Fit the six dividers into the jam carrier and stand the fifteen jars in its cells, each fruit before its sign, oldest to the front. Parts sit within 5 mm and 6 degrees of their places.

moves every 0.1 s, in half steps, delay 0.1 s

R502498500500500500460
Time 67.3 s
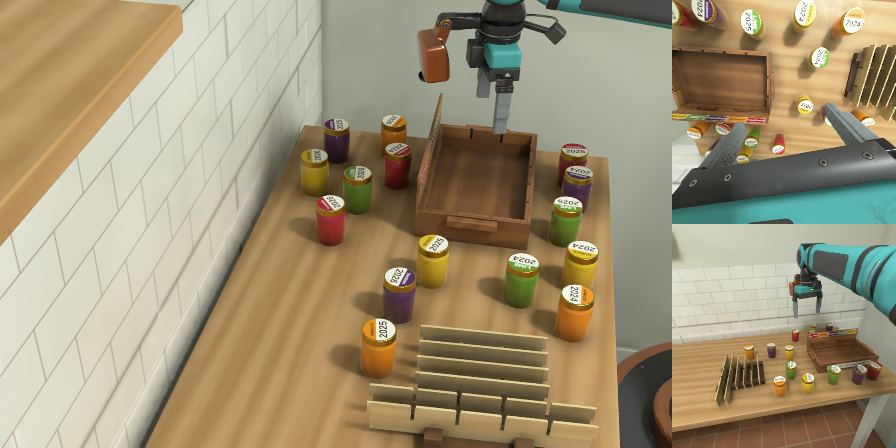C535 R560679584500600500508500400110

R500498490500500500460
R500498476500500500460
R497498450500502500460
R495498422500502500465
R489498390500504500500
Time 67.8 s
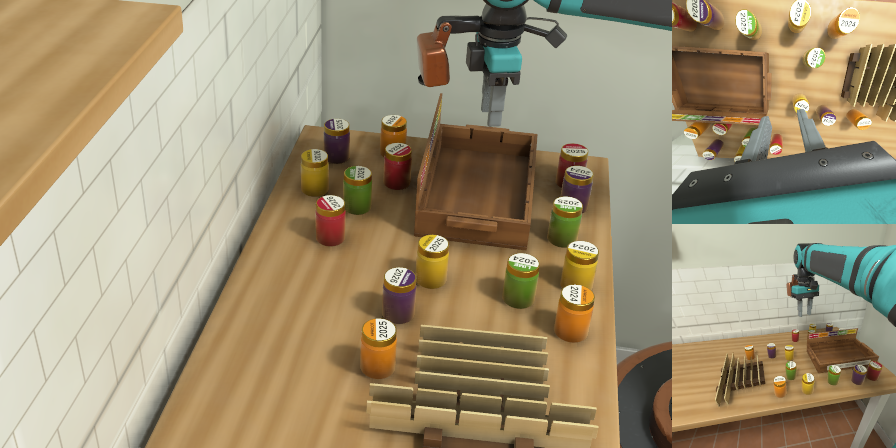C535 R560679580500600500507500400026

R486498362500506500500
R483498343500508500500
R483498330498508500500
R482498327498510502500
R484498326498510502500
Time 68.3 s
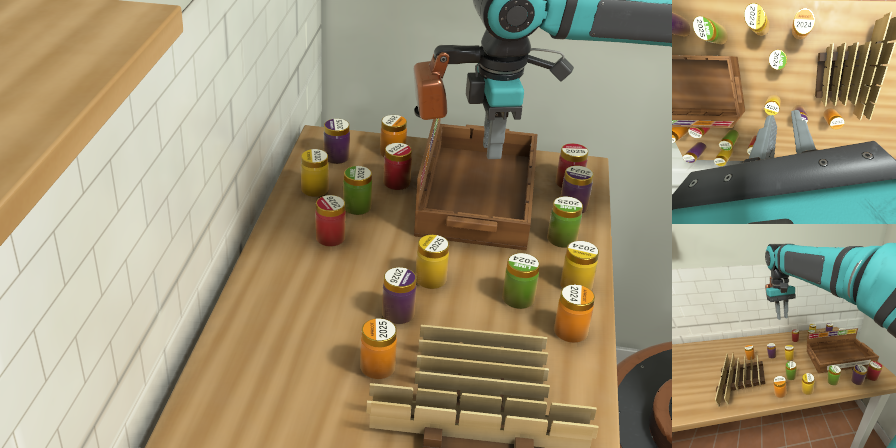C535 R556679552501600501503501400022

R484500326498510500500
R484506326498510500500
R482516327498512500500
R482530328498512500500
R484548334498512500500
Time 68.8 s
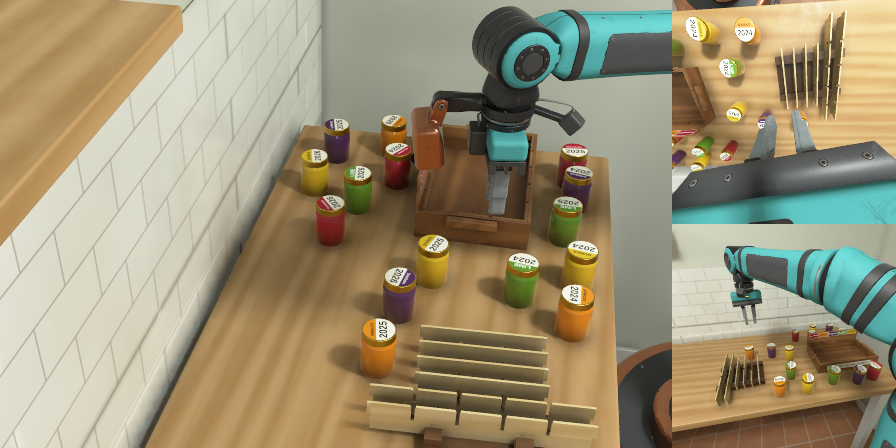C535 R553680517500600501496501400022

R483566343498510500500
R486590358498510500500
R486610374498510500500
R490632398498508500500
R492644420498508500500
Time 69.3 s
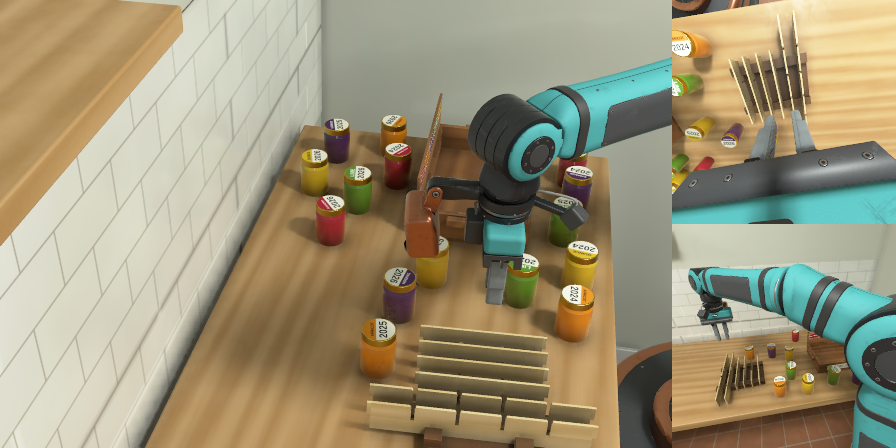C535 R549696488500600501489501401022

R495646446
R498634468
R499610484498502500500
R501582492
R502550498
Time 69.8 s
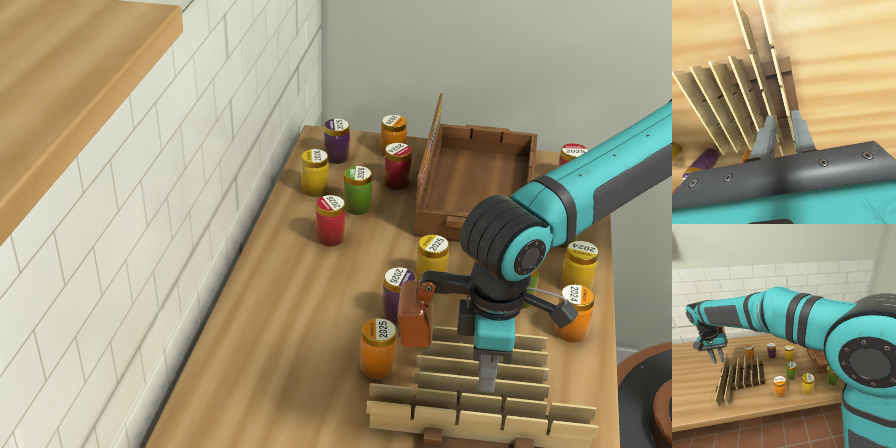C535 R548723478500600500486500401022

hold
R502508502
hold
hold
hold
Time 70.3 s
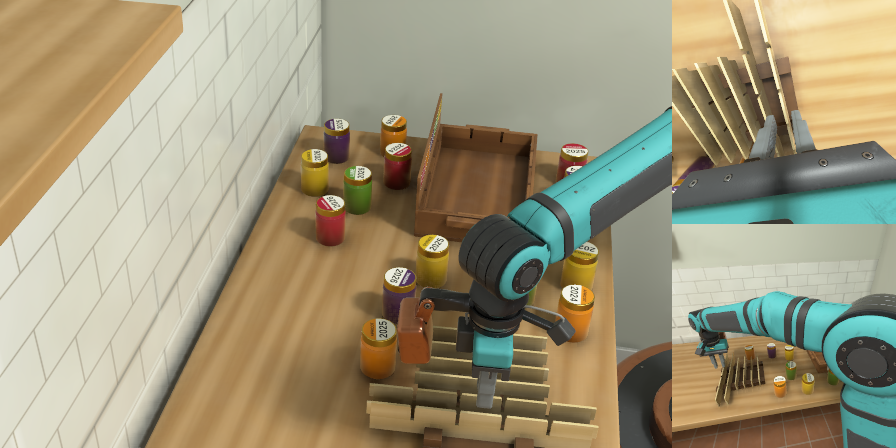C535 R548728478500600500485500401022

hold
hold
R503494504
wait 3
R502498502
R500510502
R501526504
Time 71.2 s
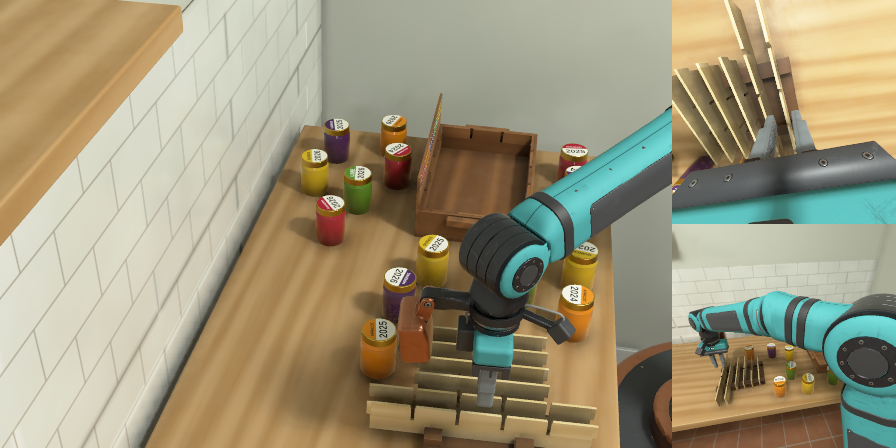C535 R548728478500600500485500401022

R501542504
R500552502
R500548502
R500542502
hold
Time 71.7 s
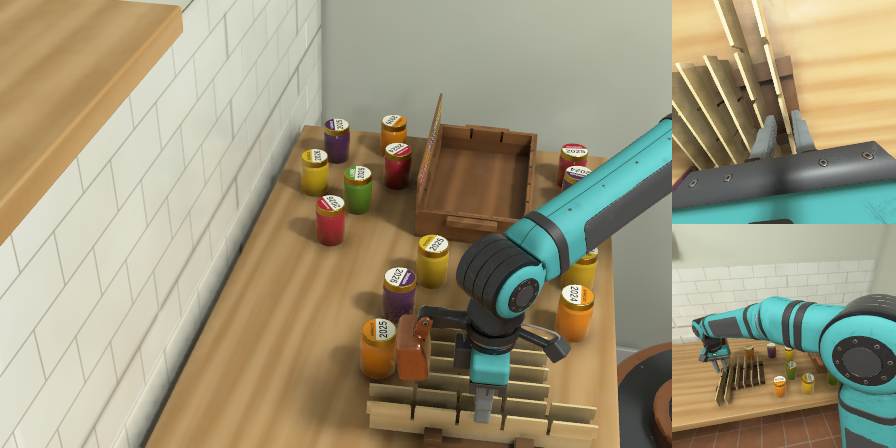C535 R548737478500600500485500401022

R502512502
hold
R502500502500500500478
hold
hold
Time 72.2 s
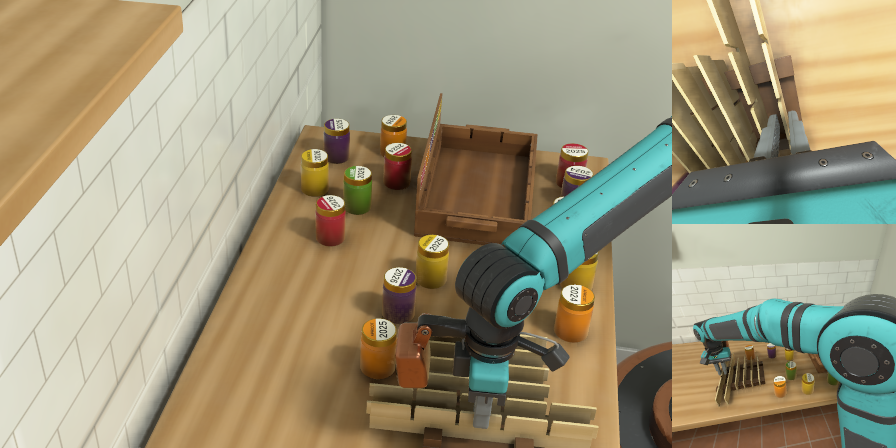C535 R548740478500600500485500401005

hold
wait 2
R500482502
R502464502500502500500
R503434506500504500500
R507412515500508502500
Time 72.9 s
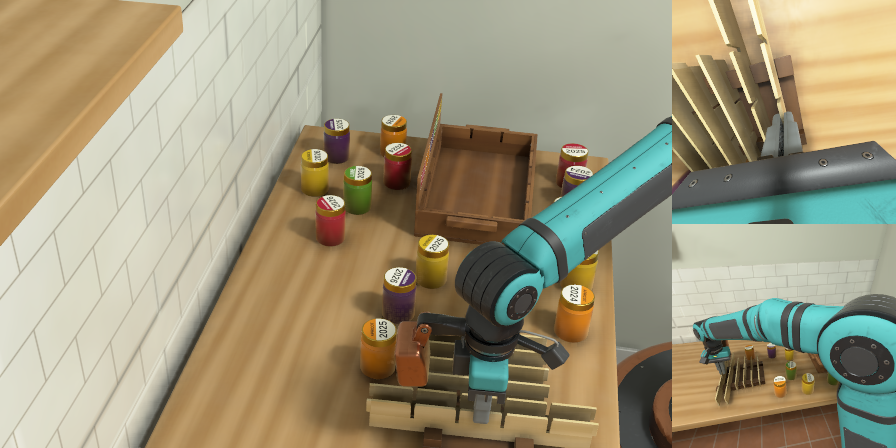C535 R548738478500600500485500401003

R513402538500514502500
R520406568500522500500
R530422604500530500500
R538444638500538500500
R546464659500544500500
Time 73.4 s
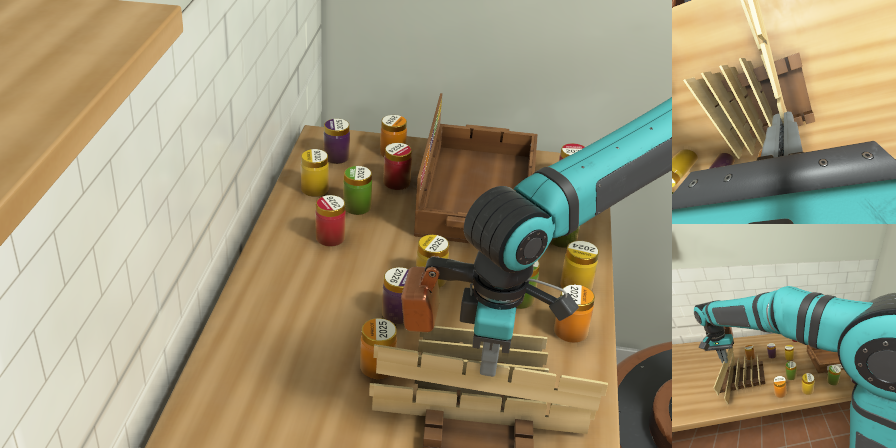C535 R550721487500600500474500403003

R545480669500550500500
R544490673502554500500
R543496675502558500500
R539498678502560500500
R535498679502564500500
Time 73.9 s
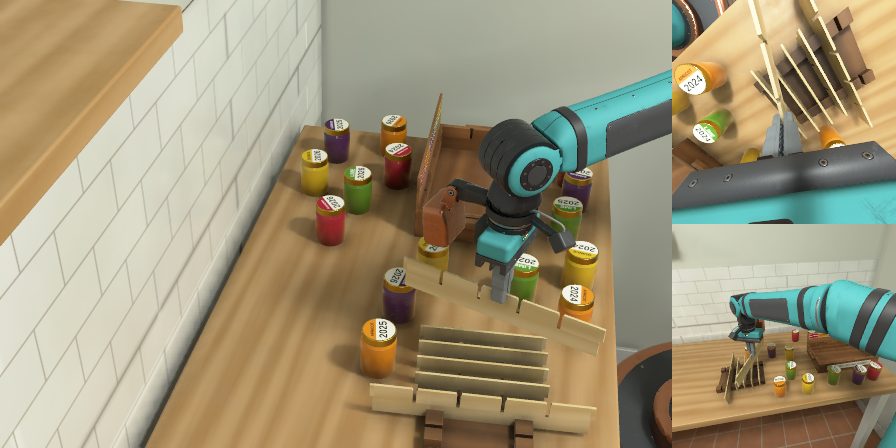C535 R559717519500600499443499418003

R531500679502564500500
R527500680502566500500
R521498679502566500500
R517498680502566500500
R511498681502564500500
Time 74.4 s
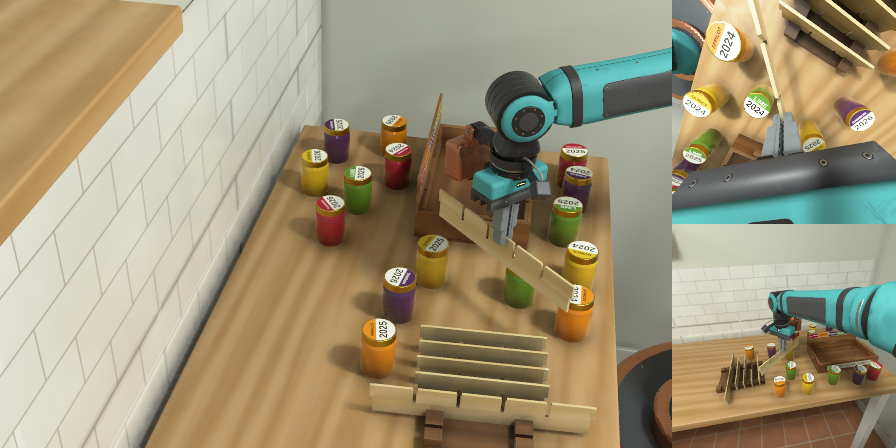C535 R564717554500600499413499450003

R507498681502562500500
R503500682502558500500
R499500681502556500500
R495498682504552499500
R491498682504548499500
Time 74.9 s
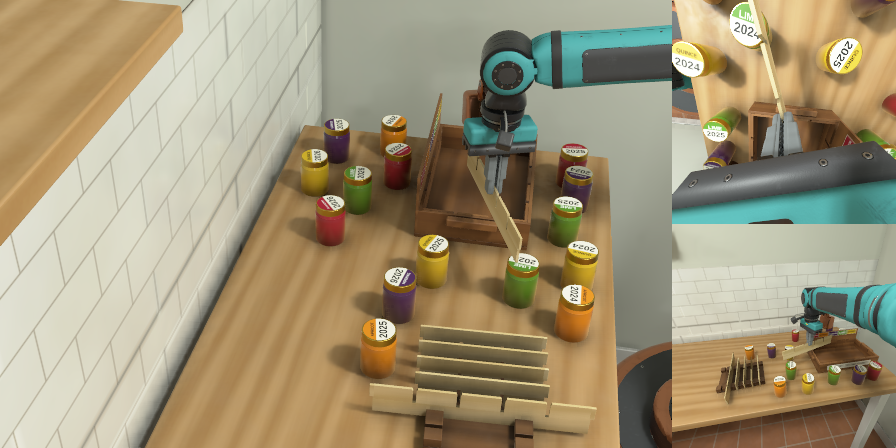C535 R565717590500600498400500490003

R487498681504544499500
R486502677502538500500
R487510659502526500500
R489520634
R492532595
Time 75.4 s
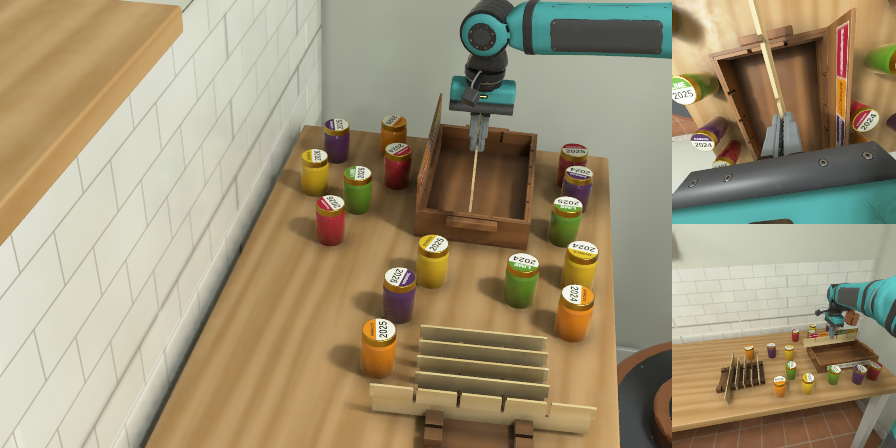C535 R562717625500600499402500519003

R494534558
R497526529
hold
hold
hold
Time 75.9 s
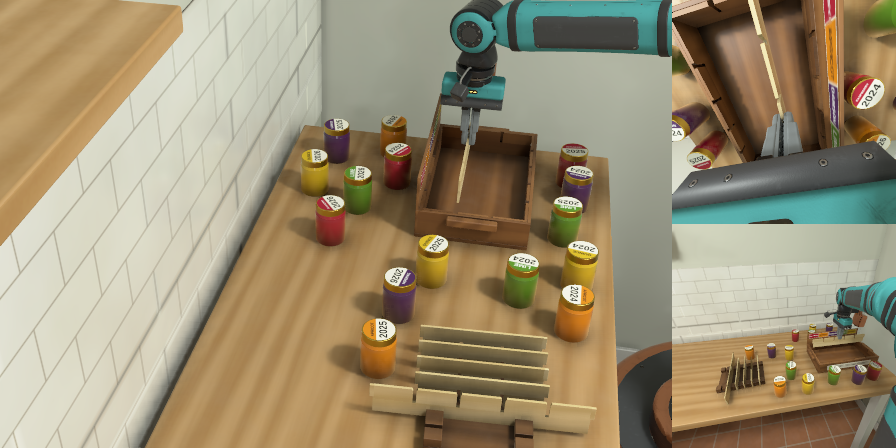C535 R561723638500600500402500521003

hold
R502498498
hold
R501498494
hold
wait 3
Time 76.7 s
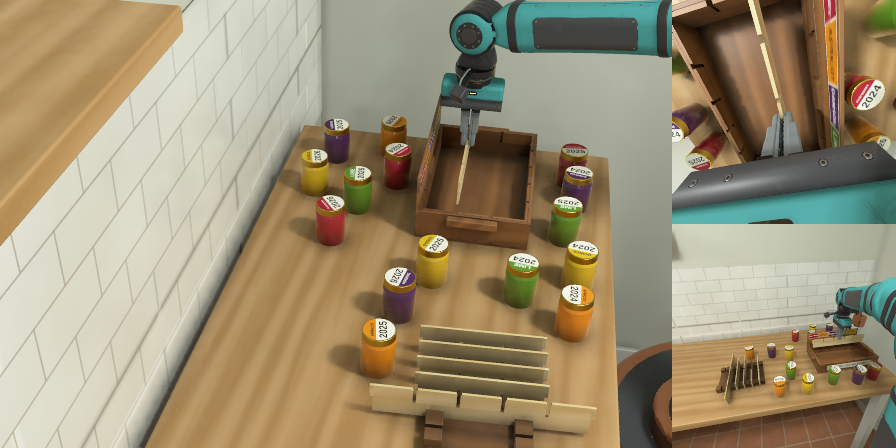C535 R561723637500600500402500521003

R502500498502500500500
R500504498506500501500
R500514498
R502524498
R502534500
R502536500
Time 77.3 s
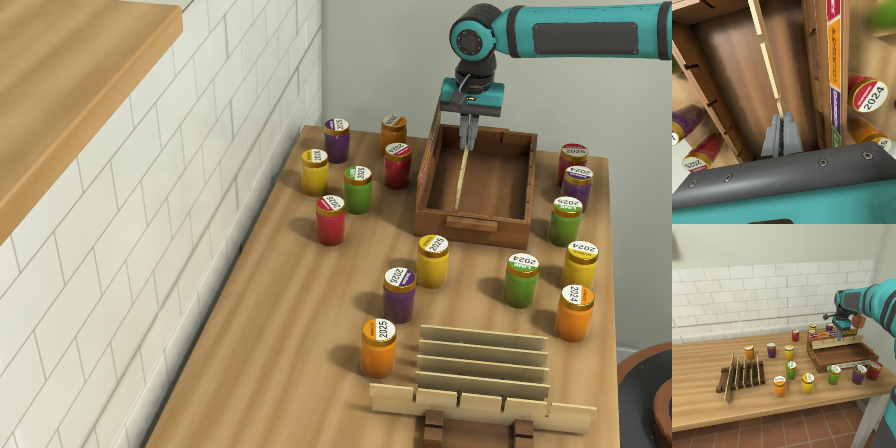C535 R561726637500600503402499521003

R502532500
R502526498
R502516498
R502510498
R501502496
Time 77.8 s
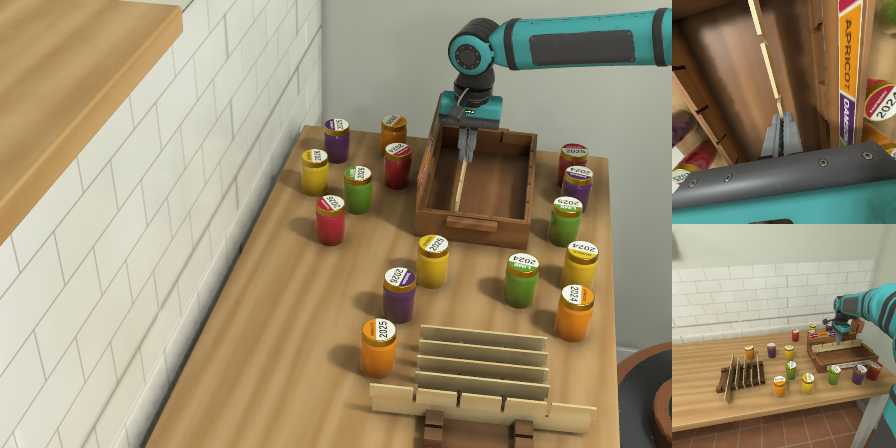C535 R561732637500600503402499521003

R501500492
hold
R501500496498500500500
R502504498496500501500
R502506498494500501500
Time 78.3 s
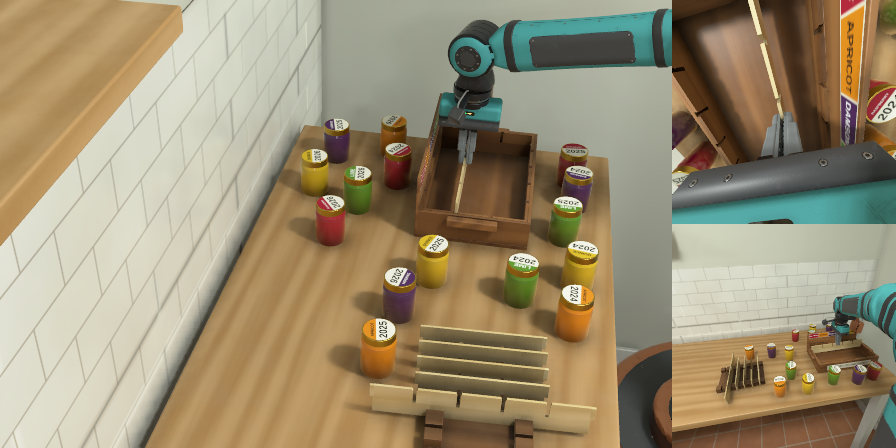C535 R561733637500600502402499521003

R502510498
R504512499
R504520499
R502526500
R502526500
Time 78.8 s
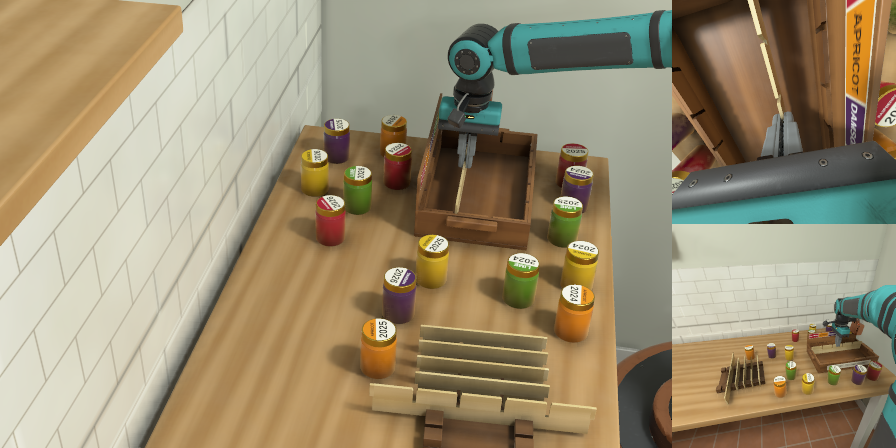C535 R561736637499600500402499521003

R502522498
R502514498
hold
hold
hold
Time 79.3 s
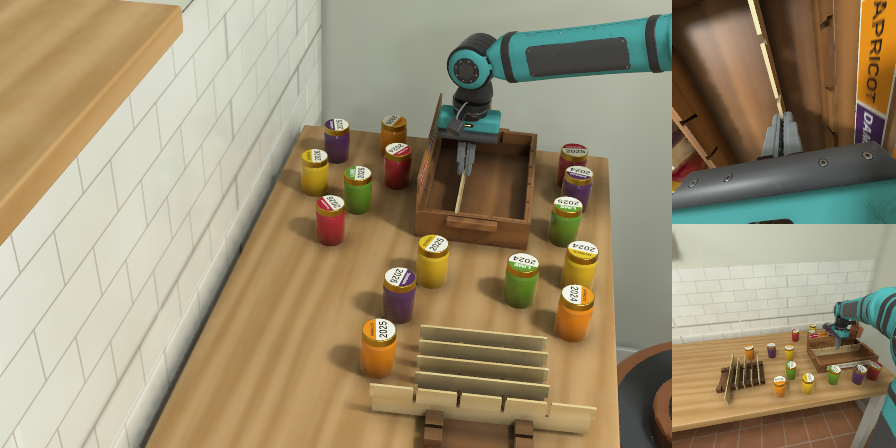C535 R561740637499600500402499521003

R502498500500500500519
hold
hold
R502498498
R502496498
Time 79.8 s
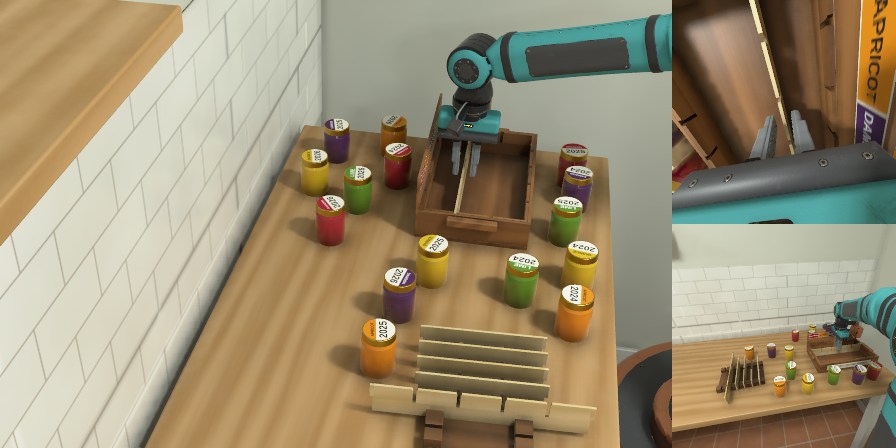C535 R561740637499600500402499521022

R502484498
R502468498
R502450489500498500500
R502442477500496500500
R499446447500488500500
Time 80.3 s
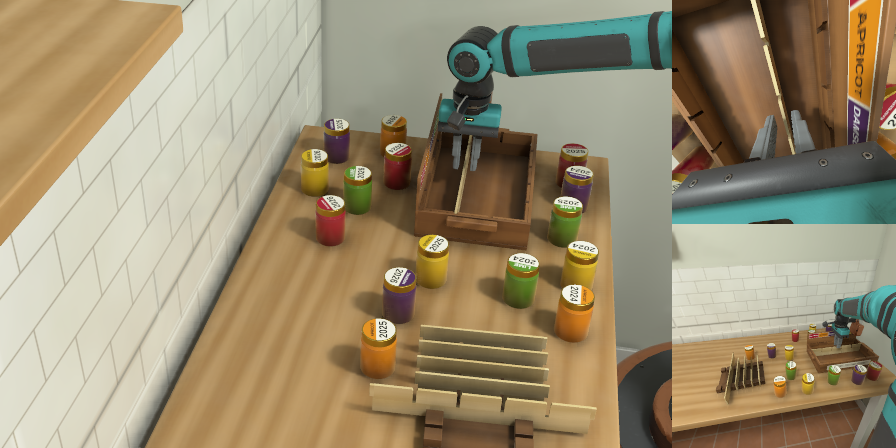C535 R561735636499600500402499521022

R496458416500480500500
R491470378500470500500
R489482352500460500500
R489488333500450500500
R490494325500444500500
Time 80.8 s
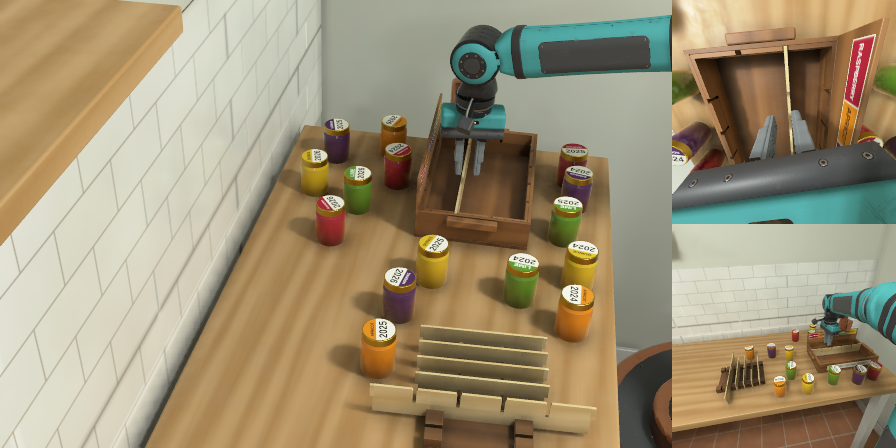C535 R559728617500600501400500503022

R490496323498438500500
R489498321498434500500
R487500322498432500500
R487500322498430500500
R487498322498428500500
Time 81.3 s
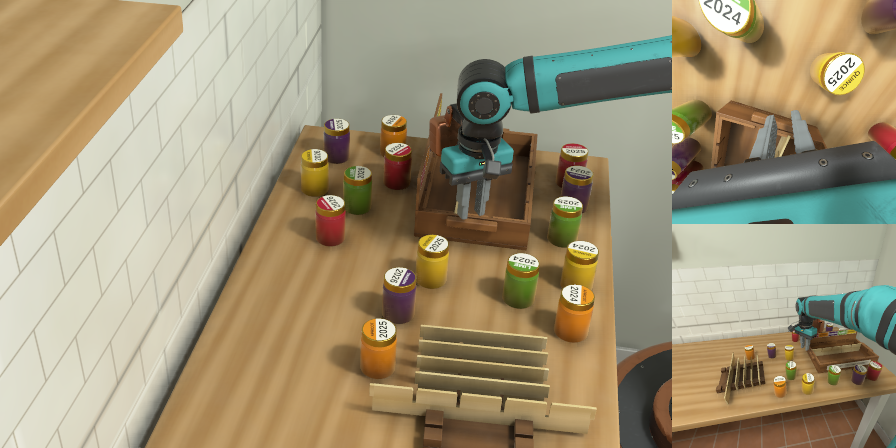C535 R556728582500600501408500461022

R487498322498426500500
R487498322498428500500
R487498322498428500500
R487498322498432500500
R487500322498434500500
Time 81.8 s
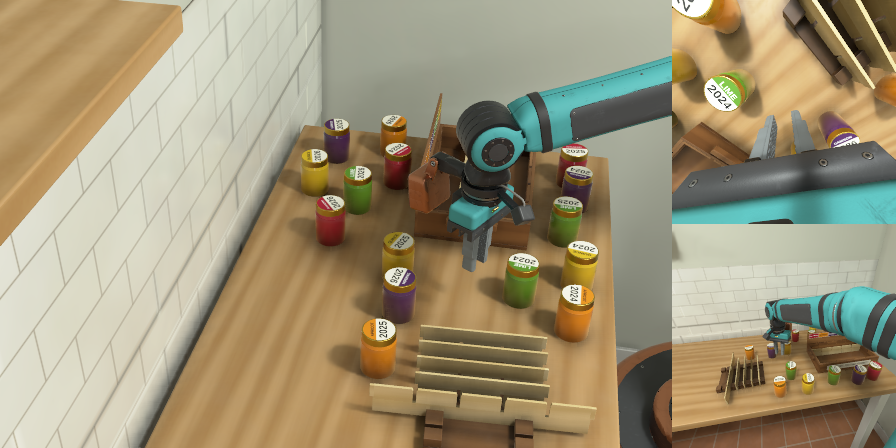C535 R554728546500600501438500422022

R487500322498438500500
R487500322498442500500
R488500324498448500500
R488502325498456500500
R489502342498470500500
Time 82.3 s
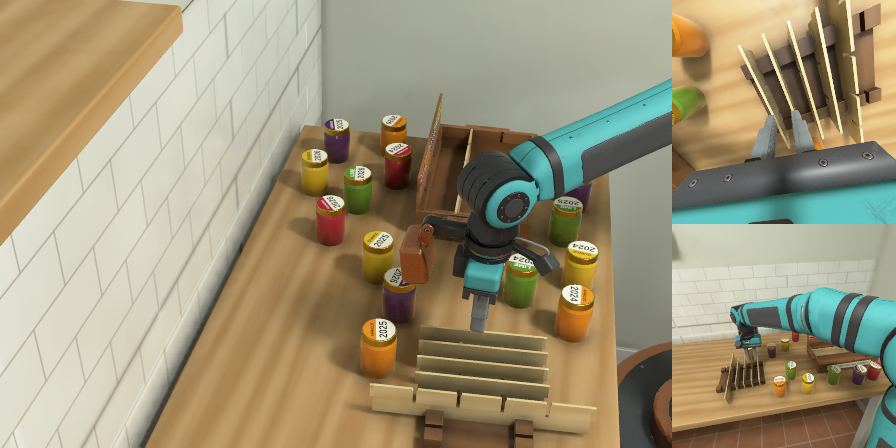C535 R551728511499600501474501403022

R490504362498482500500
R492504396
R493506426
R497504458
R499502480
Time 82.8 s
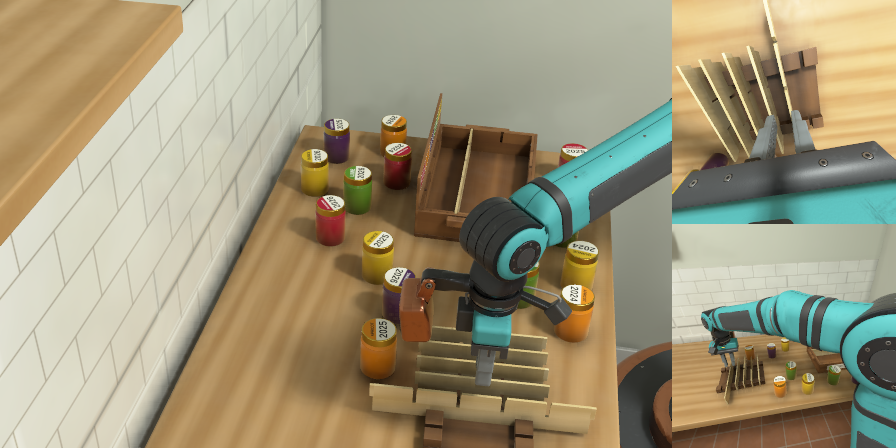C535 R549729488499600501485500401022

hold
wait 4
R501496504
R501496506
hold
hold
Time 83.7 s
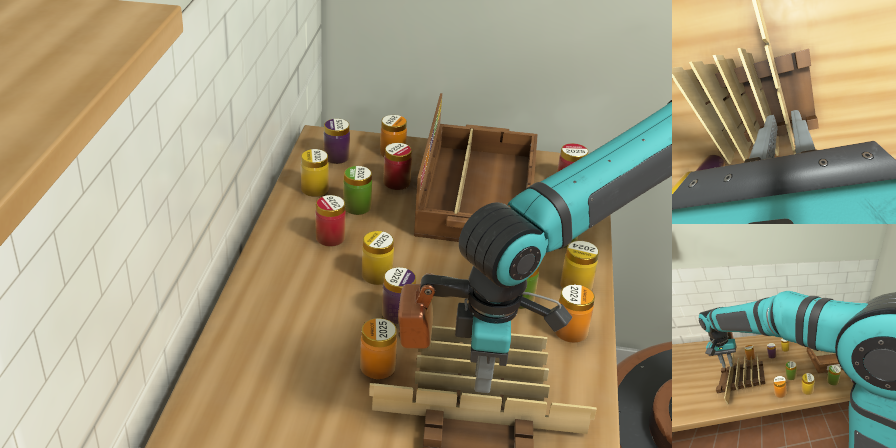C535 R549730486499600500485500401022

hold
R503510504500500498500
R505522503
R505538503500498498500
R504544501
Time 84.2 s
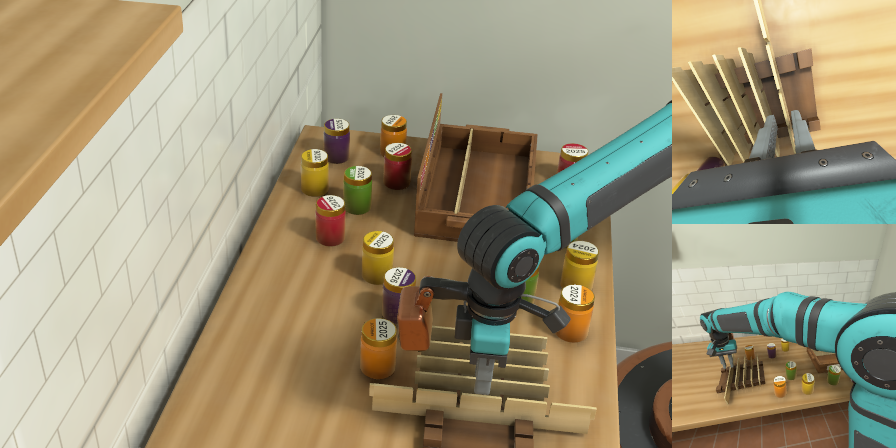C535 R549732486500600500485500401022

R504542501
R502534502
R502522502
hold
hold
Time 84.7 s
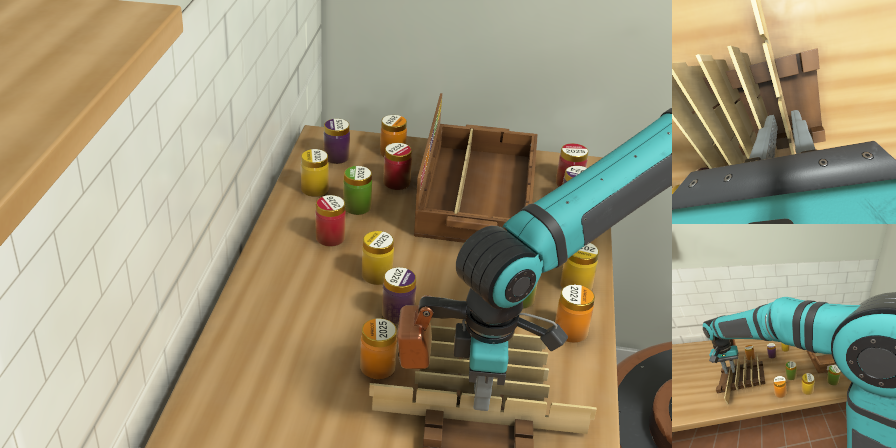C535 R549739486500600500486500401022

R502498502500500500478
hold
hold
hold
hold
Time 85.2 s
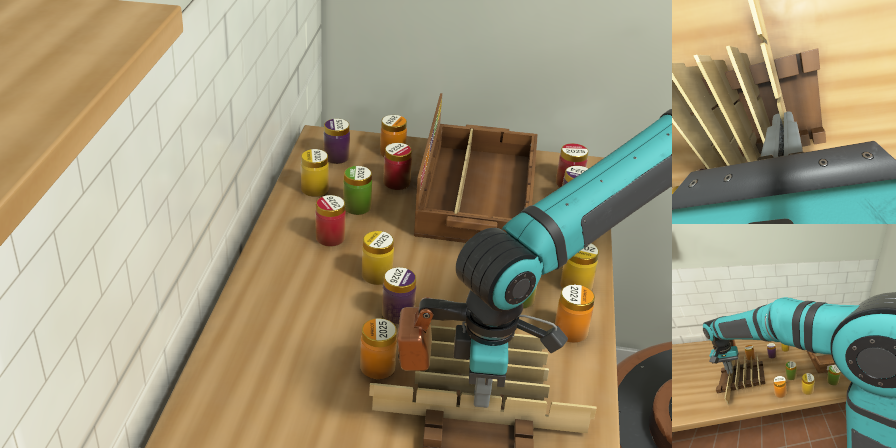C535 R550740486500600500486500401003

hold
R500482502
R500464502
R501434504500504500500
R503412508500508500500
R506396523500514500500
R509398541500520500500
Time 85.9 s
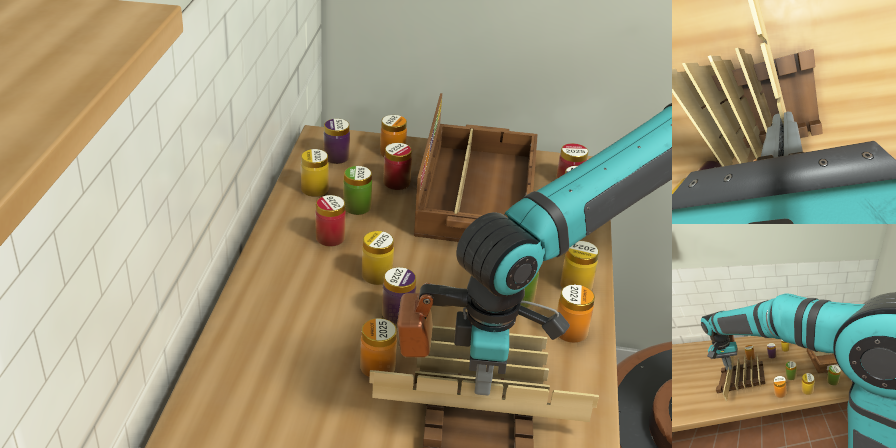C535 R549732487500600500484500401003

R514418569500526500500
R518446592500530500500
R523470622500536500500
R527486645500544500500
R532494661502552500500
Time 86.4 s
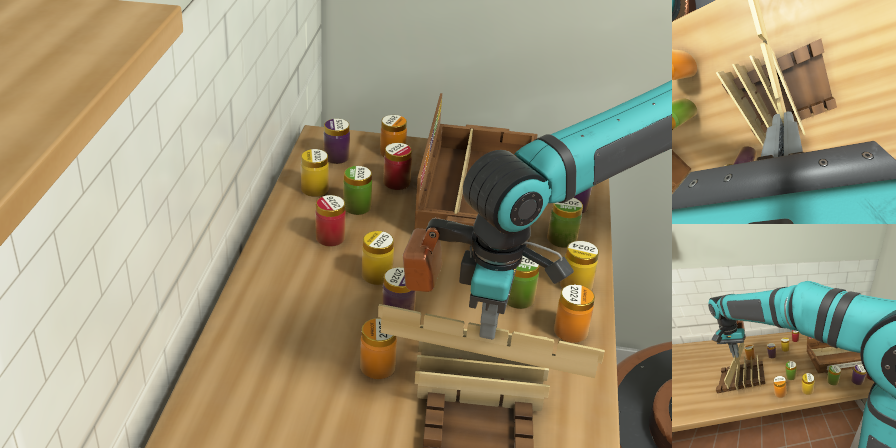C535 R552717500501600500467500406003

R533496669502556500500
R534498673502560500500
R534498673502564500500
R532498673502566500500
R532498673502568500500
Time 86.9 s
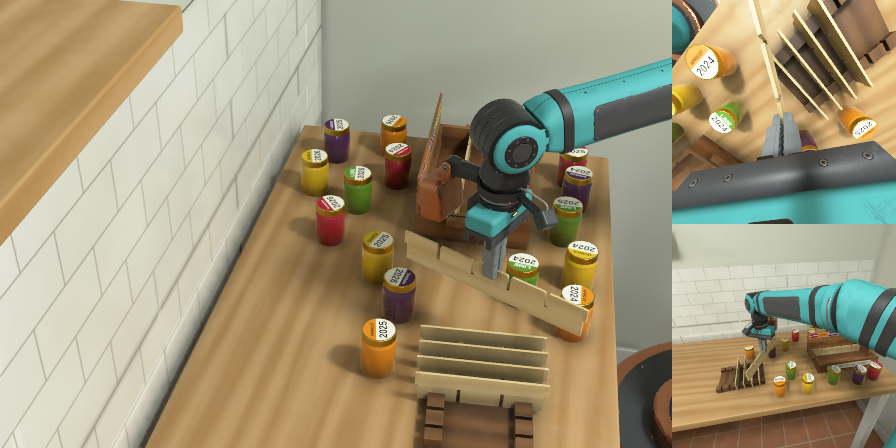C535 R558717533501600499434500425003

R534498673502568502500
R534498673502568502500
R534498673504566499500
R532498673502564500500
R532500673502562500500
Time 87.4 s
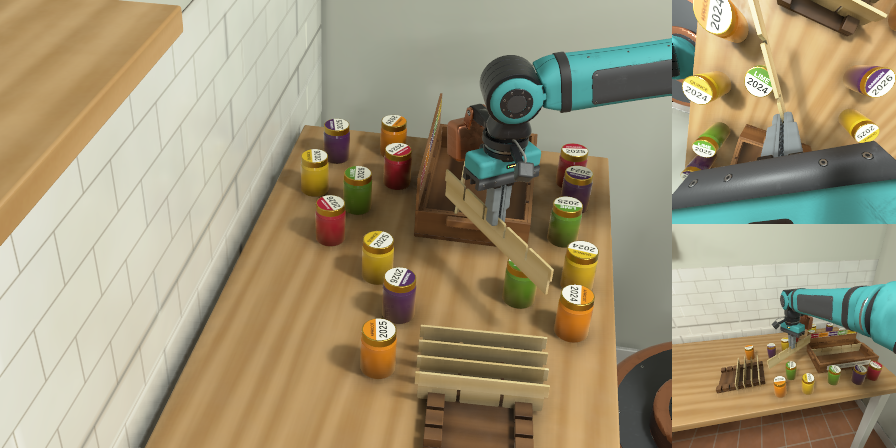C535 R564717567500600499407499463003

R534500673502558500500
R534502673504554499500
R534504673504550499500
R532506673504546499500
R533510669502538500500
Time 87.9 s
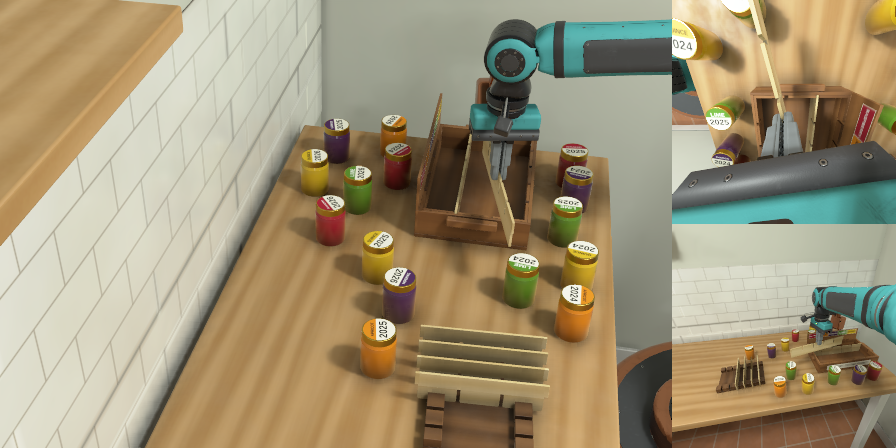C535 R570717601500600499400500502003

R531514653502528500500
R527520631
R519524596
R513524565
R506518534
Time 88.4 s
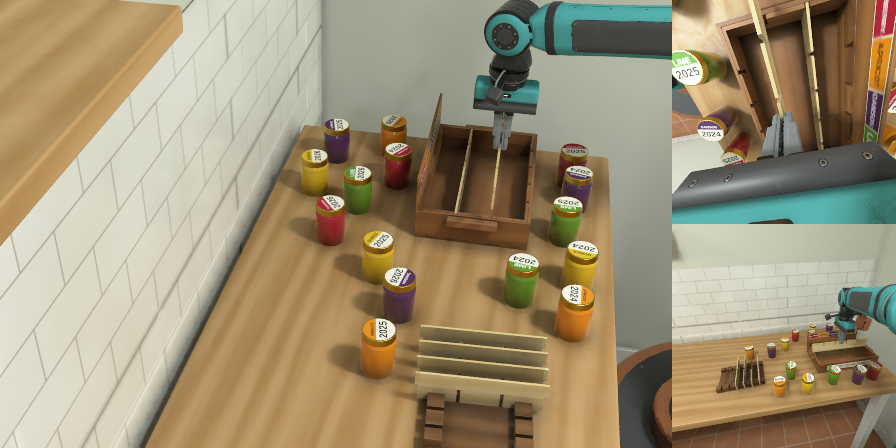C535 R575720630500600499402500521003

hold
R501502504
hold
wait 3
R503498495
hold
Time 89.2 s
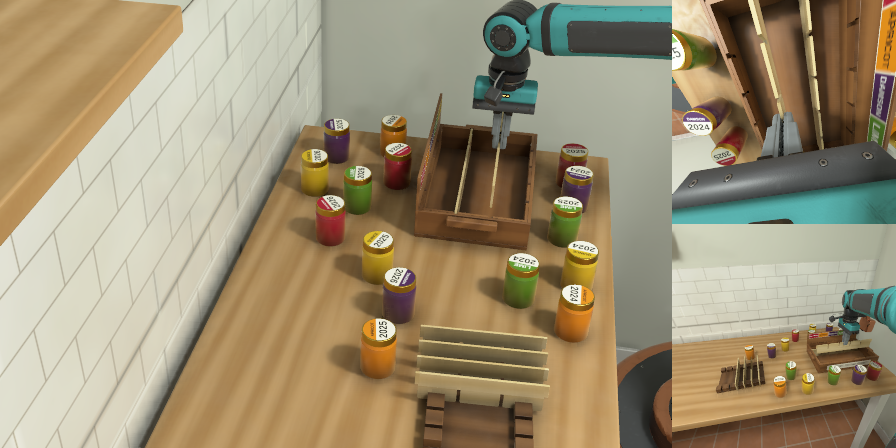C535 R575723634500600500402500521003

hold
R502496498
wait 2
R502502500502500500500
R504506499506500499500
R504516499
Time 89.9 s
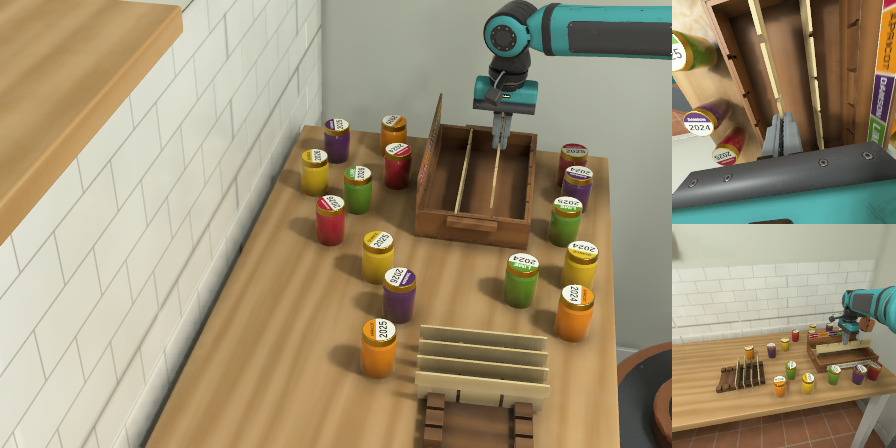C535 R575723634500600500402500521003

R504526497
R504534497
R504538497
R502532500
R502526500
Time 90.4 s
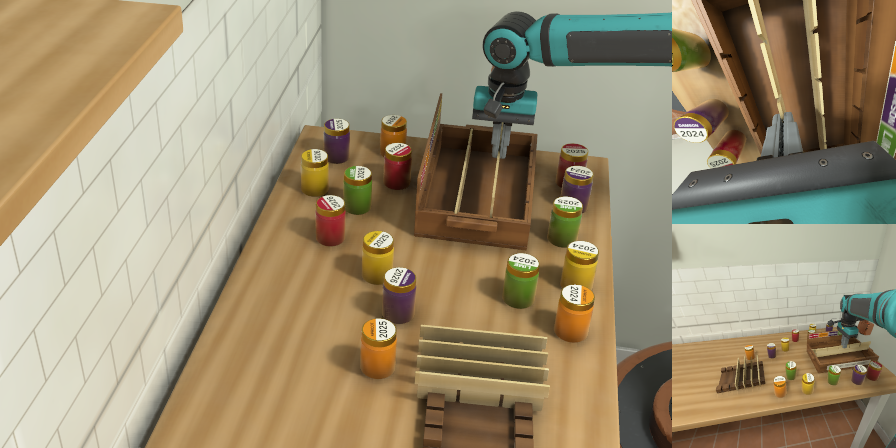C535 R576729634500600502402500521003

R502516500
R502508498
R501502496
R501500492
R501500494
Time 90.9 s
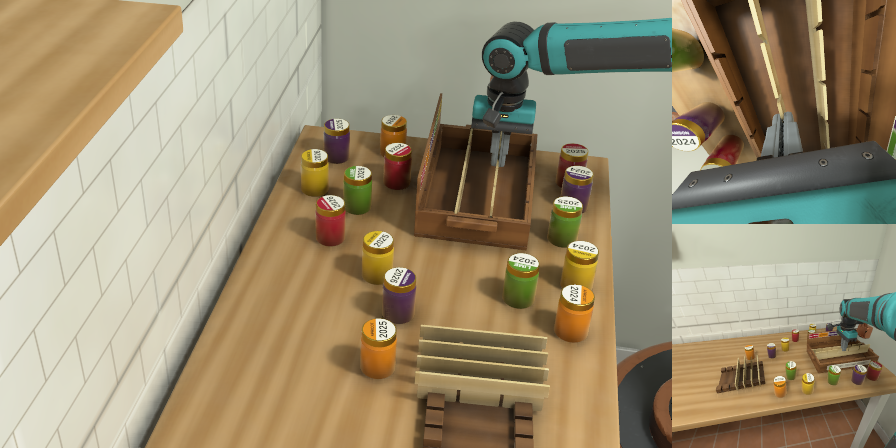C535 R576733634500600502402500521003

R501502496498500500500
R502504498496500501500
R502506498494500501500
R502508500
R502512500
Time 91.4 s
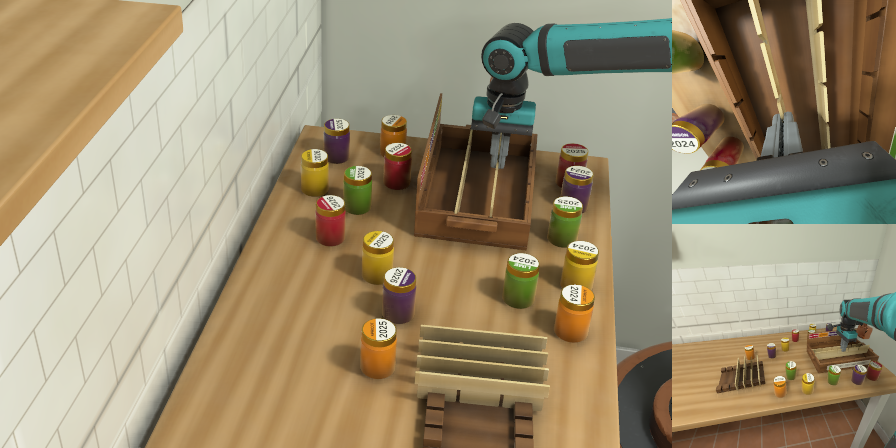C535 R576733634500600501402500521003

R502520500
R504526499
R504526499
R502522500
R502514498
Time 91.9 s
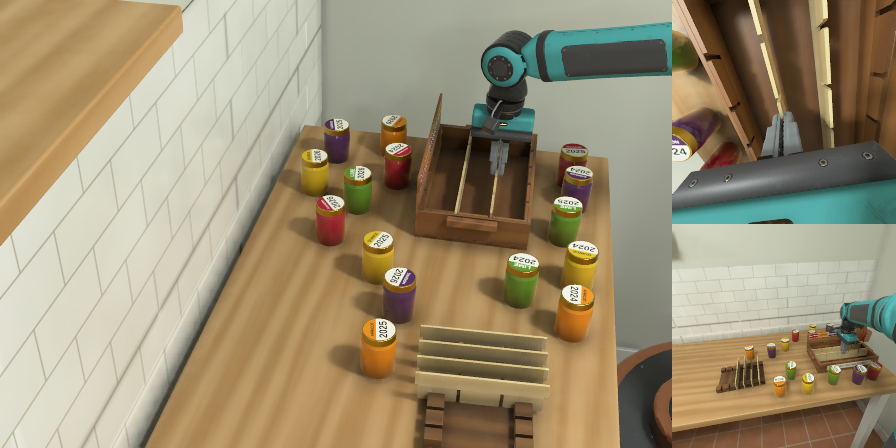C535 R576738634500600499402500521003

hold
hold
hold
R502498500500500500519
hold
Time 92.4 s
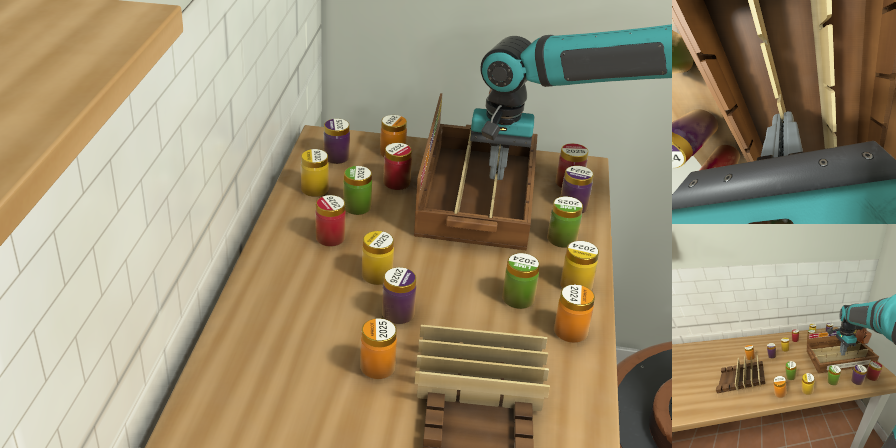C535 R576740634500600500402500521003

hold
hold
R502496498
R502482498
R501466496
R500450490500498500500
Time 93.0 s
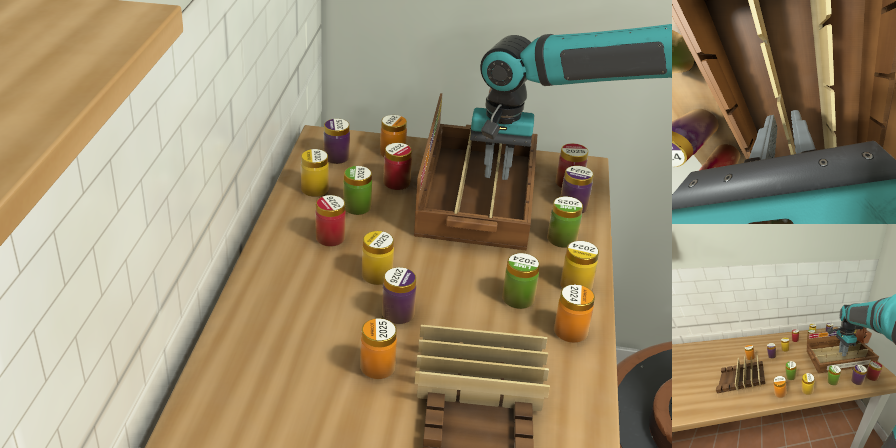C535 R576739634500600500402500521022

R498442476500494500500
R492448444502486500500
R486458409502476500500
R480470372502464502500
R475482346502452502500
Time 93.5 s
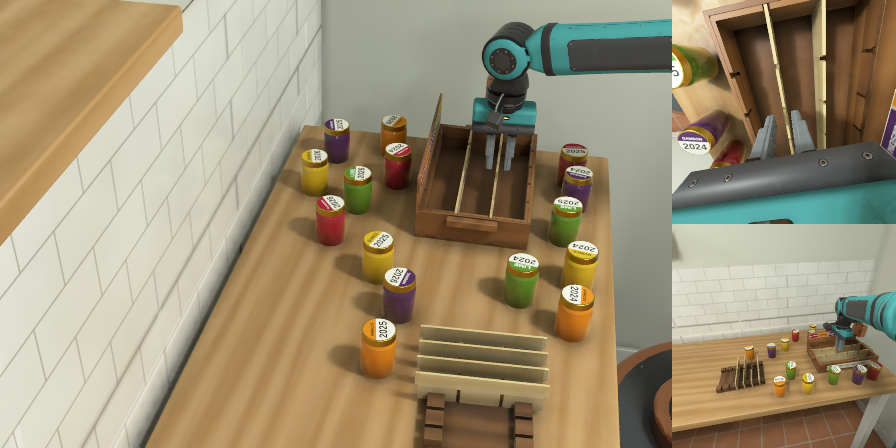C535 R574729624500600500401500513022

R474490328502442502500
R473496322504434499500
R473498320504430501500
R471498322504426501500
R472498324502426502500
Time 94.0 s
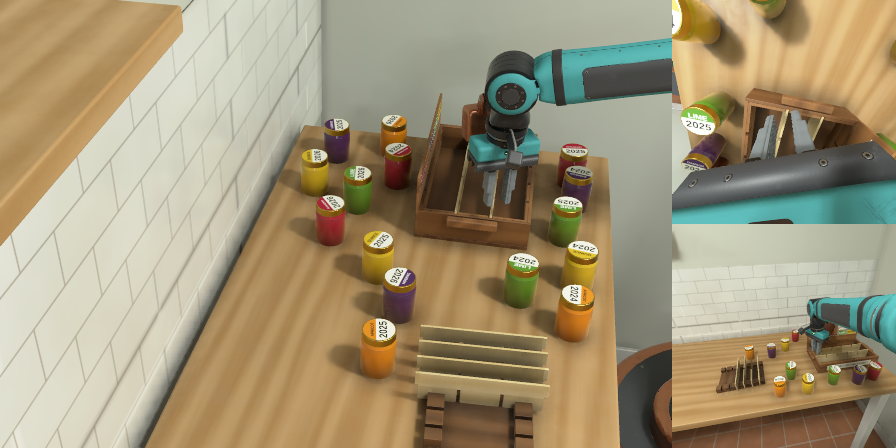C535 R568728591499600504404501472022

R472498326502424502500
R472498326501424504500
R472498326501424504500
R472500324501424504500
R471500320501426504500
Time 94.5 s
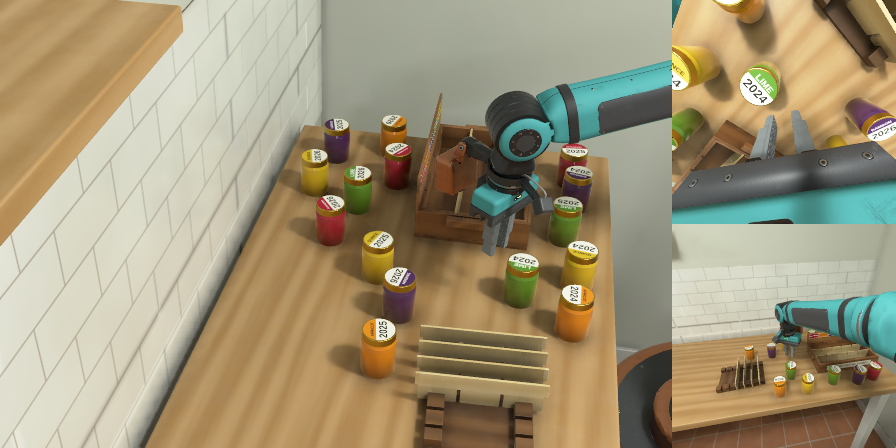C535 R563728557496600506431501428022

R470500316501430504500
R470500316499434504500
R470500316499440504500
R471502320499448504500
R473504334498462502500
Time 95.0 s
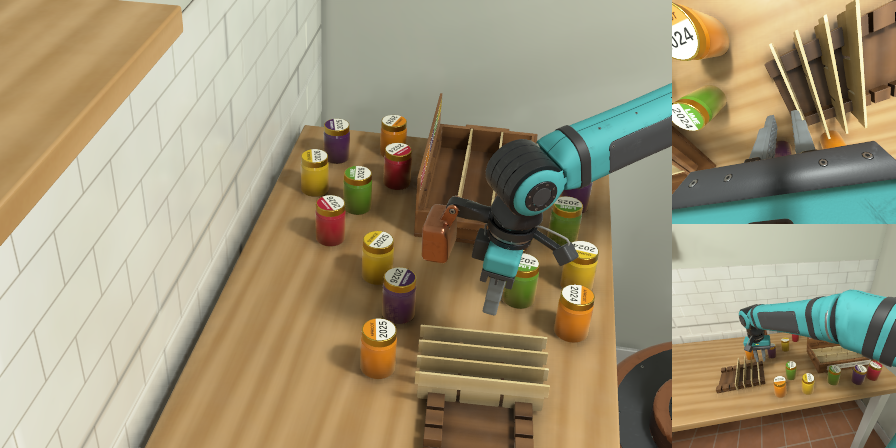C535 R557728524491600504467501406022

R477504354498476502500
R483506389498486500500
R486506421498494500500
R492506455
hold
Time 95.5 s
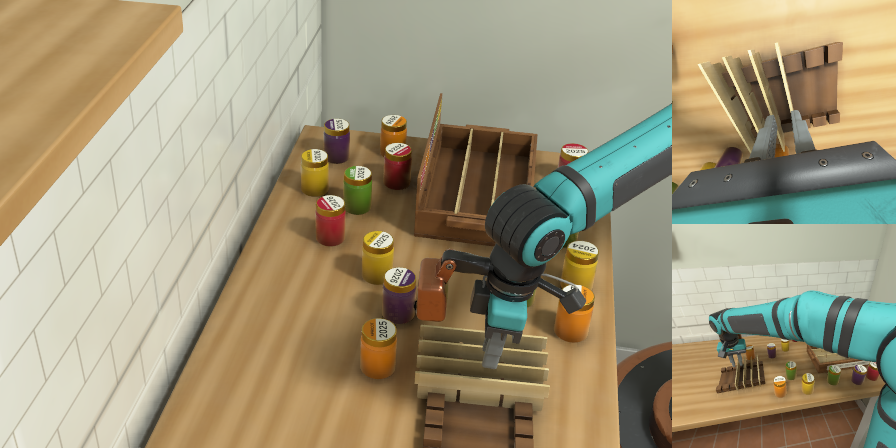C535 R553729496490599503485501401022

hold
hold
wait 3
R503498506
hold
hold
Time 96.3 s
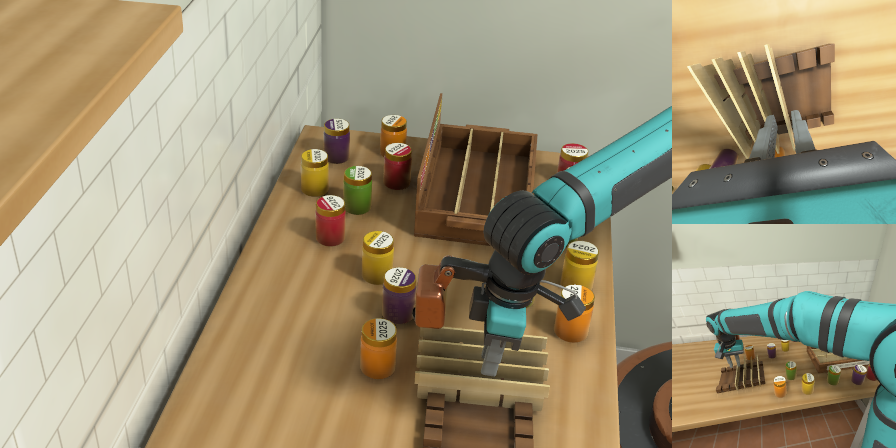C535 R552730494490599502485500401022

hold
R500496502
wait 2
R506510501
R510522500
R510536500
R508542501
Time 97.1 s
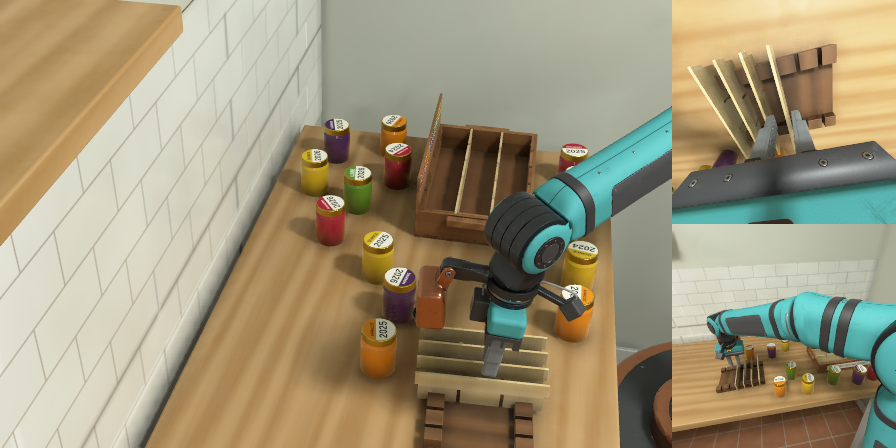C535 R553731495490599502485500401022

R504540501
R502536502
hold
R502510502
hold
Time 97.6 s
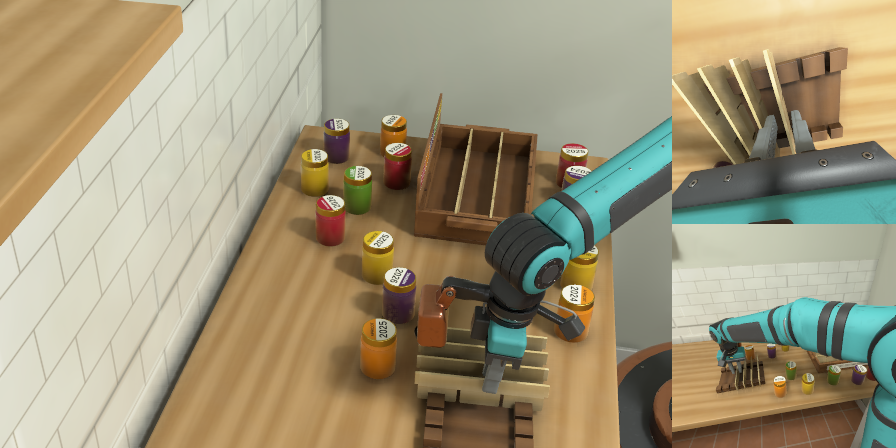C535 R553739494490599502485500401022

R502498502498500500478
hold
hold
hold
hold
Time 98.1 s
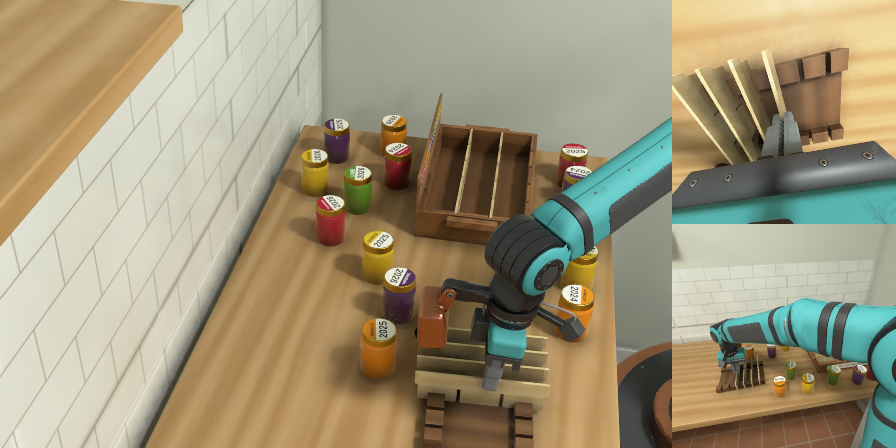C535 R553739494490599501485500401003

hold
R502482502
R502466502
R503438508
R503420518
R508412547
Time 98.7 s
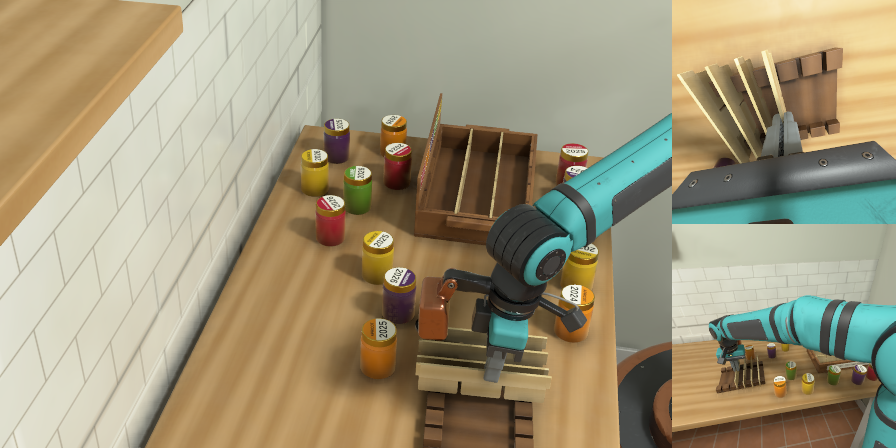C535 R554734495490599501485500401003

R514414579
R520426616500502500500
R527438645
R530456663
R530468673502502502500
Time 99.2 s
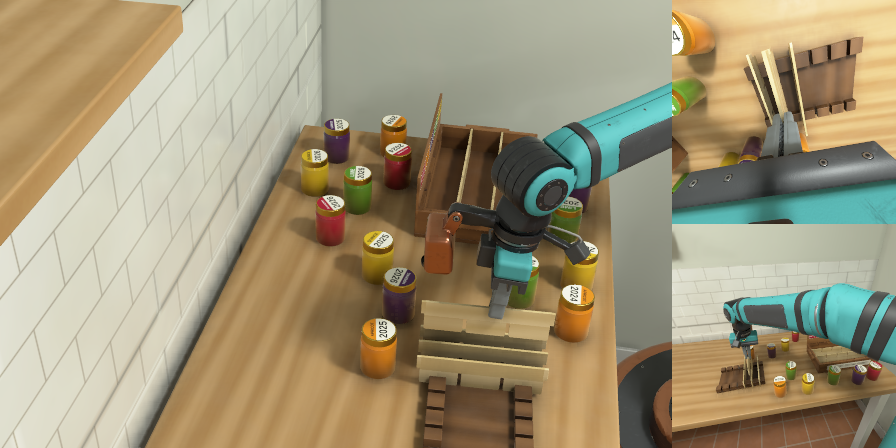C535 R556719514490599501484499401003

R531478677
R531484677
R533490677502502500500
R533494677502504500500
R533498677
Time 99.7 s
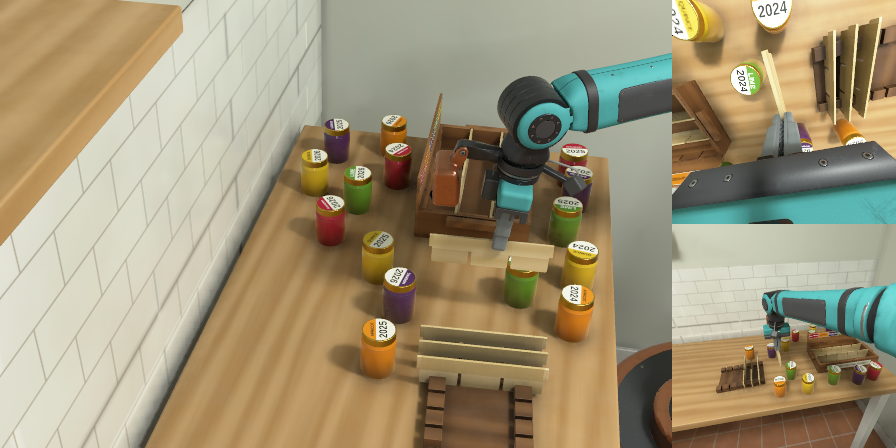C535 R562715549489599501483499401003

R531500679
R531500679502502500500
R531500679
R531500679502504500500
R531500679
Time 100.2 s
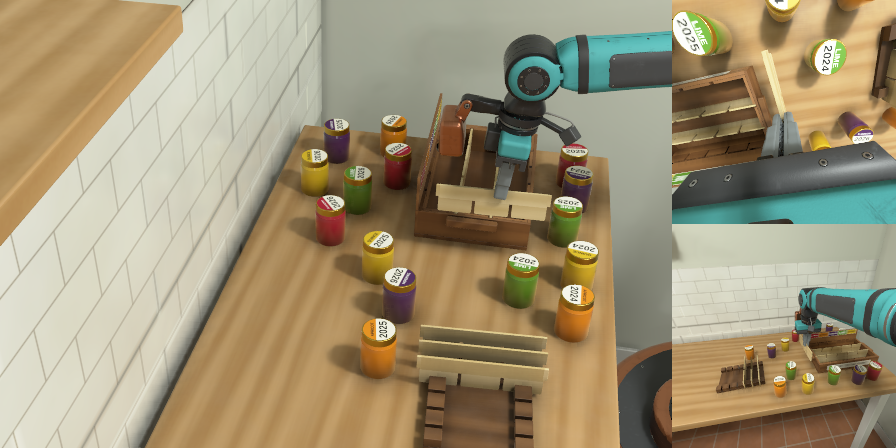C535 R568715584490599500482498402003

R531500679
R531502679504502499500
R531502677
R531504677502502500500
R533508677502502500500
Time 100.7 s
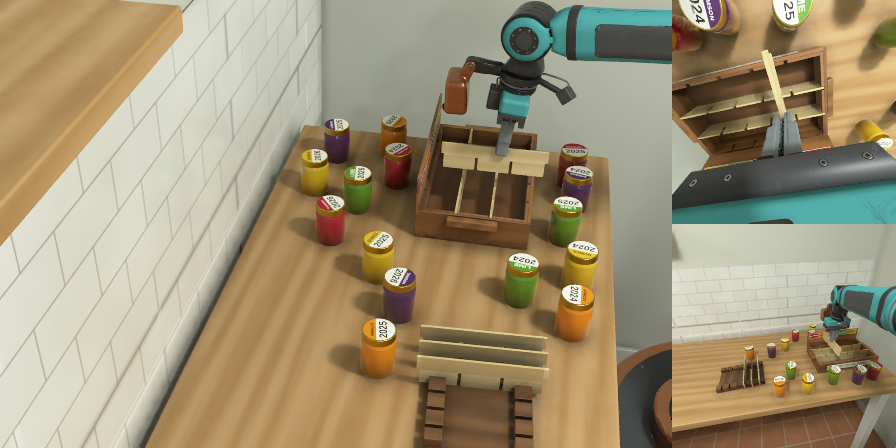C535 R573715619490599501480499402003

R532512675
R528518660
R524520638
R517526601
R514526569
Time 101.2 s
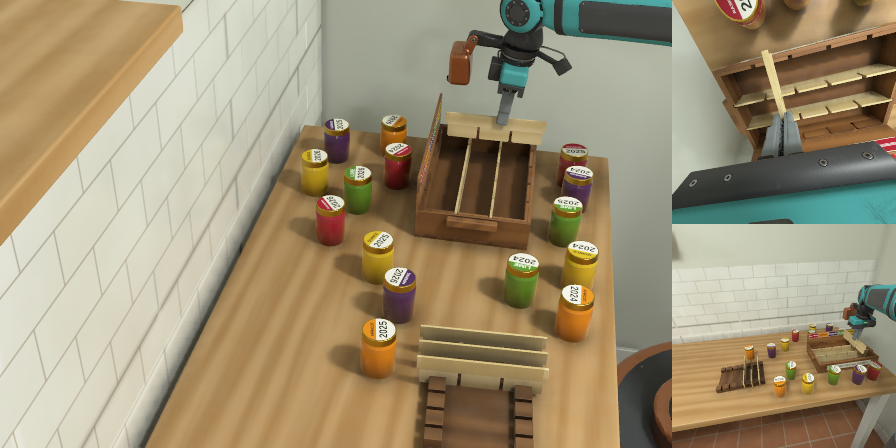C535 R579718651489599501479499402003

R508520537
hold
hold
hold
hold
hold
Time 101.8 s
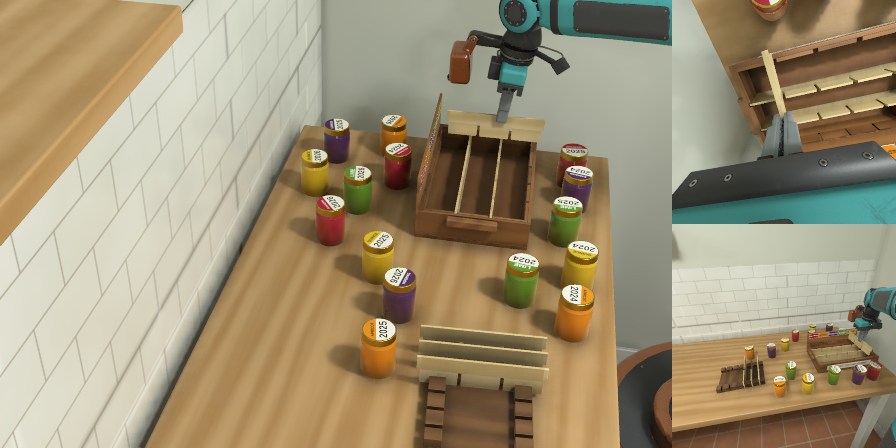C535 R580722657490599502479499402003

hold
R501496494
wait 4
R492506501501502504500
R480516503503502508500
R478526504503502508500
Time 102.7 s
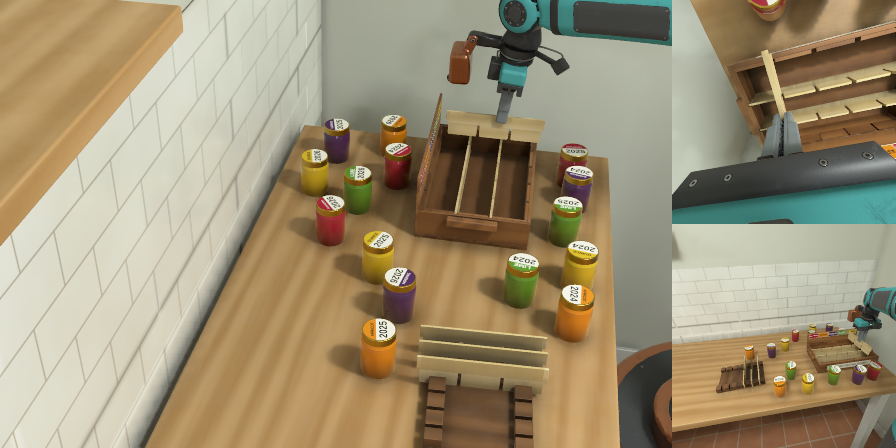C535 R579722657489599502479499402003

R482532503
R492534501501500504500
R498536500
R500532500
R502526500
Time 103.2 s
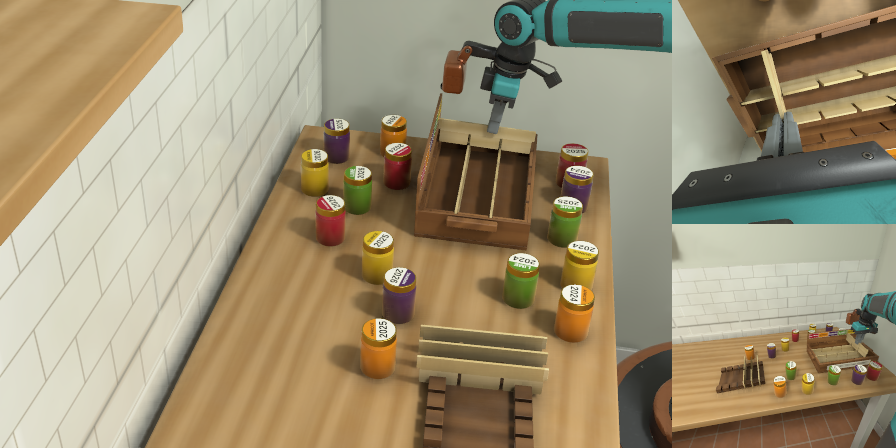C535 R576729658486599503478500402003

R502518498
R502510498
R506504497
R508500497
R508500497500500498500
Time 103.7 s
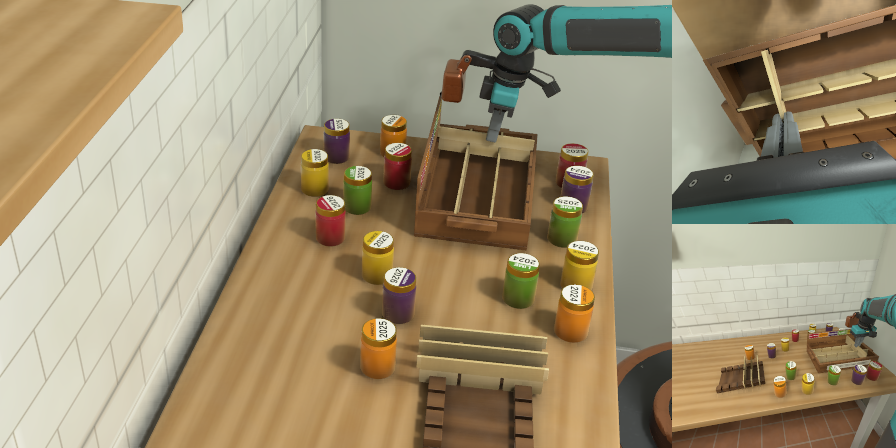C535 R576733658486599503478500402003

R504500497499500496500
R504502499499500492500
R502504500499500492500
R502508500499500494500
R500512498
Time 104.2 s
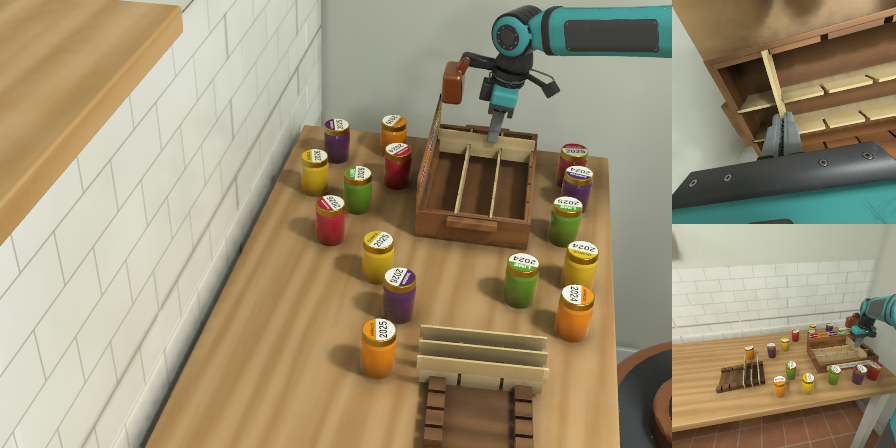C535 R576733658488599502478500402003

R500520498
R500528498
R502526498
R502522498
R502514498
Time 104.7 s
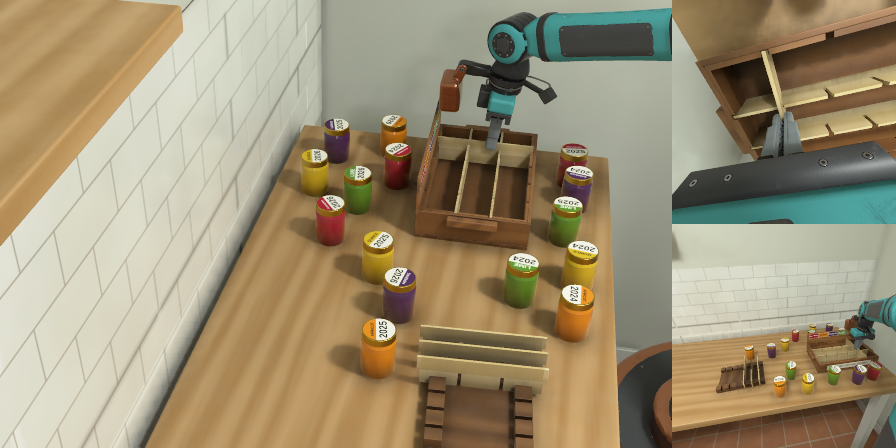C535 R576738658490599502478500402003

hold
hold
R502500498500500500519
hold
hold
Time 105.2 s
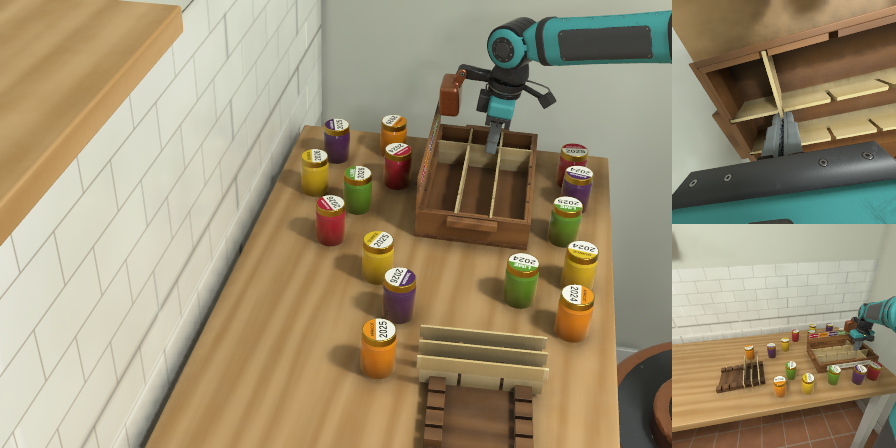C535 R576739658490599502478500402009

hold
R502494500
R502482500
R502466498
R500450488
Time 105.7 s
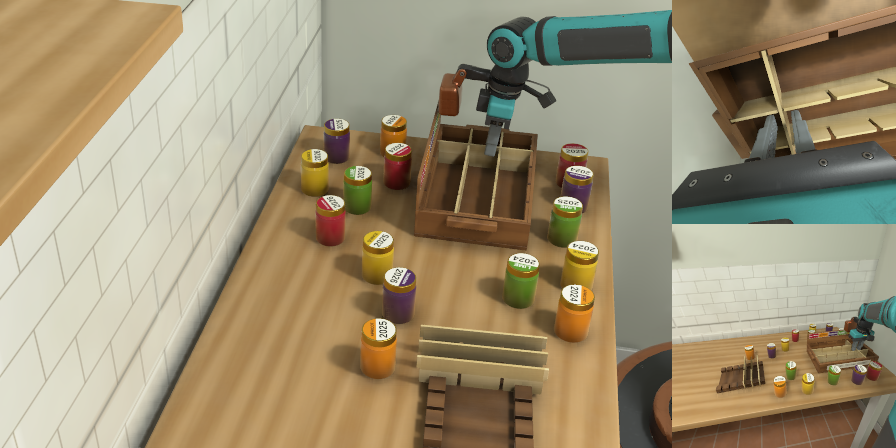C535 R576739658490599502478500402022

R498442474
R492448444
R489458411
R484472373500498500500
R481482345
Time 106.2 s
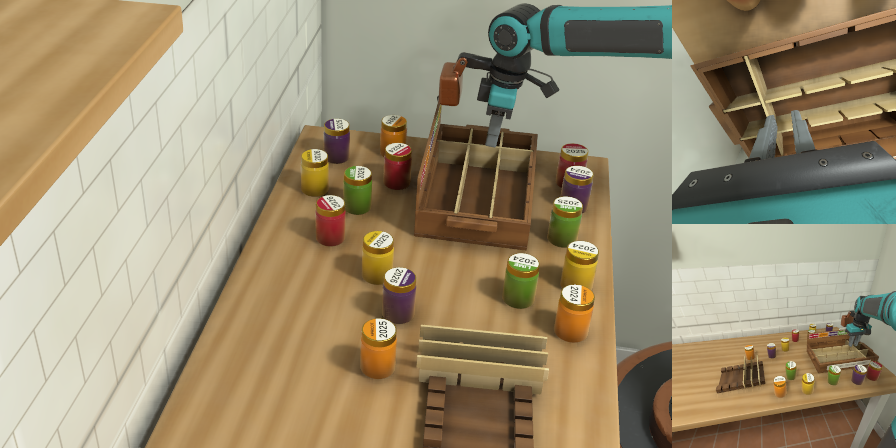C535 R574730649490599502478500402022

R479490329
R477494321500498500500
R477496319
R476498317498496500500
R476498317
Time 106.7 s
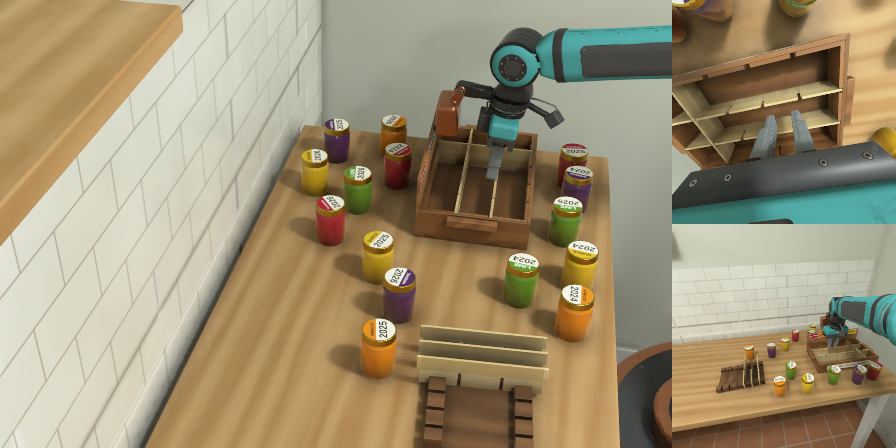C535 R570728618490599503480501402022

R475498318
R475498318498496502500
R475498318
R476498317
R476498317496498501500
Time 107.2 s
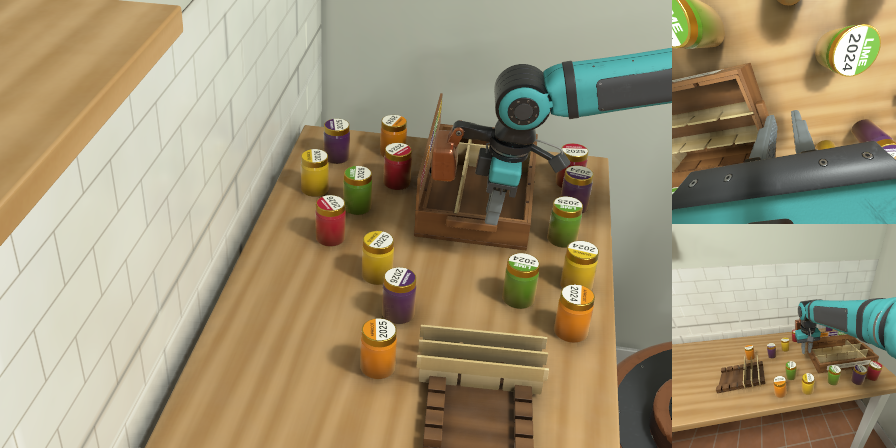C535 R565728579490599503482501402022

R476498317496498501500
R475500318496496501500
R475500318
R475500318
R475500318498498500500
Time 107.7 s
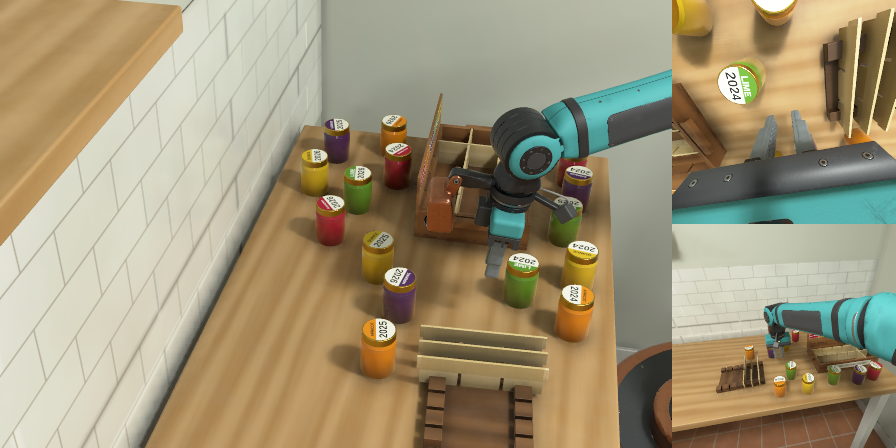C535 R560728543489599503484501401022

R475502322
R478502335
R481504357
R485506389
R490506420
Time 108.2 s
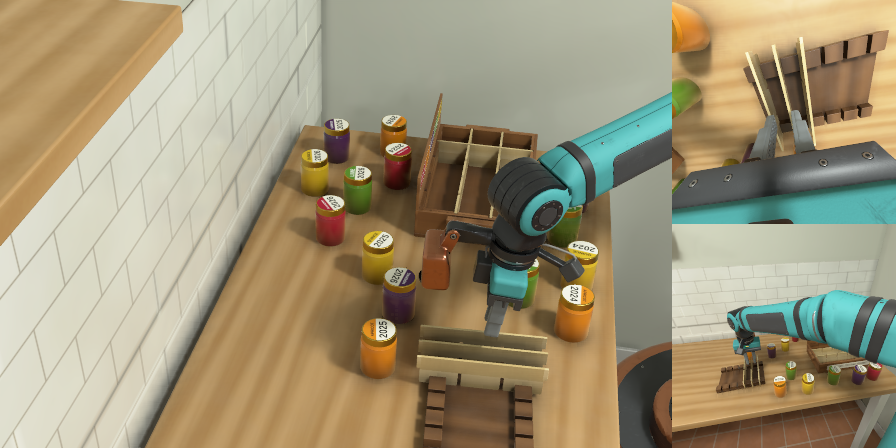C535 R555728510490599503484501401022

R494506454
hold
hold
hold
hold
hold
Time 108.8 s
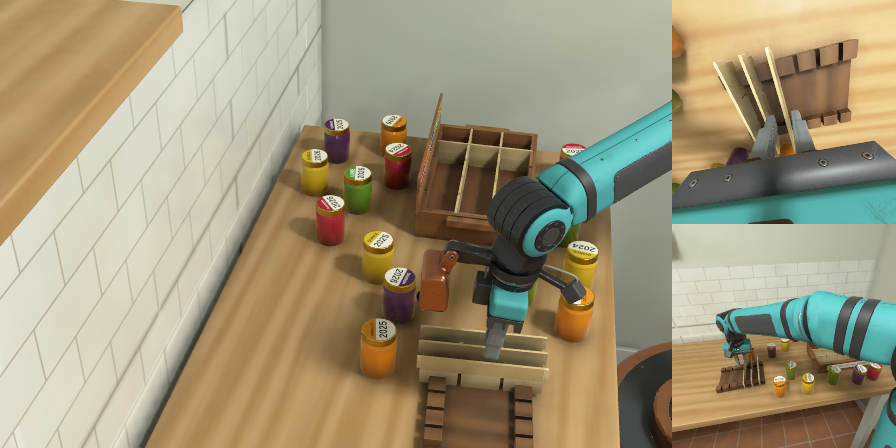C535 R554730502490599502484500401022

hold
hold
R501496504
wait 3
R502498502
hold
R502500502
R498510502500498500500
R496522503
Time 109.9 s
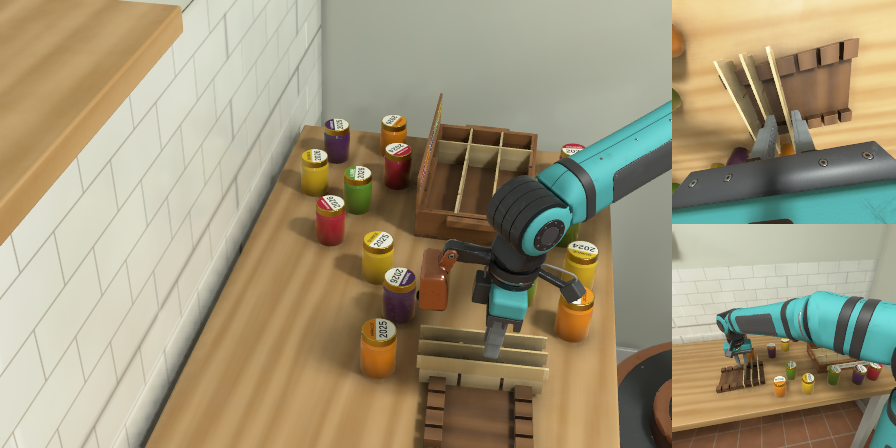C535 R554730503490599502485500401022

R496536503
R498544502
R500542502
R502536502
R502522502
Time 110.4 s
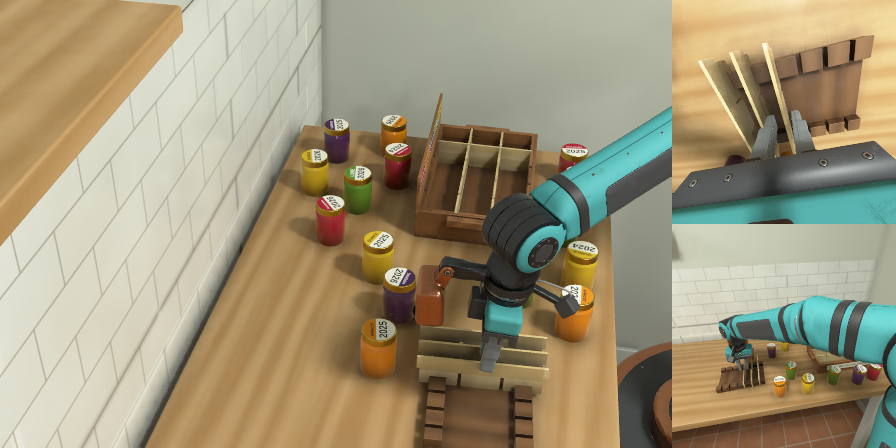C535 R553737503490599502485500401022

hold
hold
R502498502500500500478
hold
hold
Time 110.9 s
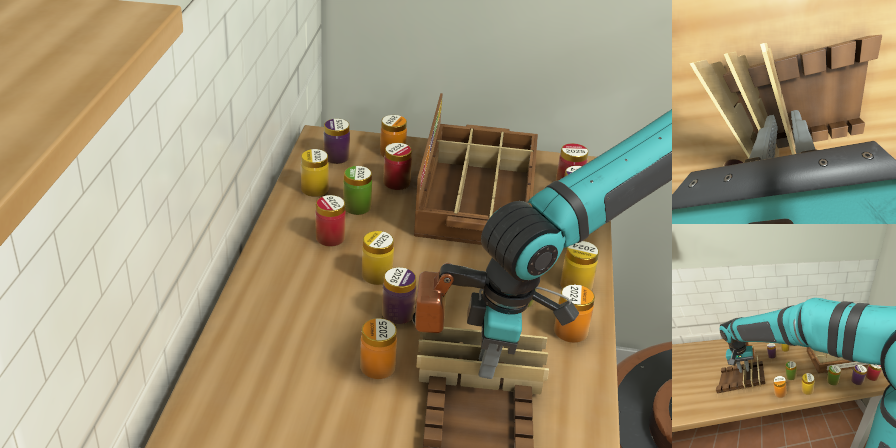C535 R553740503490599502485500401012

hold
hold
hold
R502484502
R502466502
R502436502
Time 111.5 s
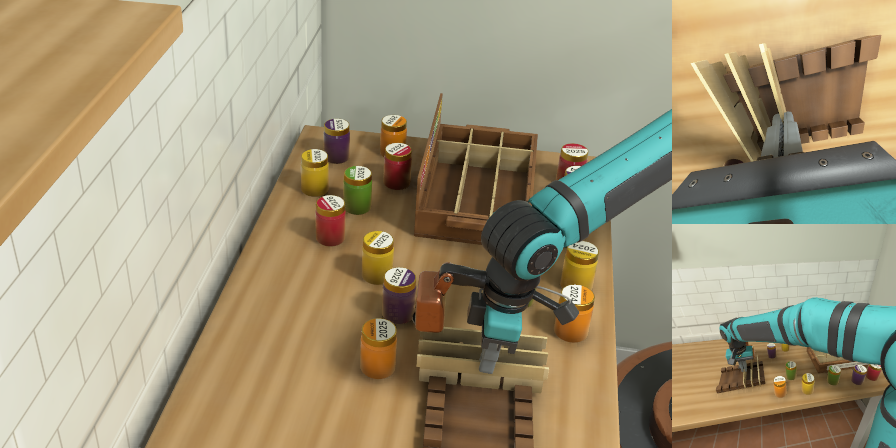C535 R553739503490599502485500401003

R502412502
R501398504
R502400510
R505418530
R510438555
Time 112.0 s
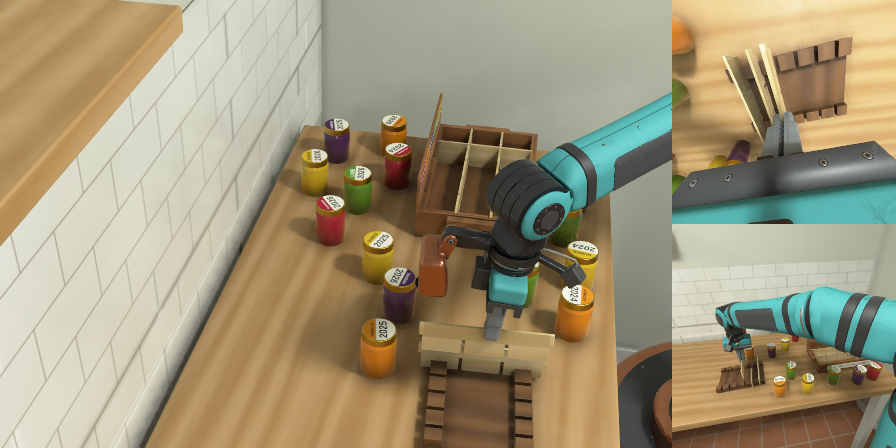C535 R553722504490599502485500401003

R518460592
R523476624500502500500
R528490647
R530496661500502500500
R529498668
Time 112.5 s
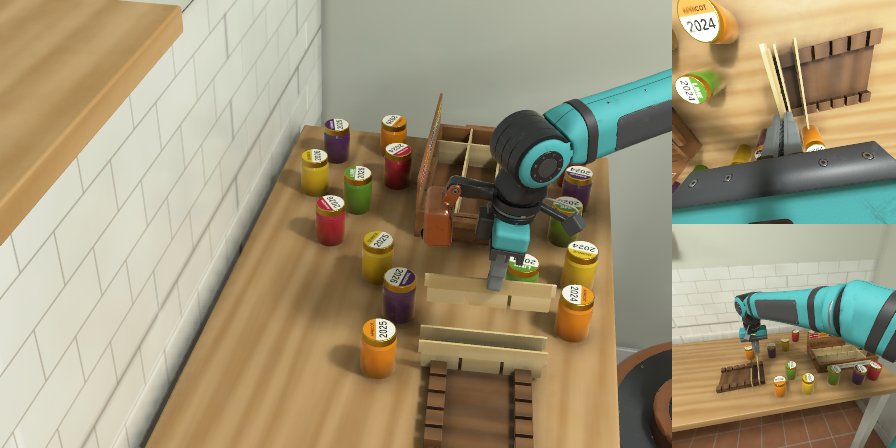C535 R557716524490599501485500401003

R532498671502504502500
R532498673
R532500673502504500500
R532498673
R530500671502504500500
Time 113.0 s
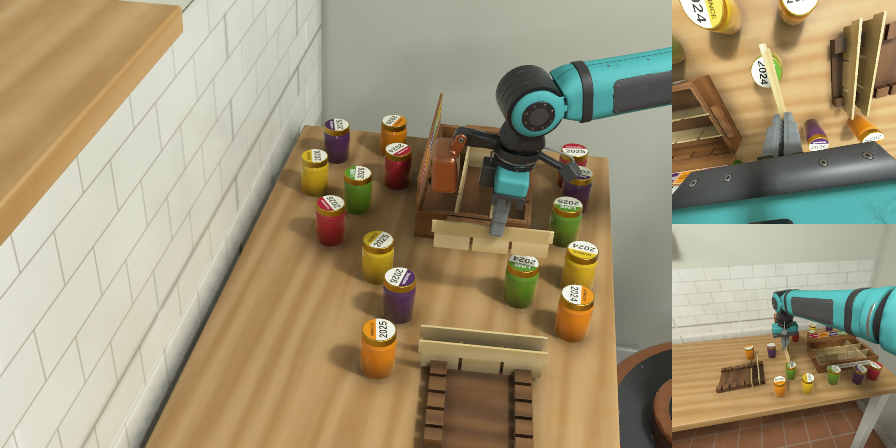C535 R562716558490599501483499401003

R532498671
R532500671
R532500671502502500500
R530502673502502500500
R530502673502504500500
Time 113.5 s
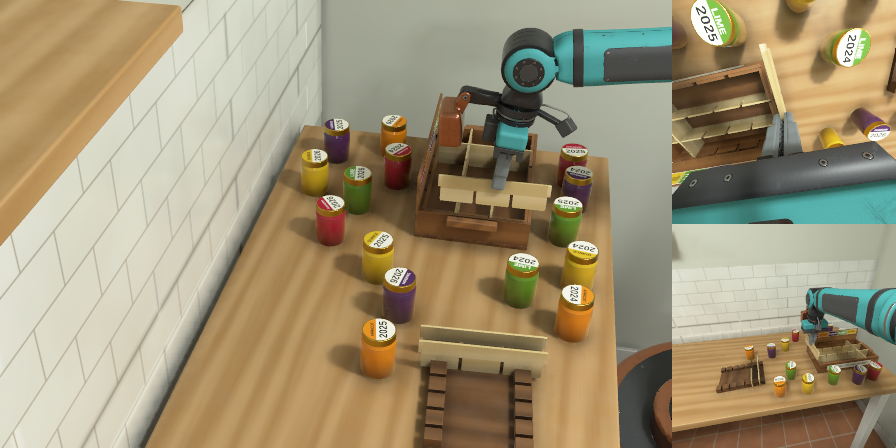C535 R568716592489599501481499402003

R532504673
R532506671
R531510665
R528514651
R524520630
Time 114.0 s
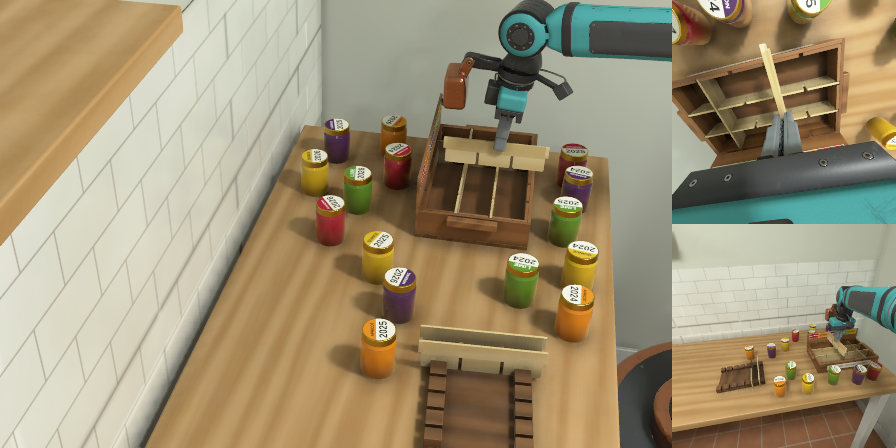C535 R573717626489599501480499402003

R519522596
R511522565
R506516535
hold
hold
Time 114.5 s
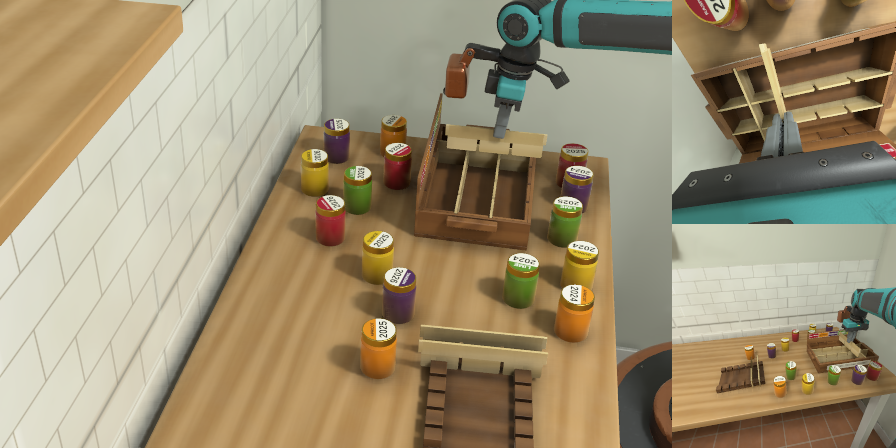C535 R576721642489599501479499402003

hold
hold
hold
hold
R501498496
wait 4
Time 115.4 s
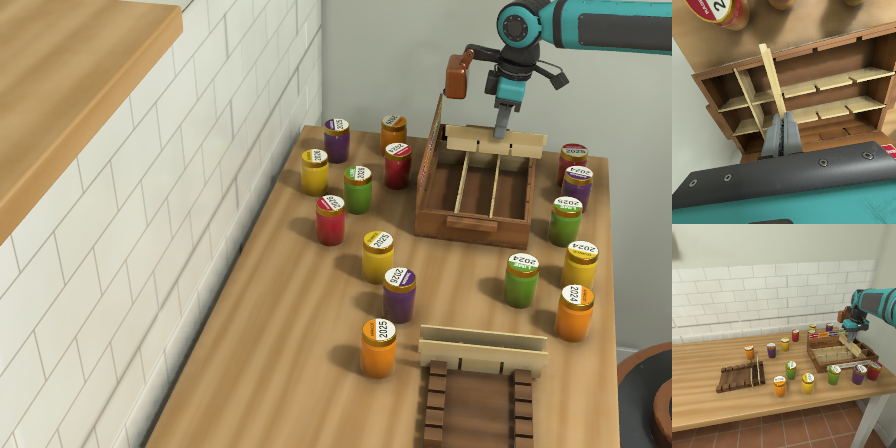C535 R576722642490599502480499402003

R492506499503502506500
R484516501504504510500
R482528501
R486534500
R492536501
R496536501
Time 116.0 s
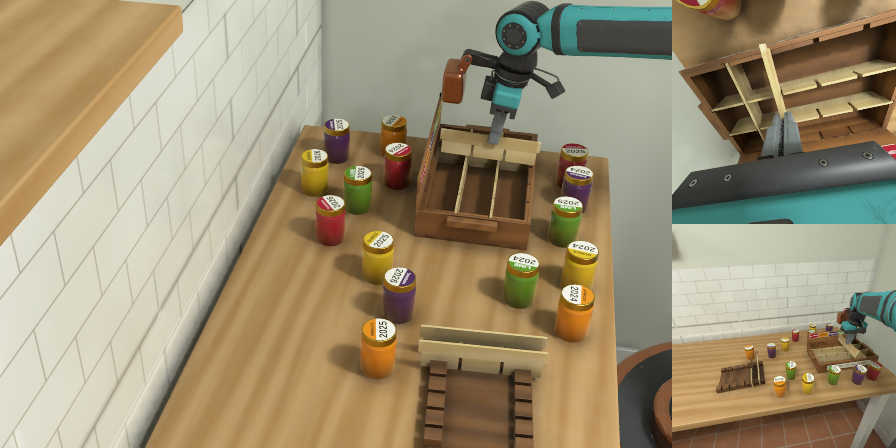C535 R574726642486599503478500402003

R500534500
R502530498
R502522498
R502514498
R506512497
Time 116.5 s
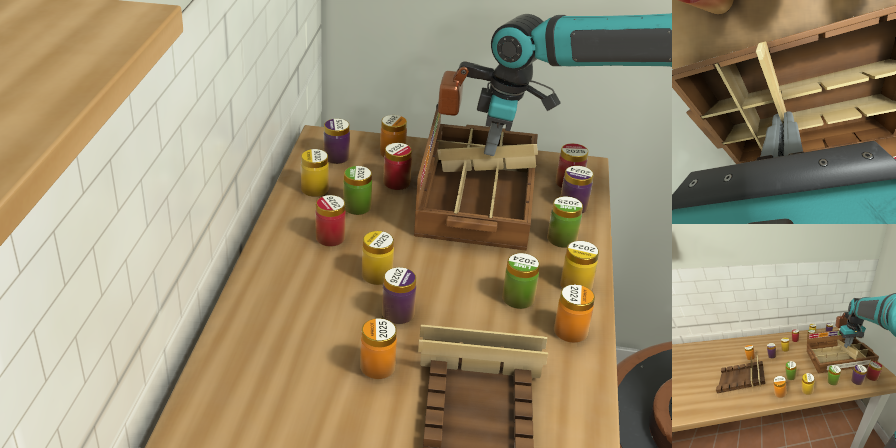C535 R573731643486599503478500402003

R510512496
hold
R508514497499500496500
R506516497499500492500
R506520497496500490500
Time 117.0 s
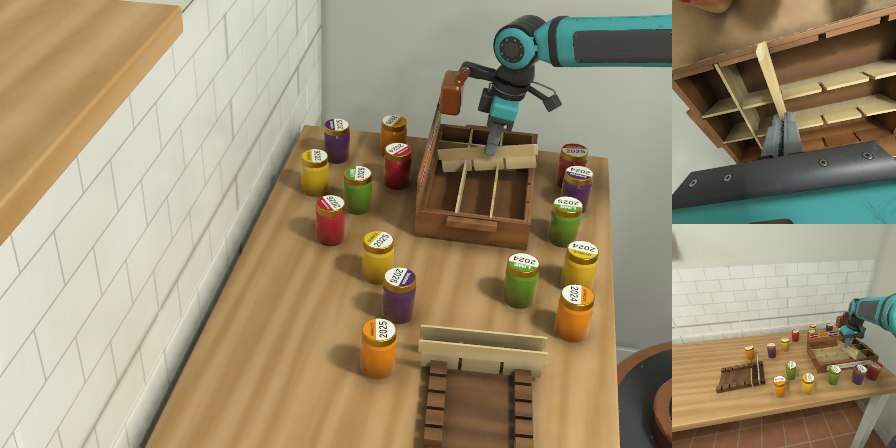C535 R573731642485599504478500402003

R504524499496500490500
R502530500
R502540500
R502550500
R502556500
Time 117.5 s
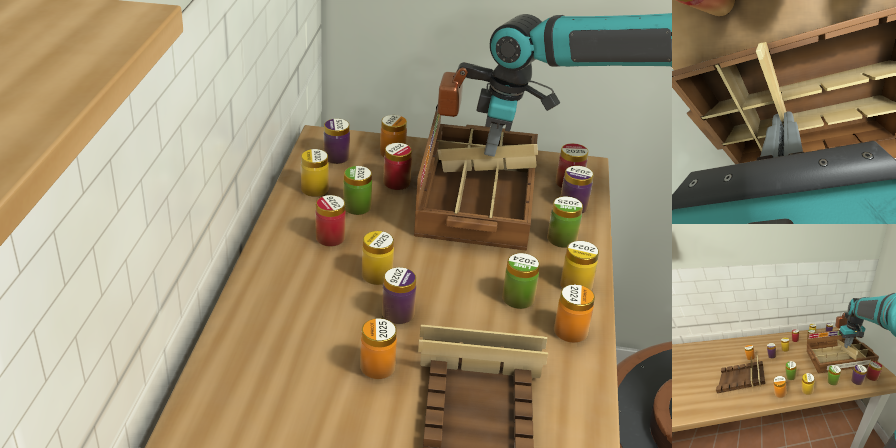C535 R573732642488599503478500403004

R502552500
R502550500
hold
hold
hold
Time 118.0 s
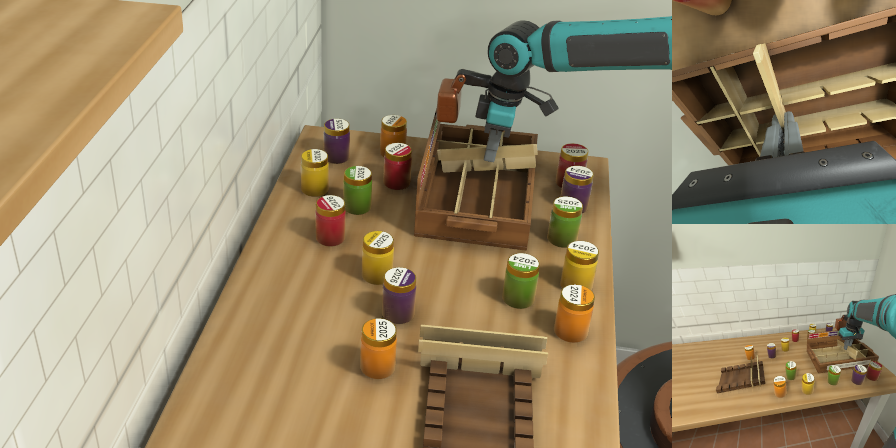C535 R573735642489599503478500402004

hold
hold
R504508499
R504496499
R504478499
R504460499
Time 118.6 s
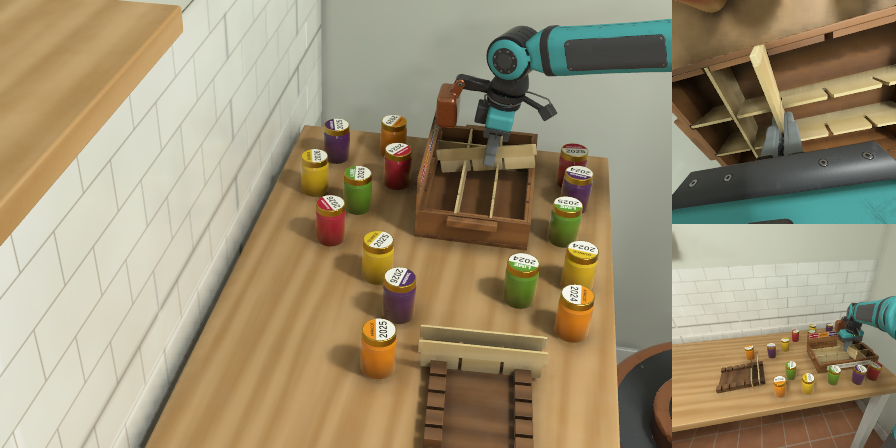C535 R573737642489599503478500402003

R502442498
R502438498
R502444498
R504454497
R504468497
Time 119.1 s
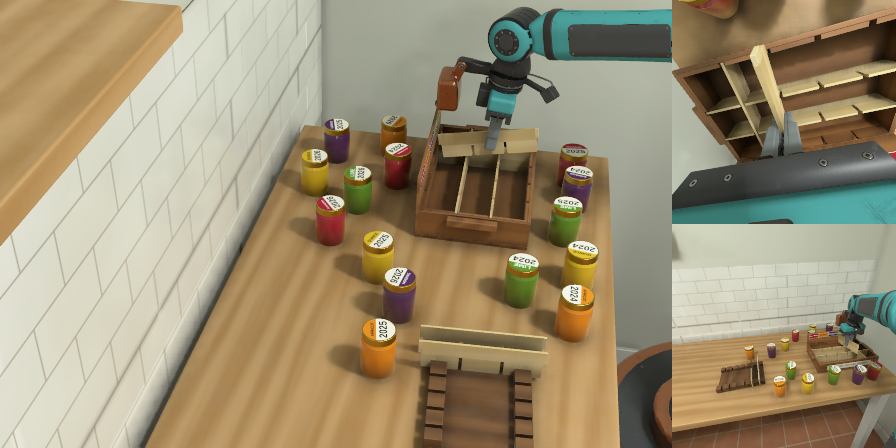C535 R573727642489599502478500402003

hold
hold
hold
hold
R506502499504500511500
R512508498506500523500
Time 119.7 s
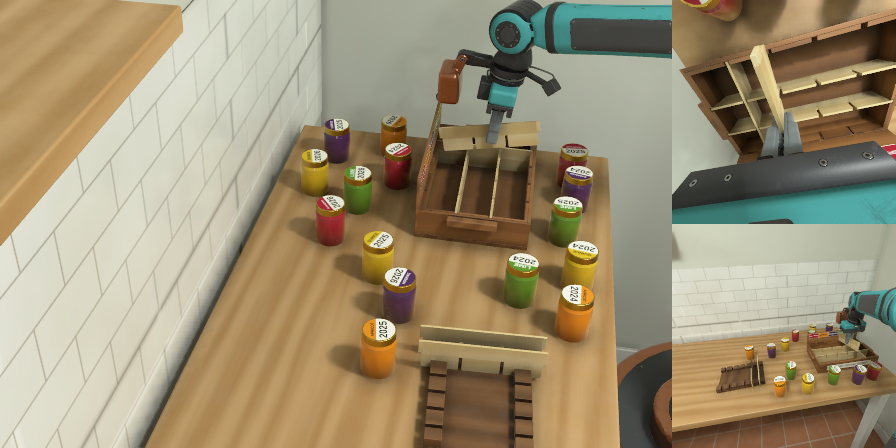C535 R573725642489599502478500402003

R516512497508500533500
R517512495508500533500
R512508498506500525500
R508504499
hold
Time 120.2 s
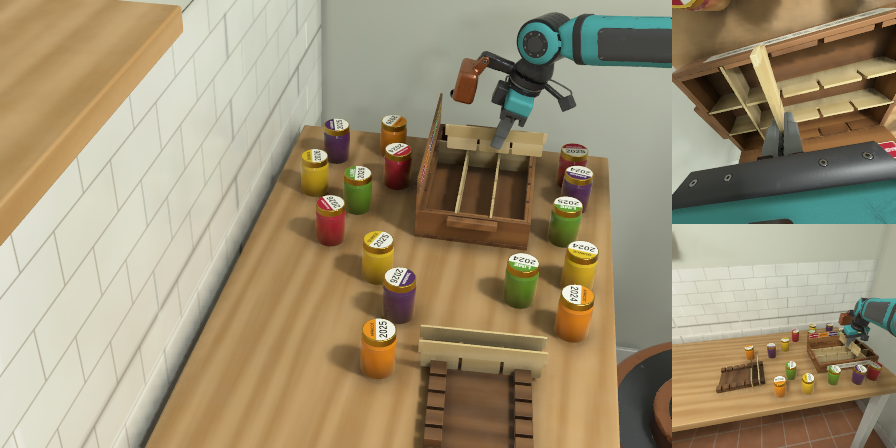C535 R575727642471595507478500402003

hold
hold
R490508502501498504500
R480520503501498508500
R476530504
R482534503
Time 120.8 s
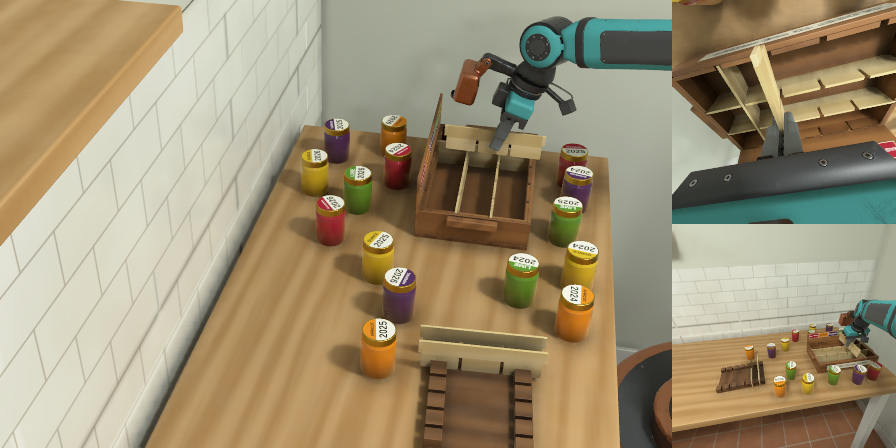C535 R574729642468595507479500402003

R492536499
R498538498
R500532498
R502526500
R502518500
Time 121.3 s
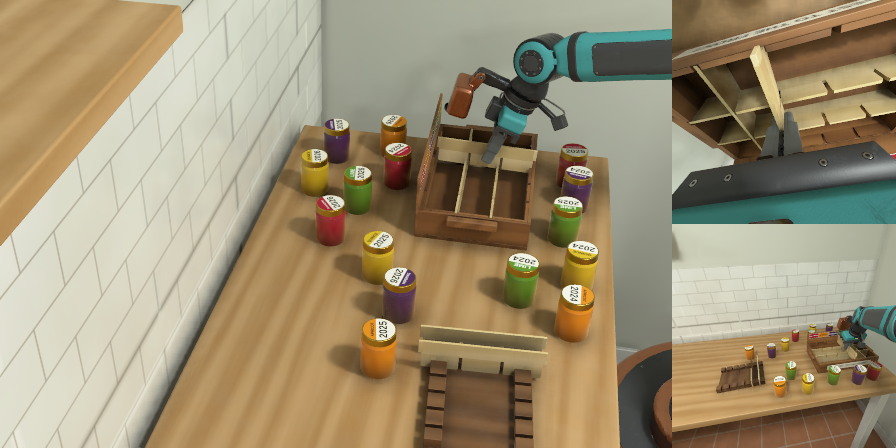C535 R572735643466594507479500402003

hold
R506504497
R508504497
hold
R508506497500500498500
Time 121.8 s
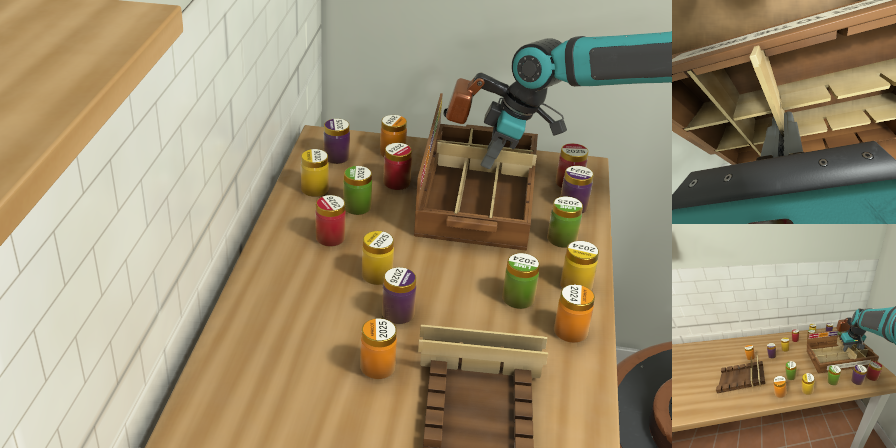C535 R572738643467594507479500402003

R508506497499500496500
R506508497499500494500
R504512499
R504516499
R502524500
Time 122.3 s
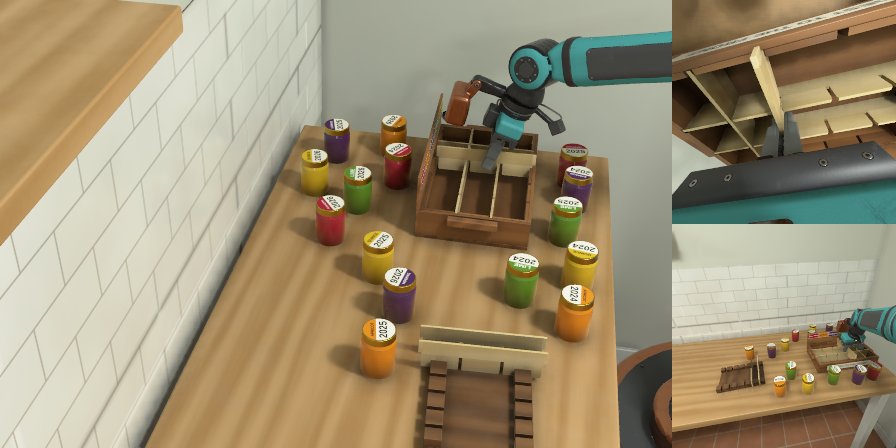C535 R572739643470595507479500402003

R502534498
R502542498
R502548498
R502544500
hold
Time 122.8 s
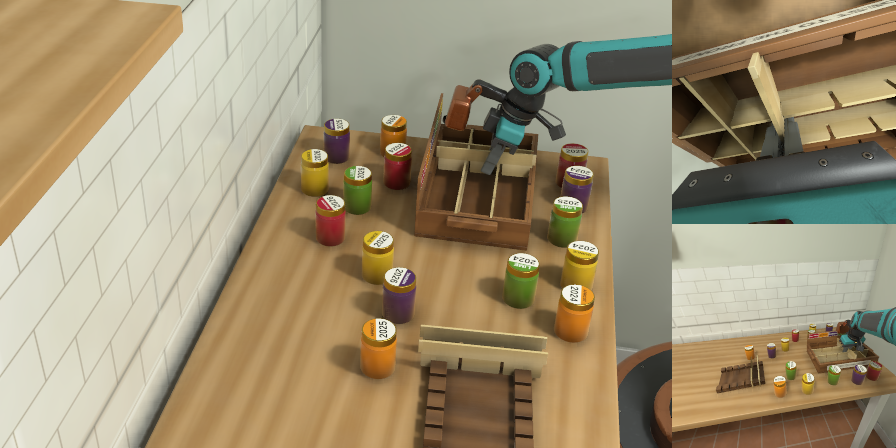C535 R572742643469595507479500402004

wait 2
R502508500
R502492500
R502470498
R502448498
R502434498500498502500
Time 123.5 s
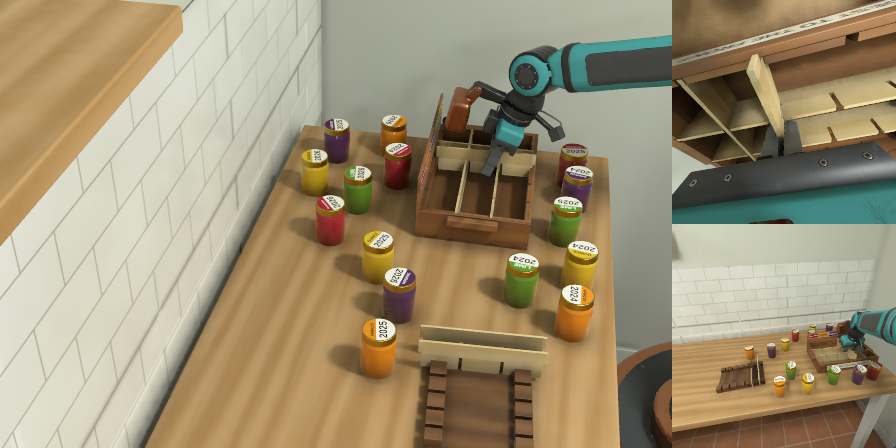C535 R572742643470595507479500402003

R504438497
R502458498
hold
R502490500
hold
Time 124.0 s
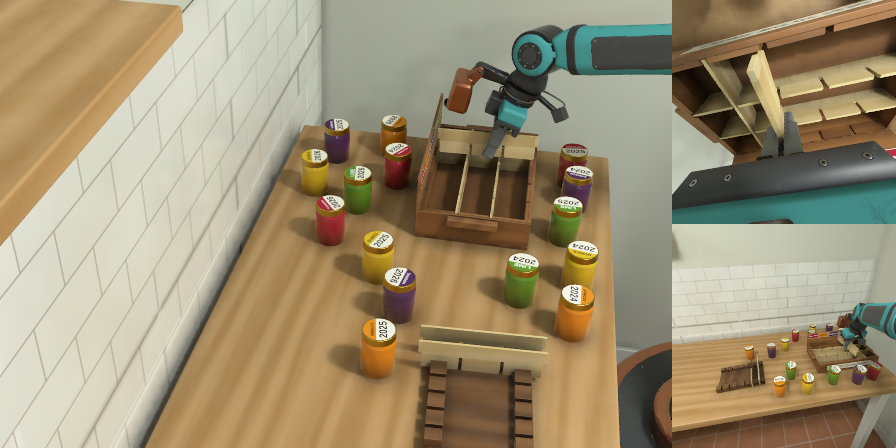C535 R572732642469595507480500402003

hold
hold
R517492495500502502500
R529486493501504504500
R531486493
hold
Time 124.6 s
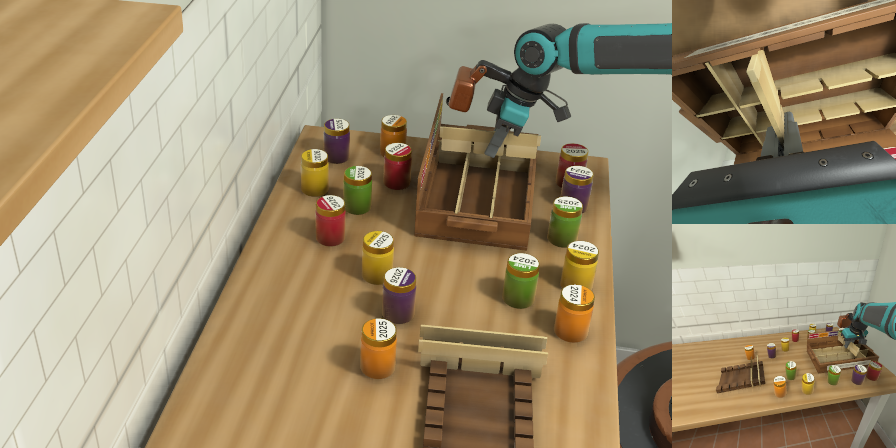C535 R573731642468595507479500402003

hold
hold
hold
hold
R490508502503500506500
R479518506504498510500
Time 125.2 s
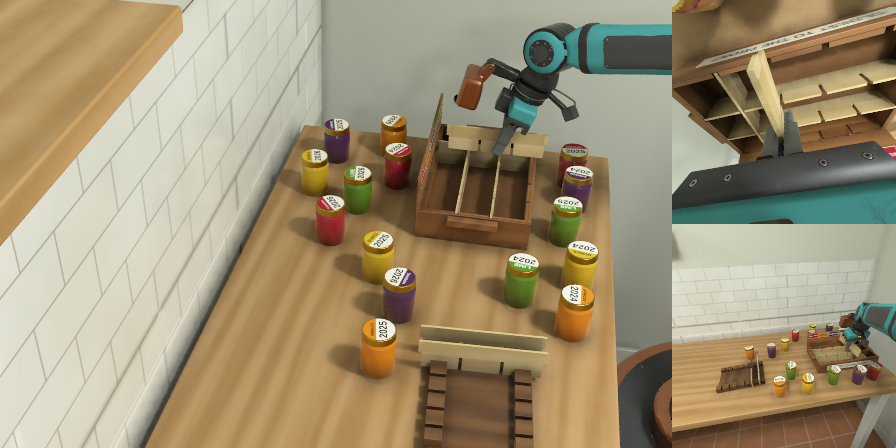C535 R576730642468594507478500402003

R475530506504498510500
R482534503
R490538502
R498538500
R500532500
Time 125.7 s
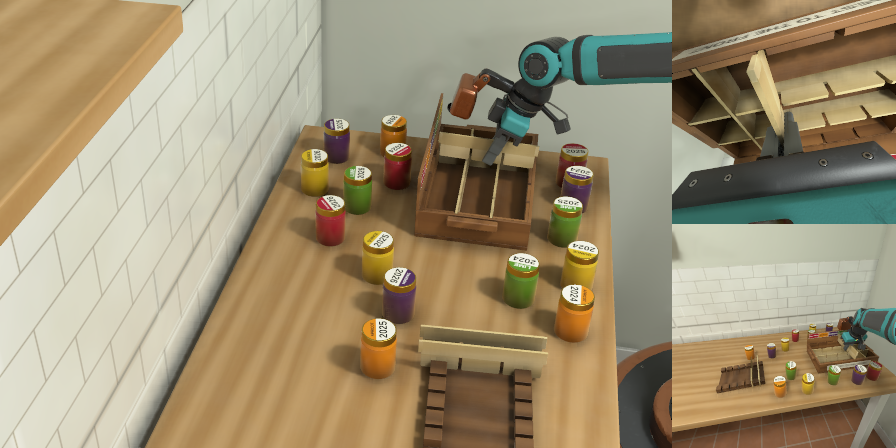C535 R572737643464593509479501402003

R502526500
R502516498
R502510498
R506504497
R508502497
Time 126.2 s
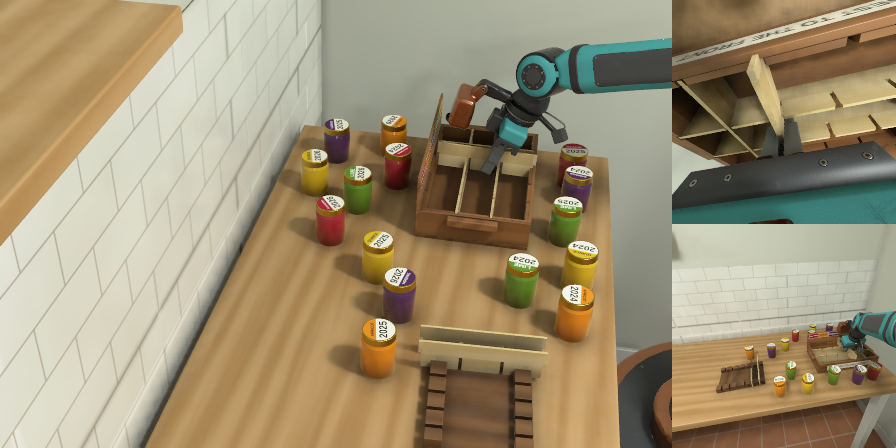C535 R572741643464593508479501402003

R508504497
R508504497500502500500
R508506497497502496500
R506508497497500494500
R504512497
R504516497
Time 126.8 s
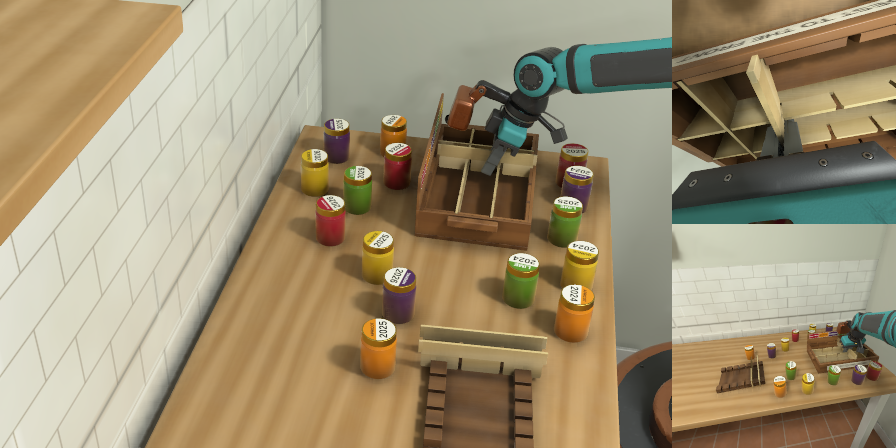C535 R572742643467594508478500402003

R502524500
R502532500
R502540500
R502546498
R502542500
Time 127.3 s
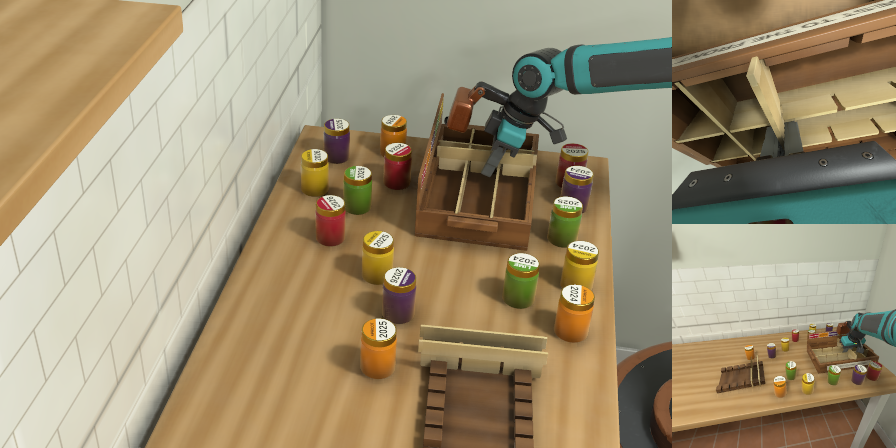C535 R572743643467594507479500402004

hold
hold
hold
hold
R502534498
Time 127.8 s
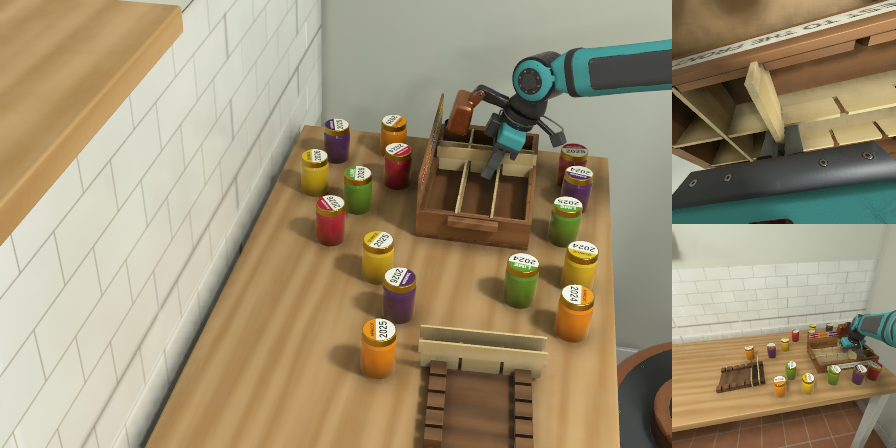C535 R572744643467594508478500402004

R502524498500500500500
R502506500
R502498500
R502496500
R502496500500500500515
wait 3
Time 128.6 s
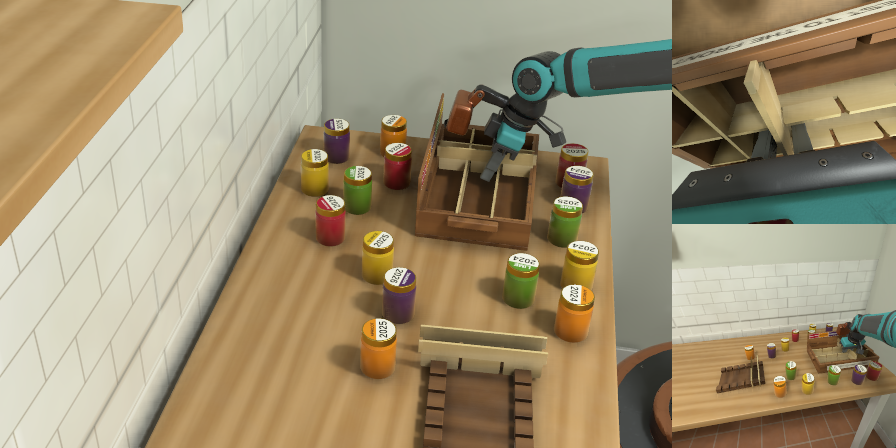C535 R572744643467594508478500402019

R504490497499500496500
R506478497498500488500
R510464496496500478500
R512452498493500471500
R512448498492500467500
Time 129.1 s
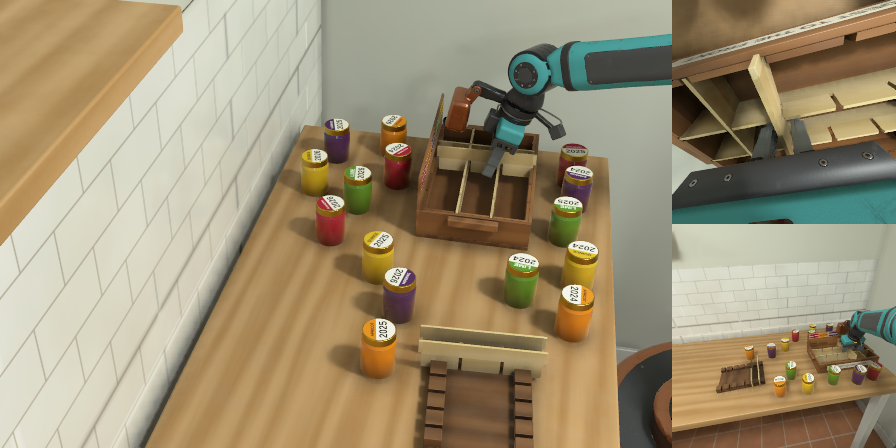C535 R573741643473596506478500402018

R512448498493500469500
R510460498494500475500
R508474497
hold
R504494497
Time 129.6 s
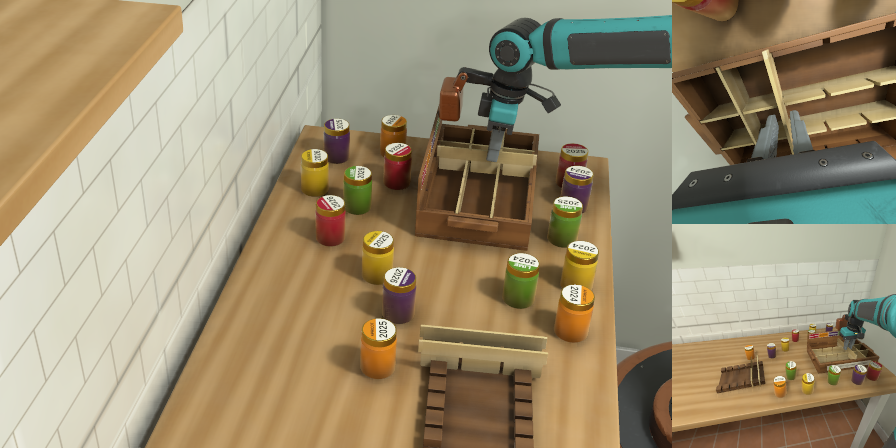C535 R574733643491600502478500402018

R502496500500500500482
hold
hold
hold
hold
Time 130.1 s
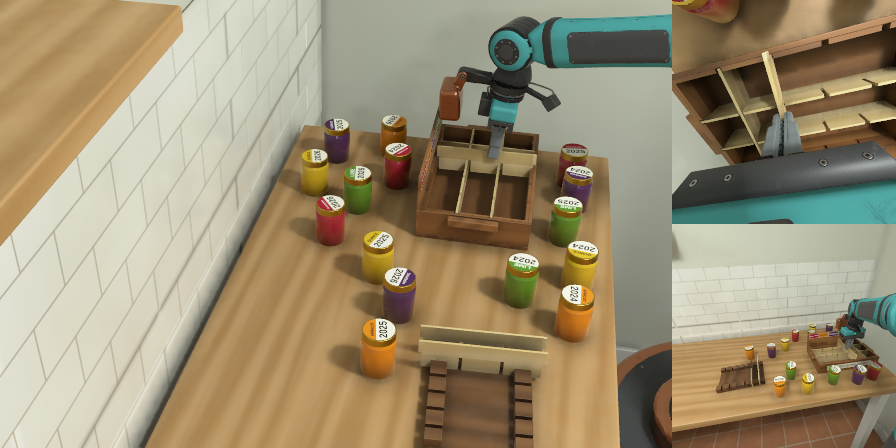C535 R575733642491600502478500402003

hold
R502490498503500504500
R502482498503500508500
R498480498504500510500
R496484499502500510500
R494496501501500508500
R496506501
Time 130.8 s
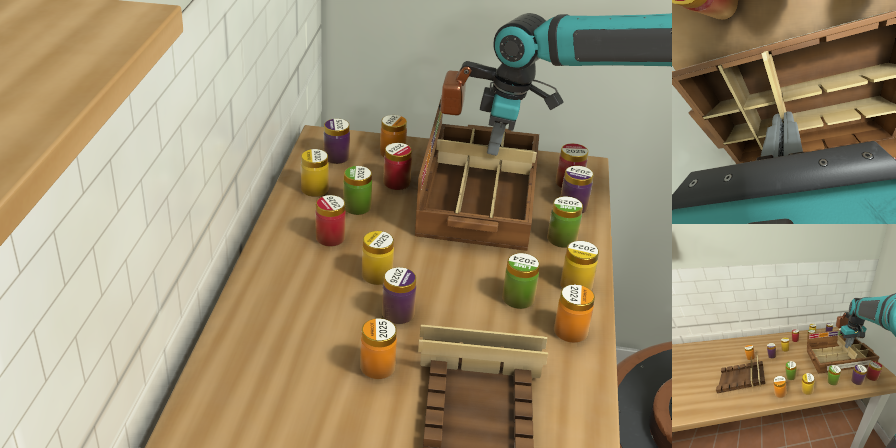C535 R574731642486599503478500402003

R500510500
R502510498
R504506497
R508502497
R508500497500500498500
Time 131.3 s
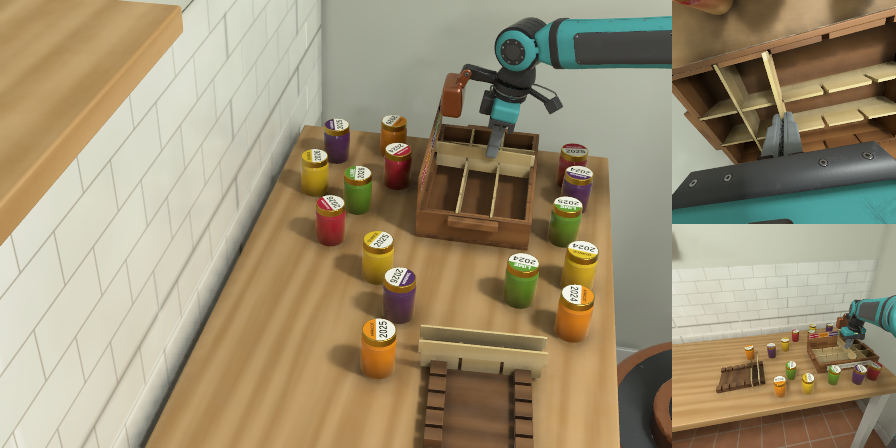C535 R574733643485599503478500402003

R506500499499500496500
R502502500499500494500
R502504500499500492500
R500508498
R500512498
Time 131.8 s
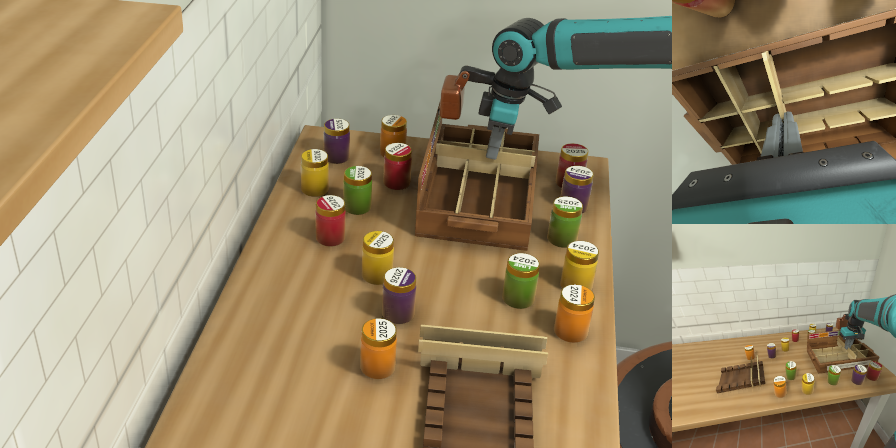C535 R574733643488599503478500402003

R500520498500500498500
R500526500
R502528500
R502522500
R502514500
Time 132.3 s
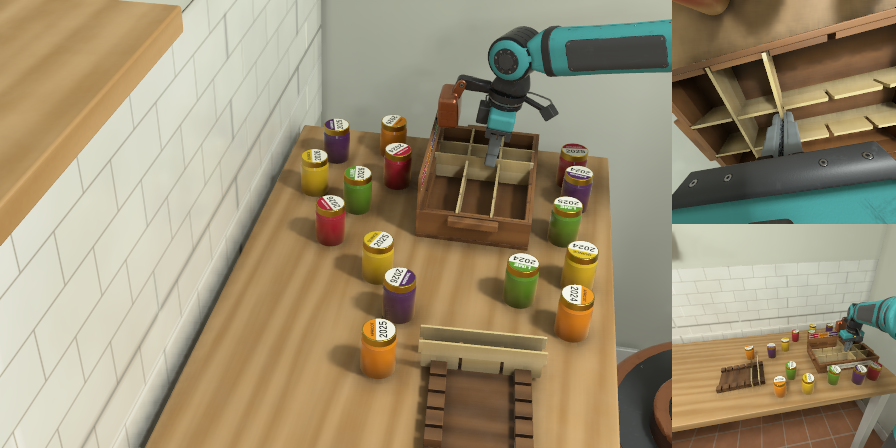C535 R574738643489599502478500402003

hold
hold
hold
R502498498500500500519
hold
hold
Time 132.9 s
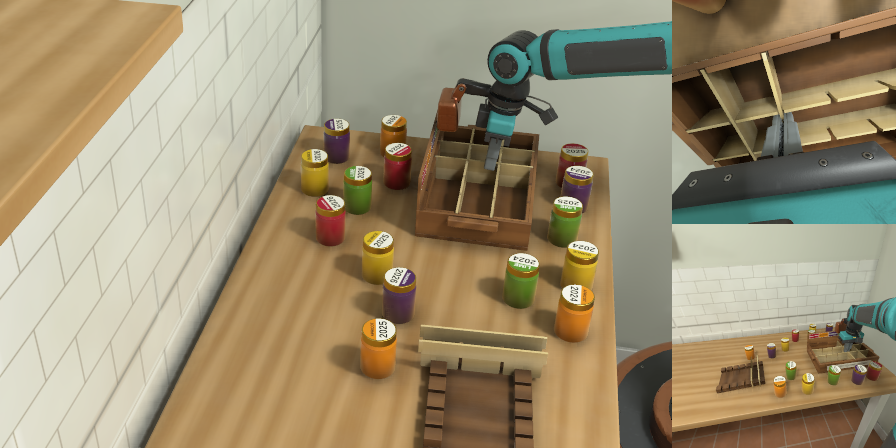C535 R574739643489599502478500402011

hold
R502496500
R502484500
R502468498
R501452492
R499444480
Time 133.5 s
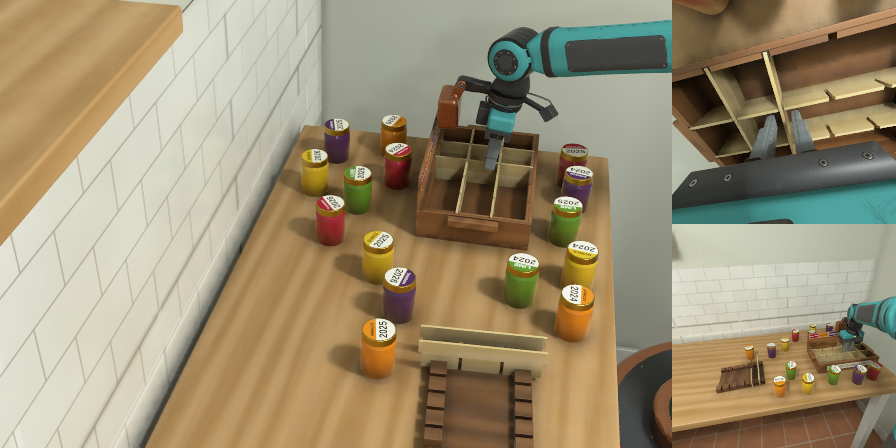C535 R573737643489599502478500402022

R496448452
R493458422500498500500
R488470386
R484480359
R483488341500498500500
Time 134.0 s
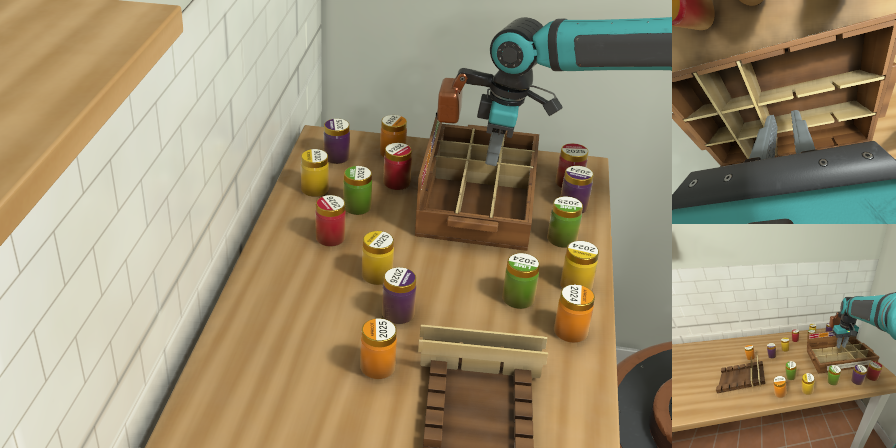C535 R572729630489599503479500402022

R483492330500496500500
R482496328
R482498327498496500500
R480500327
R480500327498496500500
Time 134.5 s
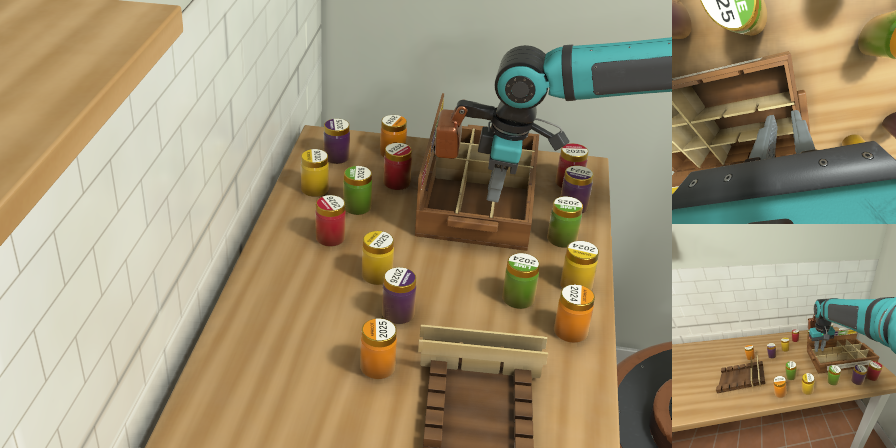C535 R568728597490599503481501402022

R480498327
R480498327498496500500
R480498325
R480500325496496501500
R480500325
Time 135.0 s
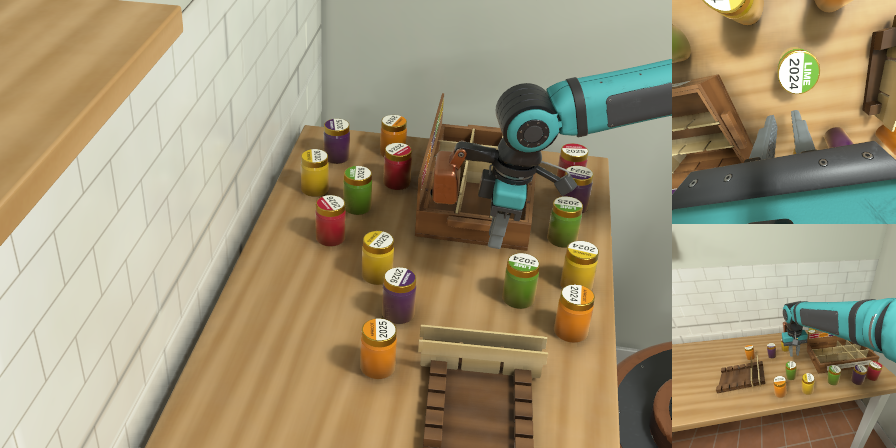C535 R564728562490599503483501401022

R480500327498496500500
R481502329
R481502333498498500500
R484504347
R485504367
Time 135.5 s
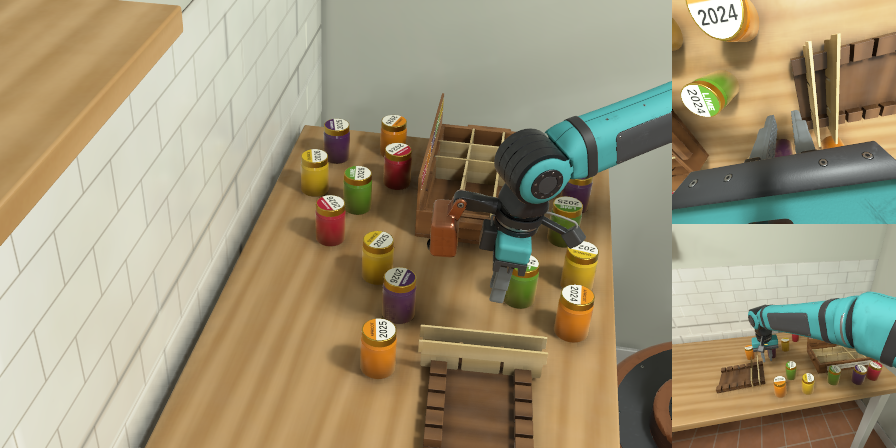C535 R560728529490599503485501401022

R489506398
R492506428
R495504458
hold
hold
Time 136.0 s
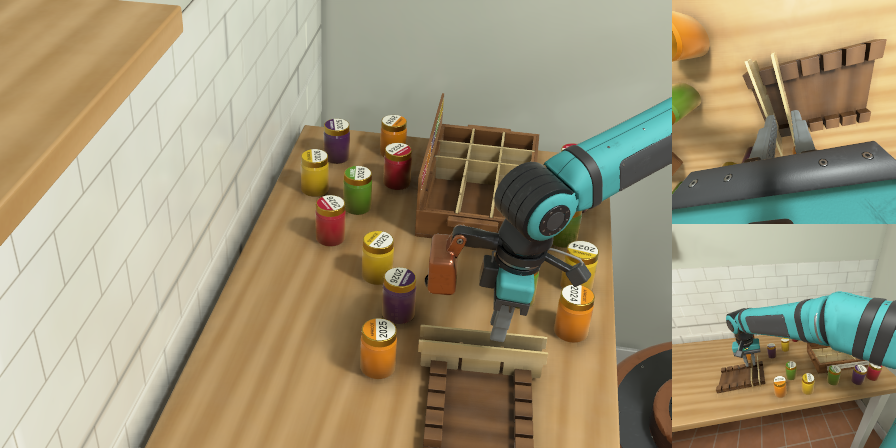C535 R558730511489599502485501401022

hold
hold
hold
hold
R503498504
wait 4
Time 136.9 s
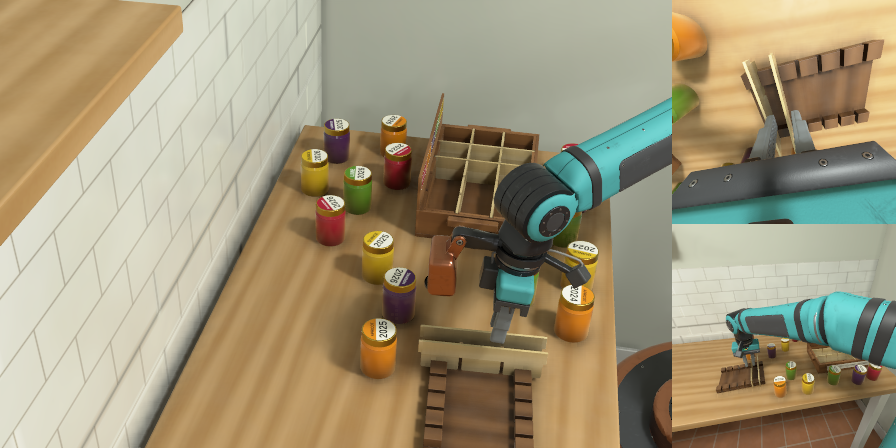C535 R558730511489599502485500401022

R496508503
R492520503
R492536501
R496544501500498500500
R498542500
R500534502
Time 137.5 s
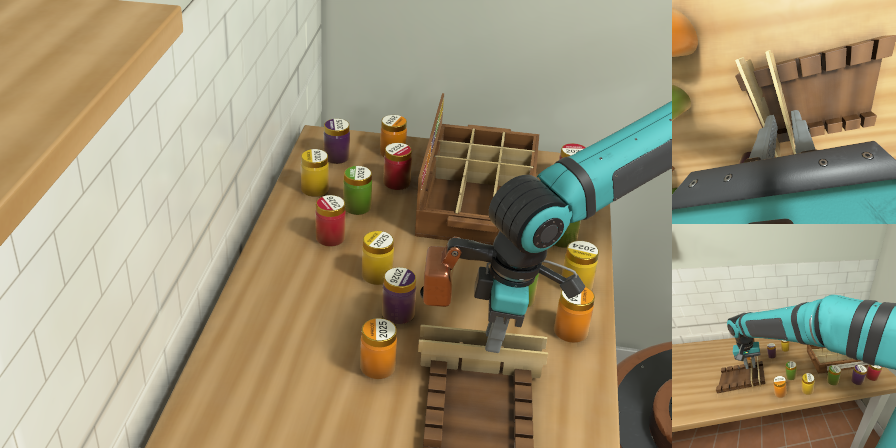C535 R556735511490599502485500401022

R500522502
hold
hold
R502498502500500500478
hold
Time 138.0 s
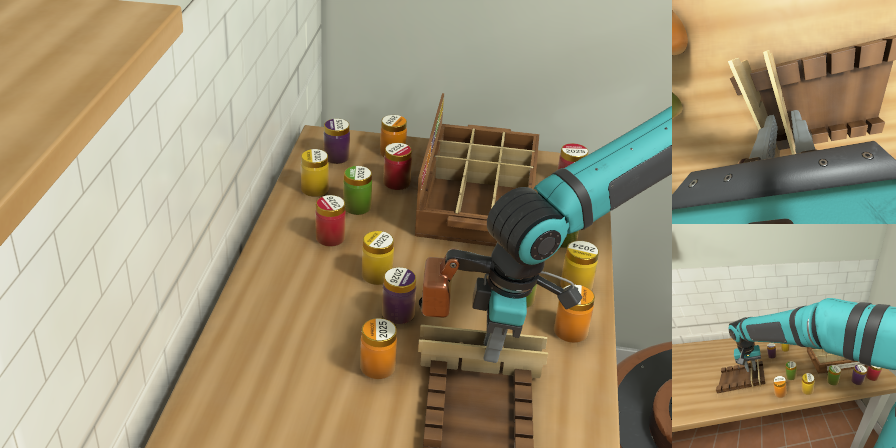C535 R556739511490599502486500401022

hold
hold
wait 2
R502482502
R502466502
R503440506
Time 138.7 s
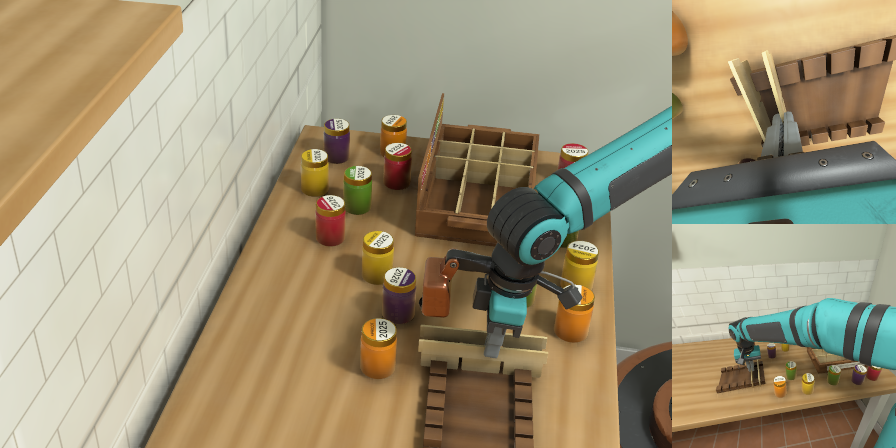C535 R556739511490599502486500401003

R505422515
R508414543
R513414573500502500500
R519426612
R524438640500504500500
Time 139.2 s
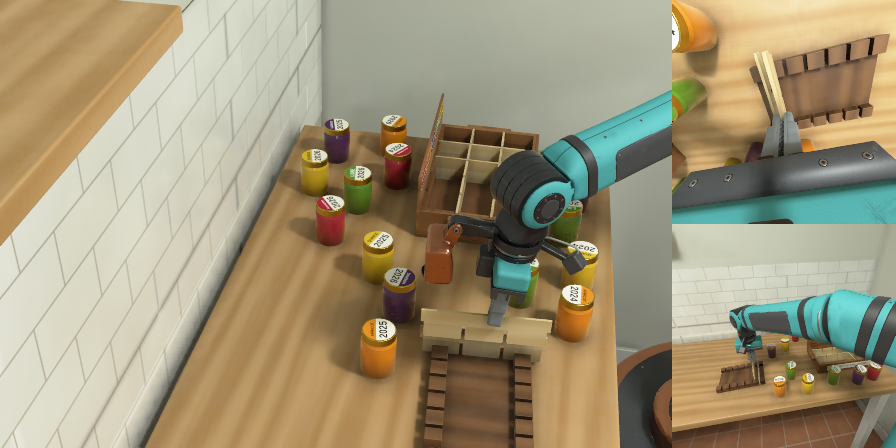C535 R557725516490599502486500401003

R526454660
R527466670500504502500
R528476672
R530484673502504500500
R530490673502504500500
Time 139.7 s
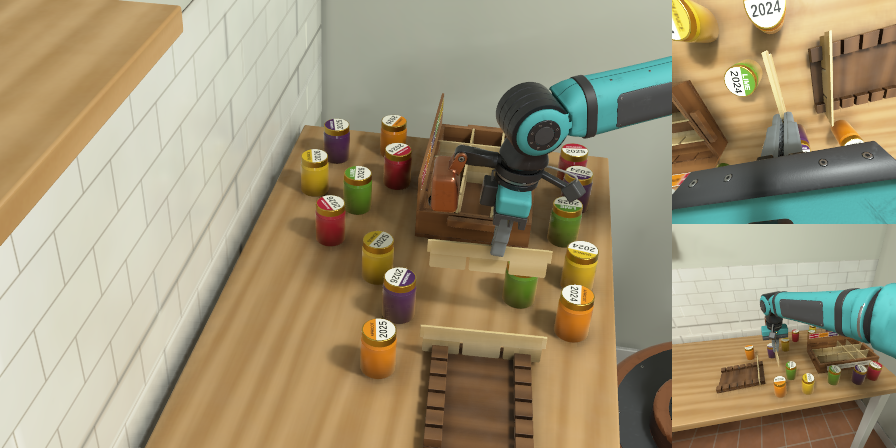C535 R561716547489599501483499401003

R528494676502504500500
R528496676502504500500
R528498676502504500500
R528500676
R528500676502504500500
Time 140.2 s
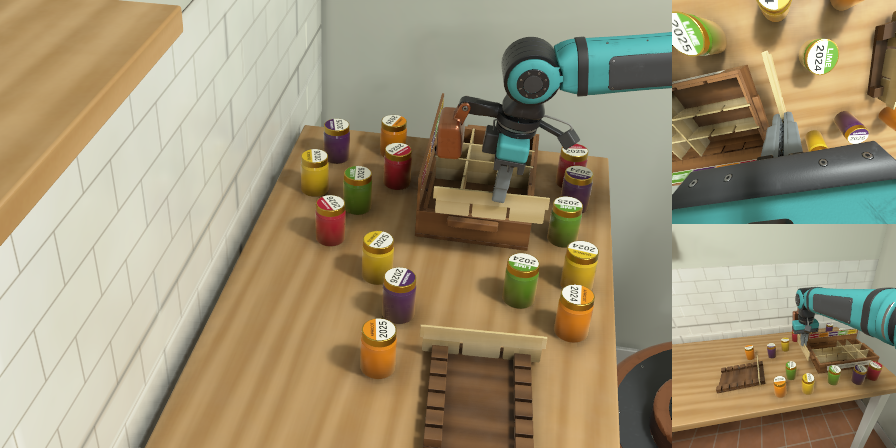C535 R566715581489599501481499402003

R528502674
R527504670
R526512652504502499500
R522522628
R515530589
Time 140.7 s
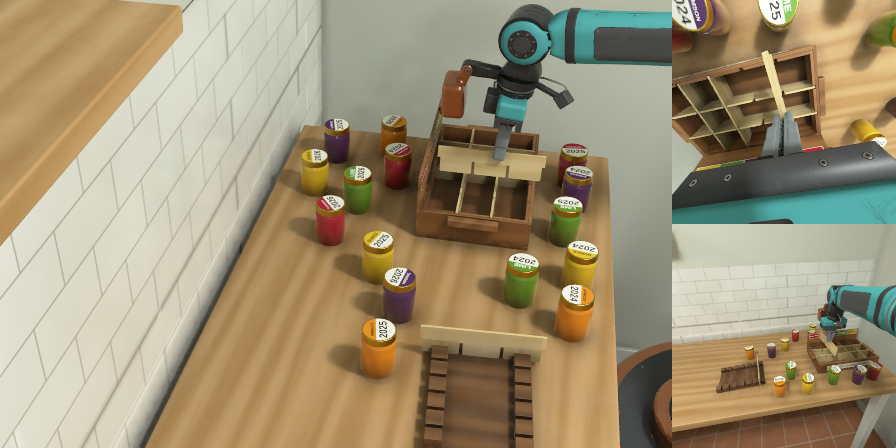C535 R571716615489599501479498402003

R510536555
R504528526
hold
hold
hold
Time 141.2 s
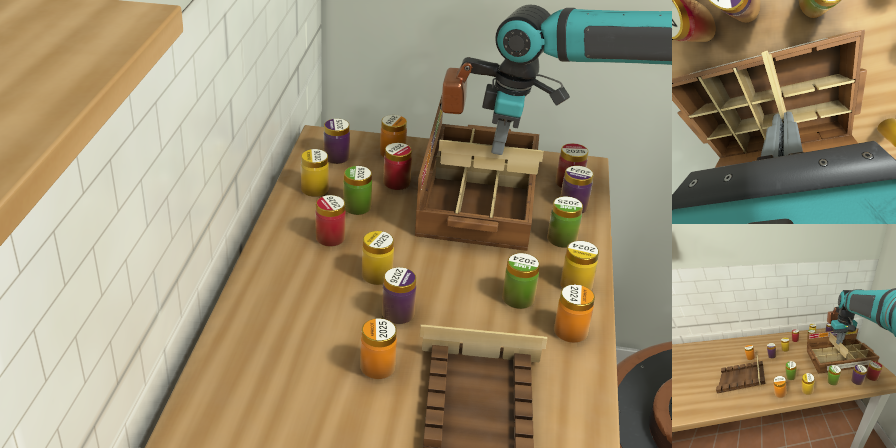C535 R573721627490599502479500402003

R502498500
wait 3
R504498497
hold
hold
R492506499501500506500
R482516501502502510500
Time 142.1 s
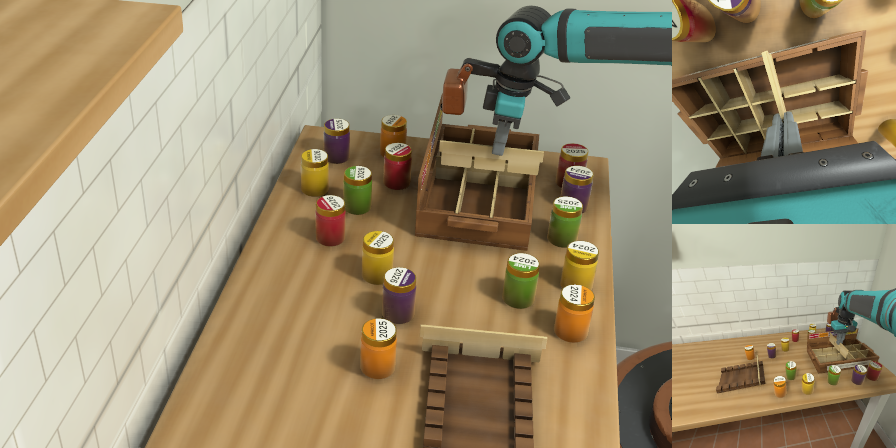C535 R573722627490599502479500402003

R480528501
R486534500
R492536501501500504500
R498536500
R500532500
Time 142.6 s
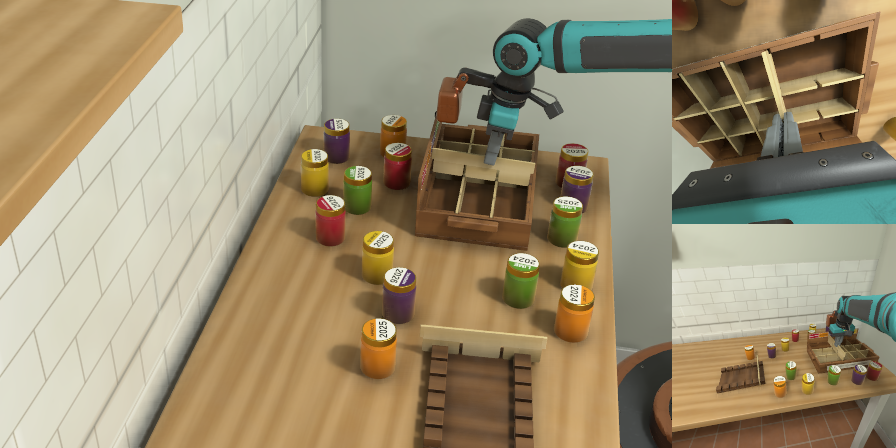C535 R570728627485599503478500402003

R502526498
R502518498
hold
R504506499
R508500499
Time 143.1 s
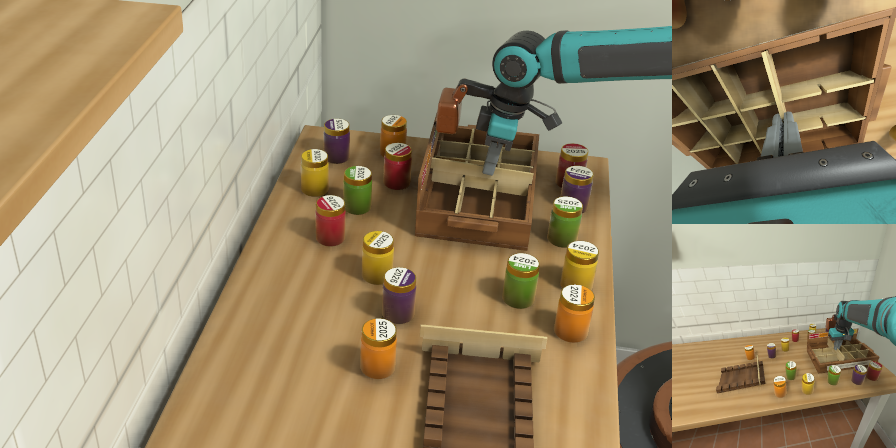C535 R570732627485599503478500402003

R508500499500500498500
R506500499499500496500
R504502499499500492500
R502506500498500490500
R502508498
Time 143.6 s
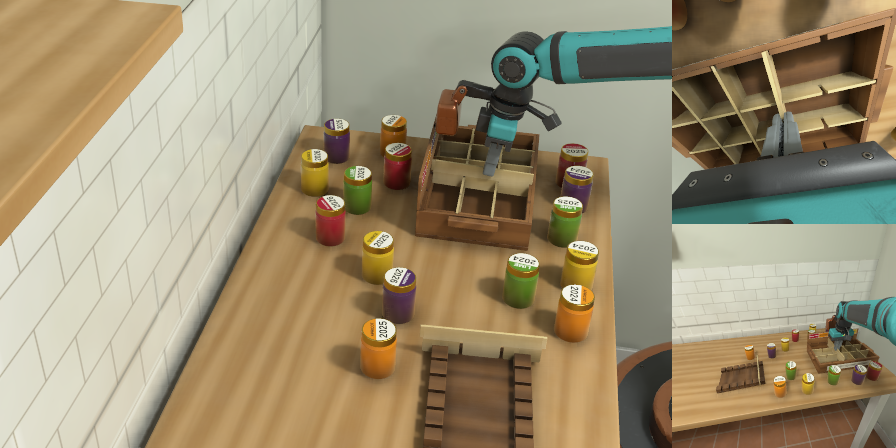C535 R570733627487599503478500402003

R502512498
R500518498
R500526498
R500528498
R500524498
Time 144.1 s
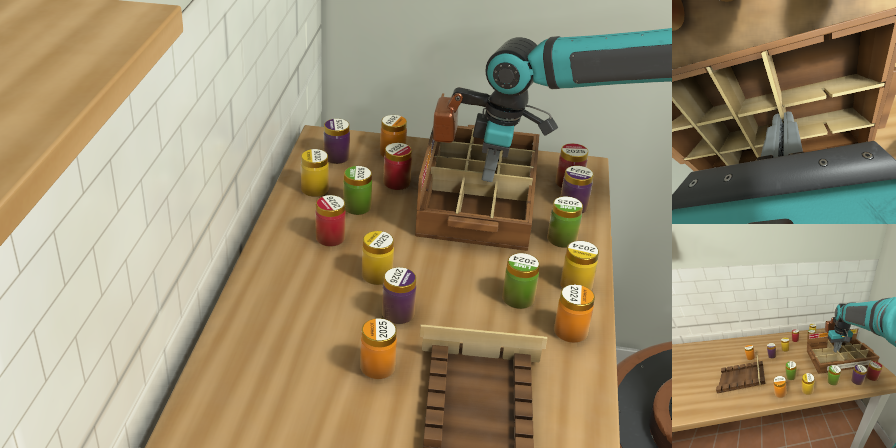C535 R570737627489599502478500402003

R502514498
hold
hold
hold
R502498498
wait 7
R502498498500500500519
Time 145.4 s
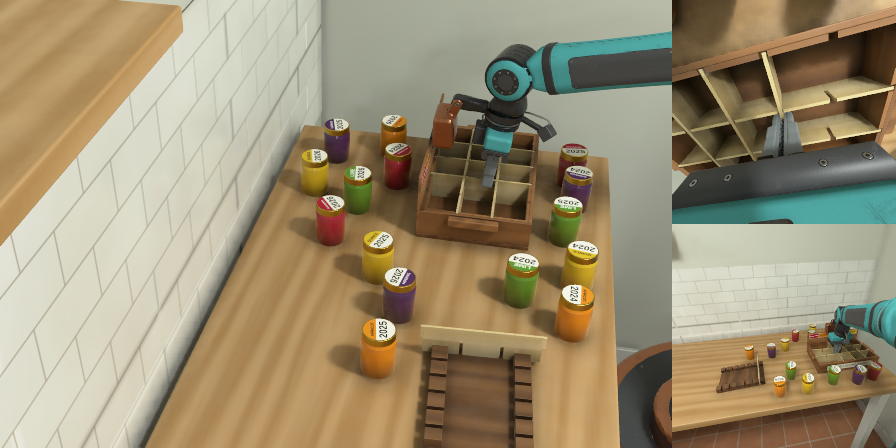C535 R570739627489599502478500402003

hold
hold
hold
R502494500
R502482500
R502468498
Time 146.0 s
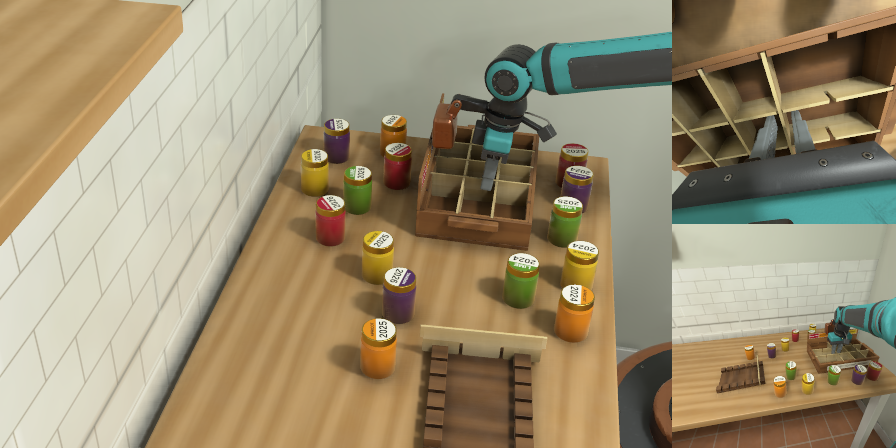C535 R570739627489599502478500402022

R500452490
R500444476
R497448446
R493458412500498500500
R489470376
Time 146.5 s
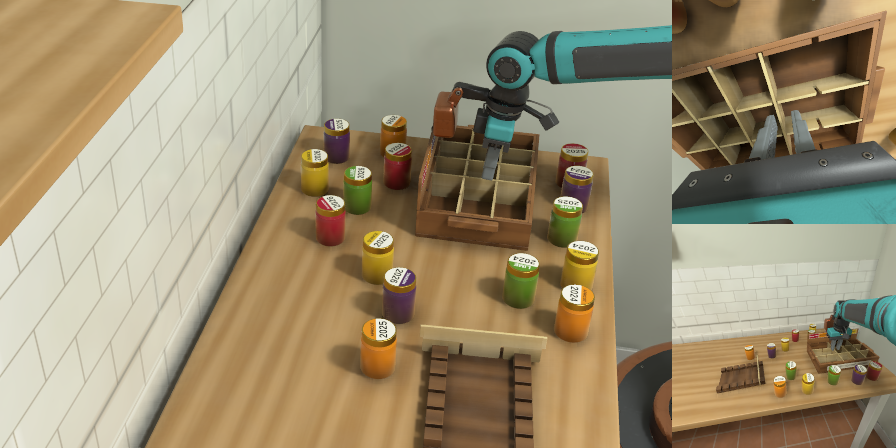C535 R570732624489599502478500402022

R484480350498496500500
R484488334
R484494326498496500500
R484498324498496500500
R483498322498496500500
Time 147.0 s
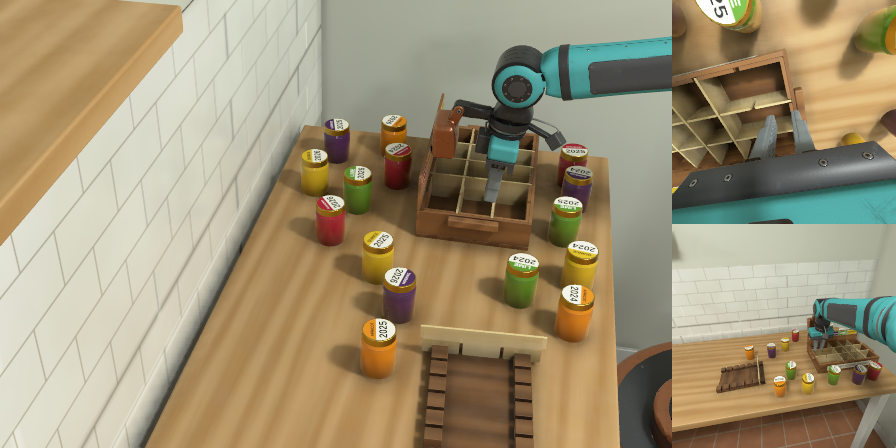C535 R567728596490599502480500402022

R483498322498496500500
R481498323498496500500
R481500323498496500500
R481500323498496500500
R484500324498496500500
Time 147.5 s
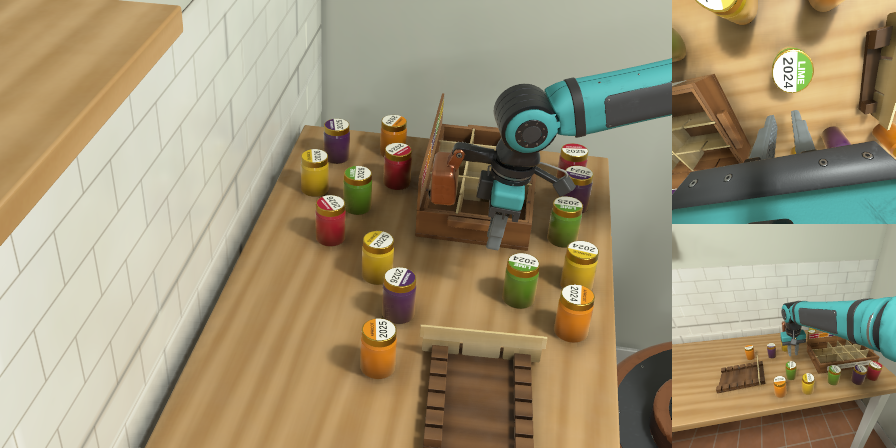C535 R563727561490599502483501402022

R484502328498496500500
R485502344
R487504364
R490506396
R494506428
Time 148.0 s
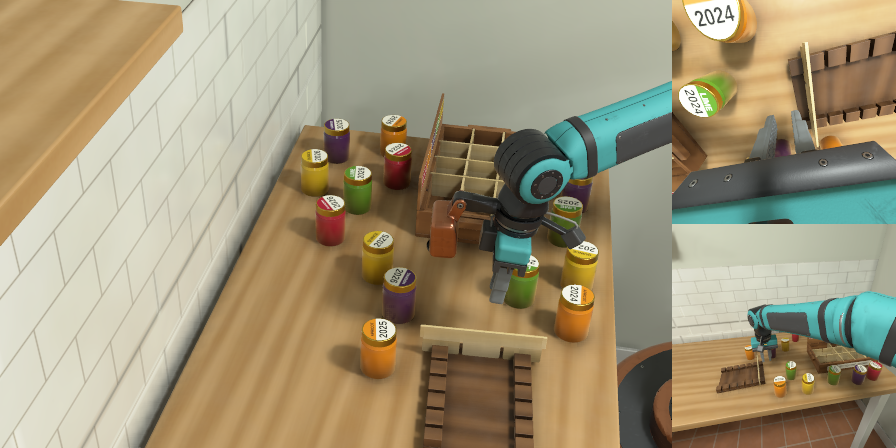C535 R560728528490599502485501401022

R497504460
hold
R501498494
hold
hold
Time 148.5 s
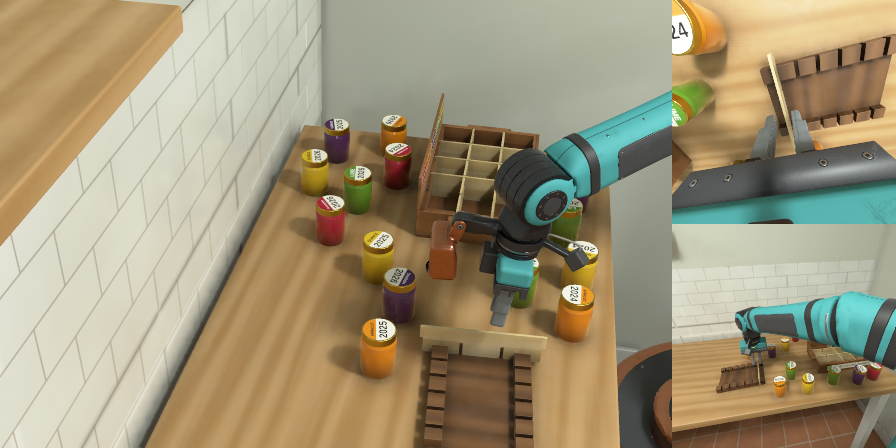C535 R559729519490599502485500401022

hold
hold
hold
R501498504
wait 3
R502500500
R498510502
R494522503
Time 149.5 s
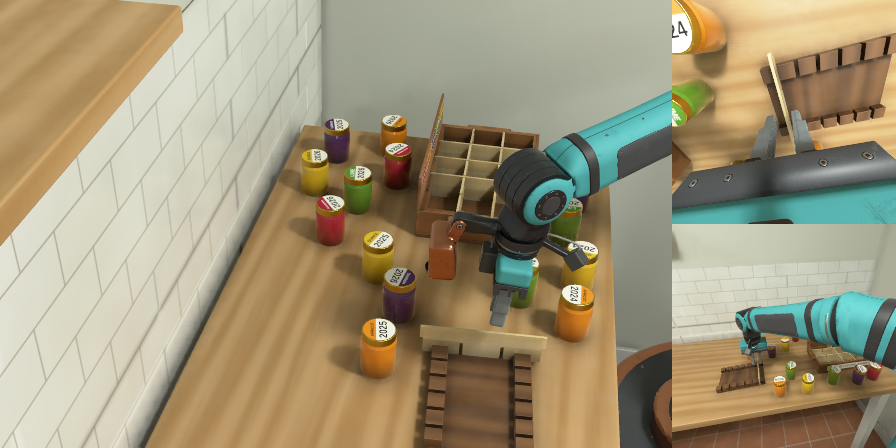C535 R558729519490599501485500401022

R494536503500498500500
R496546503
R500546502
R502538502
R502524502
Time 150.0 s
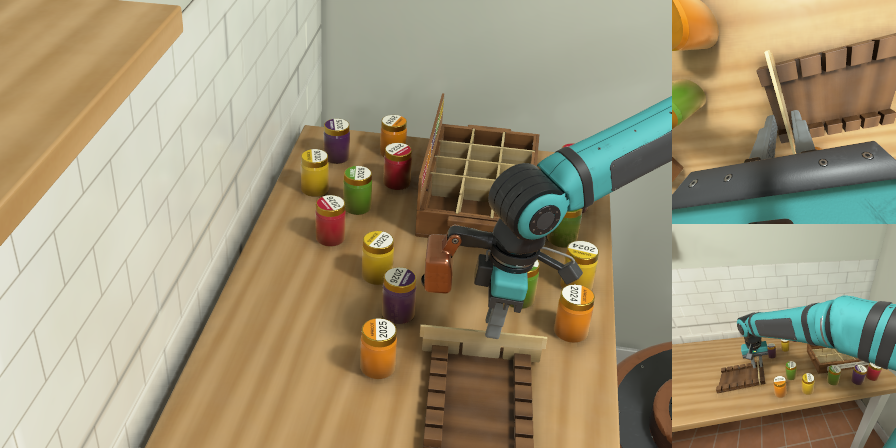C535 R557736519490599501486500401022

hold
hold
R502498500500500502478
hold
hold
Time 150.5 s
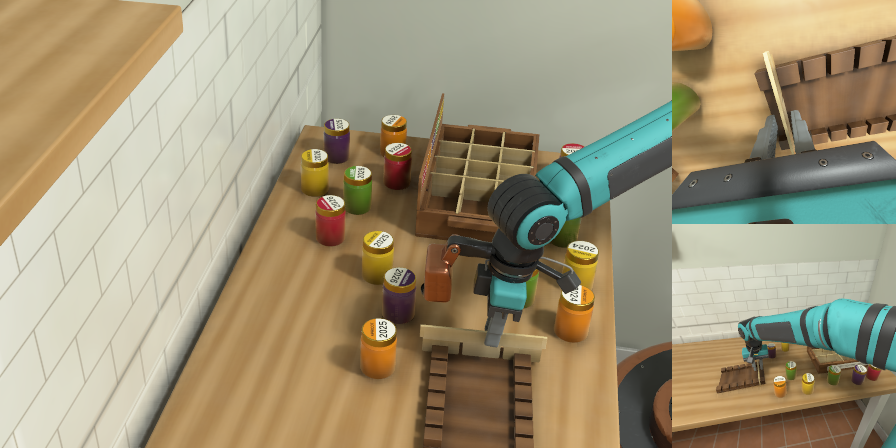C535 R558740520490599502486500401012

hold
hold
hold
R500482502
R500462502
R501432506
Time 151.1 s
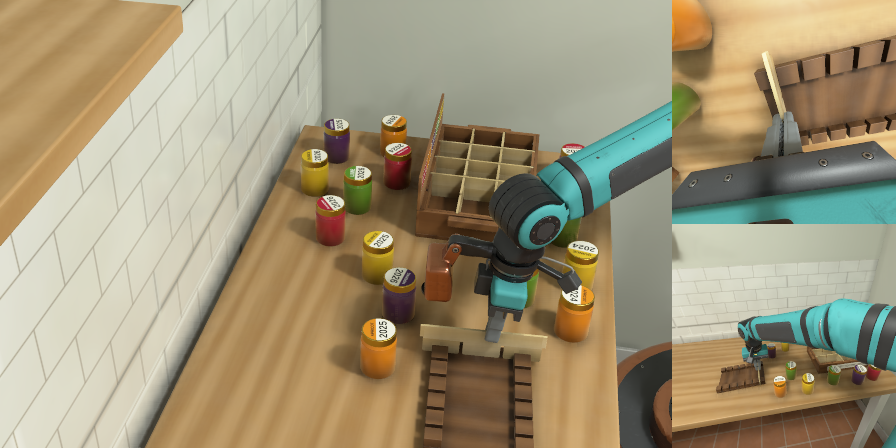C535 R557739519489599502486500401003

R505408515
R508398537500502500500
R512400567
R518418606500504500500
R522440638500504500500
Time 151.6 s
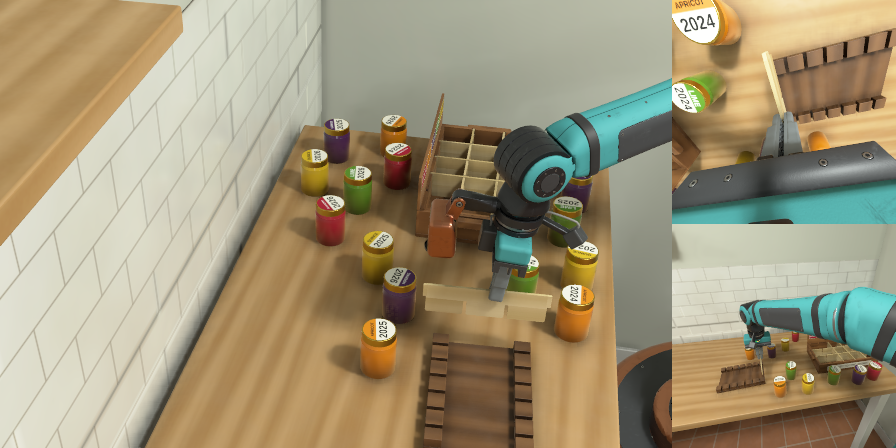C535 R558721526489599501485500401003

R526462662
R526480674502504500500
R529492678502506500500
R529498680
R529502682502506502500
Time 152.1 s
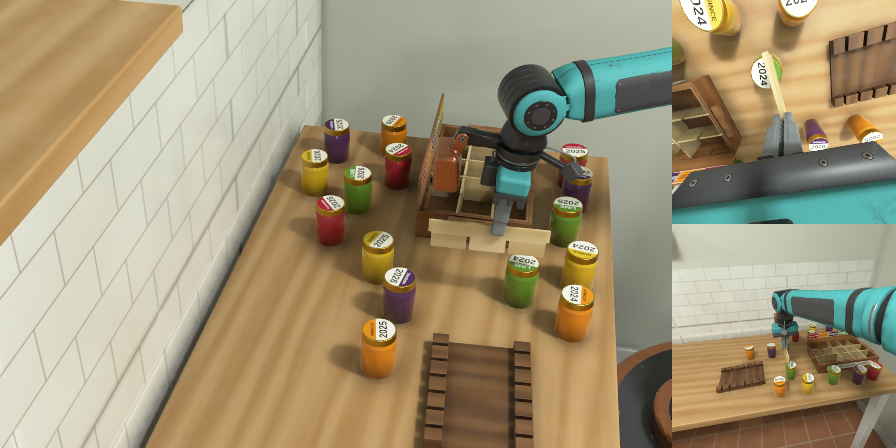C535 R563715558489599501482499402003

R529504682
R529508682502504500500
R529512678502504500500
R526516662
R523522642
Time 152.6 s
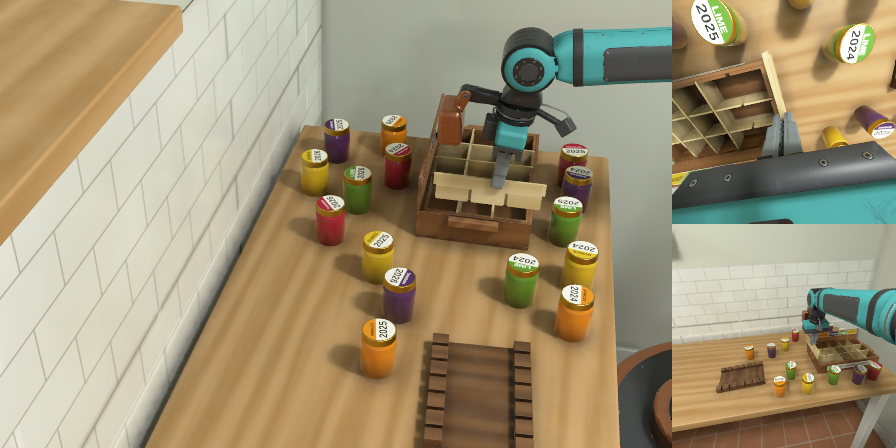C535 R568716593489599501479498402003

R518526604
R512528571
R507520539
hold
hold
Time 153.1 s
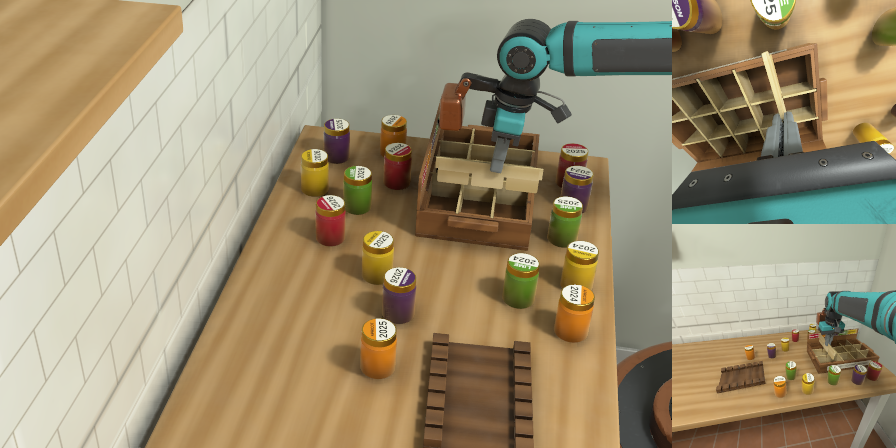C535 R570721611489599502479499402003

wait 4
R502498498
hold
hold
R492508499503502504500
R482520501503502508500
R480530501503502508500
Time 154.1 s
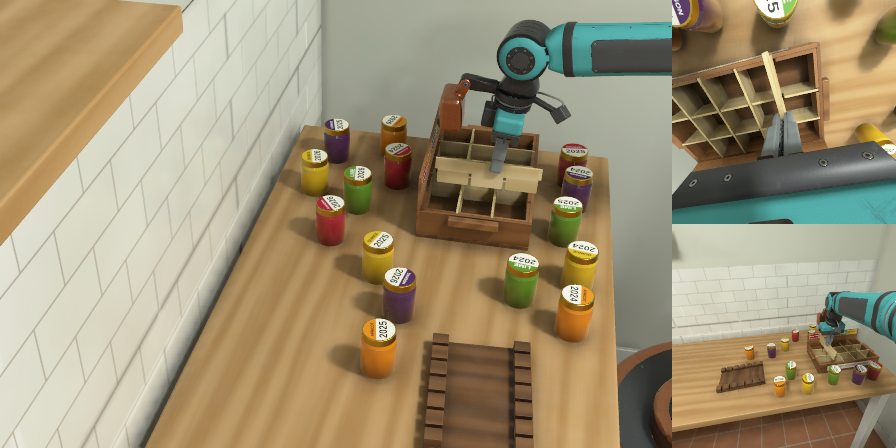C535 R570722611488599502478500402003

R484536501
R492538501501500504500
R496536501
R500532500
R502526500
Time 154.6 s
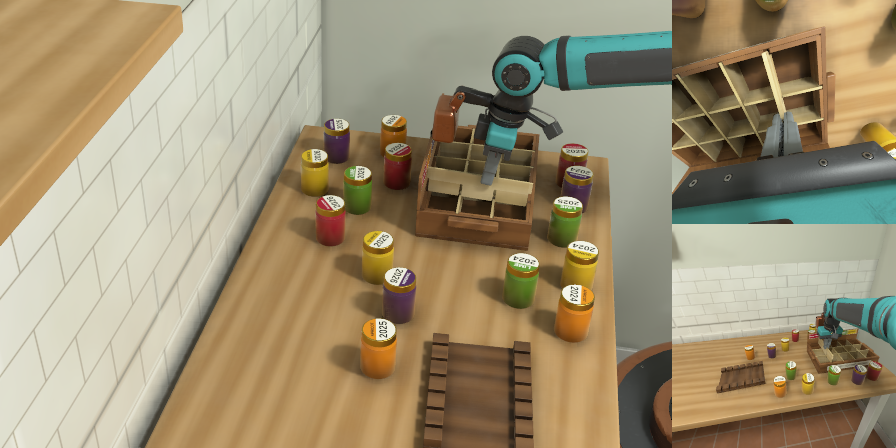C535 R567729612485599504478500403003

R502518498
R502510500
R504504499
R508502499
R508500497500500498500
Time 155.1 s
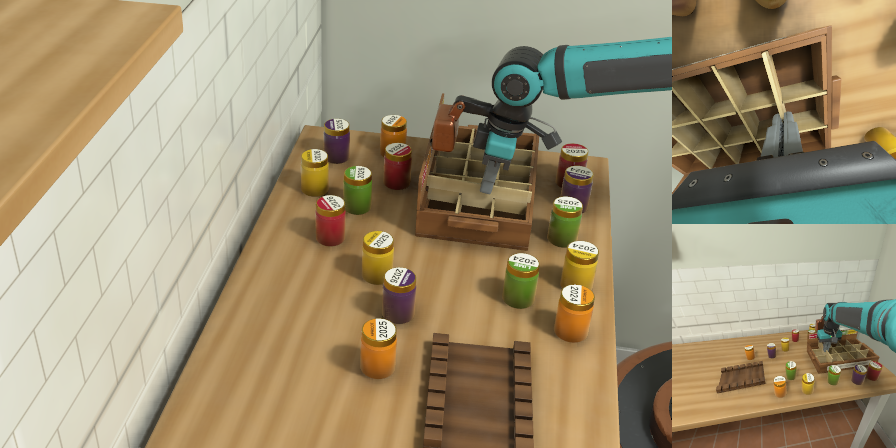C535 R567733612485599504478500403003

R506500497499500496500
R504504497499500492500
R502506500499500492500
R502508500499500492500
R500512500499500496500
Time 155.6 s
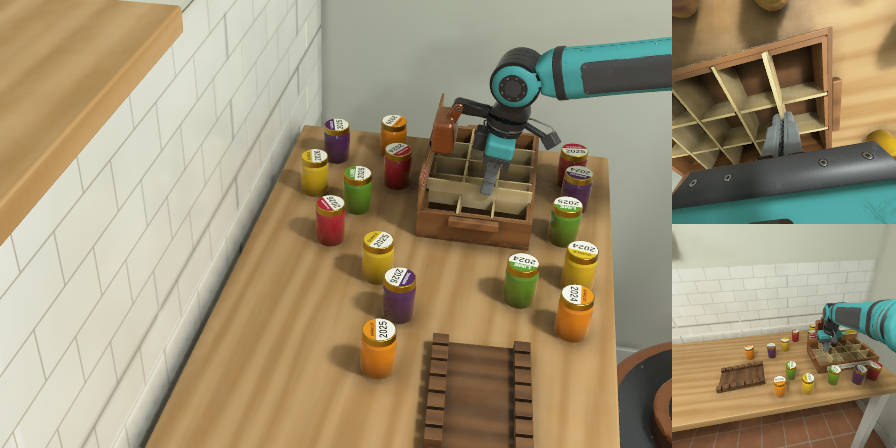C535 R567734612487599503478500402003

R500518500
R500526498
R500528498
R502524498
R500516498
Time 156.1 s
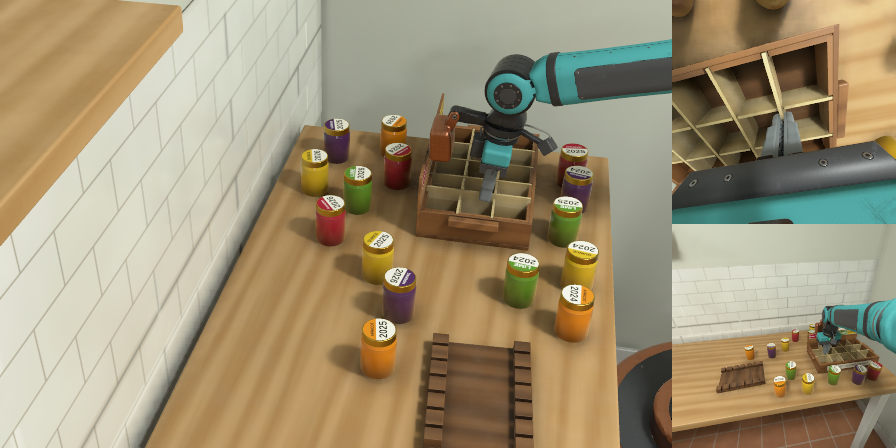C535 R567738612489599503478501402003

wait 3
R502498500
R502498500500500500500
hold
hold
R502498498500500500519
hold
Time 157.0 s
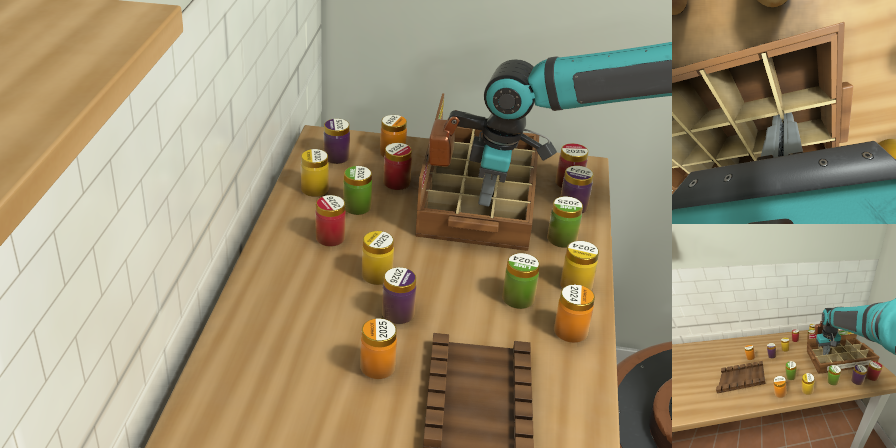C535 R567740612489599503478501402003

hold
hold
R502492500
R502480500
R500458500500502500500
R496428503500508500500
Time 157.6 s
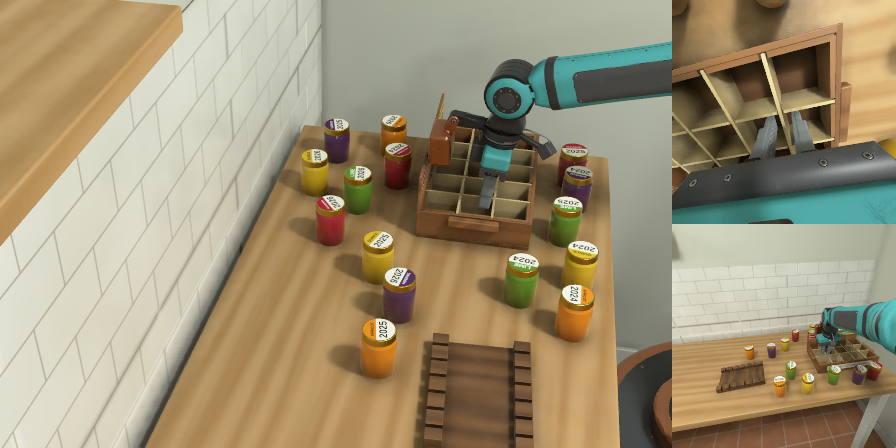C535 R567739612489599503478501402022

R490404510500514498500
R474392525497524496500
R453394545497534494540
R427412570497544494540
R404432590497552492540
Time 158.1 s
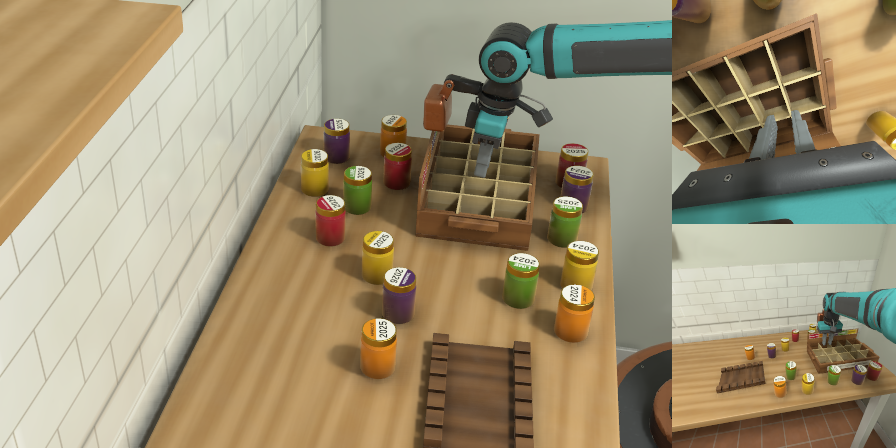C535 R563722615491600503467500405023

R388458605495560493529
R379480612494560491500
R383502610495556493500
R395522597495546495500
R418544575497536496500
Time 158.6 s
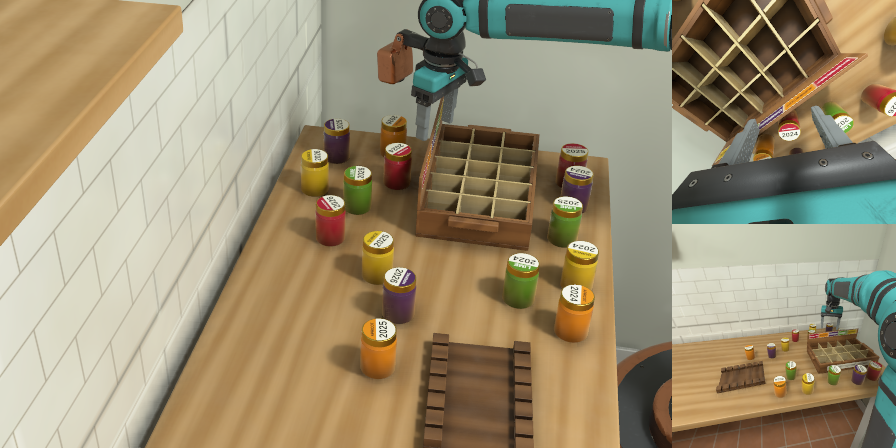C535 R542713635498600502435500424074

R442558553498524498500
R467560530
R484548515
R497528505
R500512500
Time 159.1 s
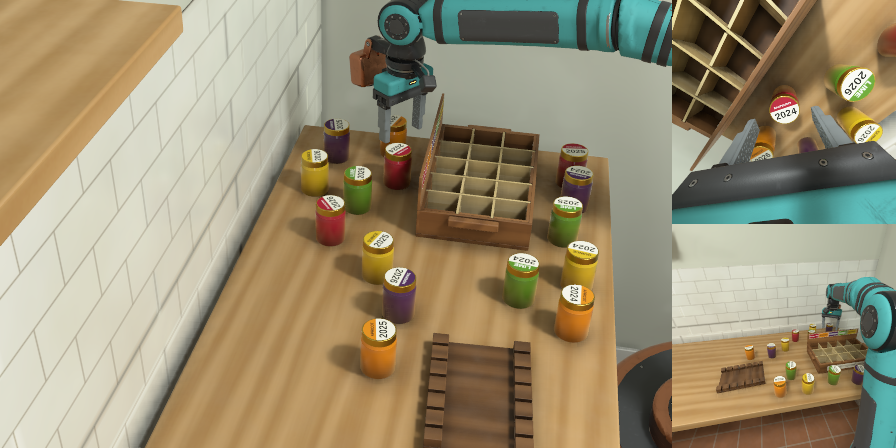C535 R530724645500600500423500437074

hold
hold
hold
R502510500
R500522502
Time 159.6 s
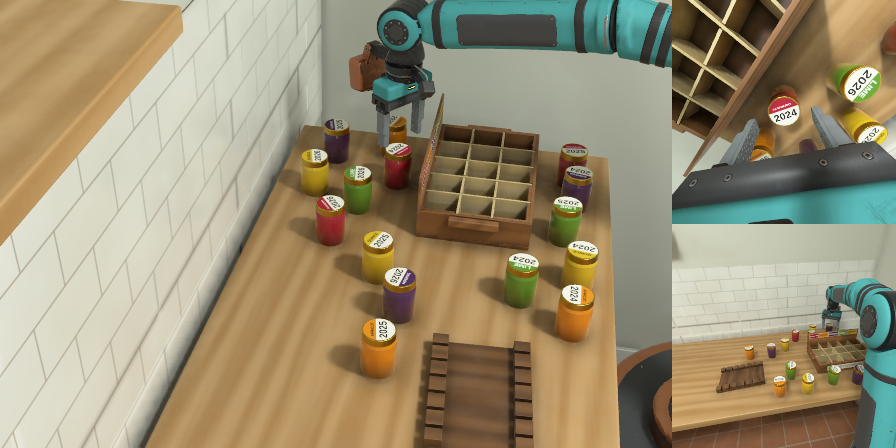C535 R530725646500600500423500437074

R500536502
R500542502
R502540500
R502534500
R502520498
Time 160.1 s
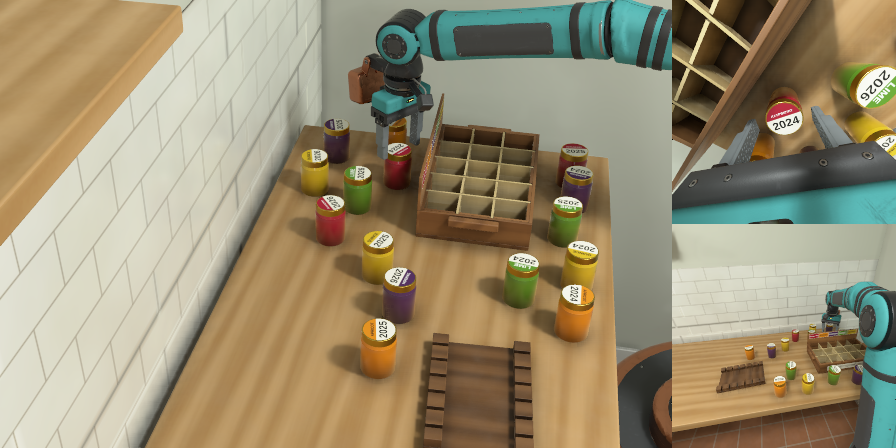C535 R529733646500600500423500436074

hold
hold
R502498498500500500462
hold
R502496500
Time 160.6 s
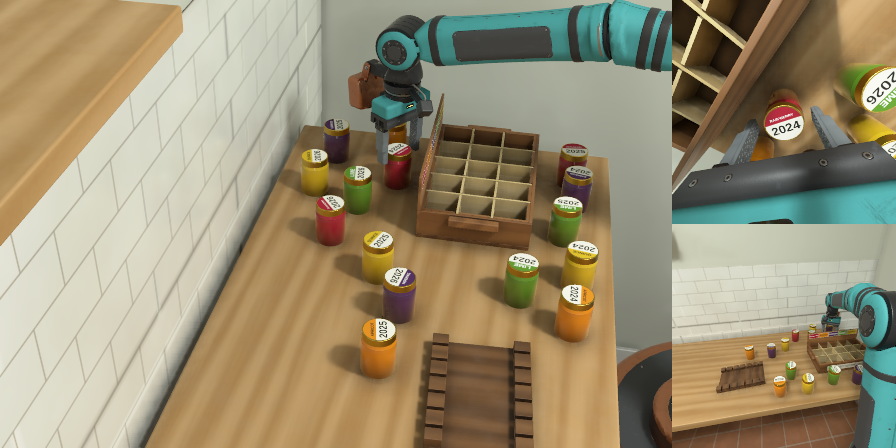C535 R529735646500600500423500437062

hold
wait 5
R504494497
hold
hold
R502480498
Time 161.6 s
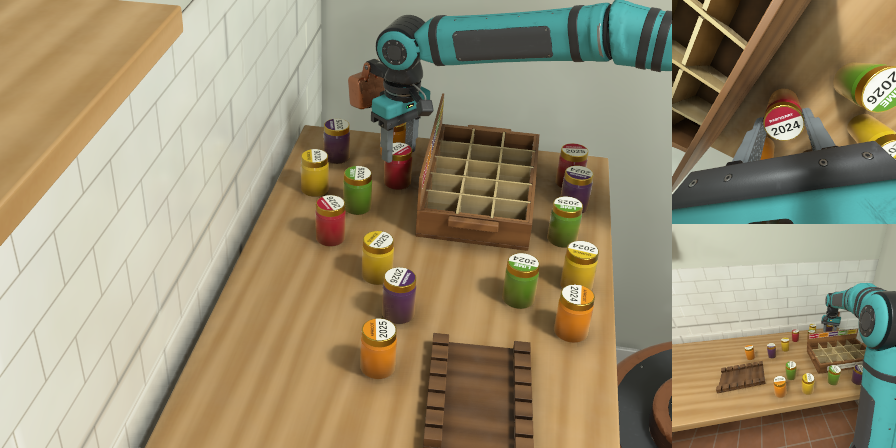C535 R529735646500600500423500437051

R502462498
R502430498
R502402498
R505370495
R510350490
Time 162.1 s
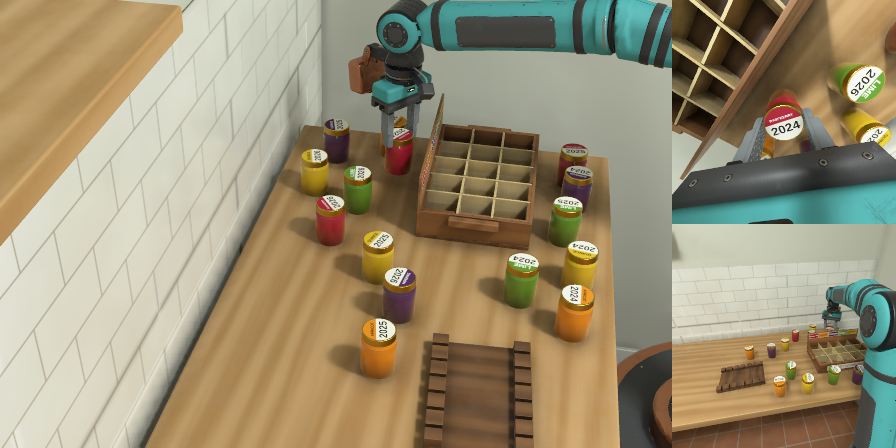C535 R529724646500600500423500437051

R523352478500502500500
R535370468
R552406450
R568440435500502500500
R589470416
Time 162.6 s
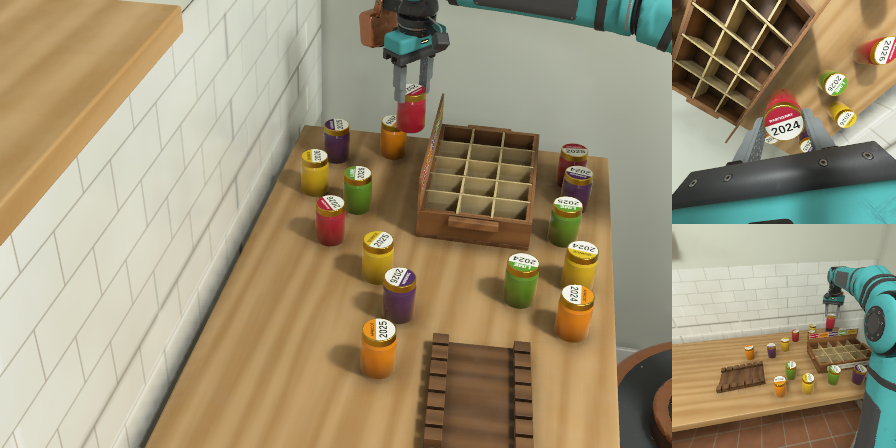C535 R535700641500600500422500437051

R607488400500502500500
R621500390500502500500
R626508383
R627516381500502500500
R624524385
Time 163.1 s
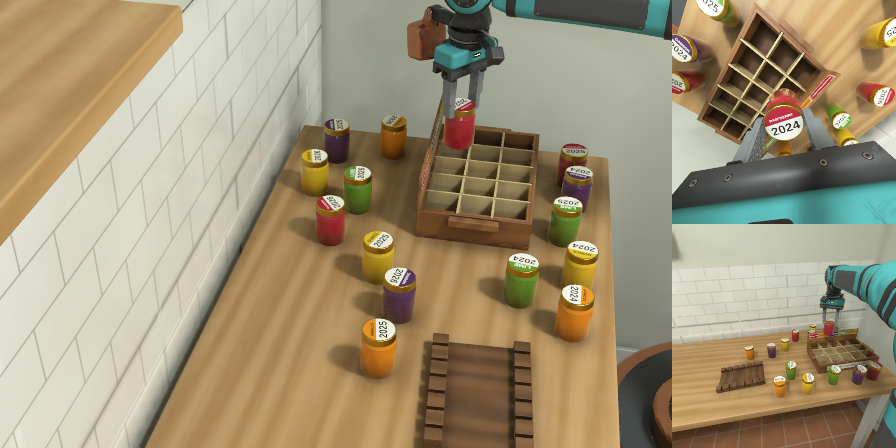C535 R557699621500600500421500438051

R612536397500502500500
R593544415
R565548442
R539544465
R519530482
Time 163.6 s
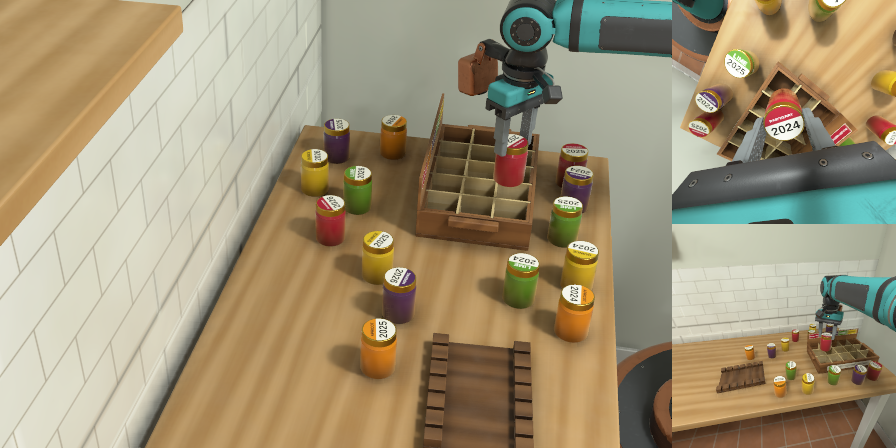C535 R576707603500600500421500439051

hold
hold
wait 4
R502496502
R502498502
hold
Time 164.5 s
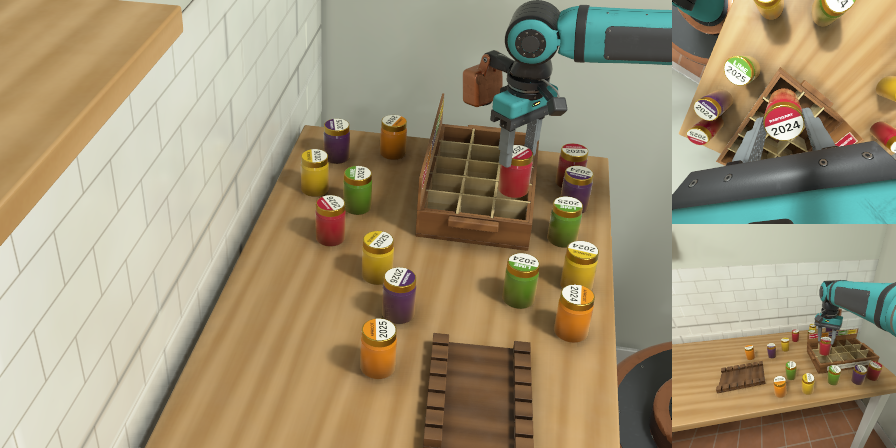C535 R577710602500600500421500439051

hold
hold
R502508500
R504522499
R504538499
R504550499
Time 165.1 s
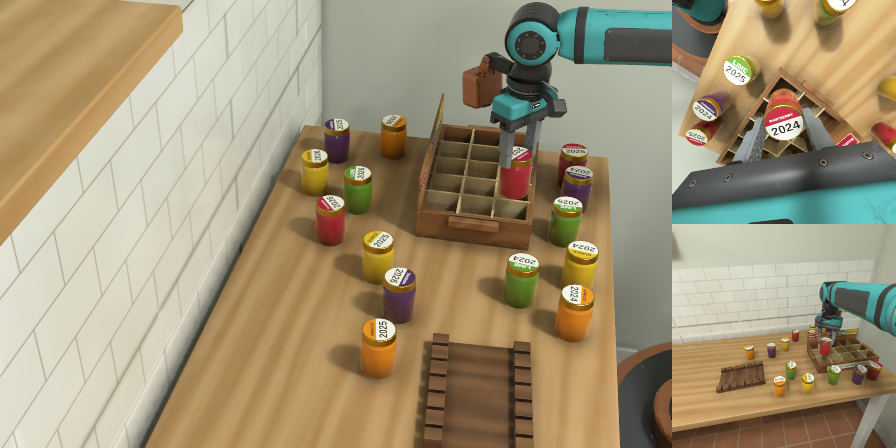C535 R577712602500600500421500439051

R502552500
R502550500
R502546500
R502546500
R502546500
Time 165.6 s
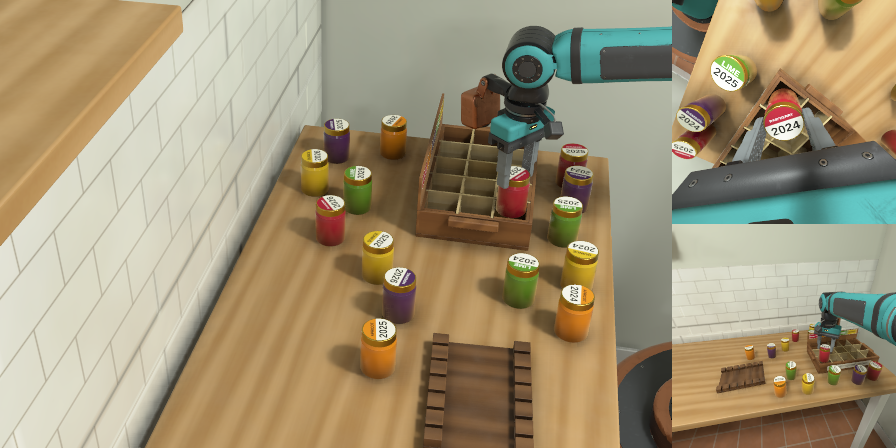C535 R577722602500600500421500439051

R502544500
R502542500
R502534500
R502524500
hold
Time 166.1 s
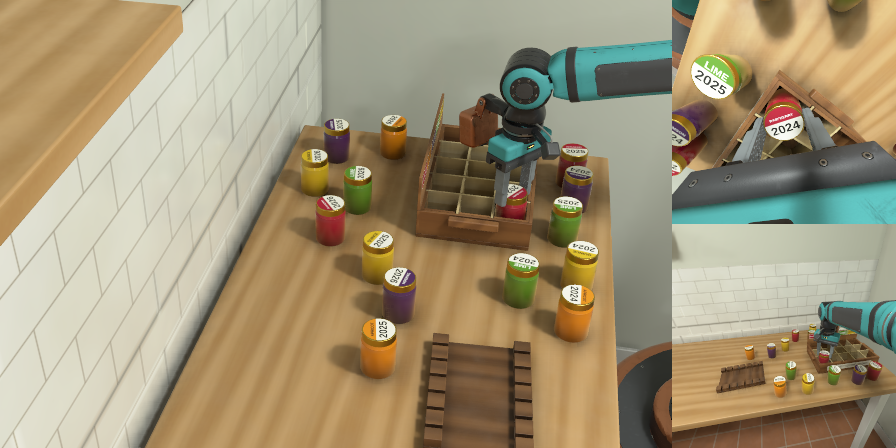C535 R577732602500600500421500439051

hold
hold
R502498498500500500510
R502498498500500500506
hold
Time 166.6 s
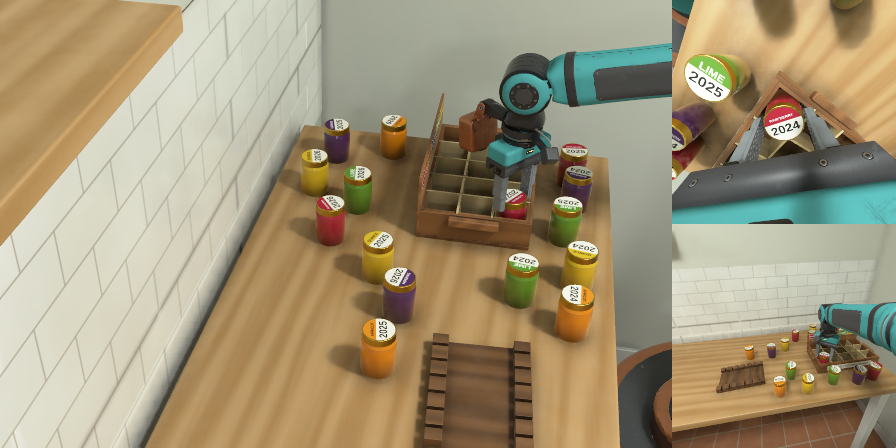C535 R577733602500600500421500439061

R502498500
R502496500
R502486500
R502470500
R505450503500494500500
R511438506500486500500
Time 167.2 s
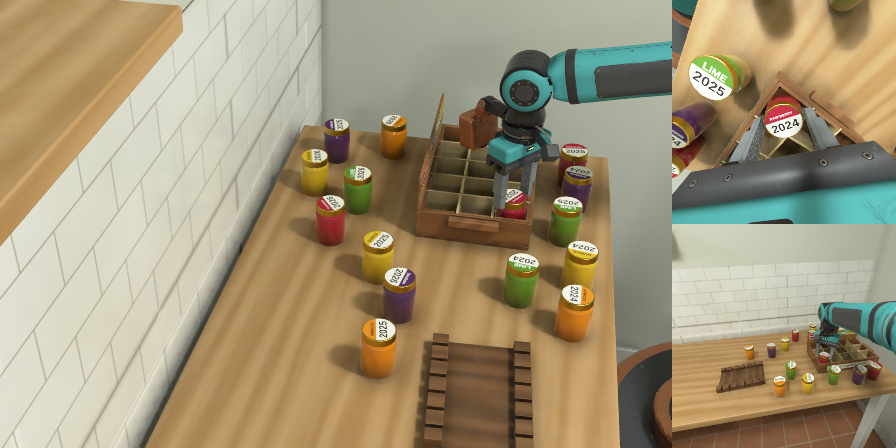C535 R577731602500600500421500439057

R527440518500468500500
R545448527500452500517
R557462535500440500500
R561474536500434500500
R559484536500432500500
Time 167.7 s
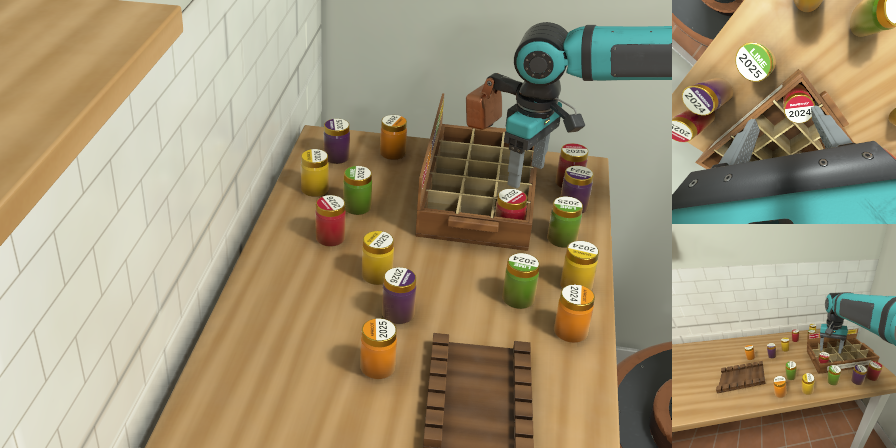C535 R584721606500600500440500420074

R557490535500432498500
R557494535500432498500
R555496535502430500500
R555498535502430500500
R557498535502430500500
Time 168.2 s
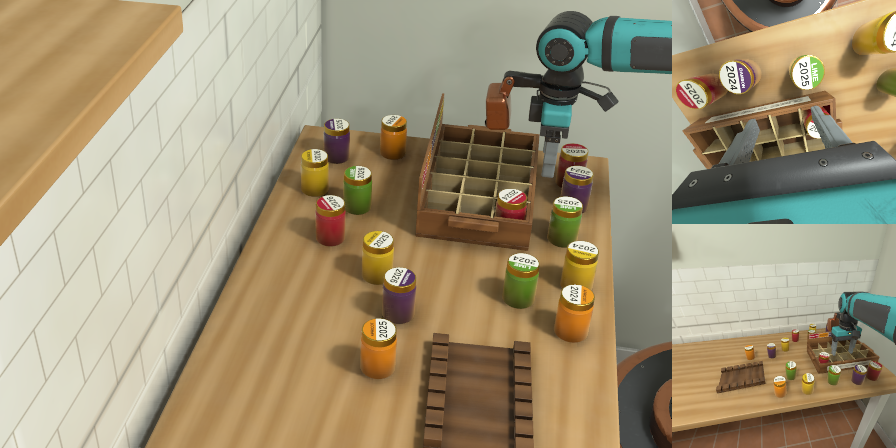C535 R595719613500600500484500401074

R559500536500430500500
R562504540500432500500
R566510541500436500500
R566520541500442500500
R554528533500460500500
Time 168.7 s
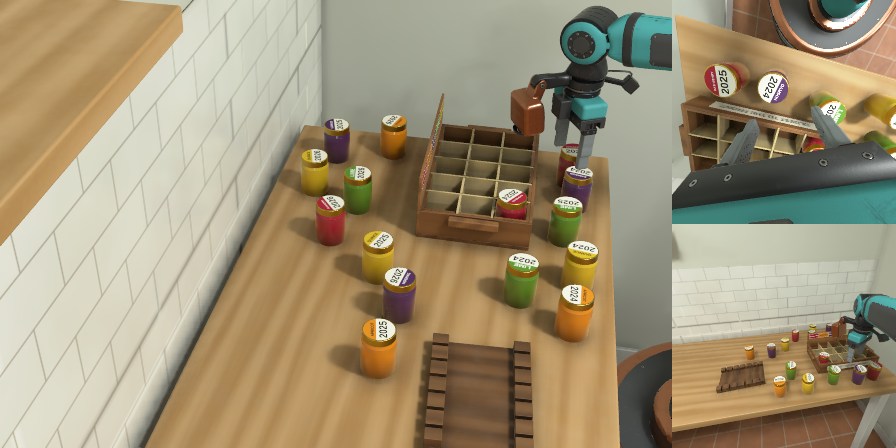C535 R607720621500600500530500405074

R536532522
R520524511502492500500
hold
hold
hold
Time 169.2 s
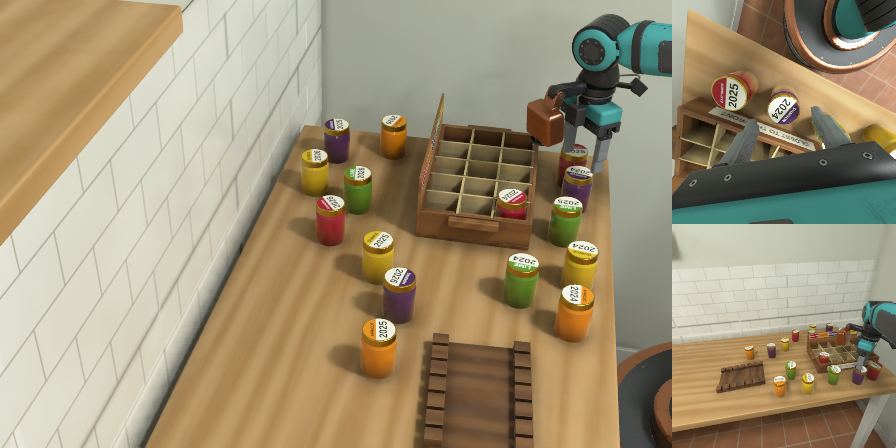C535 R613725625500600500543500410074

hold
R502510502
R500522502
R500536502
R502542500
R502540500
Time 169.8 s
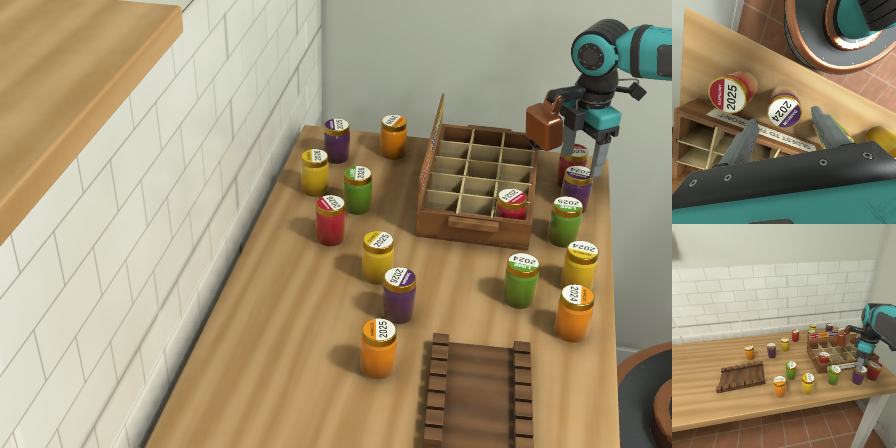C535 R612728625500600500543500410074

R502534500
R502522500
hold
hold
R502498500500500500462
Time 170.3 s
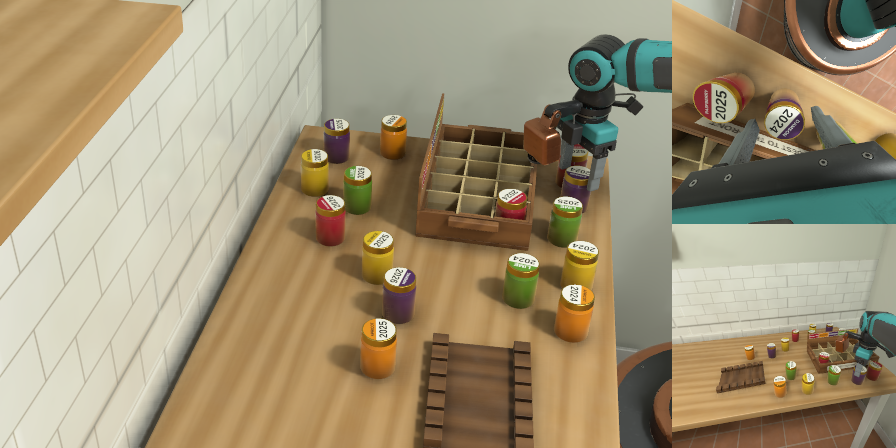C535 R612735625500600500543500410074

hold
hold
hold
hold
hold
hold
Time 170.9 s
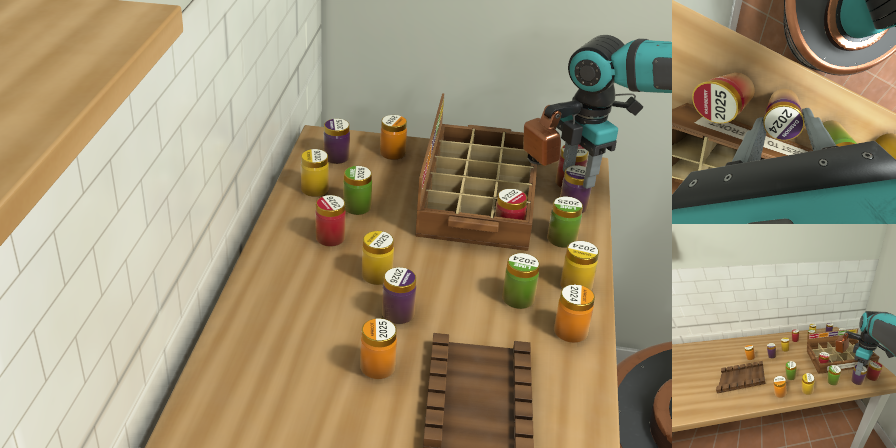C535 R612735625500600500543500410051

hold
R502484500
R502466500
R498434500500498500500
R490406504
R475386506500496500500
R455380512
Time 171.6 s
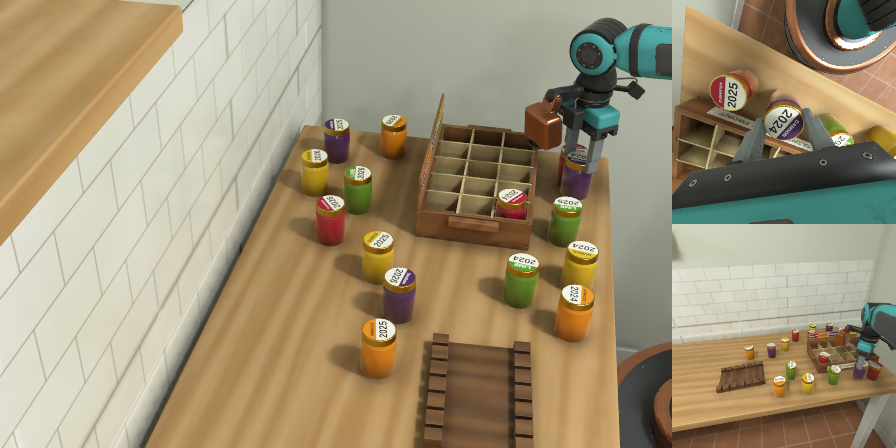C535 R612725625500600500543500410051

R430400518500496500500
R407426524500496500500
R393460527
R391482527500496500500
R408498522
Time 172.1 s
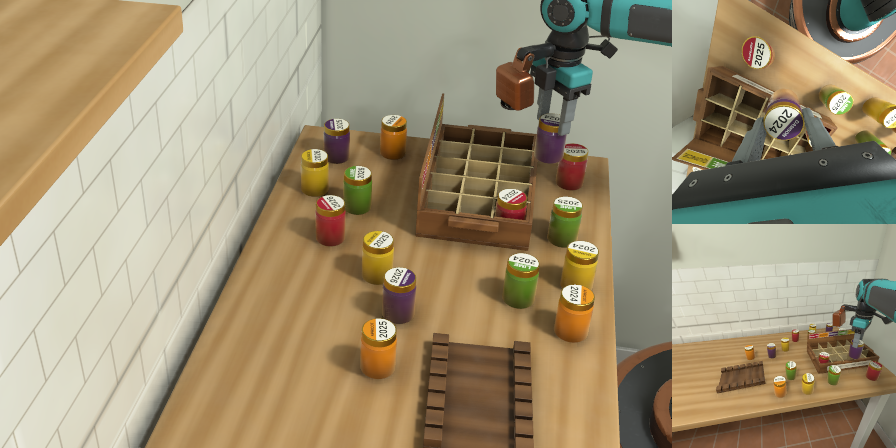C535 R595709629500600500546500411051

R434506518
R463506508
hold
R496498501
hold
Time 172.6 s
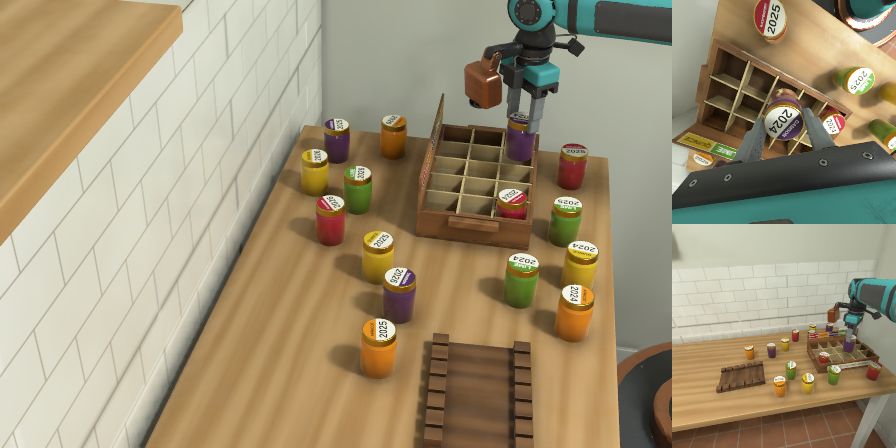C535 R584710632500600500547500412051

hold
R502508498
R500522498
R500538498
R500550498
R504552497
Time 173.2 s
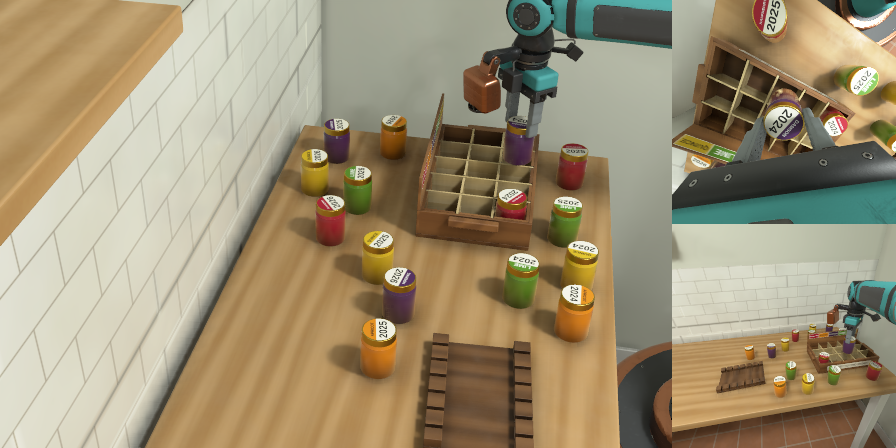C535 R584713632500600500547500412051

R504550497500502502500
R504548497
R502546500
R502546498
R502544500
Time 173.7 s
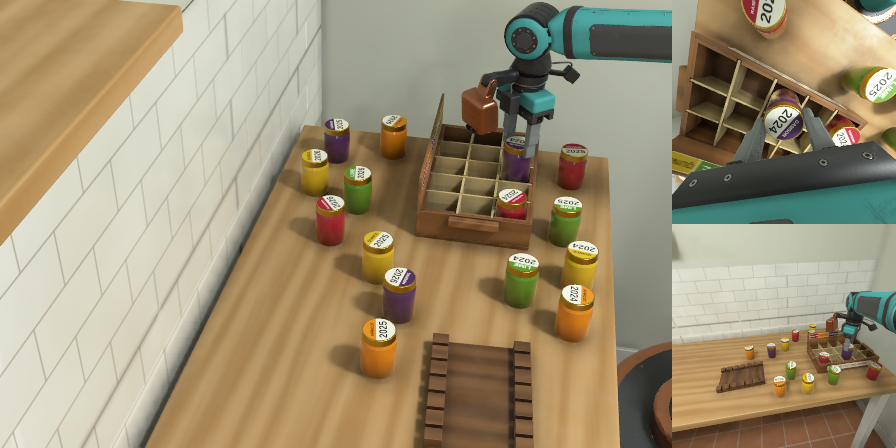C535 R584724632500600500546500411051

R502540498
R502536500
R502522498
hold
hold
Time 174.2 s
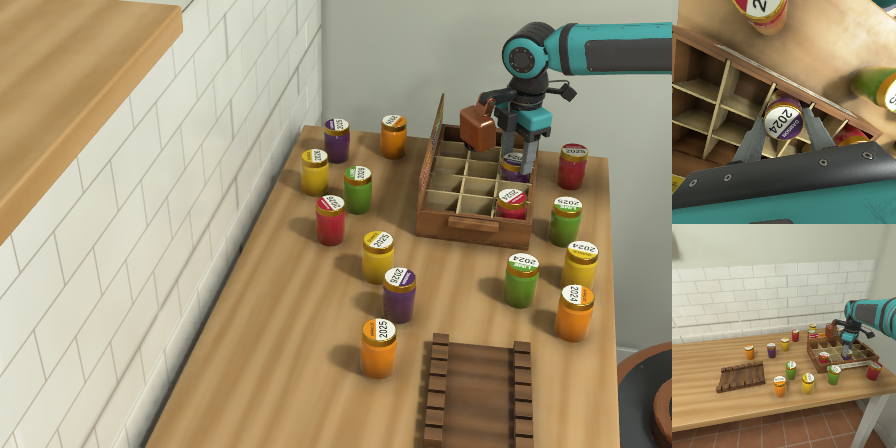C535 R584733632500600500546500411051

hold
R502500500500500500510
R502500500498500500505
hold
hold
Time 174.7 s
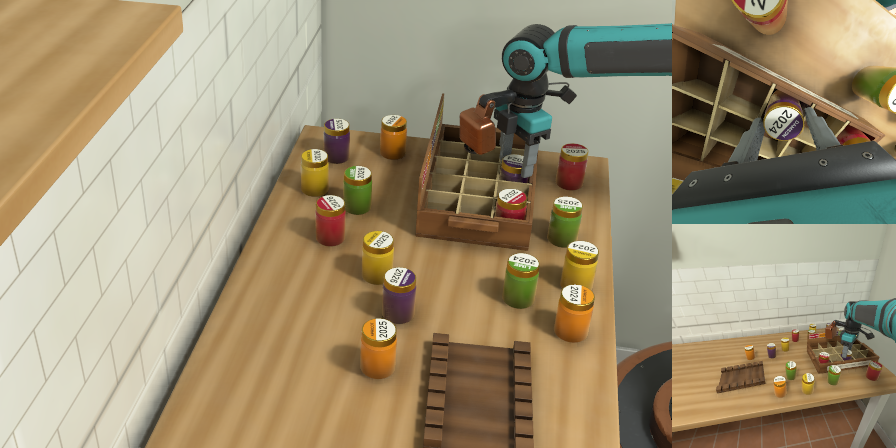C535 R584733632500600500546500411056

R502494498
R502482498
R504466499502502500500
R509444503502512500500
R515430505500526500500
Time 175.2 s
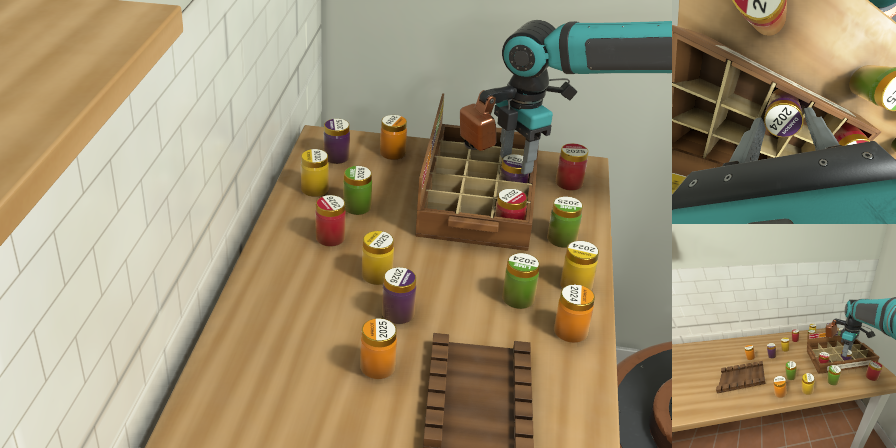C535 R584730632500600500545500411056

R528432511500544500500
R542446517500560500518
R552466519500570500500
R556482521500574500500
R554492521500574500500
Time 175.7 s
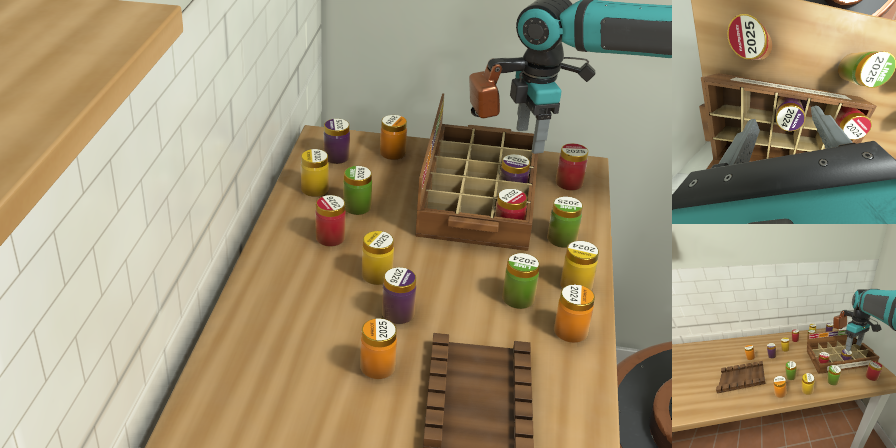C535 R591720635500600500512500401074

R555496523500574500500
R553498523500574500500
R555500523500574500500
R554502521500572500500
R559504522500572500500
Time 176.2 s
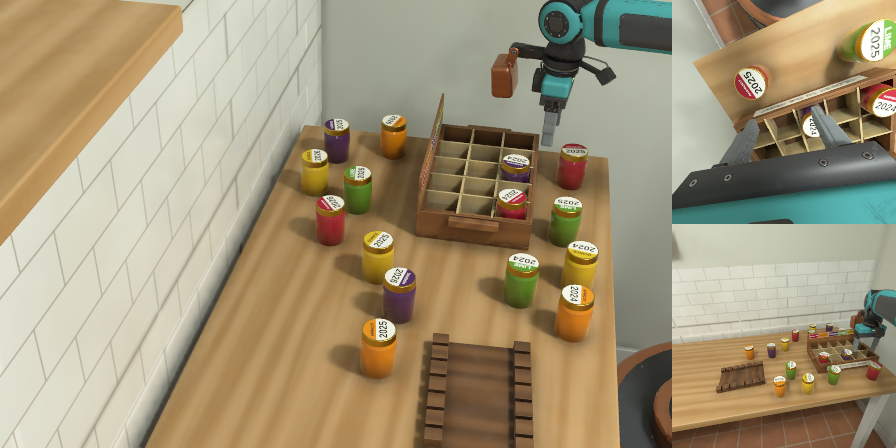C535 R601720640499600500461499408074

R563512526500572500500
R566518527500568498500
R557526525500552498500
R542530517
R524522510
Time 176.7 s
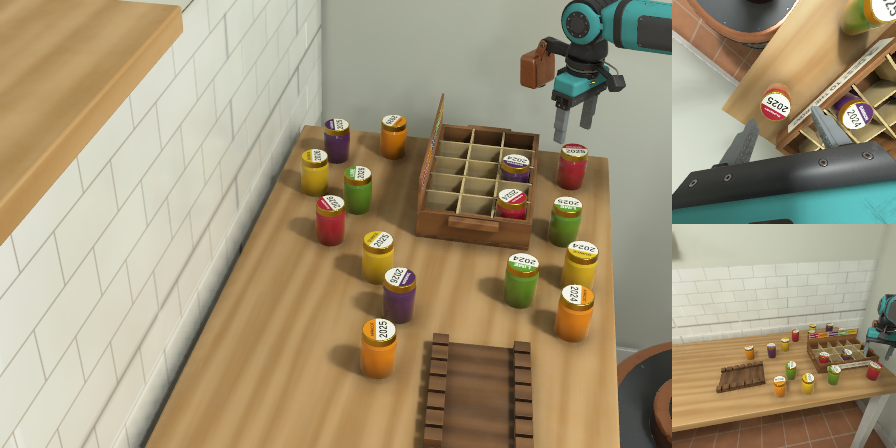C535 R613723645500600499425499434074

R513512504502504500500
hold
hold
hold
hold
R502510500
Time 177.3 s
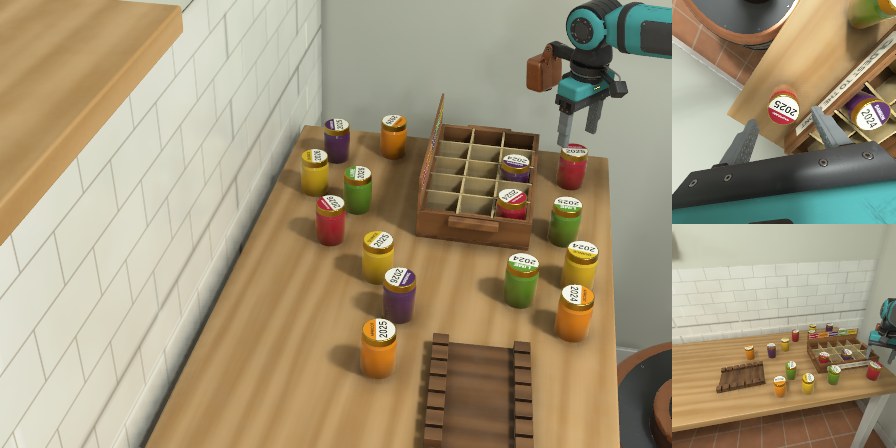C535 R615725646500600500423500437074

R504522499
R504536499
R504542499
R502542498
R502534500
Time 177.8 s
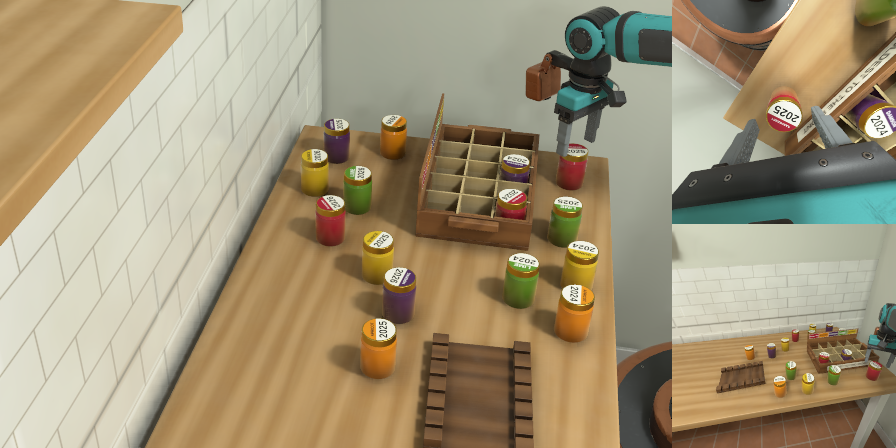C535 R615731646500600500423500436074

R502522500
hold
hold
R502498498500500500462
hold
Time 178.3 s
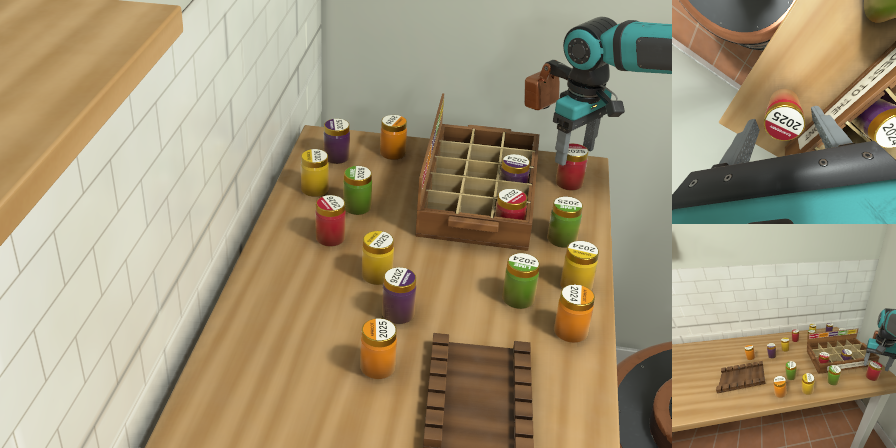C535 R615735646500600500423500436074

hold
hold
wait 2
R502482500
R500464498
R493434493
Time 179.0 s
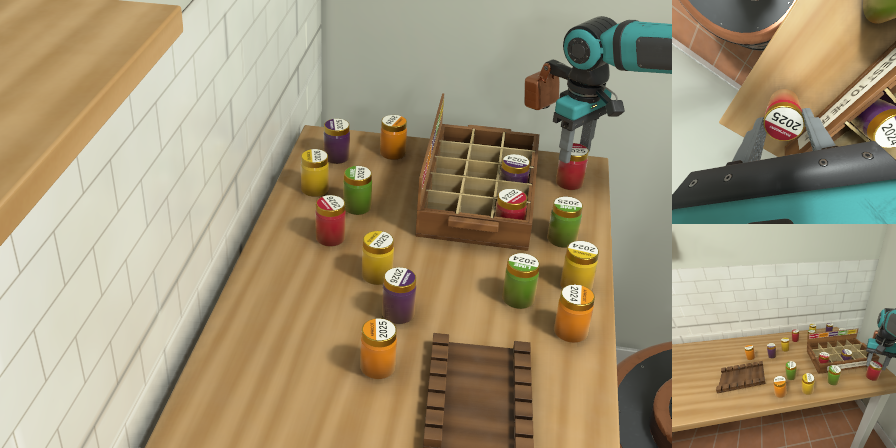C535 R615734646500600500423500436051

R483410485
R462392468
R439390450500502500500
R410406428
R387426412
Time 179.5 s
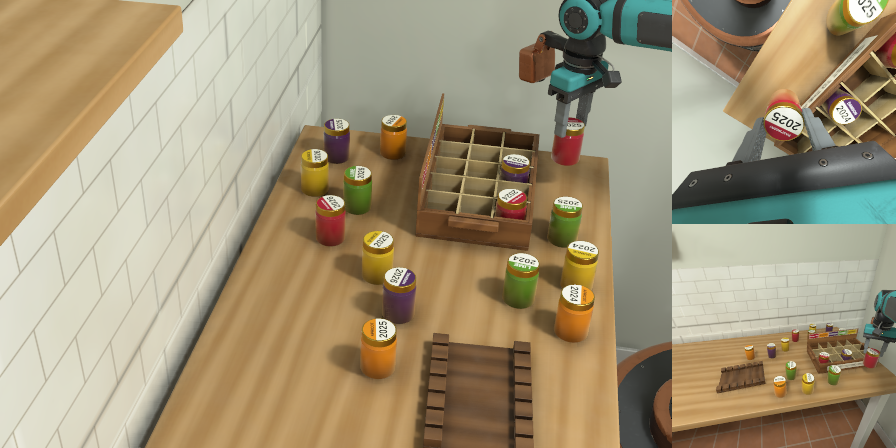C535 R608717641500600500423500437051

R373452398498502500500
R364470394498504502500
R361486390
R364494392
R375500400
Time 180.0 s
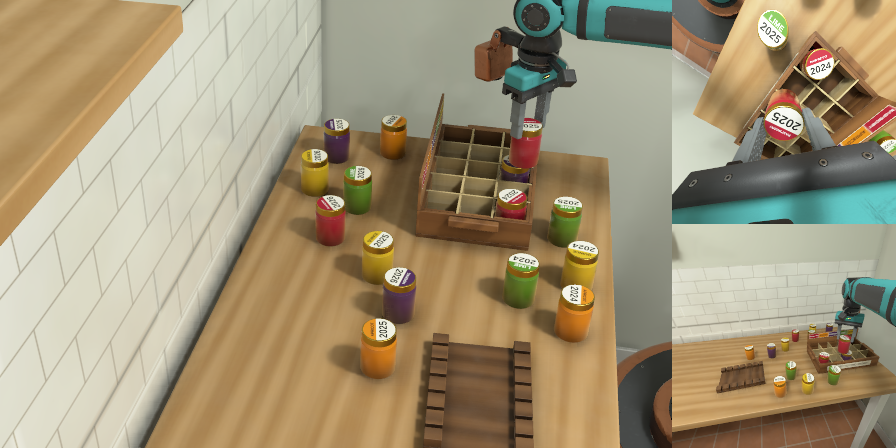C535 R582708621500600500421500438051

R391502411498502500500
R417506431
R441506451
R467506471
hold
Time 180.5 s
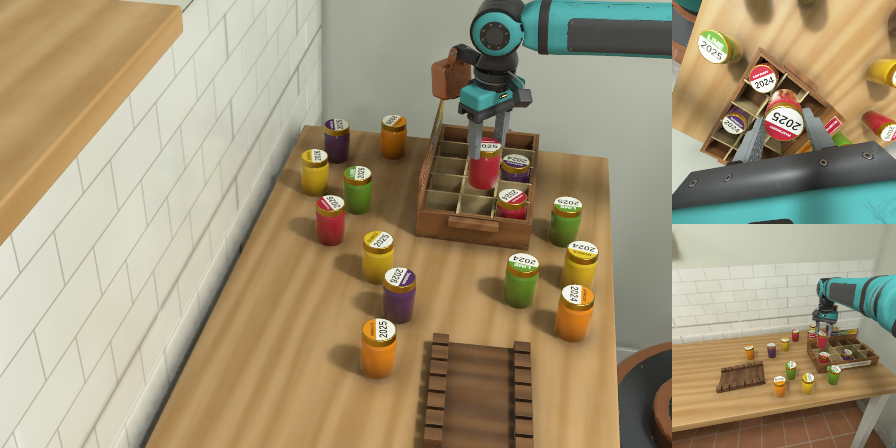C535 R564710606500600500421500439051

hold
hold
hold
R500510500
R500522502502500500500
R502540502
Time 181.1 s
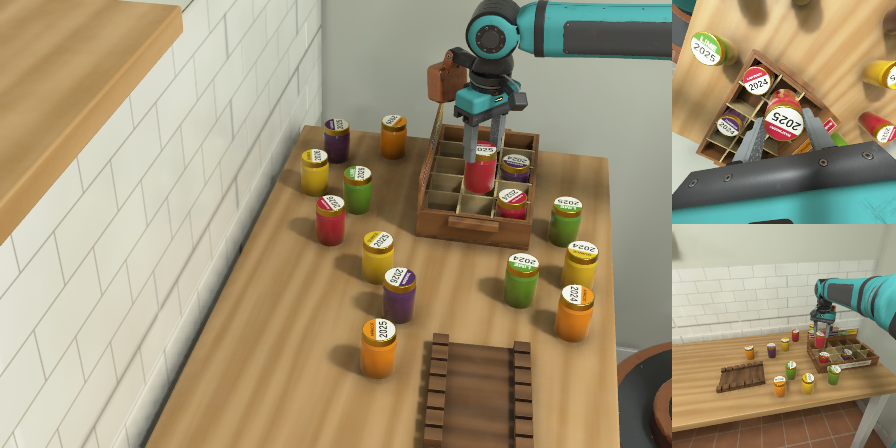C535 R562710605500600499421500439051

R502550500
R502554500
R502550500
R502548500
R502546500
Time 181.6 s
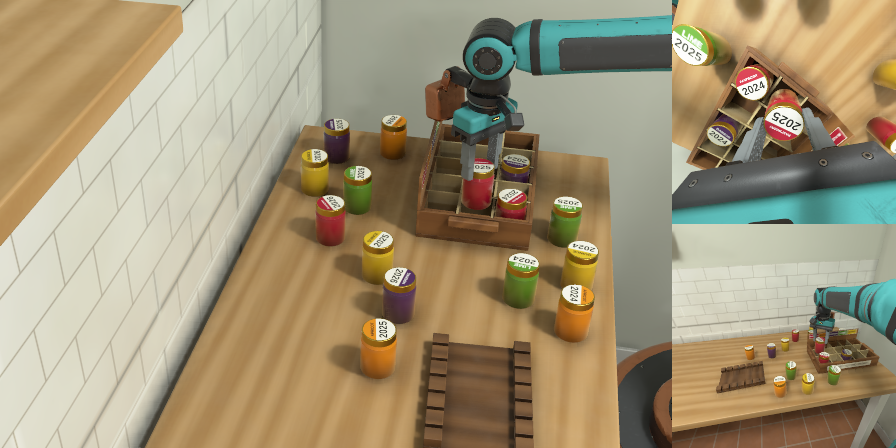C535 R562720605501600500421501439051

R502546498
R502544498
R504540497
R502534500
R502522500
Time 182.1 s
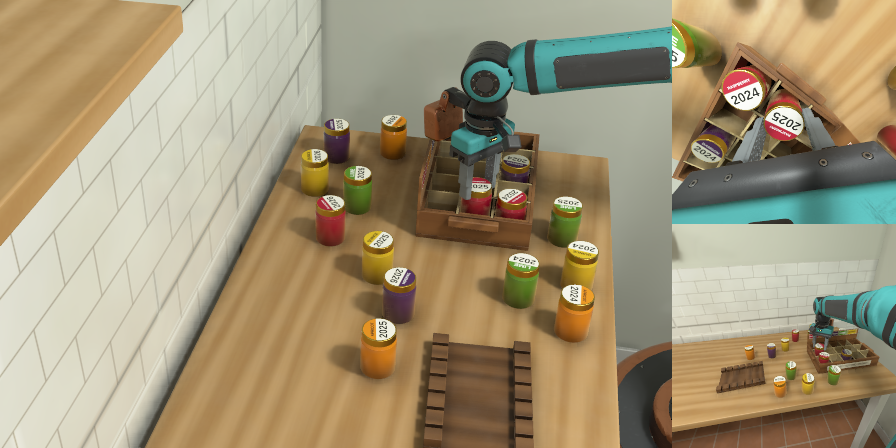C535 R562730605501600500421501439051

R502512500
hold
hold
R502500500500500500510
R502500500500500500506
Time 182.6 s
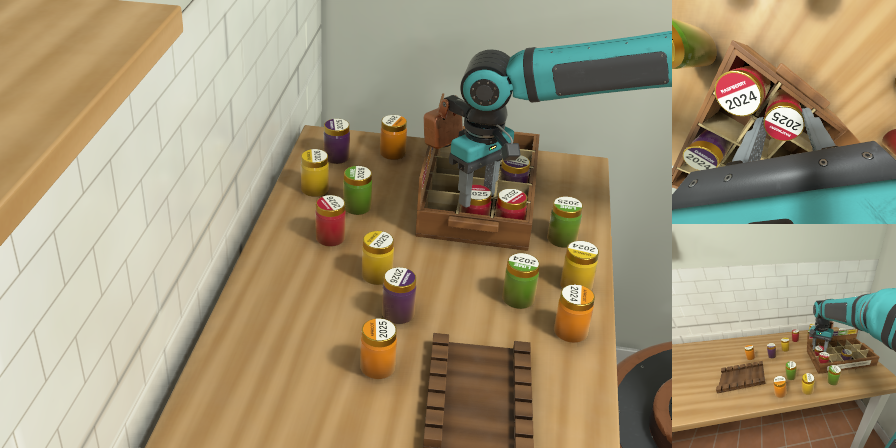C535 R562733605500600500421500439051

hold
hold
R502494498
R502482498
R504464499500498500500
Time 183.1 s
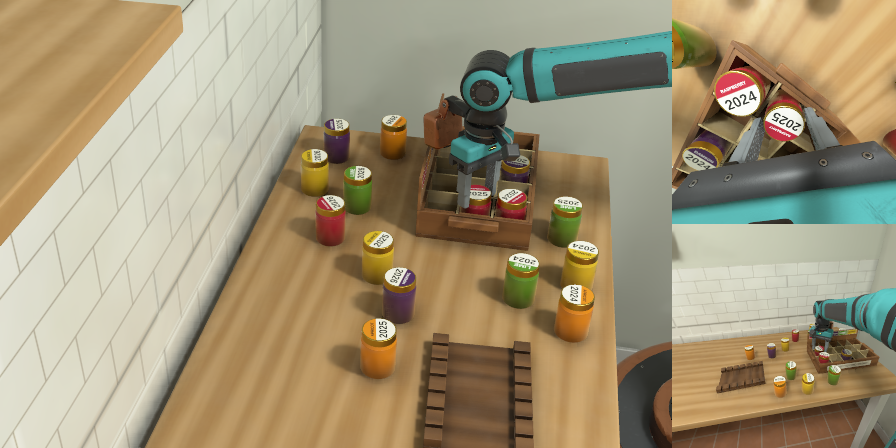C535 R562733605500600500421500439057

R510444498500490500500
R520432497500478500500
R541438493500458500500
R559450490500442500517
R569468488500430500500
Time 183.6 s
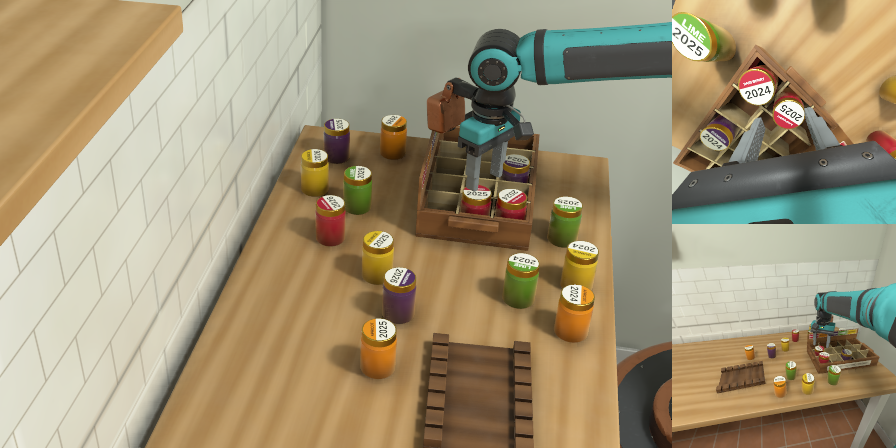C535 R566723605500600500430500428057

R573478487500426500500
R569488488500424500500
R569492488500424500500
R567496488500424500500
R569498488500424500500
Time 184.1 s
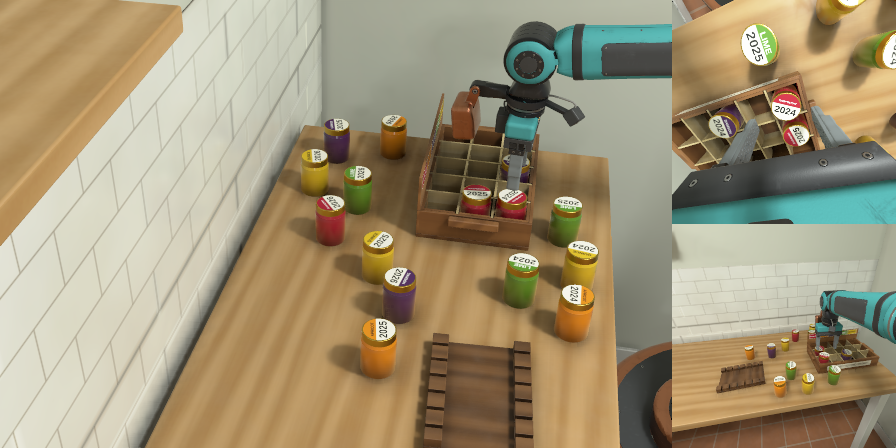C535 R578720603500600500469500405074

R571500490500424500500
R575502489500424500500
R581510488500426500500
R583518486500430500500
R569528488500450500500
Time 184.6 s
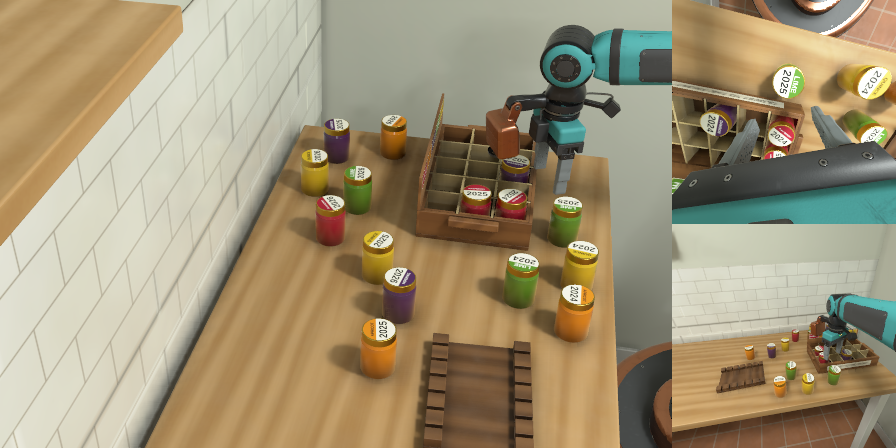C535 R594721600500600500527500404074

R549532491500470500500
R528526495
hold
hold
hold
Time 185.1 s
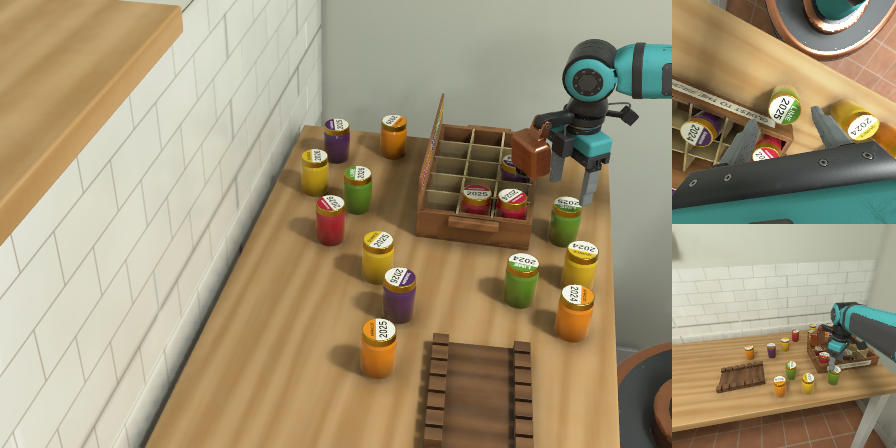C535 R602726599499600500544500410074

hold
R502510500
R502522500
R502534500500500498500
R502540500
R502538500
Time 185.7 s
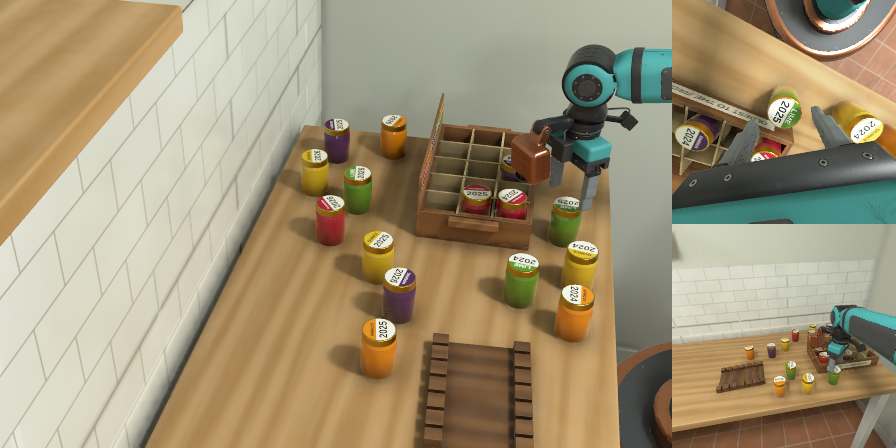C535 R602729599500600500543500410074

R502534500
R502522500
hold
hold
R502500502500500502462
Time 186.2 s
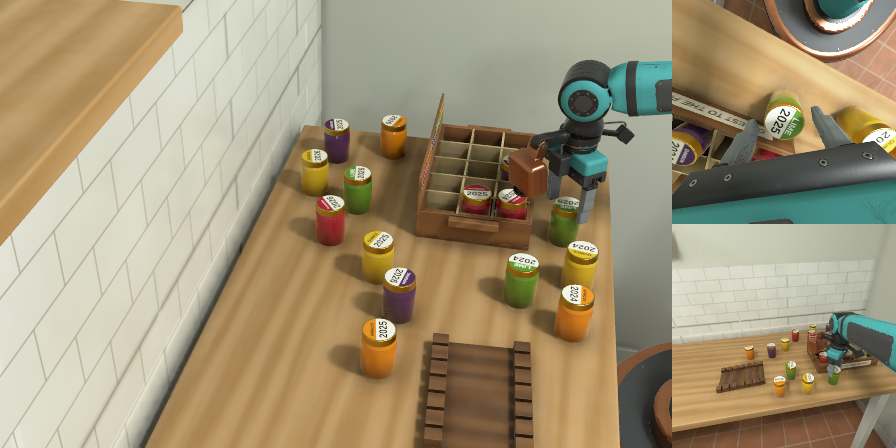C535 R602735599500600500543500410074

R502498502
hold
R502498500500500500500
hold
hold
R502484500
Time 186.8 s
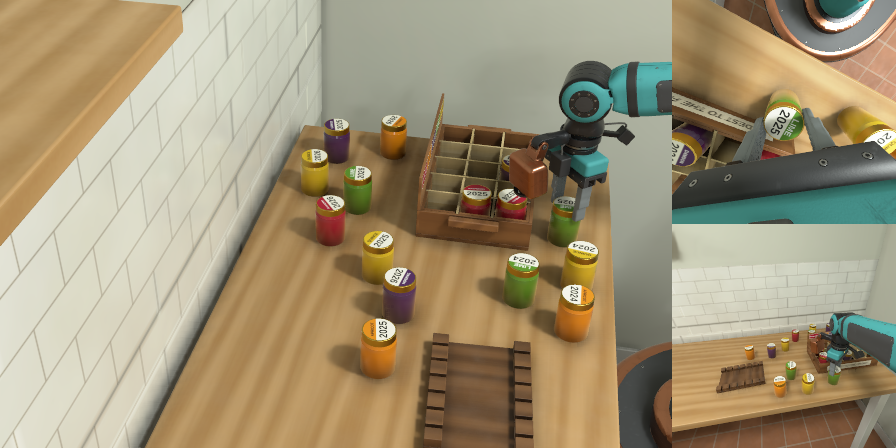C535 R602735599500600500543500410051

R500466502
R499438506
R495416515
R483398533
R471394556500498500500
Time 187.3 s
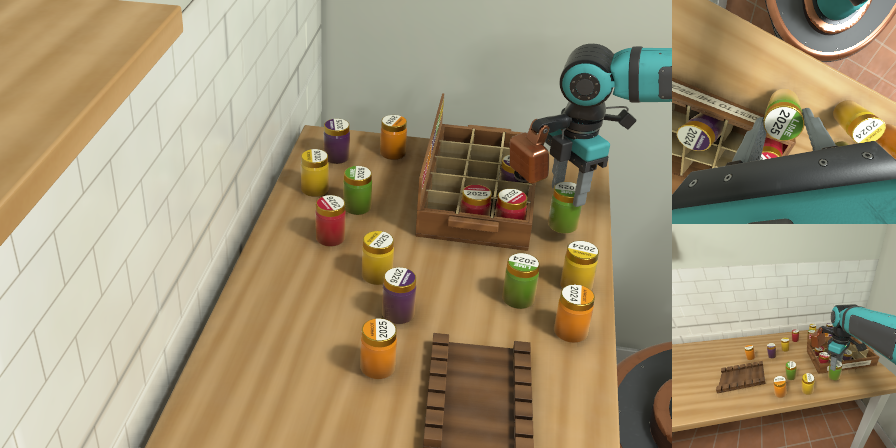C535 R601726600500600500544500410051

R454404585
R440420610
R429446630502498500500
R425466641
R424482645502496500500
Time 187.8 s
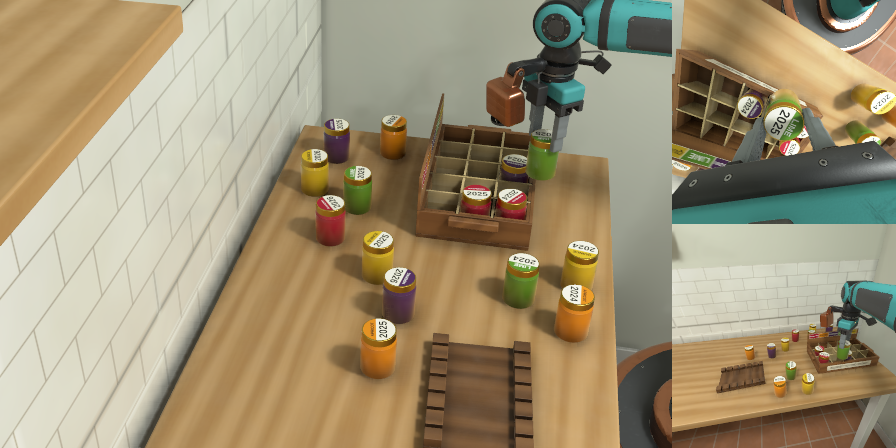C535 R590710619500600500545500410051

R423492643
R431500630
R440504612
R456506585
R469506558
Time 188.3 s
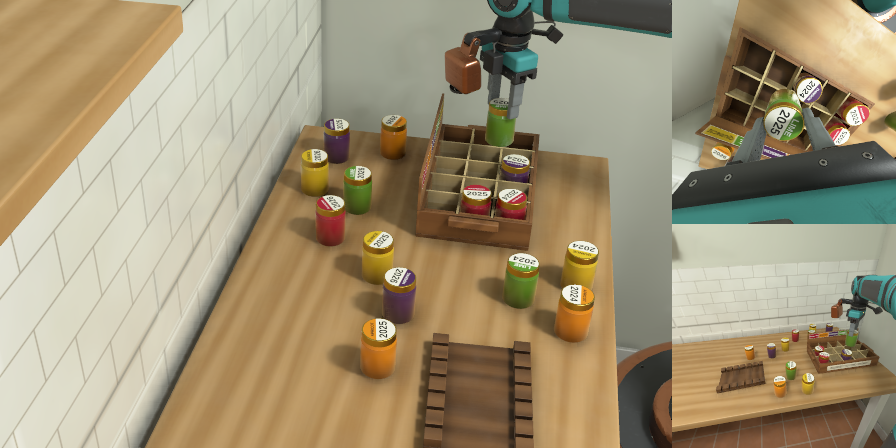C535 R576709645500600500546500411051

R483504531
hold
hold
hold
hold
R502508498
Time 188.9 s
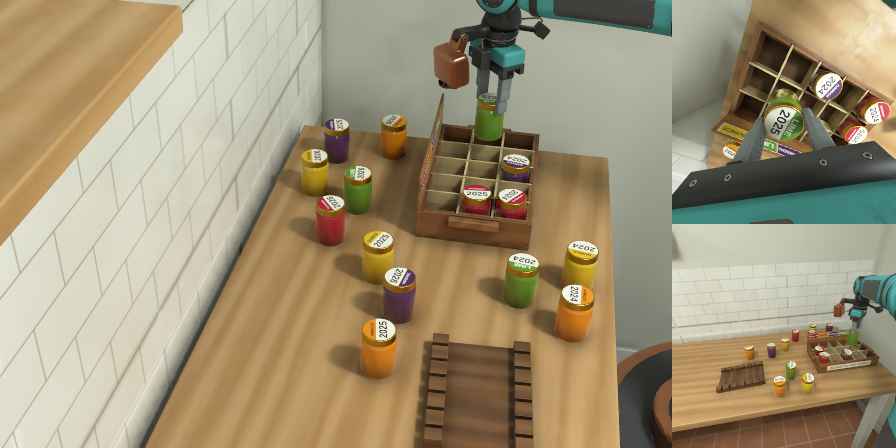C535 R573710651500600500546500411051

R499522496500498502500
R499538496
R501548496
R502552498
R502550498
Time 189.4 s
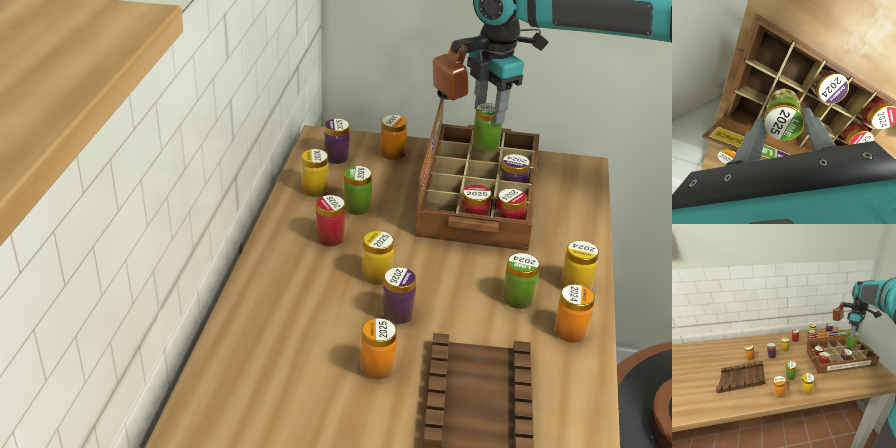C535 R572717651499600501547501412051

R502546498
R502544498
R502544498
R502544498
R502540500
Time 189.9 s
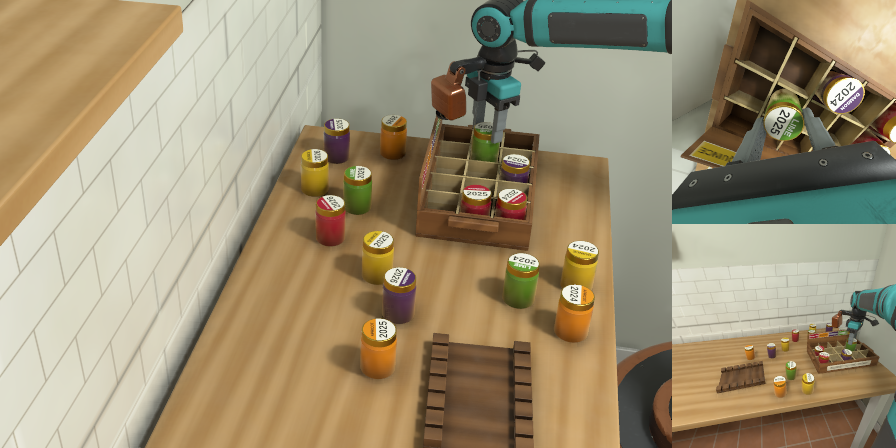C535 R572727651499600500547501412051

R504536499
R504522499
R502510498
hold
R502498498
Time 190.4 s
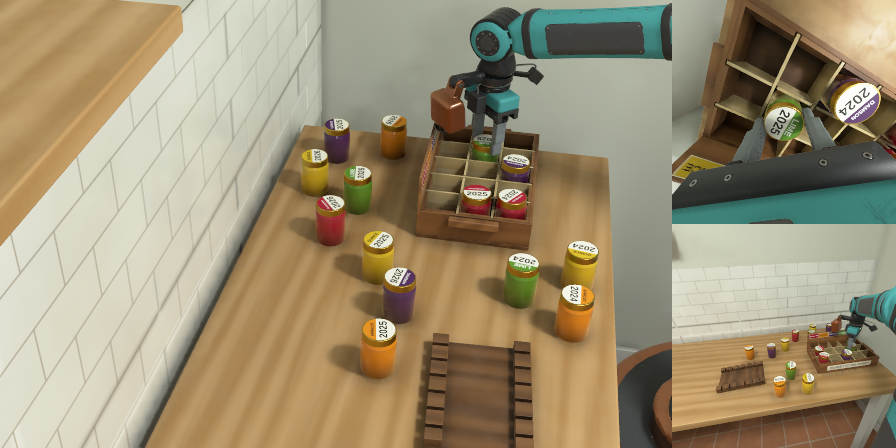C535 R572733651499600501547501412051

hold
hold
R502498498500500500510
R502498498500500500505
hold
hold
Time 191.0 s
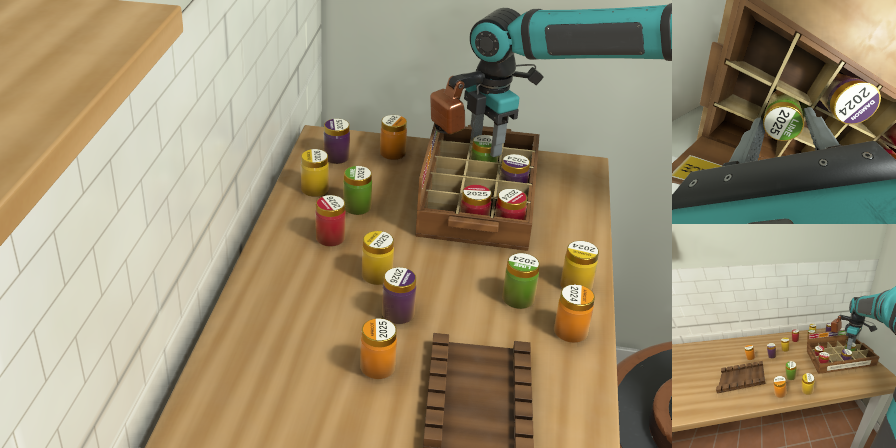C535 R572733651500600500547501412056

R502490500
R502476500
R502452500500506500500
R500426500500514500500
R489410506500528500500
R474406513500542500500
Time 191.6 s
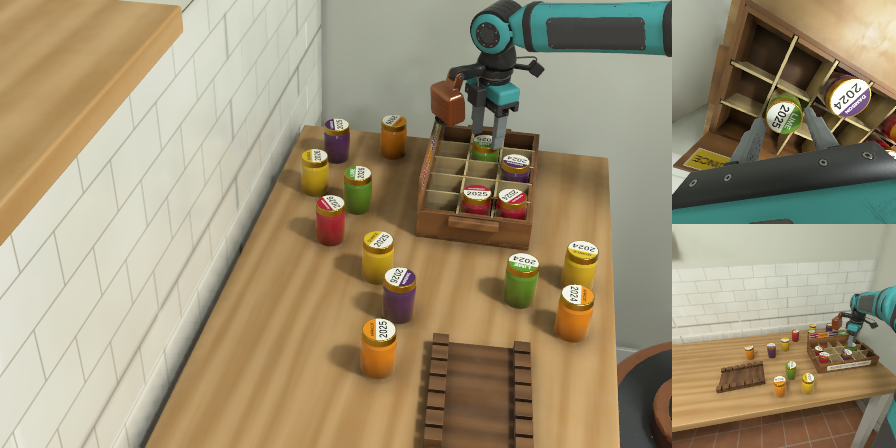C535 R572727651500600500544500410056

R455420524500556500518
R441444533500564500500
R432468538500568500500
R426486539500570500500
R426494539500570500500
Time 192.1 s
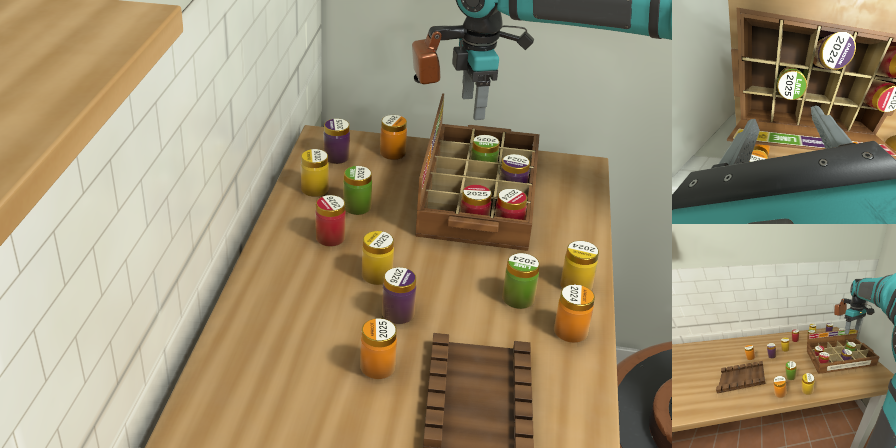C535 R563713656500600500509500400074

R428500539500570502500
R428502539500570502500
R426506539500570502500
R422510542500570500500
R416518545500570500500
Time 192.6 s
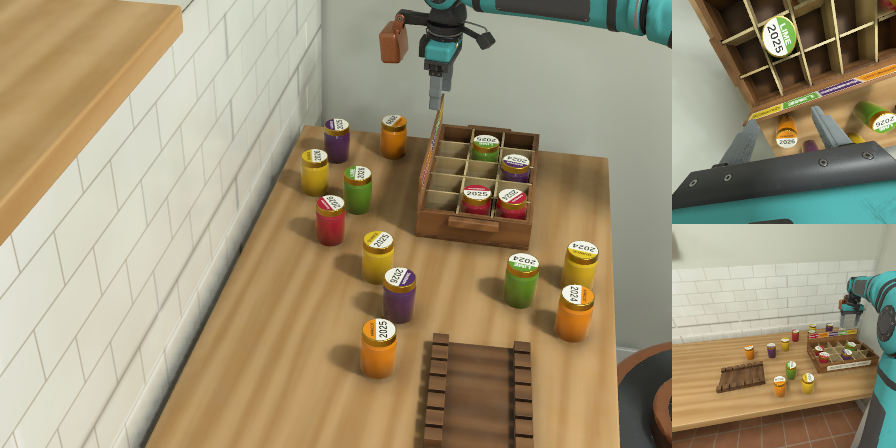C535 R548714664500600500461500408074

R416528545500566500500
R418542545500558502500
R435548536500542502500
R455548524
R478536512
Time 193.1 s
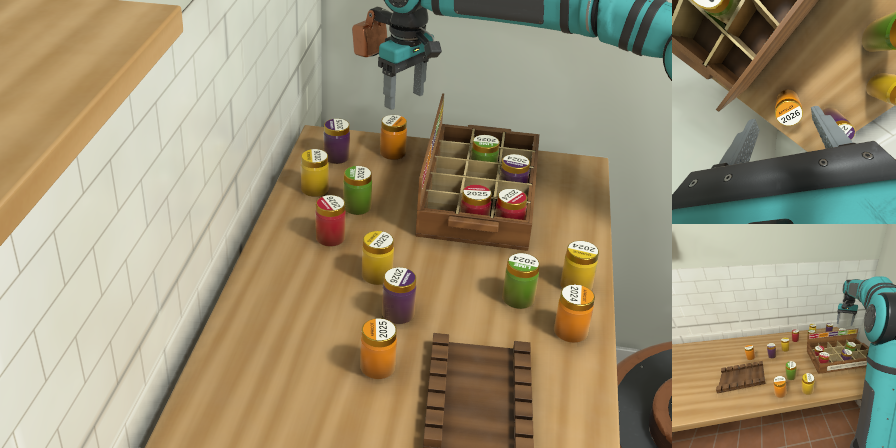C535 R532720673500600500426500432074

R492520503500504500500
hold
hold
hold
hold
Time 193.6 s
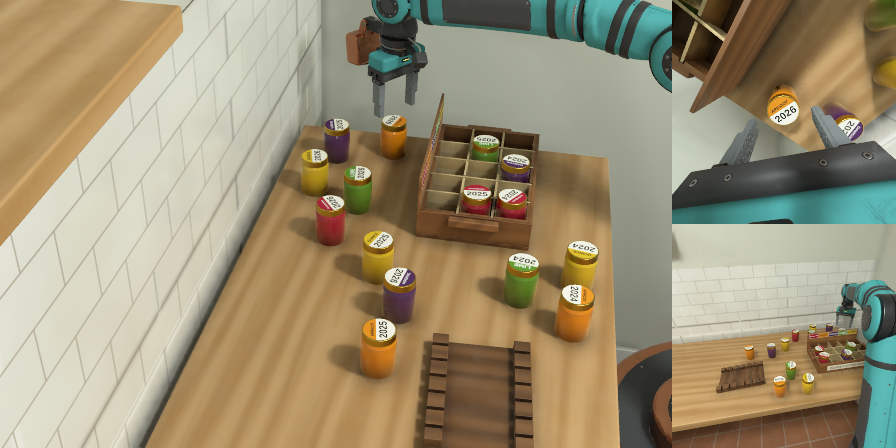C535 R529725674500600499423500436074

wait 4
R504508499502500502500
R504520499
R504534499
R502542500
R502540500
R502534498
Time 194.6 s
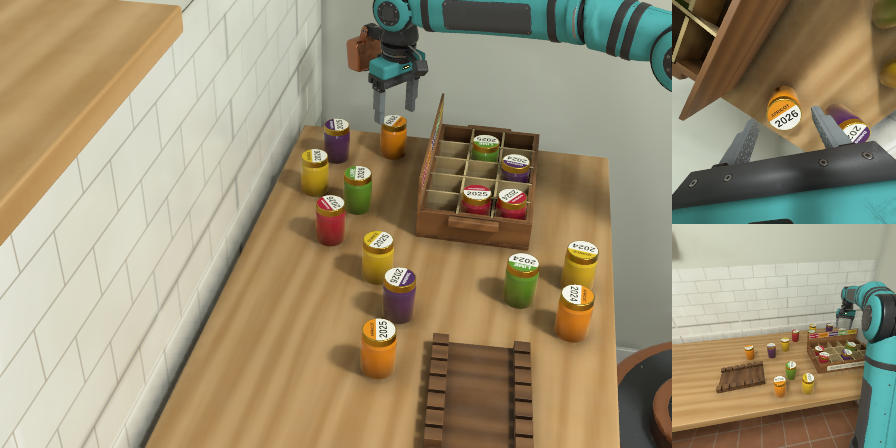C535 R529730675499600500423500436074

R504520497
hold
hold
R502498500500500500462
hold
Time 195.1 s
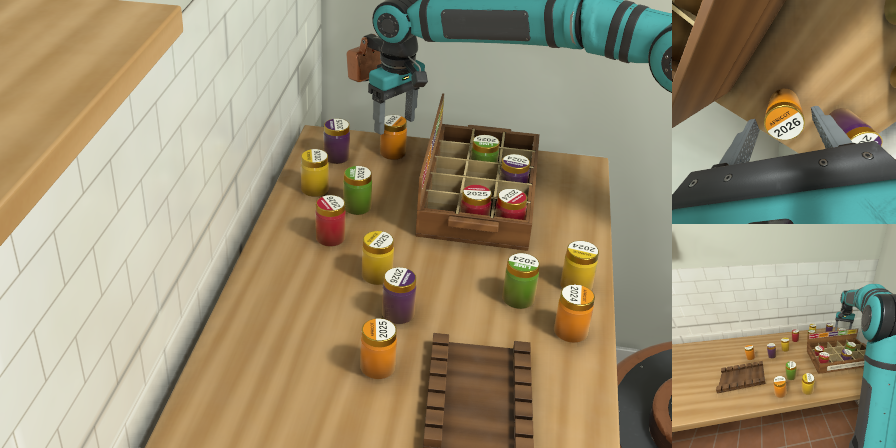C535 R529735675499600500423500436074

hold
hold
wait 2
R502484498
R502466498
R503434495
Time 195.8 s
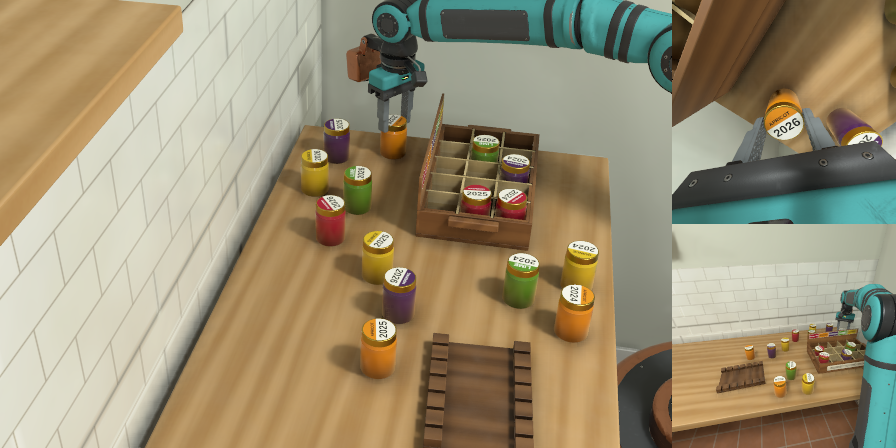C535 R529734675500600500423500436051

R507406491
R511376480502498500500
R518358464
R529356442500496500500
R539368422500496500500
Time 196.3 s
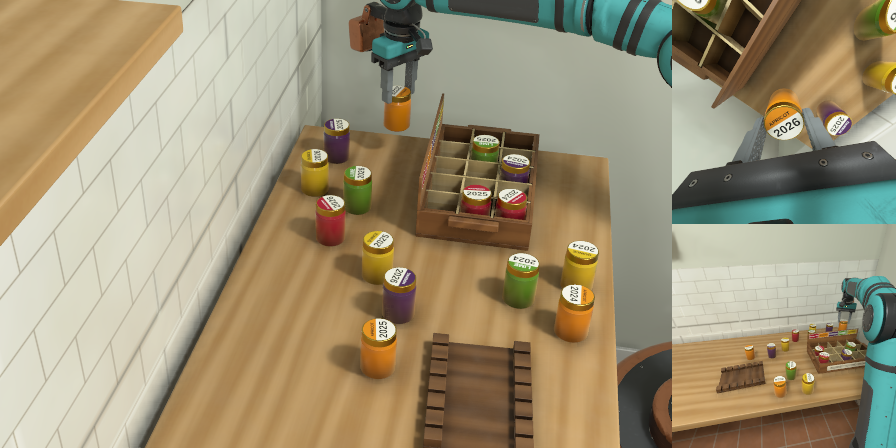C535 R530714671500600501423500436051

R549392398
R558418378500496500500
R568448362
R574474353500496500500
R574498351
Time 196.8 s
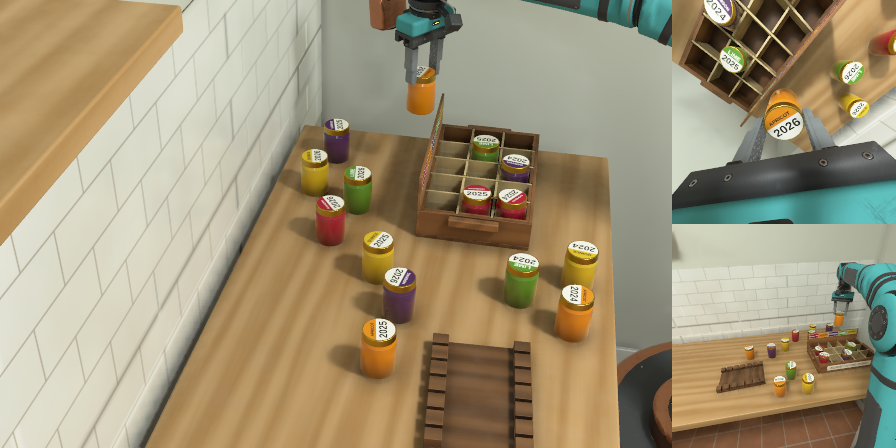C535 R541696650500600501425500434051

R571518358500496500500
R560538378
R547554407
R530556440
R517550467
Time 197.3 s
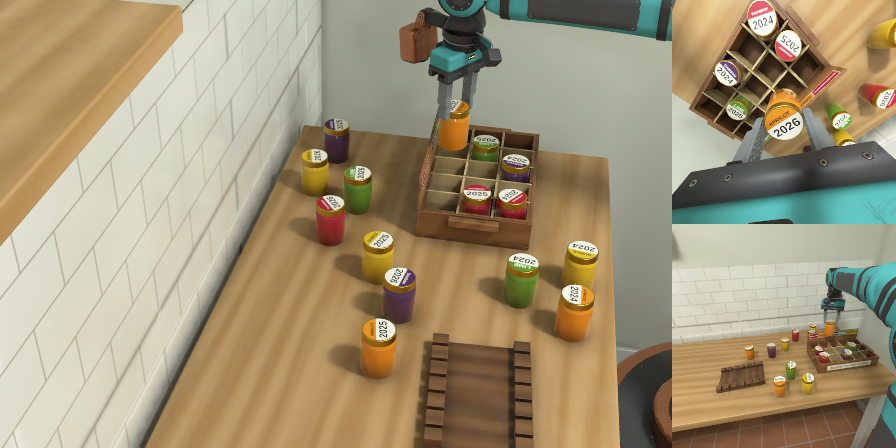C535 R553702625500600501426501432051

R509532484
hold
hold
hold
hold
R490504504
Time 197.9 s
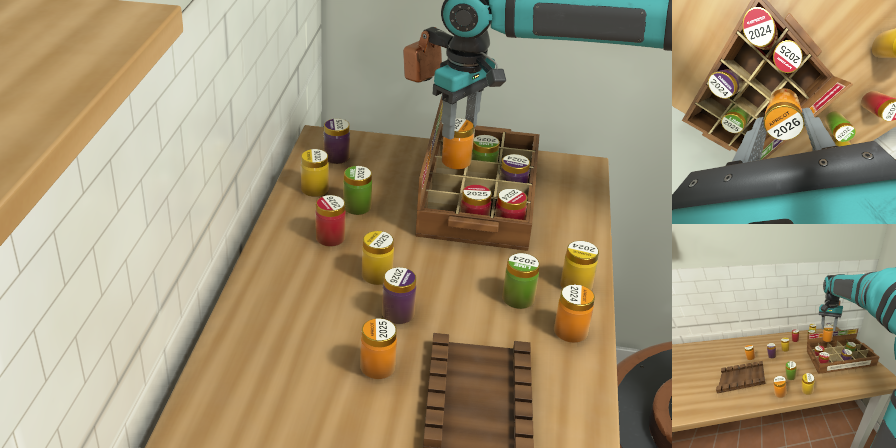C535 R554708622500600501426500432051

R481514505498500502500
R477534506
R483552505
R492558501
R500558500
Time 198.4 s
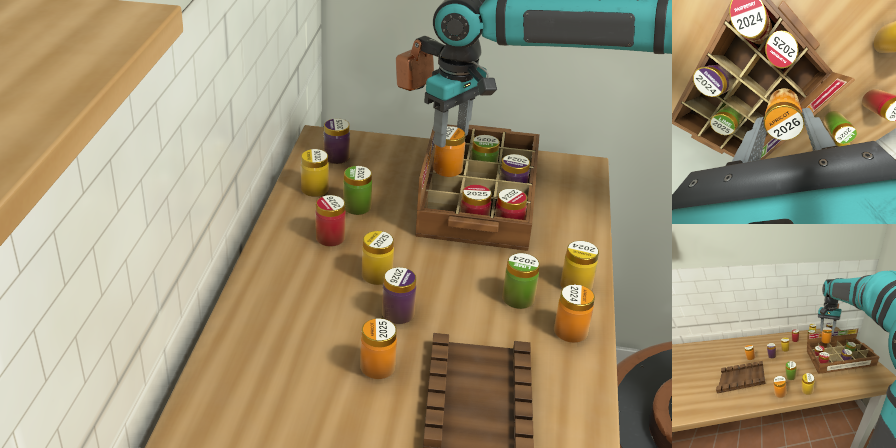C535 R551714624499600500426499432051

R502554498
R502552498
R502550498
R502550498
R502546498
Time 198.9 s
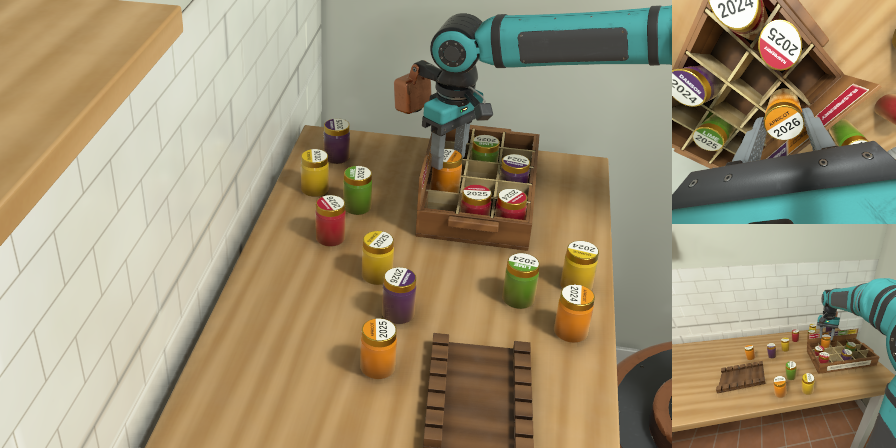C535 R551726624499600500426499432051

R502540498
R502526498
hold
hold
hold
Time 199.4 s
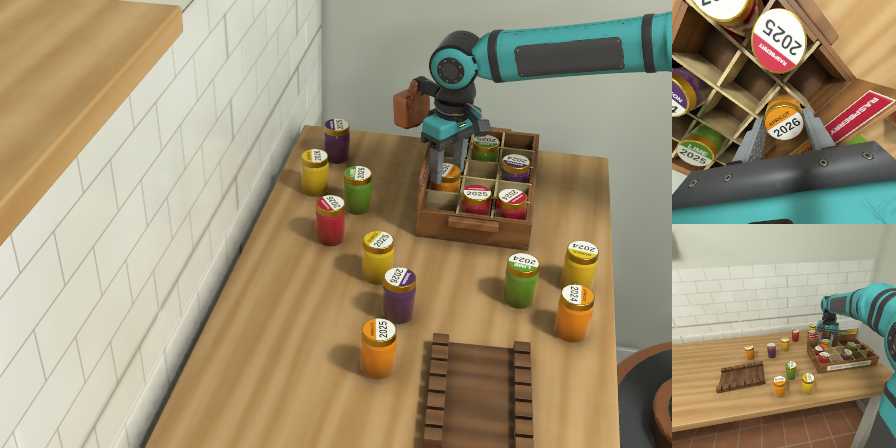C535 R550733624499600500426499432051

hold
R502498500500500500510
R502498500500500500505
hold
hold
R504490497
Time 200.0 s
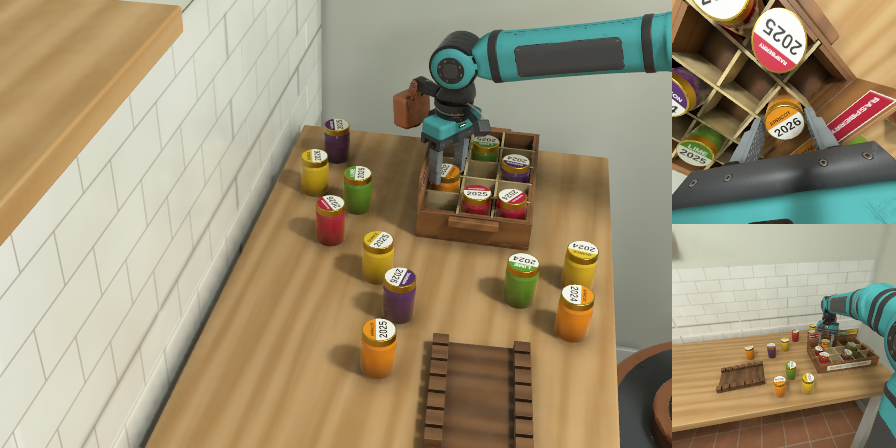C535 R550733624499600500426499432056

R504474497
R504446497
R502416500
R498392498500494500500
R494380499500484500500
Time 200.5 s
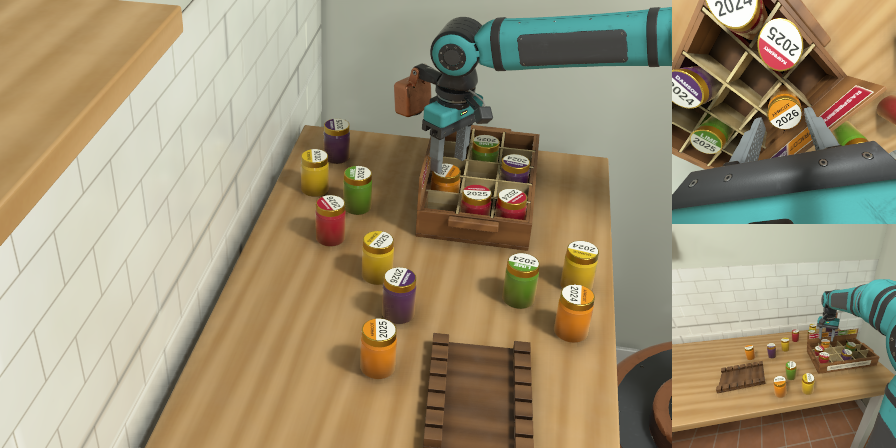C535 R551724624499600500427499432056

R475390498500468500518
R453412500500454500500
R429442502500440500500
R415468503500432500500
R413486501500426500500
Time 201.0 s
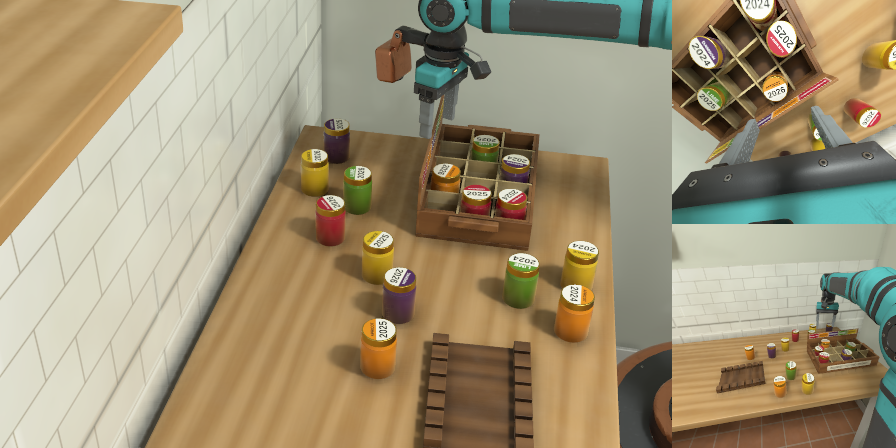C535 R543706624499600500447499415074

R413498501500424500500
R415506501502424500500
R415514501502424500500
R415524501500426500500
R415536501500426500500
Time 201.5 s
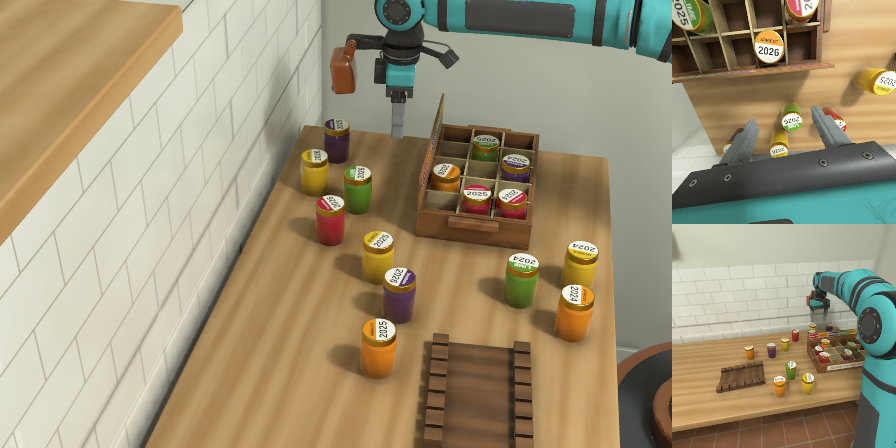C535 R525707624500600500497500400074

R421554501500430500500
R431574500500436502500
R449580501500450502500
R469574499
R486550498
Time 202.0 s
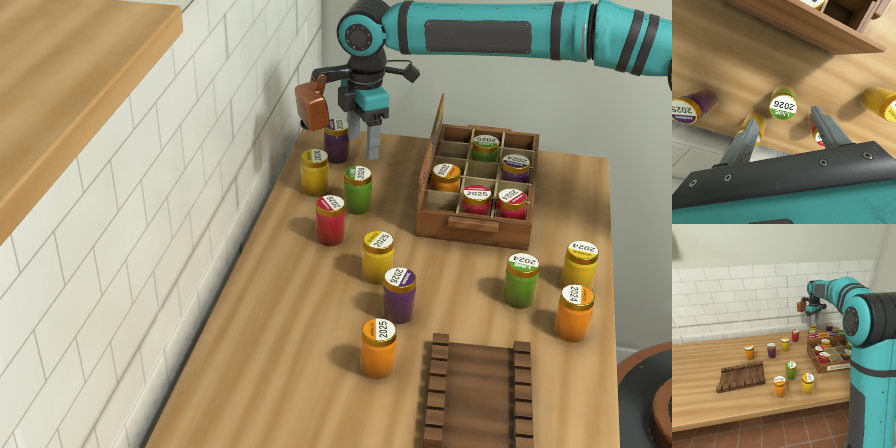C535 R510720625500600500540500408074

R496528499500496500500
hold
hold
hold
hold
R504508497
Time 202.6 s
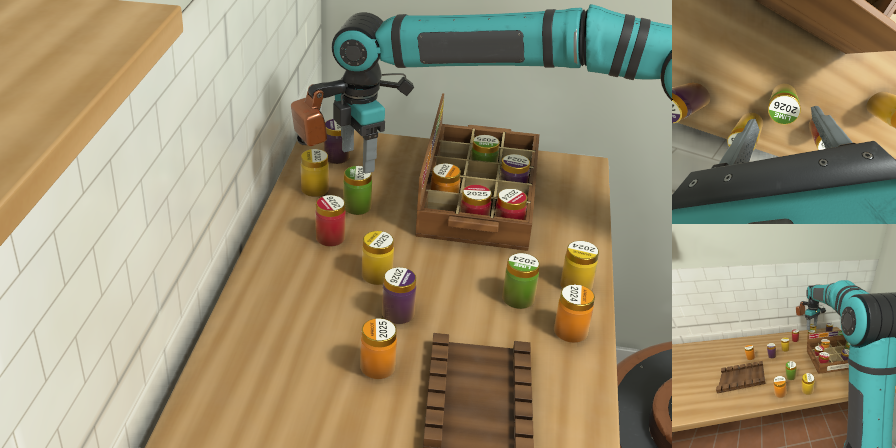C535 R509725625500600500543500410074

R504522497
R504536497
R502542498
R502540498
R502534500
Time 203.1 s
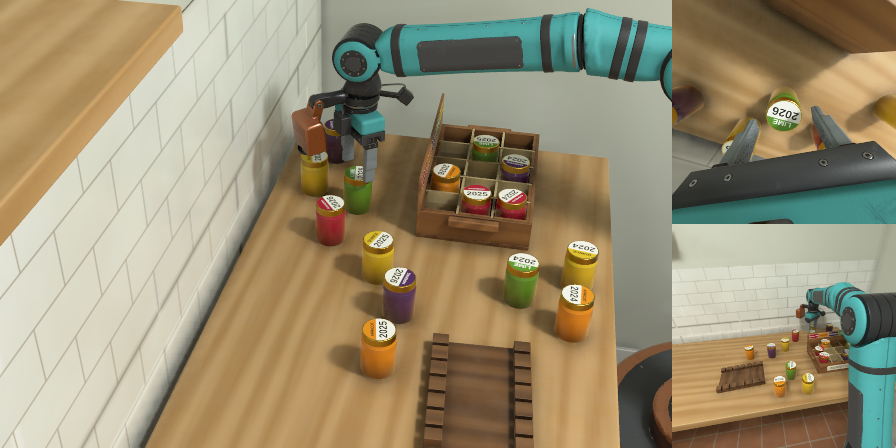C535 R509731625500600500543500410074

R502520500
hold
hold
R502498498502500500462
hold
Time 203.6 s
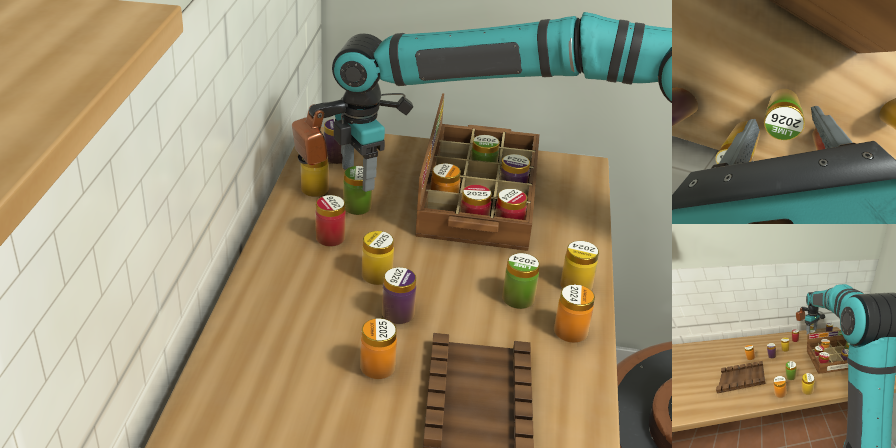C535 R509735625500600500543500410074

hold
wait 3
R502482498
R502464500
R506434499
R511406502
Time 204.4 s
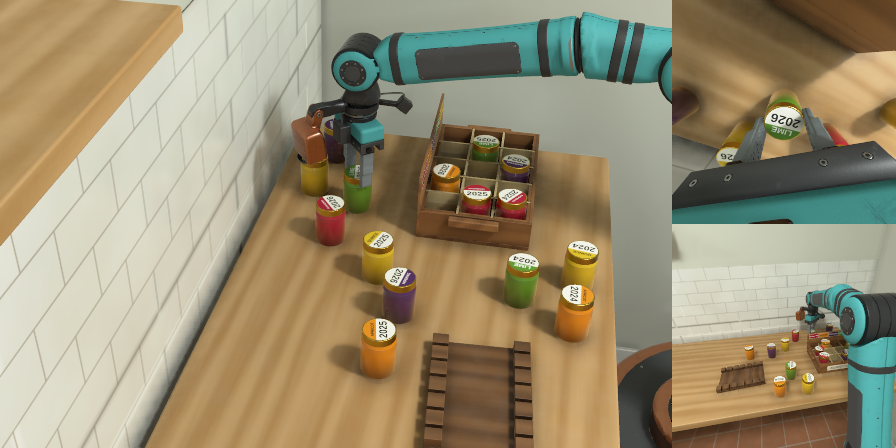C535 R509733625500600500543500410051

R522376508500502502500
R535358516
R558356529500504500500
R578368539500504500500
R602394551500504500500
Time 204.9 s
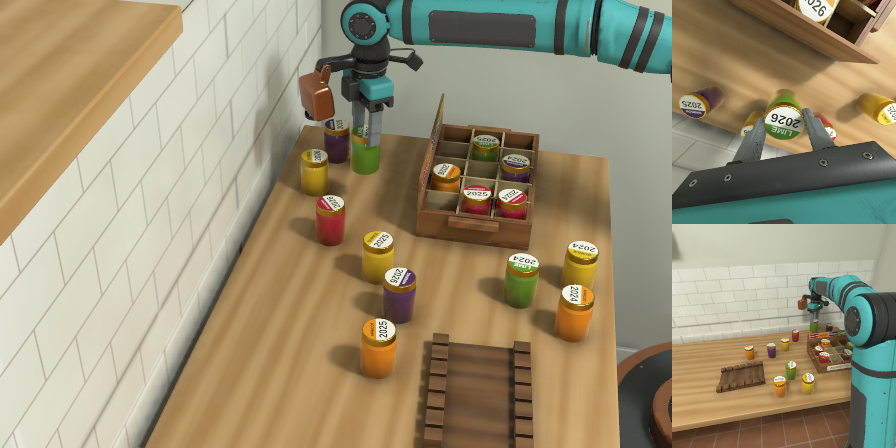C535 R514711627499600500542500409051

R620420562500504500500
R638448569500504500500
R647474576
R647498576502504498500
R643518573
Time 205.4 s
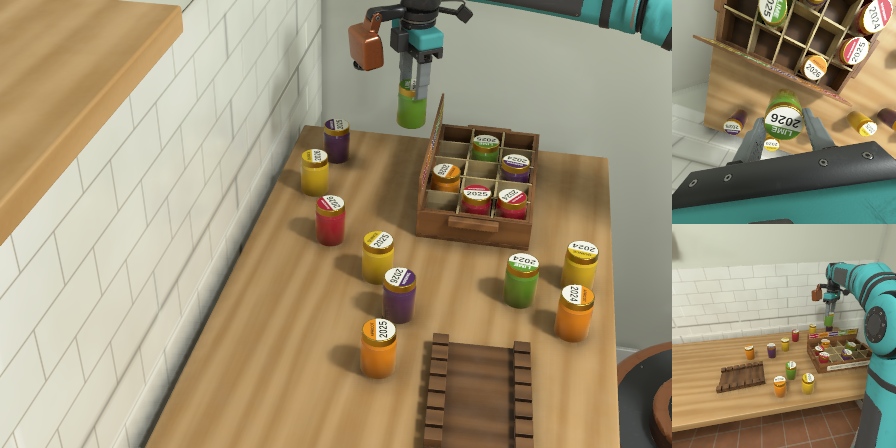C535 R537696640499600500540500408051

R620538562
R596554548
R562558530500502500500
R535552516
R515532505
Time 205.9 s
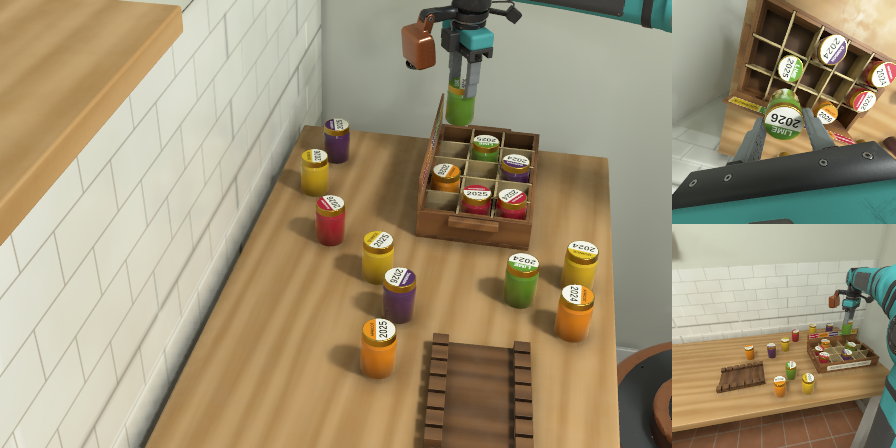C535 R559703652500600500538500408051

hold
R504502499
hold
hold
hold
R490504500
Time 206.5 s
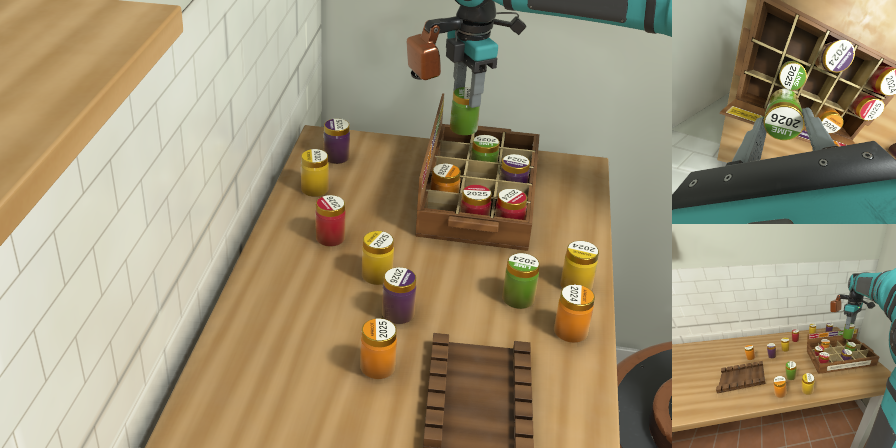C535 R561708653500600500538500407051

R480516503502498500500
R478536504
R482554503
R492560499
R498558498
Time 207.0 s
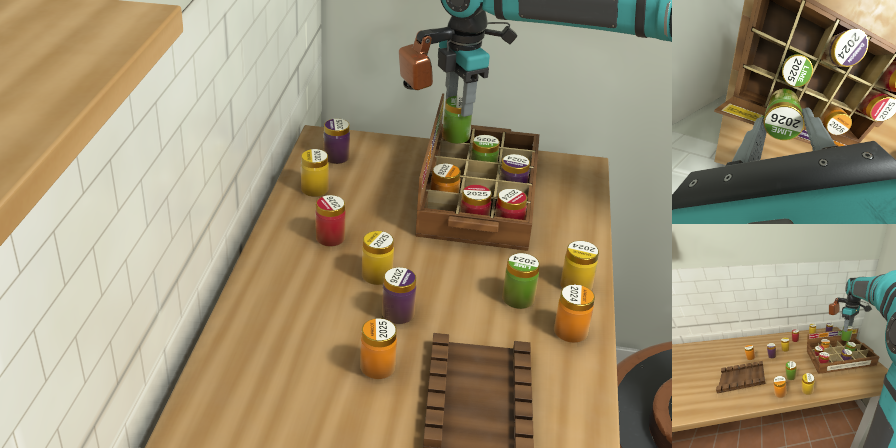C535 R558714654500600501539501408051

R502552498
R502550498
R502550500
R502550500
R504546499
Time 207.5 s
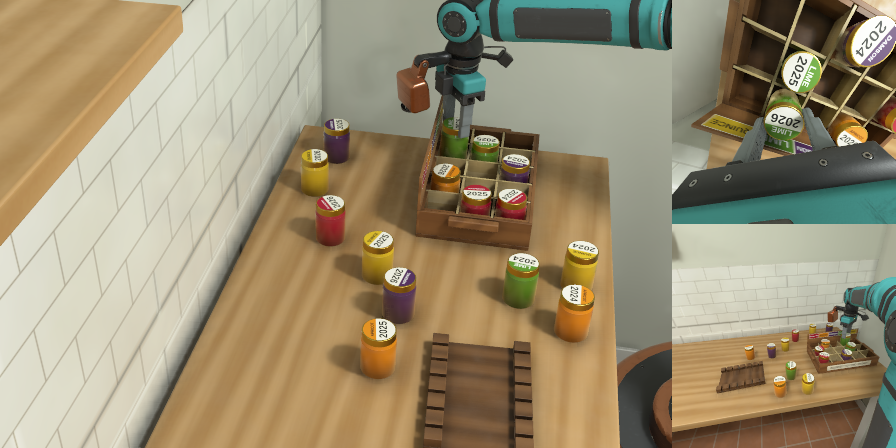C535 R557726654500600501539501408051

R504540497
R504526497
R502512498
hold
hold
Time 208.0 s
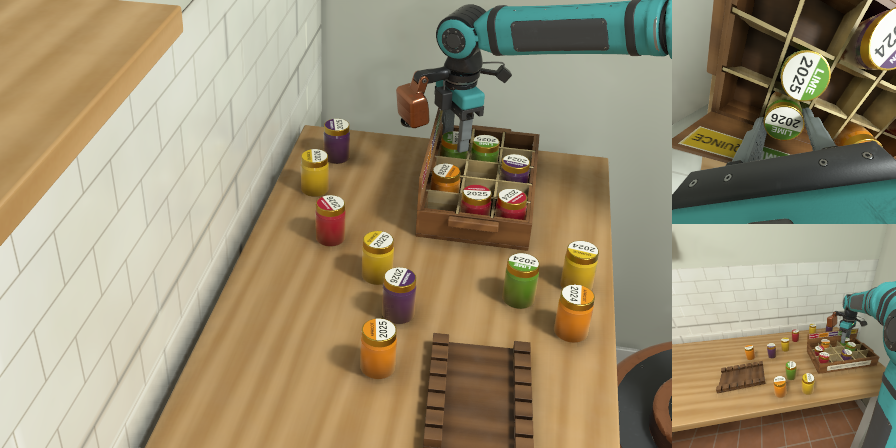C535 R557733654500600501539501408051

hold
hold
R502498498500500500510
R502498498500500500506
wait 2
R502496500
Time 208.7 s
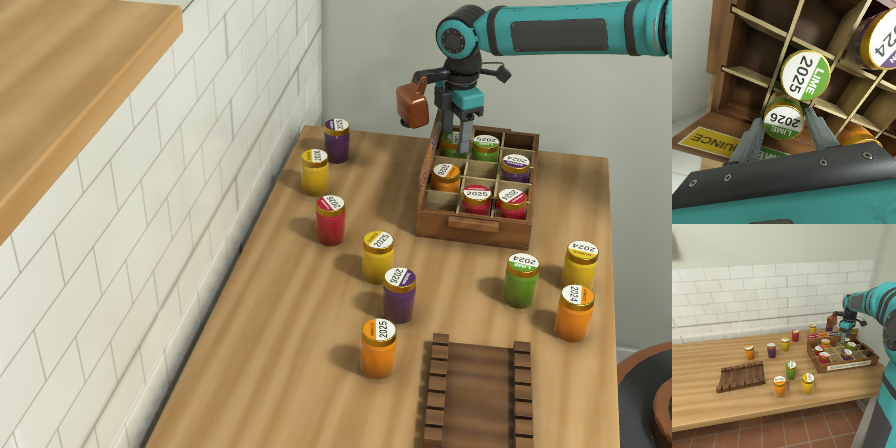C535 R557733654500600501539501408057

R502484500
R502464500
R502434498
R502410498
R503398493
R508402488500500500517
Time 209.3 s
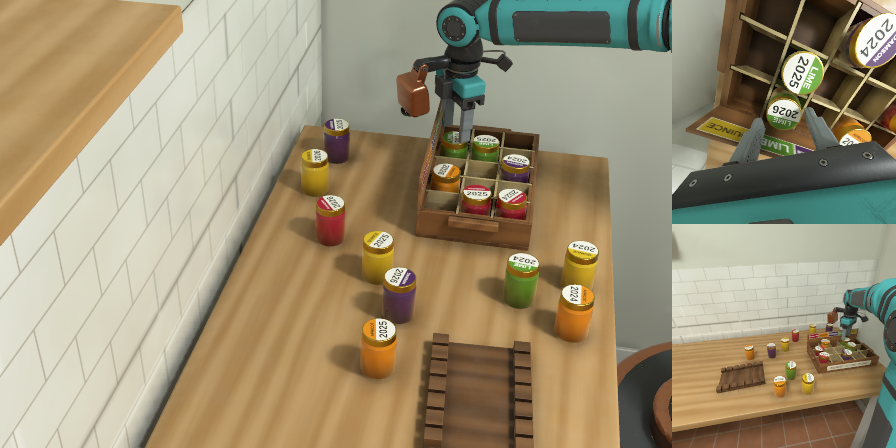C535 R557725654500600501539501408057

R519420466
R532442440
R548464404500498500500
R562482376
R573492357
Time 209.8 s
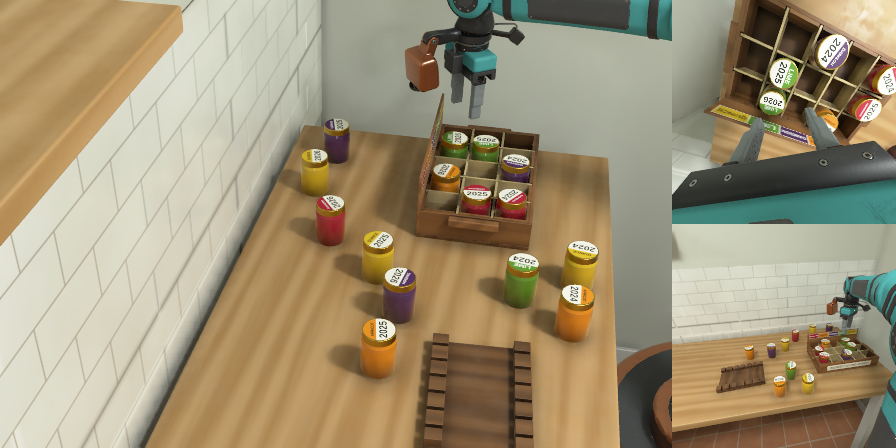C535 R561711646500600501539501408067

R577496347500498502500
R578498342498496500500
R580500340498496500500
R580502340498496500500
R580504340
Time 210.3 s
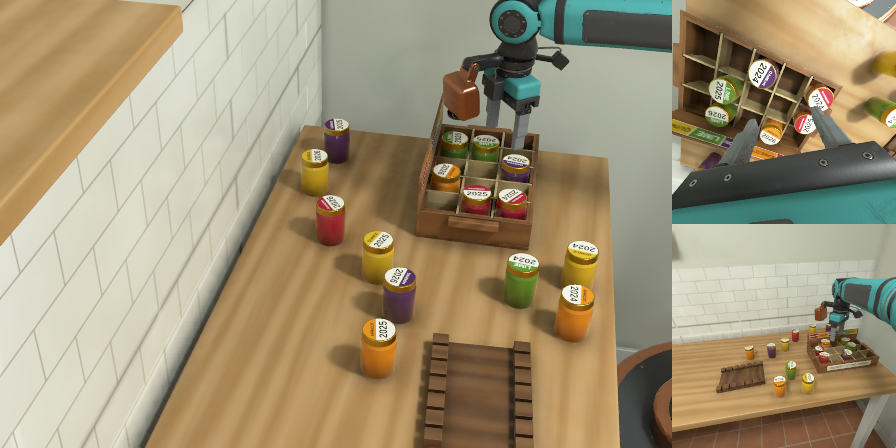C535 R576710617500600501541501409074

R580510340498498500500
R580516342498498500500
R579526344498496500500
R576536351
R565552371
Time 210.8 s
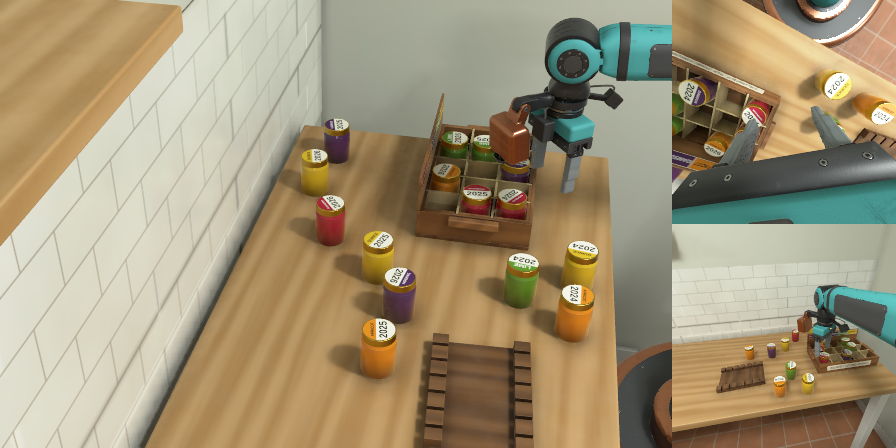C535 R591712585500600501543501410074

R553562397
R535562431
R519552460
R509534482
hold
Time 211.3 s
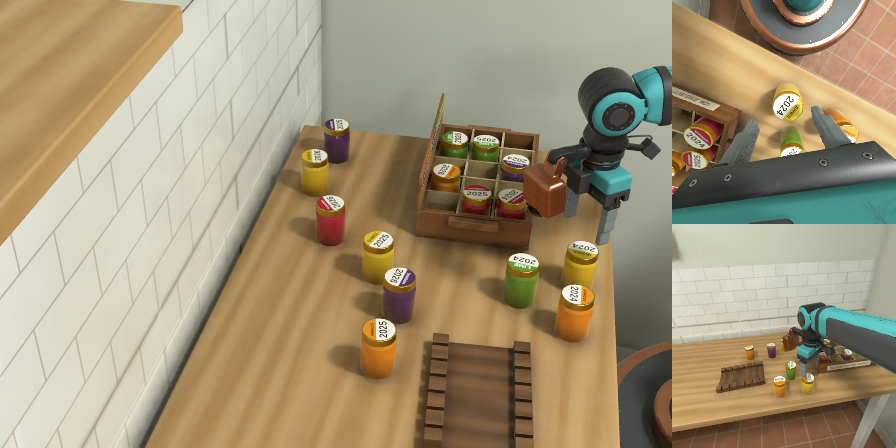C535 R601723566500600501543501410074

hold
hold
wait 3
R500500500
R500500502
hold
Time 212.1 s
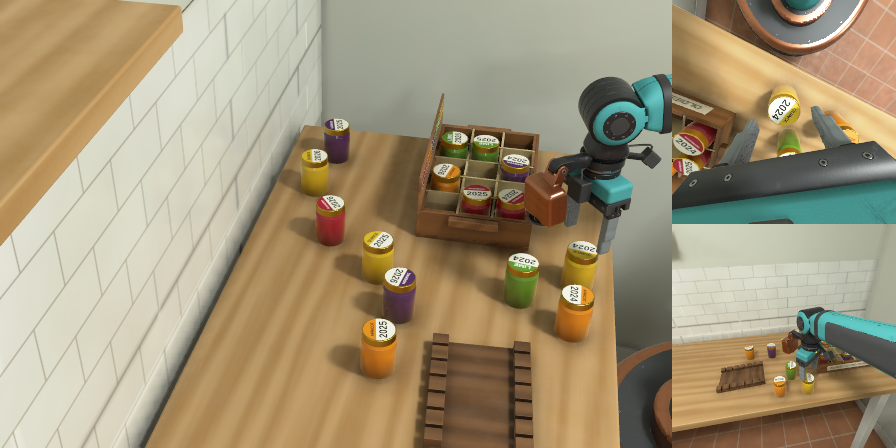C535 R601726565500600500543501410074

hold
hold
R502510500
R502522500498500498500
R502534500
R500540500
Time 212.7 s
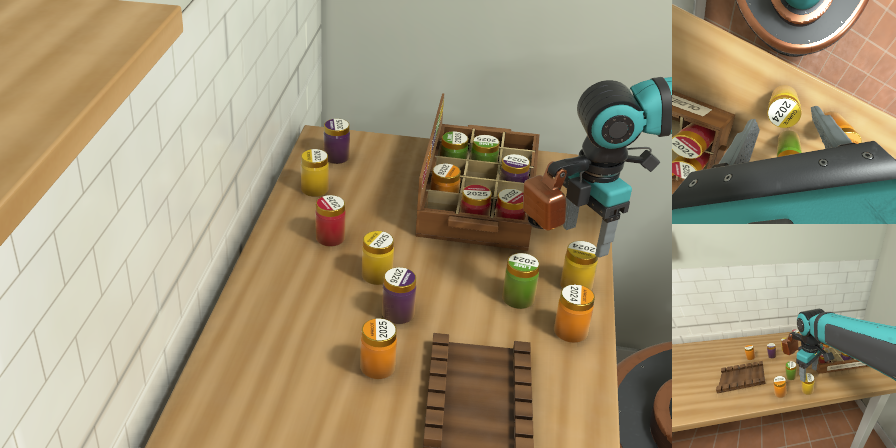C535 R601728565500600500543500410074

R500538500
R502532500
R502520500
R502510500
hold
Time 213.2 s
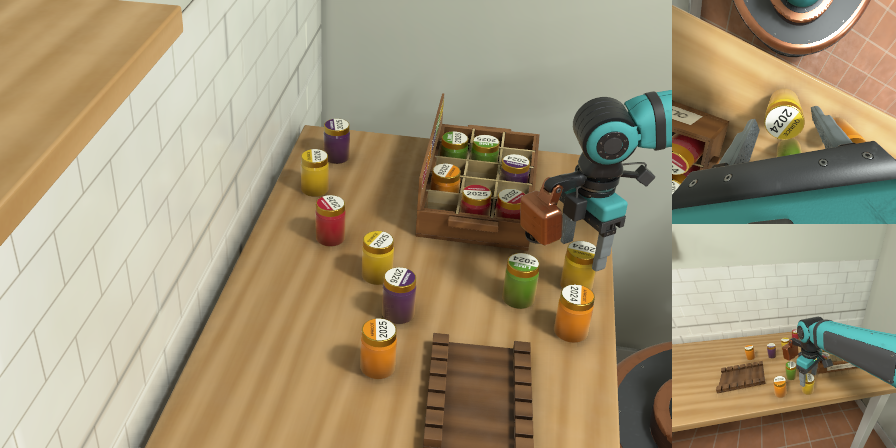C535 R601735565500600499543499410074

R502500500500500502462
hold
hold
R502498500500500500500
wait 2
R502482500
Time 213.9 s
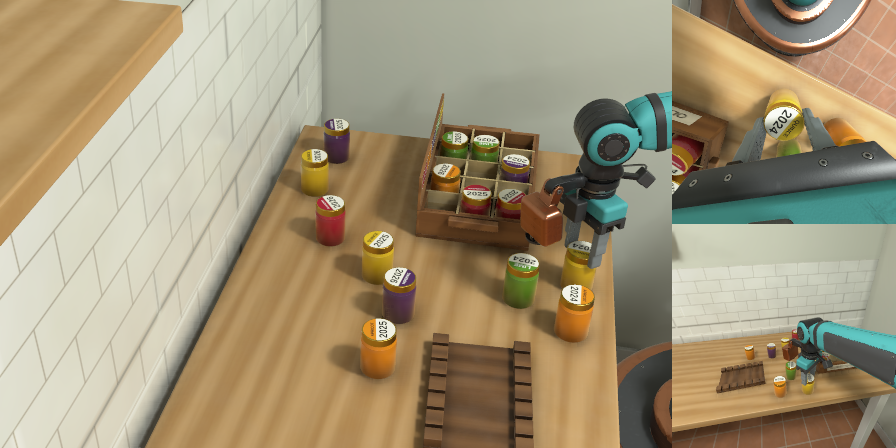C535 R601735565500600500543500410051

R501464504
R498434514
R497412531
R494400562
R492400595500498500500
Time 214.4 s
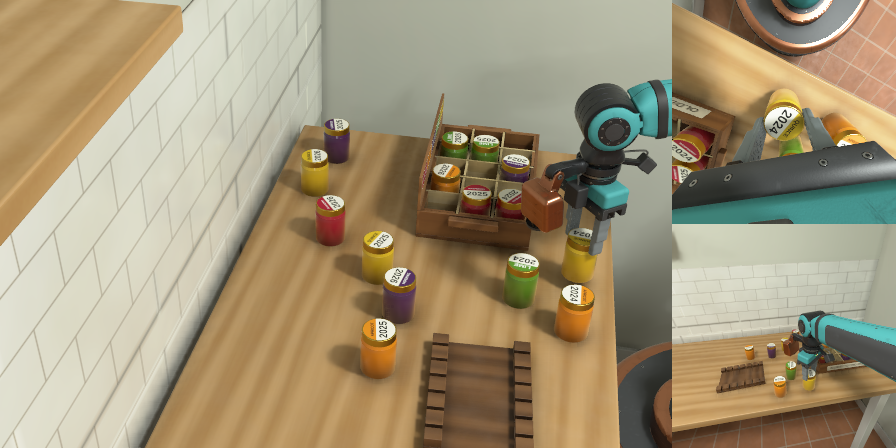C535 R601727567500600499544500410051

R489414624
R488432644
R487450659502498500500
R485466669
R484478675
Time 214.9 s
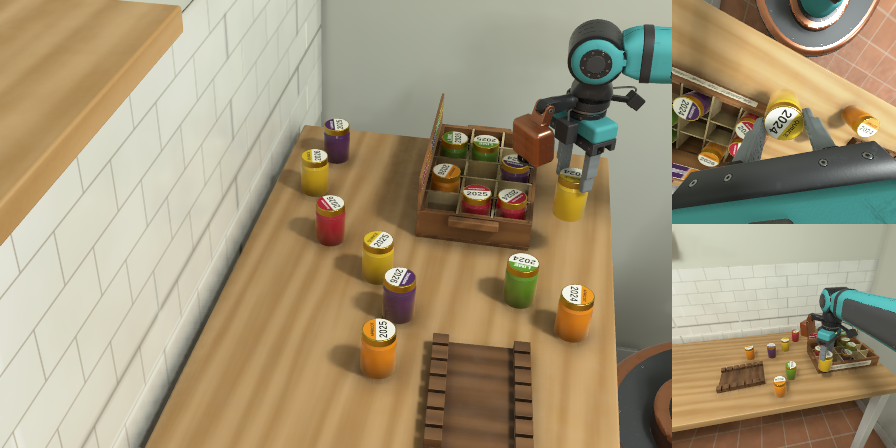C535 R598711590500600498544499410051

R484486679502498500500
R485492681
R485498683
R485500683502498500500
R485502681
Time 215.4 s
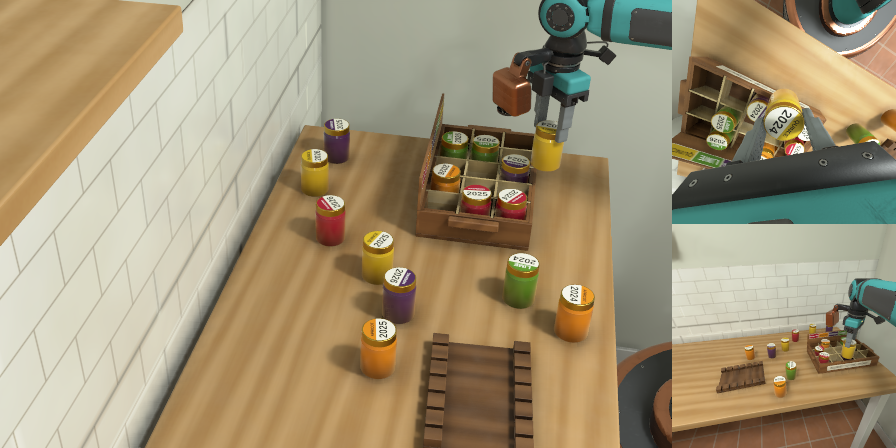C535 R595708624499600498545499411051

R486502667
R489504648
R492506615
R494506582
R496504549
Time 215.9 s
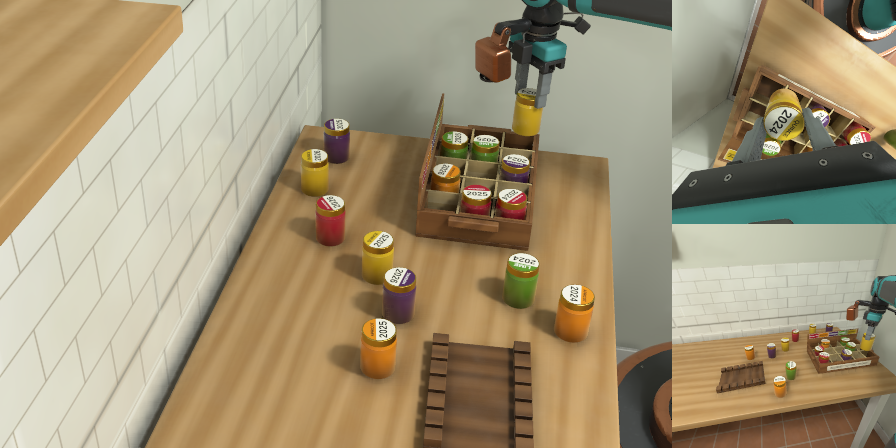C535 R591709656499600499546499411051

R500502524
hold
hold
hold
hold
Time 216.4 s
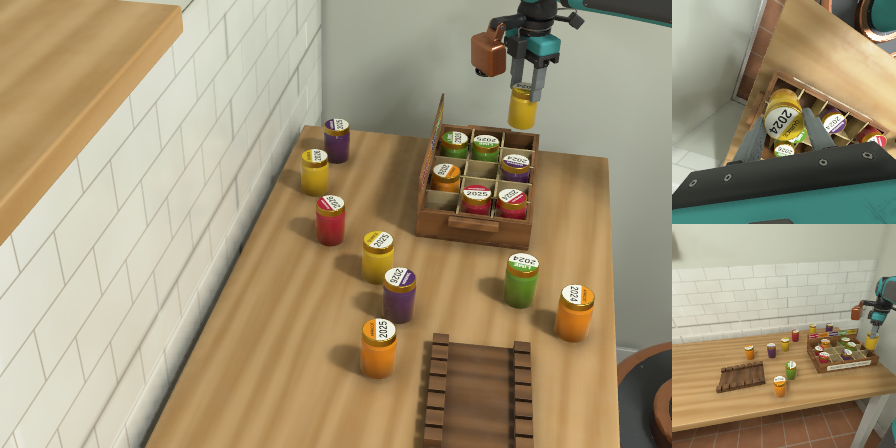C535 R591710663500600499546499411051

R502496498
hold
R501494496
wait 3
R504508497502498500500
R503522495
R503538495
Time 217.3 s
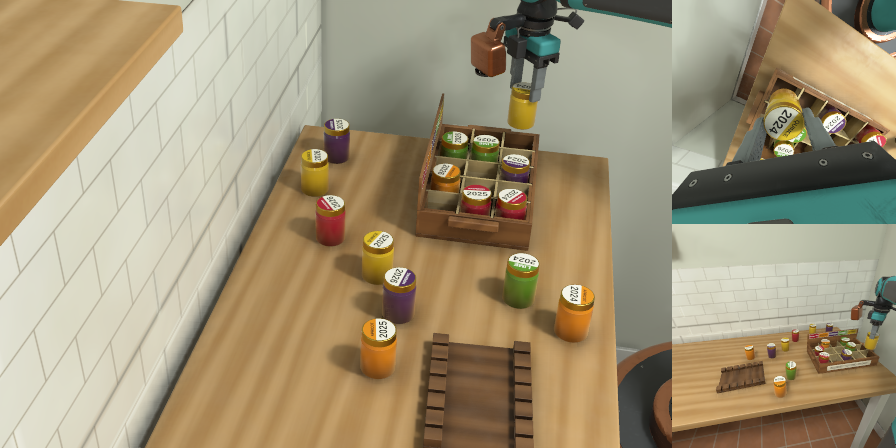C535 R591711663500600499546500411051

R504548497
R502550498
R502550500
R502546498
R502546498
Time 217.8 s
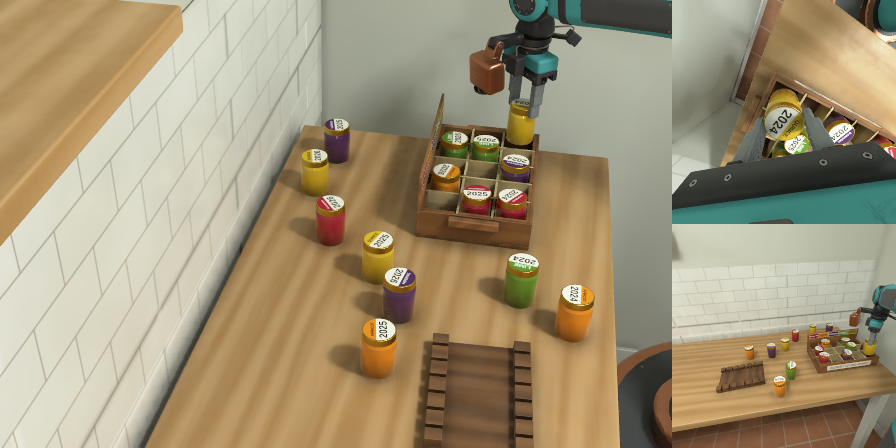C535 R591720662500600500547500412051

R504544497
R502544498
R504540497
R502534498
R504522497
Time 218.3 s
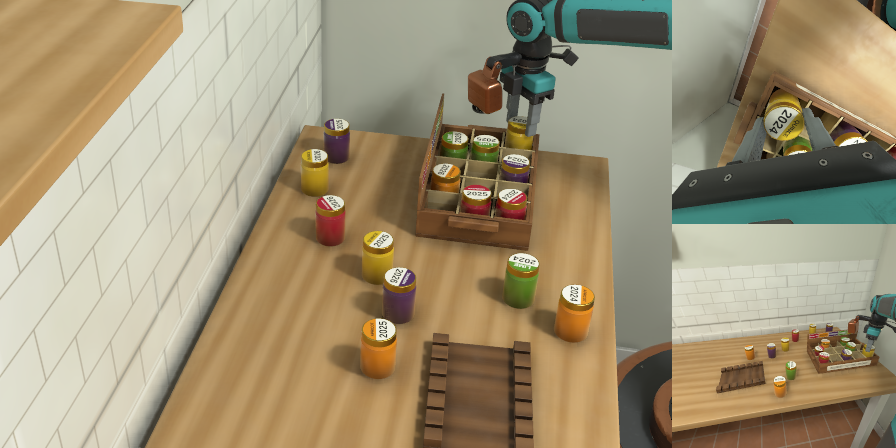C535 R591730662500600500547500412051

hold
hold
hold
R502498500500500500510
R502498500500500500506
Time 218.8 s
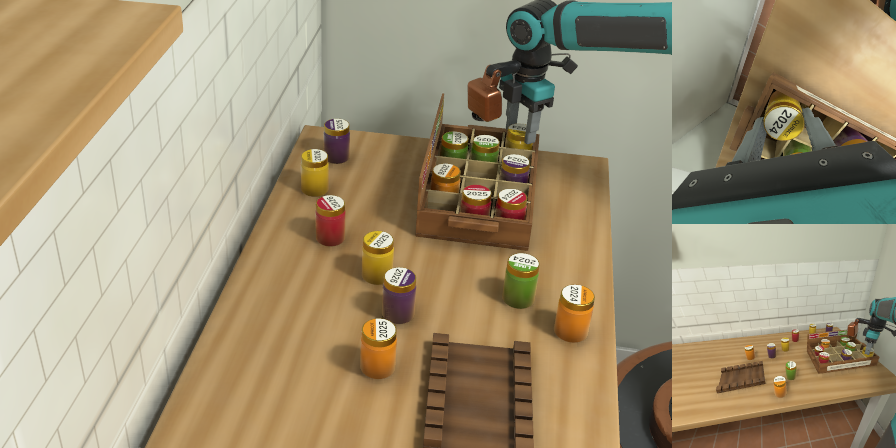C535 R591733662500600500547500412051

R502496500
R502484498
R500466498500502500500
R496440499500508500500
R488420500500516500500
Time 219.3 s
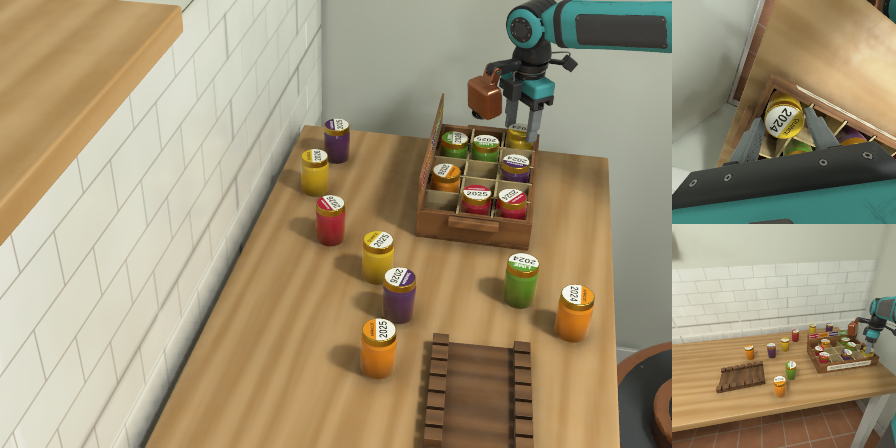C535 R591731662500600500547500412057

R464414502500528500500
R438418505500542500517
R408436506500554500500
R392456509500564500500
R388472507500570500500
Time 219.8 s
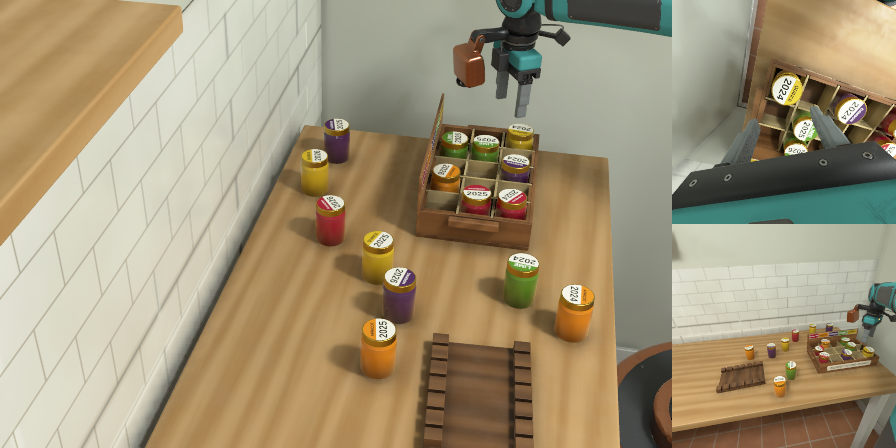C535 R582716663500600500527500404074

R388484507500572500500
R392490507500572502500
R396494508500572502500
R398498508500572502500
R400498507500572502500
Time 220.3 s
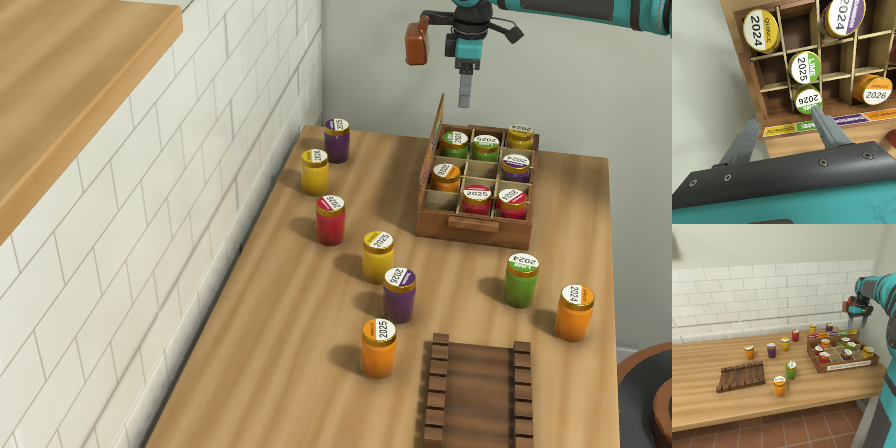C535 R560713665500600500479500402074

R400500507500572500500
R400500507502572500500
R398502508502572500500
R396504508500572502500
R392506509500572502500
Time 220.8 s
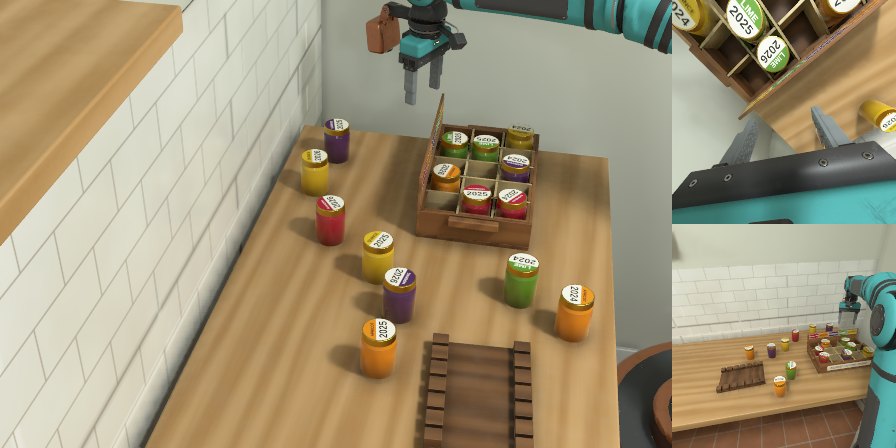C535 R539713667501600500434501425074

R386508510500572502500
R374516510500572500500
R368524511500568500500
R373536508500556500500
R390544507500540502500
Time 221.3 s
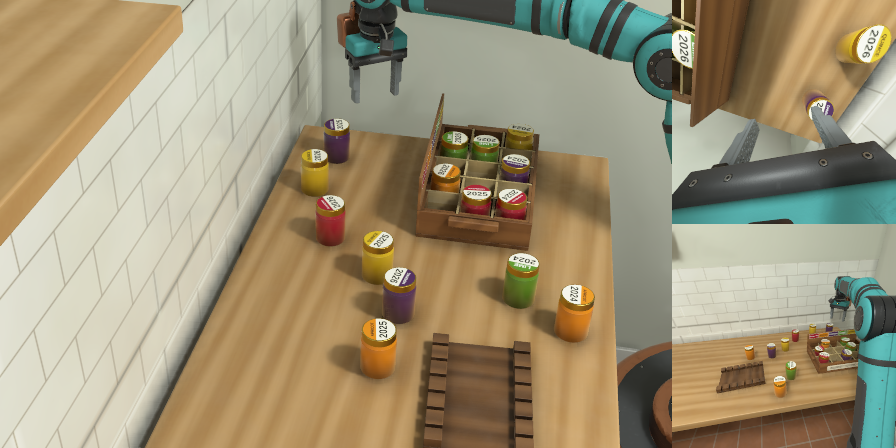C535 R515716669501600500406501465074

R424546505500524502500
R454542502
R480528501
hold
hold
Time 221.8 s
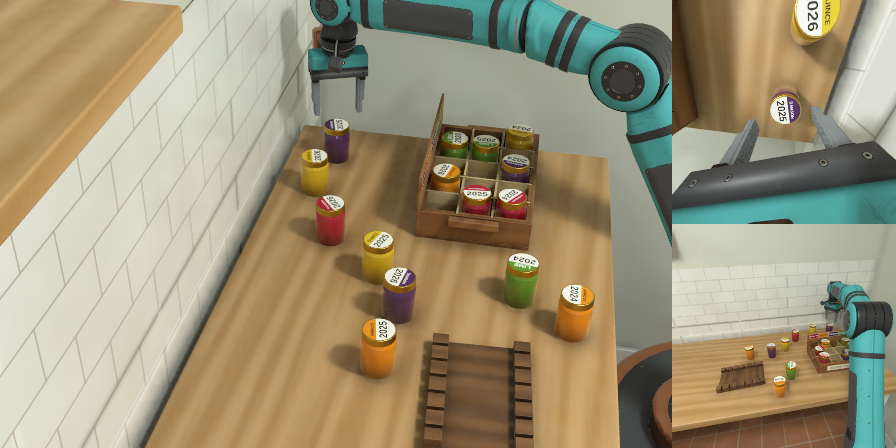C535 R500725670500600500401500483074

R502498498
hold
hold
R502508500
R502520502
R502532502
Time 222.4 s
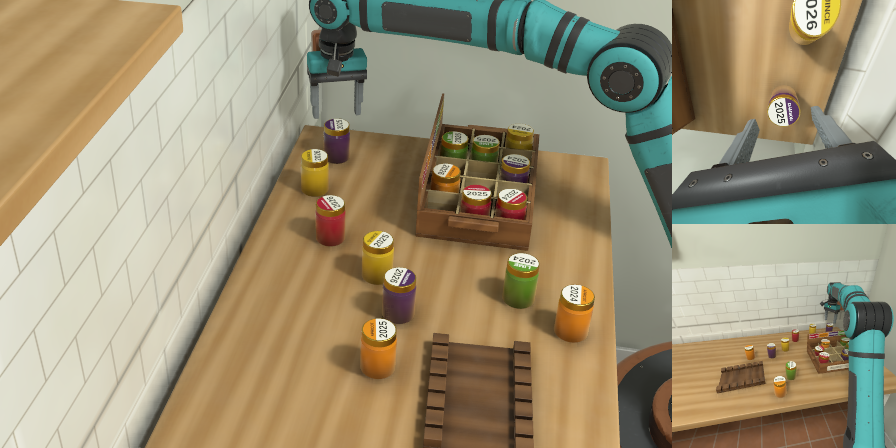C535 R499726670500600500401500483074

R502538500
R504536499
R504532497
R502520500
hold
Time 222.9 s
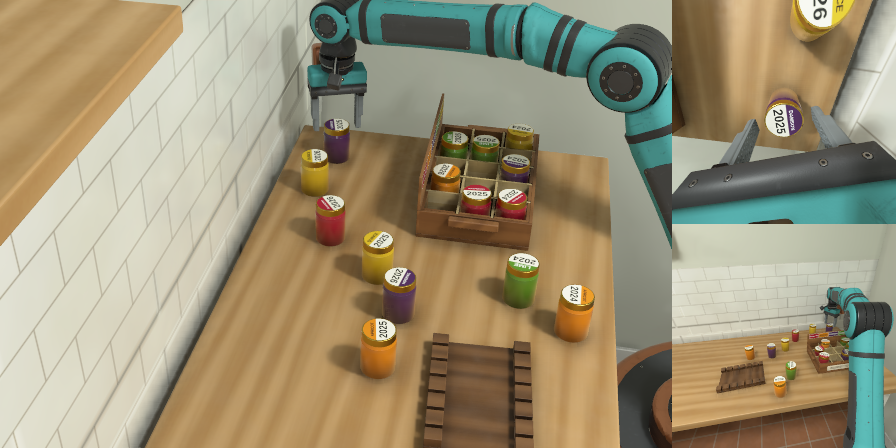C535 R500734671500600500401500483074

hold
R502498498502500500462
hold
hold
hold
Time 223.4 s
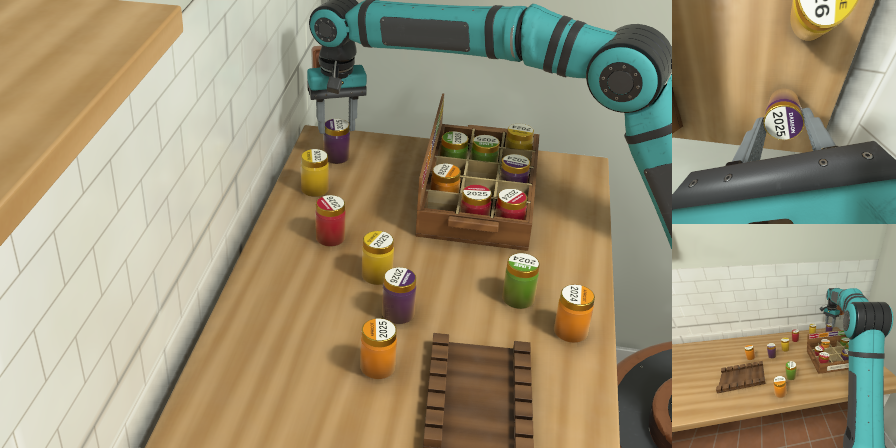C535 R499735671500600500401500483051

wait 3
R502482498
R504464497500498502500
R508434497500494502500
R515406493500492500500
R528380485500488500500
R545366476500484500500
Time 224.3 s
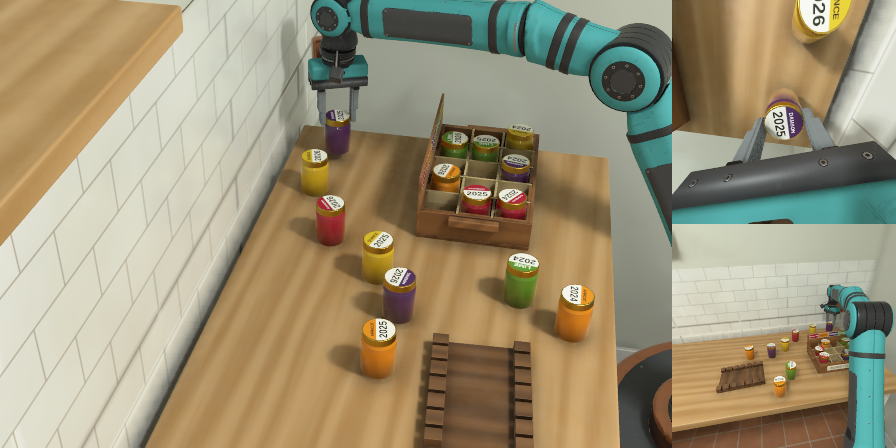C535 R500727670500600501402500481051

R569368464500478500500
R593380451500474500500
R616402441500472500500
R632424432500472500500
R646450426500470500500
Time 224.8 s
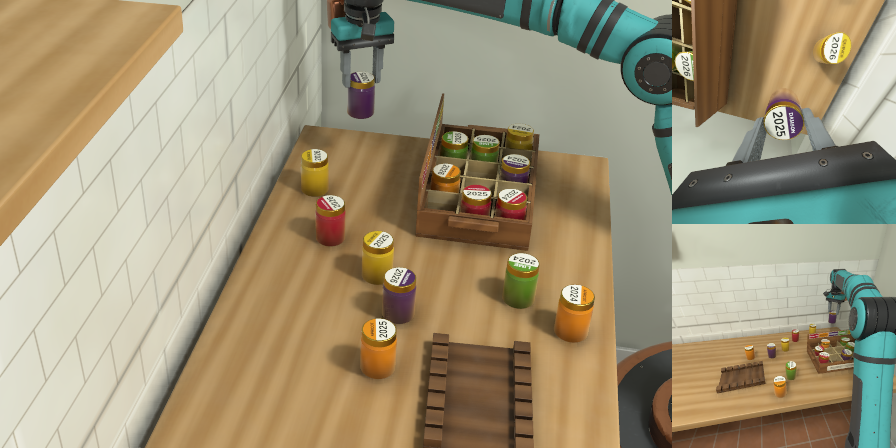C535 R514704663500600501406500467051

R651468423500470500500
R655484420502470500500
R655496420502472498500
R653510421502474498500
R647522424500478498500
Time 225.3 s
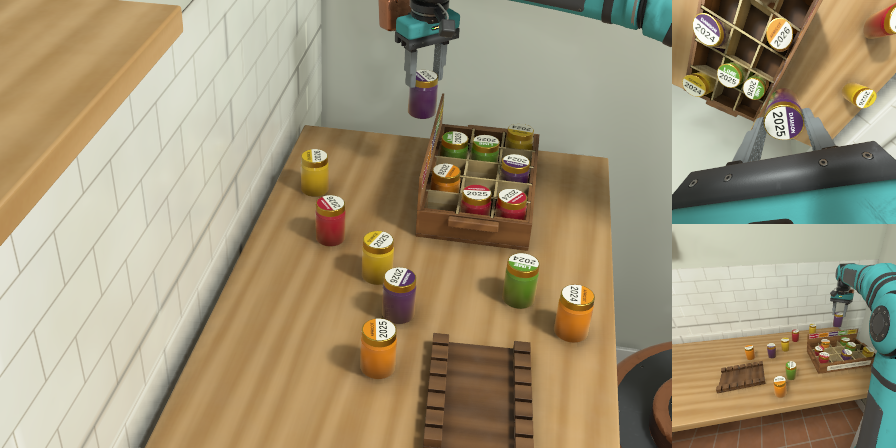C535 R543698649500600501414500448051

R627538435500484500500
R603550448500490500500
R567552466500494500500
R539546479
R519530491
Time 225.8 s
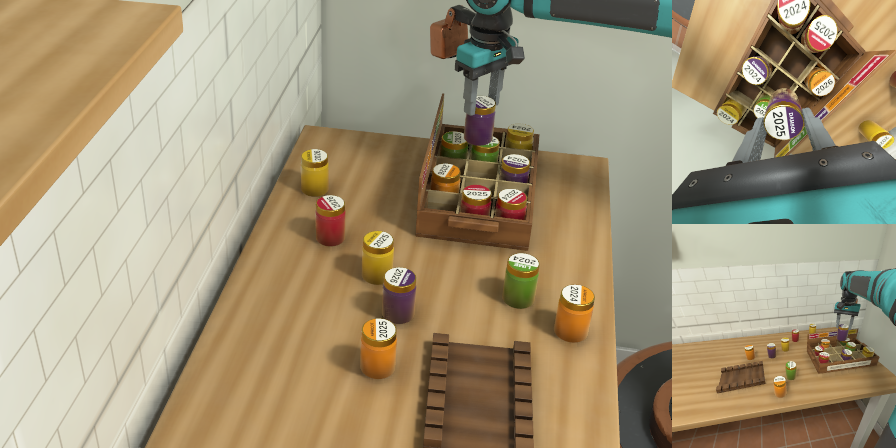C535 R567706637500600501421501439051

hold
hold
hold
hold
R502508498
R501522496
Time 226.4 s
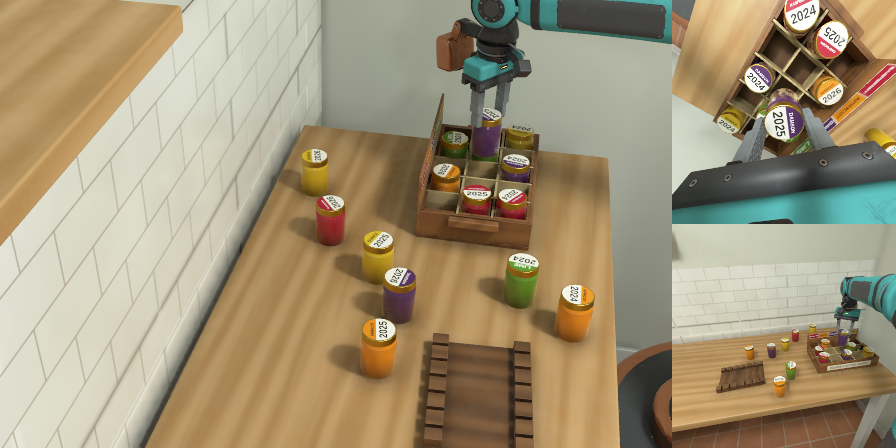C535 R569710636500600501421501439051

R501538496
R501548496
R502552498
R502550498
R504548497
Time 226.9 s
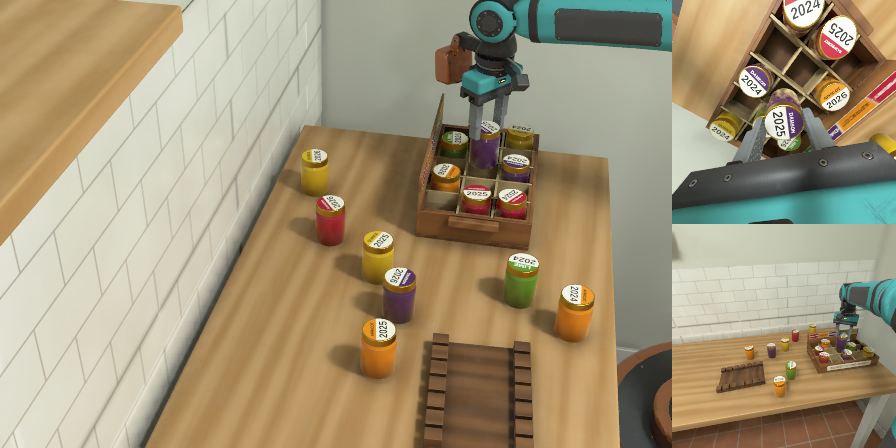C535 R569718635500600501421501439051

R504546497
R504546497
R502544500
R502540500
R502534500
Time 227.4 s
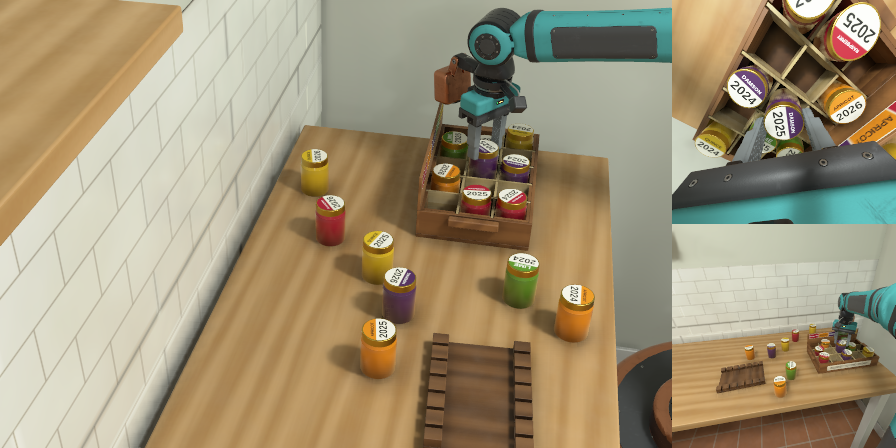C535 R569728635500600501421501439051

R502522498
hold
hold
hold
R502500498500500500510
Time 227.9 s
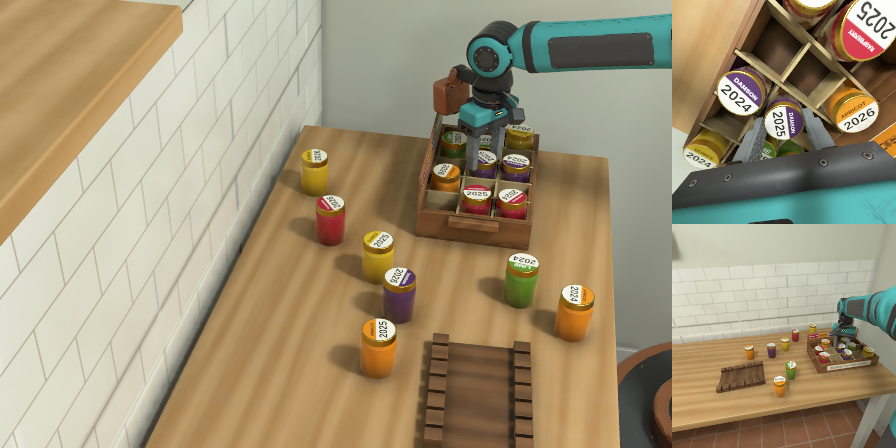C535 R569733635500600501421501439051

R502500498500500500506
hold
hold
R502494500
R502482500
R502468498
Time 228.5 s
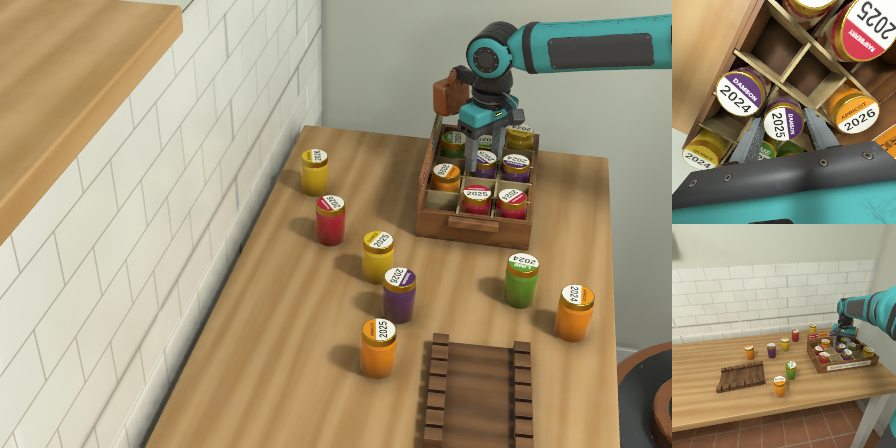C535 R569733635500600501421501439057

R503450493500498500500
R503440483500492500500
R505438459500482500500
R506446432500470500517
R509460401500456500500
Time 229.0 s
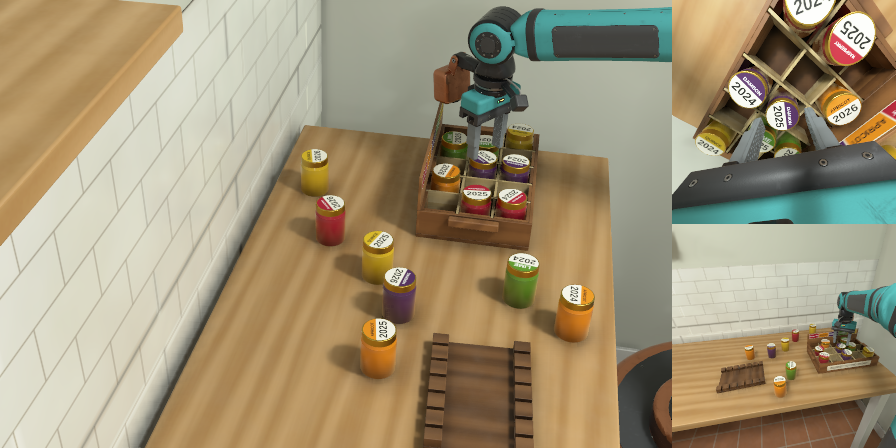C535 R569725633500600501423501436057

R510474385500444500500
R513484376498436500500
R513492378498432500500
R512494382498430500500
R510498385498430500500
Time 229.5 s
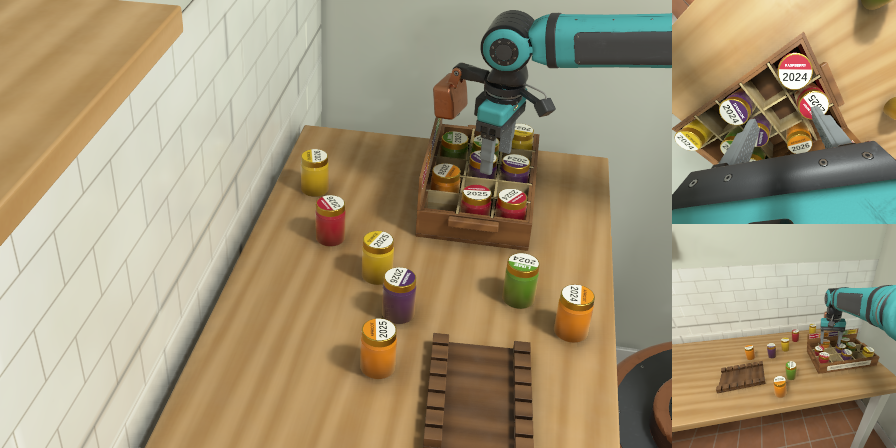C535 R571719612500600501452501412074

R509500387498430500500
R509500387498430500500
R510502385498430500500
R511504378498430500500
R512506370498432500500
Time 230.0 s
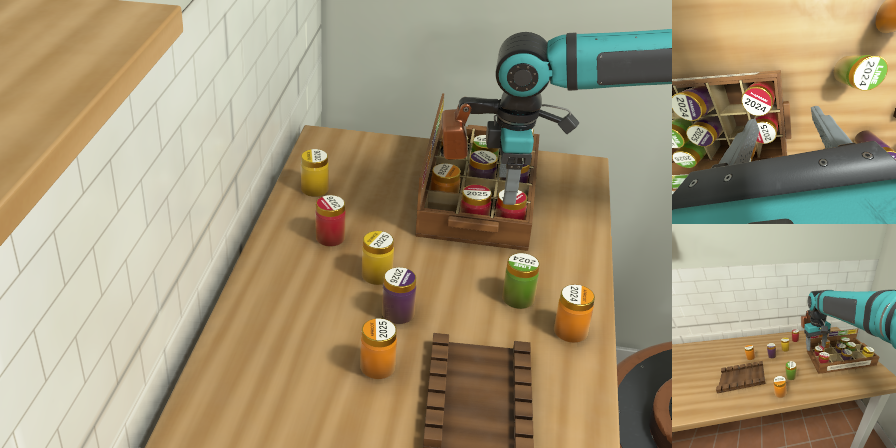C535 R572719592500600501493501400074

R511510364498434498500
R512516368498446498500
R510520383498460500500
R509524411498478500500
R506524440
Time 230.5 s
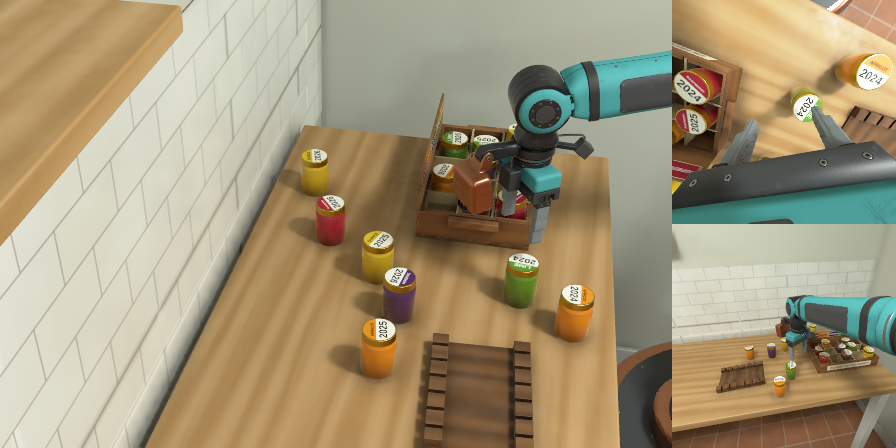C535 R575722564500600501539501408074

R504520467
hold
hold
hold
hold
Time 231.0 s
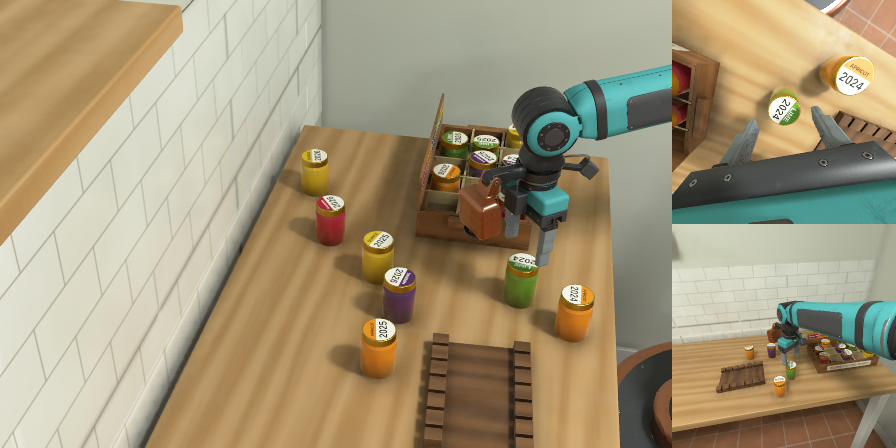C535 R575725556500600500543500410074

hold
hold
R503498504
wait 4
R500510500
R500522498
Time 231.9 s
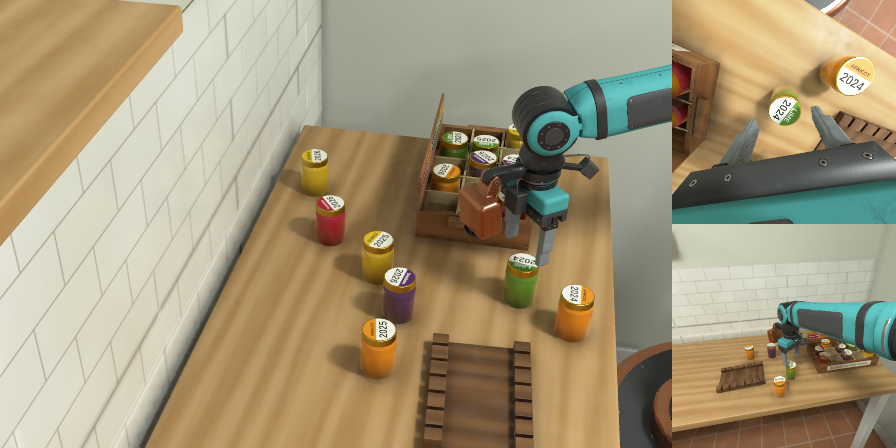C535 R575725557500600500543500410074

R500536498
R500542498
R502540500
R502534500
hold
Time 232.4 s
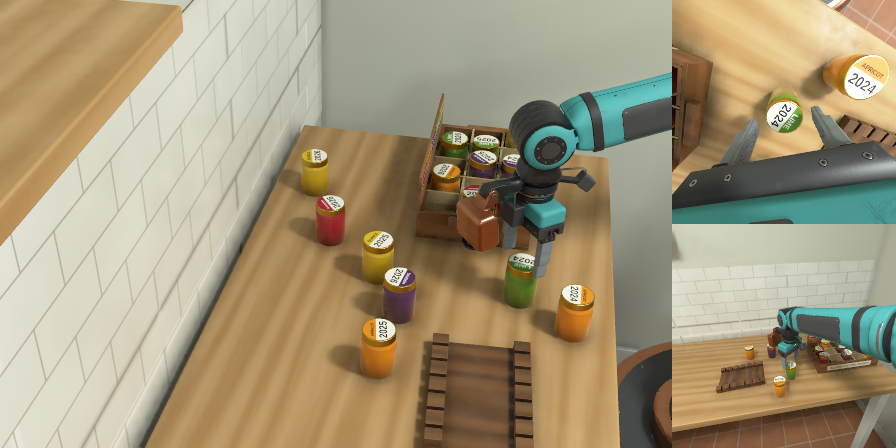C535 R575732556500600500543500410074

R502510502
hold
R500500500500500500462
hold
R502498500
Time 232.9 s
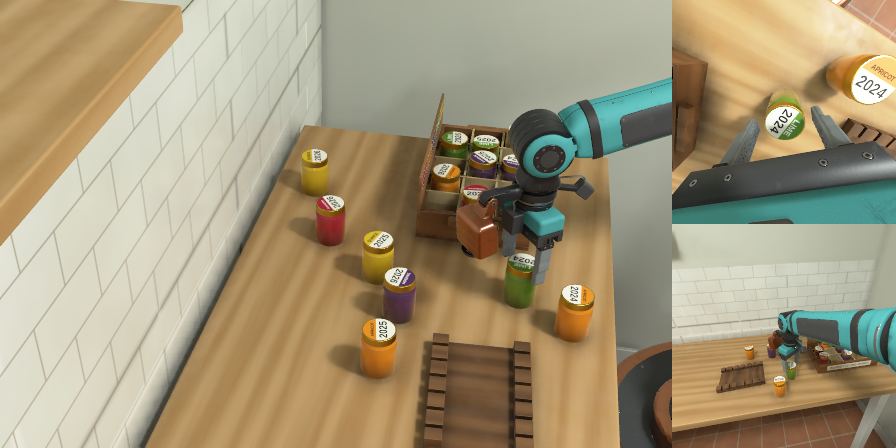C535 R575735556500600500543500410063

hold
hold
hold
R502484500
R502466502
R502438512
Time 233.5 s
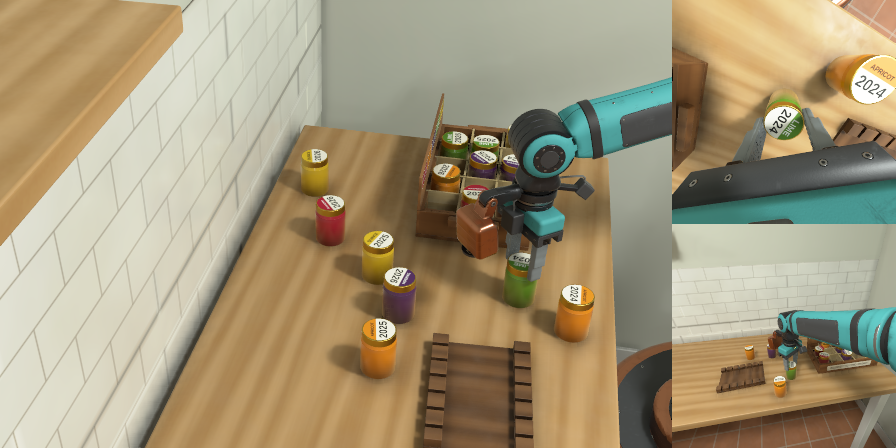C535 R575734556500600500543500410051

R504416526500498502500
R509402553
R514398583
R518410615
R522428640502498500500
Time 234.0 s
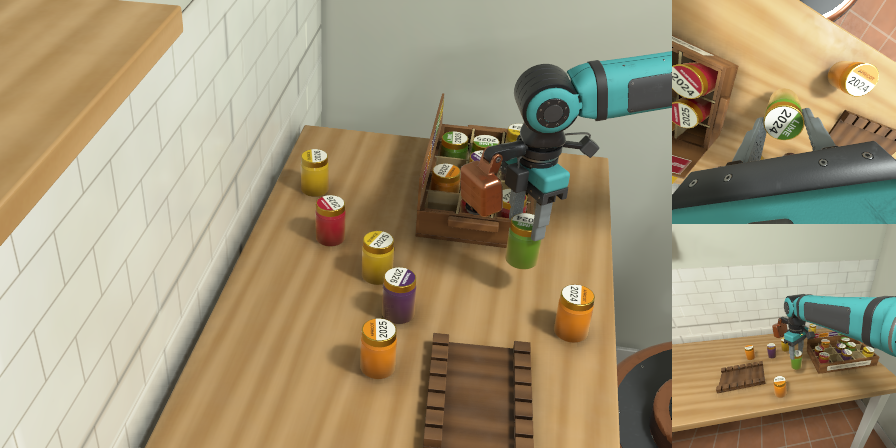C535 R576718565499600500544500410051

R525446656
R526462664
R527476668502498500500
R526486672
R526492672502498498500
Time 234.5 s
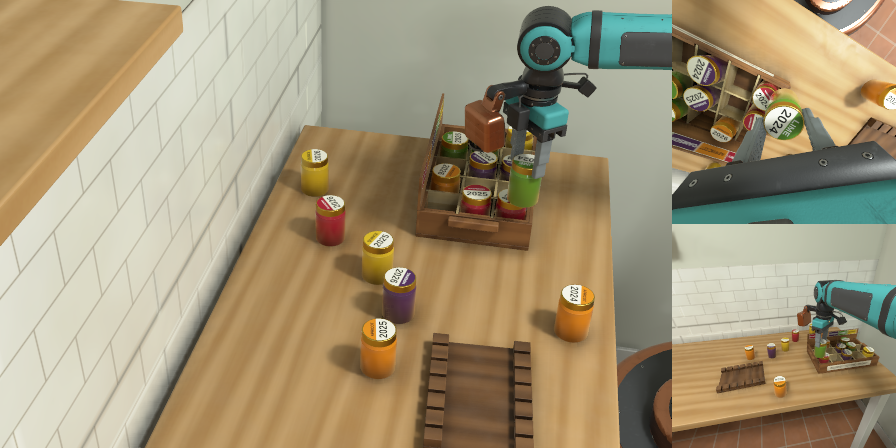C535 R580709596499600500545500411051

R526496672502498498500
R527498670
R527500666502498500500
R524502652
R521504632
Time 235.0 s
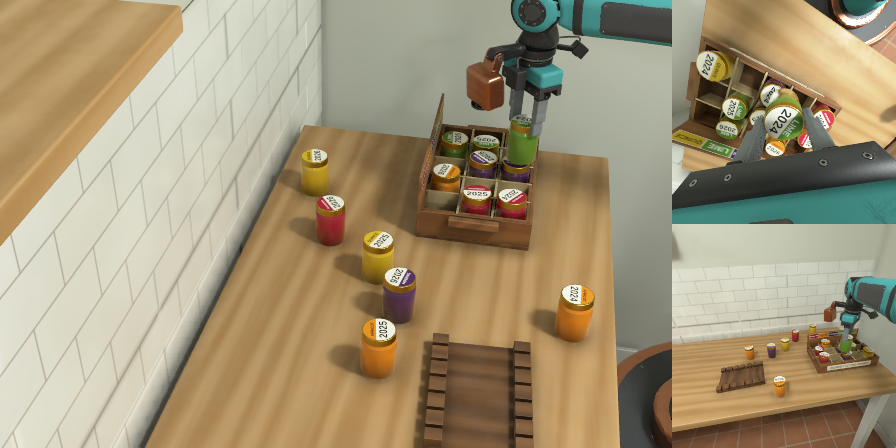C535 R585708630500600499546499411051

R517504601
R512506571
R509504541
hold
hold
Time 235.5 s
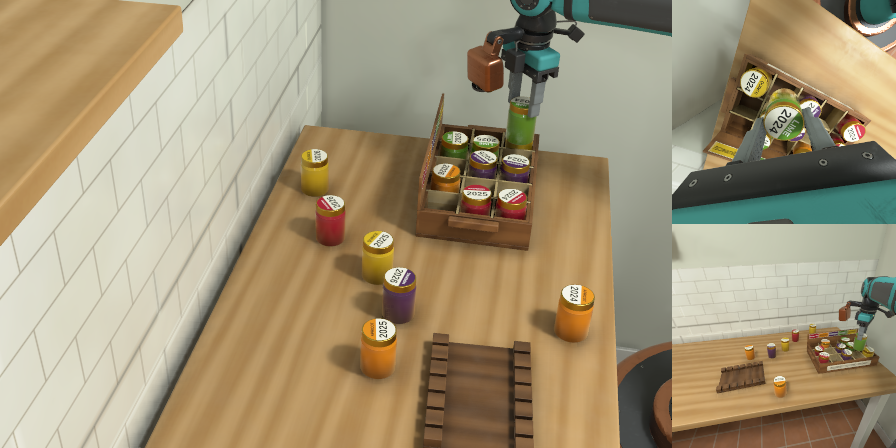C535 R587710647500600500546500411051

hold
hold
R502508498
R501522496
R501538496
R502548498
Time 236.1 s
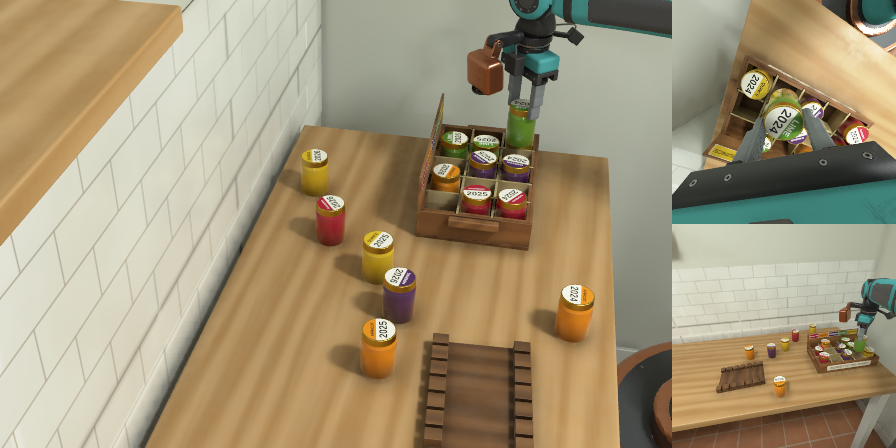C535 R587712647500600500546500411051

R502552498
R502550498
R502548498
R502546498
R502546500
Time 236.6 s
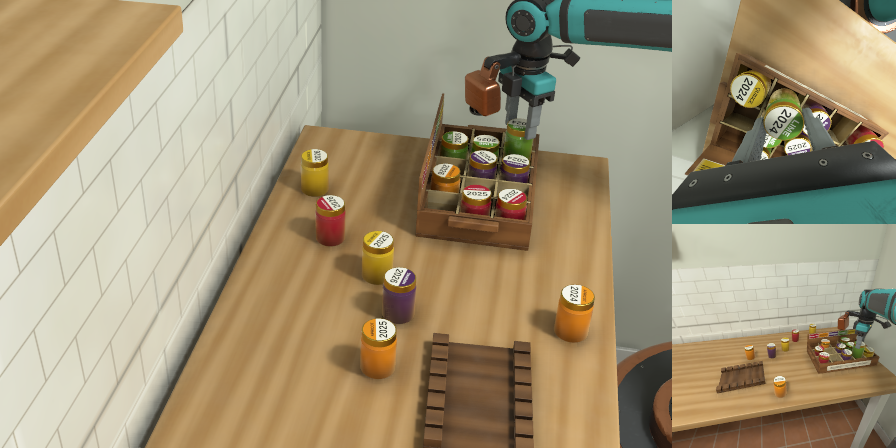C535 R587723647500600500546500411051

R502544500
R502540500
R502536498
R502524498
hold
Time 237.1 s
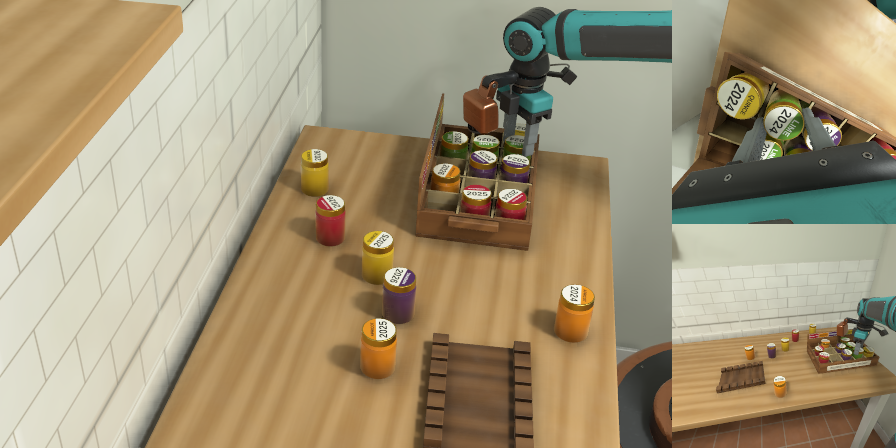C535 R587732647500600500546500411051

hold
hold
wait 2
R504498497500498500510
R504498497500498500506
hold
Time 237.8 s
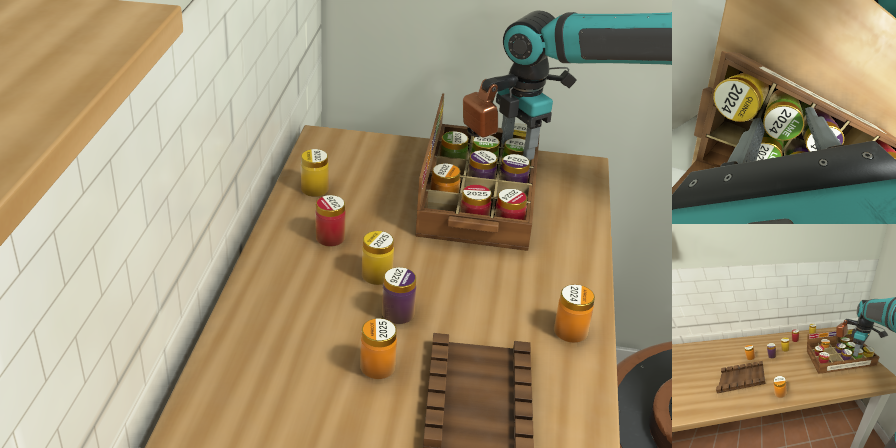C535 R587733647500600500547500411061

hold
R502490500
R502478500
R498458498
R493436497500498500500
R473424497500494500500
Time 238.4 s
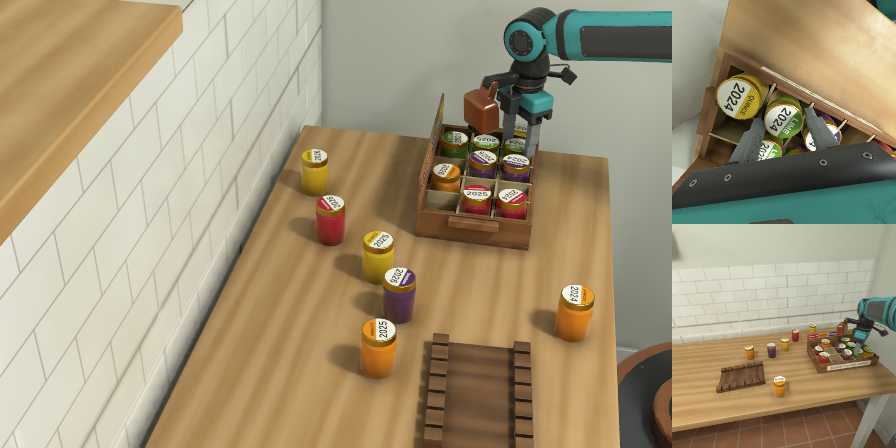C535 R587731647500600500547500412057

R446424495500490500500
R410434493500484500517
R377446491500478500500
R354458487500472500500
R339470487500466500500
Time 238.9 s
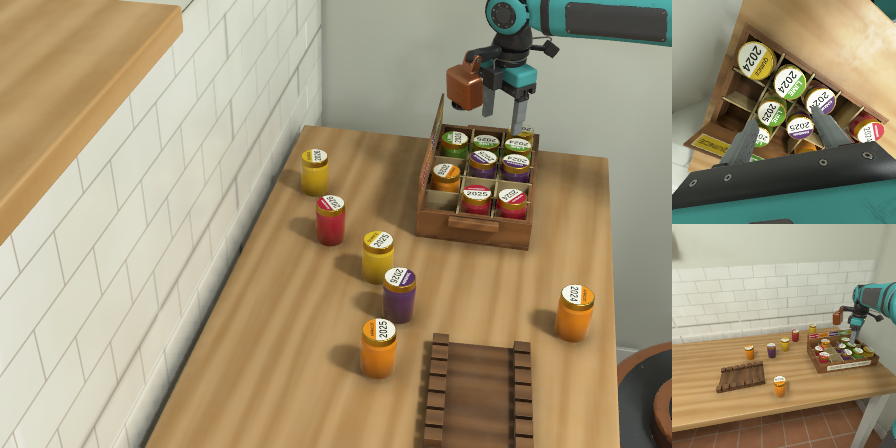C535 R575717646500600500554500416074

R335480486500462500500
R331486487500460502500
R331490485500460502500
R331494485500460502500
R331500485500462502500
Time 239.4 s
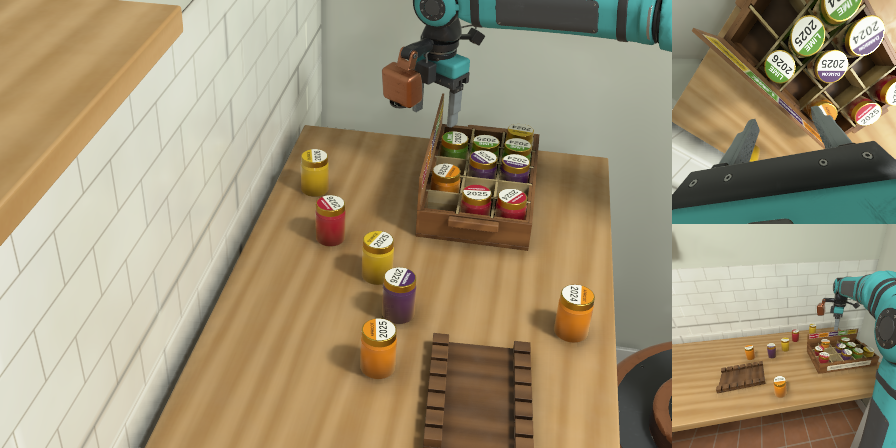C535 R542713644500600500573500432074

R331506487500464500500
R333512486498466500500
R335520486498470500500
R350532487500476502500
R374544487500482502500
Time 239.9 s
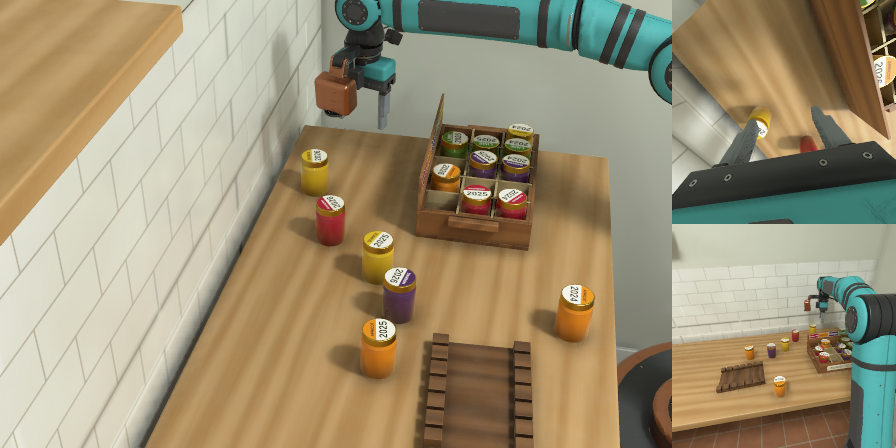C535 R508715642501600500588499452074

R407550492
R442548494
R471536497
R489520498
R500508498
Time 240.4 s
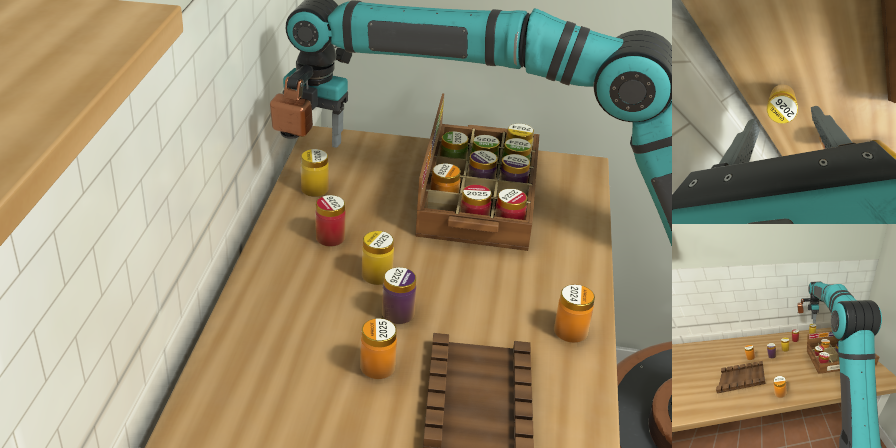C535 R489724640500600500591500459074

hold
hold
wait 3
R502496498
R502494498
hold
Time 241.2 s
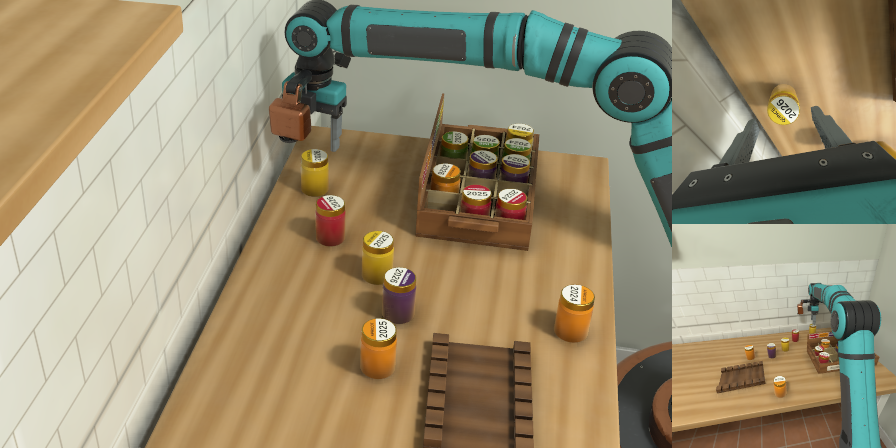C535 R489725640500600500591500459074

hold
hold
R502510500
R502522500
R502536500
R502540498
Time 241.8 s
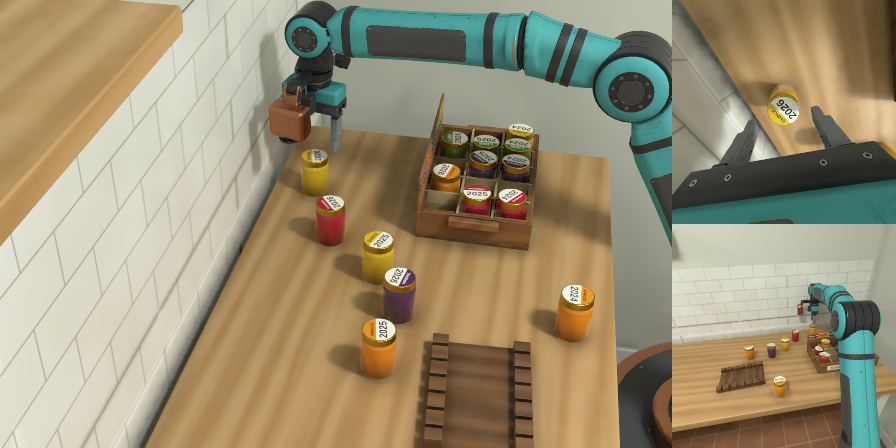C535 R489727640500600500591500459074

R502540498
R502534498
R502520500
R502510500
hold
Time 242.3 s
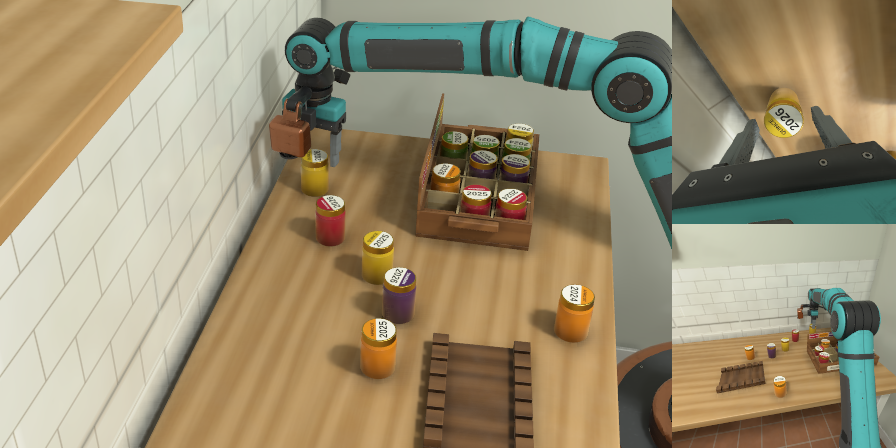C535 R489734640500600500591500459074

R502498498500500500462
hold
hold
hold
hold
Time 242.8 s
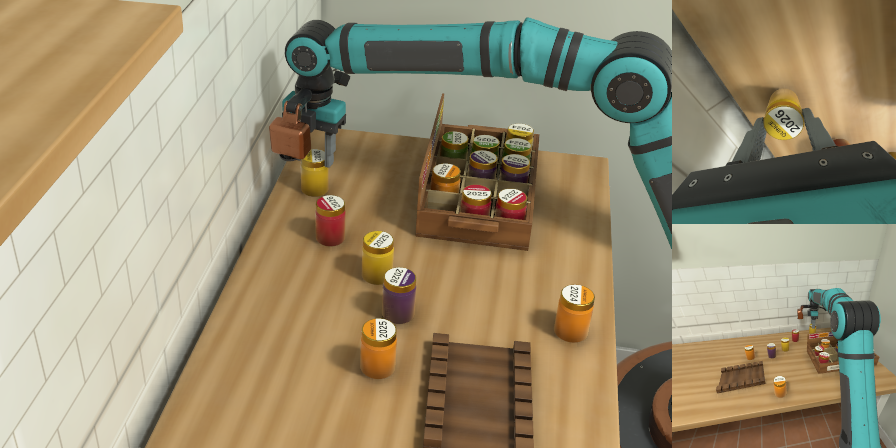C535 R489735640500600500591500459051

hold
R502480498
R504460499500502500500
R508426501500508500500
R517396503500514500500
R534368510500522500500
R556356517500528502500
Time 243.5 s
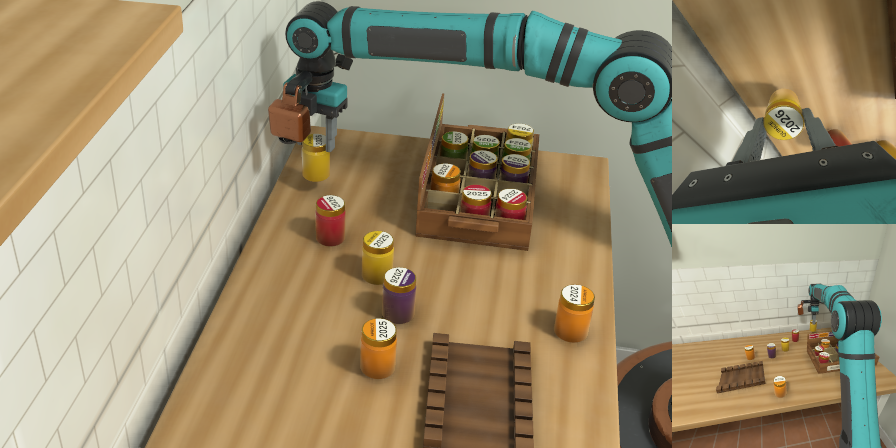C535 R490724640500600500589500455051

R584360528500534502500
R610376538500538500500
R634402548500542500500
R651426553500546500500
R664452557502548500500
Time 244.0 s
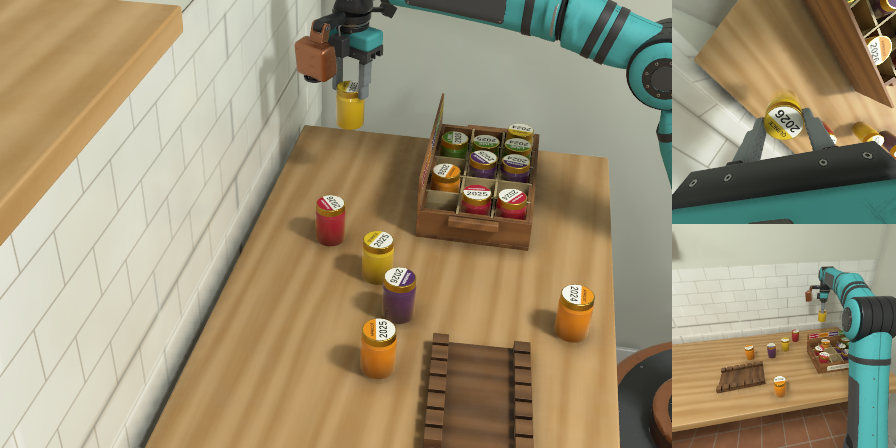C535 R509700648500600499575500434051

R671470560502548500500
R673484561502546498500
R673494559500542498500
R666502556500536500500
R655514552500530500500
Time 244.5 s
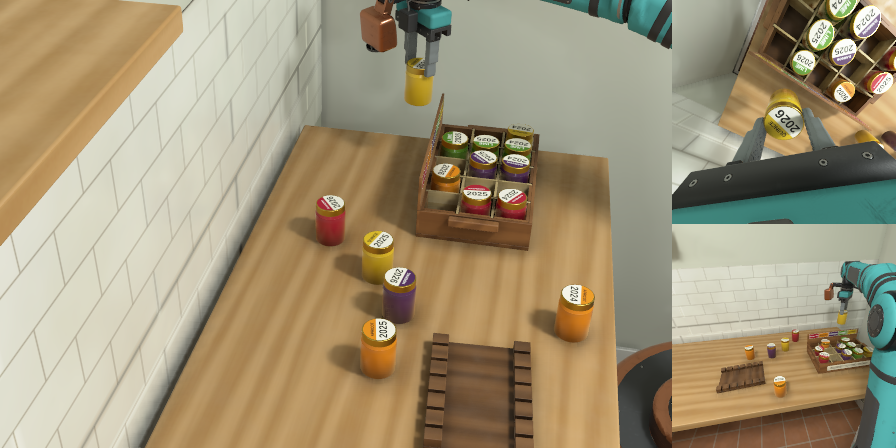C535 R542696660500600500551500414051

R627534543500524500500
R595554532
R558562518502508498500
R532556511
R514536502
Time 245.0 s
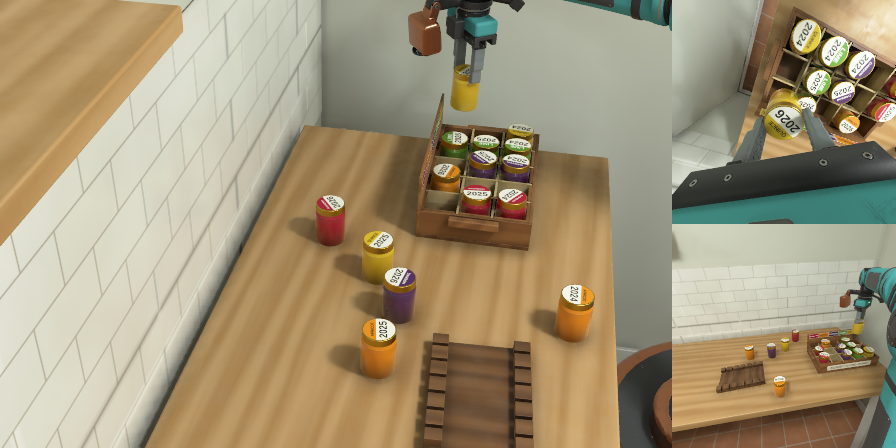C535 R563704668500600500539500408051

hold
hold
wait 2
R492504503
R483516505498500502500
R479536506
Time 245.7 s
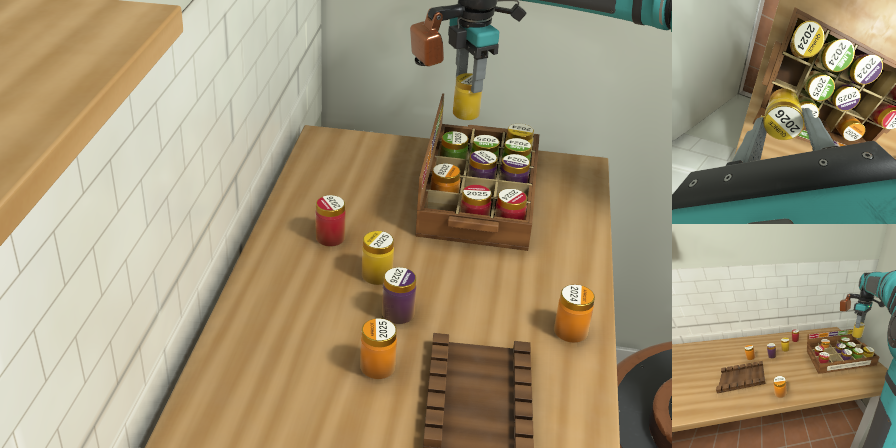C535 R564708668500600500539500408051

R484554503
R492560499
R498558498
R500552498
R502550498
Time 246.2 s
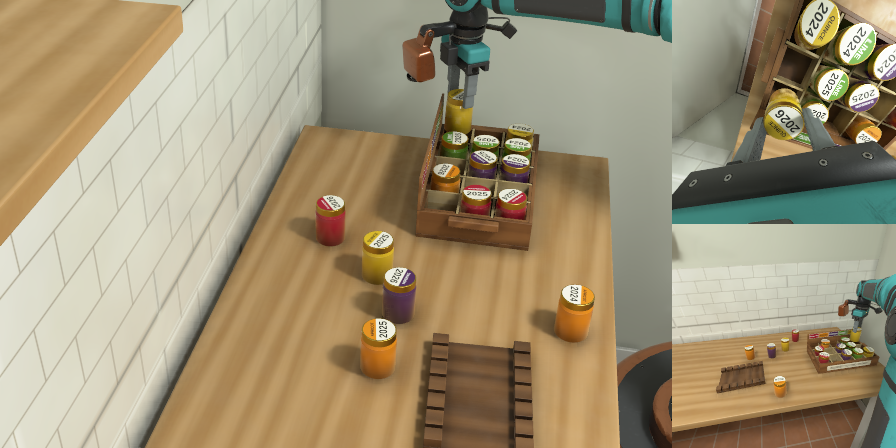C535 R560718669500600499539500408051

R502550500
R502550498
R502546500
R502540498
R502526498
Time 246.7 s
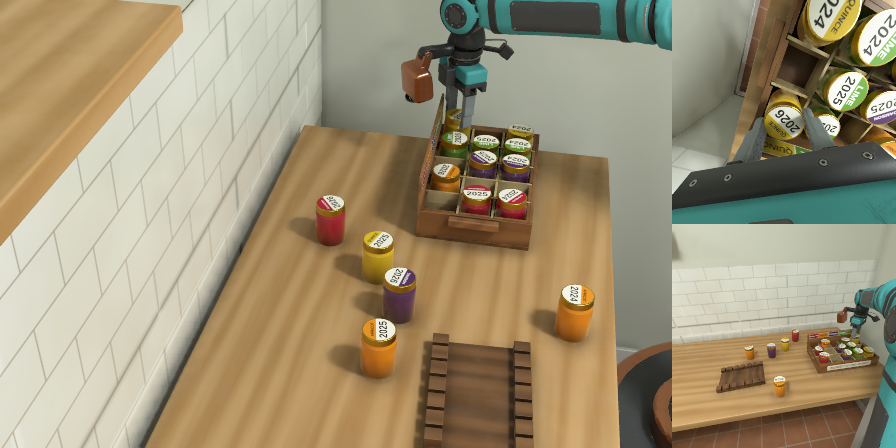C535 R560729669500600499539500408051

hold
hold
hold
R502498500500500500510
R502498500500500500506
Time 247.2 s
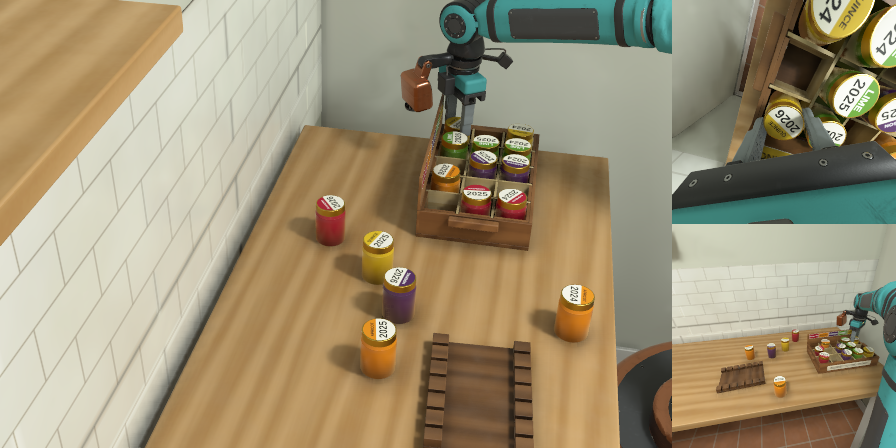C535 R560733669499600500539500408051

hold
R502498498
R504494497
R504482497
R502466498
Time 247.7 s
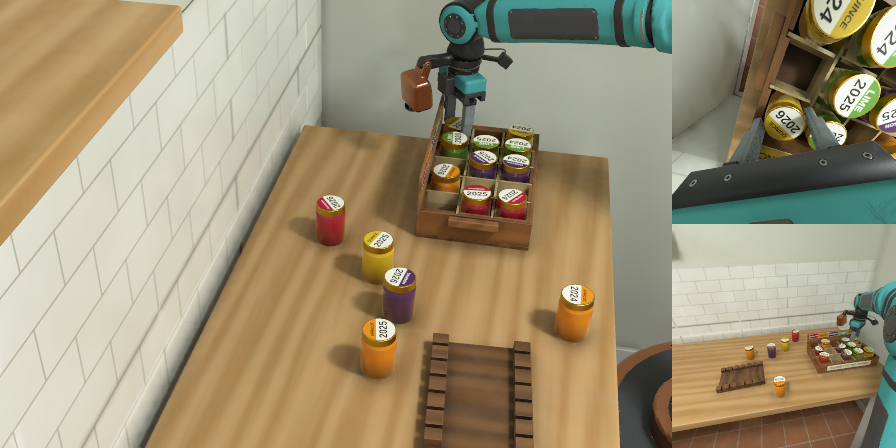C535 R560733669500600500539500408057

R502438500
R502414498
R502400498
R497402492500500500517
R482420477
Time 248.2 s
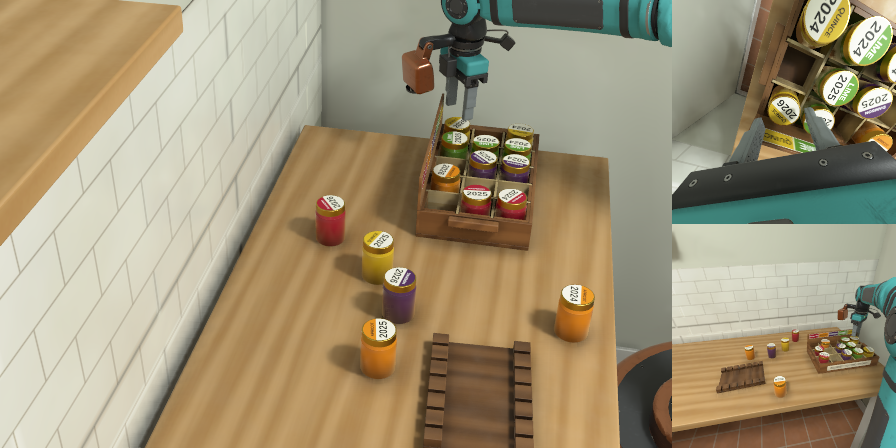C535 R560721669499600500539500408057

R464440457
R439462429
R417478407500498500500
R400488389
R392494379500496500500
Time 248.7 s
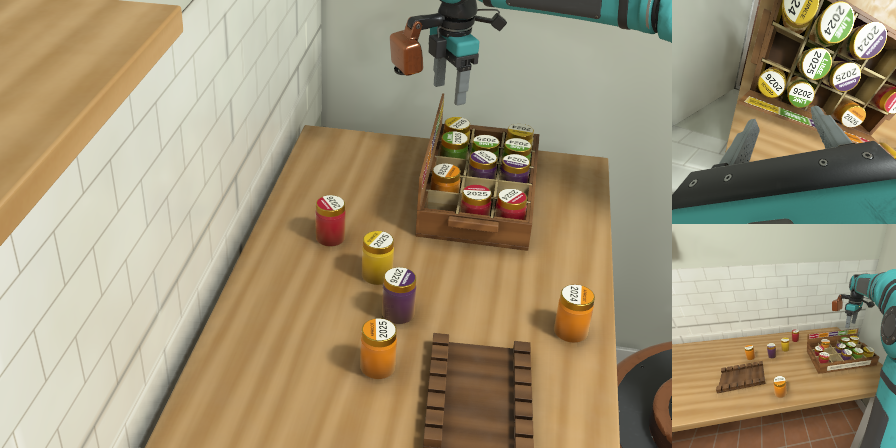C535 R552710660500600500539500408074

R389496373
R386496371
R386500371498496502500
R384502372
R384508372498496502500
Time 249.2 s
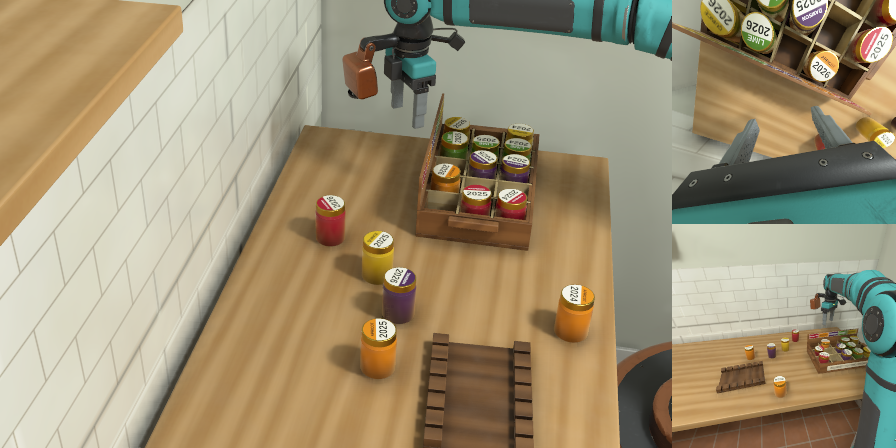C535 R530709636500600500541500409074

R384514372
R389526373
R394536378500498500500
R409550396
R427558417
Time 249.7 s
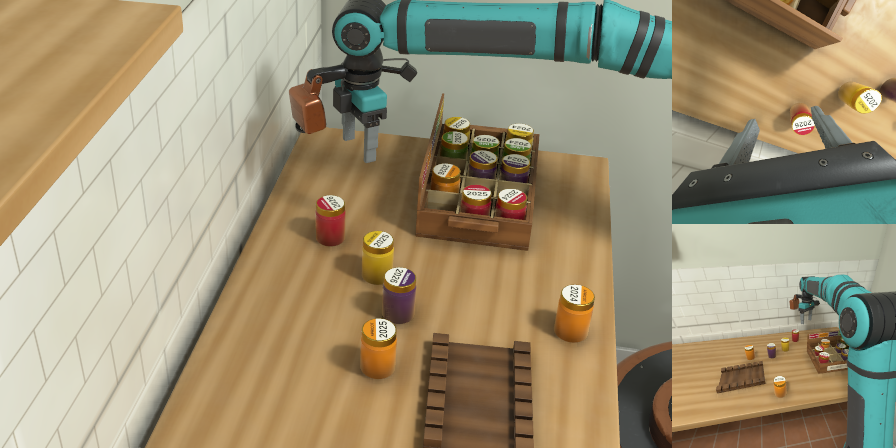C535 R507713611500600500542500409074

R454558447498498502500
R474548470
R489530486
hold
hold
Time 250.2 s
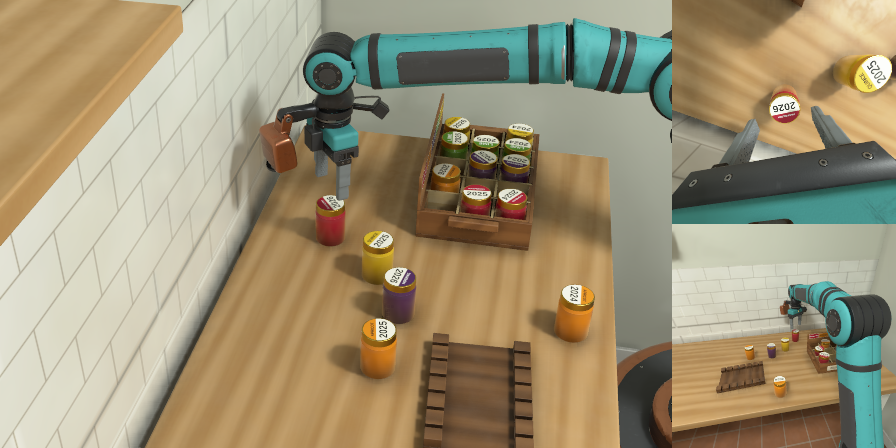C535 R497724600500600500543500410074

hold
R502498500
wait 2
R502510500
R502524500
R502538500502500500500
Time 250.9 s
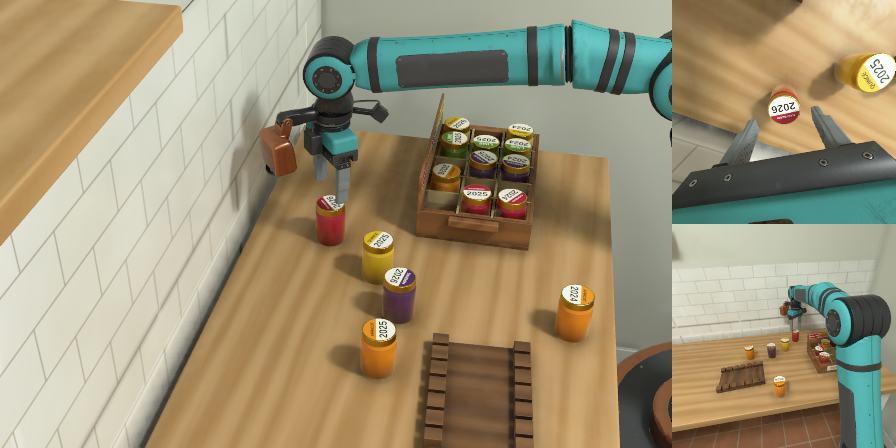C535 R497726600499600499543500410074

R502544500
R502542498
R502536498
R502522498
hold
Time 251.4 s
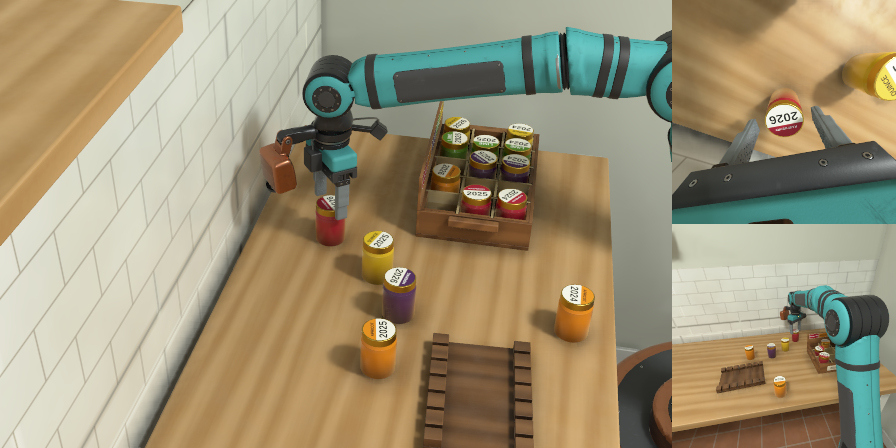C535 R496734600500600500543500410074

hold
R502498500500500500462
hold
hold
hold
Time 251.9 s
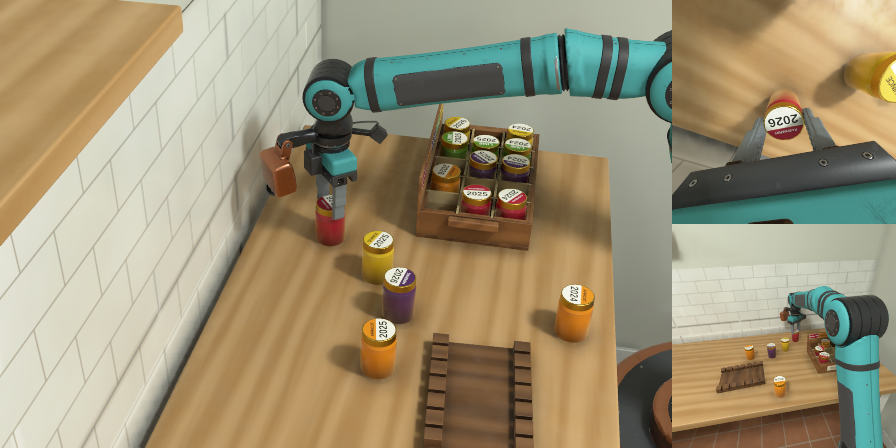C535 R496735600500600500543500410051

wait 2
R502484498
R502466500
R506436499
R510410500500502500500
R520380501
R533360502
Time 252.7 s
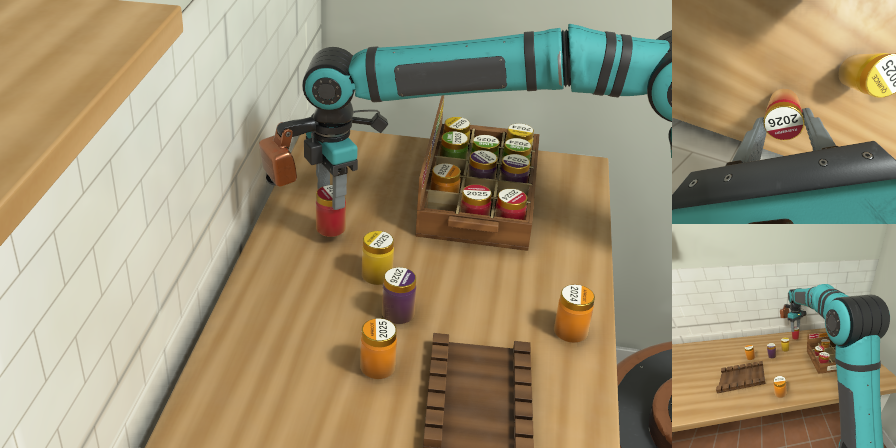C535 R497728600500600500543500410051

R556356505500504500500
R579366509
R606390512500504500500
R629414516500504500500
R647446519
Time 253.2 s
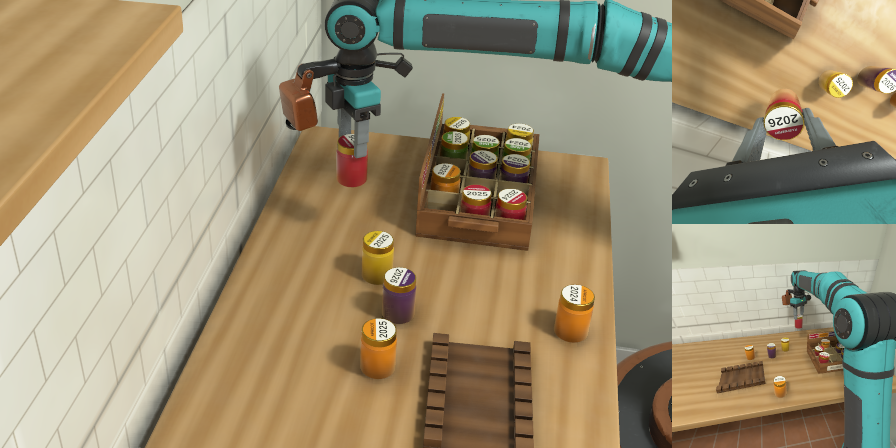C535 R508702601500600500541500409051

R658472521500504500500
R658498521
R652518520502504500500
R626538515
R597552512
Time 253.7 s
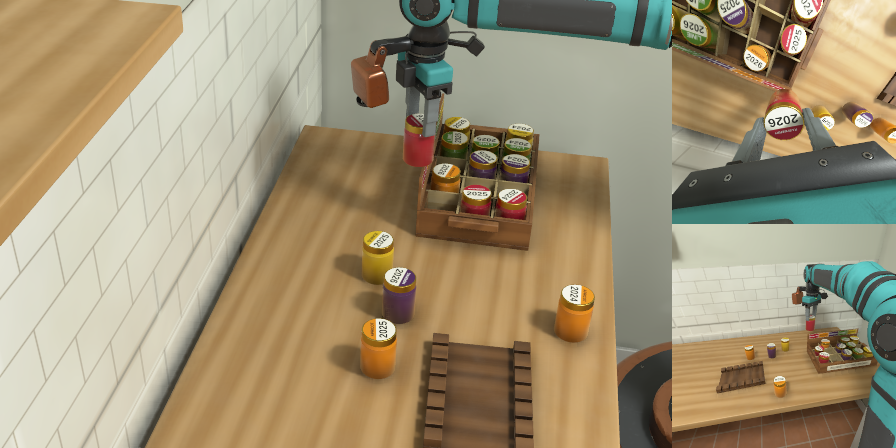C535 R538697606499600500539500408051

R562554506
R535548504
R516530501
hold
hold
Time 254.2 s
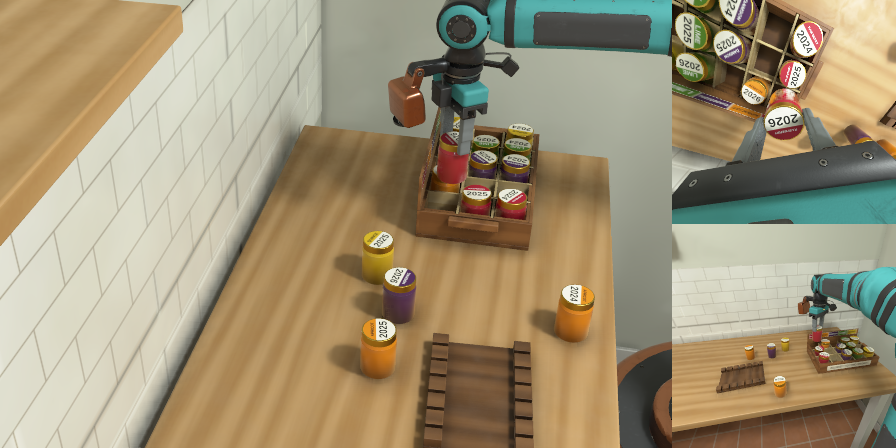C535 R551707608500600501538501408051

hold
hold
R492506501
R482518503498500500500
R478538504
R484556503
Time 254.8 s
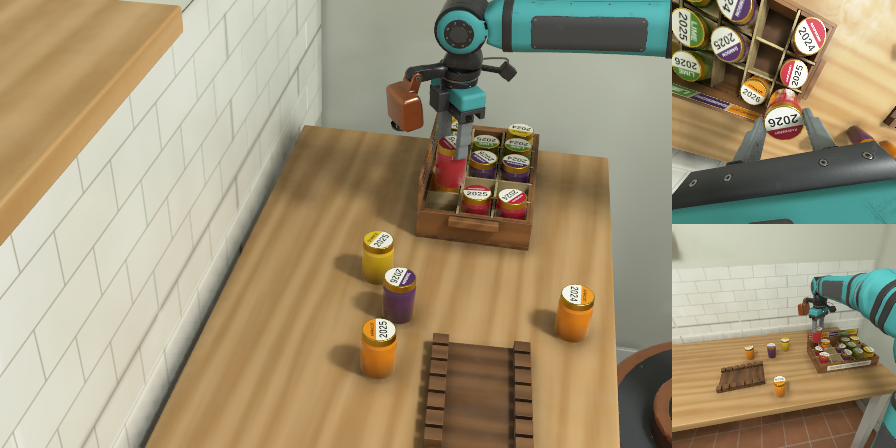C535 R549710608500600500539500408051

R492562501
R498560500
R500554498
R502552498
R502550498
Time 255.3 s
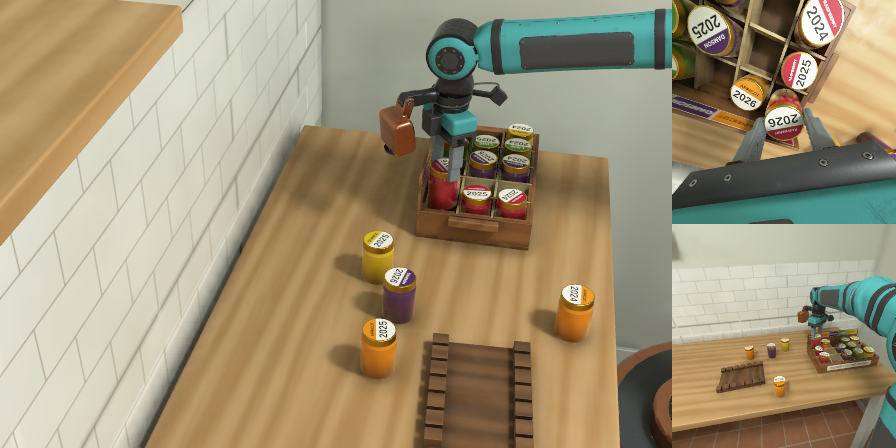C535 R547722608500600500538500408051

R502548500
R502544500
R504540499
R504526497
hold
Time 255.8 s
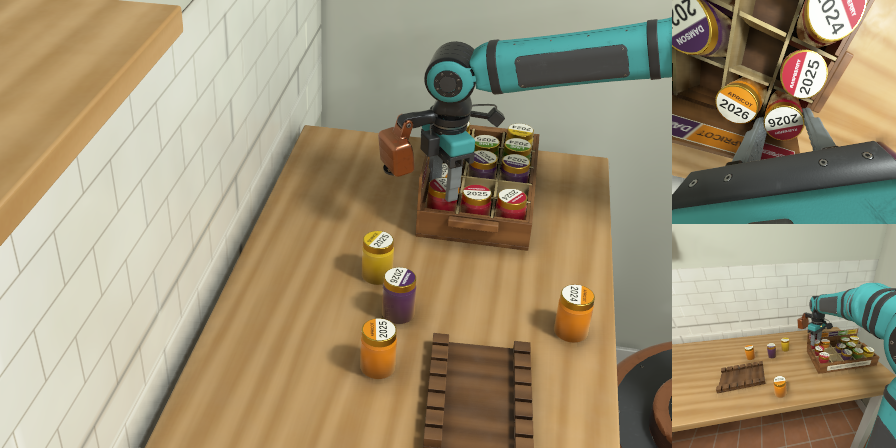C535 R547732608500600500538500408051

R502502498
hold
hold
R502500500500500500510
R502500500500500500506
hold
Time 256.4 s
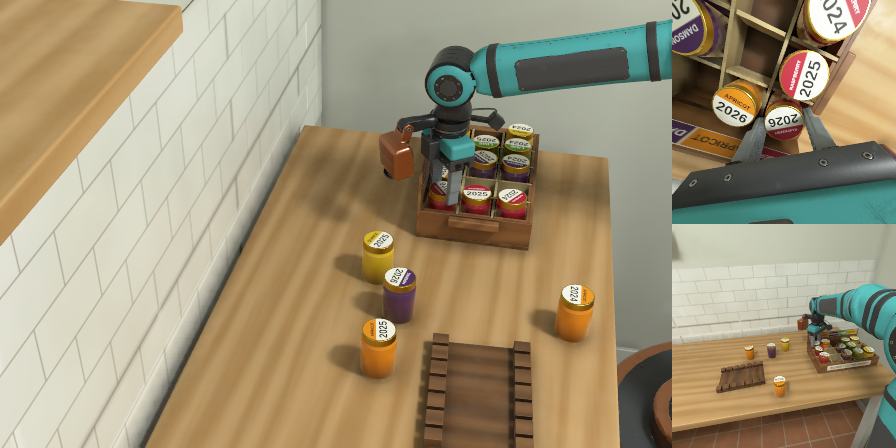C535 R547733608500600500538500408060

hold
R502490498
R502478498
R502454498
R502428500
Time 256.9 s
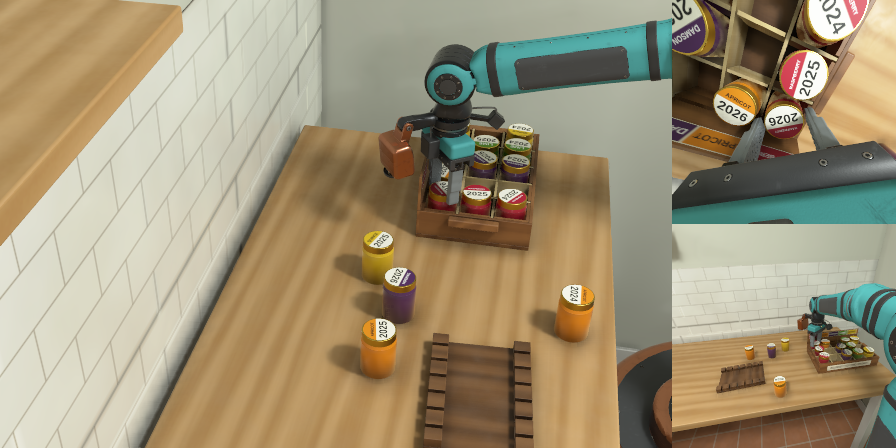C535 R547732608500600500538500408057

R502410500
R500400498
R494408489500500500517
R479426473500498500500
R461448450
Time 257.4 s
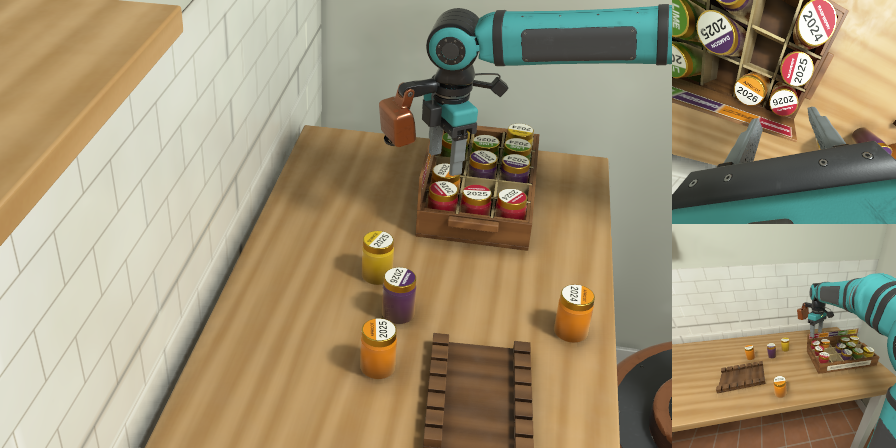C535 R547715608500600500538500408074

R436470424500496500500
R418486401
R405502386500496500500
R402516381498494500500
R405530383
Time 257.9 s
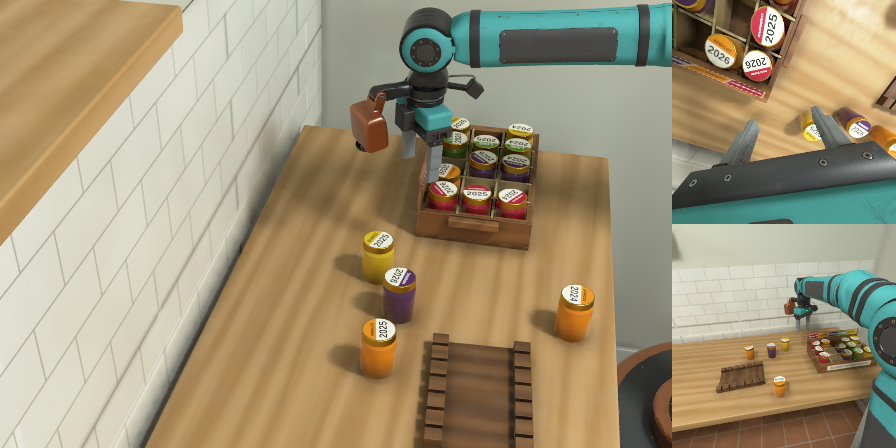C535 R532710591500600500541500409074

R415546395498496500500
R433560416
R454566443500498502500
R476558468
R489542484
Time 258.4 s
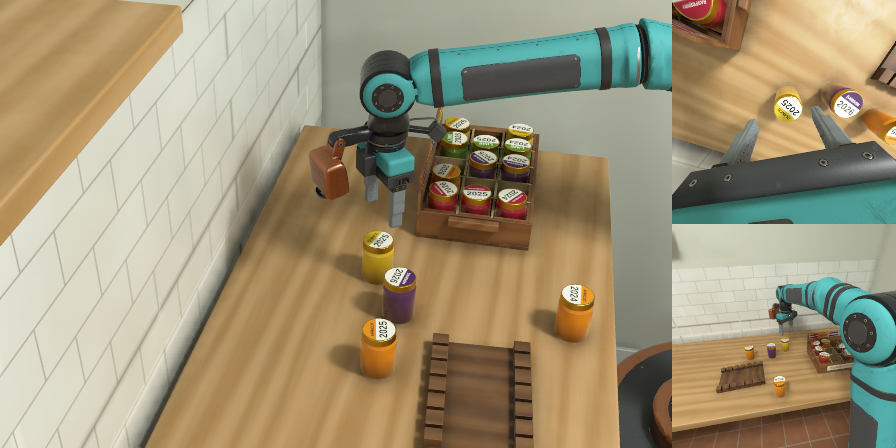C535 R518721573500600500543500410074

R497524494
R500508498498500500500
hold
R502498500
hold
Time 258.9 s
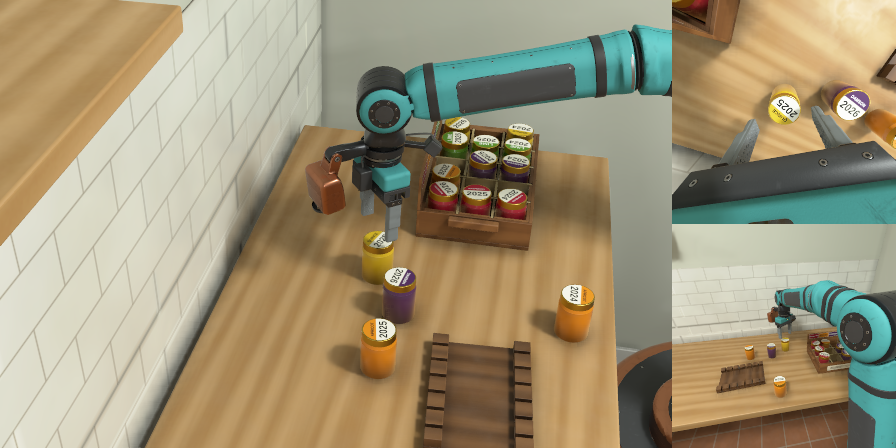C535 R517725572500600500543500410074

hold
hold
hold
hold
R502500500
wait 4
R502508500
R502520500
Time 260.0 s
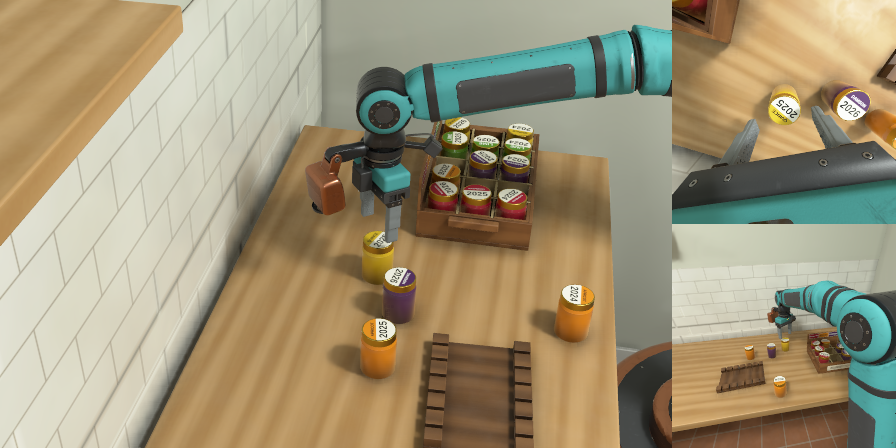C535 R517726572500600499543500410074

R502534500502500500500
R500540500
R502540500
R502534500
R502522500
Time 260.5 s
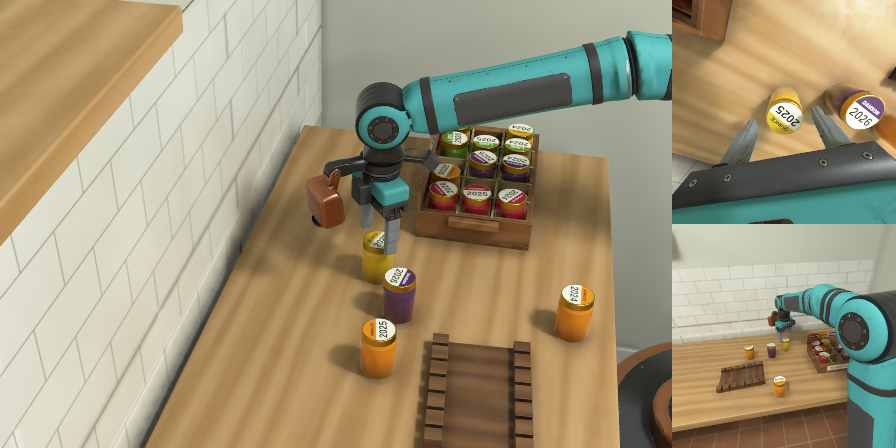C535 R517733572500600500543500410074

hold
hold
R502498500500500500462
hold
hold
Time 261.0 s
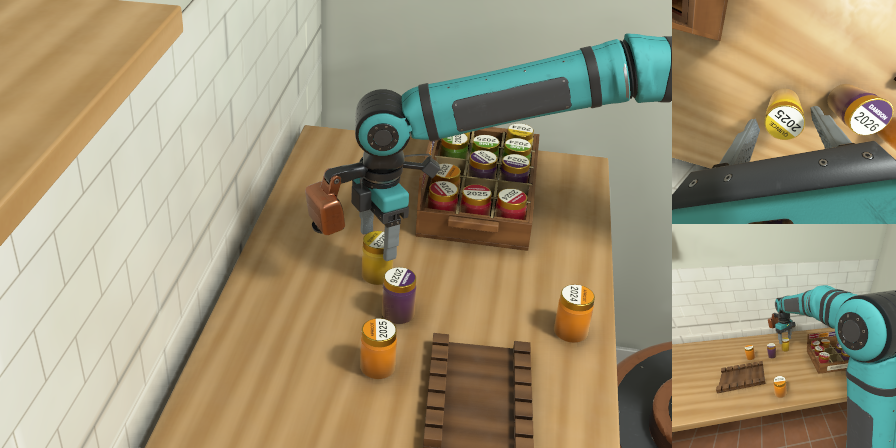C535 R517735572500600500543500410062

hold
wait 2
R502484500
R504466501
R515438505
R531418513
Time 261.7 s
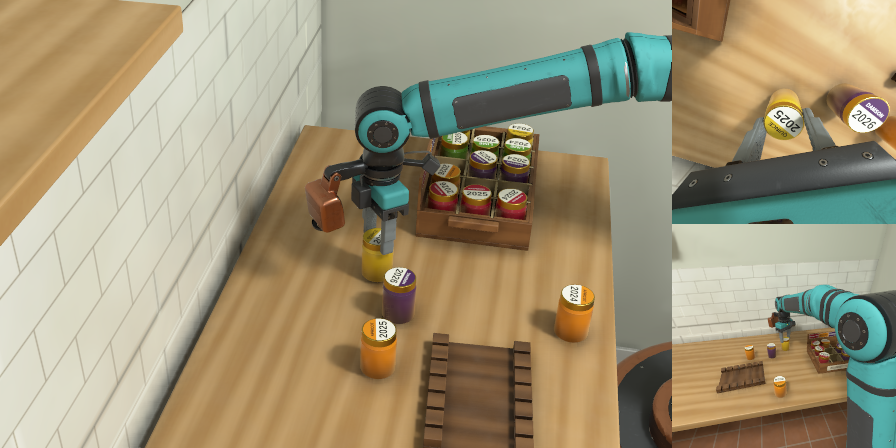C535 R517732572500600500543500410051

R559406526500498502500
R586406540
R613416556
R629430567
R640448579
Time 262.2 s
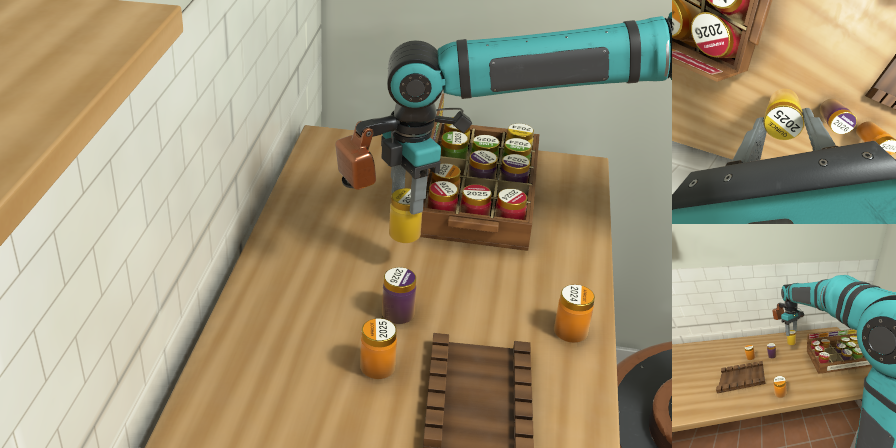C535 R531716579499600500544500410051

R641458587500498498500
R637470600
R631478609
R617486624502498500500
R604490634
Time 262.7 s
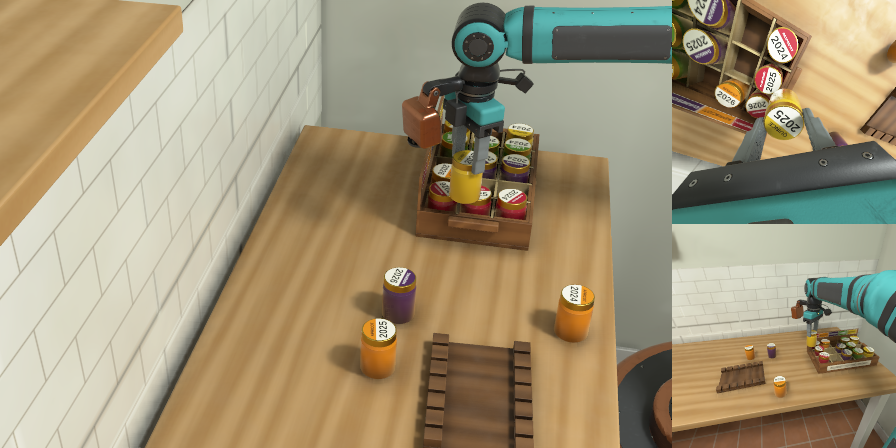C535 R557709598500600499545500411051

R588494647502498500500
R572496656
R555498663502498498500
R541498667
R527498670
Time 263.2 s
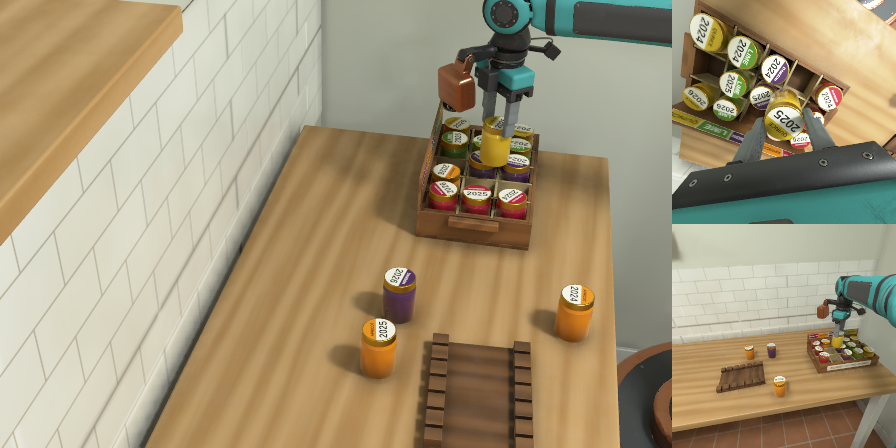C535 R573708628500600500546500411051

R517500668502498500500
R511502654
R507504633
R504504603
R502504573
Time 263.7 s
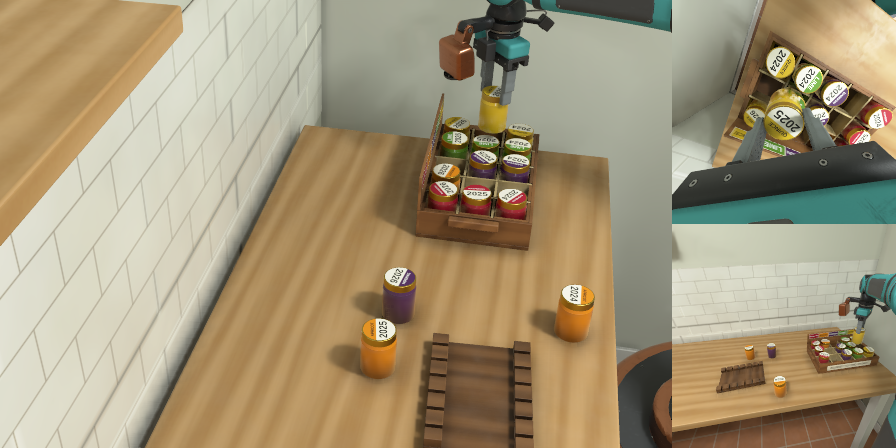C535 R575709659500600500547500412051

R501502542
hold
hold
hold
hold
R502508500
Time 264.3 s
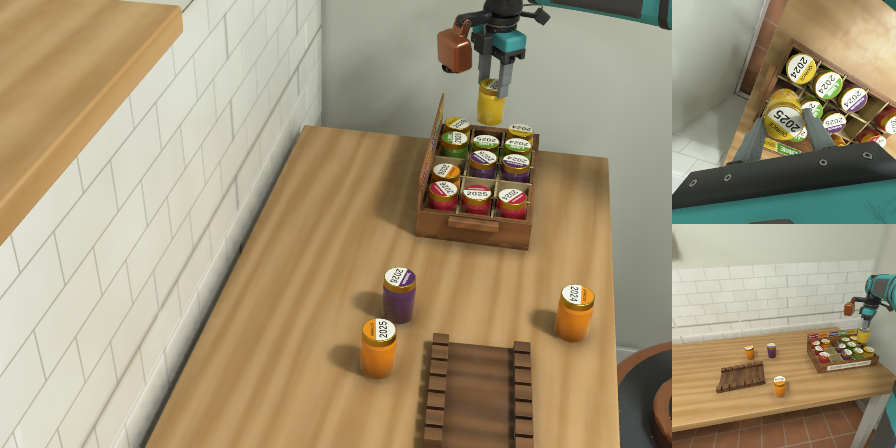C535 R575710666500600500547500412051

R504522497500502498500
R504538497
R502550498
R502552498500500500500
R502550498
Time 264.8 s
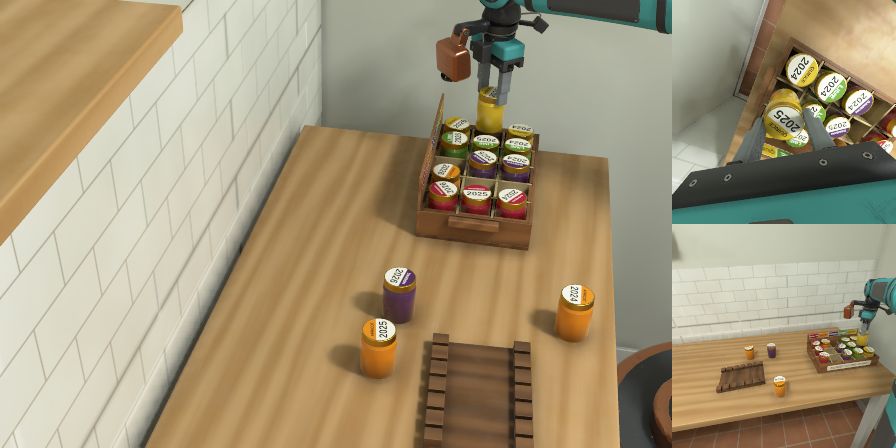C535 R575715666501600500546500411051

R504546497
R504544497
R504546497
R502544500
R502542500
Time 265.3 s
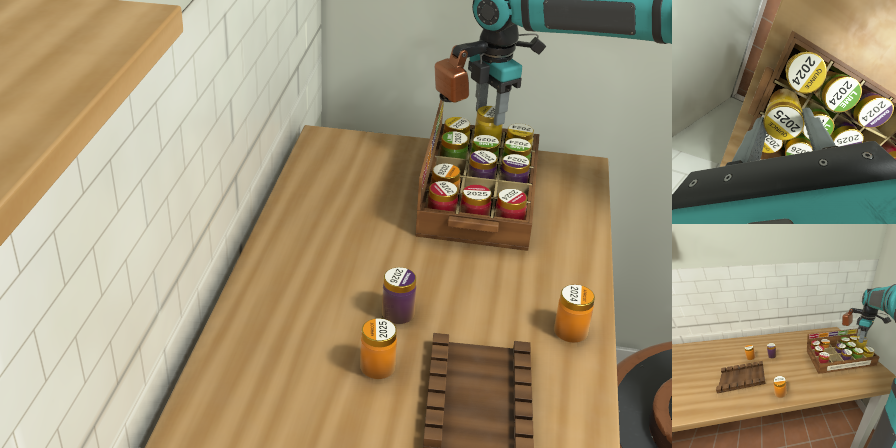C535 R575726666501600500546500411051

R502534498
R502522498
hold
hold
hold
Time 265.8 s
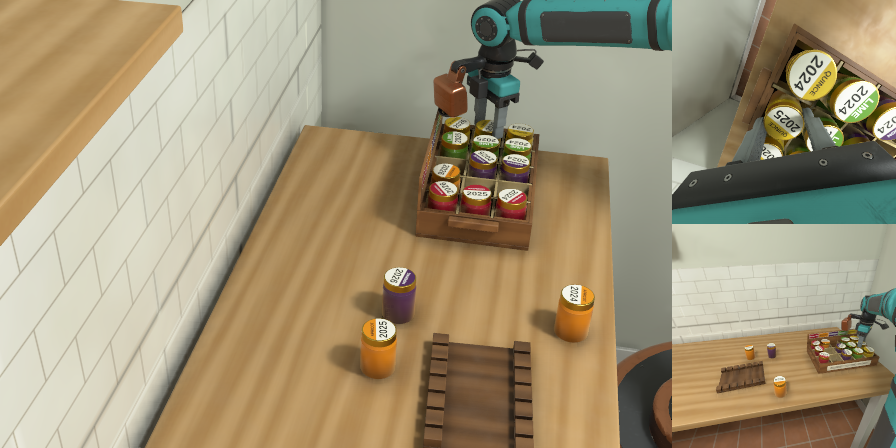C535 R576733666501600500546500411051

hold
R502498500500500500510
R502498500500500500505
hold
R502498498
R502490498
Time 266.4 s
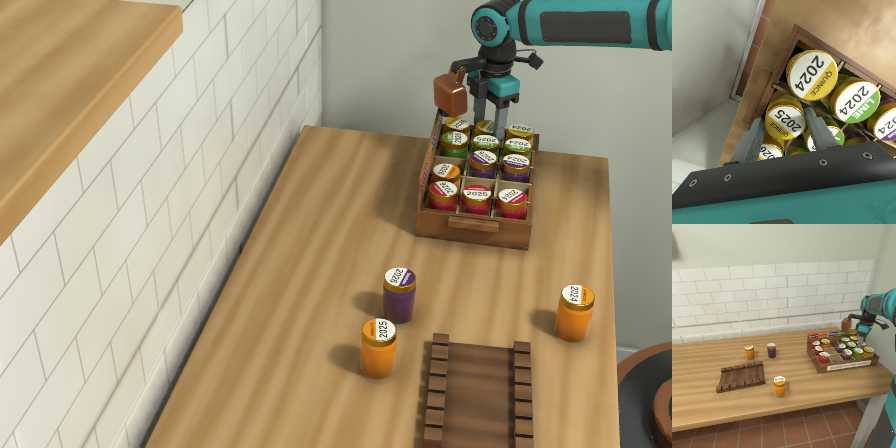C535 R575733666501600500546500411056

R502476498
R501460496
R500446488
R497444468
R492450441
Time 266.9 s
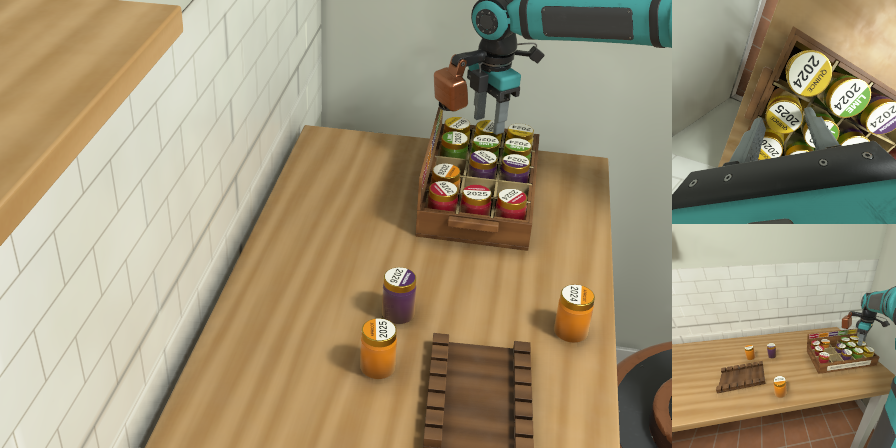C535 R575728666501600500546500411056

R486464407500500500518
R478476374
R472484353
R468488339
R463494334498502502500
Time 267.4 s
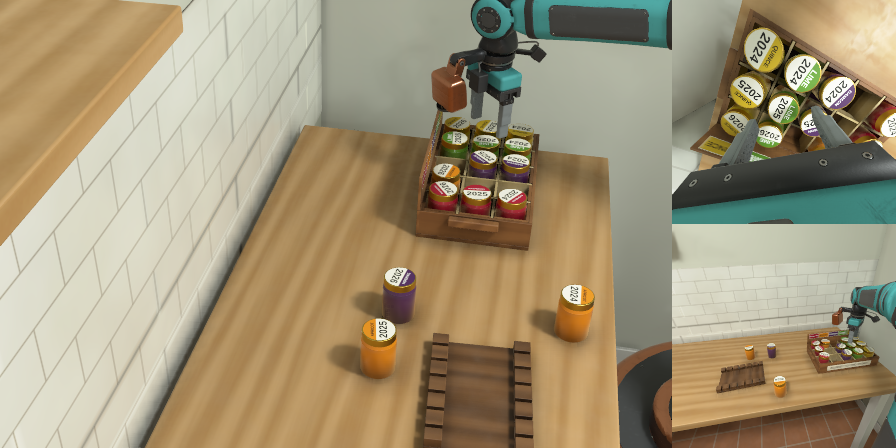C535 R572721647501600501546500411074

R459496333
R453498332
R449498332498502500500
R441498336498502500500
R436498339
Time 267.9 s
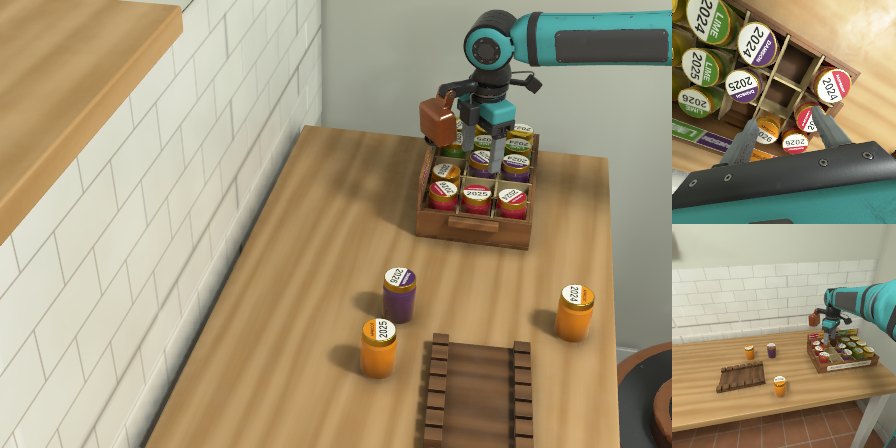C535 R563721615500600501545500411074

R428498342
R422500345498502502500
R415500348
R411502349
R405502352498502500500
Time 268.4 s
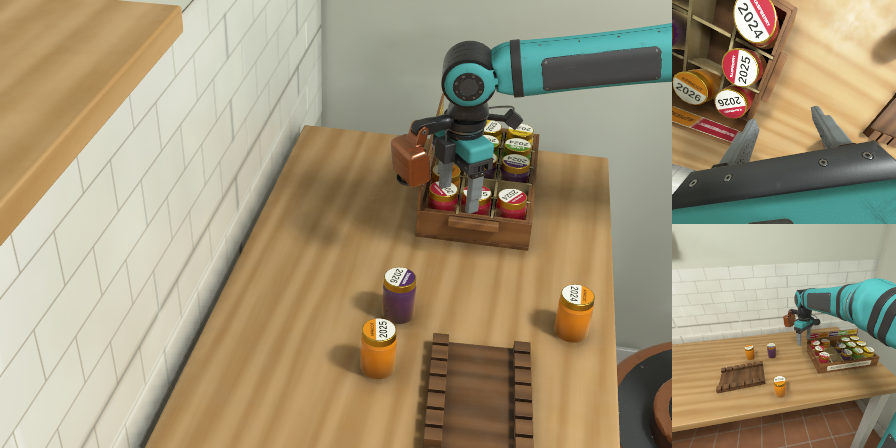C535 R549721584500600501544501410074

R404506356
R408510368
R417512382
R433514406
R450518432
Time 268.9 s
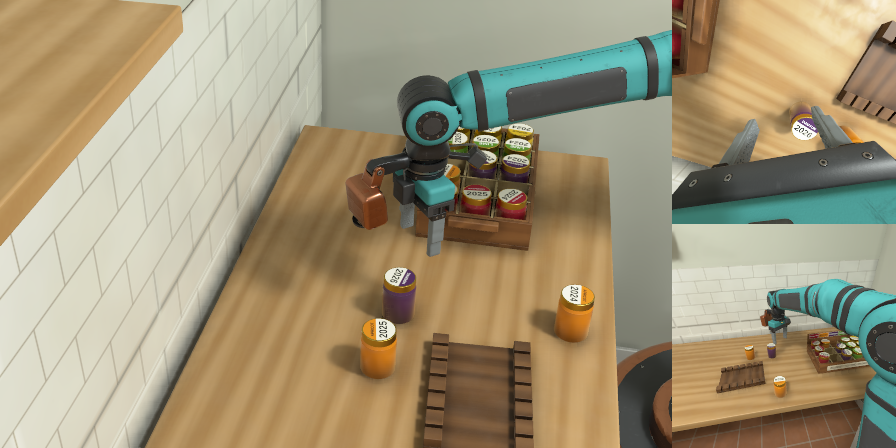C535 R531722556501600501544500410074

R469516459
R484510478
hold
hold
hold
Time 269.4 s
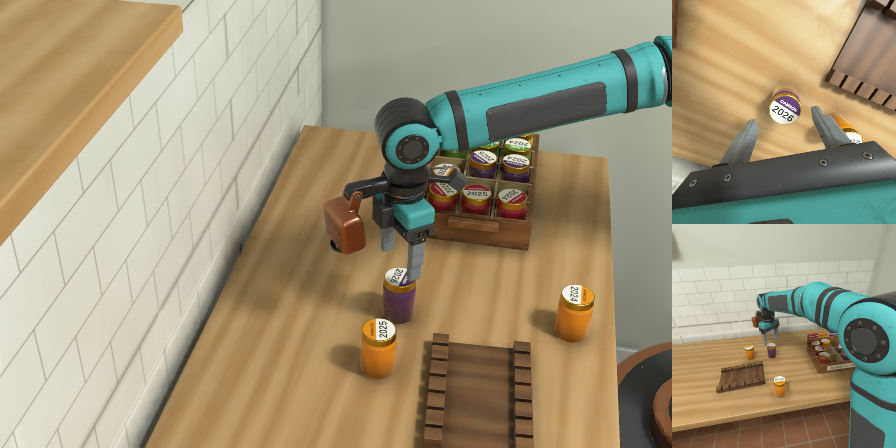C535 R524725547501600500543500410074

R502510500
R504522499498500502500
R504536499
R504542499
R504540501
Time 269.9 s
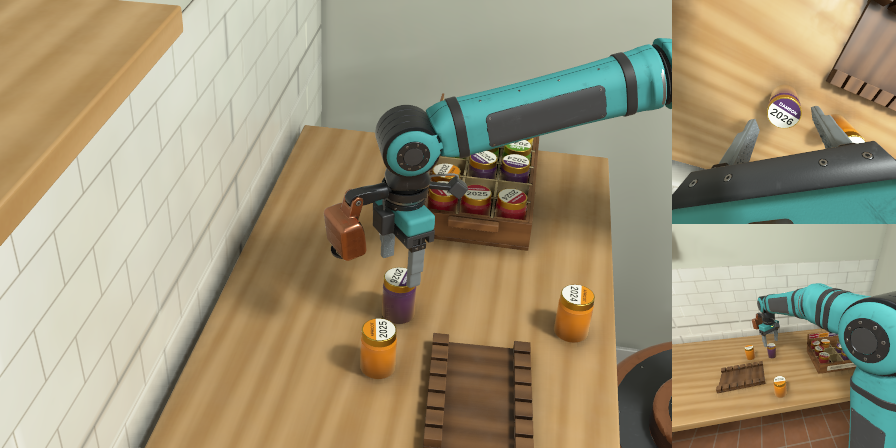C535 R524729547500600500543500410074

R502534500
R502522500
hold
hold
R502498502500500500462
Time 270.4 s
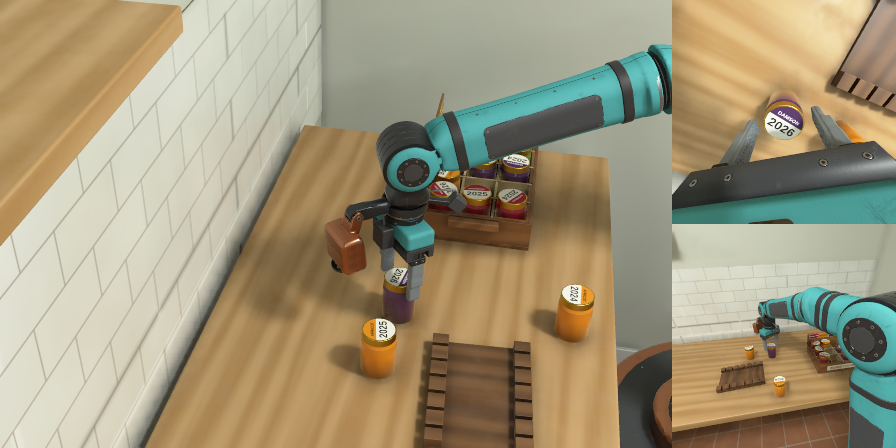C535 R524735547500600499543500410074

hold
hold
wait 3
R502482500
R503462504
R510430510
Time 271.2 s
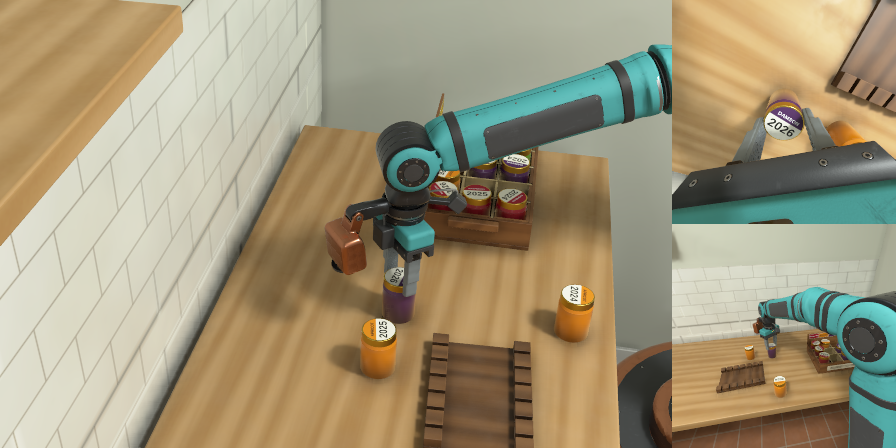C535 R524735547500600499543500410051

R521406525500502500500
R541392550
R560392575
R579408604500502500500
R591424624500504502500
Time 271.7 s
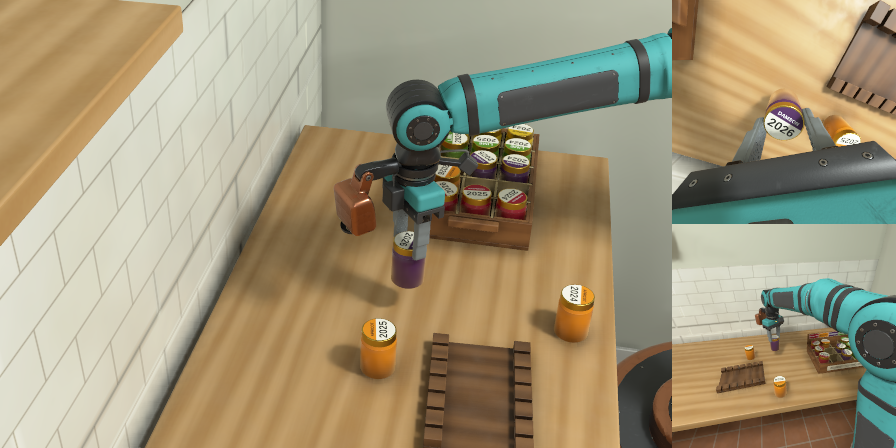C535 R529718553500600499543499410051

R593446640
R593460650500504500500
R585476660
R576486668502504500500
R564494672
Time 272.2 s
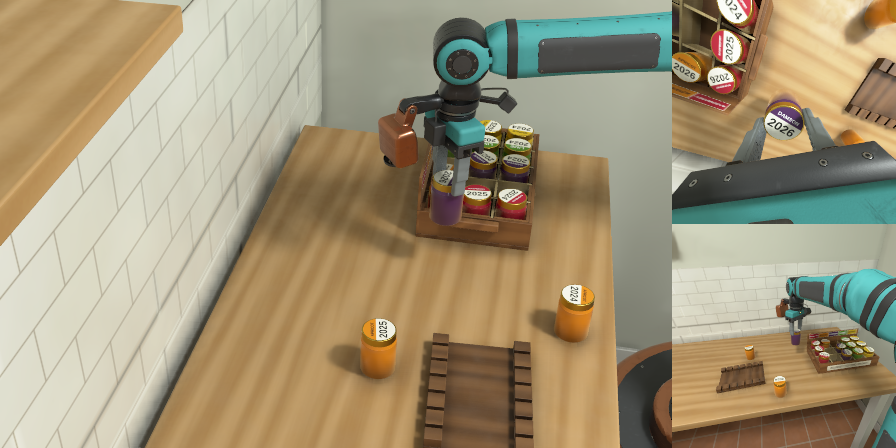C535 R546707580499600498541499409051

R553498676
R539498678502502500500
R531500677
R520502665502502500500
R515504646
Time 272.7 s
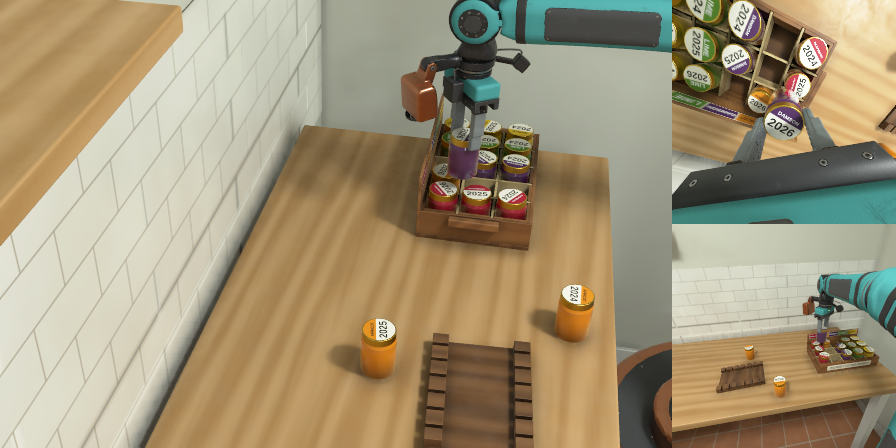C535 R556707615499600499539499408051

R509506612
R508506580
R504504548
hold
hold
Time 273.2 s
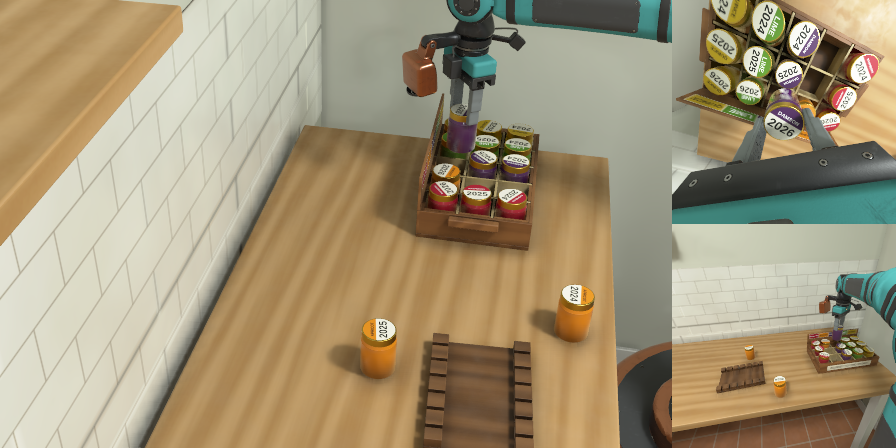C535 R558708637499600499539500408051

hold
hold
R490504500
R480514501500502498500
R476534500
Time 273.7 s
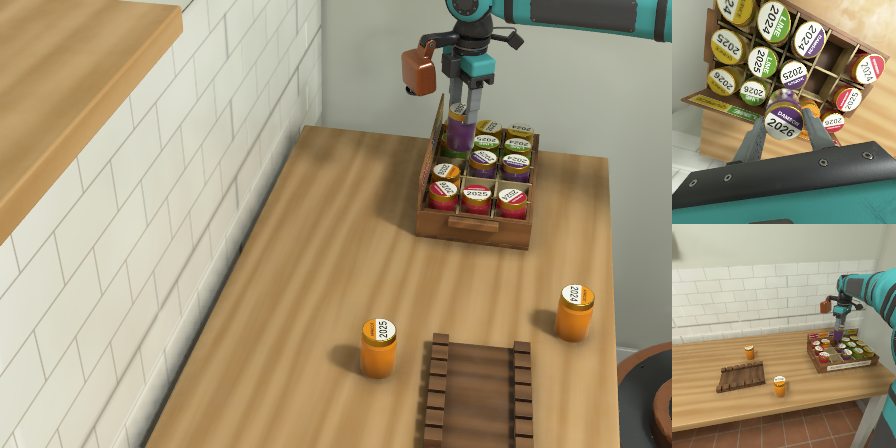C535 R557709638499600499539500408051

R482552501
R492558499
R498558498
R500552498
R502552498
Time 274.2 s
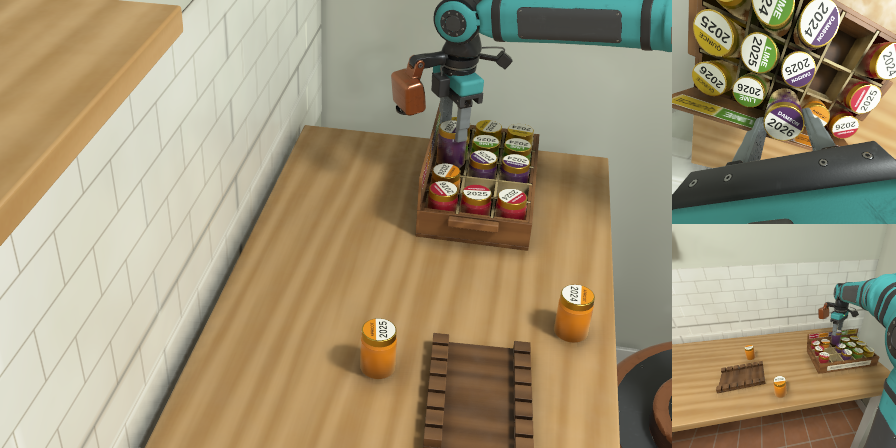C535 R554720639500600499538499407051

R502550498
R504550497
R502546498
R502540498
R502526498
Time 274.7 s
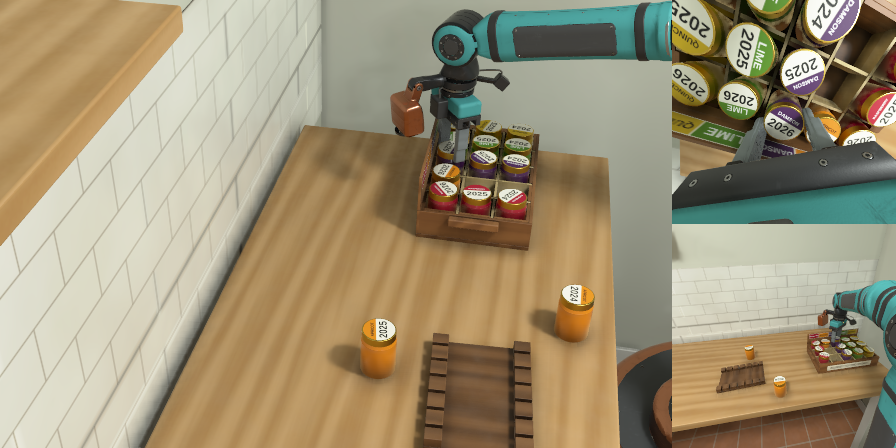C535 R554730639500600499538499407051

hold
hold
hold
R502498500
hold
R502500500500500500510
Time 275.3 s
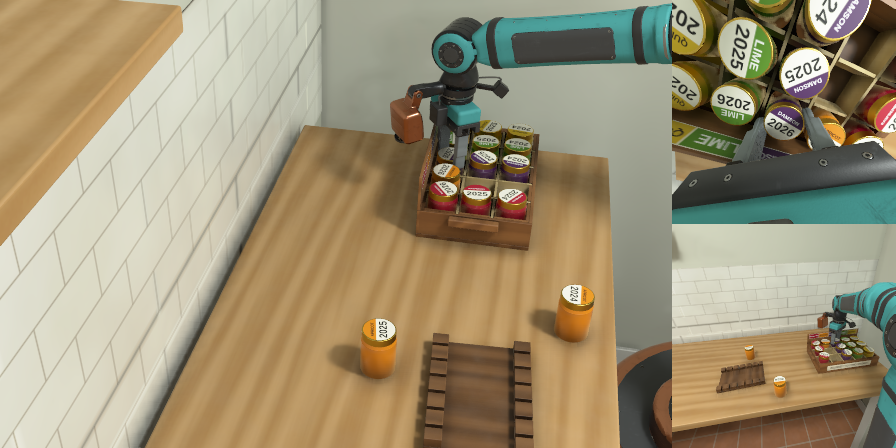C535 R554733639500600499538499407051

R502500500500500500506
hold
hold
R504490497
R502476498
R502450498
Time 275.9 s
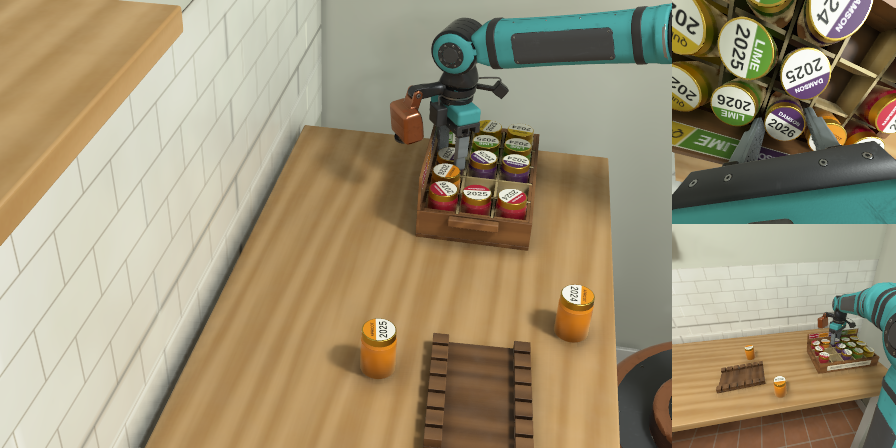C535 R554733639500600499538499407057

R502422498
R504404497
R503398495
R509408482500500500517
R517428458
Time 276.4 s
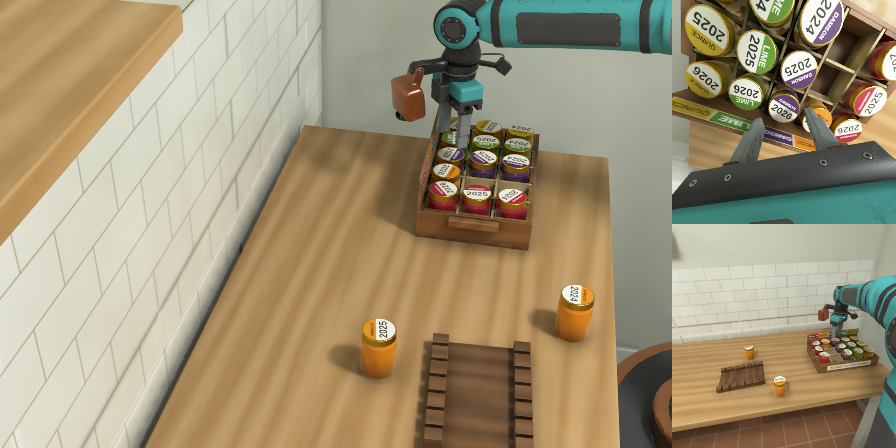C535 R554720639500600499538499407057

R529450424500498500500
R542470391
R550484366
R557492348500498500500
R560496341500498500500
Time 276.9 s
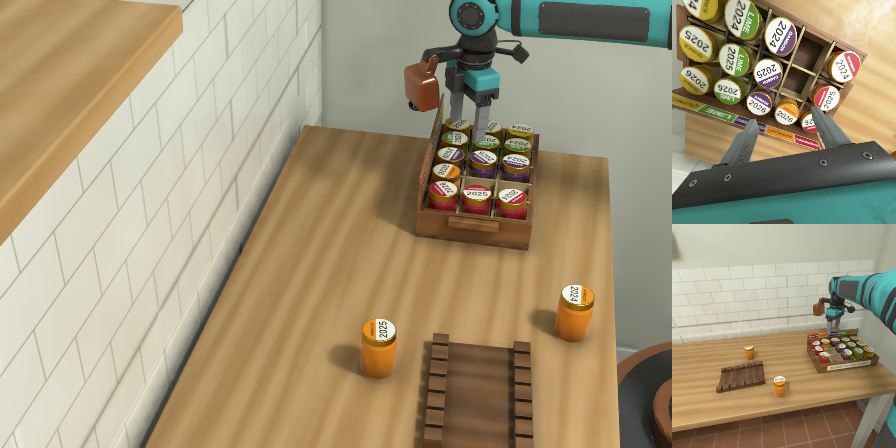C535 R559710624500600499539499408074

R563498337500496500500
R563498335
R563498335
R563500335498498500500
R563502337498498500500
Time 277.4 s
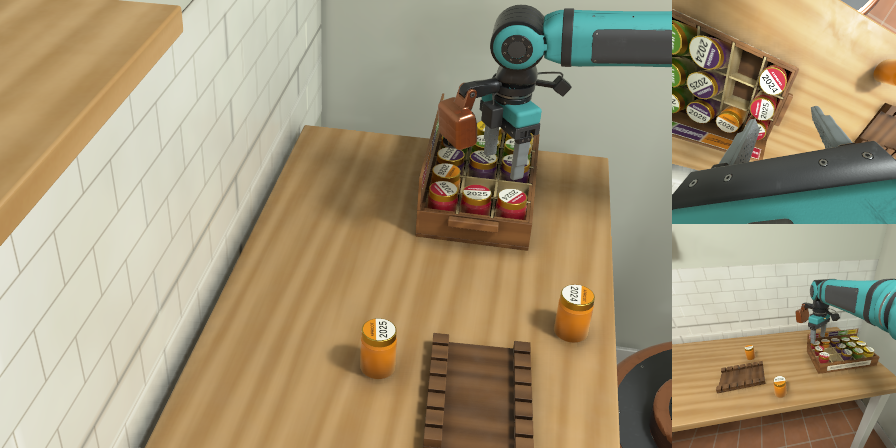C535 R571709592500600500540500409074

R563508337498496500500
R563512337
R561520337
R560530341498498498500
R554544357
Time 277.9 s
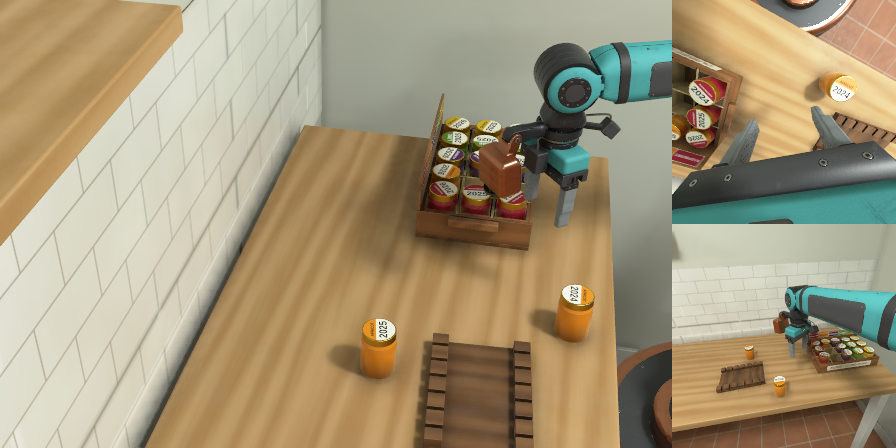C535 R583711559500600501542501409074

R546558380
R534562413
R521556446
R513542471
R506524489
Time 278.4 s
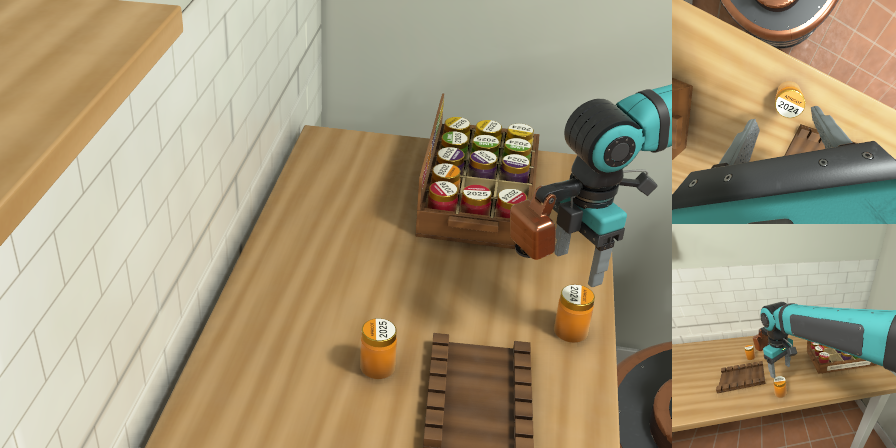C535 R592722537500600501543500410074

hold
hold
hold
hold
R502510500500500502500
R504524499
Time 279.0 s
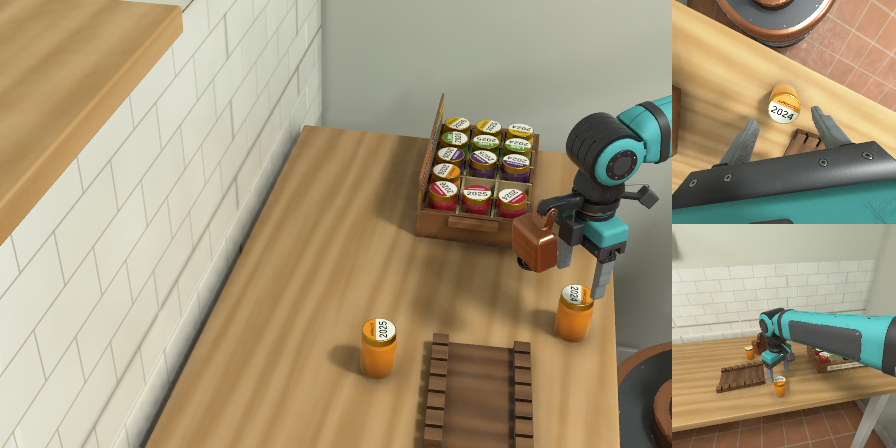C535 R592725536501600500543500410074

R504538501
R504544501
R502542502
R502536500
R502524500
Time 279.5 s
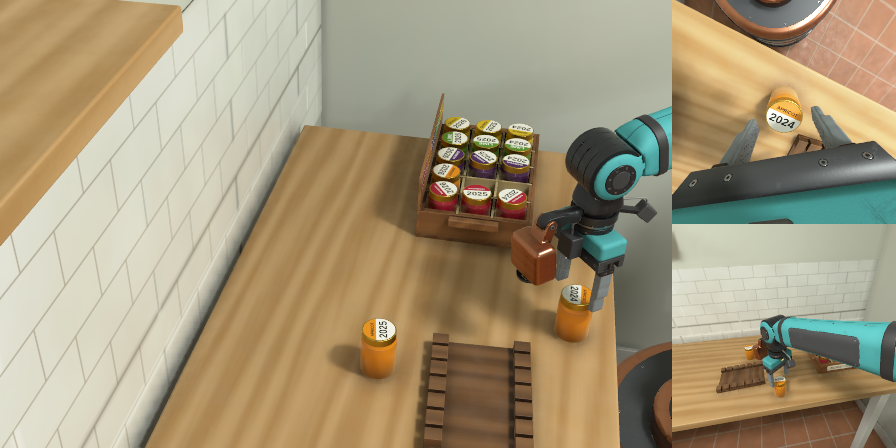C535 R593732536500600500543500410074

hold
hold
R502498500498500502462
hold
hold
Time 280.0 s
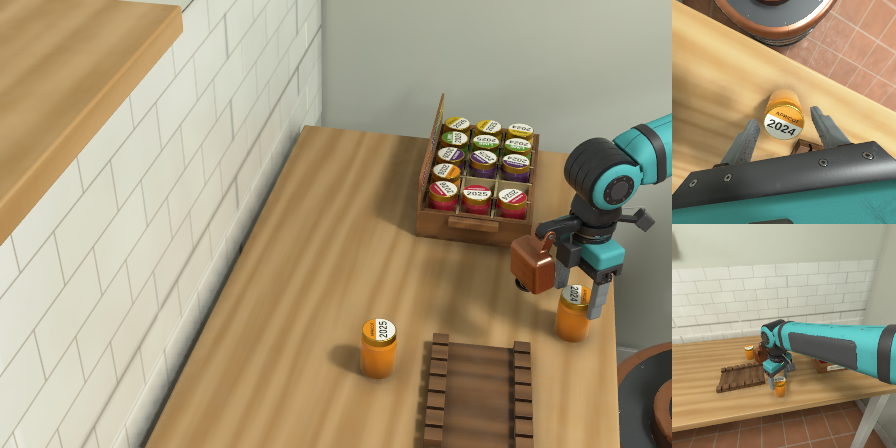C535 R593735536500600500543500410061

R502498502500500500500
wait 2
R502484500
R500464502
R500434512
R499410527500498500500
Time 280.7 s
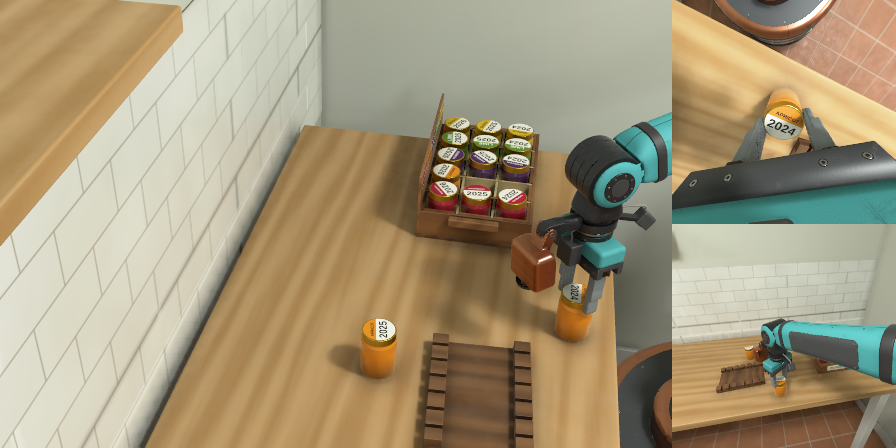C535 R593734536499600500543500410051

R494396558
R489394589
R483410623500498500500
R481428647
R479452662502496502500
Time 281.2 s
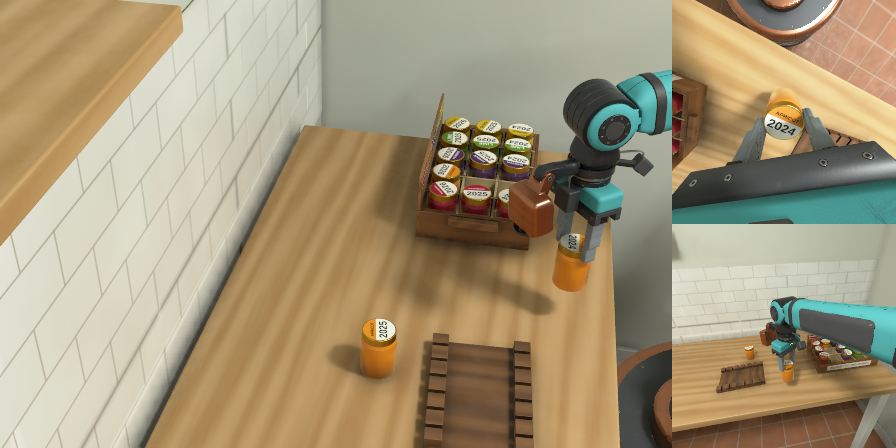C535 R591715548499600499544499410051

R478468668
R477482672
R475490675502498500500
R476496677502498500500
R478500676
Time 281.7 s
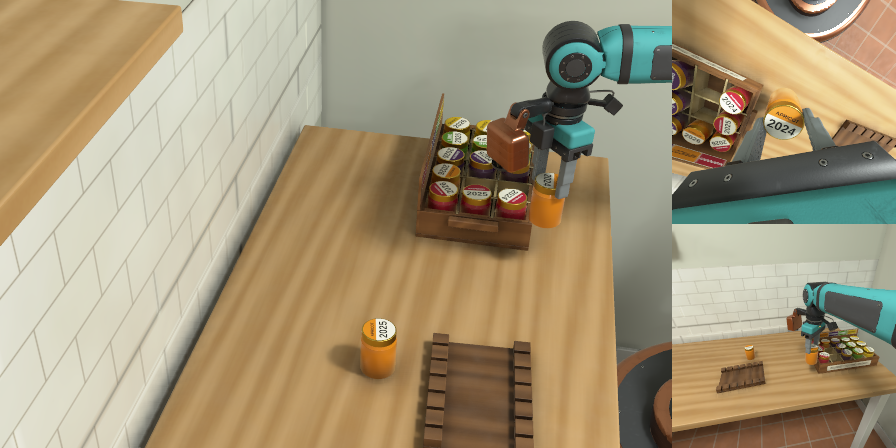C535 R586709580499600499545499411051

R480502664502498500500
R482504643
R487506612
R492506581
R496504547
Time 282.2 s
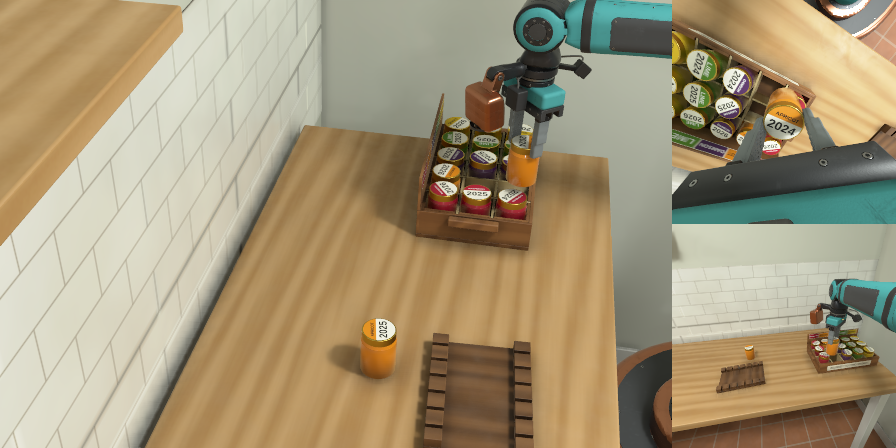C535 R581709611499600499546499411051

R498502523
R499500508
hold
hold
hold
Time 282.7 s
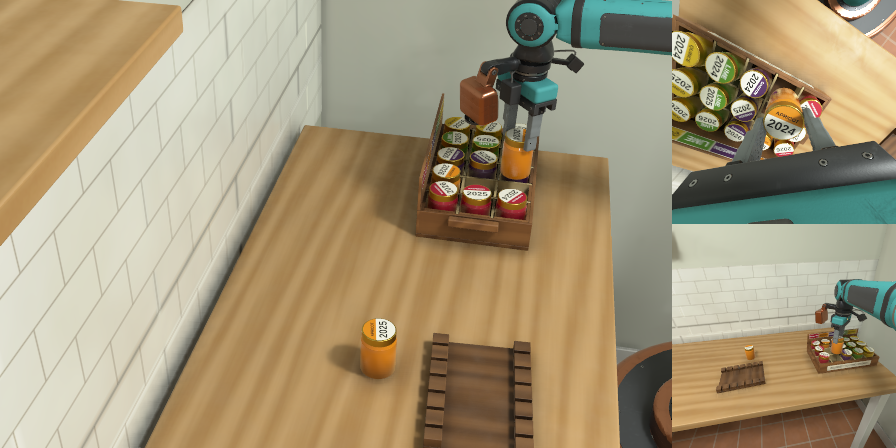C535 R580710617499600499546500411051

R502508500
R504522499
R504540499
R502550500
R502552498
R502550498
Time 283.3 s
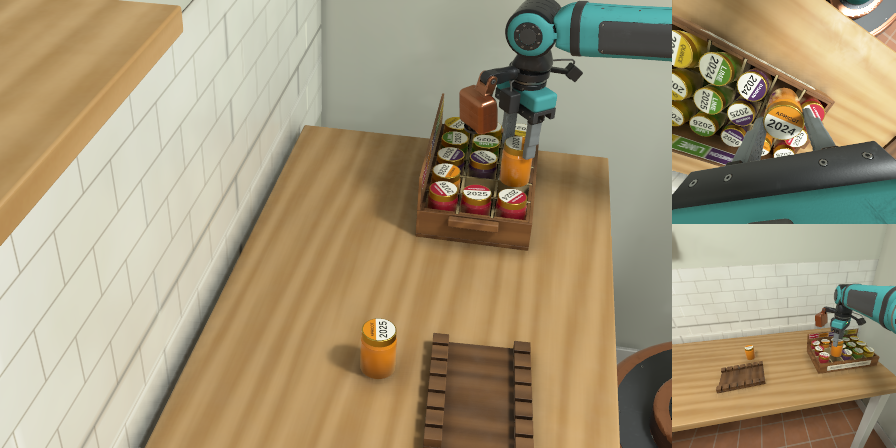C535 R581716617499600499546500411051

R502548498
R502546500
R502546500
R502544500
R502540500
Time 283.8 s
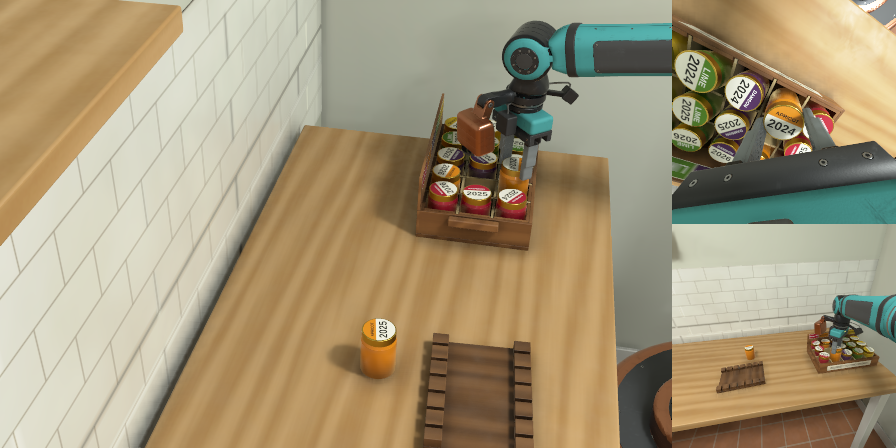C535 R580726617499600499546500411051

R502534500
R502522500
hold
hold
hold
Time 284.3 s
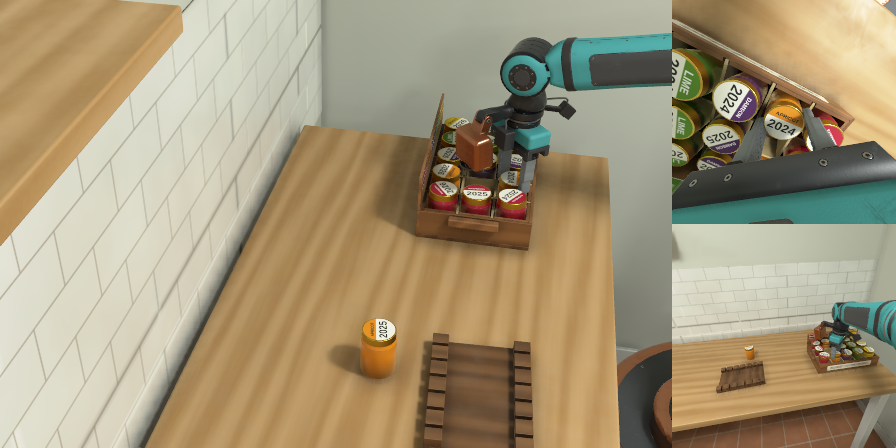C535 R580733617499600499546500411051

R502500498500500500510
R502500498500500500505
hold
R502498500
R502490500
R502476500
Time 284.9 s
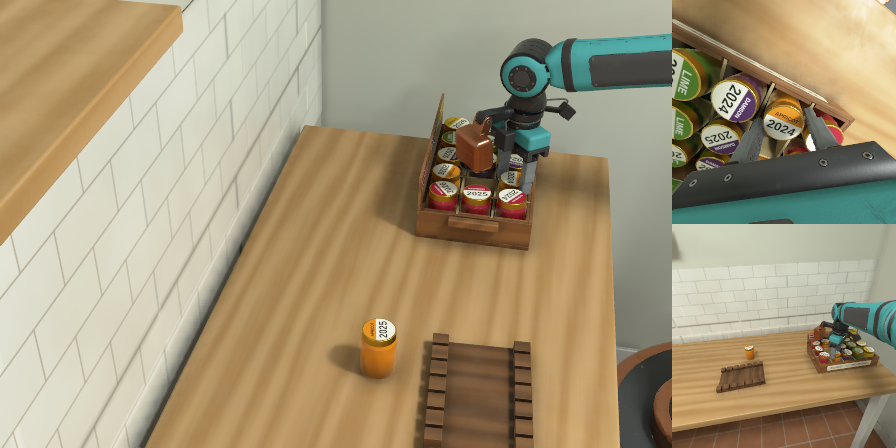C535 R580733617499600499546500411056

R501458496
R497444492
R485442474
R469450451
R449464417500500500518
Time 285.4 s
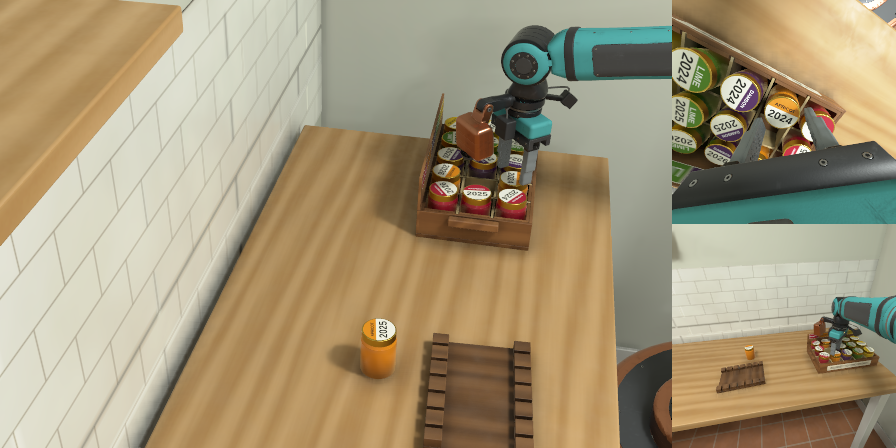C535 R580726616499600499546500411056

R430474390
R419484370
R410490357500502500500
R407496352
R405496350
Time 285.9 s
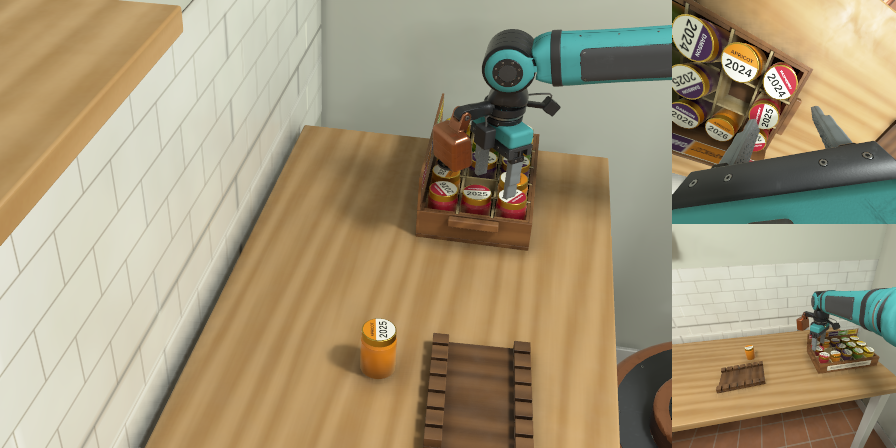C535 R566721595499600500546500411074

R405498350498502500500
R405498350
R405500348498502500500
R405500348
R405500348498502500500
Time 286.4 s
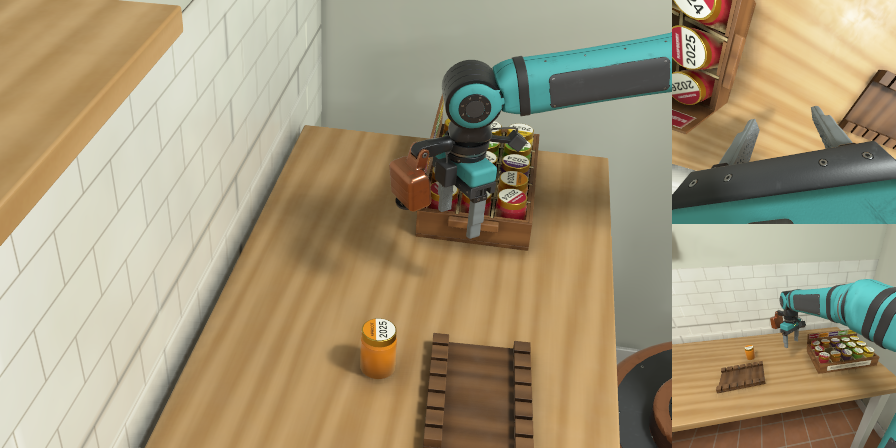C535 R547721566500600501545501411074

R405500350
R405502350
R405504352498502500500
R411508359
R419512374
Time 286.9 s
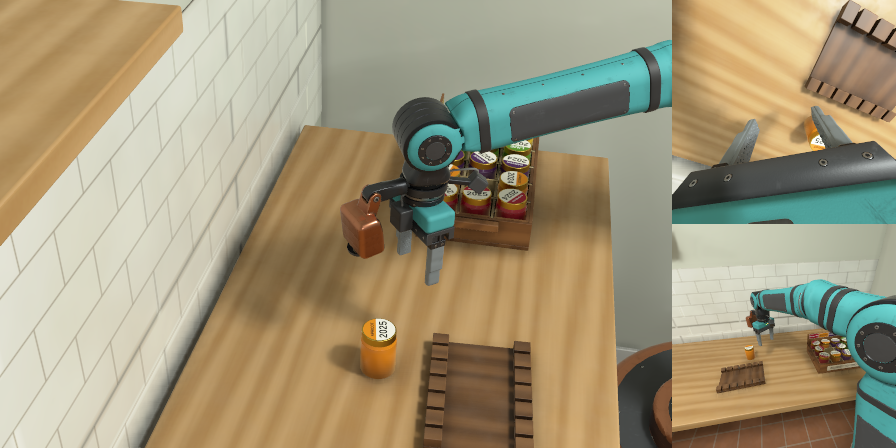C535 R528721536500600500544500410074

R436516399
R455518429
R472516456
R486510478
hold
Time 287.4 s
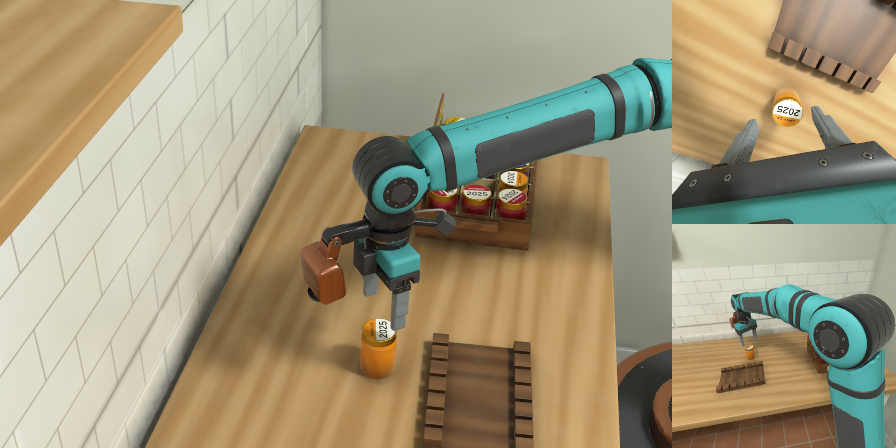C535 R516724516500600500544500410074

hold
hold
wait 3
R503498504
hold
hold
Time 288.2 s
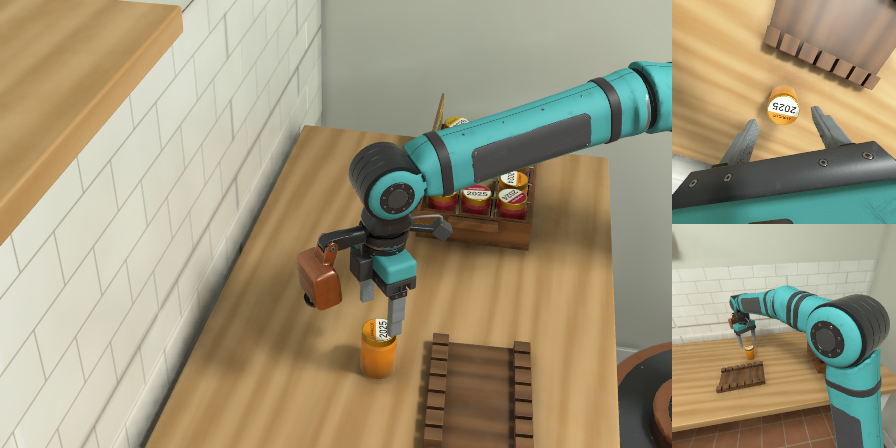C535 R515725515500600500544500410074

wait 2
R500508502
R498522502
R498536502
R500542502
R502540502
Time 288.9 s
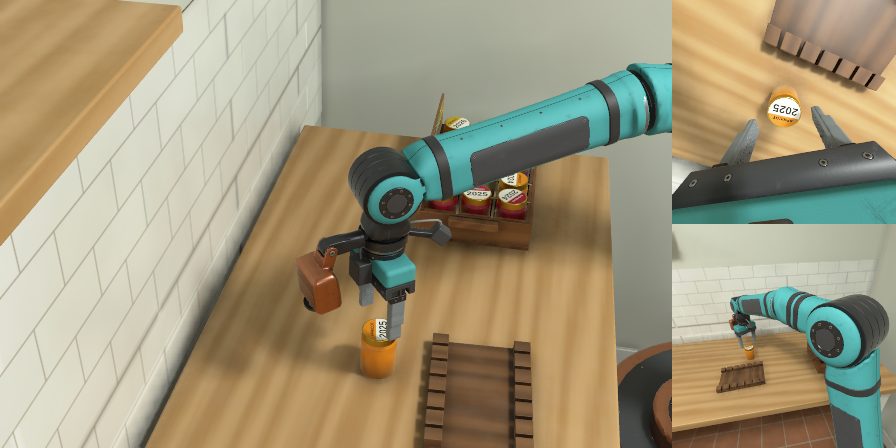C535 R515728515500600500544500410074

R502534502500500502500
R502522500
hold
hold
R502498502500500500462
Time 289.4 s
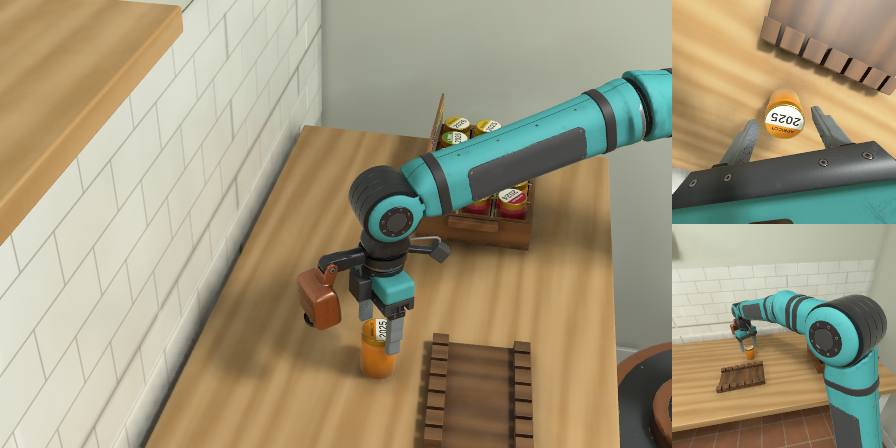C535 R515735515499600500544500410074

hold
hold
hold
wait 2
R502482502
R503462506
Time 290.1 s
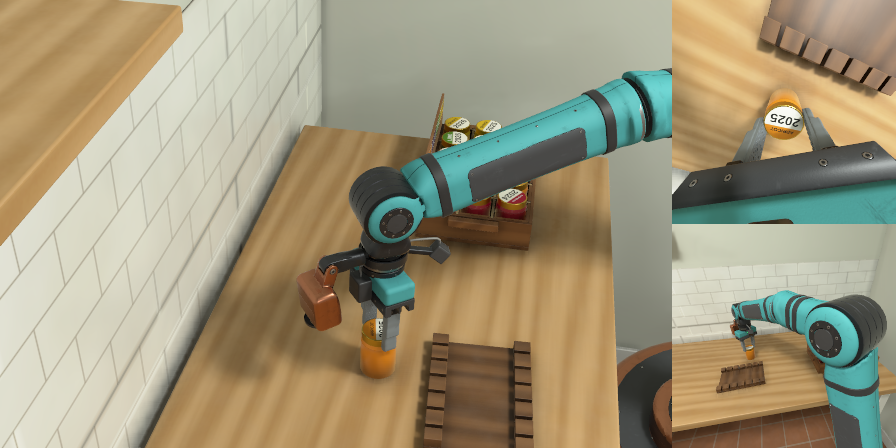C535 R515735515499600500544500410051

R509432517
R518410533
R534398565
R549400595
R562416625
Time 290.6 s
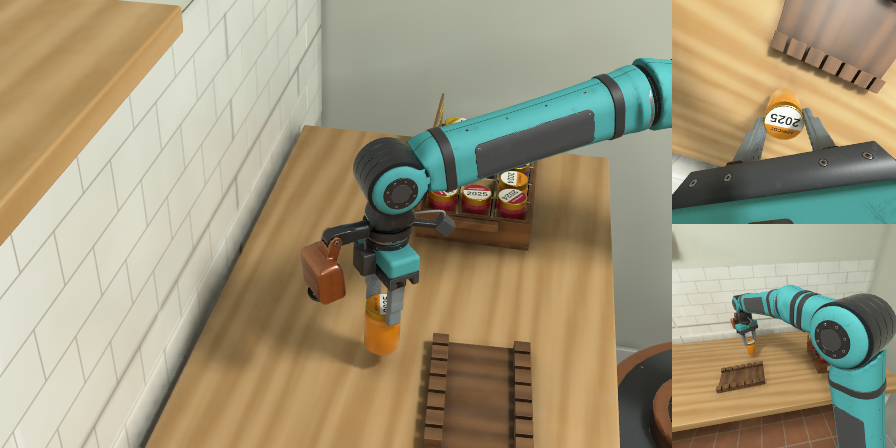C535 R517723520499600500544500410051

R574432644500498500500
R578450657
R581464663502498500500
R583476664502498500500
R583484664
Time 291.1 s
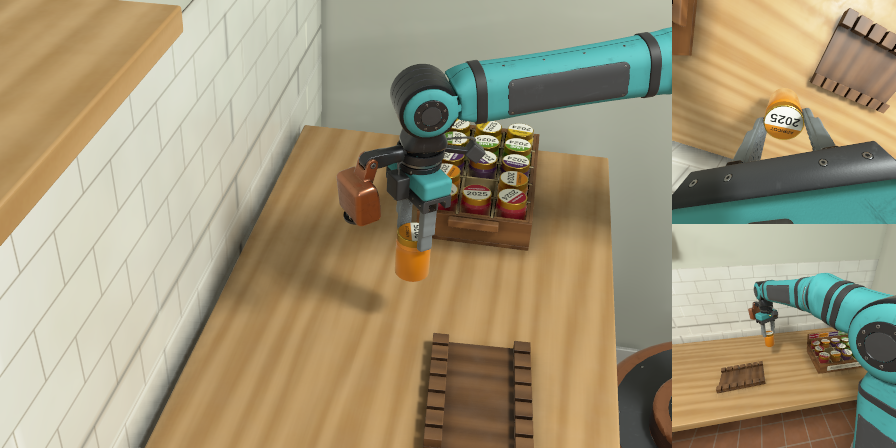C535 R530710547499600499544500410051

R583490664
R583494664502498500500
R583496664
R584498666
R586498666
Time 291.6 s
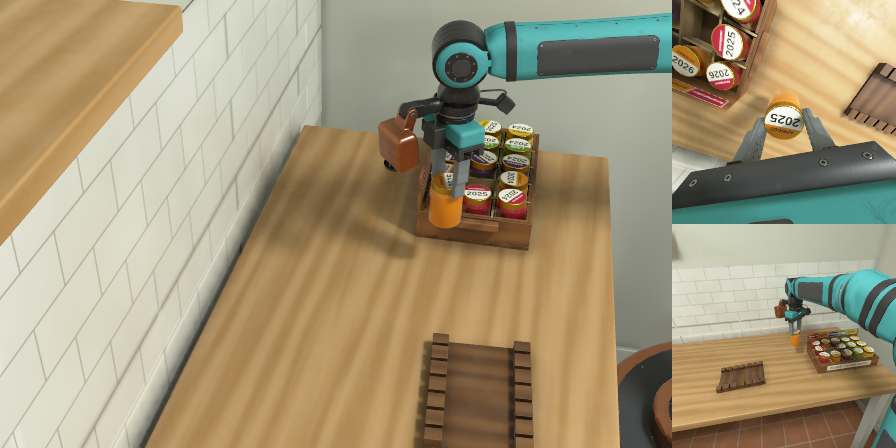C535 R546708580499600500546500411051

R583500662
R577502649
R567502630502498500500
R552504601
R537504571
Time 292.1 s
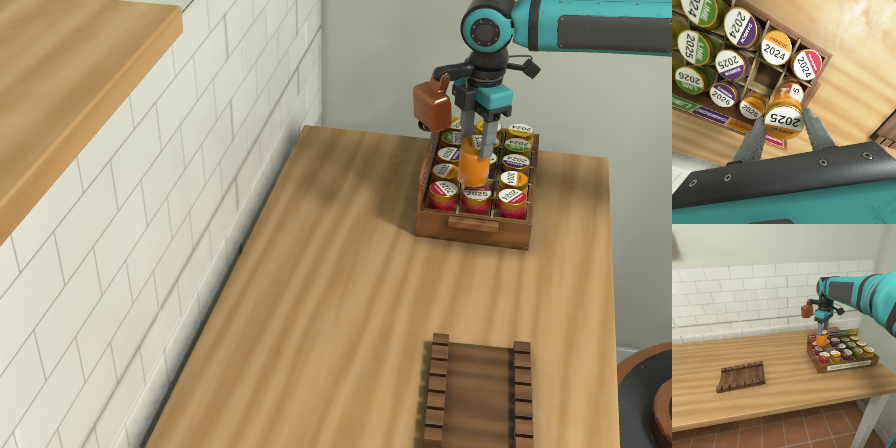C535 R561709611499600500546500411051

R521504541
hold
hold
hold
hold
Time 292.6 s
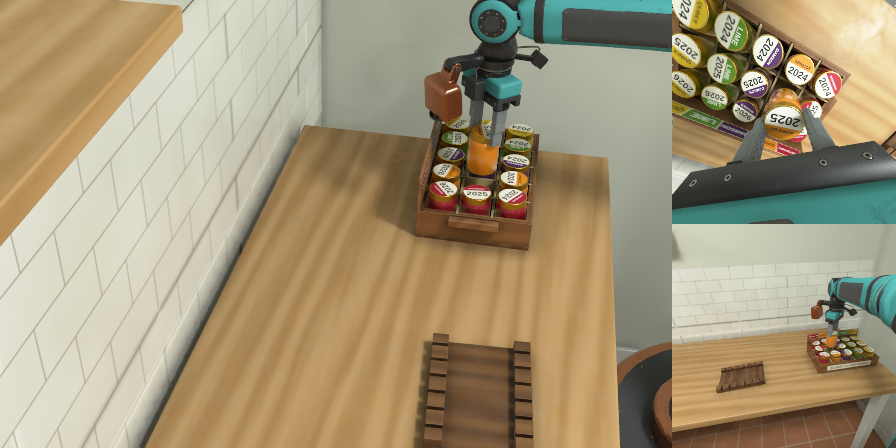C535 R566710620499600500546501411051

hold
hold
R504496497
R503496495
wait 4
R500508500
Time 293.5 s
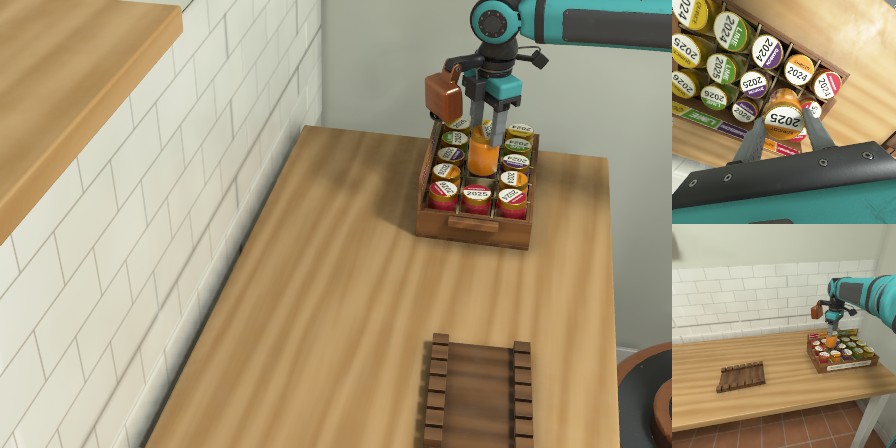C535 R566710620499600500546501411051

R500522502
R500538502
R500548500
R502552498
R502550498
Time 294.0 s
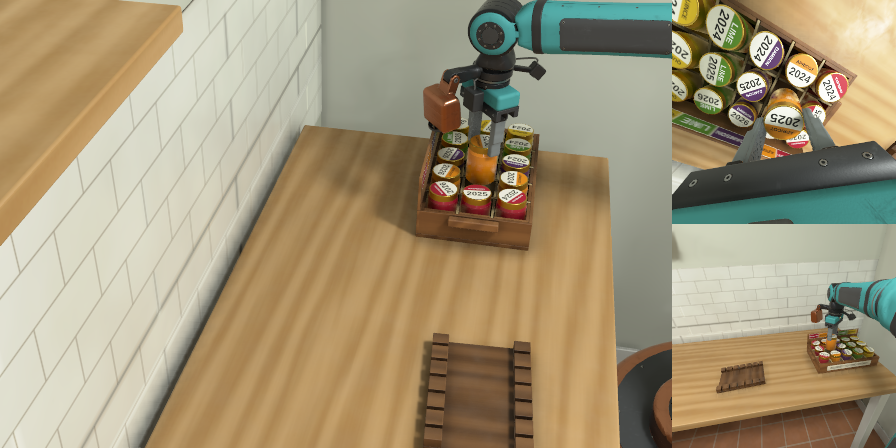C535 R565717620499600500546501411051

R502548498
R502544500
R502544500
R502544500
R502542498
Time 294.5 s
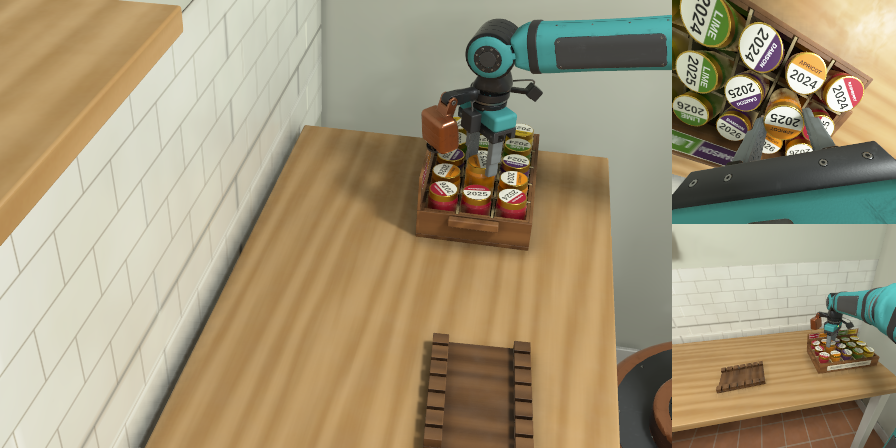C535 R565727620499600500546501411051

R502536498
R502522498
R502510500
hold
hold
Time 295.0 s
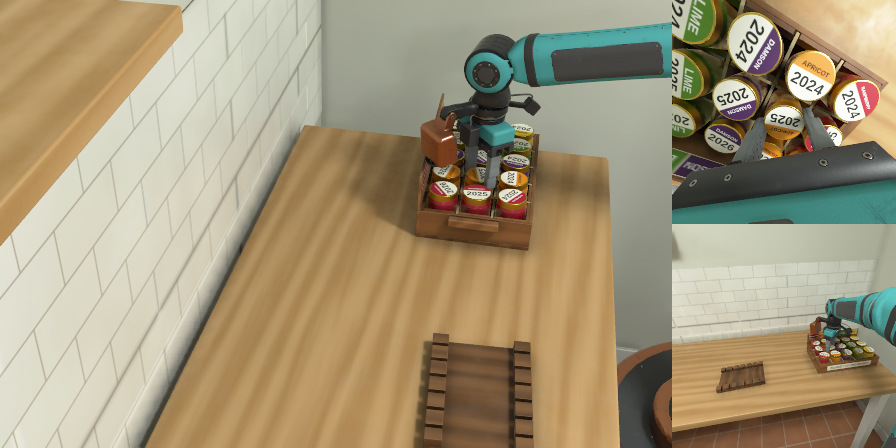C535 R565733620499600500546501411051

hold
R502498500500500500510
R502498500500500500506
hold
hold
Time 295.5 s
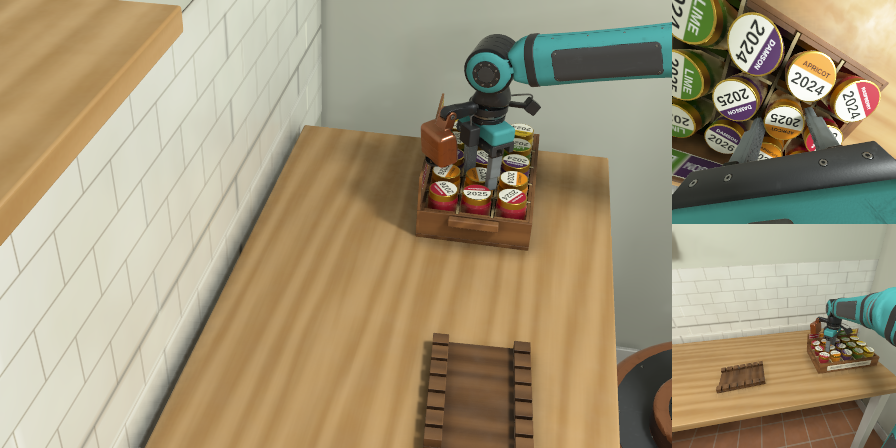C535 R565733620499600500546501411057

R502492498
R502480498
R502460498
R504436499
R502410500
R504384499
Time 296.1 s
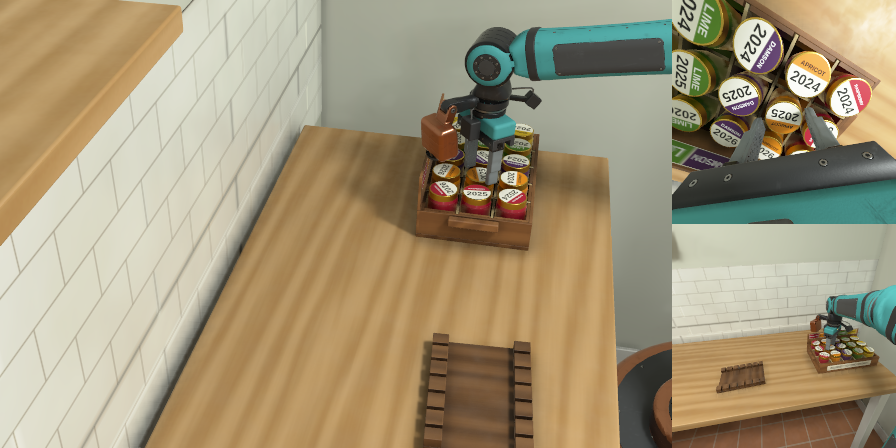C535 R565728620499600500546501411057

R508376497
R515380495
R531400493
R549424489
R556450486500500500540
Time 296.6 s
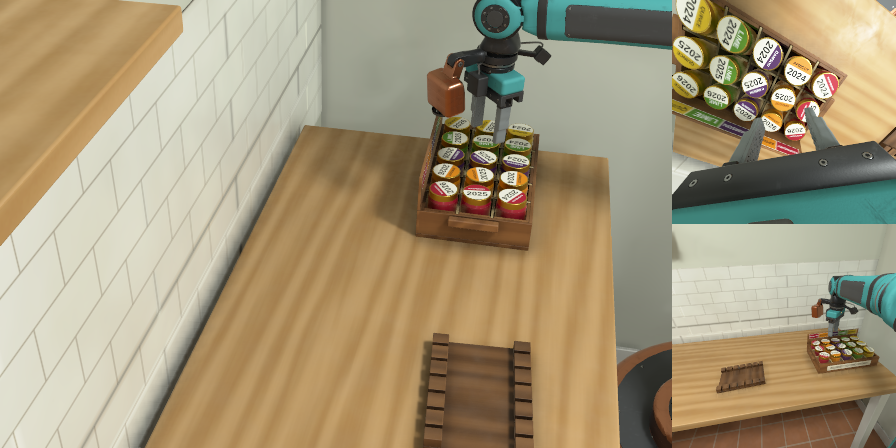C535 R567706620499600500546501411057

R554470487500500500540
R541484489500500500540
R523494494500502500530
hold
hold
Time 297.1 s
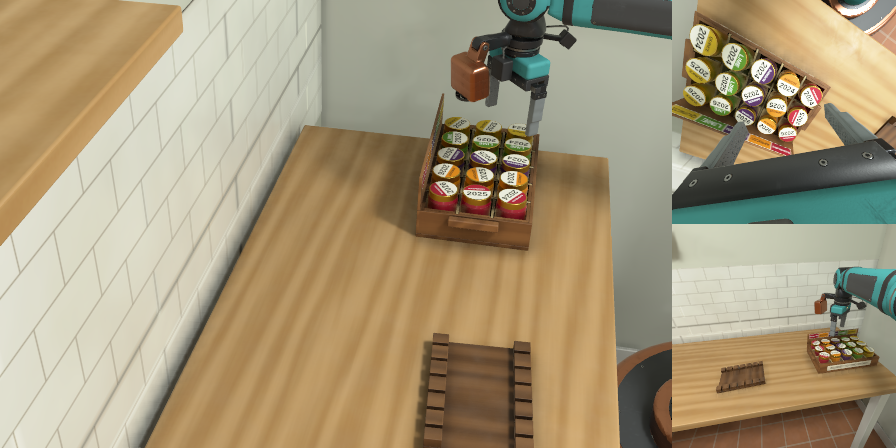C535 R576700618499600500546501411110

R504498499
hold
hold
hold
hold
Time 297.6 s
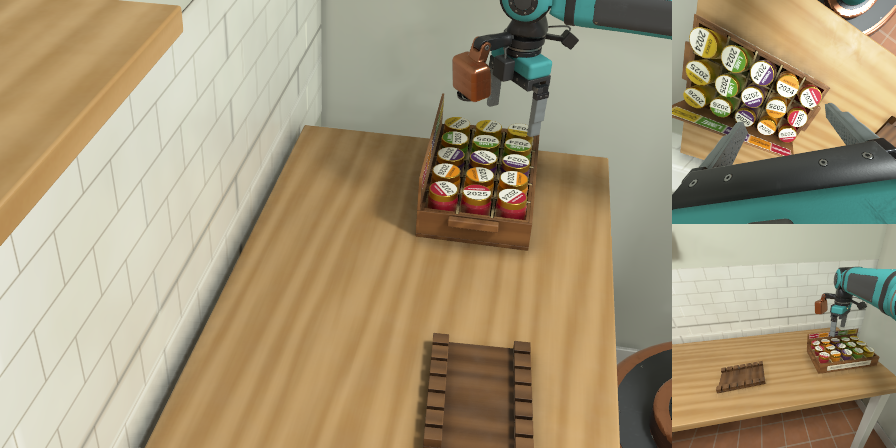C535 R577700618499600500546501411110

hold
hold
hold
hold
hold
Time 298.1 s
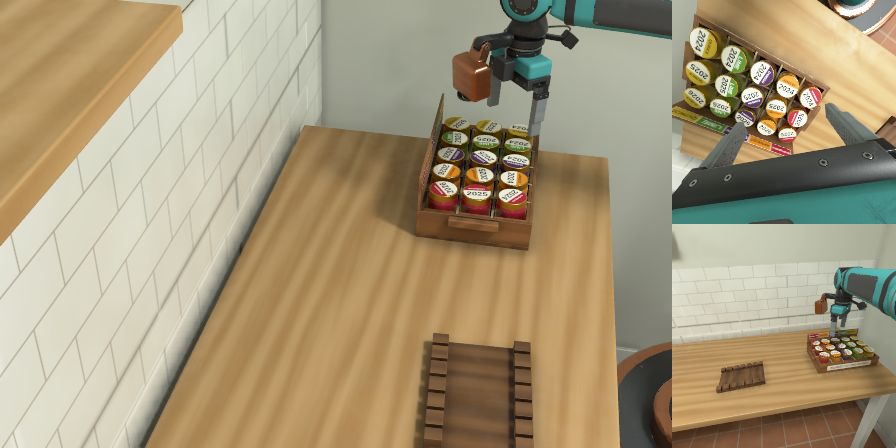C535 R577700618499600500546501411110

done
